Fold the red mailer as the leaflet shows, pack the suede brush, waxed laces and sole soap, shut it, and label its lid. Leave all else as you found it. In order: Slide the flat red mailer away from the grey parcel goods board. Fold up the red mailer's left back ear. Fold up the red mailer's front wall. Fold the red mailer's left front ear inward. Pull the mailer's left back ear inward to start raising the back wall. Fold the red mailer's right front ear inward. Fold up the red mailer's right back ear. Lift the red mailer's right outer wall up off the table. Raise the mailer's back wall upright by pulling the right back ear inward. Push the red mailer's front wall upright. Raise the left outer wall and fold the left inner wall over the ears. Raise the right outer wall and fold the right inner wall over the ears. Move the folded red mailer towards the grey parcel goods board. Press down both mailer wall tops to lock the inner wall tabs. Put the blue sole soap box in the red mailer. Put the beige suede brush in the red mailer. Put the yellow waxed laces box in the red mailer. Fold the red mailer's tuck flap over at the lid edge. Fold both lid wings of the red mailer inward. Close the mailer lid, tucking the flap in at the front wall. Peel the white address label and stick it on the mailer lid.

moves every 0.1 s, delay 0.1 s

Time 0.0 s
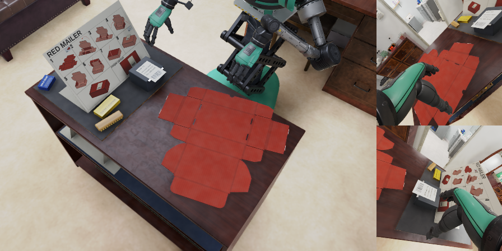C557 R475737522501600501425501434096t515488623i521606624m504606625r487607622l472604602e486723616 L556736471500600499575501566096t515512623i521394624m504394625r488393622l472396602e646735490

hold
B501503501
B503510503
L501500499 B507520506
R502500497 B511530509
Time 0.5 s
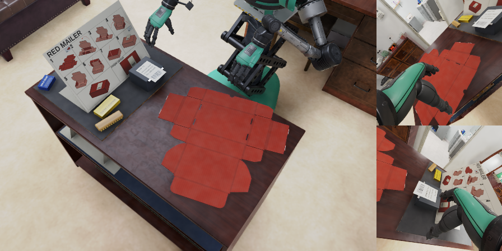C557 R476736520501600500425501434096t515488623i521606624m504606625r487607622l472604602e486723614 L558736470500600499575501566096t515512623i521394624m504394625r488393622l472396602e648735489

B514539512
B516547514
B518554516
B519559517
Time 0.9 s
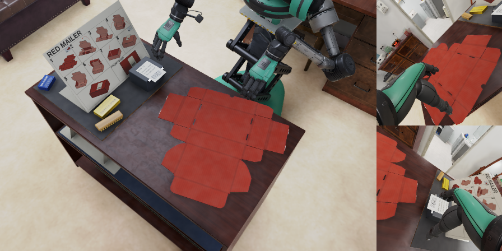C557 R486737497501600500428501431096t515488623i521606624m504606625r487607622l472604602e492723595 L570736450500600499572501569096t515512623i521394624m504394625r488393622l472396602e658735475

B520563518
B521565519
B522566520
B522565520
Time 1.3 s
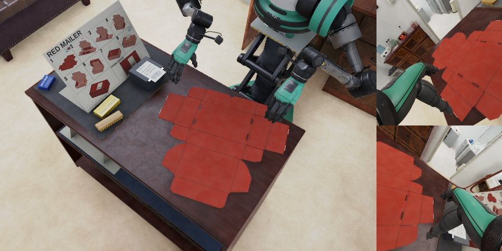C557 R504737465501600501432501427096t515488623i521606624m504606625r487607622l472604602e504723564 L590736423500600499568501573096t515512623i521394624m504394625r488393622l472396602e675735453

B521562519
B519557517
B517551515
B515544513
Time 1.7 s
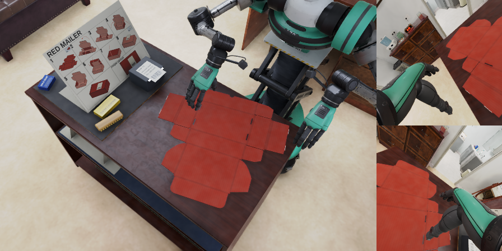C557 R522737435500600501436501423096t515488623i521606624m504606625r487607622l472604602e517723533 L611737397500600499564501576096t515512623i521394624m504394625r488393622l472396602e695735432

B512536511
B509527508
B506517505
hold
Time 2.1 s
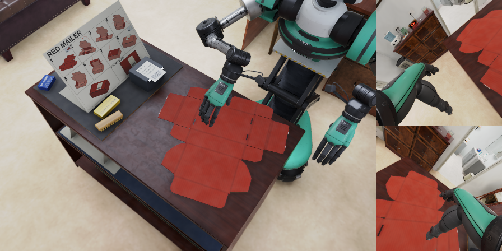C557 R533737419500600501438501422096t515488623i521606624m504606625r487607622l472604602e526723515 L623737384500600499562501578096t515512623i521394624m504394625r488393622l472396602e707735420

hold
hold
R488506498496497502500 L487504502499504501500 B500501500
R477514492492494504500 L474511501499509503500
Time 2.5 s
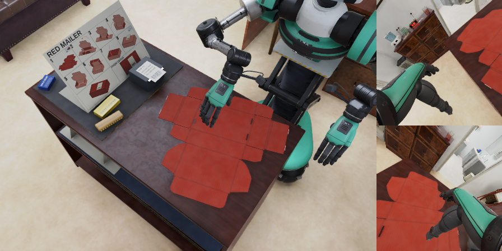C557 R532737419500600500438500421096t515488623i521606624m504606625r487607622l472604602e527723513 L622736384500600499562501578096t515512623i521394624m504394625r488393622l472396602e708735418

R463523488488492506500 L458517502499514504500
R453527486485490508500 L447519503498517504500
R447530487483489509500 L441521506497519505500
R446531487482488509500 L441522505497520506500
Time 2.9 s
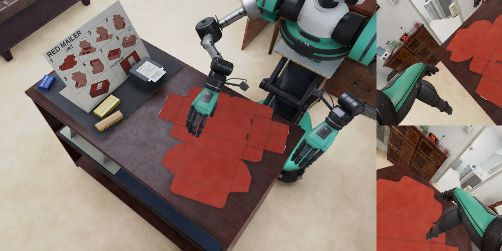C557 R516746412492598482450480416096t515488623i521606624m504606625r487607622l472604602e526728522 L604744384495600498577506563096t515512623i521394624m504394625r488393622l472396602e699739417

R448530486482488509500 L443522504497520506500
R450529485483489509500 L443522504497519506500
R458525488485491507500 L442523504497519506500
R468520491489493505500 L442523504497520506500
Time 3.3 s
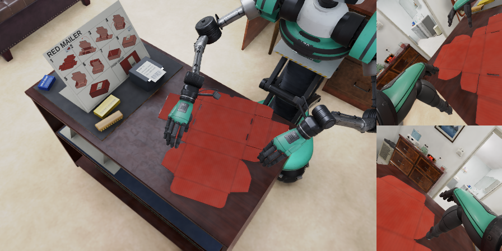C557 R495759406485589457468455417096t515488623i521606624m504606625r487607622l472604602e526732529 L579753386487599497591514539096t515512623i521394624m504394625r488393622l472396602e684744417

R481510495493496504500 L442522505497520506500
R493503498497499502500 L445521504497518506500
L454518504498515505500
L465513503498512504500
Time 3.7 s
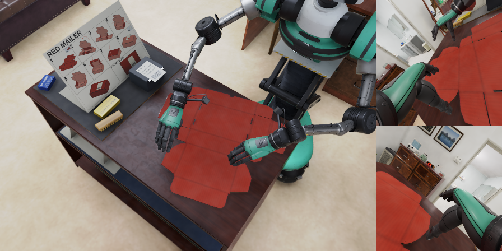C557 R488763404484585449474447419096t515488623i521606624m504606625r487607622l472604602e526732528 L555763388479598498597521512096t515512623i521394624m504394625r488393622l472396602e666745418

L481507501499506503500
L494502500
L500500500500500501500
hold
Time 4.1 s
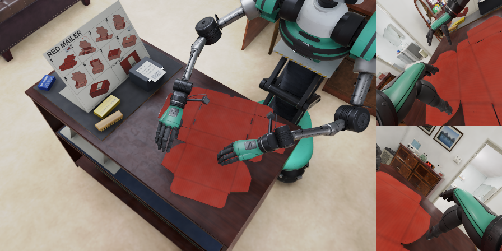C557 R488763404484585449474447419096t515488623i521606624m504606625r487607622l472604602e526732528 L548765388476597499597524504096t515512623i521394624m504394625r488393622l472396602e658743419

hold
R500510502e500500502 L501509500
R501519504 L502519501
R501521504 L502522501
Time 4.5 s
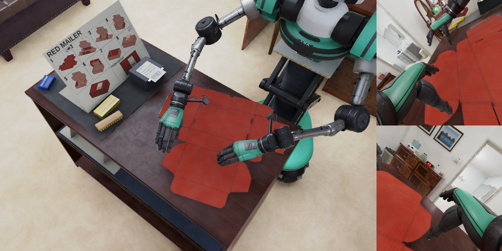C557 R488765404484585450474447419096t515488623i521606624m504606625r487607622l472604602e526732528 L548768388476597499597524504096t515512623i521394624m504394625r488393622l472396602e658744419

R502517502 L501517501
R501515501 L500514501
R500513501 L500513501
R500507500 L500508501
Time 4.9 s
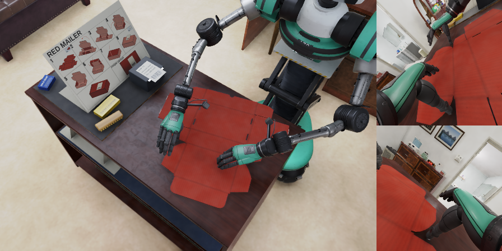C557 R488772405484585449474447419096t515488623i521606624m504606625r487607622l472604602e527734529 L549775388476597499597524504096t515512623i521394624m504394625r488393622l472396602e659746421

hold
R500507499
L500505499
R501507499t500498499 L499505500
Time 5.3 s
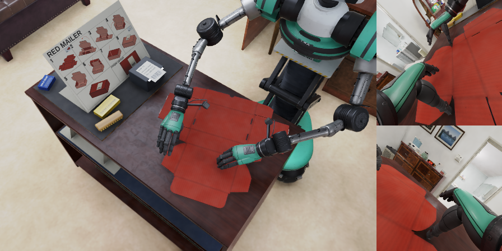C557 R488772405484585450474447419096t515489623i521606624m504606625r487607622l472604602e527734528 L549775389476597499597524504096t514512623i521394624m504394625r488393622l472396602e659746421

R506506499 L496504503t502501500
R511505499t501497499 L491503506
R514505499 L488502508
R516503500t506495499 L490501509t504496502
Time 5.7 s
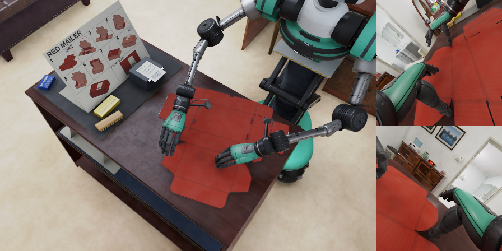C557 R491772405484585450474448419096t511490623i521606624m504606625r487607622l472604602e528736529 L546776390477597499597523504096t513516621i521394624m504394625r488393622l472396602e657746422

R518504503t507495499 L500501505t505494502
R521504505t507494499 L510501501t505494503
R526504507t507494498 L520501499t505495502
R532504509t508492498 L526502498t504498501
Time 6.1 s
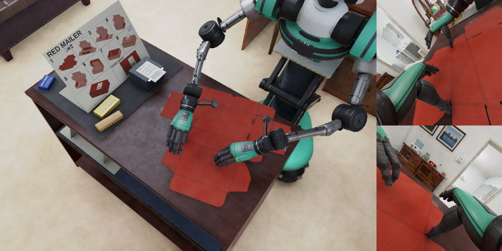C557 R498772406484585450475447419096t512491624i521606624m504606625r487607622l472604602e531740532 L548775391476597498597524503096t515510624i521394624m504394625r488393622l472396602e658747422

R538504511t509492497 L531503497t503501500
R541504512t509492498 L533503496
R543504512t509492497 L534503496t500502499
R544504512t509493498 L535503496t499503499
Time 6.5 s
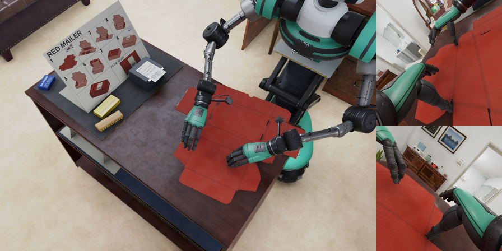C557 R513772411484585450475447419096t513489623i521606624m504606625r487607622l472604602e536748538 L560775390476597498597524504096t518509624i521394624m504394625r488393622l472396602e669749421

R544504512t510493498e518518514 L535503496
R543504511e518516512 L534504496t499504499
R541504510 L531503497t499504499
R537505509 L528503498t498504499
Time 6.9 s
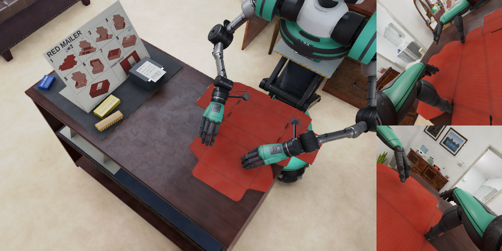C557 R531772416484585450475447419096t516488623i521606624m504606625r487607622l472604602e542755544 L574775389476597498597524504096t517510624i521394624m504394625r488393622l472396602e682750422

R531505508 L523503498t499504499
R525505507 L518503498t499504499
R516505504 L511503498t499504498
Rt506493497
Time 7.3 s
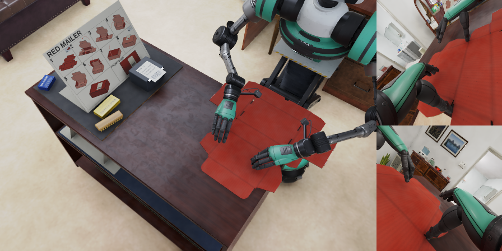C557 R542772419484585450475447419096t516488623i521606624m504606625r487607622l472604602e548759546 L582775388476597498597524504096t516511623i521394624m504394625r488393622l472396602e691749423

Lt498504498
Rt505493497
R502504500t507492497 Lt498505499
R503504502t506492497 L503502501
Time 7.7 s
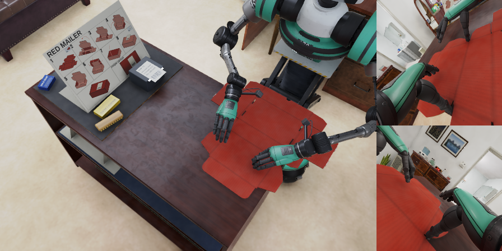C557 R543772419484585450475447419096t516488623i521606624m504606625r487607622l472604602e549759547 L583775388476597499597524504096t516511623i521394624m504394625r488393622l472396602e692749423

R504504503 L504503503
L504503503
Rt506492497
Rt505492497
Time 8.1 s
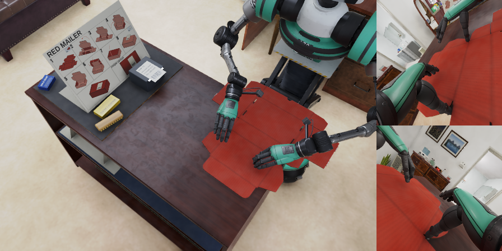C557 R543772420484585450475447419096t517488623i521606624m504606625r487607622l472604602e549760547 L584775389477597498597523503096t513512622i521394624m504394625r488393622l472396602e693749423

hold
Rt504492497 Lt502504499
Rt503492497 Lt502503499
hold
Rt502491497 Lt503503499
Lt503502500
R501505501t502492497 Lt503501500
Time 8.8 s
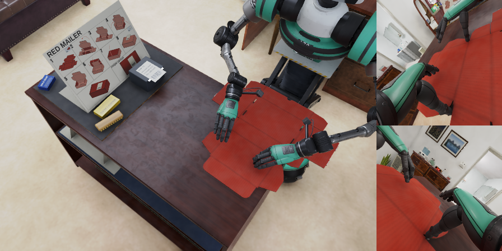C557 R543772420484585450474447419096t517488623i521606624m504606625r487607622l472604602e549760547 L584775389477597498597523503096t513513622i521394624m504394625r488393622l472396602e693749423

R501505501t501492497 Lt504501499
Lt504501499
R500499501t501491496 L501497500t505500500
R498488502t501491496 L501486498t504499501
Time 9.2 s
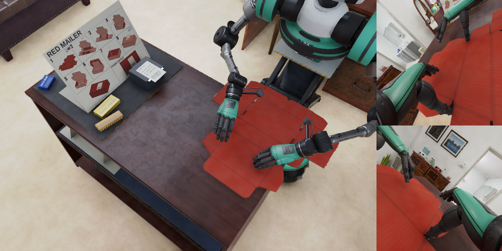C557 R543772420484585450474447419096t517488623i521606624m504606625r487607622l472604602e549760547 L584775389477597498597523503096t514513622i521394624m504394625r488393622l472396602e693749423

R497479501500497500500t499508501i500495501m500494500r500494500l500496502 L504477492500500500500t504499501
R498476499503492501500t498518504i500489501m500489500r500489500l500492504 L509477484500502498500t500499501
R500483496507485503500t498519504i500488501m500488500r500488500 L515485473500504495500t497500500
R502493493510478503500t499513502i500490500m500489500r500489500l500495502 L520496461500506492500
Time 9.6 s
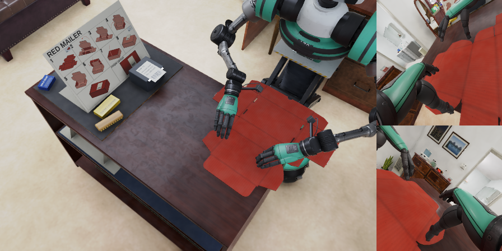C557 R543765420486586451479449417094t516491623i521599625m504600625r488601622l472600604e544756546 L586768386478597499597522502096t519512623i521394624m504394625r488393622l472396602e693746420

R502500491512475503500i500496500m500495500r500495500l501494503 L524503453499507490500
R502501491513474503500i500497500m500496500r500497500 L525505451499508490500
R503501491513473504500t500496499i500499500m500499500 L525504451499508490500
R503500491512473504500t500503501i500493500m500496500r500499500 L524504452499507490500
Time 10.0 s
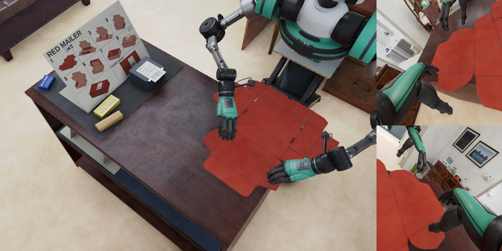C557 R544764417497593463511463408071t515504625i521590626m504591625r488591622l472593608e530741540 L596768367490600499599510493096t516512623i521394624m504394625r488393622l472396602e688739414

R504500490512473503500t500499499i500499500m500499500 L522503457499506491500
R504500490513473503500t500499499i500501500 L518503466499505492500
R505501491513473503500t500498499m500501500 L512502478499504495500
R506500491512473503500t500501500i500499500m500499500 L505501490
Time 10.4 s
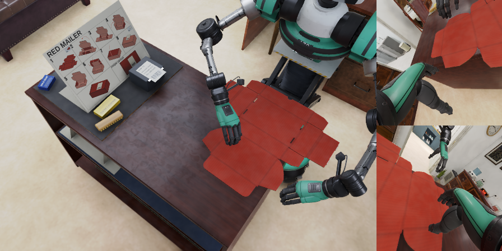C557 R546764414503598480548481414070t515503625i521588626m504588625r488590622l473592608e528733525 L605769349503600499599497483096t516512623i521394624m504394625r488393622l472396602e677730408

R505500492510476503500t500513500i500493500m500497500 L502500498500500499500
R504500493508481503500t500501500i500500499m500501500
R502501496506488502500i500503500
L500500500
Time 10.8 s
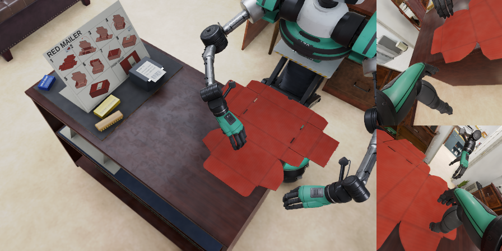C557 R548765411503600497576495435061t515510625i521585625m504587625r488590622l473592608e532727508 L607769347505600499598495482096t516512623i521394624m504394625r488393622l472396602e675728407

hold
hold
hold
hold
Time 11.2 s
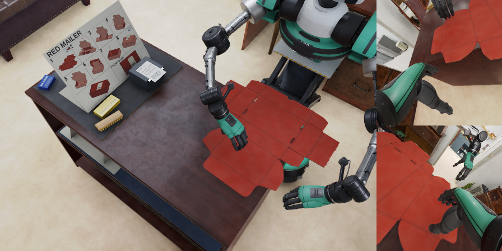C557 R548765411503600499578498438070t515504625i521589626m504589625r488590622l473592608e533726506 L607769347505600499598495482096t516512623i521394624m504394625r488393622l472396602e675728407

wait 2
B498500500
B489502500
B475506499
B460510499
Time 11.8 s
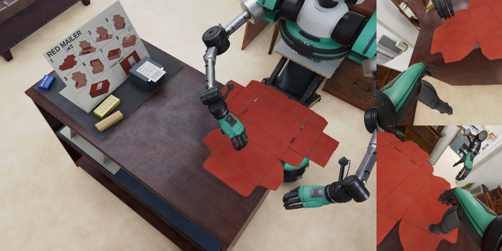C557 R548766411503600499578497438070t515504625i521589626m504589625r488590622l473592608e534726507 L608770347505600499598495482096t516512623i521394624m504394625r488393622l472396602e676728408

B449512498
B443513498
B440514498
B441514498
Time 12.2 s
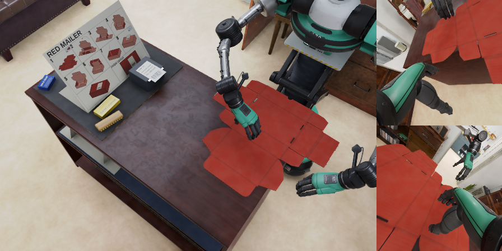C557 R565765425502600499578498437070t515504625i521589626m504589625r488590622l473592608e550726520 L624769361505600499598495481096t516512623i521394624m504394625r488393622l472396602e691728420

B445513498
B453511499
B464509499
R498501499500500500500 B478506499
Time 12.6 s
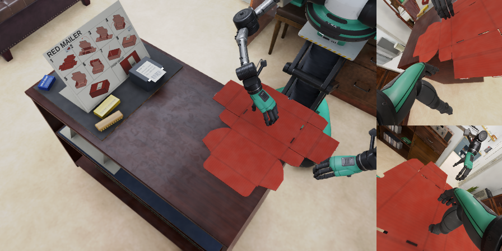C557 R583765440502600499578498437070t515504625i521589626m504589625r488590622l473592608e569726535 L642769376505600499598495481096t516512623i521394624m504394625r488393622l472396602e710728435

B491502499
R497503497
hold
hold
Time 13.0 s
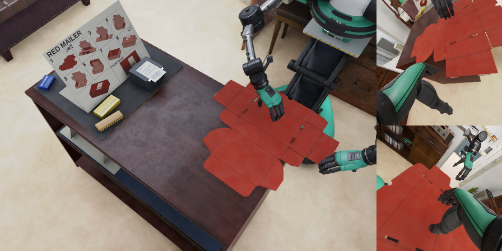C557 R588765444502600499577498437070t515504625i521589626m504589625r488590622l473592608e573726539 L646770380505600499598495481096t516512623i521394624m504394625r488393622l472396602e714729439

hold
hold
hold
hold
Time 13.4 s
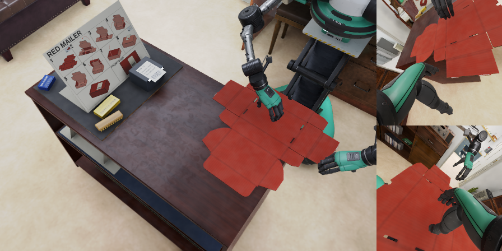C557 R588765444502600499577498437070t515504625i521589626m504589625r488590622l473592608e573726539 L646769380505600499598495481096t516512623i521394624m504394625r488393622l472396602e714728439

hold
hold
hold
hold
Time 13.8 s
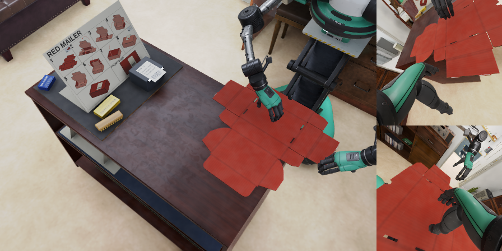C557 R587765444502600499577498437070t515504625i521589626m504589625r488590622l473592608e573726539 L646770379505600499598495481096t516512623i521394624m504394625r488393622l472396602e714728439

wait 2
Lt506497501i500497499m500499500
Lt536474501i501491496m500491499r500496499
Lt557443488i503475486m500478495r498487495l497496497
Lt550418467i505470479m500461483r496472485l494491493
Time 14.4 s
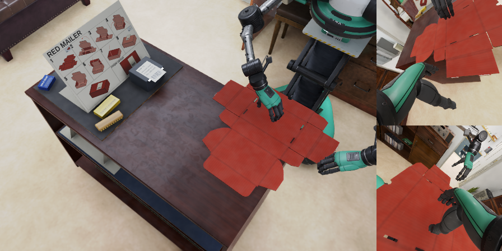C557 R587765444502600499577498437070t515504625i521589626m504589625r488590622l473592608e573726539 L646770379505600499598495481095t539499625i522389622m504388625r487391621l472395602e714728439

Lt511412454i505473478m500465479r496470480l490484486
Lt483437463i503484485l491484485
Li501492491m500491491r498490491l494489489
Li500496495r499495495l497495494
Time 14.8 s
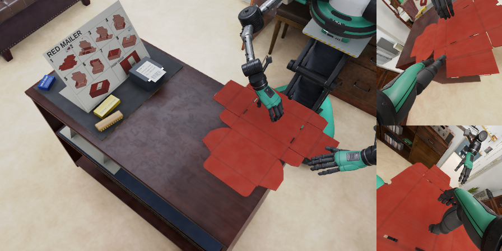C557 R587765444502600499577498437070t515504625i521589626m504589625r488590622l473592608e573726539 L646770379505600499598495481033t565403578i527359601m504349604r483359601l462381590e714728439

Lt494497499i500498497l498497496
R500505500 Ll499498497
R501512500500500501500
R502518501501500501500 L501506499t500499499
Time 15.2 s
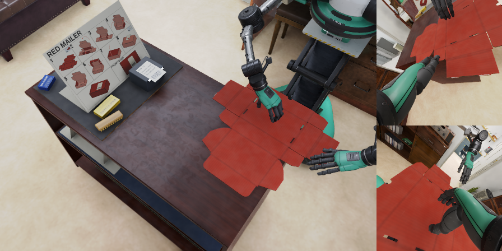C557 R587766444502600499577498437070t515504625i521589626m504589625r488590622l473592608e574727539 L646769379505600499598495481030t555397575i527356597m504346602r482355597l460378587e714728439

R502519501501500501500 L503516496
R501520501501500501500 L504528495
R501520500 L504536496
R502520500500500501500 L503537498t501500500
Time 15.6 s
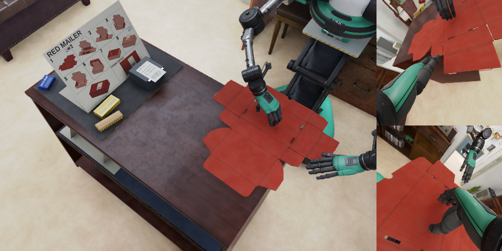C557 R588775444501600500577500437070t515504625i521589626m504589625r488590622l473592608e575729539 L647778378505600499598495481030t556396574i527356597m504346602r482355597l460379587e713730439

R502519501500500502500 L500531499
R500513501 L496521503
R499512502 L489510509t499500500
L482502513t498499500
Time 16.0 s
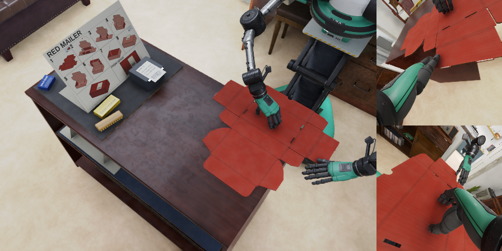C557 R589778444500600499577500437070t515504625i521589625m504589625r488590622l473592608e576731539 L646789379505600499598495481030t557397574i527356597m504346602r482355597l460379587e709732441

L476496517
Rt500501500i500501500 L479490519500498503500t499500500
Rm500502501 L488483517501494509500
R500512501502500501500i500502500 L488475518502494510500i504497497
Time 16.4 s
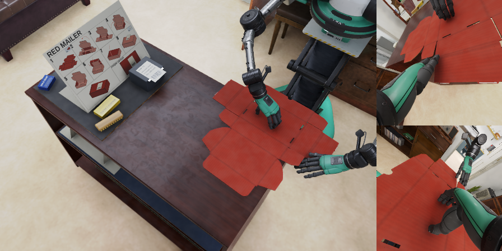C557 R589778444500600499578499437070t515503624i521588625m504588625r488590622l473592608e576731539 L638787386502600499599498483029t555396574i525358599m504346602r482355597l460379587e711736443

Rm500503501 L486468514i502498498
Rt500502500 L480469515i502499498
Ri500503500m500504501 L475476518t500499500i501498497e496495497
Rt500503500 L472488521i501498497
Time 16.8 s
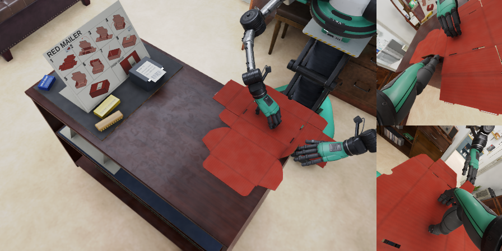C557 R589778444500600499577499437070t515503624i521588625m504588625r488590622l473592608e576731539 L631774393495600500599505488030t556397574i527358598m504346602r482355597l460379587e717738444

L471498522i501498498
L472508521
Rm500504501 L476516518
Rt500503500i501503500 L481521514
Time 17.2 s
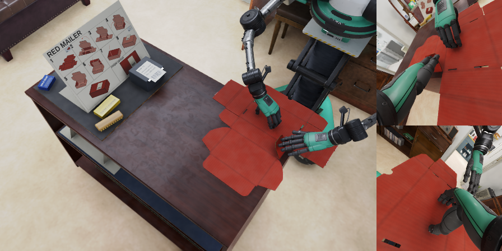C557 R588778444500600499577499437070t515503624i521589625m504588625r488590622l473592608e576732539 L620775403495600500599505488030t556396574i528355595m504346602r482355597l460378587e712739445

L487522510i499501501m501500499
R500512501t499504500m500505501 L492521505
L495519502i499501501m502500499
Ri500503500m500505502 L502503498m502500501
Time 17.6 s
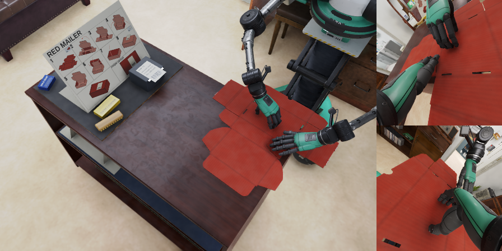C557 R588778444500600499577499437070t515504624i521589625m504589625r488590622l473592608e576732539 L615783407495600501599505488030t556396574i527356596m503346601r482355597l460378587e709742447

L512483494m502500500
Rm499505502 L519471489500500499500m502501502
L522470486m501502502
L535477493m499501502
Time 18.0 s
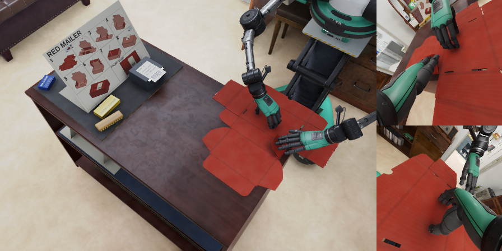C557 R588778444500600499577499437071t515504624i521591625m504589625r488590622l473592608e576732540 L621775404494600500599506488030t556396574i527357597m505346601r482355597l460378587e713741446

Ri500501501 L554482504
Rt499504501i500499501 L555490514m499500500
Ri500498500 L538497520501501500500
Ri500498500m500506502 L526503528501502501500
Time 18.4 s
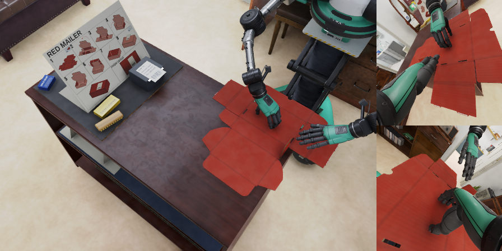C557 R589778444500600498577499437070t515504624i521591626m504588625r488590622l473592608e576732540 L640768407494600500599506487029t556396574i527357597m504347603r482355597l460378587e731740447

Ri500498499 L528505536501503502500e546494515
Rt500505500i500501500m500502501 L533505541502503502500
Rt500508500i500498500m500499500 L535505544502503502500
Rt500510500i500498501 L530506546502503503500
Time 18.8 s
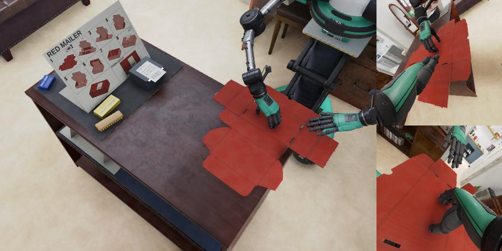C557 R589778444499600499577500437070t515504625i521590625m504588625r488590622l473592608e576732539 L652770423491600501598509483029t556396574i527357597m504347602r482355597l460378587e750738453

Rt500509500 L524508549502504505500
Rt501506500i500499500 L518510552502504506500e536481526
Rt501503500 L513511553502504506500e528493530
Rt500502500m500501500 L507513553503504507500e520504532
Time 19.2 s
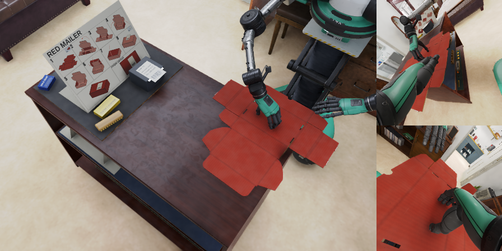C557 R589778444500600499577500437067t515507624i521590626m504588625r488590622l473592608e576732539 L662773445483599503596517478029t556396574i527357597m504347602r482355597l460378587e769728463

Rt500501500 L502515552503504507500e514510532
L492519548503504506500
Rt501500500 L479522542502503505500
L473527534502502504500
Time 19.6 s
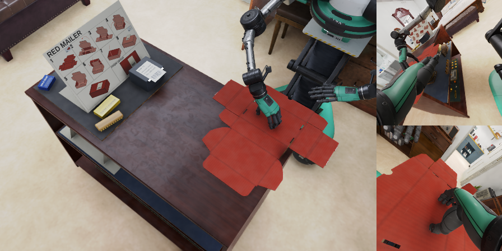C557 R589778444500600499577500437067t514506624i521590625m504588625r488590622l473592608e576731539 L660780467474596507593527473029t556396574i527357597m504347602r482355597l460378587e775731475

L473532527501501503500
L480534518501501502500
L490533508
Rt500499500 L496532500e492514510
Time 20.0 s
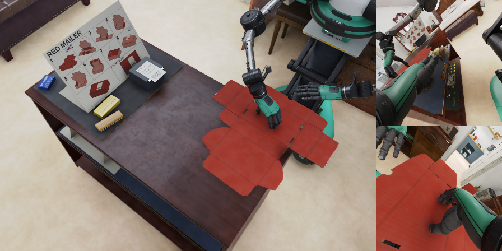C557 R589778444500600499577500437067t515506624i521590625m504587625r488590622l473592608e576731539 L651793477471595509591531472029t556396574i527357597m504347602r482355597l460378587e768743478

L496530495
L490521487
L483507478
L483490478
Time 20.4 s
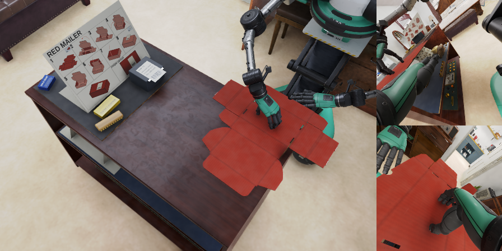C557 R589778444500600499577500437068t514506624i521590625m504587625r488590622l473592608e576731539 L648803474471595509591531472029t556396574i527357597m504347602r482355597l460378587e764749480

L489475486500500499500
L494464491499500497500
L494456490499500496500l499499498
L491454486498499495500l499498497
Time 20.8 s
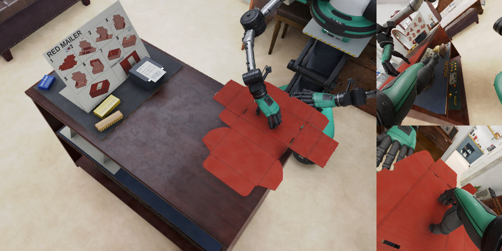C557 R589778444500600499577500437068t514506624i521589625m504587625r488590622l473592608e576731539 L644792468473596508592528472029t556396574i527357597m504347602r482355597l461379588e760750475

L487458483498498494500
L481467478498497493500l499497495
L475475472497496492500l497495492
L473486470497495492500l495494491
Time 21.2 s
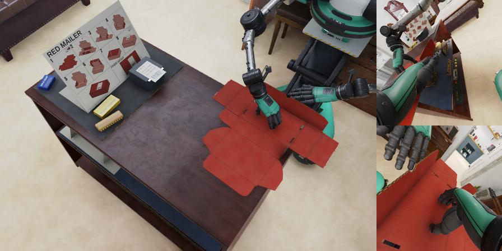C557 R589778444500600499577500437068t514506624i521589625m504587625r488590622l473592608e576731539 L639777461483598505595518474029t556396574i527357597m504347602r482355597l464382591e752750466

L474498472498493492500l495495491
L478508479498492492500l494496492
L483513486498492492500l495498494
L489515492499493493500l498500498
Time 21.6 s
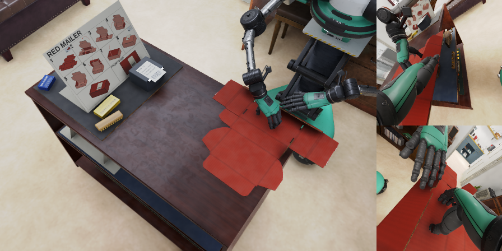C557 R589778444500600499577500437068t514506624i521589625m504587625r488590622l473592608e576731539 L630777452494600501598506482029t556396574i527357597m504347602r485355597l459376583e736752459

L492517496500494495500r496500501l501499500
L494517497500495495500r492502502l501498500
Ri501501500 Lm497501501r489502503l502501504
Lr487502503
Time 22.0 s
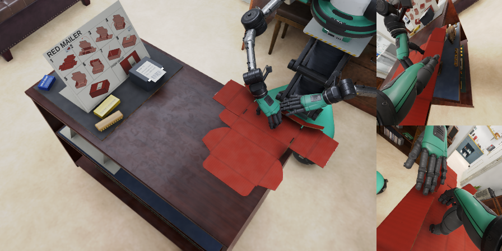C557 R589778444499600499577499437068t513505624i519589625m504588625r488590622l473592608e577731539 L628779451494600498599506488030t556396574i527357597m508345600r491353594l459374581e734753460

Lm495502502r487504504
Lm495502502r486504504l500500501
Lm495502502r485504503
L497511497m495502502r485504504l501501501
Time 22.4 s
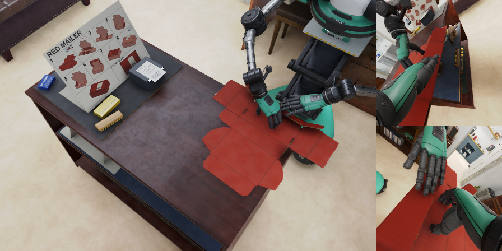C557 R589778444499600499577500437068t513506624i520589625m504588625r488590622l473592608e576731539 L628780451492600498599507488029t556396574i527357597m506346601r489354596l460376584e734754460

Lm495502502r485504504l501501501
L497514496m496502503r487504504
L496517496503496491500r486504504
L499508498503497491500
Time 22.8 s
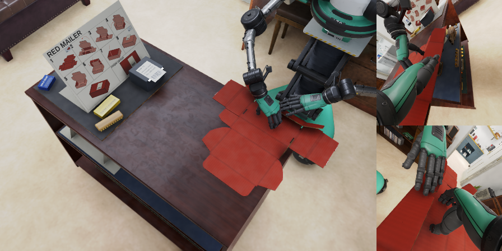C557 R589778444499600499577500437068t513506624i520589625m504588625r488590622l473592608e576731539 L628780451492600497599508487029t556396574i527357597m504347602r487354596l460378587e734754460

L503492500503499492500m496502502r485505504l500499498
L508481504503501493500m498501501r485506505l500499497
L513477508502502497500m501500500e505495496
L522480512502504501500m503499499r491503502e518495501
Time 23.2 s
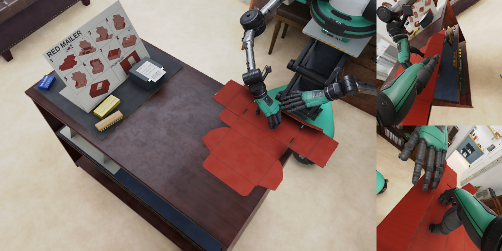C557 R589778444500600499577500437068t515506624i521590625m505589624r488590622l473592608e576731539 L630774454494600499599506485029t556396574i527357597m501348604r477357599l461379588e735753459

L530484514503505503500m503499499r494502501l499498497e533490506
L536489512503506504500m502499499r497500500e543484508
L539493509502506504500r500500499
L534496502501506503500r508497498
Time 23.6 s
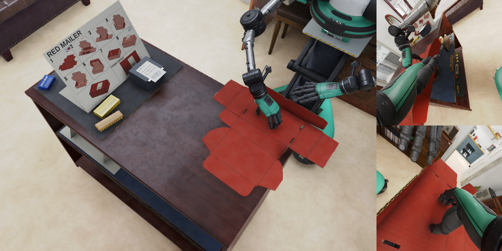C557 R589778444500600499578500437068t515506624i520589625m505588624r488590622l473592608e576731539 L643768459488599502597512477029t556396574i527357597m504347602r469359600l461379588e748748461

L523495490501504501500r509497497
L518494479501503499500r508497498
L519493471501504499500r506498499
L519493470501504499500
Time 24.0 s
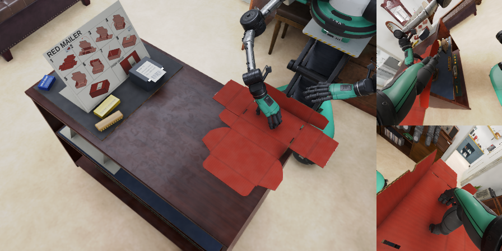C557 R589778444500600499577500437068t515506624i520589625m504588624r488590622l473592608e576732539 L653765454486599503595514472029t556396574i527357597m504347602r479356598l460379588e760740463

L516494474500503499500
L510497484500502499500r501500500
L504500493r500499499
Lr500499499
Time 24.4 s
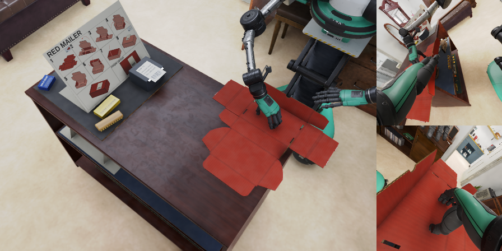C557 R589778444500600499577500437068t515506624i520589625m504588624r488590622l473592608e576732539 L659763446487599504594514468029t556396574i527357597m504347602r482355597l460379588e763736462

L499500499500500500500
Lr500499499
L499501499
Lt504503502i500502503
Lt519521513i498509510m500507506r501505505
Lt520550532i496524521m500523517r502513513l501500500
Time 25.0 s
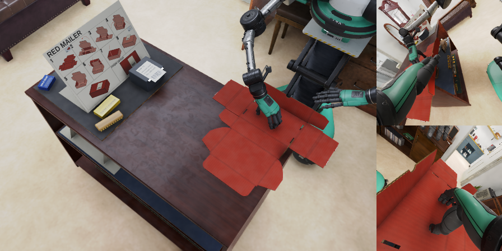C557 R589778444500600499577500437068t515506624i520589625m504588624r488590622l473592608e576732539 L659763446487599504594514468030t558398575i527358598m504347602r482353596l460379588e763736462

Lt497577544i495532523m500533518r504522517l506507507
Lt453590538i497524515m500530514r504526518l509510510
Lt444565520i498516507m500521507r503525513l508510509
Lt457539503i499507503m500514504l505506505
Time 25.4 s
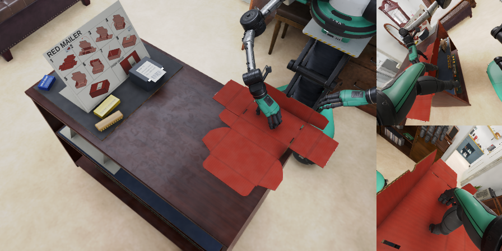C557 R589778444500600499577500437068t515506624i520589625m504588624r488590622l473592608e576732539 L659763446487599504594514468085t547486625i522389622m504382623r486380617l468388597e763736462

Lt481517496r501509503l503506504
Lt492508497m500504500
hold
R499505503 Lt498500500r500501500
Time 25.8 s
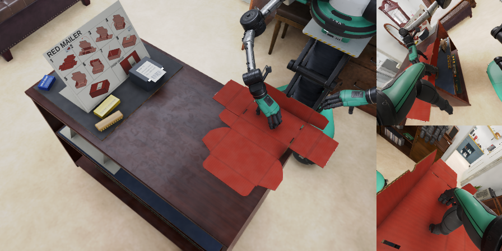C557 R589778444500600499577500437068t515506624i520589625m504588624r488590622l473592608e576732539 L659763446487599504594514468096t516512623i521394624m504393625r487392622l472395602e763736462

R500495504500500502500 Ll500501501
R504491509494500505500
R511492516485500510500t501499500i500499500 Ll500500501
R516498522481500512500e484510549
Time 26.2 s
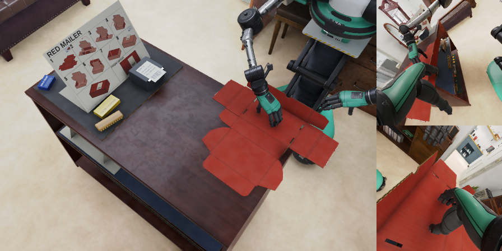C557 R590776446495600493577500437069t514505624i521590625m504589625r488590622l473592608e574732543 L659763445487599505594514468096t515512623i521395624m504393625r487393622l472396603e763736462

R517500523480499512500
R513506517483499511500m500501500
R508514508489500511500
R504517503491501510500
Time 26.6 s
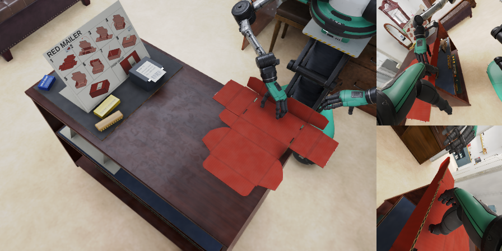C557 R595777453477592468578497437070t515505624i521590625m504589625r488590622l473592608e569736562 L659763445487599504594514468096t515512623i521395624m504393625r487393622l472397603e763736462

R501515502490501509500
R499516502493500507500
R498515500498500504500i502502501
hold
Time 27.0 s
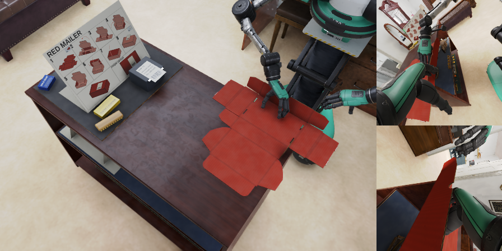C557 R596779453467583455578497437070t513504624i518588625m504590625r488590622l473592608e570739568 L659762446487599504594514468096t515512623i521395624m504393625r487393622l472397603e763736462

Rt503501501
Lt500496501m500501500l500501501
Rt504501501i504504501 L508504495500501500500t500491501i500506501m500507500r500506500l500505503
L521508491500503500500t500486501i500511501m500512500r500512500l500509504
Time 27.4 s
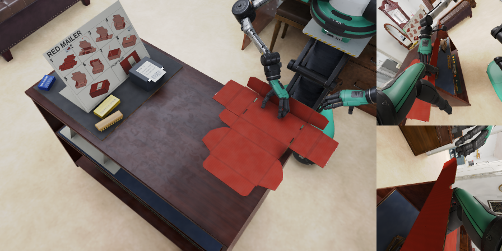C557 R596779453467583455578497437070t513504624i518587625m504590625r488590622l473592608e570739569 L660763446486599504593514467096t515510623i521395624m504394625r487394622l472398604e763736462

Rt505501501i505504501 L520520491502502502500i500512501m500513501r500512500l500508504
Ri505505500 L508535494503500507500i500511500m500513500r500512500l500507503
L495541498504498509500i500509500m500506500r500510500l501507502
Rt505501500i506505499 L487538501503497509500t500498499i500503500m500505500r500505500l501503501
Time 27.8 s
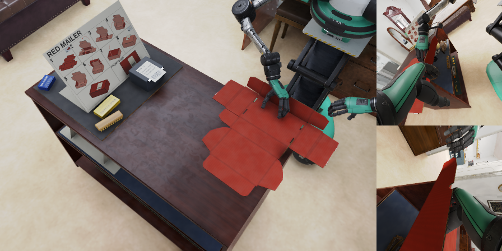C557 R596778453467583454578496437069t514504625i519587626m504590625r488590622l473592608e570739569 L665773444480598507592521466070t515496625i521410626m504410625r488409622l472408608e767739470

Ri506506500 L484524492502498506500t500497500i500503500m500503500r500503500l500503500
Rt506501500i507506500 L484506475501499503500t500499500i501500500m499500500l500501500
L481492463500496500500t500492500i500504500m500501500
R498515499t505500500 L476486461500489497500t500499500i500501500m500501500
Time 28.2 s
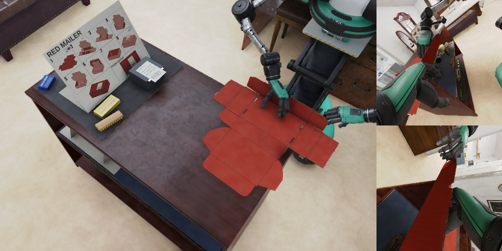C557 R596778453467583454578496437069t515505625i520588625m504590625r488590622l473592608e570739569 L659780438472596509591529470066t515494625i521414626m504413625r488414622l473412609e762746472

Rt505500500i506506500 L470485468498485494500t500495500i500503500m500503500
L464484479495483492500t501485498i500508499m500506499
Ri506506500 L461486492493483491500t500501500i500499500m500501500
L460488504493483491500t500505500m500498500
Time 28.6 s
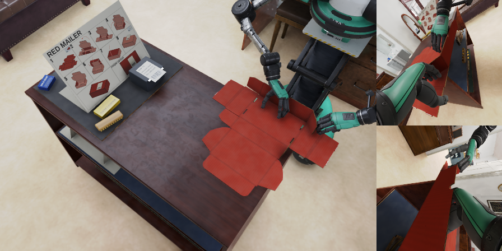C557 R596778453467583454578496437069t515504624i521588625m504590625r488590622l473592608e570739569 L647773426480598499597520489049t515483624i521420625m504418625r488414622l473412609e752746462

L464491512494483490500m500496500
L470493516496482489500m500497500e463512494
Ri506507499 L476495519499482489500m500499500
L480496522501483489500
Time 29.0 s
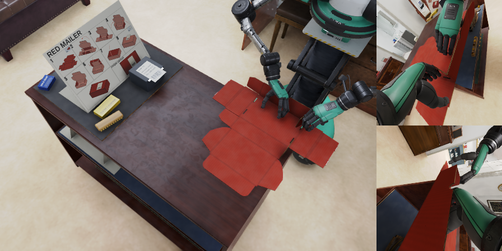C557 R596778453467583454578496437069t515505624i521588625m504590625r488590622l473592608e570739569 L634770432497599490599505513061t515491625i521415626m504414625r488414622l473412609e738749456

L484499524503484489500
Ri506507500 L488500524504484490500m500501500
L492502523506483492500i500499499
L496503521508483495500
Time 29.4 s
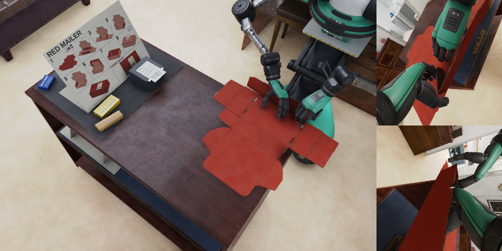C557 R595778453467583455577496437070t515505624i521589625m504590625r488590622l473592608e570739569 L629769442513599495592489537061t515491625i521415626m504414625r488414622l473412609e723752456

L499504518508484498500
Rt505499500 L501505515507485500500i501499500
L502504510504489501500
L501503505
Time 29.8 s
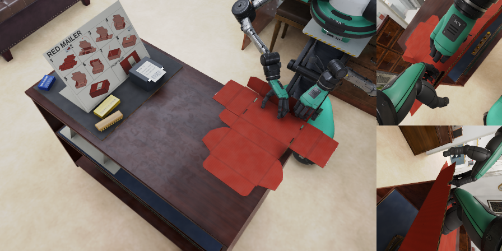C557 R595778453467583454578496437070t515505624i521589625m504590625r488590622l473592608e570739569 L629770450515599509581483556062t515491625i521414625m504415625r488414622l473412609e717756460

L500499492500505501500
Ri506508500 L498494477499513502500
L501492465498518504500i500501501
L508495461498519506500
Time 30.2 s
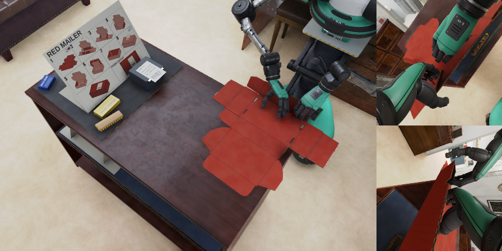C557 R595778453467583454578496437069t515505624i521589625m504590625r488590622l473592608e570739569 L629769446513599506587486548062t515491625i522413625m504415625r488414622l473412609e719755459

Ri506508500 L518499461498519507500
Rt504498501 L528503464498519507500i499500500l500501500
L525495475499514505500t500494500i500505500m500506500r500506500l500507500
L512482488t500489500i500510500m500512500r500512500l500512500
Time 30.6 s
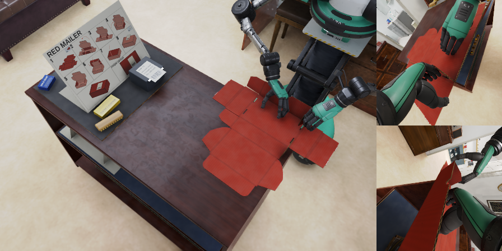C557 R595778453467583454578496437069t515505625i521589626m504590625r488590622l473592608e570739569 L637768431505600501597495522061t515491625i521414626m504415625r488414622l473413609e731750456

L501468497500502501500t500489500i500511500m500512500r500512500l500512500
L498458499500501500500t500489500i500512500m500511500r500511500l500510500
L492463493498506501500t500496500i500506500m500505500r500505500l500505500
L481479485496515502500t500497500i500505500m500503500r500504500
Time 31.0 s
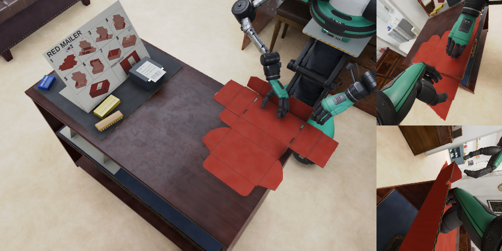C557 R595778453467583454577496437069t515505625i521589626m504590625r488590622l473592608e570739569 L638753430503600500598498518034t515478625i521428626m504430625r488429622l473428609e732746452

L472494479495521503500t500500499
Rt504497499i507509499 L468502476494524505500t500493499i500506499m500502500
L467506476493524505500t500497500i500501500m500501500
L468507476493524505500t500495499i500503499
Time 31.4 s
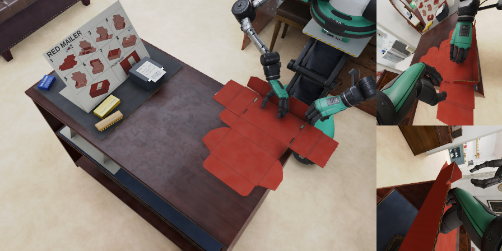C557 R595778453467583454578496437069t515505625i521589626m504590625r488590622l473592608e570739569 L627750421496600492599503487027t515474624i521433625m504432625r488431622l473429609e721742447

Ri506510499 L468507475493524505500t500501500i500498500
L468507475493524505500
L468508475493524505500
Rt504497500 L469509475494524505500
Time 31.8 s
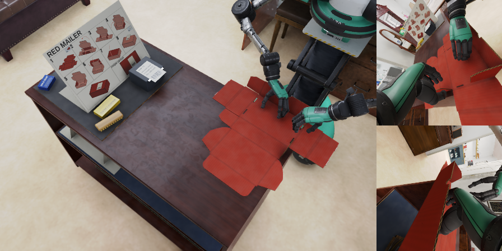C557 R595778453467583454578496437070t515505624i521589626m504590625r488590622l473592608e570739569 L613752411485598485588506454027t515474624i521432625m504432625r488431622l473429609e707737444

L474516479495519504500
L482525485497510503500r500501500
L490530490498503501500t500497500i500505500m500505500r500505500l500505500
L493527493r500505500
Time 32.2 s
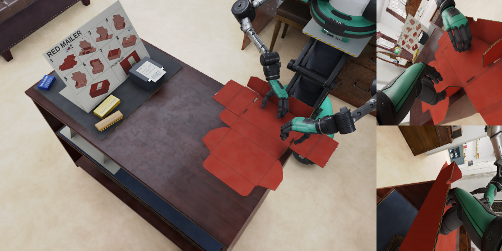C557 R595778453467583454578496437069t515505624i521589626m504590625r488590622l473592608e570739569 L603759404477596484576507435027t515474624i521432625m504432625r488432622l473429609e693730444

L496518495500500500500t500497500i500505500m500505500r500506500l500505500
Ri506510498 Lt500497500i500505500m500505500r500506500l500505500
Li500505500m500505500r500506500l500505500
Rt504496501 Lt500497500i500505500m500505500r500506500l500505500
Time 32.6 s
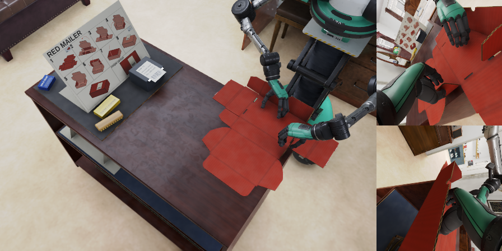C557 R595778453467583454578496437070t515505624i521590625m504590625r488590622l473592608e570739569 L602765403477596483576507435016t516470624i521439625m504439625r488440622l473436609e691731445

L499502498t499497500i500505500m500505500r500506500l500505500
Lt499496500i500505500m500505500r500506500l500505500
Ri506507500 Lt500496500i500506500m500505500r500505500l500505500
Lt500496501i500505500m500505500l500505500
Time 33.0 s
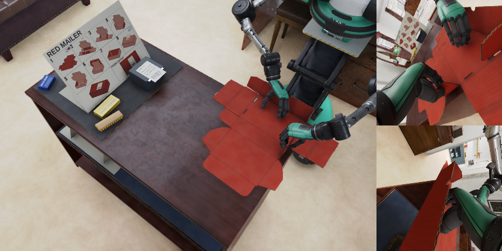C557 R596778453467583455577497437073t514503625i521591624m504590625r488590622l473592608e570739569 L602765402477596483576507435006t515467624i521445626m504445625r488447622l473442609e691731445

Rt505498500 Lt500496501l500504500
Ri505506500 Lt500497500
Rt505499499 Lt501490496i499506497m500502498r500504499l500505500
Lt502479491i499512495m500505497
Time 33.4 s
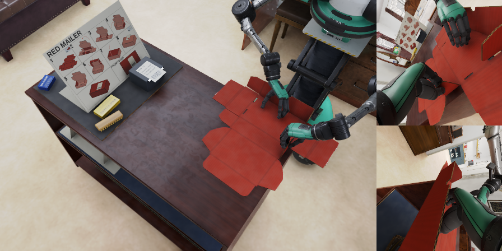C557 R596778453467583454578496437072t514503625i521591625m504590625r488590622l473592608e570739569 L602765403477596483576507435001t515464625i521449626m504449626r487449622l473447609e691731445

Ri505505501 Lt504470485i498517492m500508495r501505498
Ri505504501 Li499516493r501505497
Rt506500501 Lm501508496r501506497
Ri505504500 L499501499500500500500i498516492
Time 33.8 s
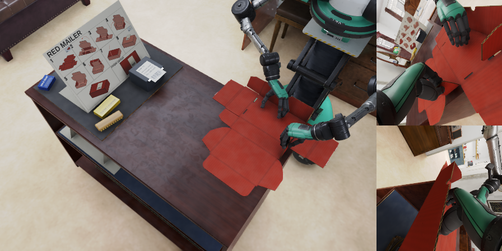C557 R596778453468583454578495438073t515503624i521591626m504590625r488590622l473592608e570739569 L602765403477596483576507435000t515462624i520450625m503450625r487450622l473451609e691731445

Rt506501501i505504500 L501500502495500504500t504472487i501517492
L503498507489499510500
Rt506502500i505503500 L506498510486499513500
L508500511485500513500
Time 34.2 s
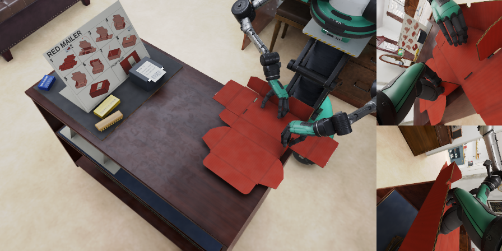C557 R596778453468583454578496437073t515503625i521591626m504590625r488590622l473592608e570739569 L603764404469591473575506434000t515462624i520450625m504450625r487450622l473451609e697736446

L508502511485500513500
Rt506503500i504502499 L509504511485500513500
L509506511485500513500
L509507510486500513500
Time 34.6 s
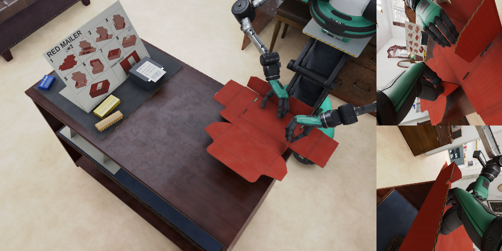C557 R596778453468583454578496437073t515502624i521591625m504590625r488590622l473592608e570739569 L606764408453575454574505433000t514462624i520450625m504450625r487449622l473451609e712747451

Rt506504500i504501500 L509509510488500511500
Rt506504501 L508510510491500508500
Rt506505501i504500501 L508511510498500502500
L509513510505500496500i500516493r502507497
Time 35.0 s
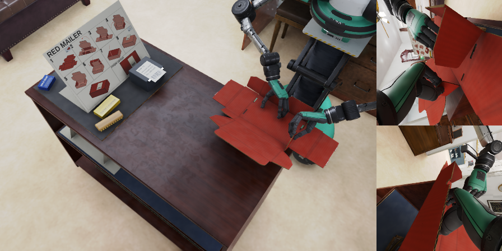C557 R596778453467583454578496437073t515503624i521592625m504590625r488590622l473592608e570739569 L609764412443559442573504432000t514462624i520450625m504450625r487450622l473451609e724753457

Ri504499501 L509515510510500492500
Ri504499501 L509517510512500490500
Rt507506501i504498501 L508519509513500489500
L507520508515500488500
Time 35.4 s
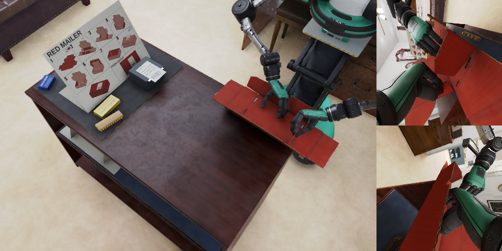C557 R596778453467583454578496437073t515503624i521591625m504590625r488590622l473592608e570739569 L613767417449569449574505432000t512462624i518450625m504450624r487450622l473451609e726753457

Ri504498501 L506522506516500487500
L505522504516500487500t509471487i501517492m500506498r501505498l500501499
Rt507506500i504497500 L501513500513500488500
Ri504496500 L497500496511500491500
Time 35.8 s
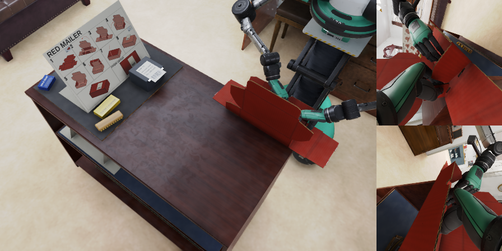C557 R596778453467582454578496437072t515503625i521591626m504590625r488590622l473592608e570739569 L616772421460584463574506433000t511462624i520450625m504450624r488451621l473451609e724751455

Rt507507500 L492490491510499492500t510471486l498501500
L488484486510499492500
Ri504496501 L485484482509500492500
Rt507508500i504495501 L484486481508500493500t508475489i499514493m501505497
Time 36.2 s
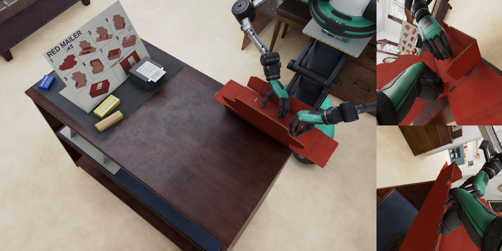C557 R596778453467583454578496437073t515502624i521591625m504590625r488590622l473592608e570739569 L612767417469591473575506434000t513462624i521450625m504450625r487451622l471451609e715747450

Rt507509500 L487491484506500495500t503489497i499506498m500502499r500502499l501500500
L490495488504500497500t499501500i501500500m500500499r500500499l500499500
Rt507508501i504494502 L494498492t499501500i502499500m500500499r500499500l500497500
Lt499501499i501498500m500499499r500498500l500497500
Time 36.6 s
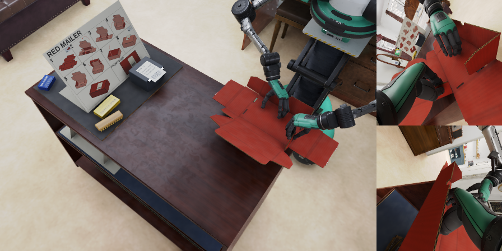C557 R596778453467583454578496437071t515504624i521591625m504590625r488590622l473592608e570739569 L608763412475595481575507435000t513465624i520450625m504449625r487450622l472451609e703740446

Lt500500499i501494501m500497500r500497500l500496500
Lt500502499i501492501m500494500r500495500l500495500
Ri504494500 Lt501508500i500487499m500488501r500487500l500487500
Lt502514500i500480500m500484501r500483500l500484500
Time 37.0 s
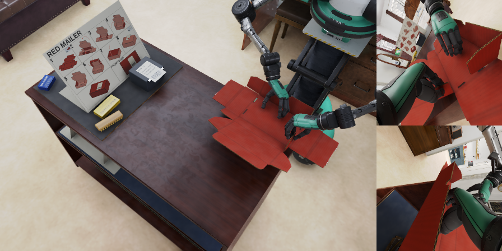C557 R596778453468583454578496438070t515505624i521590626m504590625r488590622l473592608e570739569 L608763411475595480575507435006t513468624i521448626m504445624r487445622l472445609e702739446

Rt507506500 Lt502516500i500480499m500482500r500482500l500482500
Lt501517500i500479500m500482500r500482500l501483501
Lt501517501i500482500m500482500r501487500l500480500
Lt500514500i500485499m500485500r500486500l501484499
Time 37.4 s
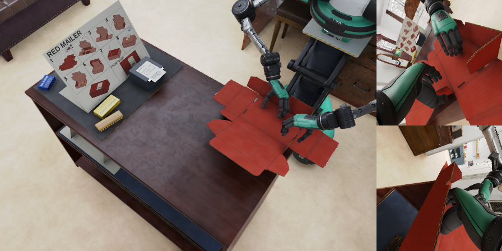C557 R596778453467583454578496437070t515505624i521590625m504590625r488590622l473592608e570739569 L608763411475595480575507435049t515487624i521422626m504423625r487422622l472422610e702739446

Lt500506500i500491500r500490499
L498503497t500501500
Ll500499500
Rt507506501 Lr500499500
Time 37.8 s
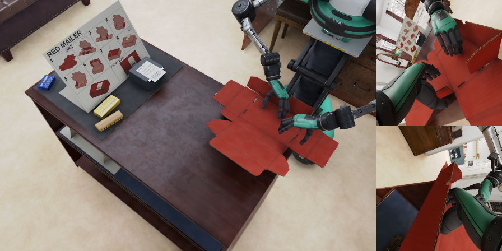C557 R596778453467583454578496437070t515505624i521590625m504590625r488590622l473592608e570739569 L608763411475595480576507435070t515496624i521410626m504411625r487411621l473409609e702739446

Ri503493500
hold
R496513501t508502501i504497501m500503501r500503500l500503499
R494502502505500499500t508500500i504499501m500504500r500504500l500504499
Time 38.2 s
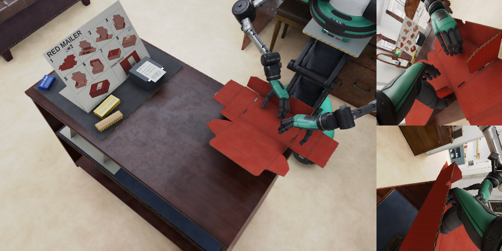C557 R596778453467583454578497437070t515505625i521590625m504590625r488590622l473592608e570739569 L608763411475595480576507435070t515496625i521410626m504411625r487410621l473409609e702739446

R490491503507500497500t508499500i504499501
R485481504510500493500t506496500i503498501
R483471505511499490500t498495500i499502500 L501497501
R486460507508499492500t494496499i497504499 L503485504
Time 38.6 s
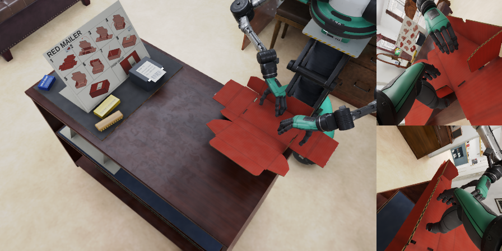C557 R591773455473589463578498437073t522503625i525590626m504593625r488594622l473593608e568736568 L607764411475595481575507435070t515496625i521410626m504411625r487410621l473409609e702739446

R490453510505500495500t493502499i496500499m500496500r500497500l499496501 L505474508
R491456517505503495500i498497499m500495500r500495500l499495502 L505468516
R490466524506506492500t498506500i499495500m500495500 L503471525499499500500
R488479530507508489500t499505500i500495500m500495500r500495500 L498486538498499500500
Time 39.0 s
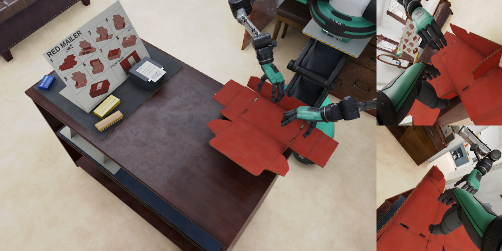C557 R587755461481594471576496435070t515504624i521589625m504590625r488590622l473588610e564728568 L609753416475595480576507435070t515496625i521410626m504411625r487410621l473409609e704738445

R487490533508510488500t500510500i500496500m500498500r500496500 L494502547497499500500
R488495534509510487500t500502500i500498500m500498500r500498500 L494514550496499500500
R488496533509510487500r500499500l500502499 L495522545495499501500
R489496531508510488500e498488528 L498535533495499502500
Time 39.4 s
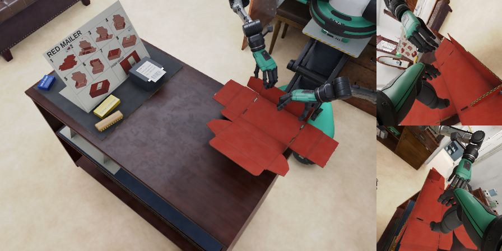C557 R583750475495599484565491425060t515511624i521585625m504586625r488586622l472588610e562724579 L607754435475593474577503436070t515496625i521410626m504411625r487410621l473409609e707743448

R491497526507508490500 L501545519495499503500
R495498515504504494500l500502499 L502546508496500502500
Rl500502499 L501541503
Rl499502499 L501532500498500501500
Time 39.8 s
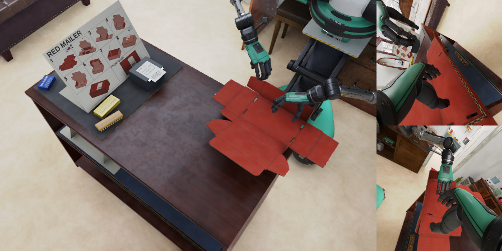C557 R580749484506599491557489418062t515509624i521585625m504586625r488586622l473586610e562720588 L607772442473591468577501436070t515496625i521410626m504411625r487410621l473409609e714751454

L501523501497500503500
Rl499503499 L501516501493500506500
L502517500491500507500i502500500
L501517498
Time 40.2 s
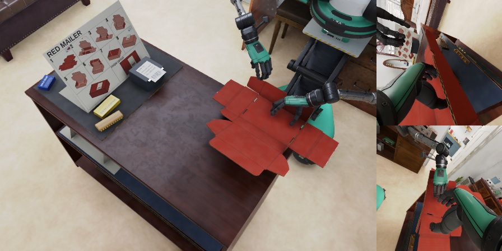C557 R581749485506599491557489418062t515509624i521585625m504586625r488586622l473585610e562720588 L607778443465586462577503436070t513496624i518412625m504411625r487410621l473409609e718754457

L500516497498500499500t503499500i503499500
Lt505499500
Lt506499500
Lt506498501i504499501
Lt507498501
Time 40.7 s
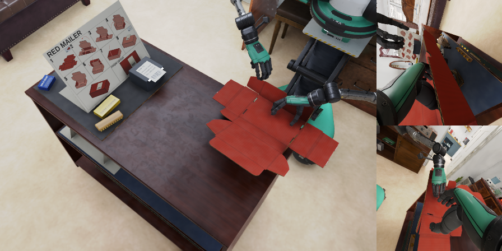C557 R581749484506599491557489418062t515509624i521585625m504586625r488586622l473585610e562720588 L607778443462583459576504436071t511497624i518411625m504411625r487410621l473409609e722755459

R497501497 Lt508498501i505499501
R496502497
Lt509498501i506498501
hold
R498501498 Lt509497500i506498500
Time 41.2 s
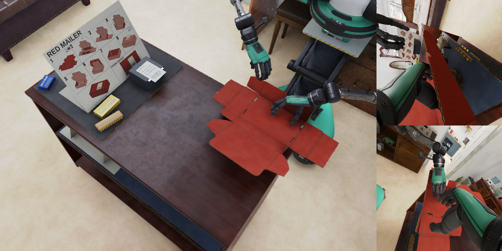C557 R580749484506599491557489418062t515509624i521585625m504586625r488586622l473585610e562721588 L607778442461583459576504436070t513496624i519411625m504411625r487410621l473409609e721755459

Lt509497500i507498500
R498503502 Lt509497500
R498509511500501500500 Lt509497501i507499501
R498516523 Lt509497501
R498522533499501499500 Lt509497501
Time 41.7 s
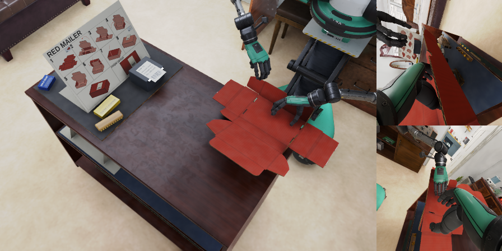C557 R580752488505599491556489418062t515509624i521585625m504586625r488586622l473585610e562720591 L607777442461583459577504436070t514496624i521410625m504411625r487410621l473409609e721755459

R498526540499501499500 Lt509497501
R498528543499502499500
R498529542499502498500 Lt510497500
R499532538499502498500
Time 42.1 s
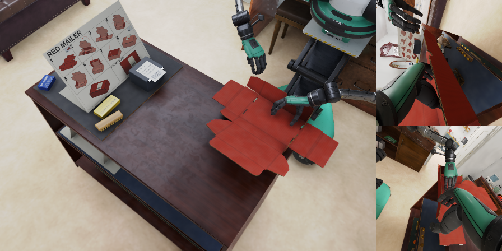C557 R580762505506599489554487417062t515509624i521585625m504586625r488586622l473585610e567710609 L607777442461583459577504436070t514496625i521411625m504411625r487410621l473409609e721755459

R500535527497502497500 Lt504498500i502501500m500501500
R503538507494502495500 L500517499t502493500i501504500m500502500
R504538492492503495500 Lt501493500i500504500
R505534486493503495500 Lt502494500i502503500
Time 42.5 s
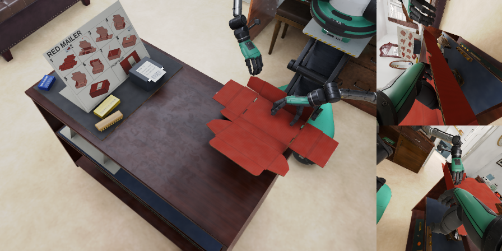C557 R581777513511598482550479416062t515509624i521585625m504586625r488586622l473585610e570701617 L607778442462583459577504436070t512496624i519411625m504412625r487410621l473409609e721755459

R498523485495502496500 L499515497500500497500t503495501i502502501m500499500
R483506481497501498500 Lt504497501i503501501
R471491477499503500500
R470482474502509501500 Lt504498500
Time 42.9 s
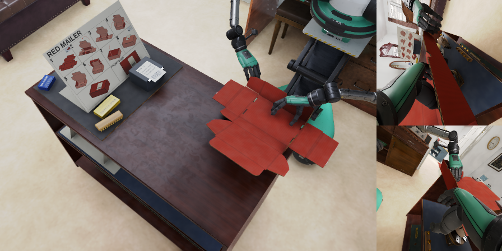C557 R578783506514596474547471417062t515509624i521585625m504586625r488586622l473585610e569711613 L607778443461583459576504436069t511496624i518411625m504412625r487410621l473409609e721755459

R476480471505514502500
R486478465506517505500
R497480461507517507500 Lt504498501i503500501
R509483461507517508500e491512471
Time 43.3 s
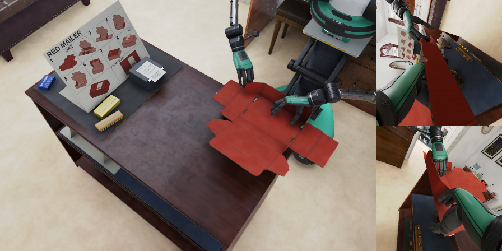C557 R570775494505598479531479407061t515509624i521585625m504585625r488586622l473585610e567715608 L607778443461583459576504435070t511496624i518412625m504411625r487410621l473409609e722755459

R517487463508517508500
R521491470509517507500
R523495477511518504500
R525498482512518502500i500501500
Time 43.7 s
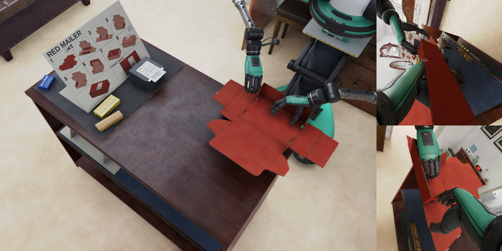C557 R577769481491599493508493401061t515509624i521584625m504585625r488586622l473585610e564721594 L607778443461583459576504435069t511496624i518412625m504411625r487410621l473409609e721755459

R526500486511517500500
R525503491511516498500
R524505495510517496500
R522507498508517494500i500501500
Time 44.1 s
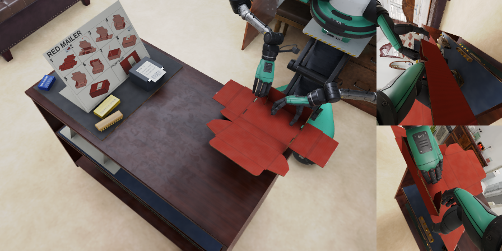C557 R588769477492599510484509402061t515509624i521585625m504586625r488586622l473585610e564729577 L607778443461583459576504435069t511496624i518412625m504411625r487410621l473409609e721755459

R519508501506516492500i500502500
R515508503503515493500
R511507504500513495500
R507505503500507497500i501500500
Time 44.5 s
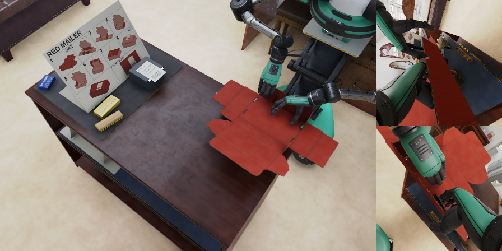C557 R596771478505599516462517409062t515509624i521586625m504586625r488586622l473585610e567734569 L607778443461583459576504435069t511496624i518412625m504411625r487410621l473409609e721755459

R496500499500500499500
R472489492498491500500i501499500
R455483489496484501500
R462489498495481501500i500499500e490481525
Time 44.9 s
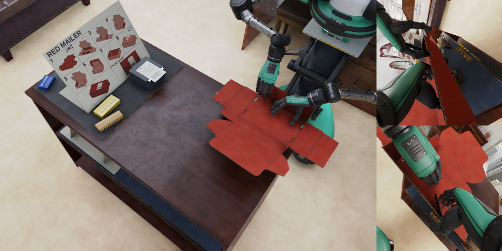C557 R591768477505599514466515407062t515509624i521586625m504586625r488586622l473585610e566733571 L607778443461583459576504435069t511496624i518412625m504411625r487410621l473409609e721755459

R474500510494480501500
R473505520493481501500
R469501523494484501500 L499515496501499496500
R475489516496490500500 L499514496504500493500
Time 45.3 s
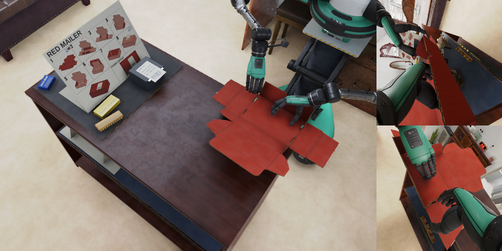C557 R578767483500600506493506400062t515509624i521586625m504586625r488586622l473585610e563726585 L607778443461583459576504435069t511496624i518412625m504411625r487410621l473409609e721755459

R483477508 L499514495507500490500
R482467505500498500500 L499514495509500488500
R473469505500496500500 L499514495510499487500
R459488501499492499500 L499514496509500488500
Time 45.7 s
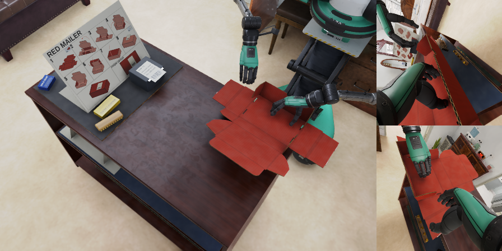C557 R570756487499600502501502400062t515509624i521586625m504586625r488586622l473585610e563719593 L607778442470590468577503436069t511495624i518411625m504411625r487410621l473409609e717754457

R449508496498488499500 L500515497507500490500
R445518493498486499500 L500515498504500493500
R445519493498485499500 L501515498502500495500
R445519494497485500500
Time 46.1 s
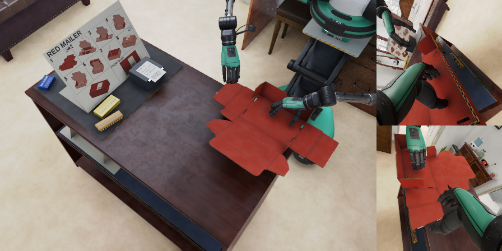C557 R549759487501600500519499402062t515509624i521586625m504586625r488586622l473585610e562719591 L607778442477594476577502436069t511495624i518411625m504411625r487410621l473409609e712752455

R448519495497486500500
R457516496498489500500
R469512496498492501500
R483507497
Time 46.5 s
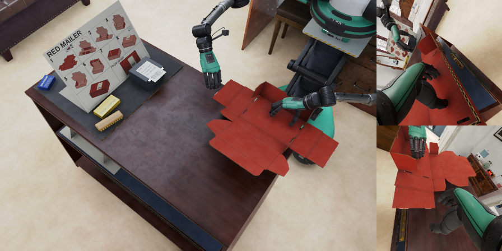C557 R530765485503600495536495407062t515509624i521586625m504586625r488586622l473585610e562723579 L606778442478594476577502436069t511495624i518411625m504411625r487410621l473409609e712751455

hold
hold
hold
hold
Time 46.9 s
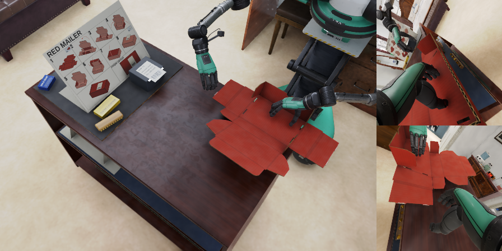C557 R528766485502600495538494408062t515509624i521586625m504586625r488586622l473585610e562724575 L607778442478594476577502436069t511495624i518411625m504411625r487410621l473409609e712751455

hold
R500502499
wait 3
Rt508504501i500505500m500501501
Rt534522498i501523495m500514502r499507500l499505499
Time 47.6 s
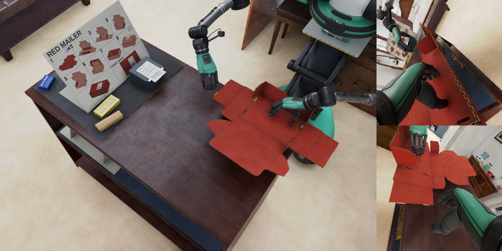C557 R528766485501600495538495408062t515509624i521586625m504586625r488586622l473585610e562724576 L607778442478594476577502436069t511495624i518411625m504411625r487410621l473409609e712751455

Rt552546484i503539487m500533499r498525498l496513495
Rt545566466i505545477m500554485r496544487l491525488
Rt511571455i504533478m500546481r496546479l490528482
Rt488552465i502516486m500527484r497531480l491524482
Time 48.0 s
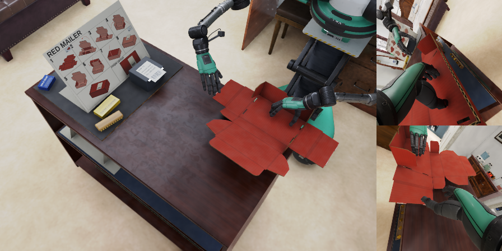C557 R528766485501600495538495408053t574563602i525631608m504632619r485621615l467603603e562724576 L607778442478594476577502436069t511495624i518411625m504411625r487410621l473409609e712751455

Rt484528480i501508492m501510491
Rt492508494m501508492r499506494
Rt494503500m500506494l499503497
R495508495t497501500l500500499
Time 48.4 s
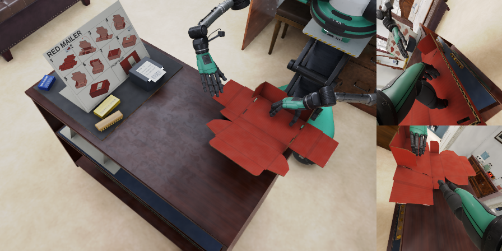C557 R528766485501600495538495408030t559602575i527644597m505652604r482645598l461620589e562724576 L607778442478594476577502436069t511495624i518411625m504411625r487410621l473409609e712751455

R489518489
R486529484t499501499
R486536482l499504495
R491538486
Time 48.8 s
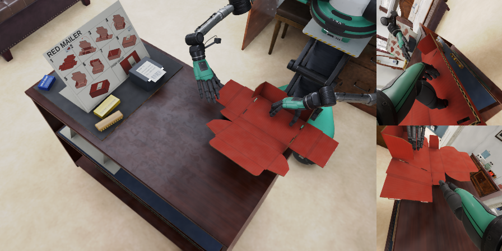C557 R524774480502600495538494408030t556604574i527644596m504654602r482645597l461618591e563725569 L607778442478594476577502436069t511495624i518411625m504411625r487410621l473409609e712751455

R497534491
R505523492
R513511488e501504499
R519503485e500502502
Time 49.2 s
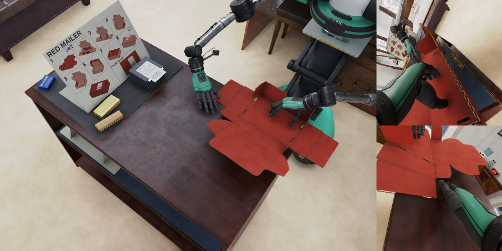C557 R524786476502600495538494408030t555604574i527644597m504654602r482645597l461620589e566729561 L607778442478594476577502436069t511495624i518411625m504411625r487410621l473409609e712751455

R521500484e500503503
R519493493500503500500
R517483505500506499500
R519472509500506499500
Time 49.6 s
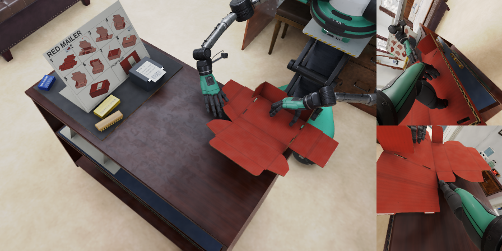C557 R533784473501600495535495407029t555604574i526643597m504654602r482645597l461620589e566730564 L606778442478594476577502436069t511495624i518411625m504411625r487410621l473409609e712751455

R524467505
R530470495
R534478485
R533490477
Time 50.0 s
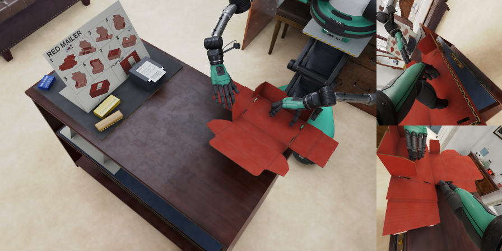C557 R544771473501600495531495405029t555604574i526643597m504654602r482645597l461620589e563727575 L607778442478594476577502436069t511495624i518411625m504411625r487410621l473409609e712751455

R528501471
R520512468i501501498e504505475
R512521468i501500499m501501498e506506473
R507527473i500499500
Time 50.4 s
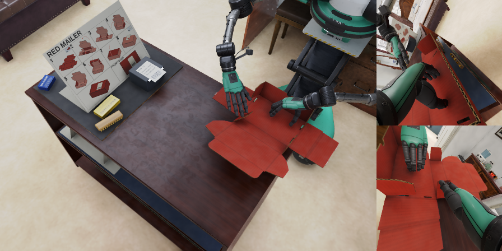C557 R555772462502600495531495405029t555604574i527644596m504653603r482645597l461620589e564729568 L607778442478594476577502436069t511495624i518411625m504411625r487410621l473409609e712751455

R504530479i500500501m501501499
R501529486m501501499
R500525493
R498506502
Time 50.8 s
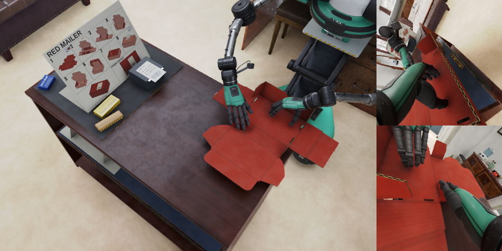C557 R556783454502600495531495405030t555604574i527644597m504654601r482645597l461620588e568732559 L607778442478594476577502436069t511495624i518411625m504411625r487410621l473409609e712751455

R494480512m502499501
R486467518m502498502
R479468521
R475477524m500499501
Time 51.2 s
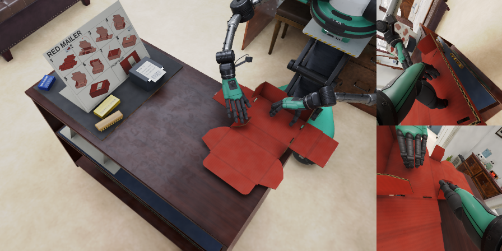C557 R553775460501600495531494405029t555604574i527644597m505653602r482645597l461620588e566731563 L607778442478594476577502436069t511495624i518411625m504411625r487410621l473409609e712751455

R474485528m499500500
R484494530
R499501529499501499500e497494534
R511507535498501499500
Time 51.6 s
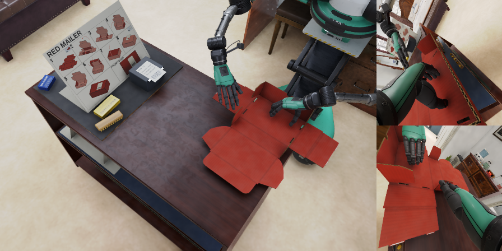C557 R546769472502600494531494405029t555604574i527644597m504653602r482645597l461620588e563727573 L607778442478594476577502436069t511495624i518411625m504411625r487410621l473409609e712751455

R516509544498501499500
R519510551498502499500
R520509552497502498500
R520510552497502498500
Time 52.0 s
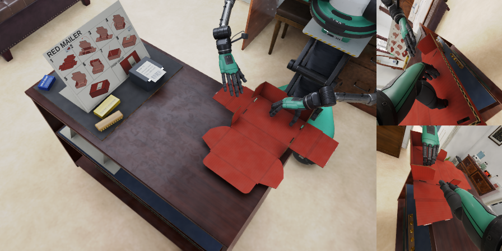C557 R553772492502599490529490405029t555604574i527644597m504653602r482645597l461620588e565723595 L607778442478594476577502436069t511495624i518411625m504411625r487410621l473409609e712751455

R521511551498501498500
R526514547499501498500
R530518542
R528526533
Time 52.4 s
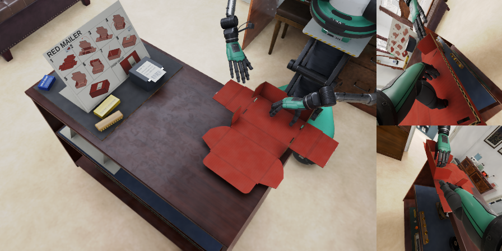C557 R564777513503599486527486405029t555604574i527644597m504653602r482645597l461620588e570704615 L607778442478594476577502436069t511495624i518411625m504411625r487410621l473409609e712751455

R522534523
R513537512
R505534504
R498525496500500500500
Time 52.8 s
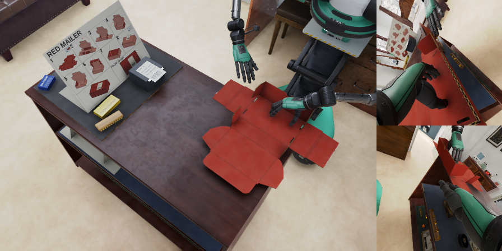C557 R572790522504599487527486405029t555604574i527644597m504653602r482645597l461620588e571697618 L607778442478594476577502436069t511495624i518411625m504411625r487410621l473409609e712751455

R493514490
R486503479
R479496469
R482486473
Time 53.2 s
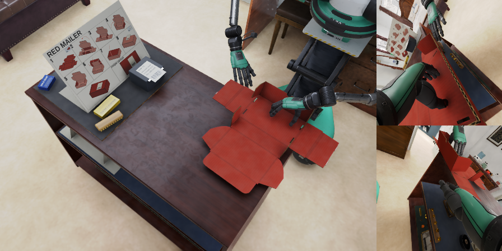C557 R569795516504599486527486405029t555604574i527644597m504653602r482645597l461620588e570706616 L607778442478594476577502436069t511495624i518411625m504411625r487410621l473409609e712751455

R490474484
R494472488
R493476483m499501499
R494480475
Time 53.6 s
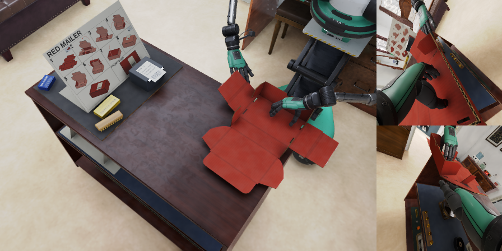C557 R564785509503599487527486405029t555604574i527644597m505652603r482645597l461620588e569710614 L607778442478594476577502436069t511495624i518411625m504411625r487410621l473409609e712751455

R498479468i499498502e494515484
R504481466i499499501m500501499e493516480
R508487468
R499495480i500502497
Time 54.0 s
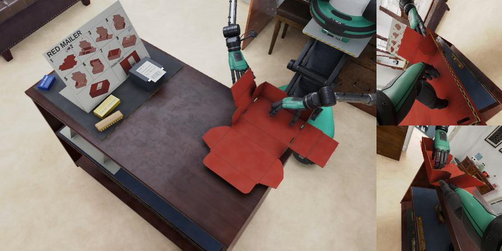C557 R564777497503599487527486405027t555604574i526639602m504653602r482645597l461621588e567715607 L606778442478594476577502436069t511495624i518411625m504411625r487410621l473409609e712751455

R482501496i501503496
R466505506i501504495
R456506509i501506493
R456503506i501505493
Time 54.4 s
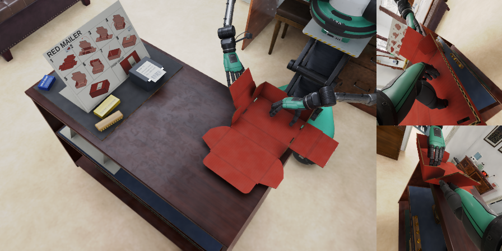C557 R556777496503599486527486405028t555604574i526641599m504654602r482645597l461621588e566719604 L607778442478594476577502436069t511495624i518411625m504411625r487410621l473409609e712752455

R460500502i500503496
R458497500i500500501
R452495500501499500500i500498503
R455482495502495501500i500498503
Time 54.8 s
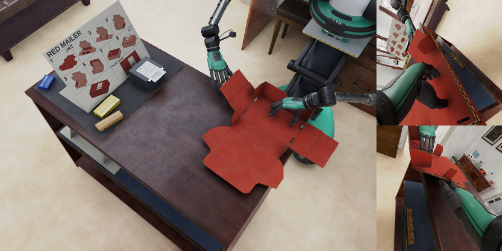C557 R538776497504599486527486405030t555604574i527645595m504654602r482645597l461621588e566721600 L607778442478594476577502436069t511495624i518411625m504411625r487410621l473409609e712752455

R466467489504490502500
R478461487505488502500
R485465488505489502500e492487466
R491478492503493501500
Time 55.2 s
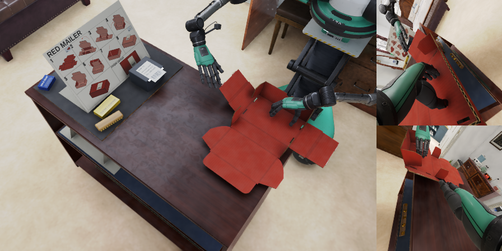C557 R525763494504600491540491409029t555604574i527644597m504654602r482645597l461621588e562722585 L607778442478594476577502436069t511495624i518411625m504411625r487410621l473409609e712752455

R496491496502497501500
hold
R499501498
Rl500499500
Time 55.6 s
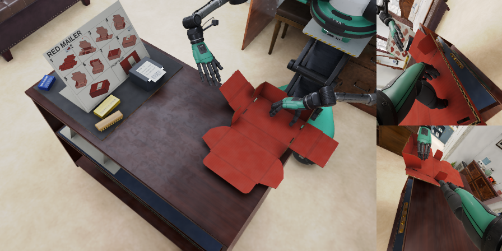C557 R524759493503600494545493411029t555604574i527644597m504654602r482645597l461621588e561719579 L607778442478594476577502436069t511495624i518411625m504411625r487410621l473409609e712751455

Rt506496502i499497503m500499501
Rt521476515i498489512m500491509r501496504
Rt519447533i496475521m500480516r502487512l502500500
Rt492420545i495468522m500468517r504479516l506495505
Rt447410535m500463514r504470518l508491508
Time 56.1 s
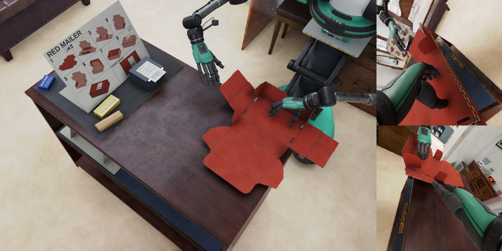C557 R524759493503600494545493411041t574581589i525632609m504644611r483640603l462618592e561719579 L607778442478594476577502436069t511495624i518411625m504411625r487410621l473409609e712751455

Rt447436517i498486507r503477512l508489508
Rt464466502r502485506
Rt487485497m500496501r501493502l502496503
Rt493494498l501498501
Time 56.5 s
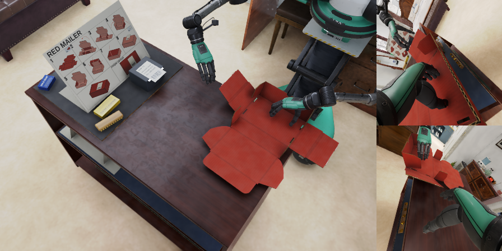C557 R524759493503600494545493411096t524494625i521607624m504608625r487610621l471606601e561719579 L607778442478594476577502436069t511495624i518411625m504411625r487410621l473409609e712751455

Rt494500500i500495502m500498501r500497501l501499501
R503498492499498500500t495508501i500490501m500493500r500493500l501495503
R508492482498496502500t498513501i500486501m500488500r500487500l501492504
R515485471497494503500t499514501i500489500m500488500r500488500
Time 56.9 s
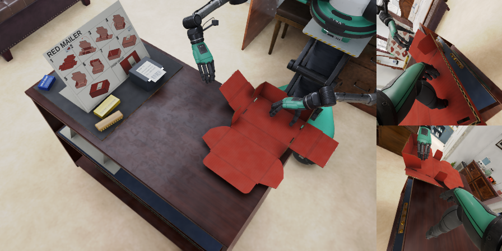C557 R524758492503600493545493411096t516491624i521600626m504604625r488604622l472603603e561719579 L607778442478594476577502436069t511495624i518411625m504411625r487410621l473409609e712751455

R520480462497492504500t500511500i500489500m500488500r500488500l500492503
R524480458496490505500t500511500i500489500m500488500r500488500l500493503
R527483456496489506500t500511500i500489500m500488500r500488500l500489503
R530491457496489506500t500511500i500489500m500488500r500488500l500486501
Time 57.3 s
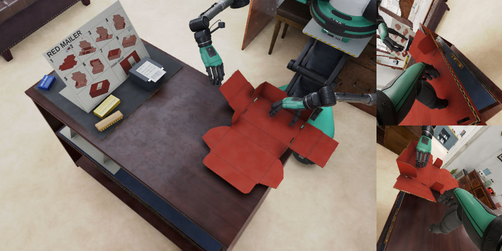C557 R532751478498599488556492417064t515507625i521585626m504588625r488587621l472593608e561719570 L607778442478594476577502436069t511495624i518411625m504411625r487410621l473409609e712751455

R533500458495489506500t500509500i500488500m500488500r500488500l500487500e504501476
R535506459495488506500t500509500i500494500m500488500r500489500l500490500
R534508459495488506500t500508500i500494500m500495500r500495500
R530507464495490505500t500504500m500496500r500497500l500495500
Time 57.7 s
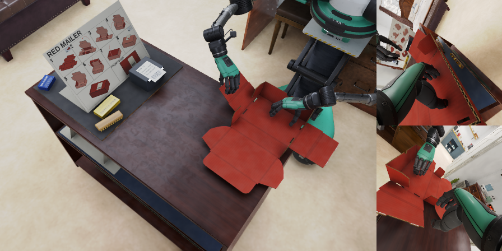C557 R546749460491598481569492428037t515519625i521571626m504572625r488572622l472576609e563719559 L607778442478594476577502436069t511495624i518411625m504411625r487410621l473409609e712751455

R524506471496492504500m500499500
R514504482498495502500t500501500
R505502492499498501500t500502500m500499500l500499500
hold
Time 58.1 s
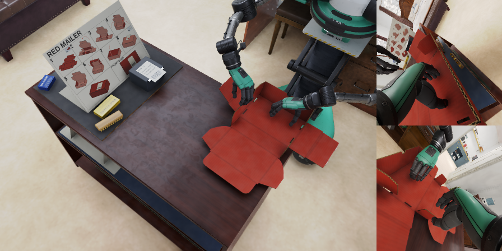C557 R557751448488596475578493438030t515524625i521568626m504569625r488569621l472572609e566721550 L607778442478594476577502436069t511495624i518411625m504411625r487410621l473409609e712751455

hold
R498512495
R499522491
R498528490
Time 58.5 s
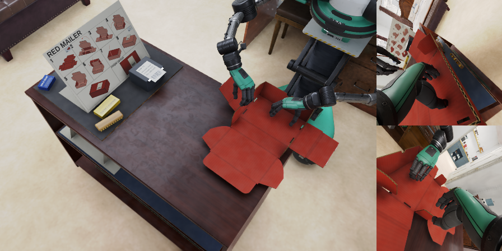C557 R557752447487596474578493438028t515525625i521568626m504568625r488569621l472571609e566721549 L607778442478594476577502436069t511495624i518411625m504411625r487410621l473409609e712751455

R496527490t500504500i500496500m500497500r500498500l500497500
R496525492t500506500i500494500m500495500r500495500l500495500
R496520494t500506500i500493500m500495500l500495500
R497512496t500506500i500493500m500495500r500495500l500495500
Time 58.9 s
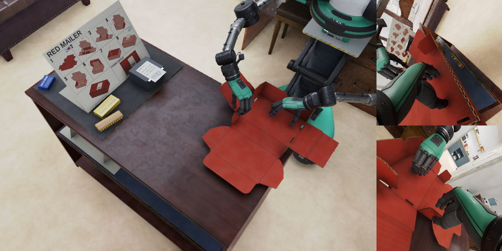C557 R556763444488596474578493438022t515529625i521565626m504566625r488567621l472568609e569724546 L607778442478594476577502436069t511495624i518411625m504411625r487410621l473409609e712751455

Rt500506500i500493500m500495500r500495500l500495500
Rt500506500i500493500m500495500r500495500l500495500
Rt500506500i500493500m500495500r500495500l501495500
Rt500506499i500494499m500495499r500495500l501495500
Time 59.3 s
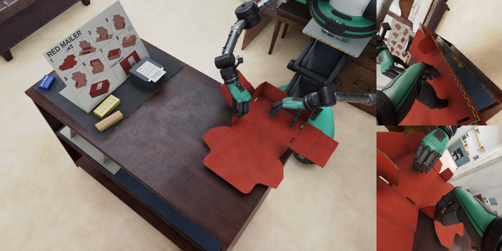C557 R556765443488596474578493438007t515536625i521556626m504559626r488561622l472562609e570725545 L607778442478594476577502436069t511495624i518411625m504411625r487410621l473409609e712751455

Rt500506499m500495500r500495500l500495500
Rt500501499m499495500r500495500l500495500
R500501499499500501500m499496500r500495500l500496500
R503501502494500505500t501514495i499491497m500499498r500493500l500494500e493505519
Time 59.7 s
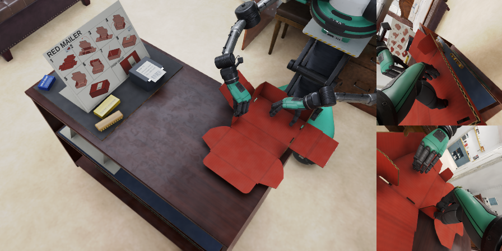C557 R556765443487596474578493438000t515538625i521553626m504554626r488555622l472556609e570725545 L607778442478594476577502436069t511495624i518411625m504411625r487410621l473409609e712751455

R506500506488500509500t502527489i499487494m501497497
R509500510485500512500t504535483i499483492m501495496r501495498
R509502510484500512500t504533484r501493496
R509504510485500512500i499482492r501492496
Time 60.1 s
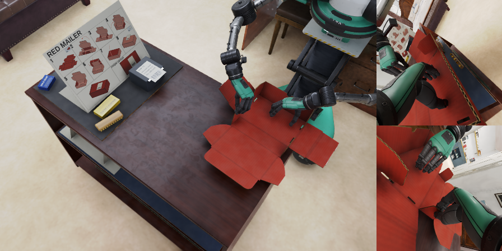C557 R558765445476589461579494439000t515540624i520552626m504553624r487552623l472550609e567729557 L607778442478594476577502436069t511495624i518411625m504411625r487410621l473409609e712752455

R509506510485500512500t505531485r501493496
R509508510485500512500r502492496
R509510510486499511500i497483492
R508512509489499509500m500495498r501494497
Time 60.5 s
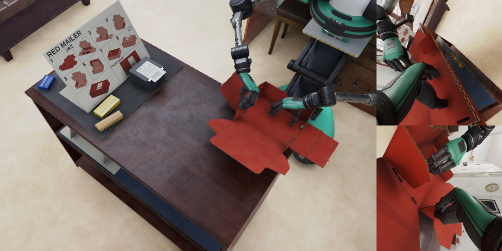C557 R561765449461571442580495440000t515540625i523551626m504553624r487552622l472550609e566733572 L607778442478594476577502436069t511495624i518411625m504411625r487410621l473409609e712751455

R507513508494501506500
R508512504501504503500
R508512500506507501500
R508512498509510500500
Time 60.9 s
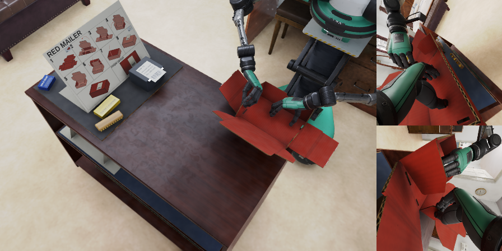C557 R564766453452559435579498439000t514540624i522552626m504552624r487552622l472550609e568736580 L607778442477594476577502436069t511495624i518411625m504411625r487410621l473409609e712752455

R508512499510511500500
R508513498509512499500
R507514498508513497500
R506514498508513497500t507532484m500496498r502495498
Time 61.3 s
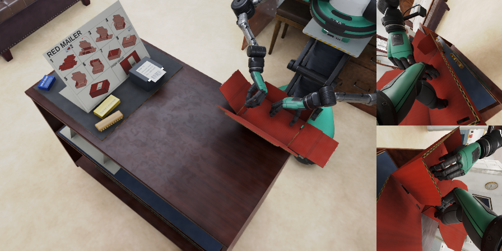C557 R568767452442563448570506429000t513539624i522551626m504552624r487552621l472550609e570740576 L607778442477594476577502436069t511495624i518411625m504411625r487410621l473409609e712752455

R505514498508513496500
R505515498507514495500
R504515497506515494500
R504516497505515493500t510532484i497482492m501496499r501495498
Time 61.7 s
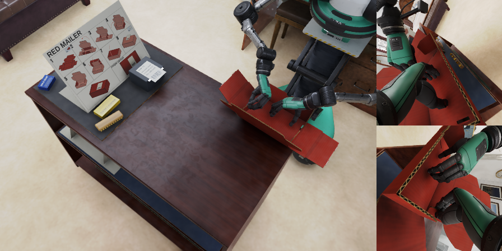C557 R571768452436567463557509418000t512540624i522551626m503553623r488553621l472550609e574744570 L607778442477594476577502436069t511495624i518410625m504411625r487410621l473409609e712752455

R503517497505514493500
R502518498504514492500
R501518498503513491500
R501518498502513491500t511531485i496481491r500496498
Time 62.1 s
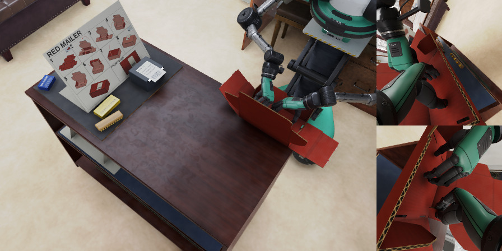C557 R573771451435572477541508409000t512540624i523552626m504553624r488553621l472550609e578748564 L607778442477594476577502436068t511494624i518410625m504411625r487410621l473409609e712752455

R500519498501512491500
R500522501499508487500
R499525505497504484500t506531485i497482492m500494498r500499500
R497524505499502487500i497482491l503500500
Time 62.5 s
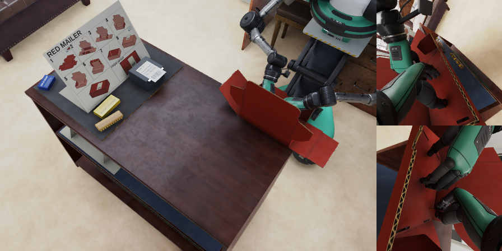C557 R575773451440578483529502404000t512540624i522552626m504553624r488553620l470549609e581751562 L607778442477594476577502436068t511494624i518410625m504411625r487410621l473409609e712752455

hold
hold
hold
L503502496500501498500t505501500i503501500
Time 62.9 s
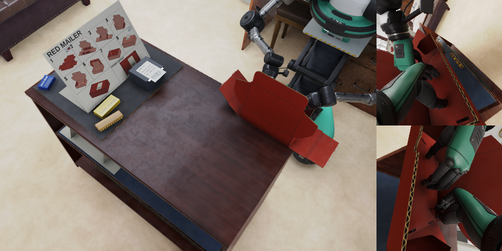C557 R576775452446582480528496404000t510540624i522552626m504553624r488553621l469552610e582752565 L607778442477594476577502437068t510494624i517410625m504411625r487410621l473409609e712752455

L505487494499501499500t505502500i503500500m500498500r500499500l500498499
L506467490498502502500t503505500i502499500m500496500r500497500l500496499
L507452490498502504500t501497500i501503500m500503500r500503500l500502500
L512448495501500503500t500491500i501510500m500510500r500510500l499508501
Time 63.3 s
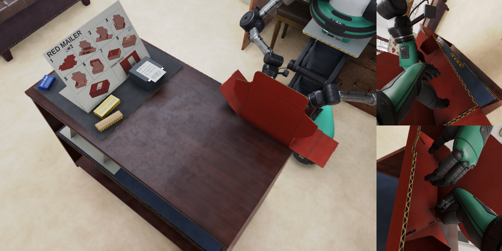C557 R576775451447582480528496404000t511541624i522553626m504553624r488553621l469552610e581752565 L609771440476594475576502435071t515496624i520410625m504409625r487409621l473409609e713750453

L516453503507497501500t500488500i501513500m500512500r500512500l499514501
L521470513515492499500t500489500i500512500m500512500r500512500l500511500e511500501
L526488523521489498500t500497500i500505500m500505500r500505500l500504500
L530498528524487498500t500497500i500503500m500504500r500504500l500501500
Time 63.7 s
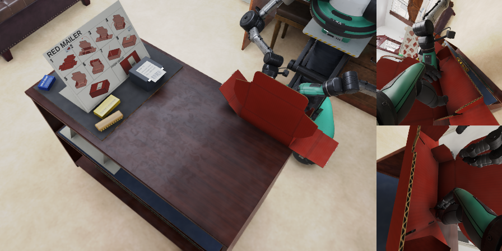C557 R576775451447582481528496404000t511541624i522553626m504553624r488553621l469552610e581752565 L616752442474595482579510440048t515485624i521422625m504421625r487421621l472422609e717747450

L532503529524487499500t500497500
L533517530519488504500t500499500m500501500l500501500
L533529529513490509500t501489498i500506499m500503499
L528532525508492510500t500498500i500501500m500501500e555513550
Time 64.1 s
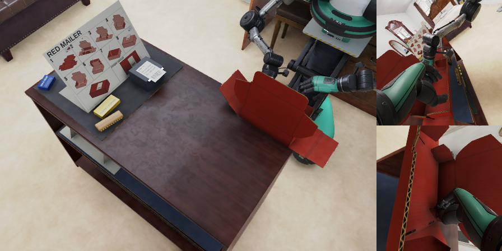C557 R576775451447582481528496404000t511541624i522553626m504553624r488553621l470552610e582752565 L630753456473596508588528461042t515482624i521425625m504425625r487425621l473423609e733753459

L521526519505494508500t500491499i500504500m500503500e541507544
L510517510t499504501i500497501m500499501e522503527
L502507502501499500500e507500509
hold
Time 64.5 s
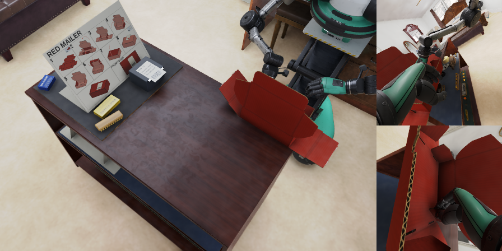C557 R576775452447582481528496404000t511541624i522552626m504553624r488553621l469552610e582752565 L639763465461591512586541471033t515476624i521428625m504427625r487425621l473423609e751756476

Lt500502500
L498502499
L498502499500500500500
L497508500
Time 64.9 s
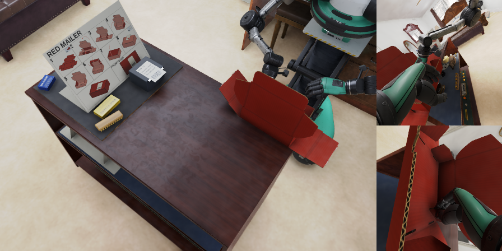C557 R576775452447582481528496404000t511541624i522553626m504553624r488553621l470552610e582752565 L639764465461591513587541471040t515481624i521426626m504426626r487425621l473423609e751756477

L495518501500499500500
R496517502502501499500 L494526502500498500500
R497517502501501503500 L493528502500498500500
R497518502500501507500 L489519496
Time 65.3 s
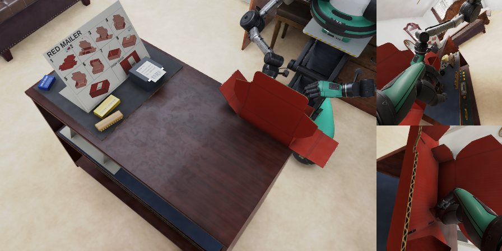C557 R576775452445581480528495404000t510541624i522552626m504553624r488553621l469552610e582752565 L638771466461591512587541473040t515481624i521426626m504426626r487425621l473423609e752757479

R497518501499501510500 L484502485
R498517501499502510500 L483492479
R498517501500502510500 L487492483
R497516501500501507500 L492496491
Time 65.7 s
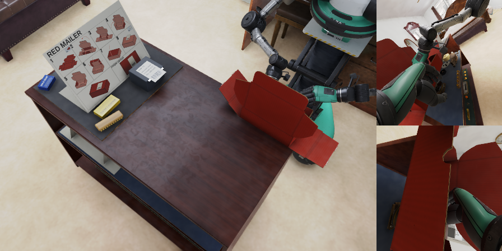C557 R576775452433570477528495404000t510541624i522552626m504553624r488554621l469553610e584754567 L632772460461591511587541473040t515481624i521426626m504426626r487425621l473423609e747759477

hold
L498500498
hold
hold
R497516501501501505500 Ll499500500
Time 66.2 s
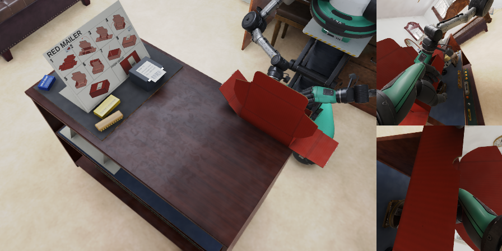C557 R576775452429566476528495404000t510540624i522552626m504553624r488554621l469553610e585755567 L631771459461591511587541473040t515481624i521426626m504426626r487425621l473423609e744759475

R497516501499501510500e504505503
R497517501499501512500e505505503
R497516500499501512500e506506503
R497515500500501507500 Ll499500499
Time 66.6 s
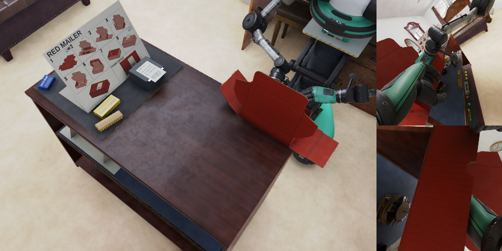C557 R576776452420555474528495404000t510540624i522552625m504553625r488554621l469551610e586756568 L631771459461591511587541473040t515481624i521426626m504426626r487425621l473423609e744759475

hold
R496515500502501501500
hold
Ll499499501
R496515500501501503500
R496515500500501504500
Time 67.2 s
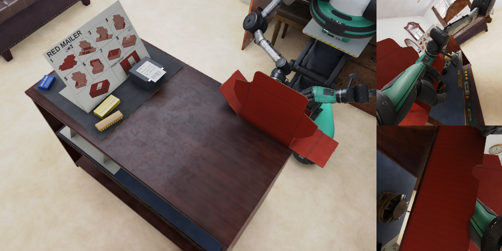C557 R576776452419552474528496404000t510540624i522552625m504553625r488554621l470550610e587757568 L631771459461591511587541473040t515481624i521426626m504426626r487425621l473424609e744759475

Ll499499500
L498502498501500499500
R496516500500502504500
hold
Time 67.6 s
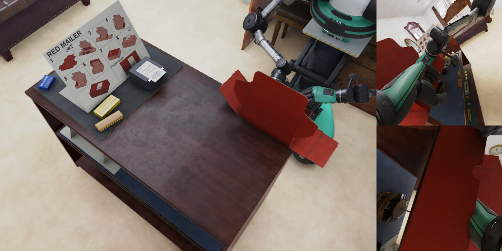C557 R576775452418551474529496404000t510540624i522552625m504553625r488554621l471550609e587757568 L631771459461591511587541473040t515481624i521426626m504426626r487425621l473423609e744759475

hold
L511501500l498499500
L524501499
L532499482501499501500l500501500e526490509
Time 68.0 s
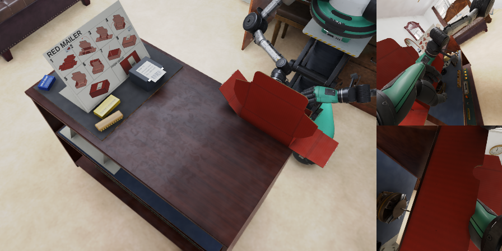C557 R576776452418551474529497404000t510540624i522552625m504553625r488554621l471550609e587757568 L635771460461591511587541473040t515481624i521426626m504426626r487425621l472422609e746759476

L534498462l501501500e520490503
L534498451501499502500
L531498447501499502500
L522500443502498504500
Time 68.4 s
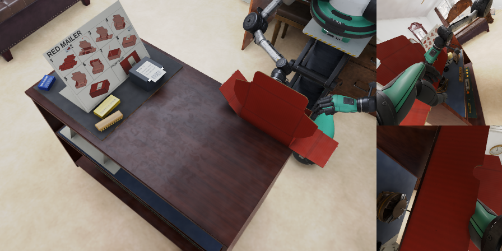C557 R576776452418551474528497404000t510540624i522551625m504553625r488554621l471550609e587757568 L649770445458590511586544475040t515481624i521426626m504426626r487425621l472423609e755755477

L511502440502498506500
L505503438502497508500
L504504438502496508500
L507509440502496509500
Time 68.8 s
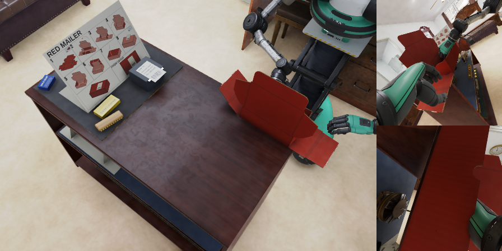C557 R576776452418551474528497404000t510540624i522551625m504553625r488554621l471550609e587757568 L655769420449585512582553480040t515481624i521426626m504426626r487425621l472423609e750754471

L509516443502496510500
L508528450502496509500
L505540462502496507500
L496550481501497504500
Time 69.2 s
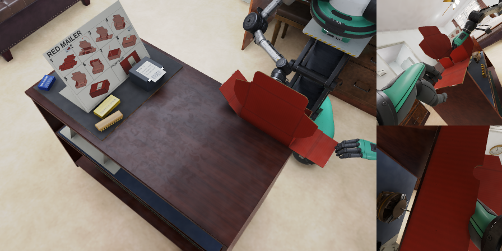C557 R576776452418551474528497404000t510540624i522551625m504553625r488554621l471550609e587757568 L658777397436576512575565486040t515481624i521426626m504426626r487425621l472423609e738754462

L488554498500499502500
L484548507
L484535508
L490519505
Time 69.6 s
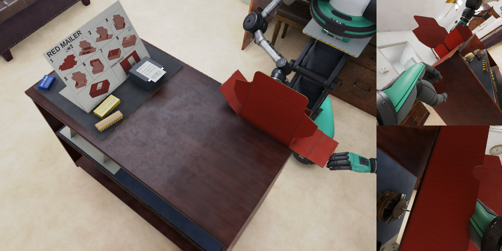C557 R576776452418551474528497404000t510540624i522551625m504553625r488554621l471550609e587757568 L654796396433574511573568488040t515481624i521426626m504426626r487425621l472423609e727756460

hold
L499503499
hold
Rt509533483i497482492m501493496r500497499 L498499499
Rt509535482i497481491 L498484502501499499500
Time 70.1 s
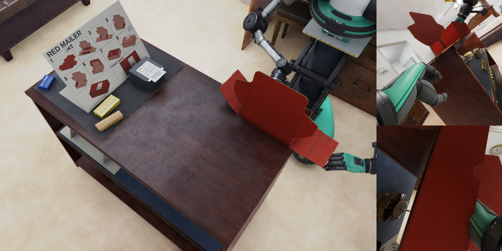C557 R576776452418551474528497404000t510540624i522551625m504553625r488554621l471550609e587757568 L652799398434574511573567487040t515481624i521426626m504426626r487425621l472423609e725756461

L497468506t500502500i500498500m500497500r500498500l500498500
Rr501496499 L496461506500501502500t500503500l500497500
L495461503501503504500i500498500m500497500e510497500
L494462501501504505500l500499500
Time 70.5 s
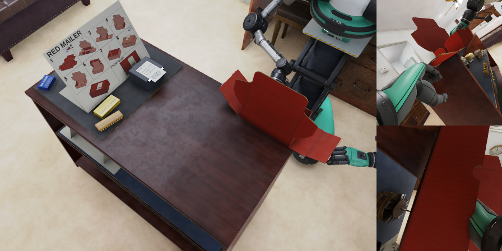C557 R576775452418551474529497404000t510540624i521552626m504553625r487553621l471550609e587757568 L652788400433574511573567488043t515482624i521424626m504424626r487423621l472422609e730758464

L493462501501505505500t500502500i500498500m500496500r500498500l500499500
L487460506502507505500t500503500i500497500m501495499r500497500l500498500
R496516500 L480458510502509505500t500502500i500498500r500498500
L474462515502510504500t501504500i500496500m501493500r500496500l500496500
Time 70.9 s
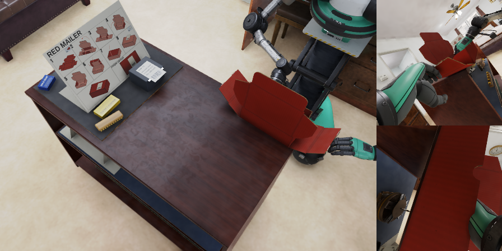C557 R576775452418550474529497404000t510540624i521551625m504553625r488553622l471550609e587757568 L649771402429569517567573484047t514484624i521422626m504422625r487422621l472420609e731756462

L470470518502510504500t501502500i500498500m500495500r500498500l500497500
L466478522501509503500t500505500i500495500m500492500r500495500l500497500
L463484524500509501500t500503500i500498500m500495500r500497500l500498500
L460492526497510499500t500504500i500494500m500494500r500496500
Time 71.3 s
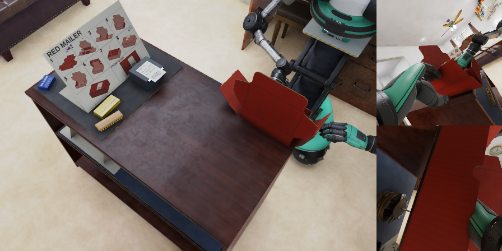C557 R576775452418551474529497404000t510540624i521552626m504553625r488553622l471549609e587757568 L637757411429564528560576476054t515488624i521420626m504417625r487418621l472416609e724755459

L454502532494512496500i501489500m501492501l500498500e478496494
L453511533491512492500i502488500m502490501l500498500
L467509519489509492500t500499500i501495500m501503501r500502500l500501500
R497515500499502503500 L481510510490506492500i501496500m500506500l500501500
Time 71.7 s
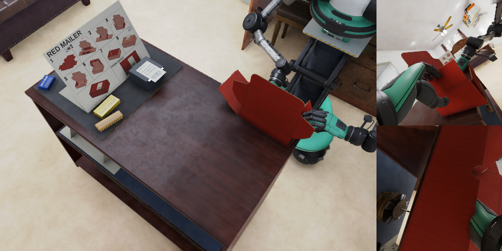C557 R576776452418551474529497404000t510540624i521551626m504552624r488552621l472549609e587757568 L621755422436569533558572463063t515491624i521416625m504410625r487414621l472413609e716753457

L489509504491504492500i501499500l500501500
L493508502492503492500t500497500i500499500m499500500r500502500l500502500
L493509502492503492500t500492500i500504500m500499500r500503500l500503500
L495512500490503491500i499505500
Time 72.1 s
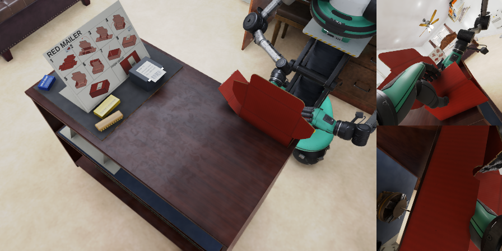C557 R576776452418551474529498404000t510540624i521551626m504552624r488552621l472549609e587757568 L616758425446580528563560450061t515490624i521413625m504416625r487417621l473415609e712750454

L496515498489504491500m501500500
L497516497492503495500
L498514497495501498500
L499512497495499496500t500495500i500506500m500503500r500502500l500501500
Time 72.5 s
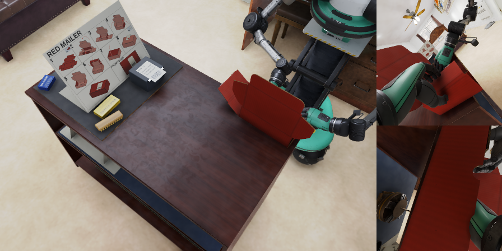C557 R576776452418551474528498404000t510540624i521551626m504552624r488552621l472549609e587757568 L616762425456588518566545439056t516485624i521414625m504415625r487419621l473417609e711748451

L499509497493498493500
L499507497491498491500t500496500i500507500m500504500r500503500l500503500
L499508498491498490500t500496500i500507500l500503500
R497511500 L499508498490497489500i500507500m500504500r500503500l500503500
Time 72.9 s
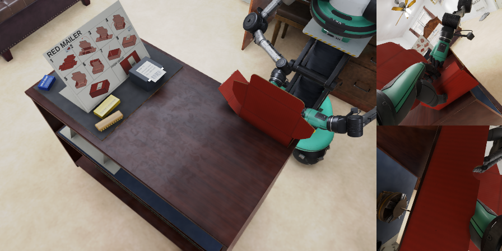C557 R576776452418551474528498404000t510540624i521551626m504552624r488552621l472549609e587757568 L616765424464593508570533436050t515482624i521416625m504417625r487421622l473419609e712747451

R497506500 L498507498489496489500t500496499i500507500r500503500l500503500
R497503500498501505500 L498507498489497490500t500496499m500503500r500503500l500503500
R497502500498501507500 L499506499491497491500t500496500i499506500m500503500r500503500l500503500
R498502500 L500506500492498492500t500497500i499505500m500503500r500503500l500503500
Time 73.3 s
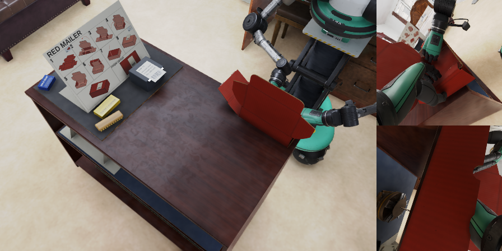C557 R576775452417549474528497404000t511540624i521551626m504552624r488552621l472549609e587757568 L616768423478597492576512436041t515477624i522421625m504421625r487425622l473423609e712745449

L500507499493498494500t500497500i499505500m500503500r500503500l500503500
R498504499 L500507499494498495500t500497500i500505500m500503500r500503500l500503500
R498504499499501502500 L500506499494498495500t500497500i500504500m500503500r500503500l500503500
Rr500496498l500499500 L500506499494498494500t500497499i500504499m500503499r500503500l500503500
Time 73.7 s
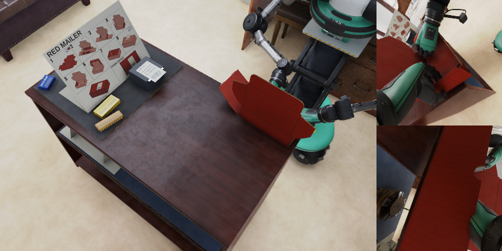C557 R576775452415546474528497404000t511540624i521551625m504552624r488553622l473549609e587757569 L617770423488598482578498438033t515474624i521426625m504425625r487428622l473426609e711744448

L500506499495498495500t500497499i500504499m500503499r500503500l500503500
L500503498500500501500m500503500r500503500l500503500
L501501497505502507500t500498500
L502500496509503510500
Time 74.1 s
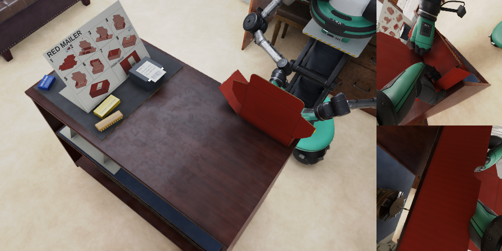C557 R576775452415546473528497404000t511540624i521551625m504552624r488553621l473548609e587757569 L617771423493597476579491440026t516470623i521430624m505428624r487432622l473430609e711743448

L501500496509503510500i500502500r500501500
L500500497503501504500t500498500i500503500m500501500l500501500
L499500499497499497500t500497500i499504500m500502500
L499500500496499495500t500496499i499505499r500502499l500502500
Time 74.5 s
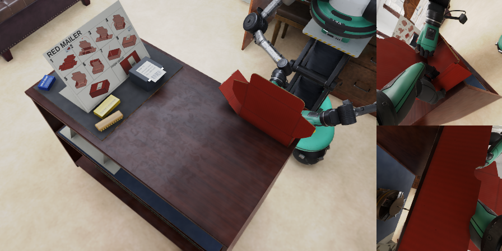C557 R576775452415546473528497404000t511540624i521551625m504552624r488552621l473548609e587757569 L617771422482597486577505437024t516469623i522430625m505429625r487432622l473431609e713745449

Lt500494498i499506499m500503499
L500500499t500493498i500507499m500503499l500502500
Rt507535482r501496498l500501500 Lt501493498m500503499
Lt501492498i500507499m500503500
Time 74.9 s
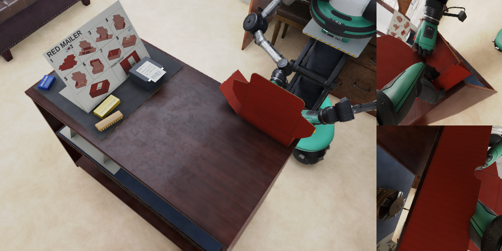C557 R576774452415546474528497404000t511540624i521551625m504552624r488552621l473548609e587757569 L617771422486597482578500437020t515467623i521432625m505431625r487433621l473433609e712744448

Lt501491497i500508498m500504499
Lt501490497i499509498l499501500
Lt501488497i499509498m500504499
Lt501487496i499510498m500505499r500501500l500501500
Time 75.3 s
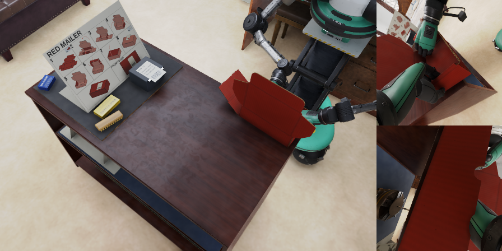C557 R576774452415545474528497404000t510540624i521551625m504552624r488552621l473549609e587757569 L617771422486597482578500437018t516465623i521433625m505432625r487433621l473434609e712744448

Lt502486495i500511497l500502500
Lt502485495i500512497m500506499r500502500
Lt502484494m500506498
Lt502483494i499512497m500506498l500501500
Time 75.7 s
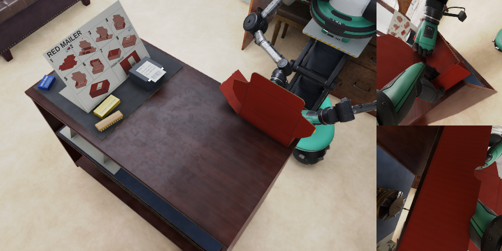C557 R576774452415545474528497404000t510540624i521551625m504552624r488552621l473549609e587757569 L617771422486597482578500437015t515464623i521434625m504434625r487434621l472436609e712744448

Lt502481493i499513496m500506498r500502500l500501500
R498504500501501500500t505526489i499486494m500495497r500498499 Lt503480493m500507498
R497503500502501496500t501508498i500496499m500499500r500499500 Lt503479491i499514495r501503499l500501500
R497502499503501491500t500499500i499501500m500501500r500501500 Lt503478491i499515495m500508497r501503499l500501500
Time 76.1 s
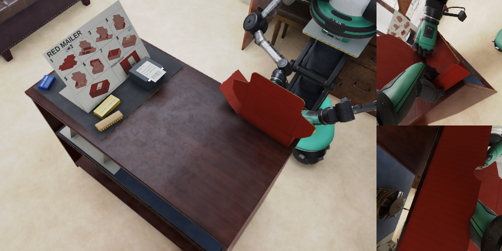C557 R576775452415546474528497404000t510539624i522551625m504552624r488552621l473549609e587757569 L617771422486597482578500437014t515464623i521435625m504435625r487435621l472437609e712744448

R497500499504501488500i498502500m500502500r500502500l500502500 Lt503477490i499516495l500501500
R498498499504501486500t500499499i499503500m500502500r500502500l500503500
R498498500504500485500t501499499i500503500m500503500r500503500l500502500 Lt504477489i500517494m500509496r500503499
R498498500505500484500t502495499i500507500m500506500r500506500l500507500 Lt504476489l500501500
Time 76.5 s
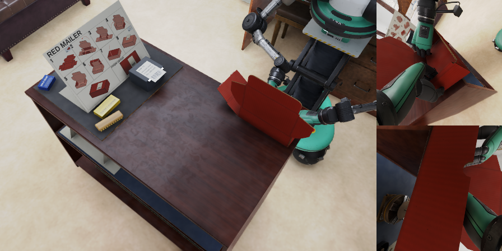C557 R576775452424560477526497404002t510536625i522553626m504554624r488554621l472550609e586756567 L617771422486597482578500437011t515462622i521435625m504435625r488436621l472438609e712744448

R498498499505500484500t504490500i500512500m500512501r500512500l500517500 Lt504476489i499519493m500510496r500504499
R499497499504500485500t505485500i500515500m500515501l501523500
R499496499504500486500t503489500i499513500m500513501r500511500l501517500 Lt504474488i499519493
R500493500503500488500t501495500m500506500r500508500
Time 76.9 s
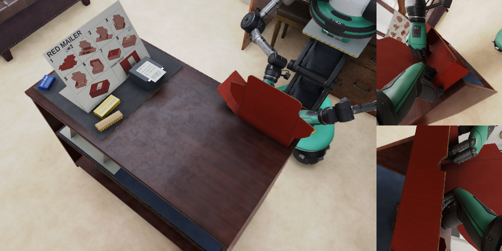C557 R576775452439577482526497403024t513526624i522565626m504566625r488565621l472566609e583753565 L617771422486597482578500437010t515461622i521436625m504436625r488437621l472439609e712744448

R505483502502500493500i500503500m500502500l500502500
R511473504 Lt502483493i499515495m501507497
R516463505 Lt502485494i499514495r500502500
R514461508500498499500
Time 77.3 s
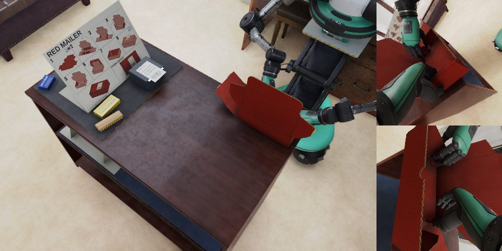C557 R578768453448584484526497403036t514521624i521572626m504572625r488572621l473575609e582751562 L617771422486597482578500437010t516461622i522436625m504436625r488437621l472439609e712744448

R503467517500489495500t501500500
R492476525500480492500
R484482529499476490500
R480485531499475489500t500497500i500503500m500503500r500503500l500503500
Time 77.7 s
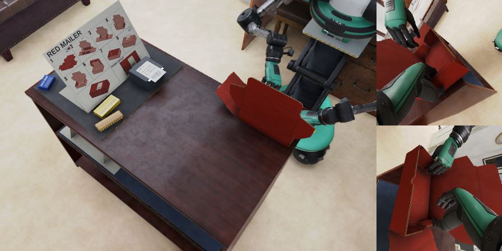C557 R580754459456587477540495408036t515521624i521572626m504572625r488573621l473575609e577747566 L617771422486597482578500437010t516461622i521436625m504436625r487437622l472439609e712744448

R472489534497479488500t500493500i500507500m500507500r500507500l500507500
R464493538495485487500 Lr500503499
R456497541494492486500
R450501542493498485500
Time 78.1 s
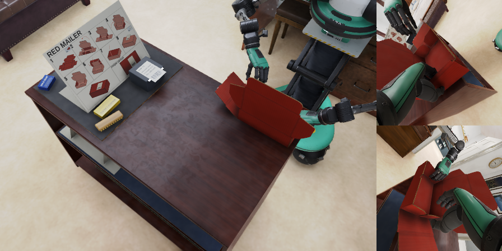C557 R571750472480591463563482425047t515516624i521578626m504578626r488578621l473581609e572741583 L617771422486597482578500437010t516461622i521436625m504436625r487437622l472439609e712744448

R447506540492501483500
R445511537491502480500
R445517533490502477500
R451525526489502476500 L500500500
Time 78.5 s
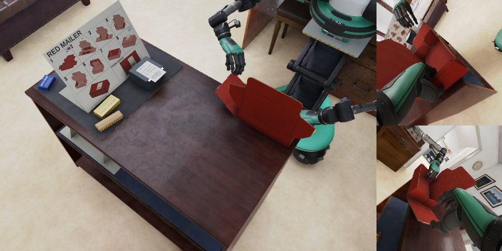C557 R550751489503587451557458429050t515514624i521579626m504579625r488579621l473581609e574741595 L617771422486597482578500437010t516461622i521436625m504436625r487437621l472439609e712744448

R472538511490502478500 L500502500
R494548497492501482500 L500504500
R506547491494501486500 L500505500
R508536491496501490500 L500505500
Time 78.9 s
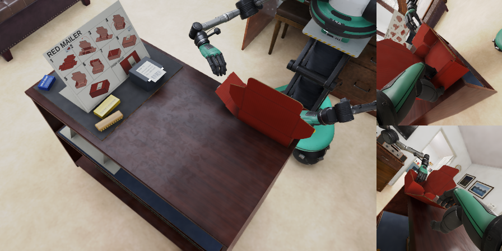C557 R539764494528574438538433437050t515514624i521579626m504579625r488579621l473581609e578748588 L617772422486597482578500437010t516461622i521436625m504436625r487438621l472439609e712744448

R505520494498501495500 Lt501482492i499516494m500507497r500503499
Lt502479491i499518494m500508497
Lt503476489i499519493m500509496r501504499
R500501500
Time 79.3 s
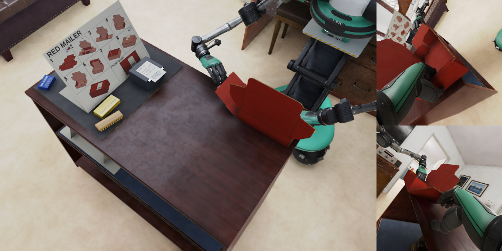C557 R542774491534568435531426440049t515515624i521579626m504579625r488579621l473581609e581752583 L617772422486597482578500437009t516461622i521437625m504437625r487438621l472439609e712744449

L500504500
hold
Rt500498501
R498500496500499500500
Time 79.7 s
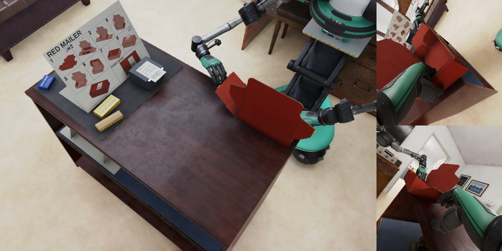C557 R542774491534568435531427440048t515516624i521579626m504579625r488579621l473581609e581752583 L617773422486597482578500437007t516460622i521437625m504438625r488439621l472439609e712745449

R494496483500496500500t500497501
R493490472500493500500t499495500i500502500m500503500r500503500l500503500
R503480472499493499500i500503500
R516473478498495499500
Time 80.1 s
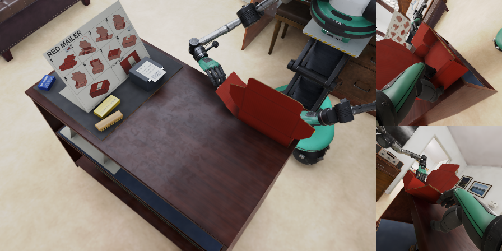C557 R540772485537568437535427441051t515513625i521579626m504579625r488580621l473582609e577749575 L617773422486597482578500437007t516460622i521438625m504438625r488439621l472439609e712745449

R522470482497496498500t500500499
R523471482497495498500t500498500i500503500m500503500r500503500l500503500
R527476477498493499500m500504500
R532483473499492500500m500505500e501499486
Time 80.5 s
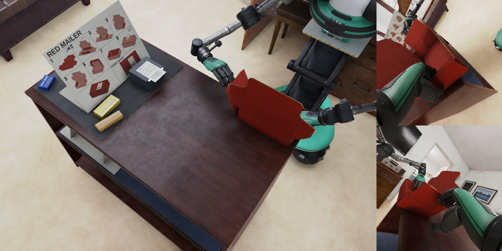C557 R548760477544565438537424447056t515511624i521582626m504582625r488583621l472585609e578749571 L617773422486597482578500437007t516460622i521438625m504438624r488439621l472439609e712745449

R535491470501491503500t500499500i500502500m500503500r500502500l500501500e501498483 Lr500504499
R534498470502491506500m500501500e501497480 Lt503478491
R530505473503491509500i500503500m500499500
R524509478504491511500t500501500i500499500m500497500r500498500l500498500
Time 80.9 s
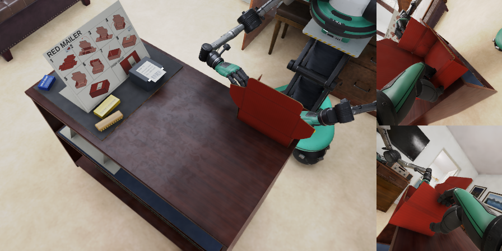C557 R562756465548568444547426451061t515509625i521584626m504586625r488586621l472588609e578748563 L617773422486597482578500437006t516459621i521438625m504438624r488439621l472439609e712745449

R516509486505494511500t501505500i500498500m500498500
R509507492505496510500t501512499i500494499m500497499
R504506495505497510500t501517498i500492499m500496499
R503508496505497510500t500499500i500499500m500497500r500497500l500498500
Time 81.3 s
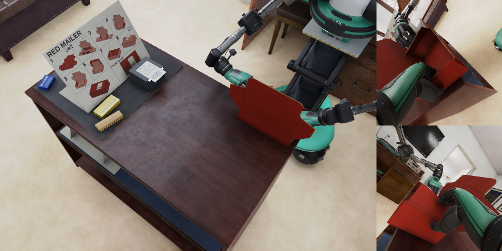C557 R570759459542578454562438452054t515514624i521582625m504584625r488584621l472586609e577746558 L617773422486597482578500437006t516459622i521438625m504438624r487439621l472439609e712745449

R500510497505497512500t499493501
R499512498505496513500t499496501i500497501m500498501r500497500l500496500
R497511499503498509500t500504500i500497500m500499500r500495500l500495500
R497509500501500506500t501516497i500491499m500497499r500494500l500494500 Lt503479491i499518493m501507497r500505498
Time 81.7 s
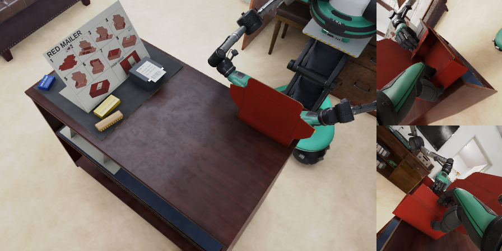C557 R570763458531587462574453452052t515514625i521582625m504580625r488581621l472583609e576743556 L617773422486597482578500437006t516459622i521438625m504438624r487439621l472439609e712745449

R498508500503501507500t502526494i500486498m500494499
R499505500505502509500i500486498r500497500l500497500
R499504500506502511500t501512498m500496500r500498500
R500504500507502512500t500504500i500491499r500495500l500496500
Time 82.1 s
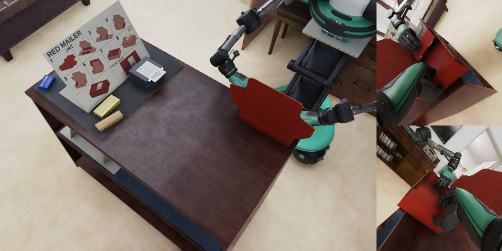C557 R569766458521592465578463449033t515528623i521576625m504575625r488575621l472577609e575742556 L617773422486597482578500437006t516459622i521439625m504439624r487440621l472439609e712745449

R501504499507503513500t500497501i500494500m500499500l500496500
R501506499508503513500m500501500
R500508500508503512500i500497500
R499509500507503511500t501500500i500499500
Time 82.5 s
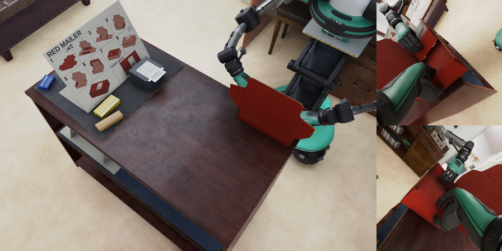C557 R569768458502597475581483444031t515527623i521573625m504574625r488571621l472573609e573740557 L617773422486597482578500437005t515459622i521439625m504438624r487440621l472439609e712744449

R499509500505502510500
R499508500504502508500t500501500
R498508500504502507500
R498507500504502507500
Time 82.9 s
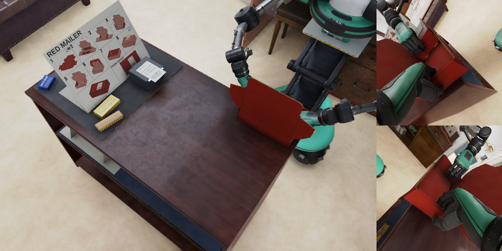C557 R568770458488598483580499440031t516527623i521572625m504575625r488571621l472573609e573739557 L617773422486597482578500437005t515459622i521439625m504438624r487440621l472439609e712745449

R499507500505502508500
R498506501504502507500t500502500i500497500m500498500r500498500l500498500
R497504501499500500500
R495502501494498492500t500502500m500498500r500498500l500498500
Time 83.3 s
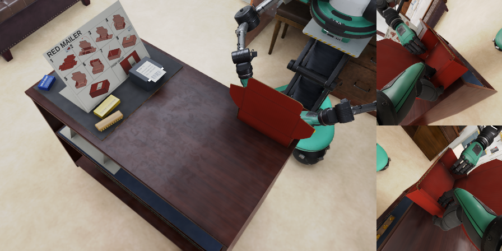C557 R568772459477597489578511438030t515528623i521572625m504574625r488570621l472572609e572738556 L617773422486597482578500437005t515459622i521439625m504438624r487440621l472439609e712745449

R494501501492497488500t500502500i500497500m500498500r500498500l500498500
R495500501493497489500t500502500m500498500l500498500
R497500500498499497500t500503499i500496499m500498500r500498500e498498502 Lt503481491i499518492
R499500499503501504500t500504499i500494499m500497500l500498500
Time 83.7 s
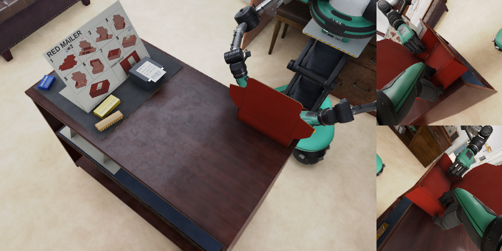C557 R567772459491597479581495441026t516531623i521571625m504571625r488568621l472570609e573740558 L617773422486597482578500437005t515458622i521439625m504438624r487440621l472439609e712745449

Rt500505499i500494499r500498500
R500500500501501502500t500505499i499494499m500498500
Rt500506499i499493499m500497500r500498500l501498500 Lt503483493
Rt501507498i500492499
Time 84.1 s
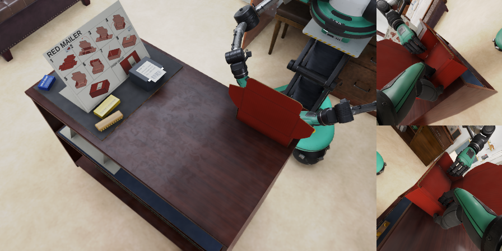C557 R567772458487597482580500440020t516534623i521569625m504569625r488566621l472568609e572739558 L617773422486597482578500437004t515458621i521439625m505439624r487440621l472439609e712745449

Rt501508497m500497499r500497500
Rt501510497i500492498m500496499l500498500
R500500500t501511497i499491498r500498499
Rt501512496r500497499
Rt502514495i499490497m500496499l500499500 Lt503481492i499519492m500508496r501505498l500502500
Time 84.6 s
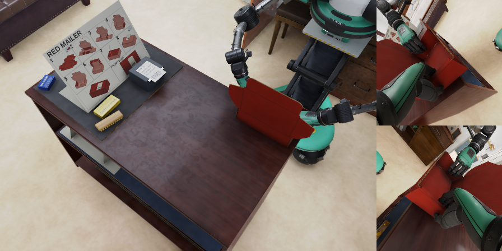C557 R567772459486597482580500440016t515536623i521566625m504566625r488564621l473564609e572739558 L617773422486597482578500437004t515458621i520439625m504439624r487440621l472440609e712745449

Rt502515495i500489497
Rt502516495i500488497m500495499
Rt502517494
R500500500t502519493i499487496m500494498l500499500
R501499501t503520492i499486496r500497499l500498500
Rt503521492i499485496m501493498
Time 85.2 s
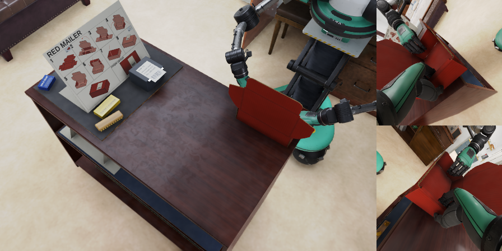C557 R567772459486597482580500440015t515536623i521566625m504566625r488564621l473563609e572739558 L617773422486597482578500437004t515458621i519439624m504439624r487440621l472440609e712745449

Rt503522491
Rt503523490i500485495
Rt503525489i500484494m500493497r500497499l500499500
hold
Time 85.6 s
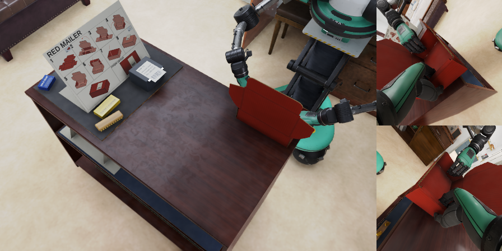C557 R567772459486597482580500440013t515537623i521564625m504564625r488563621l473562609e572739558 L617773422486597482578500437004t515458621i519439624m504439624r487440621l472440609e712745449

Rt504526488i499484495m500493498
Rt504526488i499484495r500497499
Rt504527487m500494498
Rt504527487i499485495m500494498l500499500
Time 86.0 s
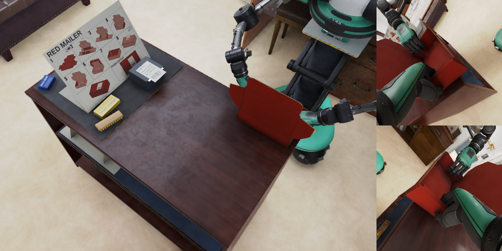C557 R566772459486597482580500440004t516541622i521559624m504561624r487561620l472561609e572739559 L617773422486597482578500437004t515458622i519439624m504439624r487440621l472440609e712745449

Rm500494498r501498500l500498500
R502496498 L500498500
R502489498r500497500 L500491500
R502488499l501498500 L499489500
R502493500500500500500 L499492501
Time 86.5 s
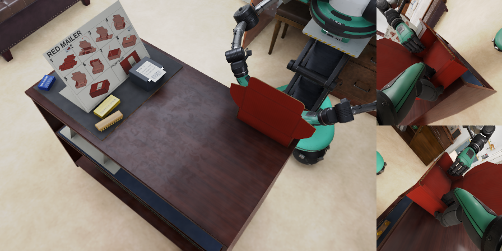C557 R567770459486597482580500440004t515541622i520559625m504560624r488561621l472561609e572738558 L617772422486597482578499437004t515459622i519440624m504439624r487440621l472441609e712744448

Rt504526486r501496499
hold
R501499499
B502497500
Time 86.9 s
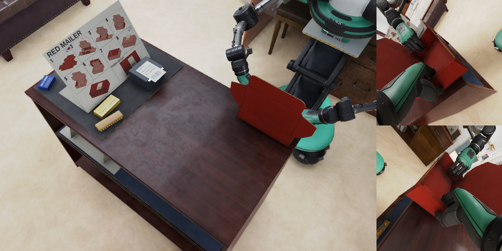C557 R567768459486597482580500440004t515541622i520559625m504560624r488560621l473560610e572738558 L617770422487597482578499437004t515459622i519440624m504440624r487440621l472441609e712744448

B507488500
Ri500485494l499498499 B513475499
B519463498
B524454498
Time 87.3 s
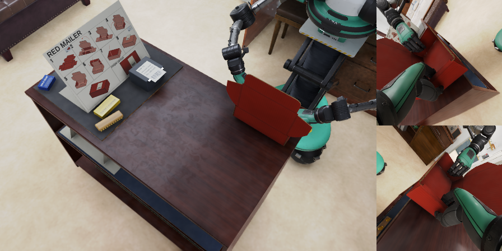C557 R560768460486597482580501440004t515541622i520559625m504560624r488560621l472560609e566738559 L611770423486597482578500437004t515459622i519440624m504440624r487440621l472441609e707744449

Li501519492m500507498r500504498 B528448498
B530445498
B530445498
B529447498
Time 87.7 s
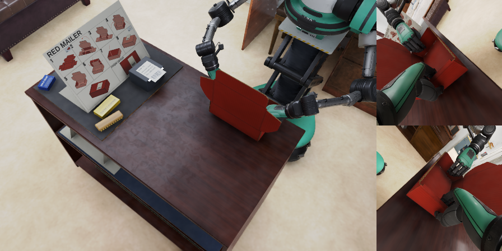C557 R534768466486597482580500440004t515541622i520559625m504560624r488560621l472560609e543738564 L584770428486597482577499437004t515459622i521440625m504440625r487441621l472441609e682744453

Li500517493 B526452499
B521461499
B515471499
B509483499
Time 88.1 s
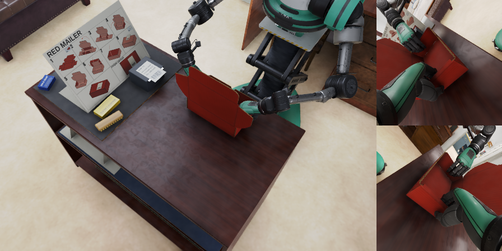C557 R511769471487597482579500439004t515541622i520559625m504560624r488560621l472560609e520738569 L561770433487598482577499437004t516459622i523440625m504440625r487441620l472441609e659744458

hold
hold
hold
hold
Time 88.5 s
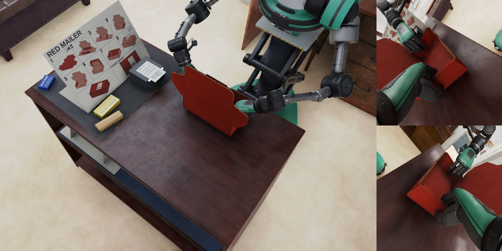C557 R510768471486597482579500439004t515541622i520559625m504560624r488560621l472560609e515738570 L559770433486597482577499437004t516459622i523440625m504440625r487441620l472441609e654744459

Rt504526487l501498500
hold
hold
hold
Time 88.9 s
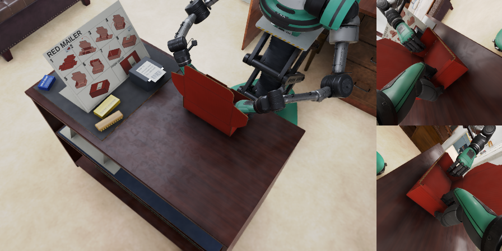C557 R509769472486597482579500439004t515541622i521559625m504560624r488560621l472560609e515738570 L559770433486597482577499436004t516459622i523440625m504440625r487441620l472441609e654744459

hold
hold
R500506499t503522489i500488495m500496498r500497499 L499506502t502483493i497514494m501506497r500502499
R501512499499500500500t501510496i500495498m500498499r500499500l500499500 L499512502500500501500t501493498i499506498m500502499r500501500
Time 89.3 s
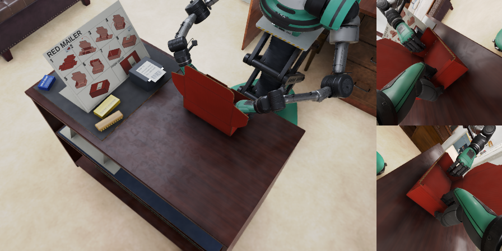C557 R509769471486597482579500439004t515541622i521559625m504560624r488560621l472560609e515738570 L559770433486597482577499437004t516459622i523440625m504440625r487441620l472441609e654744459

R502511500494500503500t500499500i500501500m500501500r500501500l500501500 L500510502496500506500t500501500i501500500m500499500r500499500
R503505501488499506500 L501503502491500511500t500501500i501499500r500499500l500499500
R503503502484498508500t500499500i500502500m500502500r500502500l500503500 L502503502488501514500t500501500i501499500m500498500r500498500l500497500
R502504502482498509500t500500499i500503500m500503500r500503500l500503500 L501503501487501515500t500501500i500498500m500498500r500498500l500496500
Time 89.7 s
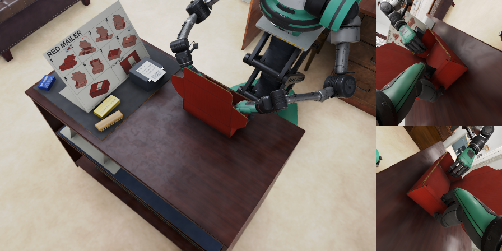C557 R510772471481594471580498440008t515537623i521561625m504561624r488561621l472561609e516741575 L559773434476594474577502436009t516462623i523438625m504438625r487439621l473440609e659747461

R502505502481499510500t501499499l500503500 L501503501487501516500r500498500
R502505502481499509500t500495502i500499501m500499501r500497500l500496500 L501503501487501516500t499505502i497500500m500503500r501501501l500504500
R502505501483498509500t500494502i500497501m500497501l500494500 L501503500487501515500i497500500m500505500r501503501
R501505501486498508500i500496501m500496501r500495500l500494500 L501503499488500512500m500503500r501504501l500505500
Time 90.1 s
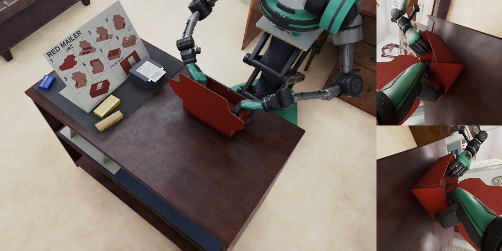C557 R510773471470580448582493443014t515533624i521562625m504563625r488562621l472561610e519746587 L558773434456580459575507434015t516466624i522435625m504438626r487438621l472439609e670751466

R500502501491499505500i500494500m500495500r500495500l500494500 L501501500493500508500t501489496i499506498m500503498r500503500l500499500
Ri500493500m500495500r500495500l500499499 Lt502475490i500513496m500506497
R499502500i500493499m500495500r500501500l501500499 L501502500t504467484i500517493m501509495r500506498
R499504500i500499499m500495500 L500503500t504472487i499514495r501507497
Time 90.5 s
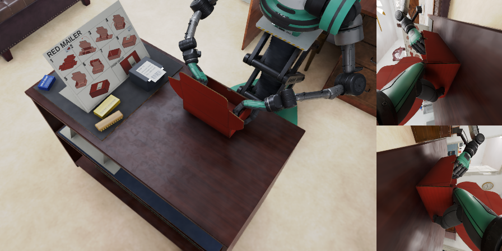C557 R510774471466572439583492445011t515530624i521556626m504557625r488556622l472557609e521749593 L558773434449571452574508433007t515462623i521441624m504440625r487441622l472440609e675754470

Rm500494500 L500503500t504473487i499513495m500508496r501508497l500502500
R500502500t501506499i500495499m500499499r500499500 Li499511496m500507497
Rt502516495i499489497m501497497r500498499 Ll501503499
Rt503527490i499483494m501494496r500497499l500499500 Ll501503499
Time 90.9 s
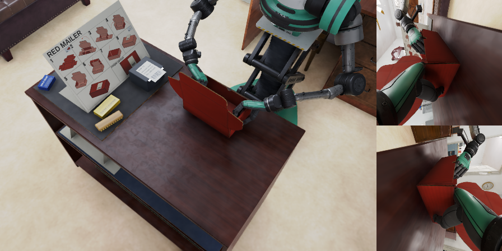C557 R510775471466572439583492445007t515533624i521554626m504554626r488558622l473558609e522749593 L558774434450572452575507434004t515461623i521443624m504442624r488442622l472440610e674753470

R500502500t504530486i498481491m501491495r500496499 L501503500t504475488i500510496
R500507500t503527489i498482492m500492496r500498499 L501508501t504477490i500509497m500505498
R500513500t502525489m500491496r500498499l500499500 L501513501t504479491i500508497r501506497
R500518501t502524490m500492497r500499500 L501519501t504480491i499507497m500504498
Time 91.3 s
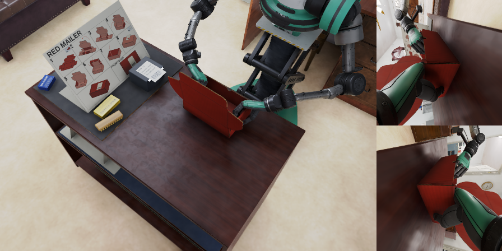C557 R510775471466571439583492444003t516535624i525553626m504554625r488555620l473557609e522749593 L558774434450572452575508434004t515461623i521443624m504442624r488442622l472441609e674753470

R500523501i495485494m501493497 L501524500t503479491i499508497r500503499l500501500
R500526500t503524491l500499500 L501527500t504480491i499507497
R500529500t503523491 L500530500t504480492r500503499
R497503497500500500500 L497502497500500500500m500504498
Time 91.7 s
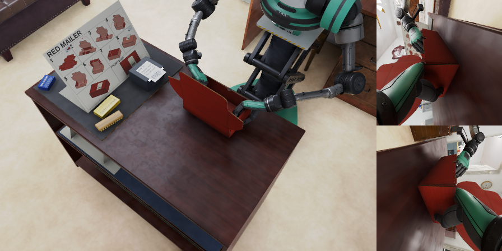C557 R510776471466571439582491444003t513535623i523553626m504554625r488555621l472556609e522749592 L558774434450572452576508435004t512462622i520443624m504442624r487441622l471440610e674754470

R497502496 L497501496500501500500
L496505496500501502500
hold
hold
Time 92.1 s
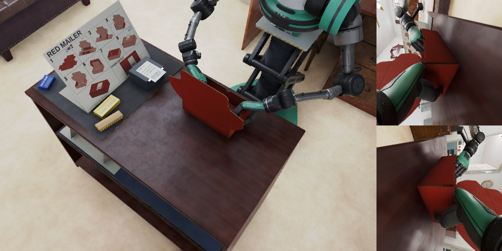C557 R509775470465571439582491443004t514535623i523553626m504554625r488556621l473556609e522749592 L558774433452573452576508436004t512461622i520442624m504441624r487441622l472440610e673754469

R501504501500498501500t502514495i498491496m500496498 L501505502499502502500t503488496i500505499m500503499r500502499l500502500
R502504502501498501500t500502500i500498500m500499500r500499500 L502504504498503502500t500498500i500501500m500501500r500501500l500501500
R503501502t500499500i500501500m500501500r500501500l500501500 L502501504498503502500t500501500i500499500m500499500r500499500l500499500
R502498502t500499500i500501500m500502500r500502500l500502500 L501499503t500501500i500498500m500498500r500498500l500498500
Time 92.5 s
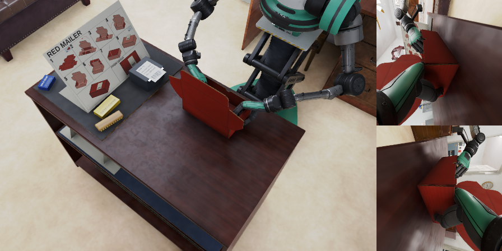C557 R509775470466571439583492444006t514533624i523554627m504555626r488555621l473556609e522749592 L558774433450572452575508434006t512463623i520442624m504441625r487441622l472440610e674754470

R501495501t500499499i500505500m500502499r500503500l500503500 L501496502t500501500i500498500m500497500r500497500l500497500
R500492500t500499500i500504500m500503500r500504500l500503500 L501493501t500501499i500497500m500497500r500497500l500497500
R500492500t501494500i501512499m500509500r500508500l500508500 L501493501t501509500i500492500m500492500r500491500l500490499
R501494500t501487500i500518496m500514500r500510500l499514500 L500495500t502513501i500488501m500490500r500490500l500488499
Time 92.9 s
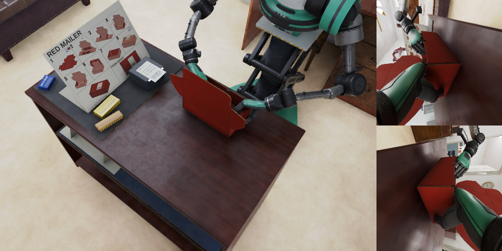C557 R510773471466572439583493445011t514531624i523555627m504558625r488559621l473560609e521749592 L558772434449571452574508433012t512465623i520438624m504438625r487437622l472436610e675753470

Rt501487500i499518497m500513500r500511500 L500497500i501491501r500491500
Rt500494500i498510499r500508500l500509500 Lt501507501m500496501
Rt500501500i499503501 Lt501503501
Ri499499501
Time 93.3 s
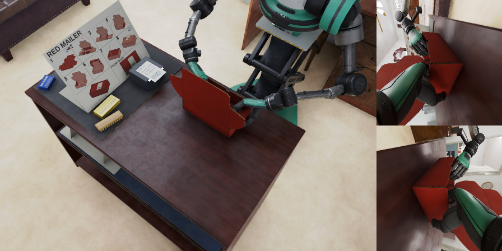C557 R510772471466571439583492445039t515519624i521573625m504572625r488572621l473574609e521748592 L558771434448571452574508433034t514477624i521428625m504428625r487427622l472425609e675753469

R500500500
hold
L500500501
L501499502
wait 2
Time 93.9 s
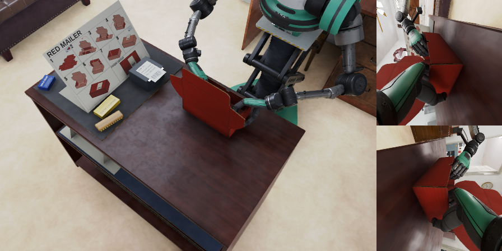C557 R510772471466571439583492445036t515521624i521572625m504572625r488572621l473575609e521748592 L558771434448571452574508433035t515478625i521428625m504428626r487427622l472425609e675753469

hold
R502492504505500497500t500498501i500502500m500502500r500502500l500502500 L501492502504500496500t500502500i500498501m500498500r500498500l500498500
R504482508510501494500 L502483504509500491500
R504474510513501491500 L502475506512500488500i500498500
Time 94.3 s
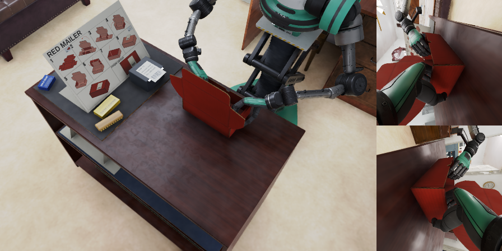C557 R511770472468575442583493444038t515520624i521573625m504573625r488573621l473576609e520748592 L559769435451574454574508433037t515479625i521427626m504427626r487426622l472424609e675752468

R505472510515501489500 L502472507515500487500
R504468508517501487500 L502468505517500486500
R504467506518501486500 L502467504518500485500
R503470504516500488500 L502470503515500487500
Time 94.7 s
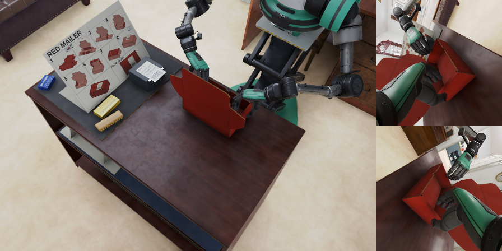C557 R513758477481590461581492441040t515519625i521574625m504574625r488574621l473577609e515741586 L560757438467590473576508435039t515480625i521426625m504426626r487425622l472423609e666746461

R502477503513500490500 L502476503512500490500
R501487501507500494500 L502487502507500494500
R500495501 L501495501
hold
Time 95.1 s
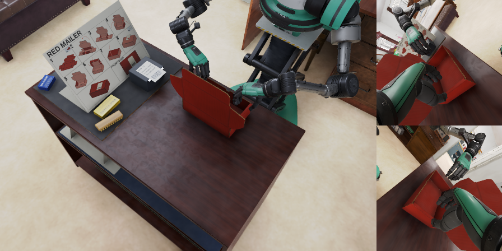C557 R514750478492597475580491440040t515519625i521574625m504574625r488574621l473577609e512735577 L562749440479597487577508436039t515480625i521426625m504426626r487425622l472423609e657740456

hold
R496499512500505500500t500498500i500502500m500502500r500502500l500502500 L513496496502493501500
R491497527500510499500t500493500i500507500m500508500r500508500l500507500 L529491492505485502500
R486495543500516499500t500487500i500512500m500513500r500513500l500512500 L546485488507478503500
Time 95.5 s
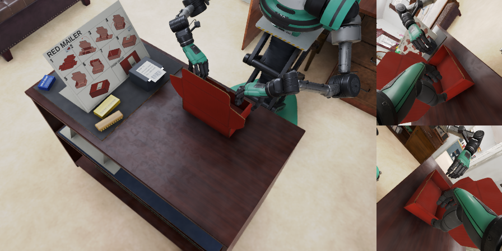C557 R513750481491597476577491436042t515518625i521575625m504575626r488576621l473578609e512735579 L565748438479597487581510442039t515480625i521426625m504426626r487425622l472423609e659740456

R483493552501519498500t500484500i500516500m500516500r500516500l499515498 L556481487508473504500
R480493557501521498500t500483500i500517500m500516500r500515500l499514496 L561479485509470504500
R479493557501521498500r500511500 L560480485510470504500e559493522
R480494550501519498500 L554483486509473503500e547495524
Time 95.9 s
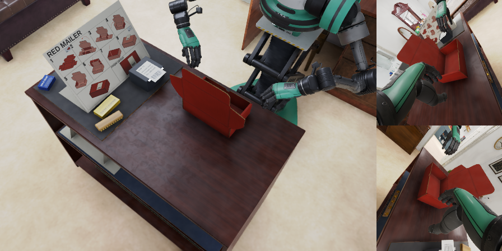C557 R505747503487597479556490417081t515499625i521595626m504595626r488595622l472596607e512732604 L588740433477597490596521479039t515480625i521426625m504426626r487425622l472423609e683740460

R481495542501517498500e512472549 L547485488508477502500e535498523
R479495538501517498500e518496534 L543487489507479502500e525503522
R470494541501520498500e523516524 L539488490506480502500
R462494545501523498500 L532490492505484501500
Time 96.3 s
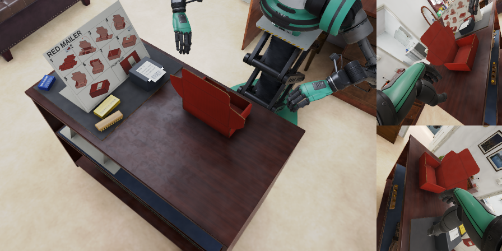C557 R496744522485597483532489406087t515496625i521598626m504598626r488598621l472599605e517723626 L607733428475597493596526514039t515480625i521426625m504426626r487425622l472423609e700739470

R458494547502525498500 L518494495503491500500
R457493546502526498500
R456493545502526497500
R455494545502525497500
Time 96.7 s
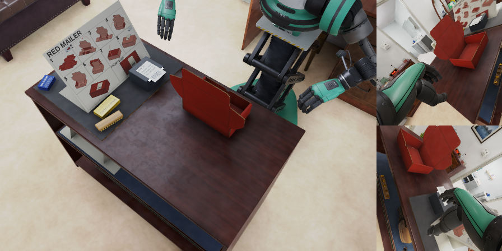C557 R479741541483598490496489401087t515496625i521598626m504598626r488598621l472599605e527731632 L614731427475597494593526525039t515480625i521426625m504426626r487425622l472423609e703741475

R456494546502525498500
R456493546501526498500
R456493546501526498500
R455494544501525498500
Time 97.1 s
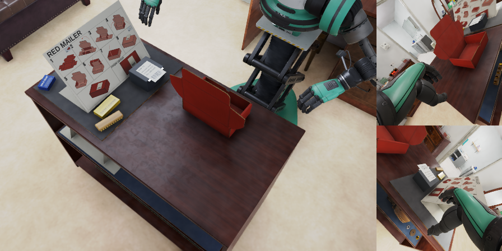C557 R461738560484599497460491409087t515496625i521598626m504598626r488598621l472599605e529733633 L614731427475597494593526525039t515480625i521426625m504426626r487425622l472423609e703741475

R452495540502525497500e491484502
R448494535501526497500
R445494529501525498500
R443495524501524498500
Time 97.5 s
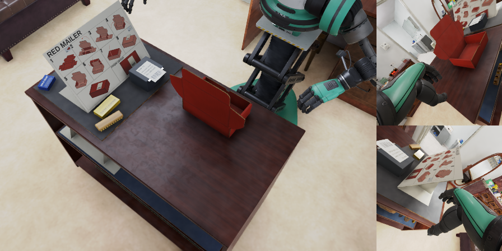C557 R440735576488599503430494429087t515496625i521598626m504598626r488598621l472599605e525726634 L614731427475597494593526525039t515480625i521426625m504426626r487425622l472423609e703741475

R442495522502524498500
R445495521501523498500
R454496519501519499500
R466497517501515500500
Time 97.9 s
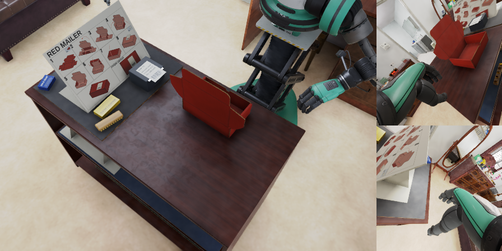C557 R418732585494600508411498454087t515496625i521598626m504598626r488598621l472599605e516706630 L614731427475597494593526525039t515480625i521426625m504426626r487425622l472423609e703741475

R482498511
R494500505500503501500
hold
hold
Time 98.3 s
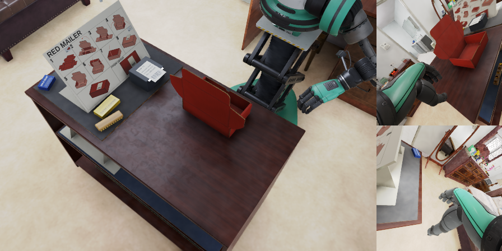C557 R411731588494599509407498463087t515496625i521598626m504598626r488598621l472599605e513691626 L614731427475597494593526525039t515480625i521426625m504426626r487425622l472423609e703741475

hold
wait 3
L500499500
B499497502
B498494505
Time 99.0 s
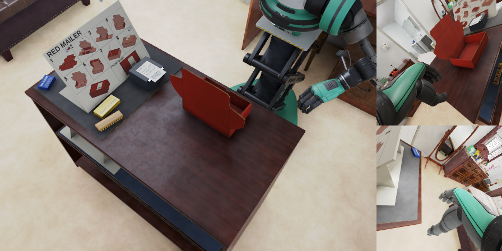C557 R411731588494599509407498463087t515496625i521598626m504598626r488598621l472599605e513691626 L614731427475597494593526525039t515480625i521426625m504426626r487425622l472423609e703741474

B497489509
R499501502 B495485513
B494481516
B493478519
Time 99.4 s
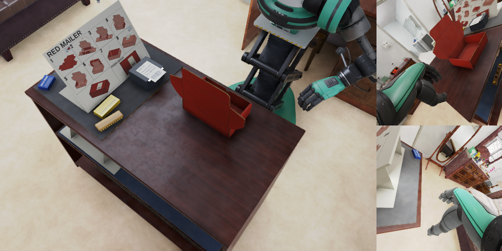C557 R408731586494599509408498461087t515496625i521598626m504598626r488598621l472599605e509691627 L615731431475597493592526528039t515480625i521426625m504426626r487425622l472423609e702741480

B492474522
B490470525
B490467528
B489464531
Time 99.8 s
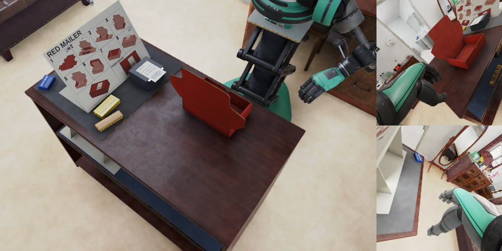C557 R400731581493599509411498455087t515496625i521598626m504598626r488598621l472599605e499691629 L617731440476597491590526534039t515480625i521426625m504426626r487425622l472423609e701741494

B488461533
B487458535
B487455538
B486452540
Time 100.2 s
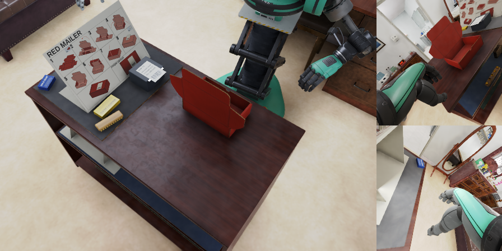C557 R389731573492599508416498446087t515496625i521598626m504598626r488598621l472599605e484691631 L620731455477597489586526543039t515480625i521426625m504426626r487425622l472423609e698741516

B485451541
B485449543
B485448544
B485446545
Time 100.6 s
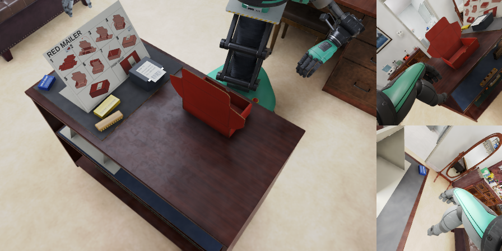C557 R377731562491599507423498436087t515496625i521598626m504598626r488598621l472599605e464691631 L620731473478597486580526554039t515480625i521426625m504426626r487425622l472423609e691741543

B484446545
B484445546
B484445546
B484445547
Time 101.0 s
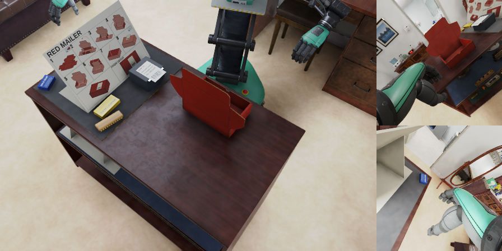C557 R365731548491599506433498426087t515496625i521598626m504598626r488598621l472599605e443691628 L618731492480597483572526564039t515480625i521426625m504426626r487425622l472423609e679741571

B484446546
B484446545
B485447544
B485449544
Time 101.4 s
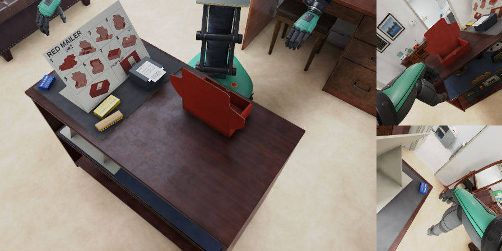C557 R356731532490599504443498418087t515496625i521598626m504598626r488598621l472599605e422691622 L614731511483597481563526573039t515480625i521426625m504426626r487425622l472423609e663741598

B485451542
B486452540
B487454538
B487457536
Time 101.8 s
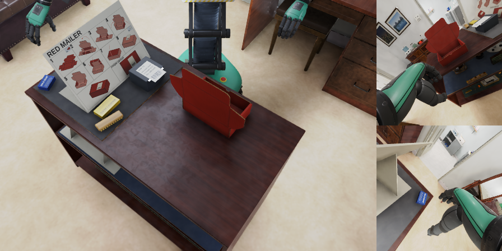C557 R349731517489599503454498411087t515496625i521598626m504598626r488598621l472599605e403691614 L608731528485597479554526580039t515480625i521426625m504426626r487425622l472423609e646741620

B487460534
B489463531
B490466529
B491470526
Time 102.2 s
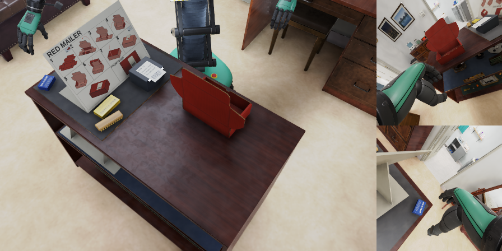C557 R345731505489599502463498407087t515496625i521598626m504598626r488598621l472599605e389691606 L601731541488597477546526585039t515480625i521426625m504426626r487425622l472423609e630741636

B491473523
B492476520
B493480517
L501500500 B495485513
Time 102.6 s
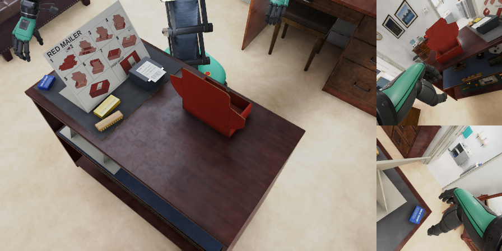C557 R343731496489599501469498405087t515496625i521598626m504598626r488598621l472599605e380691599 L596731549489597477540526588039t515480625i521426625m504426626r487425622l472423609e618741647

B497489509
B498492506
B499496504
hold
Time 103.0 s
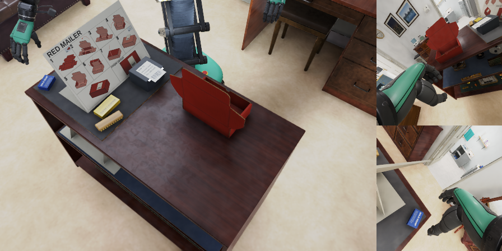C557 R342731492489599501471498404087t515496625i521598626m504598626r488598621l472599605e376691596 L595731552490597476538526589039t515480625i521426625m504426626r487425622l472423609e612741651

hold
hold
hold
hold
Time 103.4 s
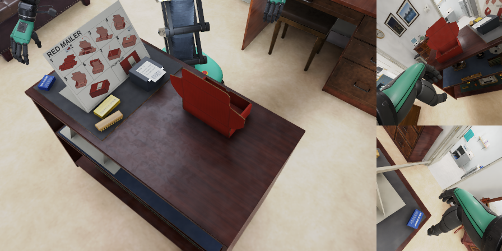C557 R343731492489599501471498404087t515496625i521598626m504598626r488598621l472599605e376691596 L595731552490597476537526589039t515480625i521426625m504426626r487425622l472423609e612741651

R499511501
R499523502
R498537502
R498543502
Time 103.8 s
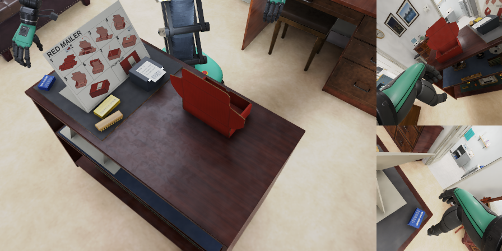C557 R342738493489599501471498404087t515496625i521598626m504598626r488598621l472599605e375694597 L595731552490597476537526589039t515480625i521426625m504426626r487425622l472423609e612741651

R498540503500501500500
R498530503
R499515501
R500505501
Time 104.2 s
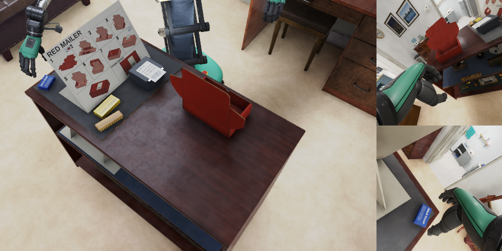C557 R341753494489599501471498404087t515496625i521598626m504598626r488598621l472599605e375699598 L595731552490597476537526589039t515480625i521426625m504426626r487425622l472423609e612741651

hold
hold
hold
hold
R499510499500498499500
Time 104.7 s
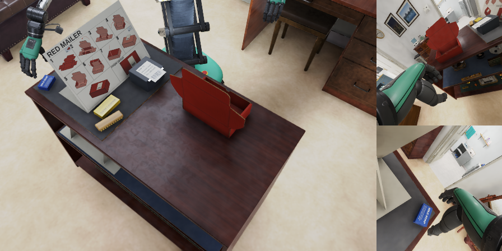C557 R342753494489599501471498404087t515496625i521598626m504598626r488598621l472599605e375699598 L595731552490597476537526589039t515480625i521426625m504426626r487425622l472423609e612741651

R498521498500497500500t501505501i500497501m500499500
R497530498500497500500t500499500i500499500m500500499
R498535498500497500500t500503501i500498501m500499500
R499534498500498500500t500506501i500497500m500498500
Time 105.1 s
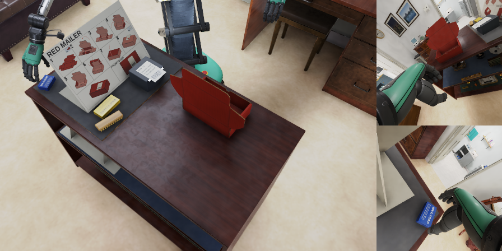C557 R341763493490599501474498403085t515497625i521596626m504597625r488598621l472599605e376694594 L595731552490597476537526589039t515480625i521426625m504426626r487425622l472423609e612741651

R500529499t500498499i500500499m500497500r500497500
R500522500t500498499i500499499m500495500r500495500l501498501
R500516500t500498498i500498499m500495500r500495500
R500509500t500502499i500495500m500495500r500495500l500498501
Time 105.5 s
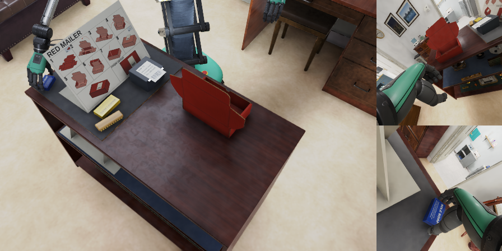C557 R341774493489599501476498403081t515498625i521595625m504593625r488595621l472598606e379693588 L595731552490597476537526589039t515480625i521426625m504426626r487425622l472423609e612741651

Rt500503500i500495500m500495500r500495500l500496502
Rt500505500i500494500m500495500r500495500l500496502
Rt500505500i500495500m500495500r500495500l500496502
Rt500501500i500495500m501500500r500495500l500495502
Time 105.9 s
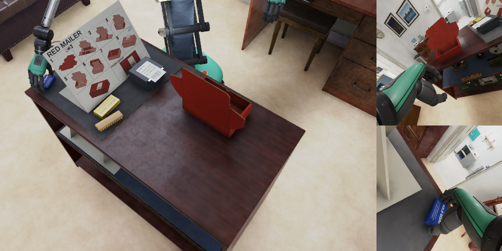C557 R341776493489599501475498403071t515501624i521588625m504588625r488588621l473593608e379694587 L595731552490597476537526589039t515480625i521426625m504426626r487425622l472423609e612741651

Rt500502500i500499500m500499500r500494500l500493501
Rt500508501i500497500m500499500r500499500l500493501
Rt500512501i500497500m500498500
Rt500511501
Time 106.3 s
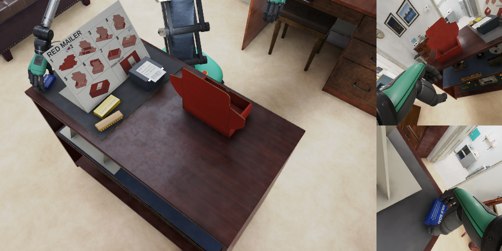C557 R341776493489599501475498403070t515501624i521586625m504587625r487586621l473585609e379694587 L595731552490597476537526589039t515480625i521426625m504426626r487425622l472423609e612741651

Ri500495500m500497499l500499500
R500499500
Rm500497500
R500499500t499509500
hold
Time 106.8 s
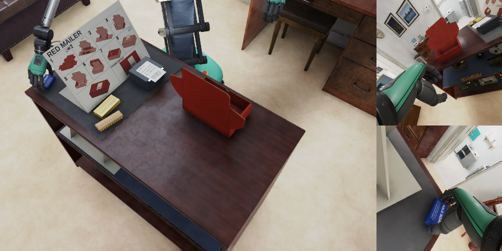C557 R341776493489599501475498403070t515502625i521587625m504587625r487587621l473584609e379694587 L595731552490597476537526589039t515480625i521426625m504426626r487425622l472423609e612741651

hold
R500492500
R499484500
R500473500
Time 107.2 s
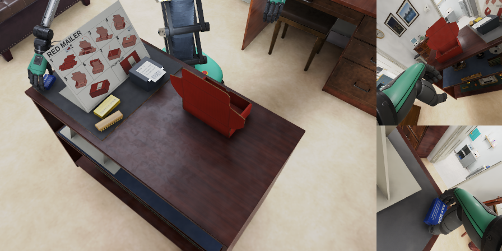C557 R341775493489599501475498403070t515502624i521587625m504587625r487587621l473584609e379694588 L595731552490597476537526589039t515480625i521426625m504426626r487425622l472423609e612741651

R500466501
R500459501
R500457500
R500461500
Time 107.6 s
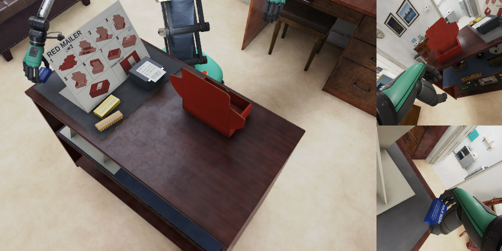C557 R340762493489599501475498403070t515502624i521587625m504587625r487587621l473584609e376693594 L595731552490597476537526589039t515480625i521426625m504426626r487425622l472423609e612741651

R500470500
R500483501
hold
hold
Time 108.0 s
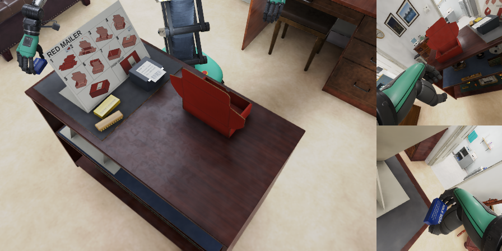C557 R340749493489599501476498403070t515502624i521587625m504587625r487587621l473584609e375694596 L595731552490597476537526589039t515480625i521426625m504426626r487425622l472423609e612741651

hold
B501502499
B502506495
B505513489
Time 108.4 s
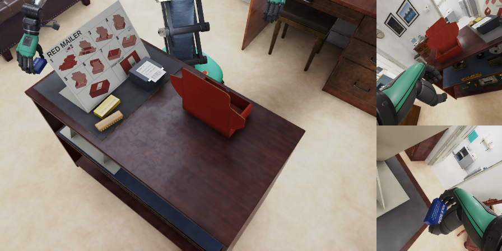C557 R340749493490599501475498403070t515502624i521587625m504587625r487587621l473584609e375694596 L595731552490597476538526589039t515480625i521426625m504426626r487425622l472423609e612741651

B508520482
B511527476
B513533471
B516539466
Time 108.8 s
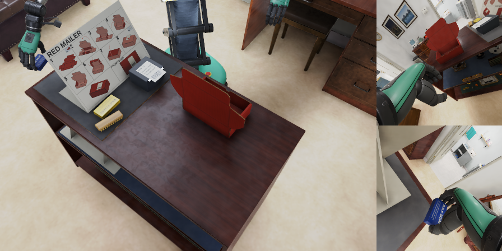C557 R341749499490599501471498404070t515502624i521587625m504587625r487587621l473584609e381694601 L598731546489597477542526587039t515480625i521426625m504426626r487425622l472423609e620741644

B519545461
B521550456
B523554452
B525558449
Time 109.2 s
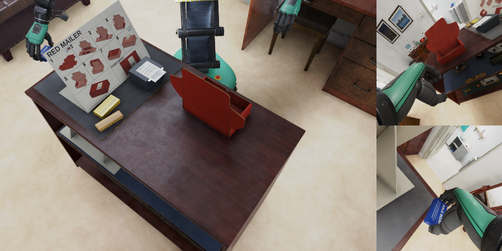C557 R345749513490599502460498408070t515502624i521587625m504587625r487587621l473584609e397694610 L606731531486597478551526582039t515480625i521426625m504426626r487425622l472423609e639741626

B526561446
B528564443
B529566441
B530567440
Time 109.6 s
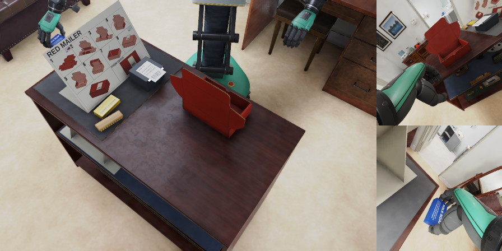C557 R354749533490599504446498416070t515502624i521587625m504587625r487587621l473584609e419694620 L614731509483597481564526573039t515480625i521426625m504426626r487425622l472423609e661741598

B530567440
B530567440
B529567440
B528565442
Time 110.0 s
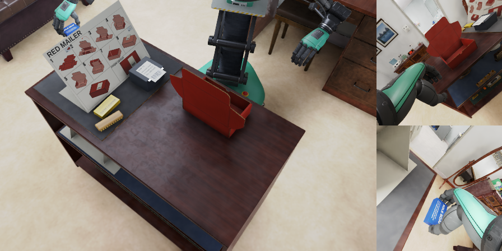C557 R366749552491599506432498426070t515502624i521587625m504587625r487587621l473584609e446694626 L618731483480597484575526560039t515480625i521426625m504426626r487425622l472423609e680741562

B527563444
B526560447
B524557449
B522553453
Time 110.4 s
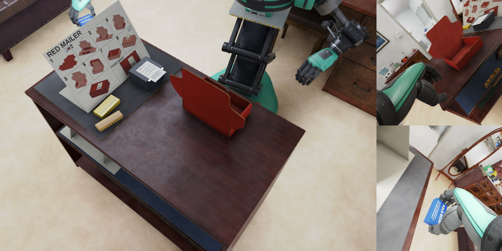C557 R381749568492599507421498439070t515502624i521587625m504587625r487587621l473584609e472694628 L618731458477597488584526547039t515480625i521426625m504426626r487425622l472423609e692741525

B520548458
B518543463
B515537467
B512531472
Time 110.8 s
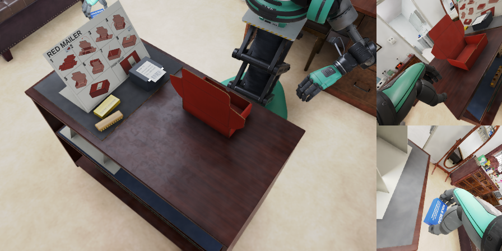C557 R394749578493599508414498449070t515502624i521587625m504587625r487587621l473584609e492694626 L615731439476597491590526536039t515480625i521426625m504426626r487425622l472423609e697741497

B510524478
B507518485
B504511491
hold
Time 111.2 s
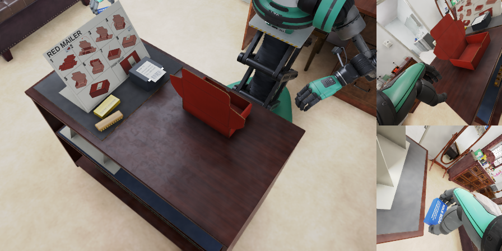C557 R401749583494599509411498455070t515502624i521587625m504587625r487587621l473584609e502694625 L612731429475597493592526530039t515480625i521426625m504426626r487425622l472423609e698741481

hold
hold
hold
hold
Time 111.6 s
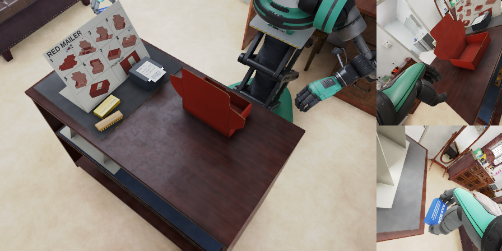C557 R402749584494599508410498456070t515502624i521587625m504587625r487587621l473584609e503694625 L611731429475597493592526529039t515480625i521426625m504426626r487425622l472423609e699741480

R503499498
R514503495498499498500e505532510
R528507490496497495500e511556513
R543508486496496494500e519565513
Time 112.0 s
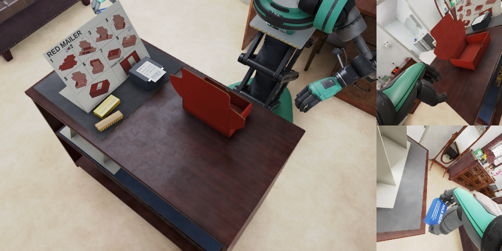C557 R404749583495600508411499455070t515502624i521587625m504587625r487587621l473584609e504700626 L612731428475597493592526529039t515480625i521426625m504426626r487425622l472423609e699741480

R556506484496496494500
R562504484496496495500
R564505484496496495500
R562504479495495494500
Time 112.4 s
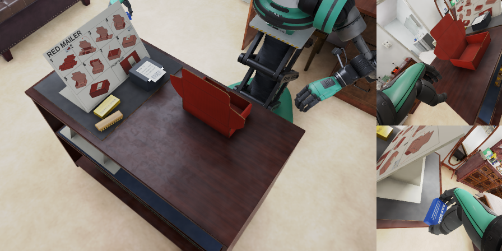C557 R426752576502600501413502450070t515502624i521587625m504587625r487587621l473584609e514725632 L612731429475597493592526529039t515480625i521426625m504426626r487425622l472423609e699741480

R560502474495495494500
R555500466497495495500e514511505
R552500459499495498500e507504503
R549500455499494499500
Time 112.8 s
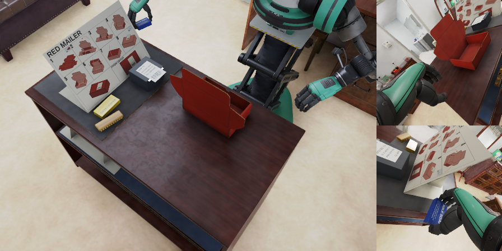C557 R450753565508600495417504445070t515502624i521587625m504587625r487587621l473584609e524735635 L612731429475597493592526529039t515480625i521426625m504426626r487425622l472423609e699741480

R548501454499494499500
R546500452499495500500
R545499451499495500500e482486493
R544496450499495500500
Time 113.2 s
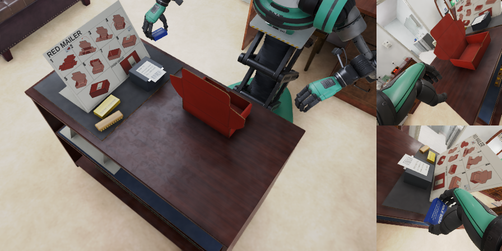C557 R470753546508600495421503439070t515502624i521587625m504587625r487587621l473584609e523735634 L612731429475597493592526529039t515480625i521426625m504426626r487425622l472423609e699741480

R543494452499495500500
R535494462499496501500
R525496472500497501500
R520497477501498502500
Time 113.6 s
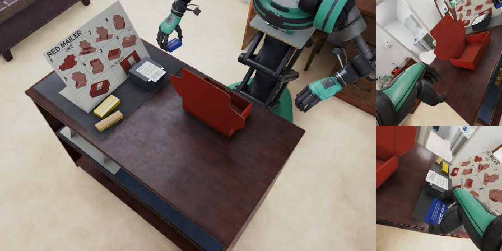C557 R487752527507600495425502434070t515502624i521587625m504587625r487587621l473584609e511723628 L612731428475597493592526529039t515480625i521426625m504426626r487425622l472423609e699741480

R518496479501498502500e485494479
R521496475501498503500e490525466
R529495466502497503500e492542448
R534494458503496504500t501509500
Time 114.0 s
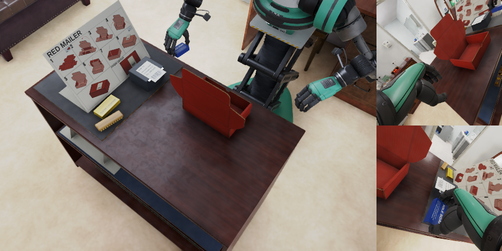C557 R496750517503600497427501432070t515502624i521587625m504587625r487587621l473584609e504721619 L612731429475597493592526529039t515480625i521426625m504426626r487425622l472423609e699741480

R534495450503495505500
R533498445504495506500
R531498442504496506500
R530499441503496506500
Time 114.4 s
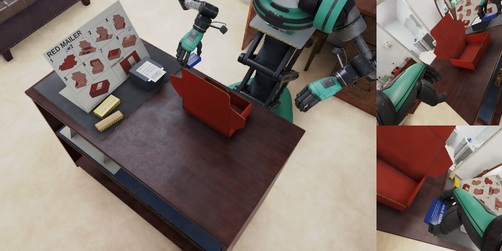C557 R509749497496600503431499428069t516502624i521587625m504587625r487587621l473584609e503736588 L612731429475597493592526529039t515480625i521426625m504426626r487425622l472423609e699741480

R528499441501495503500
R526503445500495501500
R520515457
R514529471499498500500e512505484
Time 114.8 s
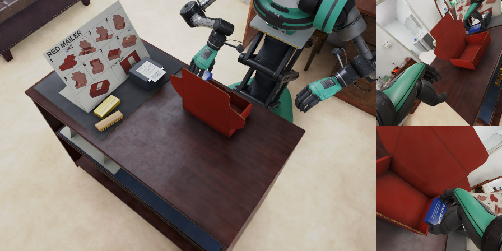C557 R521749472491599506436499423069t516502624i521587625m504587625r487587621l473584609e510737560 L612731428475597493592526529039t515480625i521426625m504426626r487425622l472423609e699741480

R506539486
R501544496t499509500r501499500
R499544501
R499539501e508517512
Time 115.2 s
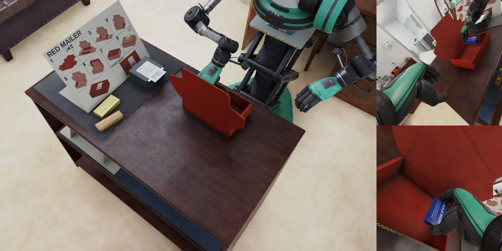C557 R524764464490599506437498422069t516502624i521587625m504587625r488587621l473584609e514740557 L612731429475597493592526529039t515480625i521426625m504426626r487425622l472423609e699741480

R499529501
R500519501t499507500i500497500
R500509501t500502500i500499500m500499500r500499500
Rt500499500i500501500m500501500r500501500l500501500
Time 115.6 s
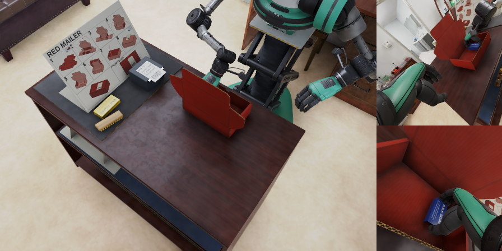C557 R524777465490599505437498422070t515502624i521587625m504587625r488587621l473584609e517746561 L612731428475597493592526529039t515480625i521426625m504426626r487425622l472423609e699741480

Rt500499500i500502500m500502500r500502500l500502500
R500499500t500498500i500502500m500503500r500503500l500502500
Rt500498500i500503500m500503500r500503500
Rt500496500i500507500m500506500r500507500l500505499
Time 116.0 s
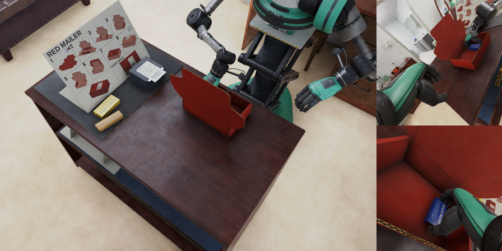C557 R524777465491599505437498422074t515500624i521589625m504589625r488589621l473586609e517746561 L612731429475597493592526529039t515480625i521426625m504426626r487425622l472423609e699741480

Rt500498500i500506500l500508498
hold
Rt500501501l500504499
Rr499500500l500503499
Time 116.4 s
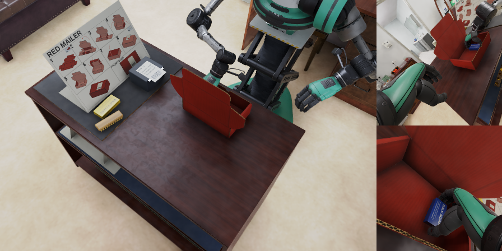C557 R524777465491599505437498422083t515497624i521595625m504595626r488596622l473593608e517746561 L612731429475597493592526529039t515480625i521426625m504426626r487425622l472423609e699741480

hold
R500497500t500501500
R500488500
R500477500
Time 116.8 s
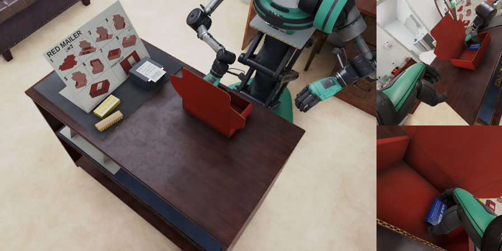C557 R524777465491599505437498422082t515498625i521595625m504595625r487596622l473596607e517746561 L612731429475597493592526529039t515480625i521426625m504426626r487425622l472423609e699741480

R500463500
R501455501
R500455500
R500464500
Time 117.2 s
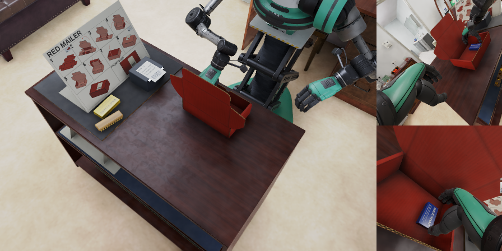C557 R524763465491599505437498422081t515499625i521595625m504595625r487596622l473596607e515742558 L612731429475597493592526529039t515480625i521426625m504426626r487425622l472423609e699741480

R500480500
Re498494498
R500499500
hold
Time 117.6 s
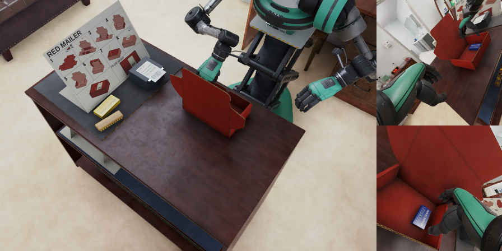C557 R524754465491599505437498422081t515499625i521595625m504595625r487596622l473596607e515738555 L612731429475597493592526529039t515480625i521426625m504426626r487425622l472423609e699741480

hold
hold
R500501501
hold
hold
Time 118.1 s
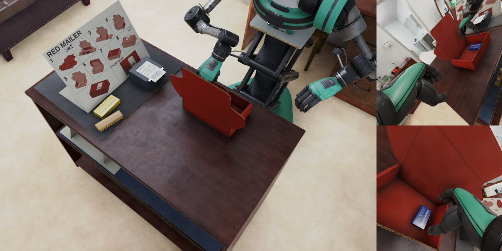C557 R524754465491599505437498422081t515499625i521595625m504595625r487596622l473596607e514738555 L612731429475597493592526529039t515480625i521426625m504426626r487425622l472423609e699741480

R498499502i500499500r500499500
R492497512500498500500t500505500i500493500m500494500r500494500l500495502
R485495525500496501500t500511500i500488500m500489500r500488500l500489503
R477493539500494502500t500511500i500488500m500488500r500488500l500489502
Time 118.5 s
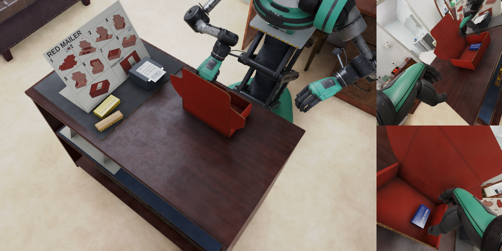C557 R523753467491599505438498421079t515500625i521593625m504594626r487594622l473595607e513738557 L612731428475597493592526529039t515480625i521426625m504426626r487425622l472423609e699741480

R472491549501492502500t500510500i500489500m500488500r500488500l500489500
R470490554501491502500t500509500i500495500m500495500r500495500l500497500
R469490554500491502500t500503500i500496500m500495500r500496500l500497500
R468491554500492501500t500502500e485476572
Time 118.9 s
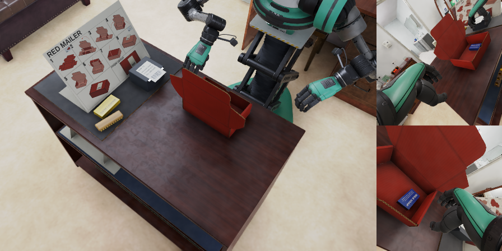C557 R512750486487599504447496415051t515513625i521579625m504579626r487579622l473581609e505737578 L612731429475597493592526529039t515480625i521426625m504426626r487425622l472423609e699741480

R469491553501492501500m500499500
R472491548501493502500t500506499i500496500m500498499
R476492542501494502500t500501500i500499500m500499500
R478493537501494501500t500505500i500497500m500498500
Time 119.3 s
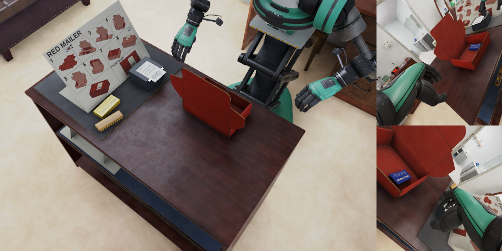C557 R499746507484599502457495410046t515516624i521577625m504577625r487578622l473580609e501724609 L612731429475597493592526529039t515480625i521426625m504426626r487425622l472423609e699741480

R483494530501494501500t500499500i500502500m500501500
R487495524500495501500e517403529
R487495522500496500500i500502500e523420519
R485494524500497500500e525449517
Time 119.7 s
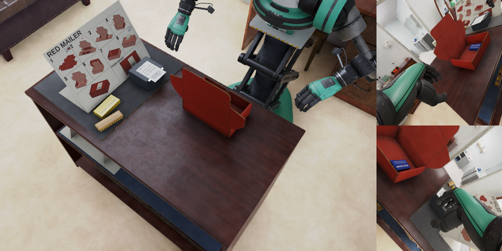C557 R492744520482598501466495406044t515517624i521576625m504577625r487578622l473580609e506691628 L612731429475597493592526529039t515480625i521426625m504426626r487425622l472423609e699741480

R482495530500496501500e529462518
R475492542500494502500e538461522
R469490552500493502500e542471524
R467489555500492502500e537492527
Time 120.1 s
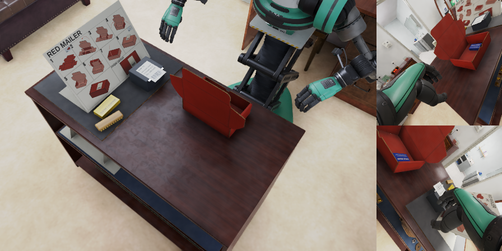C557 R484742533481598500472495404045t515517624i521577625m504577625r487578622l473580609e519670636 L612731428475597493592526529039t515480625i521426625m504426626r487425622l472423609e699741480

R468490554500492502500e529512527
R469490553501491501500e522521525
R472492548501491501500
R478493539501493501500
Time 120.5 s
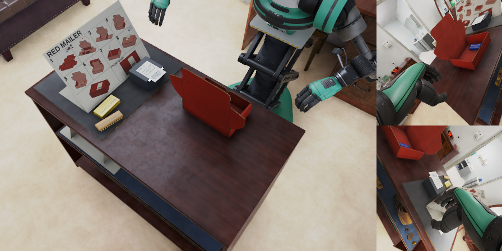C557 R470737557478597497483493402045t515517624i521577625m504577625r487578622l473580609e532672647 L612731429475597493592526529039t515480625i521426625m504426626r487425622l472423609e699741480

R485496527501495501500
R493498512
hold
hold
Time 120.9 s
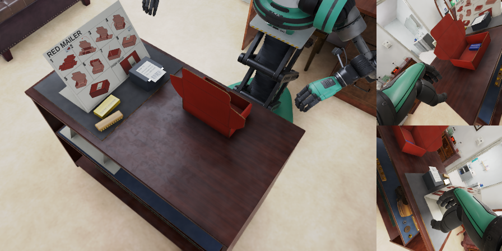C557 R463735569477597495491493401045t515517624i521577625m504577625r487578622l473580609e535678651 L612731429475597493592526529039t515480625i521426625m504426626r487425622l472423609e699741480

hold
B500499502
B500495510
B500490522
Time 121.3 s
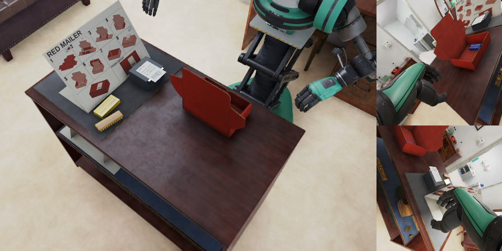C557 R464735568477597496491493401045t515517624i521577625m504577625r487578622l473580609e535678650 L612731429475597493592526529039t515480625i521426625m504426626r487425622l472423609e699741480

R499501501 B501485535
B502480547
B502475557
R499500500 B502472565
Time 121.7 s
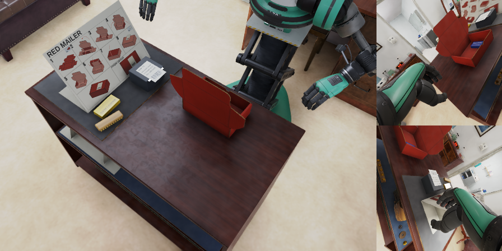C557 R459735557477597494500493400045t515517624i521577625m504577625r487578622l473580609e523678645 L620731432476597490589526538039t515480625i521426625m504426626r487425622l472423609e701741491

B503470572
B503468576
B503466579
B504466579
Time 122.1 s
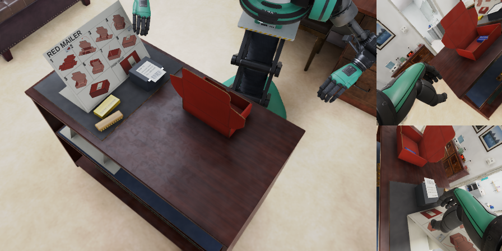C557 R453735531479597489521493402045t515517624i521577625m504577625r487578622l473580609e497678630 L636731441478597485579526555039t515480625i521426625m504426626r487425622l472423609e704741516

B504468577
B503470572
B502472565
B502475557
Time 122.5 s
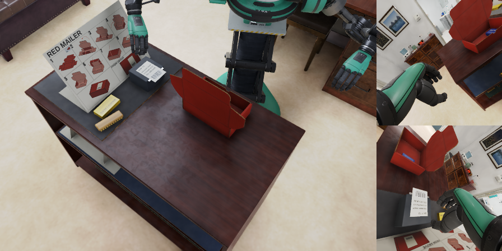C557 R453735501482597485542494410045t515517624i521577625m504577625r487578622l473580609e474678608 L651731455482597481565526572039t515480625i521426625m504426626r487425622l472423609e701741543

B502480548
B501485537
B500490524
B500495511
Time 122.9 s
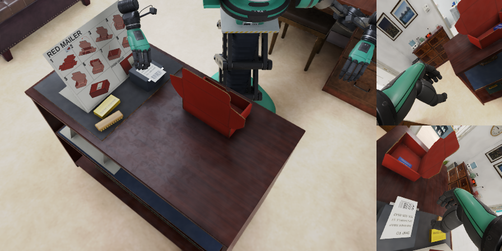C557 R456735482485597482555494417045t515517624i521577625m504577625r487578622l473580609e461678591 L659731465485597479554526580039t515480625i521426625m504426626r487425622l472423609e695741560

hold
hold
hold
hold
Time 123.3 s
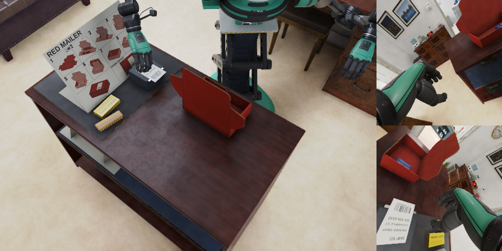C557 R457735480485597482556494418045t515517624i521577625m504577625r487578622l473580609e460678588 L661731467486597478552526581039t515480625i521426625m504426626r487425622l472423609e695741562

hold
R491504490500499501500
R482509478500499502500
R472514466500498502500
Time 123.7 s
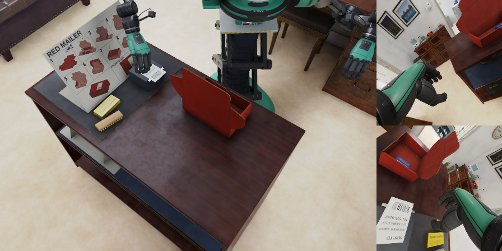C557 R455736477484597482557494418045t515517624i521577625m504577625r487578622l473580609e459678587 L661731467486597478552526581039t515480625i521426625m504426626r487425622l472423609e695741562

R465517459500497503500
R461519456500497504500
R461519455500498504500
R462518455499498504500
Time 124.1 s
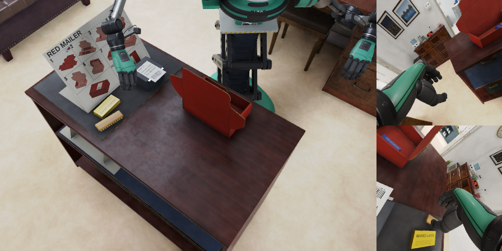C557 R440743460481597482561497420045t515517624i521577625m504577625r487578622l473580609e452687569 L661731467486597478552526581039t515480625i521426625m504426626r487425622l472423609e695741562

R463517456499497505500
R468515463
R476511472500499503500
R487505485
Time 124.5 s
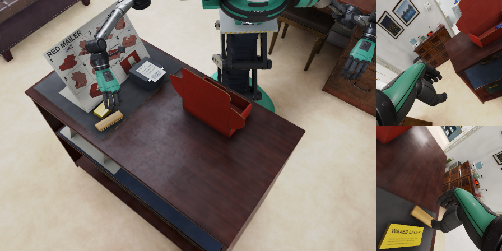C557 R426751443478596481563499422045t515517624i521577625m504577625r487578622l473580609e452700547 L661731467486597478552526581039t515480625i521426625m504426626r487425622l472423609e695741562

hold
hold
hold
hold
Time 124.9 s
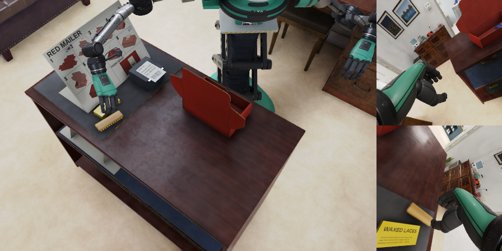C557 R424751441477595481563500423045t515517624i521577625m504577625r487578622l473580609e454703541 L661731467486597478552526581039t515480625i521426625m504426626r487425622l472423609e695741562

hold
hold
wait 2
R500510499
R501522498
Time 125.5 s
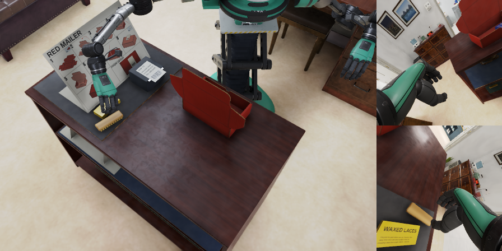C557 R424751441476595481563500423045t515517624i521577625m504577625r487578622l473580609e454703541 L661731467486597478552526581039t515480625i521426625m504426626r487425622l472423609e695741562

R501532498
R501535499
R501534500
R500529500t500503500i500497500m500498500r500497500l500498500
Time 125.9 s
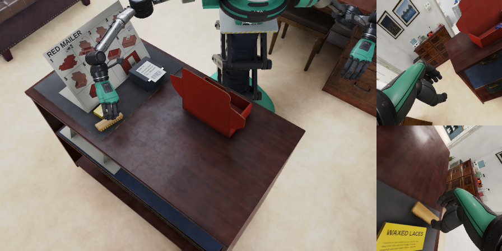C557 R424763440477595481563500423045t515517624i521577625m504577625r487578622l473580609e454706540 L661731467486597478552526581039t515480625i521426625m504426626r487425622l472423609e695741562

R500523500t500505500i500495500m500495500r500495500l500496500
R500517500t500505500i500495500r500495500l499496500
R501508500t500499500i500495500m500495500r500495500l499496500
Rt500499500i500495500m500495500r500495500l500495500
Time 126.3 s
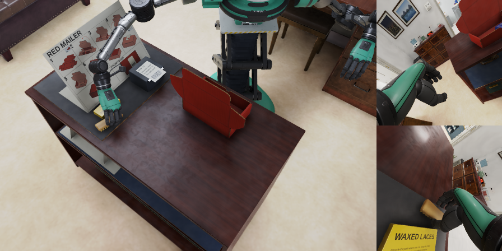C557 R424773440476595481563500423038t515519624i521572625m504573625r487573622l473576609e455710538 L661731467486597478552526581039t515480625i521426625m504426626r487425622l472423609e695741562

R500500500i500495500m500495500r500495500l500495500
Ri500495500m500495500r500495500l500495500
Ri500500499m500495500r500495500l500495500
R500498500t501505500i500498500m500499500r500495500l500494500
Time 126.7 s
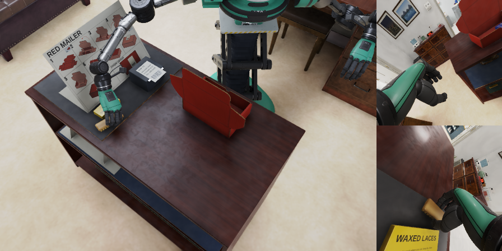C557 R424774440476595481563500423035t515518624i521567626m504568625r487567622l472570609e455710538 L661731467486597478552526581039t515480625i521426625m504426626r487425622l472423609e695741562

R500491500t501515498i500494499m500499499
R500482500t502523495i500489497m500497498
R500469500t501523494i499487496m500494497
R500459501t501523494i499485496m500491497r501496499l500499500
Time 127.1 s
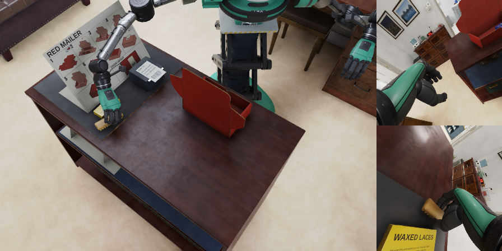C557 R424771440476595481563500423032t515521624i521567626m504568625r487563622l472565609e455709539 L661731467486597479552526581039t515480625i521426625m504426626r487425622l472423609e695741562

R500451500l500498500
R500450500l500498500
R500455500t501523494
R500465501
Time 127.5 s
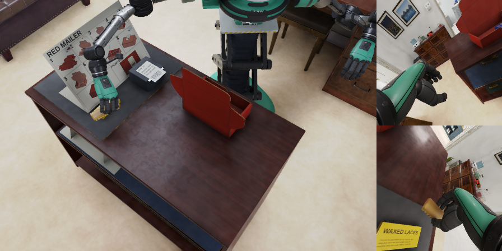C557 R424752440476595481563500423031t515521624i521567626m504567625r488562622l472563609e454704541 L661731467486597478552526581039t515480625i521426625m504426626r487425622l472423609e695741562

R500480500
R500493500
hold
hold
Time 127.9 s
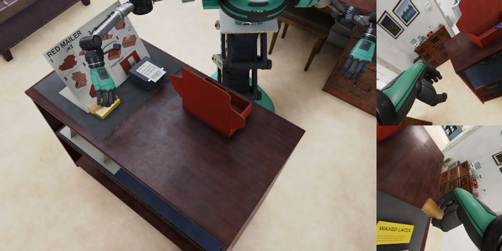C557 R424743440476595481563500423031t515521624i521567626m504567625r488562622l472562609e454703540 L661731467486597478552526581039t515480625i521426625m504426626r487425622l472423609e695741562

R512496507501503501500
R527491515503507501500
R541486525506510500500
R550484530507513500500
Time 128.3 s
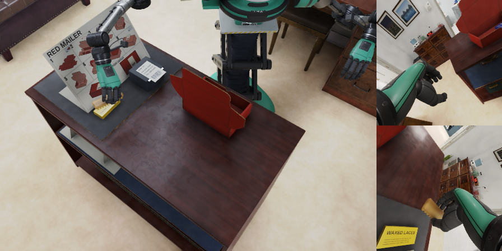C557 R431740444474596485558503419031t515521624i521567626m504567625r488562622l472562609e452700546 L660731467486597479552526581039t515480625i521426625m504426626r487425622l472423609e695741562

R555483532508514501500e498482534
R556483532508515500500e500488525
R555482531508515500500e501491516
R554482531508515500500e500496510
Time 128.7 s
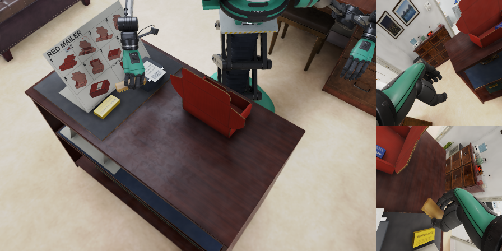C557 R454733458472596501540513409031t515521624i521567626m504567625r488562622l472562609e451692560 L661731467486597479552526581039t515480625i521426625m504426626r487425622l472423609e695741562

R555483532508514500500e500499502
R556484531509514500500
R558492527511513500500
R560498520513510499500
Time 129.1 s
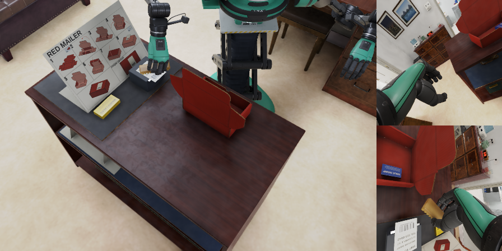C557 R477727472473595519520524405031t515521624i521567626m504567625r488562622l472562609e451691562 L661731467486597478552526581039t515480625i521426625m504426626r487425622l472423609e694741562

R561508513515507498500
R562515507515506498500t500524494m501493498r500497499
R562519498511508499500
R561520488506512501500
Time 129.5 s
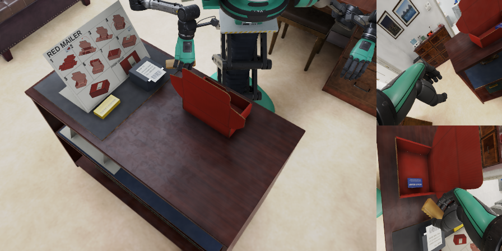C557 R503731477478589539510542410031t515521624i521567626m504567625r488562622l473562609e453700542 L661731467486597478552526581039t515480625i521426625m504426626r487425622l472423609e694741562

R557518477497518505500e533515438
R553515468489524508500e536496444
R548513463483527511500e538484449
R546513462481527511500e546477451
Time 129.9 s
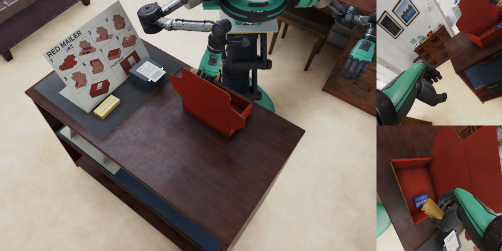C557 R527738467482590539481535408031t515521624i521567626m504567625r488562622l472562609e466707516 L661731467486597479552526581039t515480625i521426625m504426626r487425622l472423609e695741562

R544514462481527512500e554473454
R541516464482526511500e557472461
R530526473486519508500e547477474
R517537484491511504500e533486485
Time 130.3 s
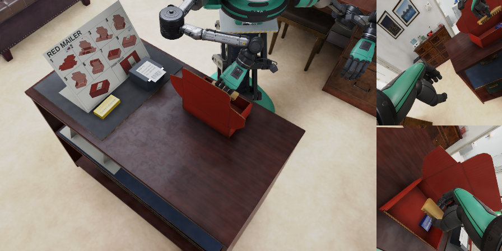C557 R544746451477595522444506417031t515521624i521567626m504567625r488562622l473562609e488696496 L661731467486597478552526581039t515480625i521426625m504426626r487425622l472423609e695741562

R506544493496505501500e517497493
R500546498e511509495
R499544500
R500540500
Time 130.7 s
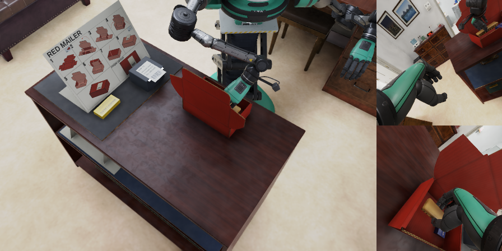C557 R547764448476595519438500421031t515521624i521567626m504567625r488562622l473562609e498694492 L661731467486597478552526581039t515480625i521426625m504426626r487425622l472423609e695741562

R500530500
R499520500t499518496i500489497m500494498r500498499
R499510500t500506499i500496499m500498499r500499500
Rt500499500i500501500m500501500r500501500l500501500
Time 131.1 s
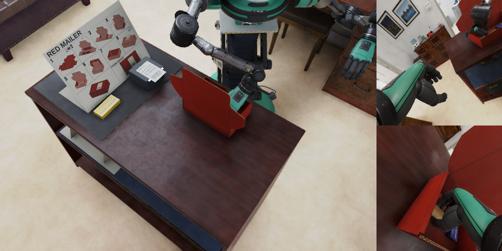C557 R547776448476595519438500421031t515520625i521567626m504567625r488562622l473562609e500701491 L661731467486597478552526581039t515480625i521426625m504426626r487425622l472423609e695741562

Rt500499500i500502500m500502500r500502500l500502500
Rt500499500i500502500m500502500r500503500l500503500
R500501501t500498500i500502500m500503500r500504500l500503500
Rt500496500i500506500m500506500r500507500l500506500
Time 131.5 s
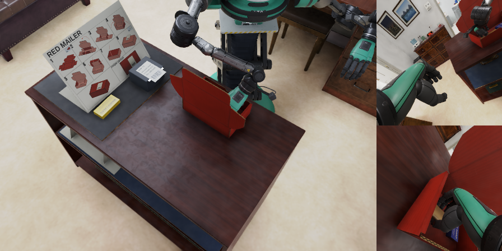C557 R547776448476595519438500421036t515518625i521569626m504569625r488564621l473565609e500701491 L661731467486597478552526581039t515480625i521426625m504426626r487425622l472423609e695741562

Rt500498500m500505500r500512500l500511500
Rt500502500i500503500r500509500
Rr500504500
Rt500503500
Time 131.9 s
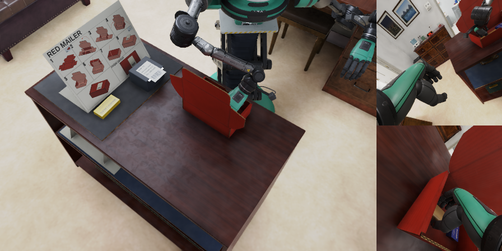C557 R547776448476595519438500421042t515517625i521574626m504574625r488575621l473575609e500702491 L661731467486597478552526581039t515480625i521426625m504426626r487425622l472423609e695741562

hold
R500498500
R500490500
R500479500
R500465500e497481501
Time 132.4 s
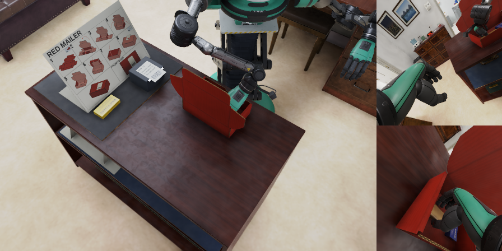C557 R547773448476595519438500421040t515519625i521574626m504574625r488575621l473576609e499701491 L661731467486597478552526581039t515480625i521426625m504426626r487425622l472423609e695741562

R500455500e496475502
R500456500e498471503
R500464500e500474503
R500479501
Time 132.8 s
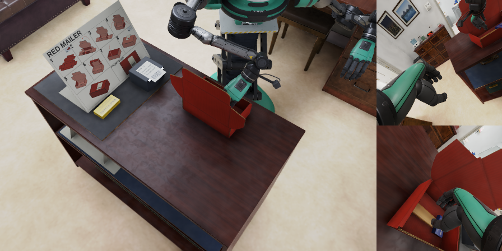C557 R547756448476595519438500421040t515519625i521574626m504574625r488575621l473576609e498692492 L661731467486597478552526581039t515480625i521426625m504426626r487425622l472423609e695741562

hold
hold
hold
R490495507503495498500t500495500i500505500m500505500r500505500l500506500
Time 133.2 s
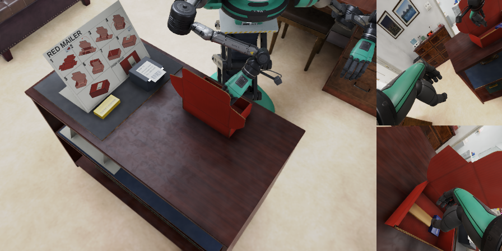C557 R547753448476595519438500421040t515519625i521574626m504574625r488575621l473576609e498688493 L661731467486597479552526581039t515480625i521426625m504426626r487425622l472423609e694741562

R479490517508489494500t500490500i500511500m500510500r500511500l500509500
R467485527512483490500t500487500i500513500m500513500r500513500l500513499
R460483533515479488500
R455481536517477488500
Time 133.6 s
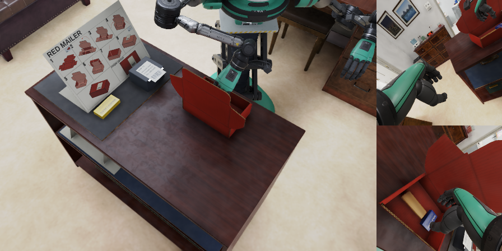C557 R537749456482594527455516412062t515508625i521586626m504586626r488586622l473588609e484687500 L661731467486597478552526581039t515480625i521426625m504426626r487425622l472423609e694741562

R455479536517476488500
R455478535516475489500
R454477534513475492500
R452477532511476495500
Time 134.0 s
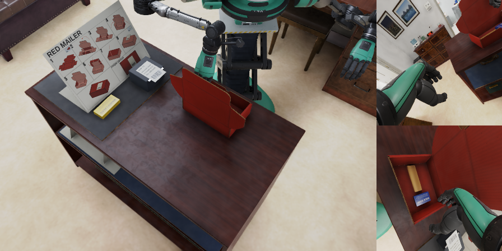C557 R519740472485589542492541409068t515505625i521588626m504588625r488588621l473591608e462689523 L661731467486597478552526581039t515480625i521426625m504426626r487425622l472423609e694741562

R451476530508477497500
R450477527506477498500
R448479522503477499500
R444488513500478499500
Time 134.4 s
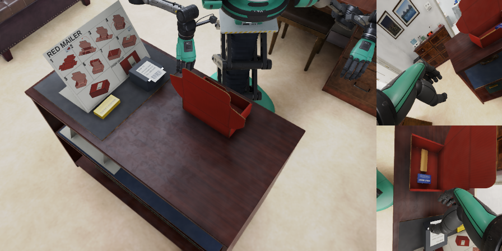C557 R498730484474586543525549416068t515505625i521588626m504588625r488588621l473591608e453694545 L661731467486597478552526581039t515480625i521426625m504426626r487425622l472423609e694741562

R441498503497480498500e497516538
R441509491494483497500e499517529 Le500501499
R443516483492486497500
R446520479490488496500
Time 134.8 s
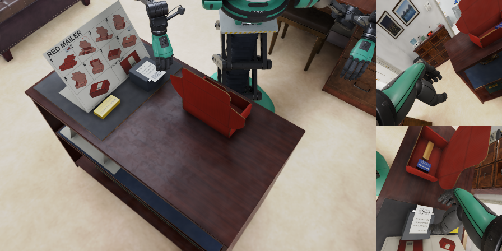C557 R473731483468590529548542423068t515505625i521588626m504588625r488588621l473591608e451701561 L661731467486597478552526581039t515480625i521426625m504426626r487425622l472423609e695741562

R447523478490488496500
R447522477489488496500
R447523477489488496500
R447523477489489496500
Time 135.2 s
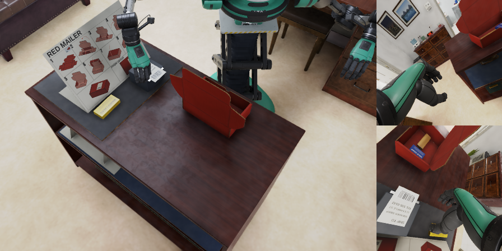C557 R450740474471595510563527428068t515505625i521588626m504588625r488588621l473591608e451703565 L661731467486597478552526581039t515480625i521426625m504426626r487425622l472423609e694741562

R447524477489489496500
R447523476489488496500
R449522477490488496500
R458519480492491497500
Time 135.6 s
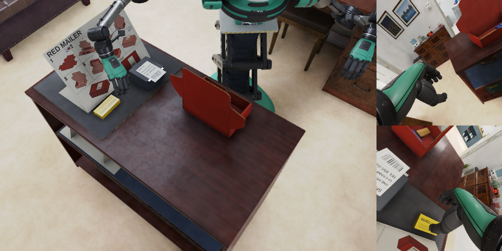C557 R428750464478597491576512436068t515505625i521588626m504588625r488588621l473591608e451701559 L661731467486597478552526581039t515480625i521426625m504426626r487425622l472423609e694741562

R469514485493493499500
R483507491496496500500
hold
hold
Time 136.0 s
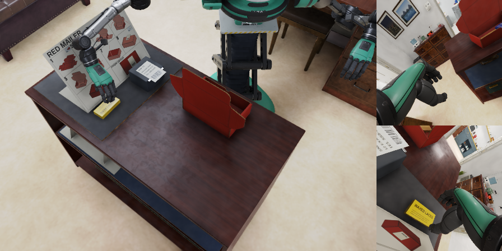C557 R417755458481597482581505442068t515505625i521588626m504588625r488588621l473591608e453698545 L661731467486597478552526581039t515480625i521426625m504426626r487425622l472423609e694741562

hold
hold
hold
R499512501
R498524502
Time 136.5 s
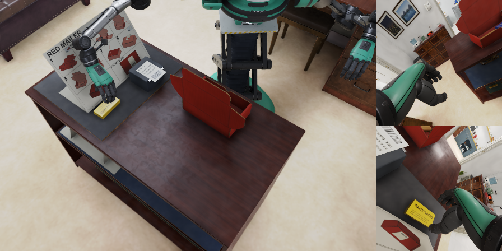C557 R417755458481597482581505442068t515505625i521588626m504588625r488588621l473591608e453698544 L661731467486597478552526581039t515480625i521426625m504426626r487425622l472423609e694741562

R497532502
R497533501
R499529501
R501522500t500502500i500499500m500497500r500497500l500495501
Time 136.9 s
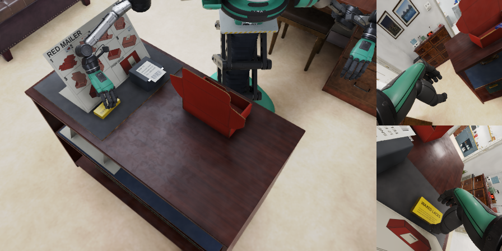C557 R416767459481597482581505442068t515505625i521588626m504588625r488588621l473591608e453700542 L661731467486597478552526581039t515480625i521426625m504426626r487425622l472423609e694741562

R502515499t500504500i500497500m500495500r500495500l500492501
R502512499m500495500r500495500
R501507500t500504500i500497500m500495500r500495500l500495500
Rt500504500i500497500m500495500r500495500l500496500
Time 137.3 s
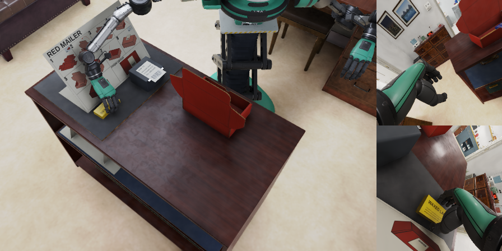C557 R416775459481597482581505442062t515508625i521585626m504584626r488584621l473583609e454702539 L661731467486597478552526581039t515480625i521426625m504426626r487425622l472423609e694741562

R500500500t500504500i500497500m500495500r500495500l500496500
Rt500504500i500496500m500495500r500495500l500496500
Rt500504500i500496500m500495500r500495500l500496500
Rt500504500i500496500m500495500r500495500l500496500
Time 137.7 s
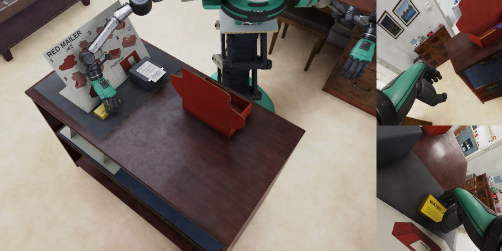C557 R417775459481597482581505442053t515512625i521583626m504578626r488578622l473578609e454702539 L661731467486597478552526581039t515480625i521426625m504426626r487425622l472423609e694741562

Rt500499500i500495500m500500499r500495500l500496500
Ri500495500r500501500l500496500
R500498500i500495500l500496500
R501492499i500494500r500501500l500496500
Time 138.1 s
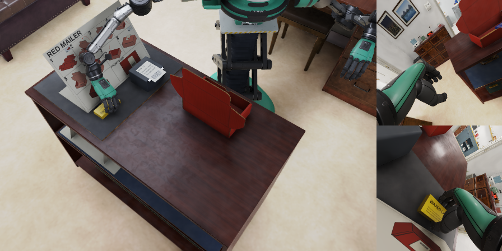C557 R417775458481597482581505442051t515511625i521577626m504577625r487575622l473573609e454702539 L661731467486597478552526581039t515480625i521426625m504426626r487425622l472423609e694741562

R502484498t500503500i500498500l500501500
R503473498t500508499i500498499m500499500r500499500
R504464498t501511499i500497499
R505458498i500495499m500498500r500499500
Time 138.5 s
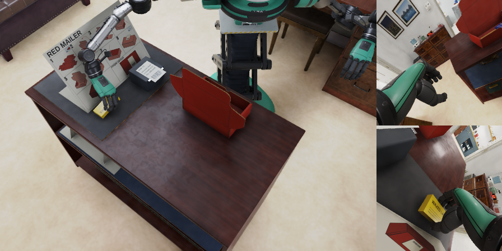C557 R417769458481597482581505442050t515512625i521576626m504577625r488576622l473572609e453701541 L661731467486597479552526581039t515480625i521426625m504426626r487425622l472423609e694741562

R504456498i500493499m500497500l500499500
R504460498t500507500r500499500
R503469498r500499500
R502483499
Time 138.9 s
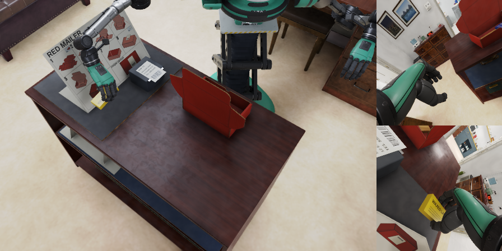C557 R419752457481596482581505442048t515514624i521576625m504576625r488575622l473572609e453698545 L661731467486597478552526581039t515480625i521426625m504426626r487425622l472423609e694741562

R501494499
hold
hold
R512497506500504500500
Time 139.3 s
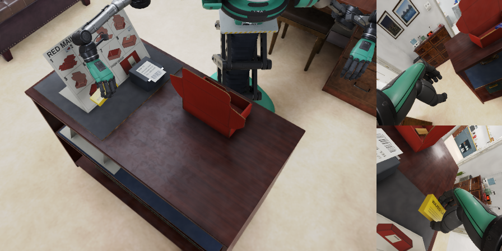C557 R420747456481597482581505442048t515513625i521576625m504576625r488574622l473572609e453698545 L661731467486597478552526581039t515480625i521426625m504426626r487425622l472423609e694741562

R526494513501508500500
R539491521501513501500e497513550
R548489524502516501500e500516551
R554488526502518501500e504516547
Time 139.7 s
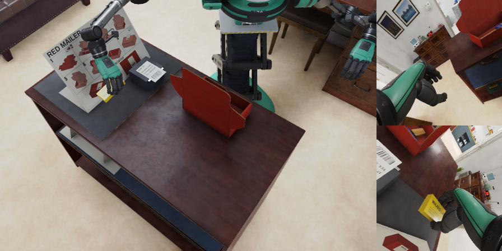C557 R429746461478597486574507434048t515513625i521576625m504576625r488574622l473572609e451700558 L661731467486597479552526581039t515480625i521426625m504426626r487425622l472423609e695741562

R556487526502518501500e505511540
R557488527502518500500e506507533
R557489527503518500500t501508499r500499500e505503524
R558490524504519500500e503501513
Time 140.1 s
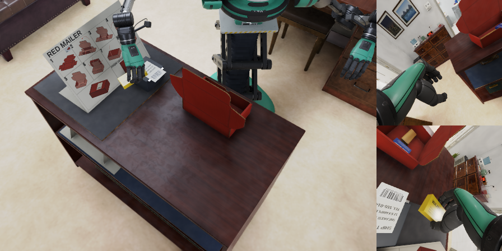C557 R451740473473596495554510417048t515513625i521576625m504576625r488574622l473572609e453706576 L661731467486597478552526581039t515480625i521426625m504426626r487425622l472423609e694741562

R560493520506519500500e499497499
R561496514509518500500e495492480
R562499509512517499500
R562504503514516499500
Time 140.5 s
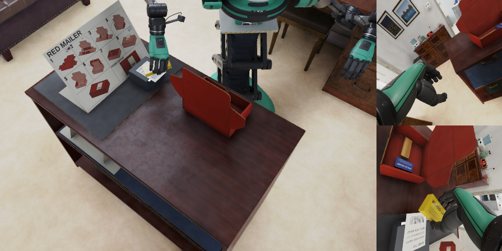C557 R476737482472596510530518406047t515513624i521576625m504576625r488573622l473572609e453704576 L661731467486597478552526581039t515480625i521426625m504426626r487425622l472423609e694741562

R562507497515516499500
R561509491512518500500
R559511485508521501500
R555512477500524505500e524484423
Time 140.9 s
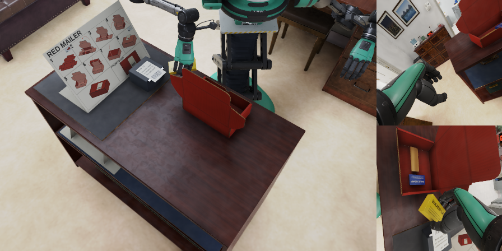C557 R502740482478591534507536407047t515513624i521576625m504576625r488573622l473572609e452697549 L661731467486597478552526581039t515480625i521426625m504426626r487425622l472423609e694741562

R550513470493526508500
R544512465488527511500
R539514464486527512500
R535516465485525512500e551493447
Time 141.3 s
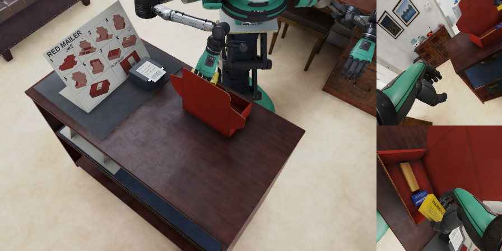C557 R523745470481591536469529410047t515513624i521576625m504576625r488573622l473572609e465692517 L661731467486597478552526581039t515480625i521426625m504426626r487425622l472423609e694741562

R530522469486522510500e553488457
R520530479490515507500e542491471
R509538490495507503500e524504484
R502538497498502501500
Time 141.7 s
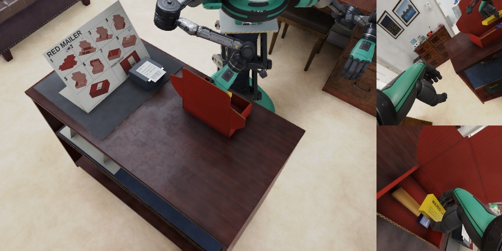C557 R535755457476594526439506421047t515513624i521576625m504576625r488573622l473572609e486688499 L661731467486597479552526581039t515480625i521426625m504426626r487425622l472423609e694741562

R499533500
R500524501
R500516501t501506500i499495500r500499500
R500508501t500502500i500498500m500499500
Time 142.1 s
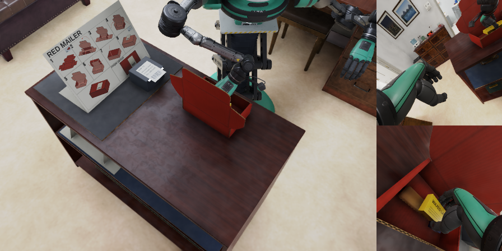C557 R536769456476594525438504422047t515513624i521576625m504576625r488573622l473572609e489694496 L661731467486597478552526581039t515480625i521426625m504426626r487425622l472423609e694741562

R500503501t500499500i500501500m500501500r500501500
Rt500499500m500502500r500502500l500502500
R500500500t500499500i500502500m500503500r500503500l500503500
Rt500498500i500502500m500503500r500504500l500503500
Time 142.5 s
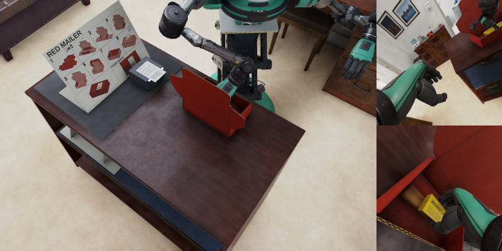C557 R536771456476594525438504422050t515512625i521577626m504577625r488573622l473572609e489695496 L661731467486597478552526581039t515480625i521426625m504426626r487425622l472423609e694741562

Rt500496500i500506500m500505500r500506500l500506500
Rt500497500r500508500l500511500
Rt500500499m500503500l500509500
Rt500502500l500506500
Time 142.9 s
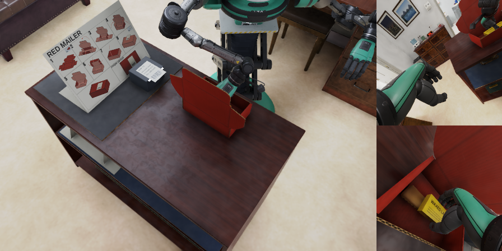C557 R536771456476594525438504422058t515508625i521582626m504582625r488580622l473580610e489695496 L661731467486597478552526581039t515480625i521426625m504426626r487425622l472423609e694741562

hold
hold
R500499500
R500492500
R500483500
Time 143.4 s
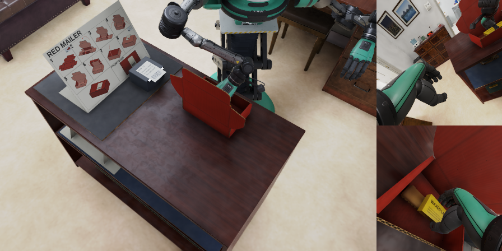C557 R536771456476594525438504422058t515510625i521583626m504583625r488583622l473586610e489695496 L661731467486597478552526581039t515480625i521426625m504426626r487425622l472423609e694741562

R500473500
R500466501e496483504
R500465501e498480504
R500470500e499480504
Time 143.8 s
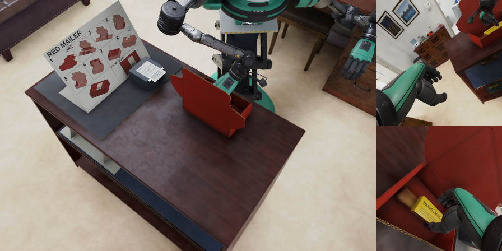C557 R536761456476594525438504422058t515510625i521583626m504583625r488583622l473586610e488690497 L661731467486597478552526581039t515480625i521426625m504426626r487425622l472423609e694741562

R500482500
R500494500
hold
hold
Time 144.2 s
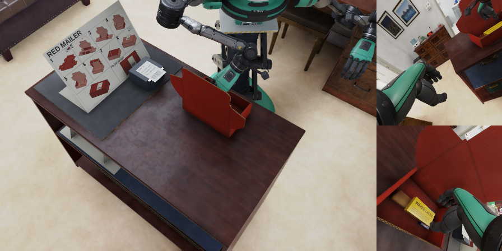C557 R536753457476594525438504422058t515510625i521583626m504583625r488583622l473586610e487685498 L661731467486597478552526581039t515480625i521426625m504426626r487425622l472423609e694741562

R512493498498495498500t500502500i500498500m500498500r500498500l499499500 L493503496501506498500
R527485495495489495500t500508500i500493500m500492500r500492500l499494500 L484508491502512497500
R541477491493482493500i500492500m500492500 L475513485503519495500
R550473489491478492500i500498500m500499500l500494499e513488496 L469518482504524494500
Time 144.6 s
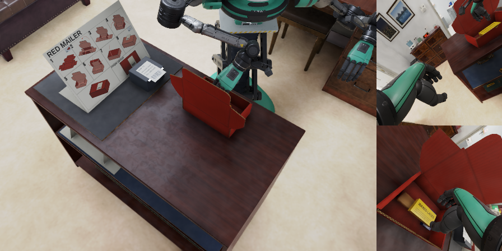C557 R541750455477595520444504417053t515513625i521581626m504580625r488581622l472584610e489684498 L658733465486597481559523577039t515480625i521426625m504426626r487425622l472423609e696739559

R554471489490477491500t499500500i500498500m500499500l500500499e514488496 L465520480505526493500
R555470489490476490500t500503500i500495500m500495500r500496500l500496500e513488497 L463521480505527493500
R554471489491476490500t500504500m500495500l500495500 L462520479504528493500
R552471488491477490500t500505500m500496500 L464518481504527493500
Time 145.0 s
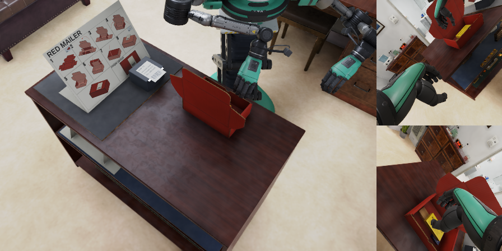C557 R564738450486599501474497404043t515518625i521575626m504575625r488575622l472579609e494679496 L644742458492599493585511552039t515480625i521426625m504426626r487425622l472423609e695734541

R544475490492481492500t500505499i500497499m500499500 L471514485503522494500
R533482493494485494500t500501500i500499500m500499500 L479510489502515495500
R519490497496491496500 L489505495501508498500
R506496499i500501500 L496501499
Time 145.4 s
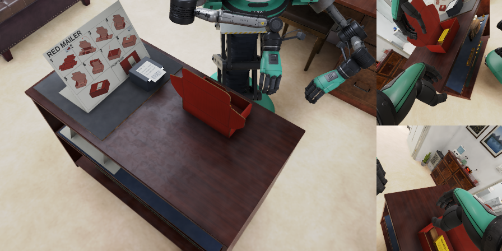C557 R583728445498599488501488401033t515523624i521570625m504572625r488572622l472574609e499678494 L633748451500600500597500523039t515480625i521426625m504426626r487425622l472423609e684735524

hold
hold
hold
R500500500 B500503494
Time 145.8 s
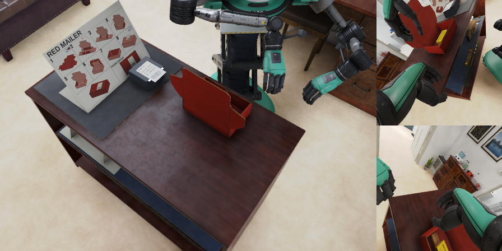C557 R584727444500599486504486401034t515522625i521571625m504571625r488572622l472574609e499678494 L632749451500600500598500521039t515480625i521426625m504426626r487425622l472423609e683735523

Re500496501 B500508483
B500513469
B500518458
B500523448
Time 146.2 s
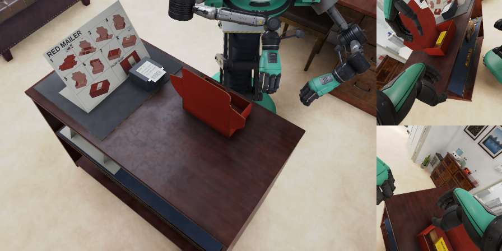C557 R580727444499599486498486401034t515522625i521571625m504571625r488572622l472574609e498677499 L627749448500600500599500515039t515480625i521426625m504426626r487425622l472423609e683734518

B500528438
B501531430
B501533425
B501533423
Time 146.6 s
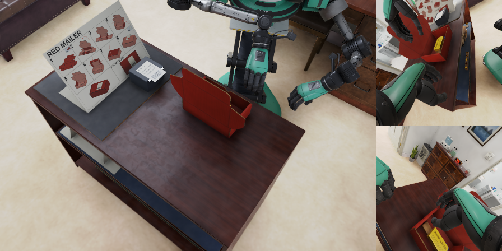C557 R567727447497599486479486403034t515522625i521571625m504571625r488572622l472574609e497677514 L615749441500600500600500496039t515480625i521426625m504426626r487425622l472423609e682735501

B501534421
B502534422
B502533425
B501530431
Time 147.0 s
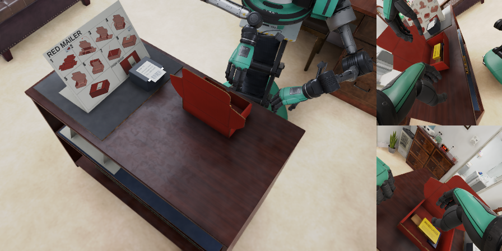C557 R552727452494599487457486411034t515522625i521571625m504571625r488572622l472574609e499677534 L597749436500600500596500473039t515480625i521426625m504426626r487425622l472423609e677735478

B500527438
B500523446
B500519457
B500514469
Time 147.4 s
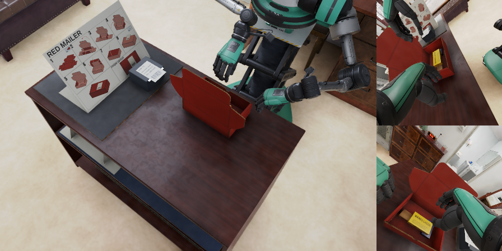C557 R542727459492599489442486419034t515522625i521571625m504571625r488572622l472574609e504677549 L583749435500600500590500457039t515480625i521426625m504426626r487425622l472423609e668735462

B500508481
hold
hold
hold
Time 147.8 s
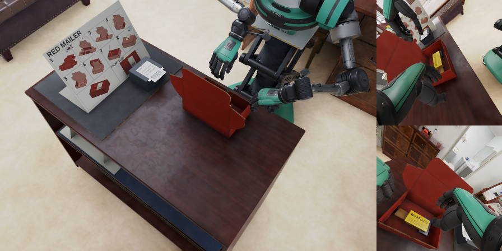C557 R539727460491599489439486422034t515522625i521571625m504571625r488572622l472574609e506677554 L579749435500600500588500452039t515480625i521426625m504426626r487425622l472423609e665735456

hold
hold
R494493501499500501500 L493503505500503500500t500498500i500503500m500503500r501503500l500503500
R486485502498500501500 L484507511500506500500t501494499m500502499
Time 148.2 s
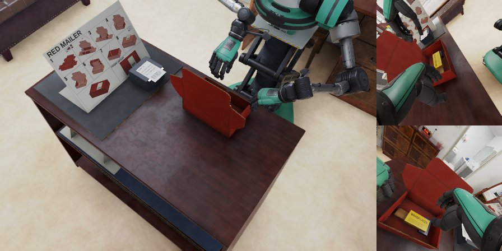C557 R539727461491599489439486422034t515522625i521571625m504571625r488572622l472574609e506677554 L579749435500600500588500452039t515480625i521426625m504426626r487425622l472423609e665735457

R481471496496500503500 L475510517500508500500t500498500i500502500m500502500
R480459488495500504500 L472512519500509500500i500501500
R481454481494500505500e506486499 L475512518500509500500
R480457477494500504500e507486498 L481509513499507501500
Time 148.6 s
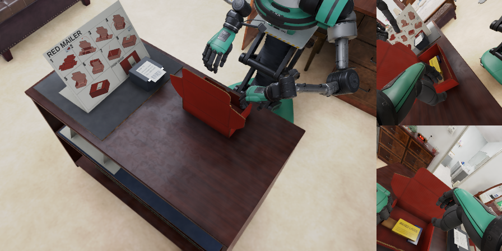C557 R531714457487598483440478423034t515522625i521571625m504571625r488572622l472574609e506675557 L569754442500600501581500442034t515478625i521428625m504429626r488428622l472426609e657736457

R475470472496500503500e508491492 L490504507
R472483469 L497501503500501500500
R474492470
R480498476
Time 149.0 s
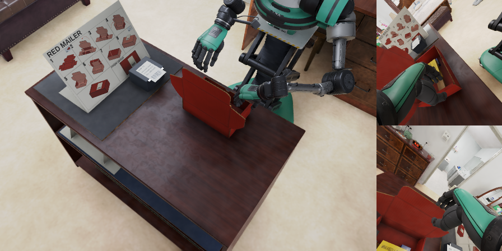C557 R520702445483596479441473424034t515522625i521571625m504571625r488572622l472574609e509671554 L565755445500600500579500438034t515478625i521429625m504429626r488428622l472426609e652737457

R489500486
hold
hold
hold
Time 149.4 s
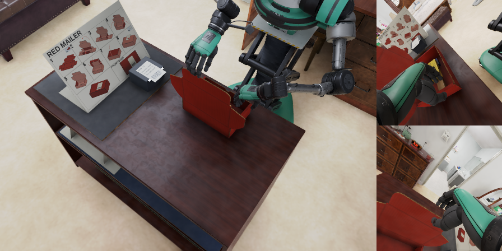C557 R516702440483596479441473424034t515522625i521571625m504571625r488572622l472574609e511673550 L565755445500600500579500438034t515478625i521429625m504429626r488428622l472426609e652737457

hold
hold
R500510500 L500509500
R500521499t500503500i500498500m500497500r500497500l500497500 L501519500t500497500i500503500m500503500r500504500l500504500
R500527498t500506500i500496500m500495500r500495500l500494500 L501524500t500494500i500505500m500506500r500506500l500506500
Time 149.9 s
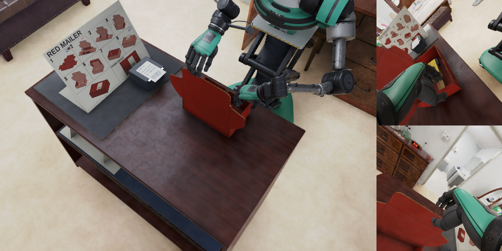C557 R516703440483596479441473424034t515522625i521571625m504571625r488572622l472574609e510673550 L565757444500600500579500438034t515478625i521429625m504429626r488428622l472426609e652738458

R500524498i500496500m500495500r500495500 L501522499i500505500r500506500
R501515500t500505500i500496500m500495500r500495500l500495500e498503499 L501514500t500495500i500505500m500506500r500506500l500505500
Rt500505500i500496500m500495500r500495500l500495500e500498501 Lt500495500i500505500m500506500r500506500l500505500
Rt500505500i500496500m500495500r500495500l500495500 Lt500495500i500505500m500506500r500506500l500505500
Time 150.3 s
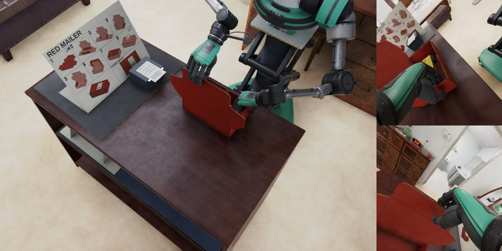C557 R516713439483596479441473424023t515528625i521567625m504566625r488566622l472568609e509677550 L565766444500600500579500438022t515472625i521434625m504435626r488435622l472432609e654740460

Rt500505500i500496500m500495500r500495500l500495500 Lt500495500i500505500m500506500r500506500l500505500
Rt500505500i500495500m500495500r500495500l500495500 L500500500t500495500i500505500m500506500r500506500l500505500
Rt500505500i500495500m500495500r500495500l500495500 Lt500495500i500505500m500506500r500506499l500505500
Rt500505500i500495500m500495500r500495500l500495500 Lt500500499i500506500m500506500r500506499l500505500
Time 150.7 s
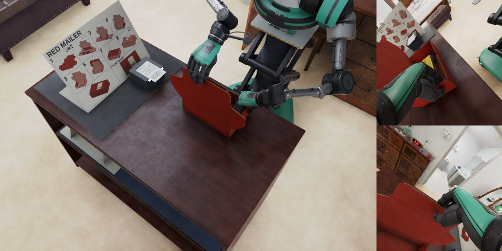C557 R516713440483596479441473424011t515534625i521562625m504559625r488560622l472561609e509676550 L565766444500600500579500438010t515467625i521441626m504443626r488442622l472439609e654740460

Rt500505500i500495500m500495500r500495500l500495500 L500500500t500500499i500506500m500501499r500501500l500505500
Rt500501500i500495500m500495500r500495500l500501500 L500503500i500506499l500505500
R502500502499500501500i500495500m500496500r500496500l500501500 L501506500t501488497i500503498m501504498r500501499l500506500
R511500514494501505500t500503499i500496500m500499500r500499499l500499500 Lt501480494i499506497m501507498r500503499
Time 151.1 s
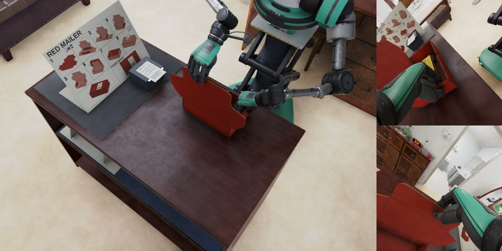C557 R516713440483596479441473424003t515537625i521555626m504553626r487554622l472558609e509676550 L565766444500600500579500438007t515468625i521446626m504445626r488445622l472445609e654740460

R521501527488501510500t500513496i500497498m500498498r500498499l500499500 Lt502475491i499509496m501507497r500503499l501501500
R522503529484500512500t501520493i499494497m500496498r500497499l500499500 Lm500507497l502502499
R518505523483500513500t502525490i499491495m500494496r501497499l500498499e492503513 L500504500r500503499
R513507517483500513500t502523491r501495498e495504506
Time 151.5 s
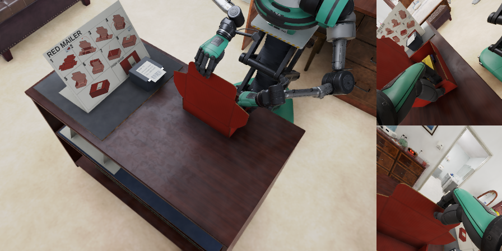C557 R522713448472589465445455430000t515539625i521553625m504553626r487554622l472558609e505677556 L565766444500600500578500438004t515465624i521446625m504446626r488446622l472447610e654741460

R510508513482500514500e497507501 Ll501502499e500501500
R507509510482500514500l501498500e499511496
R505510506482501514500m501493497e501513490
R503511504482501513500e503514487
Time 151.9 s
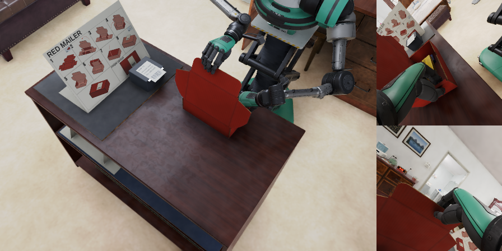C557 R527715453456570444457428445000t515540625i521553625m503553625r487554622l472559609e504679558 L565766444500600500578500438004t515465624i521446625m504446626r487446622l472447609e654741460

R501513502483501513500
R499514500484501512500t502521492l501495498
R498515498486501510500
R497516496488501509500
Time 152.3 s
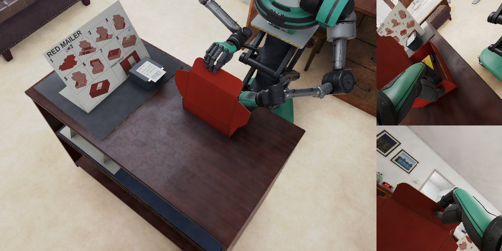C557 R528717455444544429473410465000t515540624i521554625m504554626r487555623l472560610e505685553 L565766444500600500578500438004t515465624i521446625m504446626r487446622l472447609e654740460

R496516495489501509500
R496517495489500508500i499489496m501492496r501494497l501498500e503526490
R497518496491500506500t501515494i499492497m501494497r501495498l500499500e501531494
R497518497498501501500t500505498i500497499m500498499r500499500l500501500e499525499
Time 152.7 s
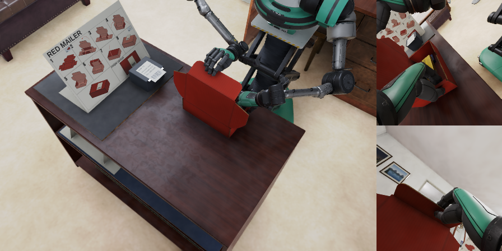C557 R527721454440523423486403482000t515541624i521554625m504554626r487554622l472557609e507693548 L565766444500600500578500438004t515465624i521446625m504446626r487446622l472447609e654740460

R498516497505501496500t500499500i500501500m499500500r500501500e498513503
R498514498509500493500t500499500m500501500r500502500l500502500e496506507
R498513498511500491500r500501500e496502507
R498513498513501490500i500500499r500501500l500502500e496498506 Lt503477492r501504498
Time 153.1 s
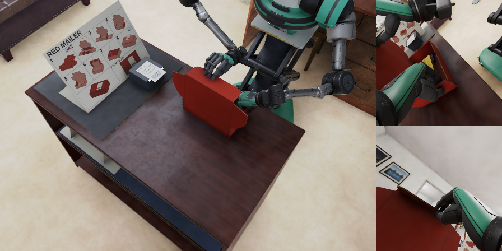C557 R527726454441526424484403480002t515539625i521556625m503556626r487556622l473558609e506699549 L565766444500600500578500438004t515465624i521446625m504446626r487446622l472447609e654741460

R498514497515501490500t500499500i500501499m500499499r500502500l499503500
R497516496516500489500t500493499i500506499m500504498r500508499l500508500
R496516495515500488500t500499498i500501499m500497497r501503499l500503500
R495515494514500489500t500495498i500506499m501498497r501506499l500506500
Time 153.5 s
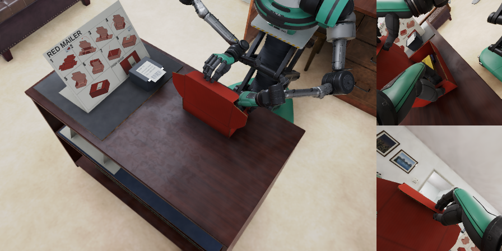C557 R527731454445546431471411464016t515533625i521562625m503566628r487560622l472562609e504698552 L565766444500600500578500438004t515465625i521446625m504446626r488446622l472447609e654741460

R495514495513500491500i500505499m501495496r500503500l500504500
R500506501t500492500i500509500m501501497r500508500l500510500e499495503
R505496508502500499500t500491501i500509501m501507499r500509500l500510500e499494503 Lt502483494i500506497m501506497r500502499l501501500
R508485511i500507501m501509500l500506500e498491504 L501501500t500494498i500502499m500502499r500501500l500501500
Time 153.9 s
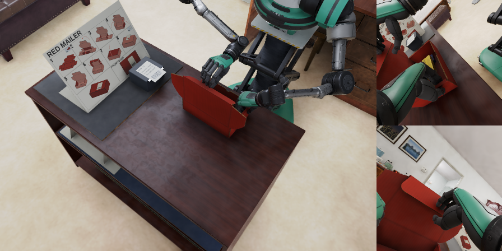C557 R527735453451562439461422451025t515527624i521569624m504566623r488566622l472570609e503697554 L565766444500600500578500438004t515465625i521446625m504446626r488446621l472447609e654741460

R508476510i500502501m500507501e497488506 L501498500t500501500i500499500m500499500r500499500l500499500
R502465502502500499500i500499500m500504501e498482507 L500497499t500501500i500499500m500499500r500499500l500499500
R497460495503500498500e498480508 Lt500502500i500498500m500498500r500498500l500498500
R497473495m499499501e499486505 Lt500502500i500498500m500498500r500498500l500497500
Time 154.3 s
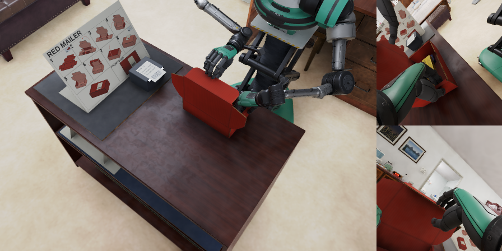C557 R529725457451562439461422451039t515521625i521574626m505575624r488574622l472576609e502692556 L565766444500600500578500438008t515468625i521445625m504445626r487445622l472446609e654740460

R499490499m499498501e500496501 Lt500504499i500494500m500493499r500493500l501494500
R499499500 L500500501t500508499i500489500m500488499r500491499l500489500
Rm500498500 Lt500509500i500487500m500487500r500486500l500485500
Lt500506500
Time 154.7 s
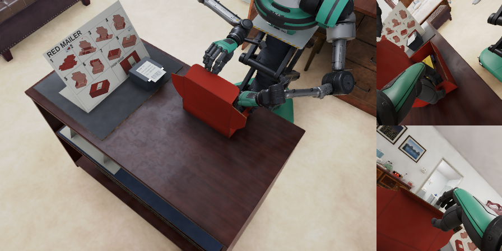C557 R528719456452564440460423449039t515520625i521573625m504574625r488574622l472576609e502689557 L565765444500600500579500438019t515472624i521438625m504438625r487438621l472439610e654741459

Ll500493500
hold
R498499503501499499500t500501500r500498500l500498500 L500497500
R490497512505497496500t501506499i500497500m500499500 L500486500
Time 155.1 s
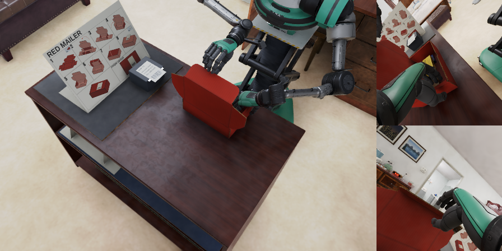C557 R528718456452564440460423450038t515520625i521573625m504573625r488574622l472576609e502689557 L565765444500600500579500438034t515478624i521429625m504429626r487428622l472427610e654740459

R480493525510494494500t500502500i500498500m500498500 L501473498500498501500
R469490538515492491500t501506499i500497500e483489569 L506466491501491504500
R462489544517490489500t500498500i500499500e488489582 L513467484503483507500
R456492541515491490500t500498500i500501500e496498577 L519470477504477509500
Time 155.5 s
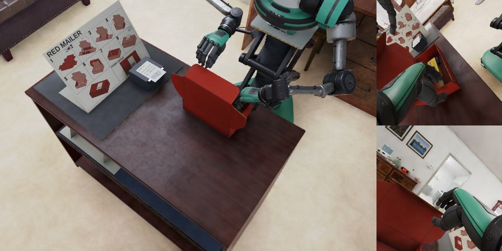C557 R521717465462576446459434437032t515524624i521571625m504571625r488572622l473574609e497686575 L566756443498600501582502443034t515478624i521429625m504429626r487428622l472427610e655738458

R450498533510494493500i500501500e501508564 L521475473504473511500
R445505523505497495500e503511548 L521477471505471511500
R446511513502500493500 L517479472507471510500
R457510500501502485500 L507480475510472507500
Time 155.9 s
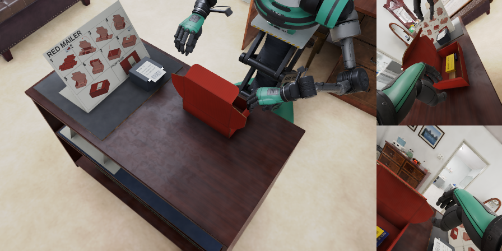C557 R501716480477587456459450424034t515522624i521571625m504571625r488572622l473574609e497688602 L574744432482598503596518477034t515478624i521429625m504429626r487428622l472427610e669738460

R472509491501504476500 L497482478513473504500
R483509485502505471500 L488485480516474502500
R487509482502505469500 L484486482518475502500
R489509481502505468500 L483487482519475502500
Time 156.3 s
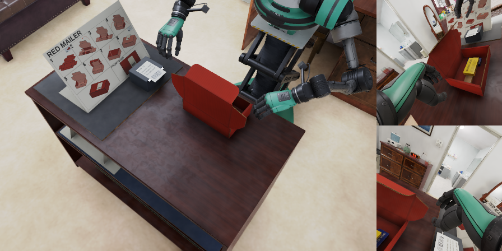C557 R488720478502591458442467425034t515522624i521571625m504571625r488572622l473574609e497689602 L573736423472595511595526520034t515478624i521429625m504429626r487428622l472427610e671738460

R490509483502505469500 L483487483518475501500
R492507486501505474500 L484486483518475501500
R494505490501504481500 L484486484518475501500
R498502495500502490500e500498493 L484487484518475501500
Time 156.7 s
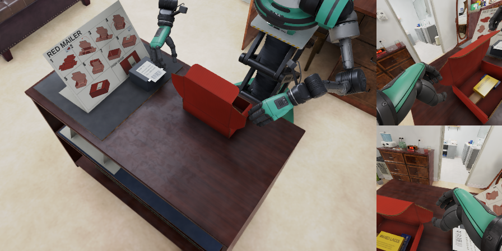C557 R485724470538583459429497430034t515522624i521571625m504571625r488572622l473574609e495689593 L566730416463589525580517558034t515478624i521429625m504429626r487428622l472427610e664736457

R500501499e500498498 L485487485517477502500
L488488488514480502500
L491493492511485501500
R500499500500500500500 L495495495506492500500
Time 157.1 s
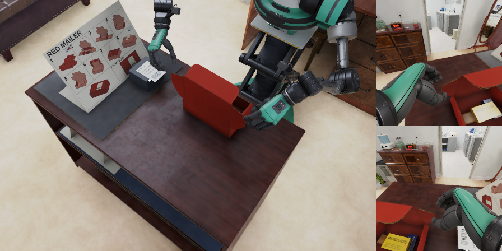C557 R485725469544579458428504431034t515522624i521571625m504571625r488572622l473574609e495689591 L559725410451581532556501583034t515478624i521429625m504429626r487428622l472427610e655733455

hold
hold
hold
hold
hold
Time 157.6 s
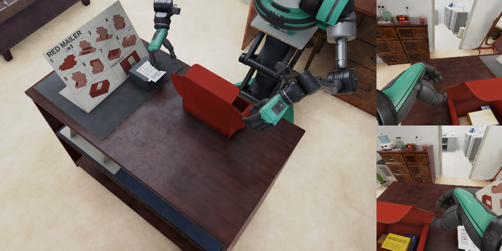C557 R485725469544579458428504431034t515522624i521571625m504571625r488572622l473574609e495689591 L558724409449579533550496587034t515478624i521429625m504429626r487428622l472427610e653732454

R500500501
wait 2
R501501500 L499501501
R504506497 L495510503
R508512494 L490519507499501501500t500497500i500502500m500503500r500503500l501502500
R510516491 L488524508t500495500i500504500m500506500r500505500l501505500
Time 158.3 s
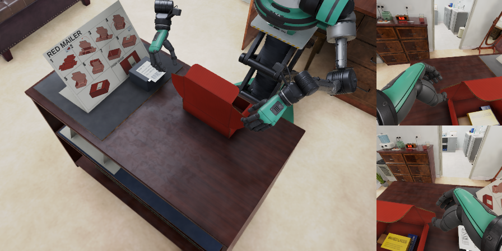C557 R486726468544579458428504431034t515522624i521571625m504571625r488572622l473574609e495690591 L557726410449579533550496586034t515478624i521429625m504429626r487428622l472427610e653733455

R511517491499501501500t500502500i500497500m500498500r500497500l500497500 L489522508i500504500r500505500
R511516492t500504500i500495500m500495500r500495500l500495500 L493514505t500496500i500504500m500506499r500506500l500505500
R510514493t500504500i500495500r500495500l500495500 Lt500497500i500504500m500506499r500505500l500505500
R506508495t500504500i500495500m500495500r500495500l500495500 Lt500497500i500504500m500505500r500506500l500505500
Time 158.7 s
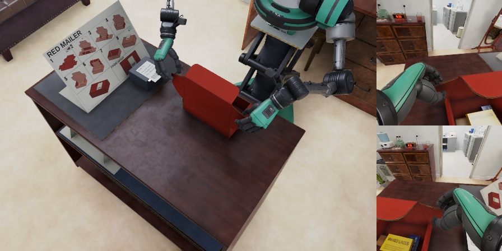C557 R490733465543579457427503431028t515525624i521568625m504568625r488568622l473570609e495691588 L553734412448579533551497586022t515473624i521434625m504436625r487435622l473433610e653738457

Rt500504500i500495500m500495500r500495500l500495500 Lt500496500i500504500m500504500r500506500l500506500
R500500500i500495500m500495500r500495500l500495500 Lt500496500i500504500m500504500r500506500l500506500
R500500501t500504500i500495500m500495500r500495500l500495500 L500499501t500496500i500504500m500505500r500506500l500506500
Rt500504500i500495500m500495500r500495500l500495500 Lt500496500i500504500m500505500r500506500l500506500
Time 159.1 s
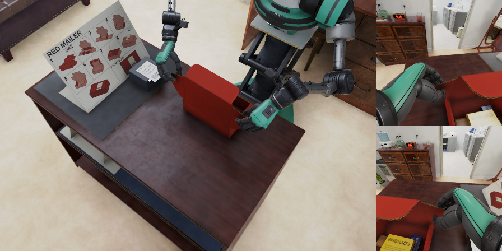C557 R491735464543579457427503431018t515529624i521562625m504562625r488562622l473564609e495692587 L553734412448579533551497586013t515468624i521439625m504442625r487442622l473440610e653738457

Rt500504500i500495500m500495500r500495500l500495500 Lt500496500i500505500m500505500r500506500l500506499
Rt500504500i500495500m500495500r500495500l500495500 Lt500496500i500505500m500505500
Rt500504500i500494500m500495500r500495500l500495500 L501500501499499501500t500501500i500505500r500501499
Rt500504500i500494500m500495500r500500499l500495500 L505500506497492502500t500501500i500505500
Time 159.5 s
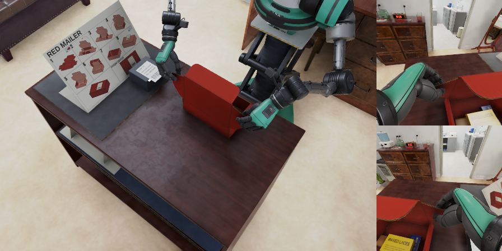C557 R491735464543579457427503431007t516534624i521556626m504556625r488556622l473558609e495692587 L553734412448579533551498586004t515466625i521445625m504448625r487448622l473447609e653738457

R501500501499501500500t499504500m500495500r500502500l500496500 L509500512496485503500t500495498i500501499r500502499l500503500
R506500507498508502500t499504500m500499500 L510501516496481504500t501487497i499503498m501502499r500501500
R512500512497515503500t500506498i500496498m500499499r499500500l500495500 L509501518497481504500t502481494i499506497m501504498r501502499
R515501514496518503500t501513495i499493497m501496497r500498499 L507501519497481504500t502482494i499506497m501506497r501504498
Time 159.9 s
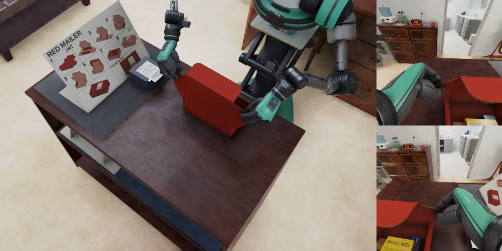C557 R492735465538579452422500437001t515537625i521551626m504554626r488557622l472553609e495691589 L556734416439578516531505595000t515463624i521449624m504448626r487447622l472449609e659742461

R516502512495519503500t502517493i499489495m501493496 L504502519497481503500i500506498m500508496r501506498l500501500
R518502510495519502500i499490496r501498499e500502502 L502502520498481503500r501505498
R520502508495519501500i499489496m500492497 L500503521499481503500r501505498
R521502505496518501500t503515494 L498503520499481503500i499507497
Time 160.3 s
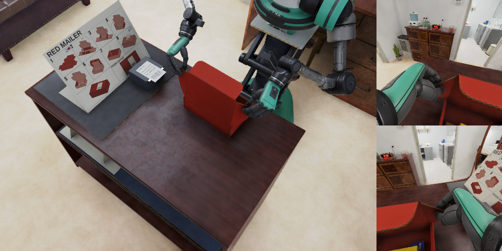C557 R498736470520577439408493462000t515539623i521552626m504554625r488556621l473549609e495692593 L558735423434575495504510599000t515461624i521448625m503449625r488449621l472450609e661748466

R522503503497518502500i498487495 L496504519498481503500i499509496r500501499
R522504501497518502500 L495505518498481504500
R521504500496519501500i499486494m501495497 L495506518498482506500
R520506499495519500500e503502463 L496508517497484506500t500485494i499511495m501504498r500499501e485509512
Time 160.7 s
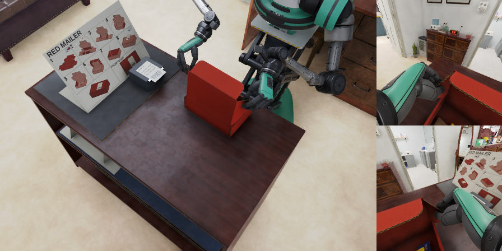C557 R504736472500573432401489489000t516539624i520553626m504551625r488555620l473549609e495694586 L557736430433570474475512596000t517461624i521447625m503451625r488451620l472451609e654753471

R520507498494518501500i500487494m500497498 L497509516496486506500e489508511
R519507499493516502500 L499511515495488507500t498485495i500510496e496509512
R517508500493514502500 L501514514493490508500
R515509502492511503500t500515494i498486495m501498499e507518475 L504517514491493510500
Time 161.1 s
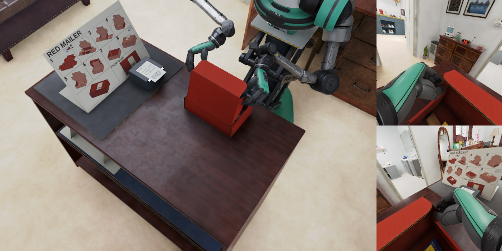C557 R511739473480566428402487516000t517539624i522554626m504550624r488555620l473549609e497695572 L557738435433559455454515588000t518461624i521445625m504451625r488450621l472451609e650757476

R514511503490509505500e507526480 L505520514489496511500
R513514506487507508500e507534486 L505522513488498510500t496487494r500501500
R512516508486505509500e507539493 L505522510488500509500
R511518508487502509500e507541500 L505522508489501508500
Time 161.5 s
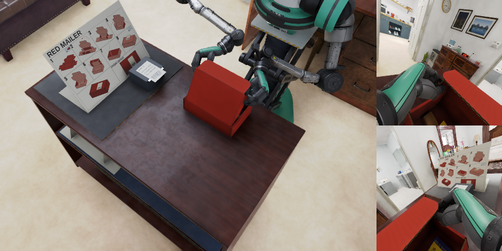C557 R515743475464551421407482531000t516539624i520554626m505550624r488555620l473549609e499705564 L560744440429539442445521581000t518460624i521445625m504450625r488450621l472451609e658761481

R509517507488500509500e508539505 L504521506490501507500t496487495i499512495m500504498
R507517507489500509500t500515494m500499499e509538509 L501515503
R505516506490500509500e509535511 L499509500498501500500
R503511504494499506500e506523508
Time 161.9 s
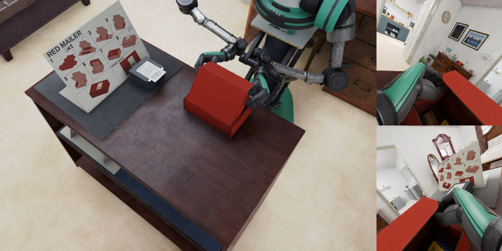C557 R518748479457530415410476537000t516539624i520554627m505551624r488555620l473549609e502722566 L562748442425525439444525579000t517461624i522446625m504451625r488451621l472451609e665761484

Rt499515494i500484493m500499500
hold
Ri500486494
hold
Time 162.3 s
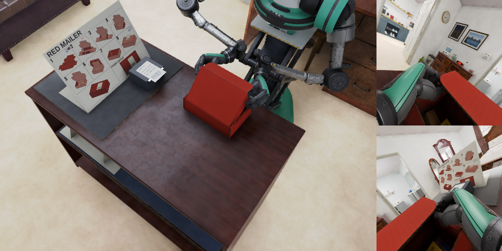C557 R518750479457525413411475537000t517539624i522554626m505551624r488555620l473549609e504727568 L562749442425525439444526579000t517461624i522446625m504450625r488451621l472451609e666762484

Rt499511496i499489496 L497501500
Rt499504499i499496499
R502501499t499499500i499500500m500501500r500501500l500501500e502505502
Ri499501500m500502500r500502500l500502500
Rt499498500i499501500m500502500r500503500l500503500
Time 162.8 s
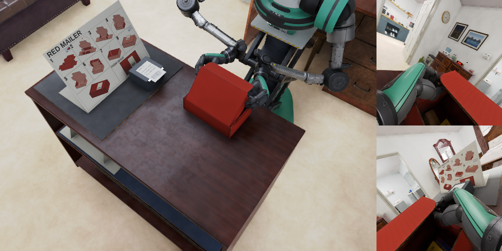C557 R518750479457525413411475537001t517538624i522556627m505552625r488555620l473550609e504728568 L562749441425525439444526579000t517461624i522446625m504451625r488451621l472451609e665762484

Rt500497500i500501499m500503500r500503500l500503500 Lt496486495i498512496m501503499r500501500
R501501501t500494500i500505499m500507500r500506500l500506500
R507502511t499489500i500514498m500512500r500511501l499513500e503510508 Li499513495
R514503522t499498500i499505498m500504500r500502501l499508500e505519517
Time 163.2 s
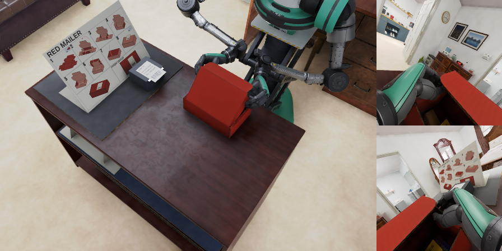C557 R519750480457526413410474536011t517533624i522561626m505557625r488561620l473555609e504729569 L562749441425525439444526579000t516461624i520446625m504450625r488451621l472451609e665762484

R518504529502500500500t499495500i499504499m500505500r500505501l499510500e506522522
R516503528506498501500t499492500i500504500m500508500r500508500l500510500e505517523
R505501515514495503500t499486500i500510500m500515500r500515500l500514500e498503522
R492498500522492505500t499483500i500515500m500517500r500516500l501517500
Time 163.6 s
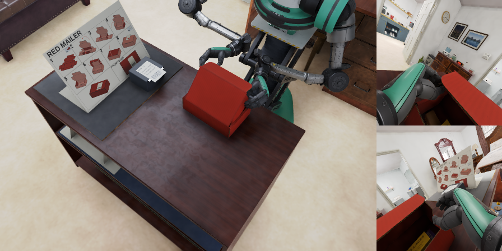C557 R526752491459532414410471532029t516525624i521569625m504567625r488570622l472569609e506736577 L562749442425525439444526579000t516462624i521447625m505450625r488452621l472451609e665762484

R486497492528490506500t500482500i500517500m500518500r500517500l500518500
R485498490530489506500t500488500l501511500
R485497490530489506500t500494500r500505500
R485497490530489506500l500502499
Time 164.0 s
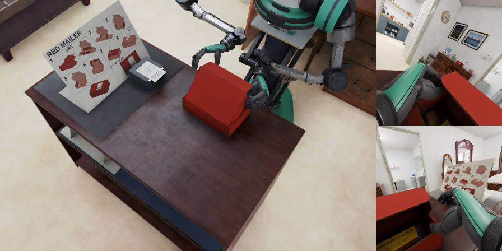C557 R521752488467561428410456504066t515506624i521587625m504587625r488589622l472589609e502729583 L562749442425525439444526579000t516462624i521447625m505450625r488452621l472451609e665762484

R484497490530488506500e491474500
R482494492530489505500e491473500
R473482502525491501500e491470514
R464469513520493496500e492467530
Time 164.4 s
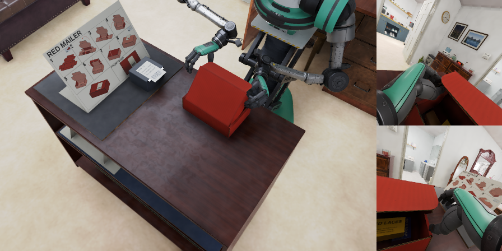C557 R513751486472585455415456470068t515505624i521588625m504588625r488589622l473588610e498719583 L562749442425525439444526579000t516462624i521447625m505450625r488452621l472451609e665762484

R462461519515495492500e495467536
R470458516513495490500
R499466496514492490500
R528478474515488490500
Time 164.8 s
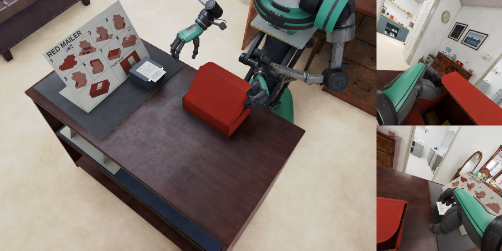C557 R500735493485595473415474455068t515505624i521588625m504588625r488589622l473587610e496705596 L562749442425525439444526579000t516462624i521447625m505450625r488452621l472451609e665762484

R543486461516487491500
R546489460516487491500e507489436
R547489461515487492500e513487437
R546490461514487492500e519488439
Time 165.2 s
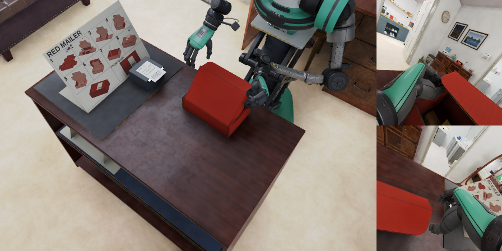C557 R519729478502600494423498436068t515505624i521588625m504588625r488589622l473587610e496701574 L562749442425525439444526579000t516462624i521447625m505450625r488452621l472451609e665762484

R544492462513488492500e523491444 Li499513494m500502499r500501500
R540495466512489493500e525492452
R528506477508492495500
R515518488504496497500 Lt495485494i497511495
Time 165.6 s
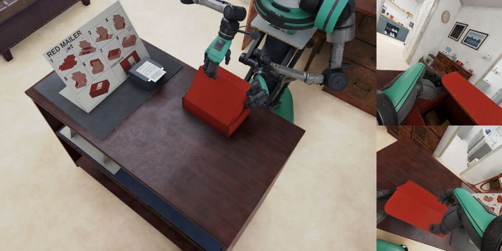C557 R537726464512598514436519425068t515505624i521588625m504588625r488589622l473587610e505697550 L562749442425526439444526579000t517462624i523448625m505451625r488452621l472451609e665762484

R504526496
R500526499t500503500i500497500m500497500r500497500l499501500
R499519500499500501500t500506500m500499500 Lt496485494i499513494r500501500
R501510500497499502500t500503500m500498500r500498500
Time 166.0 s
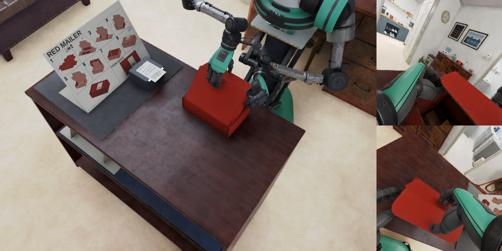C557 R539736462513598517438521425065t515507624i521586625m504587625r488587622l473587610e508701546 L562749442425525439444526579000t516462624i520447625m504450625r488453621l472451609e665762484

R501505501495500503500t500503500i500498500r500495500l500496499
R501504502494500505500t501507500i500497500m500498500l500495500
R500503501495500504500
R500502500t500507500i500495500m500497500r499496500l500497500
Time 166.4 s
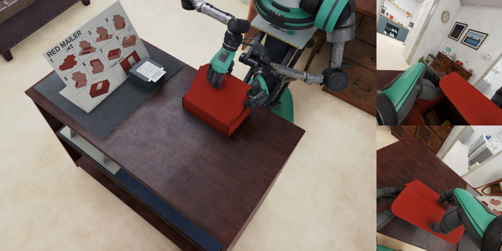C557 R539738462508599510437512423059t515511624i521584625m504586625r488582622l472583609e507702548 L562749442425526439445526579000t515462624i519448624m504450625r488453621l472451609e665762484

Rt500506500m500497500
Rt500505500r500497500l500497500
Rt500502500i500498500r500499500
Rt500501500
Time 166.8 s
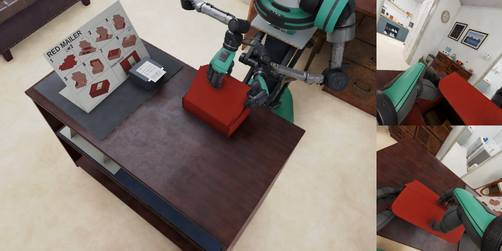C557 R539738462507599508437511423056t515512624i521583625m504584625r487580622l472580610e506703549 L562749442425526439445526579000t515463624i520448624m504450625r488453621l472451609e665762484

Ri500499500m500499500 Lt498489496i501509496m500501499
Rt499500500 L500500499t499496499i500503499m500501500
Lt500501500i499500500m500499500r500499500l500499500
Li499499500m500498500r500498500l500498500
Lt499501500i500498500m500497500r500497500l500497500
Lt499502500i500497500m500497500r500497500l500497500
Lt499505499i500493500m500493500r500493500l500494500
Lt500511499i500488501m500487500r500486501l499485500
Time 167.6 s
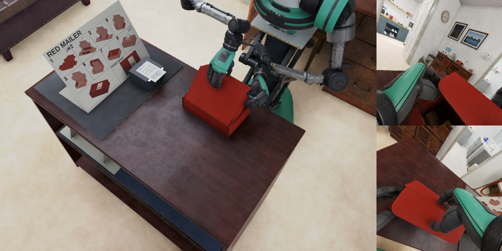C557 R539738462507599508437511423057t514512624i521583625m504584625r487580622l472580610e506703549 L562749442425526439445526579004t515465625i519445624m504448625r488451621l472448609e665761484

Lt500508500i501490501m500487500r500489500l500486500
Lt500504500r500490500
Rt501500500 Li501498500r500493500l501495500
Li501499500
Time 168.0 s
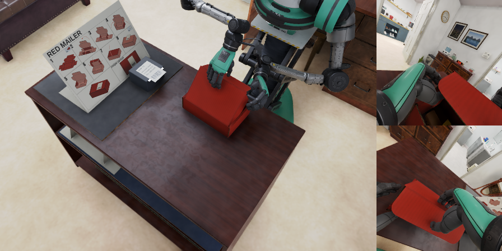C557 R539738462507599509437511423057t514511624i521583625m504584625r487580622l472580610e506703549 L562749441425526439445526579025t515474624i520434625m504434625r488438621l472433609e665761484

hold
hold
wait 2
L502500502
L511501511
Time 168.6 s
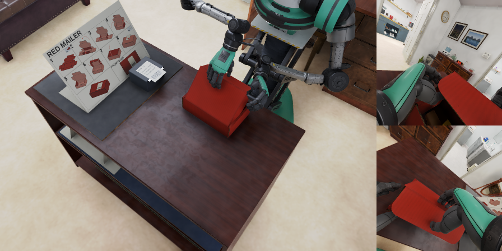C557 R539738462507599509437511423057t515511624i521583625m504584625r487580622l472580610e506703549 L562749442425526439445526579025t515474624i521433625m504433625r488432621l473431609e665761484

L520502520t500503500i500497500m500497500r500497500l500497500
Rm500500501 L525503524501500497500t500509500i500491500m500491500r500491500l500491500
Rt500501500 L523503521502500493500t500514500i500486500m500486500r500487500l500489500
L513501507503501483500t500517500i500483500m500483500r500483500l500483500e509495494
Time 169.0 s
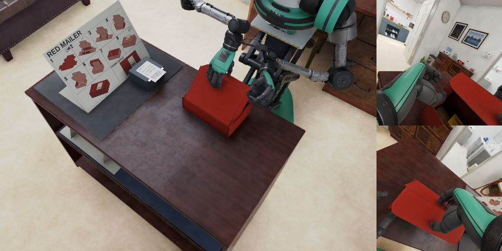C557 R539738462507599509437511423057t515511624i521582625m504584625r487580622l472580610e506703549 L570751450426529440446527580037t515479624i521427625m504427625r488427621l473425609e672762486

L502499492504503473500t500518500i500483500m500483500r500483500l500483498e495493485
L495498483505504468500t500516500i500485500m500485500r500484500l500486497e485493481
L494499483506504467500l500493497e479494482
L494499483506504466500e474493481
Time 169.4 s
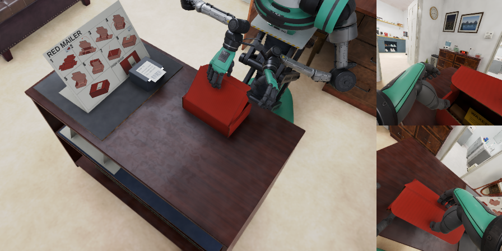C557 R539738462507599509437511423057t515511624i521582625m504584626r487580622l472580610e506703549 L571752447441558445462540583079t515500624i521406626m504406625r488405622l473405607e672759482

L494498483506505467500e474490480
L494497482505512471500
L496496481504519475500
L498495480504526480500
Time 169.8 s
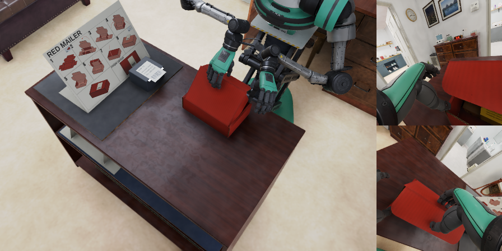C557 R539738462507599509437511423057t515511624i521582625m504584626r487580622l472580610e506703549 L570752440467583456492545589084t515503624i521404626m504404625r488403622l472403606e663755474

L498494481505530484500
L498494482506531486500
L498494482506531487500e521470481
L497494482506531487500
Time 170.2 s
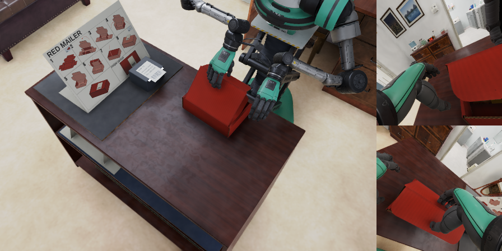C557 R539738462507599509437511423057t515511624i521582625m504584626r487580622l472580610e506703549 L569750432474593475540534585084t515503624i521404626m504404625r488403622l472403606e671745466

L497494482506531487500
L497494482506531487500
L497494481506531487500
L496494482506531487500
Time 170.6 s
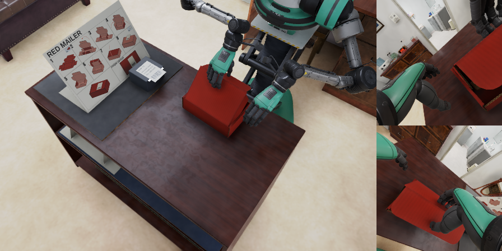C557 R539738462507599509437511423057t515511624i521582625m504584626r487580622l472580610e506703549 L569747425487599493578515561084t515503624i521404626m504404625r488403622l472403606e673734458

L495495483506531487500
L494495484505532488500
L490497486504532490500
L477505492501533496500
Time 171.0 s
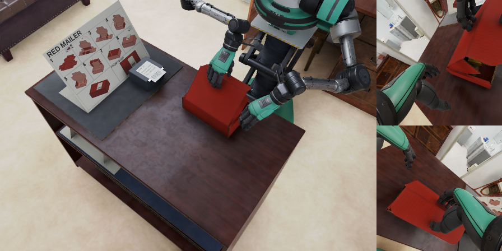C557 R539738462507599509437511423057t515511624i521582625m504584626r487580622l472580610e506703549 L567745418504600503598495520084t515503624i521404626m504404625r488403622l472403606e662727453

L463513497499533503500
L453519501497532508500
L450521502496531511500
L453521503496528512500
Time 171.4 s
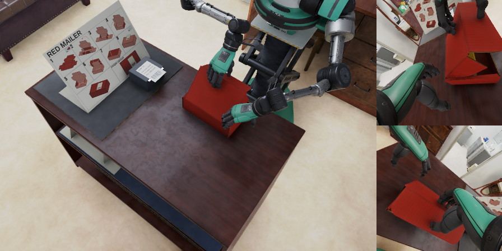C557 R539738462507599509437511423057t515511624i521582625m504584626r487580622l472580610e506703549 L551751417500600500596500473084t515503624i521404626m504404625r488403622l472403606e642724452

L458520504497524511500
L465523507497519509500
L472529514498512505500
L482531517499505502500
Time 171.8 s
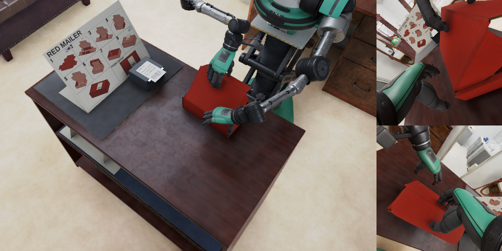C557 R539738462507599509437511423057t515511624i521582625m504584626r487580622l472580610e506703549 L533760420486599499582511444084t515503624i521404626m504404625r488403622l472403606e621719458

L492524516
L499516512
hold
hold
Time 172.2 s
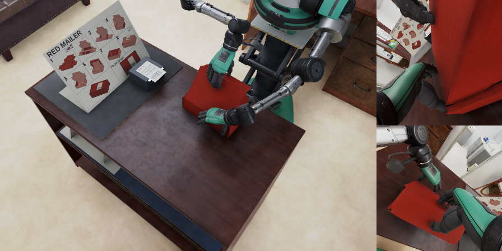C557 R539738462507599509437511423057t515511624i521582625m504584626r487580622l472580610e506703549 L530770426485599498580511442084t515503624i521404626m504404625r488403622l472403606e618724462

hold
hold
R499502503497500503500i500500501
R498503505493500506500t500503500i500499501m500499500l500501500
R498504504491501507500t500508499i500496500m500498499r500498500l500499500e494500510
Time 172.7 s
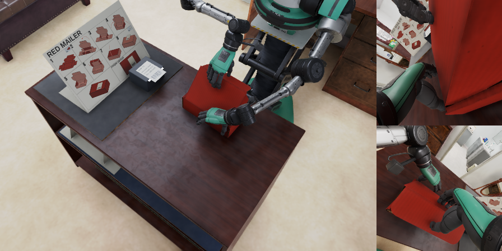C557 R539738462506600507437509423057t515511624i521583625m504584626r487580622l472580610e506703549 L530769426485599498581511442084t515503624i521404626m504404625r488403622l472403606e619724462

R499505502491501507500i500495499 L500500501
R499504501492500507500i500495499m500497499r500497500
R499504501492500507500t498506500i500495500m500497500l500498500
R499504501491500507500i500495500
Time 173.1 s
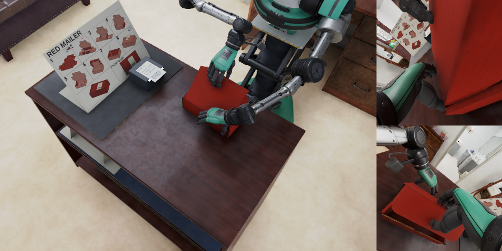C557 R539740462495600494437493423051t517515624i521580625m504582625r487578622l473579609e504703552 L530769426485599498581511442084t515503624i521404626m504404625r488403622l472403606e619724462

R499505501491500507500t498506500i500495500m500498500r500498500l500498500
R499505500491500507500i500495499m500498500l500498500
R499506501490500508500t497505499i500495499m500497500r500498499l500497500
R503515506486500512500r500498499
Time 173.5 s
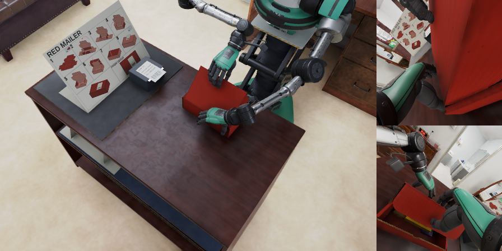C557 R538741462485597482438477425044t516518624i521577625m504579625r487576622l473577609e503705554 L530769426485599498581511442084t515503624i521404626m504404625r488403622l472403606e619724462

R508524512481501516500t497504499i500496500m500498500l500498500e501515502
R509526513481500515500l500498500e502516501
R507522510485500512500t498504500i499496500m500498500e503515499
R505518507491500508500e504512498
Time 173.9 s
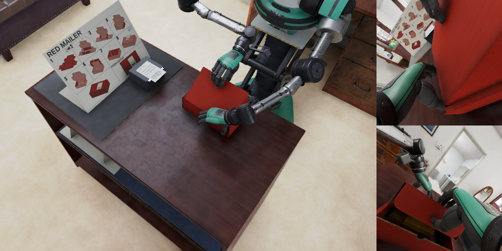C557 R540748465467585460445448434040t516521624i521575625m505577625r487574621l473574609e504710555 L530769426485599498581511442084t515503624i521404626m504404625r488403622l472403606e619724462

R503515506495500505500l500499500
R502512505
R502511504500500500500i500495500m500498500
R501508503502500498500t498505499
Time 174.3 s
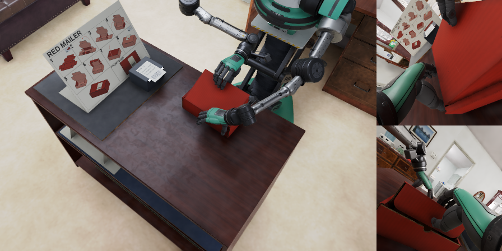C557 R542753467461578452450438439040t516520624i521575625m504576625r487574621l473573609e505714554 L530770426485599498581511442084t515503624i521404626m504404625r488403622l472403606e619724462

R501507503505500496500
R501506502506500496500r500500501
R501506502506500496500t499504499i500497499
R501504502505500496500t500501500i500499500m500499500r500501500
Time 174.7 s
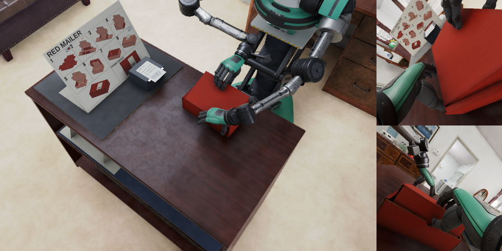C557 R543756468464582456448443437041t514520624i521575626m504576625r487574621l473573609e505715555 L530769426485599498581511442084t515503624i521404626m504404625r488403622l472403606e619724462

R501501502505500496500t501499500i500501500m500501500l500501500
R501500502504500497500t501497500i500502500m500501500r500501499l500502500
R501501503503500498500t501498500i500499500l500501500
R502503503503500497500t500498500i500499500r500501500l500501500
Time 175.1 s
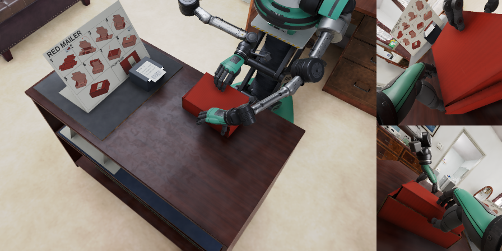C557 R544757469468587462445450433043t515520624i521577626m505579626r487575621l473573609e505715556 L530770426485599498581511442084t515503624i521404626m504404625r488403622l472403606e619724462

R502504502504500497500t500496500i500502500m500501499r500504500l500504500
R501505502504500496500t500491500i499506499m500506499r500508501l500509500e500498499
R501506501505500496500i499506499m499506499
R500507500505500496500i499505500m499505500l500506500
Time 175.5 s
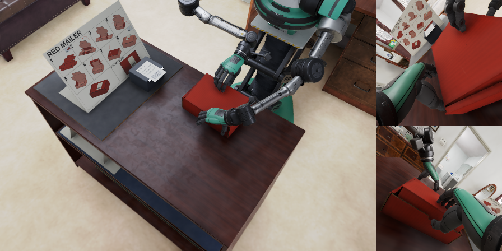C557 R544759470472590466443456431052t515515624i521581625m505582625r487579621l473578610e504715556 L530770426485599498580511442084t515503624i521404626m504404625r488403622l472403606e619724462

R500508500504500496500l500504500
R499508500504501497500i500502500r500501500
R499508499504501497500
R499507499i501500500m500499501
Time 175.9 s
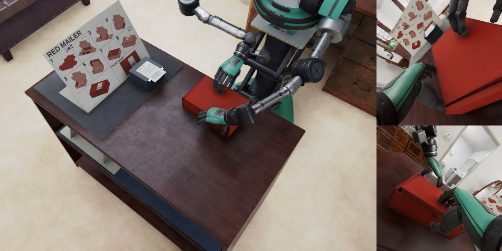C557 R545762471477593472441463428061t515510624i520586625m504587625r487583622l473586610e504716556 L530769426485599498581511442084t515503624i521404626m504404625r488403622l472403606e619724461

R499507499i501499500
Ri500498500m500499501
R500501500i500498500 L499498499
R501492501m500499500 L497491497
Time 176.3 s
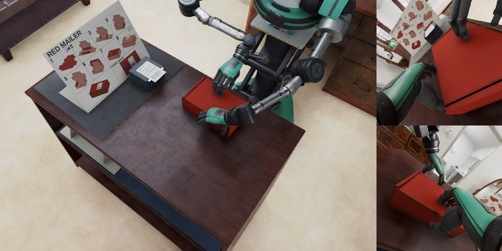C557 R545764471478594474440466428061t515510624i521585625m504586625r487584622l473586610e505717556 L530769426485599498581511442084t515503624i521404626m504404625r488403622l472403606e619724461

R502483503m500498500 L495481495
R503473505m500498500e497487500 L497467496
R504468505m500498500e497484499 L499458498
R505468505e498485498 L501459499
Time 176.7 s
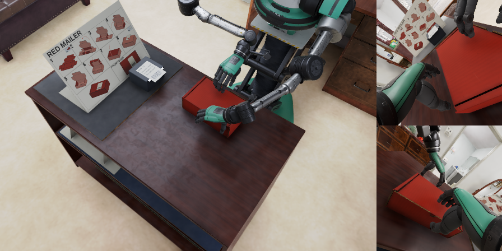C557 R545758472478594474440466428059t515510624i521584625m504585625r487584622l473586610e504714556 L528762424485599499580511442084t515503624i521404626m504404625r488403622l472403606e616720461

R504473504 L501467500
R502484502 L500482500
hold
R500499500
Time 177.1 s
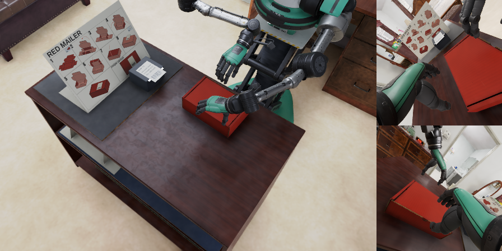C557 R547747473478594474440466428059t515510624i521584625m504584625r487584622l473586610e503709555 L529748424485599498580511442084t515503624i521404626m504404625r488403622l472403606e617715459

hold
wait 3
L500500501
hold
hold
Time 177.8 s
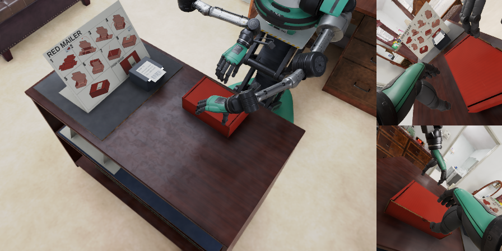C557 R547747473478594474440466428059t515510624i521584625m504584625r487584622l473586610e503709555 L528748424485599498580511442084t515503624i521404626m504404625r488403622l472403606e617715459

hold
R490499494498499502500t500507500i500494500m500494500r500494500l500496500 L514499498500497500500
R479499487495498504500t500512500i500488500m500489500r500489500l500490500 L530498496501492500500
R468500480492498506500t500512500i500488500m500488500r500488500l500490500 L547497494502488499500e557529484
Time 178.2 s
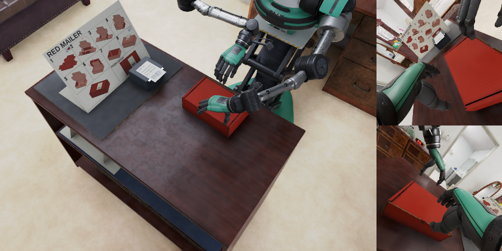C557 R544747471477593472441463428052t515513624i521580625m504580625r487581622l473583610e503709556 L532748424485599498582511444084t515503624i521404626m504404625r488403622l472403606e619717458

R461500475490497508500t500510500i500489500m500489500r500490500l500491499e492498517 L556496494502485499500e565524487
R456500473489497508500t500502500i500499500m500499500r500495500l500494500e493498517 L562497494502484498500
R456499474488497508500t500498500i500499500m500498500l499500500e495500515 L563496494503484498500
R464500479490497507500t500502500i500498500m500498500r500499500l500498500e496502511 L563497494503484498500
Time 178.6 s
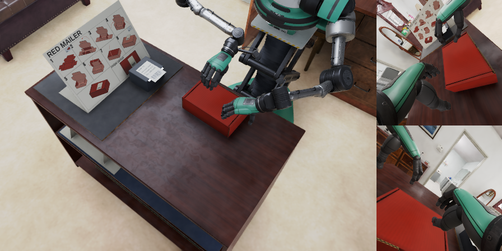C557 R527747460469585458449448432032t515523624i521570625m504570625r487569622l473572609e500709563 L556747421487599497592511463084t515503624i521404626m504404625r488403622l472403606e646728453

R473501484493497506500r500499500l500498500e498502506 L563497493503484498500
R485500491496499503500t500504500 L564497493503483498500
Rt500506499i500497499m500498499 L564496492503483498500
Rt500501500i500499500m500499500 L564496493503484498500
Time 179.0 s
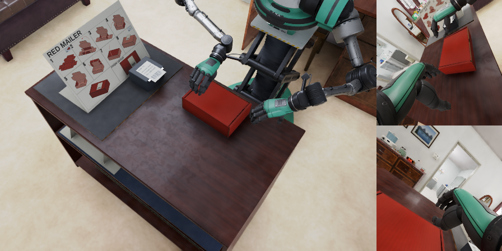C557 R517747454465579450454439435027t515526624i521567625m504567625r487568622l473570609e499709566 L582745419490599498599510487084t515503624i521404626m504404625r488403622l472403606e673729455

Rt500503500i500498500m500499500 L562497493503484498500
R500500500t500498501i500501501m500501501 L551498494502487498500
Rm500501500 L538498496502490498500
L521498498
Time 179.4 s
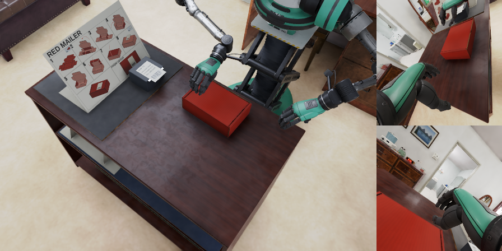C557 R517747454464579450454439436024t515527624i521566625m504567626r487568622l473570609e499709566 L606744417492600499599508508084t515503624i521404626m504404625r488403622l472403606e697721463

hold
L500500499500500500500
hold
hold
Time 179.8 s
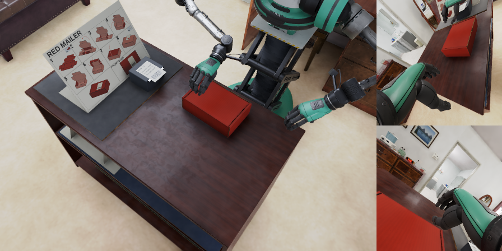C557 R517747454464579450454439436026t515526625i521567626m504567625r487568622l473570609e499709566 L609744416493600499599507511084t515503624i521404626m504404625r488403622l472403606e701716465

hold
hold
R500499500
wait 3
B500499496
B500499484
L500500501 B501498467
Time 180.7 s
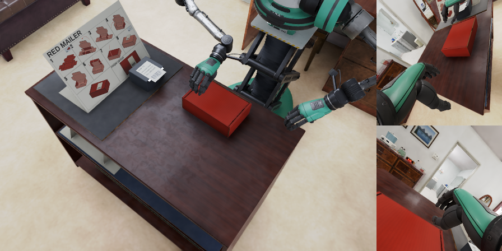C557 R517747455464579450454439436026t515526625i521567626m504567625r487568622l473570609e499709566 L608744416493600499599507510084t515503624i521404626m504404625r488403622l472403606e701716465

B501497450
R499500500 B501495439
B500495434
B501495434
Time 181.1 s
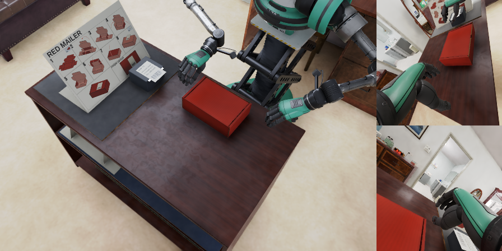C557 R502747470458579456446439442026t515526625i521567626m504567625r487568622l473570609e499709583 L588744420493600500600507497084t515503624i521404626m504404625r488403622l472403606e686716456

B501495438
B501496448
B500497462
B500499480
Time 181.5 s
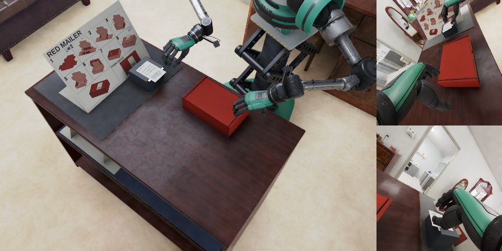C557 R485747494451579464436439453026t515526625i521567626m504567625r487568622l473570609e502709605 L560744429493600501598507479084t515503624i521404626m504404625r488403622l472403606e664716447

hold
hold
hold
hold
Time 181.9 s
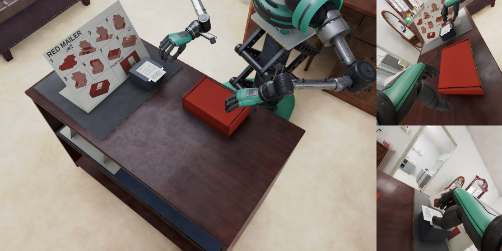C557 R482746498449579465435439455026t515526625i521567626m504567625r487568622l473570609e504709609 L556744431493600502597507476084t515503624i521404626m504404625r488403622l472403606e659716446

hold
hold
hold
R500501500499500501500
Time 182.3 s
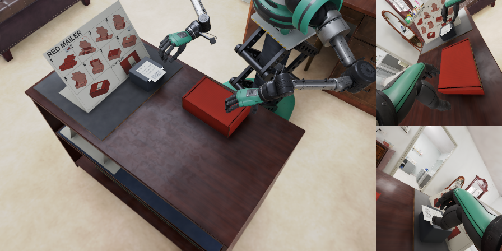C557 R482747499449579465435439455026t515526625i521567626m504567625r487568622l473570609e504709609 L556744431493600502597507476084t515503624i521404626m504404625r488403622l472403606e659716446

R499506499496500506500
R499513498492500512500
R499519496487500518500
R498523496485500522500e507528488
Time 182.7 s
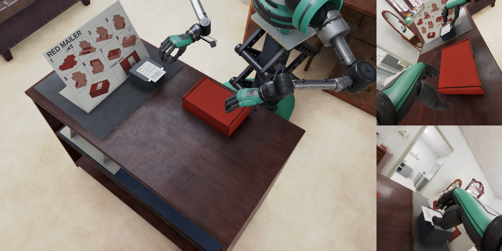C557 R482749498443572461441431459026t515526625i521567626m504567625r487568622l473570609e504713609 L556744431493600502597507476084t515503624i521404626m504404625r488403622l472403606e659716446

R499524495485500522500e508527483
R498521494487499521500e509524480
R493515492496499516500
R487507489506499510500t500504500i500496500m500497500r500497500l500497500
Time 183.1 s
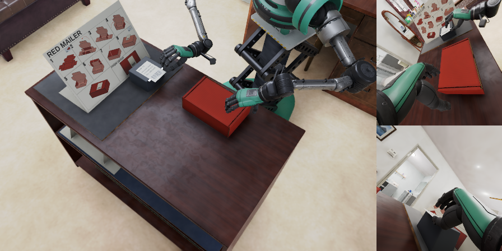C557 R480757495425542449466409475026t515526625i521567626m504568625r487568622l473570609e507724602 L556744431493600502597507476084t515503624i521404626m504404625r488403622l472403606e659716446

R485503488512500507500t500506500i500494500m500495500r500495500l500495500
R486502489512501505500t500506500i500493500m500495500r500494500l500495500
R491500493508500503500t500505500i500493500m500495500r500494500l500495500
Rt500505500i500493500m500495500r500494500l500494500
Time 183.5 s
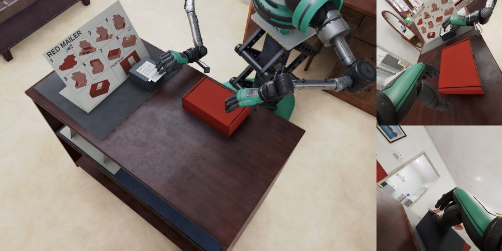C557 R474760491420539454477410464016t515531625i521561626m504563625r487564622l473566609e508724598 L556744431493600502597507476084t515503624i521404626m504404625r488403622l472403606e659716446

Rt500505500i500493500m500495500r500494500l500494500
Rt500505500i500493500m500495500r500494500l500494500
Rt500505500m500495500r500494500l500494500
Rt500501499i500497499m500495500r500495500l500494500
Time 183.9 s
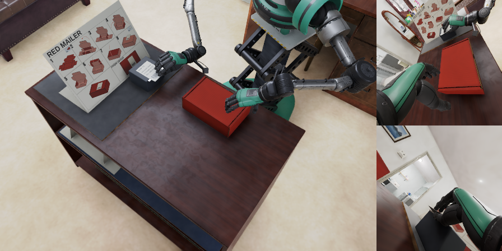C557 R473759490420540455478411461005t515536625i521554626m504557625r487556622l473559610e508723597 L556744431493600502597507476084t515503624i521404626m504404625r488403622l472403606e659716446

Rt500503499i500497499m500497500r500496500
Rt500510497i499493498m500499499r500494500l500494500
R500500500t501516495i499490497m500499498
R500499500499500499500t501519493i499488495m500498498
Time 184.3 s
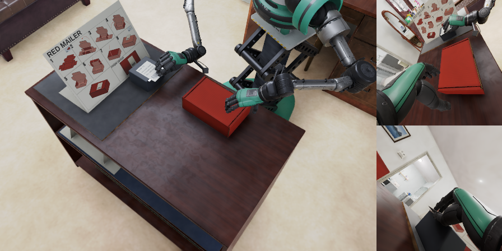C557 R473759490420540454478411461001t515537625i521553626m504553625r487550622l472552610e508723597 L556744431493600502597507476084t515503624i521404626m504404625r488403622l472403606e659716446

R500498501495501497500t502515495r501496498
R499496502490501495500
R499494502486500494500e502504499
R498492502484500494500i497488495e502504499
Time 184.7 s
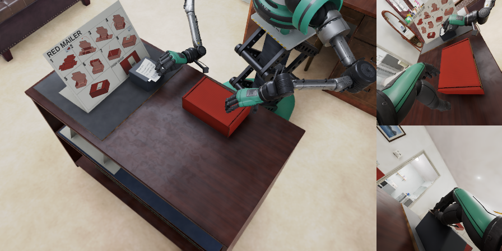C557 R473759490421539452474409468000t515541624i523552626m504552624r487548622l473549610e508725598 L556744431493600502597507476084t515503624i521404626m504404625r488403622l472403606e659716446

R498489502483501493500e502505500
R497487503483501492500e502505501
R497483503484502492500e501503502
R496479504484502492500e500501502
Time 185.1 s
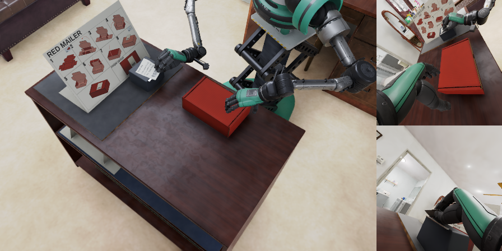C557 R472754491425535444464407491000t515541624i520552626m504552624r487547622l473549610e509726598 L556744431493600502597507476084t515503624i521404626m504404625r488403622l472403606e659716446

R498475503485502493500e499499502
R498471502486502493500e498496502
R500465500489502494500e497494501
R501461500490502495500e497491501
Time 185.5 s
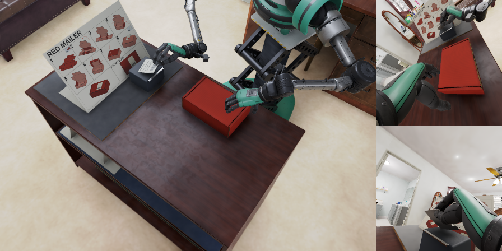C557 R471744492427530439454412512000t515541624i520552626m504552624r487547622l473549610e508726599 L556744431493600502597507476084t515503624i521404626m504404625r488403622l472403606e659716446

R502462499492501496500e497491500
R502468499493501497500t502513495m501497499r500499500e497492500
R501482500
hold
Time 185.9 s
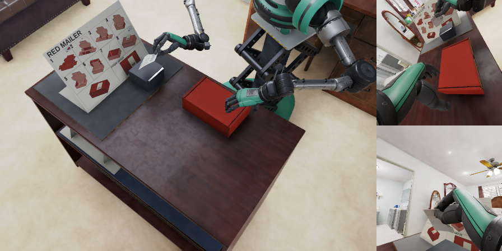C557 R472729491427527437449417524000t516541624i520552626m504552624r488545621l473549610e507722599 L556744431493600502597507476084t515503624i521404626m504404625r488403622l472403606e659716446

R500499500
hold
R501499500500499499500 L501499499t500496500i500502500m500503500r500503500l500498499
R503499498503496495500 L507499494t500491500i500508500m500508500r500508500l500503501
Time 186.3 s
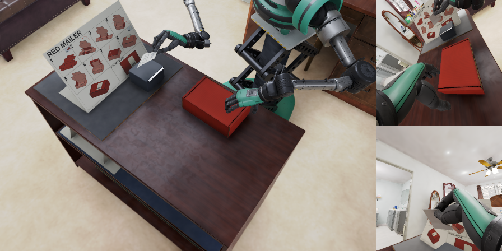C557 R472727491427526437449418525000t516541624i520552626m505552624r487545621l473549610e507722599 L556744431493600502597507476084t515503624i521404626m504404625r488403622l472403606e659716446

R507497496507492489500t500512495m500497498 L515500486t500487500i500511500m500512500r500512500l500506503
R512494494512488483500 L523500478t500488500i500511500m500512500r500512500
R515492492515485480500e493477517 L527499475t500488500i500511500m500512500r500512500l500508502
R516492491516483478500e493472515 L525498477t500489500i500511500m500512500r500512500l500512501
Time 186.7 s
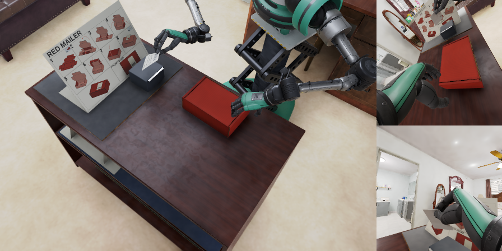C557 R475727490439543433435425511000t516541624i520551626m505552624r487545621l473549610e506719603 L561744426493600502597507476060t515491624i521415626m504416625r488415622l472407608e664711447

R516492490517482477500e494471511 L519499482t500490500i500512500m500511500r500512500l500514501
R516494490517481476500e496472506 L511500490t500492500i500506500m500505500r500505500l500512500
R517493489516480477500 Lt500498500i500505500m500504500r500504500l500505500
R522493489515477480500 Lt500498500l500504500
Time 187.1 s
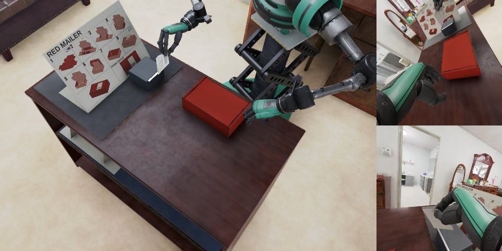C557 R483725485476573436416451477000t516541624i520551626m505552624r487545621l473549610e503707607 L569743418493600502597508476035t515478624i521428626m504429625r488428622l472423609e667711448

R527494488513474484500 Li500503500l500503500
R532493488508471489500i500489496 Lt501492498i500505498m500503499l500503500
R535493489504468494500 Lt500499500i500501500m499500500
R537494490501467497500 Li500498500m500499500
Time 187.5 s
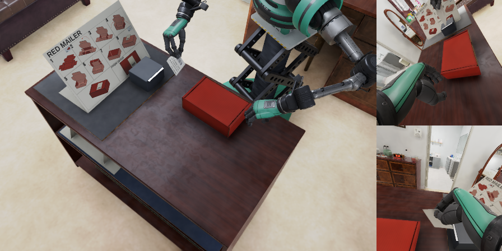C557 R496722481516584449424477440000t516541624i520551626m505552624r487545621l473549610e503699605 L569743418493600502597507476028t515475624i521432625m504431625r488430622l472427609e667711448

R538494490498466499500
R538495489496466500500
R538497488493468500500
R537502487486472499500
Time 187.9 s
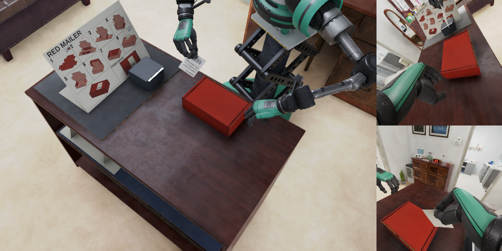C557 R512719477540583461460477411000t516540624i520551626m505552624r487545621l473549610e503701601 L569743419493600501597507476030t515476624i521431625m504430625r488430622l472428609e667711448

R533507486478478497500
R524512487472488494500
R516516488469496491500
R511519489468501490500t499513496i500490496m500496498r501499499
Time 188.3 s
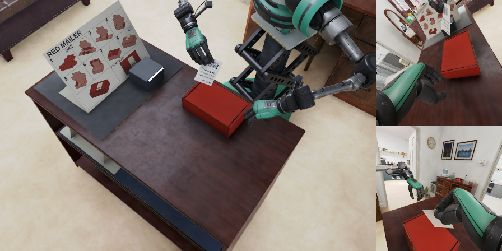C557 R526720470555569453488451413000t516540624i520551626m505552624r487545621l473549610e507719595 L569743418493600502597507476030t515476624i521430625m504430625r488430622l472428609e667711448

R509520488469503490500
R507517490475503491500e552561483
R506513492481502493500i499492497e544541483
R503508496489501496500e527521489
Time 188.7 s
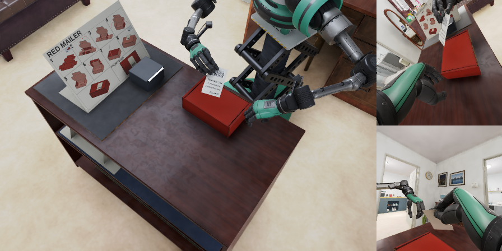C557 R530726465561536429477422441000t516540624i522551626m504552624r488545621l473549610e525748591 L569743418493600501597507476030t515476624i521430625m504430625r488430622l472428609e667711448

Re511507496
hold
R501500500500500500500
R501502500500501500500 Lt500497500i500502500m500502500r500503500l500503500
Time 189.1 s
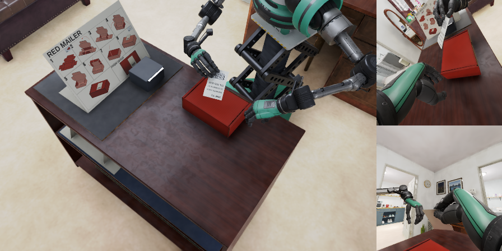C557 R531727464561526425474418449000t516541624i522551626m504552624r488545621l473549610e532754588 L569743418493600502597507476030t515476624i521430625m504430625r488430622l472428609e667711448

R501508500500507500500 Lt500495500i500504500m500505500r500505500l500505500
R501516500500514500500 Li500504500
R502522500500519500500 Lt500498500i500501500m499500500
R502524501500521500500 Lt501493498i500504499m500501499l500501500
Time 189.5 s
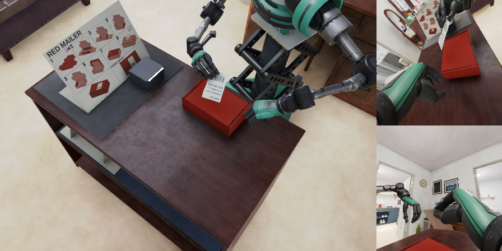C557 R531731463553526420469418452000t516541624i522551626m504552624r488545621l473549610e535757590 L569743418493600502597507476022t515472624i521434625m504434625r488434622l472432609e667711448

R502523500500520500500 Lt500498500i500501500m500501500
R501520500500516500500 L499500501t500493498i500504499m500503499
R501516499500509500500 L491501507500501499500t501489496i500506498m500504499
R500512500500504500500 L483502512t500503501i500499501m500500501e491491494
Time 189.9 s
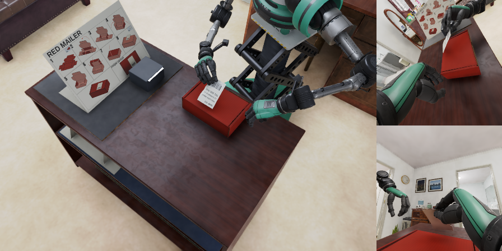C557 R530741463529526408457418462000t516541624i522551626m504552624r488545621l473549610e548765594 L569743419493600502597507476016t515467624i521436625m504436625r488435622l472433609e667711448

R500511501 L476502516500502499500m500499501e483510494
R502513503 L466504524500503499500e471532494
R504515505 L457505530499503499500i500499500
R506518508 L453505533499503499500
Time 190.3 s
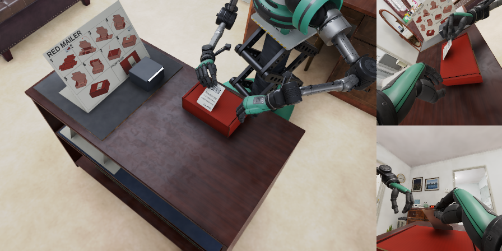C557 R531746463526526407456418464000t516541624i522551626m504552624r488545621l473549610e555767594 L560745425495600502596505473018t515469624i521436626m504436625r488435622l472433609e660714446

R507518509 L453504534499503499500
R507519508501500500500e512503507 L455504533499503498500
R506517506 L457506532499503499500
R503510503 L462511528499502499500
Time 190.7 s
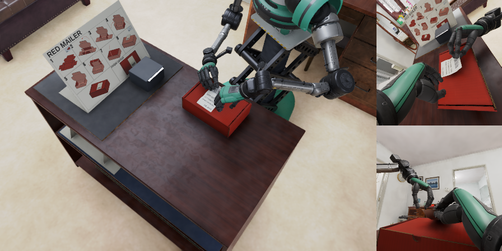C557 R533754466526527407455418464000t516541624i522551626m504552624r488545621l473549610e562770596 L540748439498600501595502469019t515470624i521436625m504436625r488435622l472433609e640726445

R501503501501500500500 L470517523
L481522515499501500500
L489525509
L496523504500500501500
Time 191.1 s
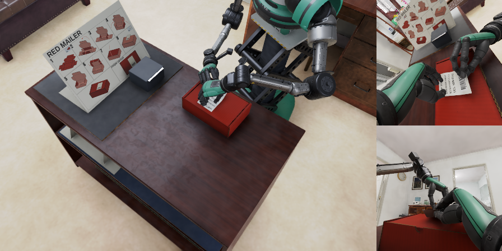C557 R534756467526528408455419463000t516541624i522551626m504552624r488545621l473549610e562770597 L527754449500600500594500467019t515470624i521436625m504436625r488435622l472433609e628731447

L500518501
L502513500
Lt500501500
hold
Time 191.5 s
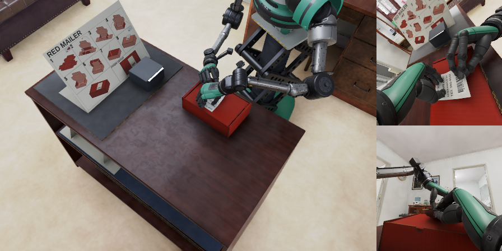C557 R534756467526528408456418463000t515541624i522551626m504552624r488546621l473549610e563770597 L526759450498600500594502467018t515470624i521436625m504436625r488435622l472433609e628733448

Rt500511496m500495497r500499499 Lm500499501
R500499499t500507497i499494498m500497498 Lt500501501
R498495497t500502500i500499500m500499500r500499500 Lm500498501
R497493496500499500500t500499500i500501500m500501500r500501500l500501500 Li500498501
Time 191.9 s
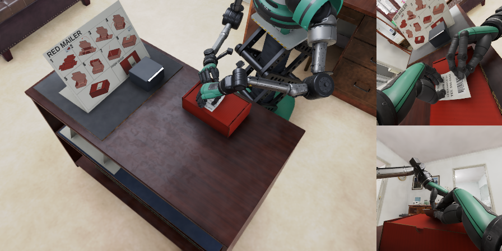C557 R534756467526528408455419463000t515540624i522551626m504552624r488546621l473549610e562770597 L526759450498600500594502467019t515470624i521437625m504437625r488435622l472433609e628733448

R497494497501499500500t500499500i500502500m500502500r500502500l500502500 Lt500502501
R499496497503496500500t500498500i500505501m500503500r500503500l500503500 Lm500498501
R499497496508490500500t500498500i500505501m500503501r500503500l500503500
R499498496512485500500t501494500i500513500m500507501r500508500l500507500
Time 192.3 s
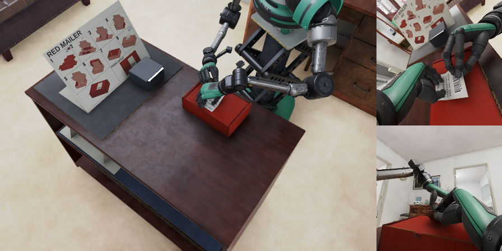C557 R534754467528530409457419460000t514538625i521550626m504554624r488547621l473551610e557769597 L526759450498600500594502467018t515470624i521436625m504436625r488435622l472433609e628733448

R498500495514483500500t502491500i500515501m500508501r500513501l500510500
R498500495515484501500t503491499m500505500r500512501l500508500 Lt501503501
R499499495515486502500t503493499i500503499m500502500l500506500 Li500497501
R500499496515489502500i500498499l500505500e458460493 Lm500497502
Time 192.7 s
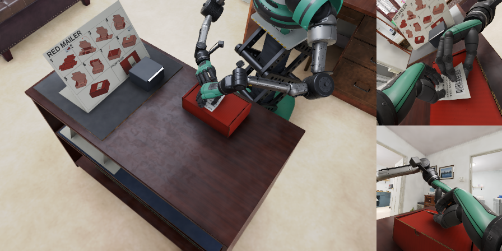C557 R534754466547546424469428437017t513530624i521564627m504561625r488560622l473560610e532756598 L526759450498600500594501467018t514470624i521437625m504436625r488435622l472433609e628733448

R501499498515494502500m500501500 L501513499t501503501
R501499499515498503500t504499501
R502499500514500503500t501502501 Li500496500
R502500500513500503500t499504501
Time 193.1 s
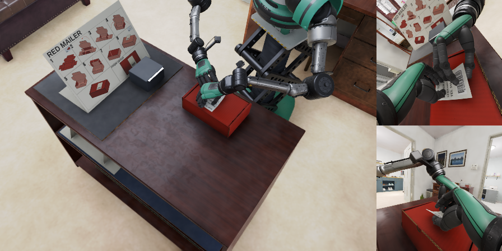C557 R535754466552562441478443421020t516527624i521563626m504562625r488562622l473565610e516739596 L526759450498600500594502467018t515470624i521437626m504436625r488435622l472433609e628733448

R504500503511500503500
R506500506509500502500
R509500510506500501500e489467503 Lt501503501
R511500513504500500500e491473506 Li500500501m499496502
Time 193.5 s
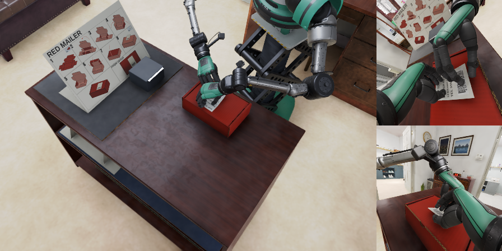C557 R537754468549573452480455413017t515530625i521562626m504562625r488562622l473565610e508722595 L526759450498600500594502467020t515470624i521434625m504436625r488435622l472433609e628733448

R512498514e495487510 Lt502504501
R512498513e499502513 Li500501500
R508495509
R505494505501500501500t500505500i500495500m500497501r499496500l500495500
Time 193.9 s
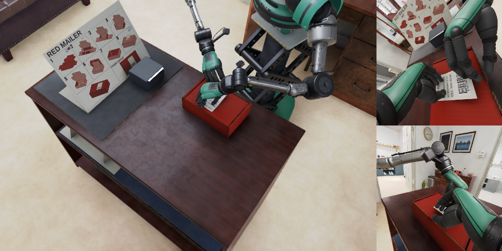C557 R542754474549574454480458411017t515531625i521562626m504562625r488562622l473565610e505716599 L526759450498600500594502467020t515471624i521435626m504436625r488435622l472433609e628733448

R501496499501498507500t500506500i500494500m500496501r499495500l500494500 Li500501500m500495501
R499498495501496514500t500506500i500494500m500495500r500495500l500494500
R497499493502494520500t500505500i500494500m500494500r500494500l500494500
R497499493503493523500t500505500i500494500m500494500r500494500l500494500 Li500502500
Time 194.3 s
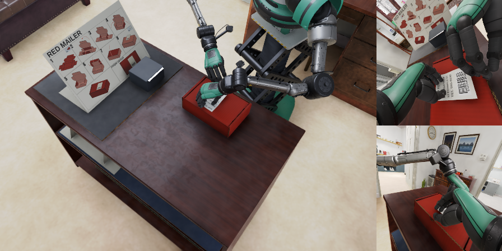C557 R543752475542579456487457411007t515536625i521557626m504559626r487558622l473560610e505715599 L526759450498600500594502467021t515471624i521435626m504435625r488435622l472433609e628733448

R497499493502493525500t500505500i500495500m500495500r500495500l500495500
R496501492502494523500t500503499i500496499m500498499
R491503487502495518500t500508497i499494498m500497499
R487506481501497512500t501512496i499493497m500497499 Lm500498502
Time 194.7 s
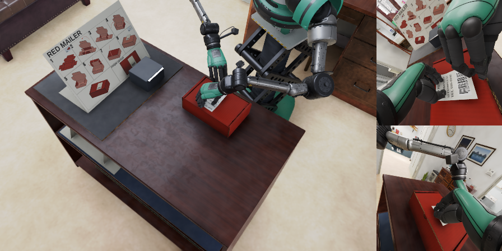C557 R541752473516591462510460409000t515541625i521552626m504552625r487552622l473553610e505709593 L525759450498600500594502467021t515471624i521435626m504434625r488435622l472433609e628733448

R484509480501498506500t501506498i500498499m500499500e504492481 Li500502499m500499501
R486513483t501505499e504496484 Lt502502501
R490516488t501504499i500500499e503503490
R496517495t501504499e502508496 Li500499500
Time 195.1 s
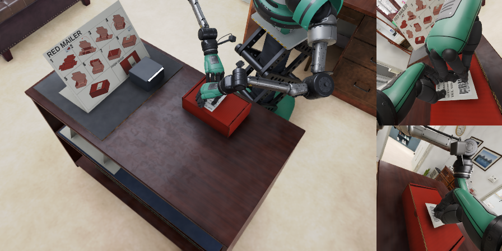C557 R535756466507593464518463409000t514541624i521549625m504551625r487551622l473553610e506705585 L525759450498600500594502467021t515471624i521437625m504434625r488435622l472433609e628733448

R500512501i500501500m500499500e500507501 Lm500500501
R503506504e499506505
R505505506e499506506
R506503507t501505498i500499499e499505507 Lm500501501
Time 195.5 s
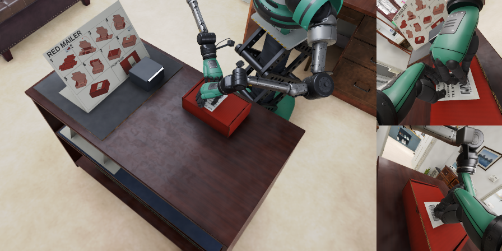C557 R535760466507593463518462409000t513542624i521550625m504551625r487551622l473553610e506708585 L526759450498600499594502467021t515471625i521436625m504434625r488435622l472433609e628733448

R506501507t502509497i500497499m500498499e498503507 Lt501502500
R505496506500500500500t501507497i500498499e498500506
R503487503t501502499i500501500m500499500e498494505
R501482501i500501500
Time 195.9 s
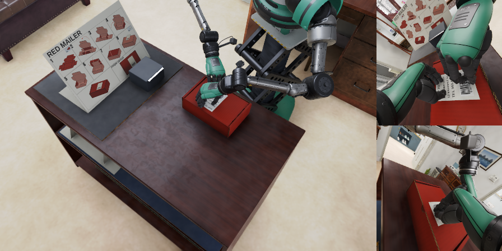C557 R538760469507593463518463409000t514542624i522549625m504550625r487551622l473553610e506709588 L525759450498600499594502467021t515472624i521436625m504435625r488435622l472433609e628733448

R501489500t501503499 Lt500496500i500501500m500501500
R500496499t501504499 Lt501491498i500503499m500502499
R500500499 Lt501488497i500505499m500504499
hold
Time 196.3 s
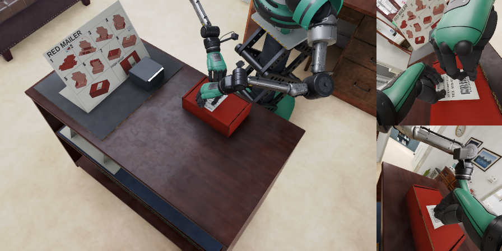C557 R538754469507593463518462409000t514540624i521549625m504550625r487551622l473553610e505706589 L526759450498600499594502467019t515470624i521437625m504435625r488435622l472433609e628733448

Lt501492498i500502500
Lt501494499
Lt500500501i500498501m500498501
R499501499 Li500497501m500498501r500506500l500507500
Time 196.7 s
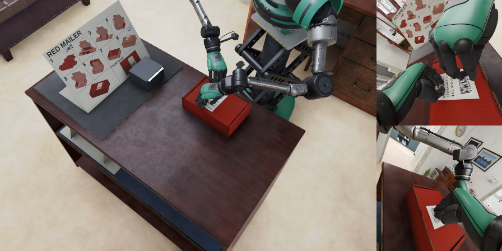C557 R538754469507593463518462409000t514540624i521549625m504550625r487551622l473553610e505706589 L526759450498600500594502467007t516463622i521442623m504440623r488435622l472433609e628733448

Lt500503501i500496501m500497501r500501500l500502500
Lt499504501i500496501r500499500l500499500
Lt499505501
Li500495502m500497502
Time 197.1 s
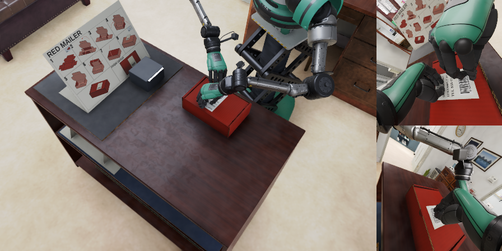C557 R538754469507593463518462409000t514540624i521549625m504550625r487551622l473553610e505706589 L526759450498600500594502467007t516463622i521442623m504439623r488437622l472435609e628733448

Lt499506502
hold
hold
hold
hold
hold
Lt499506502
Li500494502
Rt500503499
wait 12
Rt501504498
hold
hold
R498490500i501503501 L502500498t500507502m500496502l500499500
R496479502t500495501i502512503m500508501r499508501l498508501 L504489497t499512502i500489502m500491502r500495500l500495501
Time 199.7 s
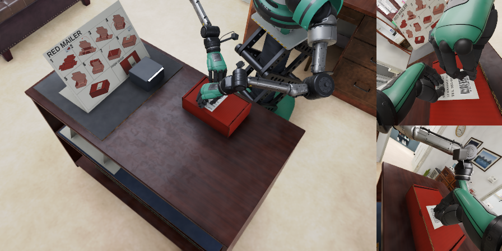C557 R538754470507593463518463409000t514540624i521549625m504550625r487551622l473553610e505706589 L526759450498600500594502467008t516463622i521442624m504439624r488435622l472434609e628733448

R490471509t500479502i502527504m499522502r500519501l498519502 L511477492t500518502i500482502m500488502r500488500l500487501
R485467517t500469501i501532501m500532500r500530500l500530500 L520467487t500520501i500480500m500481500r500482500l500485500
R481465523t501474500i499525499m500524499r501522499l501522499 L527465485t500516500m500485500r500485500l501488499
R480467523i498516497m501514498l501514498 L528466484i500492499l501492499
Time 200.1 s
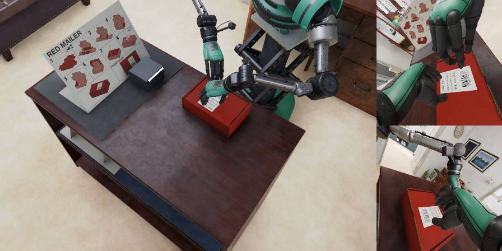C557 R533742474507593463518462409044t514517625i523576629m503576626r487575623l471578611e504700594 L532749446499600500594501467049t515485625i521420626m504422626r488421622l472419610e631730446

R482472520i499506497r500506499l501506498e498486523 L523472485l500495499
R486479515m500502500 L517478488
R491488508i500500499 L510488494
R497495503t500501500i499500500
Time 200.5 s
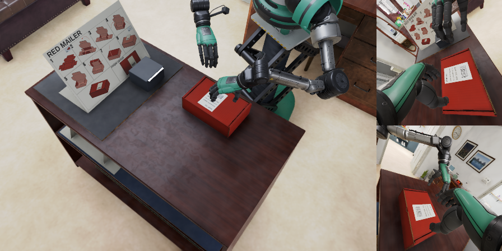C557 R526731482507593463518462409062t515508625i522585625m504584625r487584622l473587609e503694604 L541738440499600500594501467060t515491624i521416625m504416626r488415622l472413609e637724444

hold
hold
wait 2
R500501500
hold
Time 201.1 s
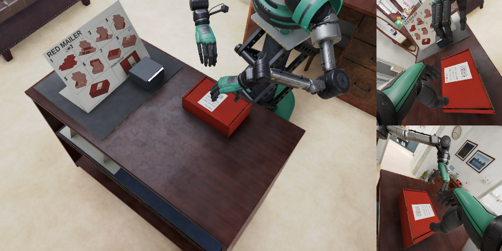C557 R526730482507593463518462409061t515509625i521585625m504584625r487585622l473587609e503694605 L541738440499600500594501467060t515491624i521416625m504416626r488415622l472413609e638724444

R500501500
hold
hold
R500500500
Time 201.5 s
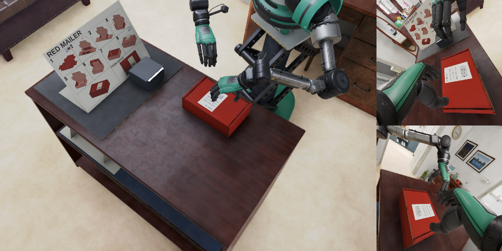C557 R526731482507593463518463409061t515509625i521585625m504584625r487585622l473587609e503694605 L541738440499600500594501467060t515491624i521416625m504416626r488415622l472413609e638724444

hold
hold
hold
hold
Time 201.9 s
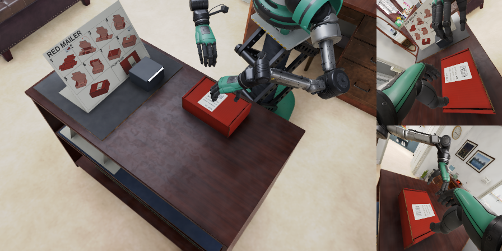C557 R526731482507593463518463409061t515509625i521585625m504584625r487585622l473587609e503694605 L541738440499600500594501467060t515491624i521416625m504416626r488415622l472413609e638724444

done
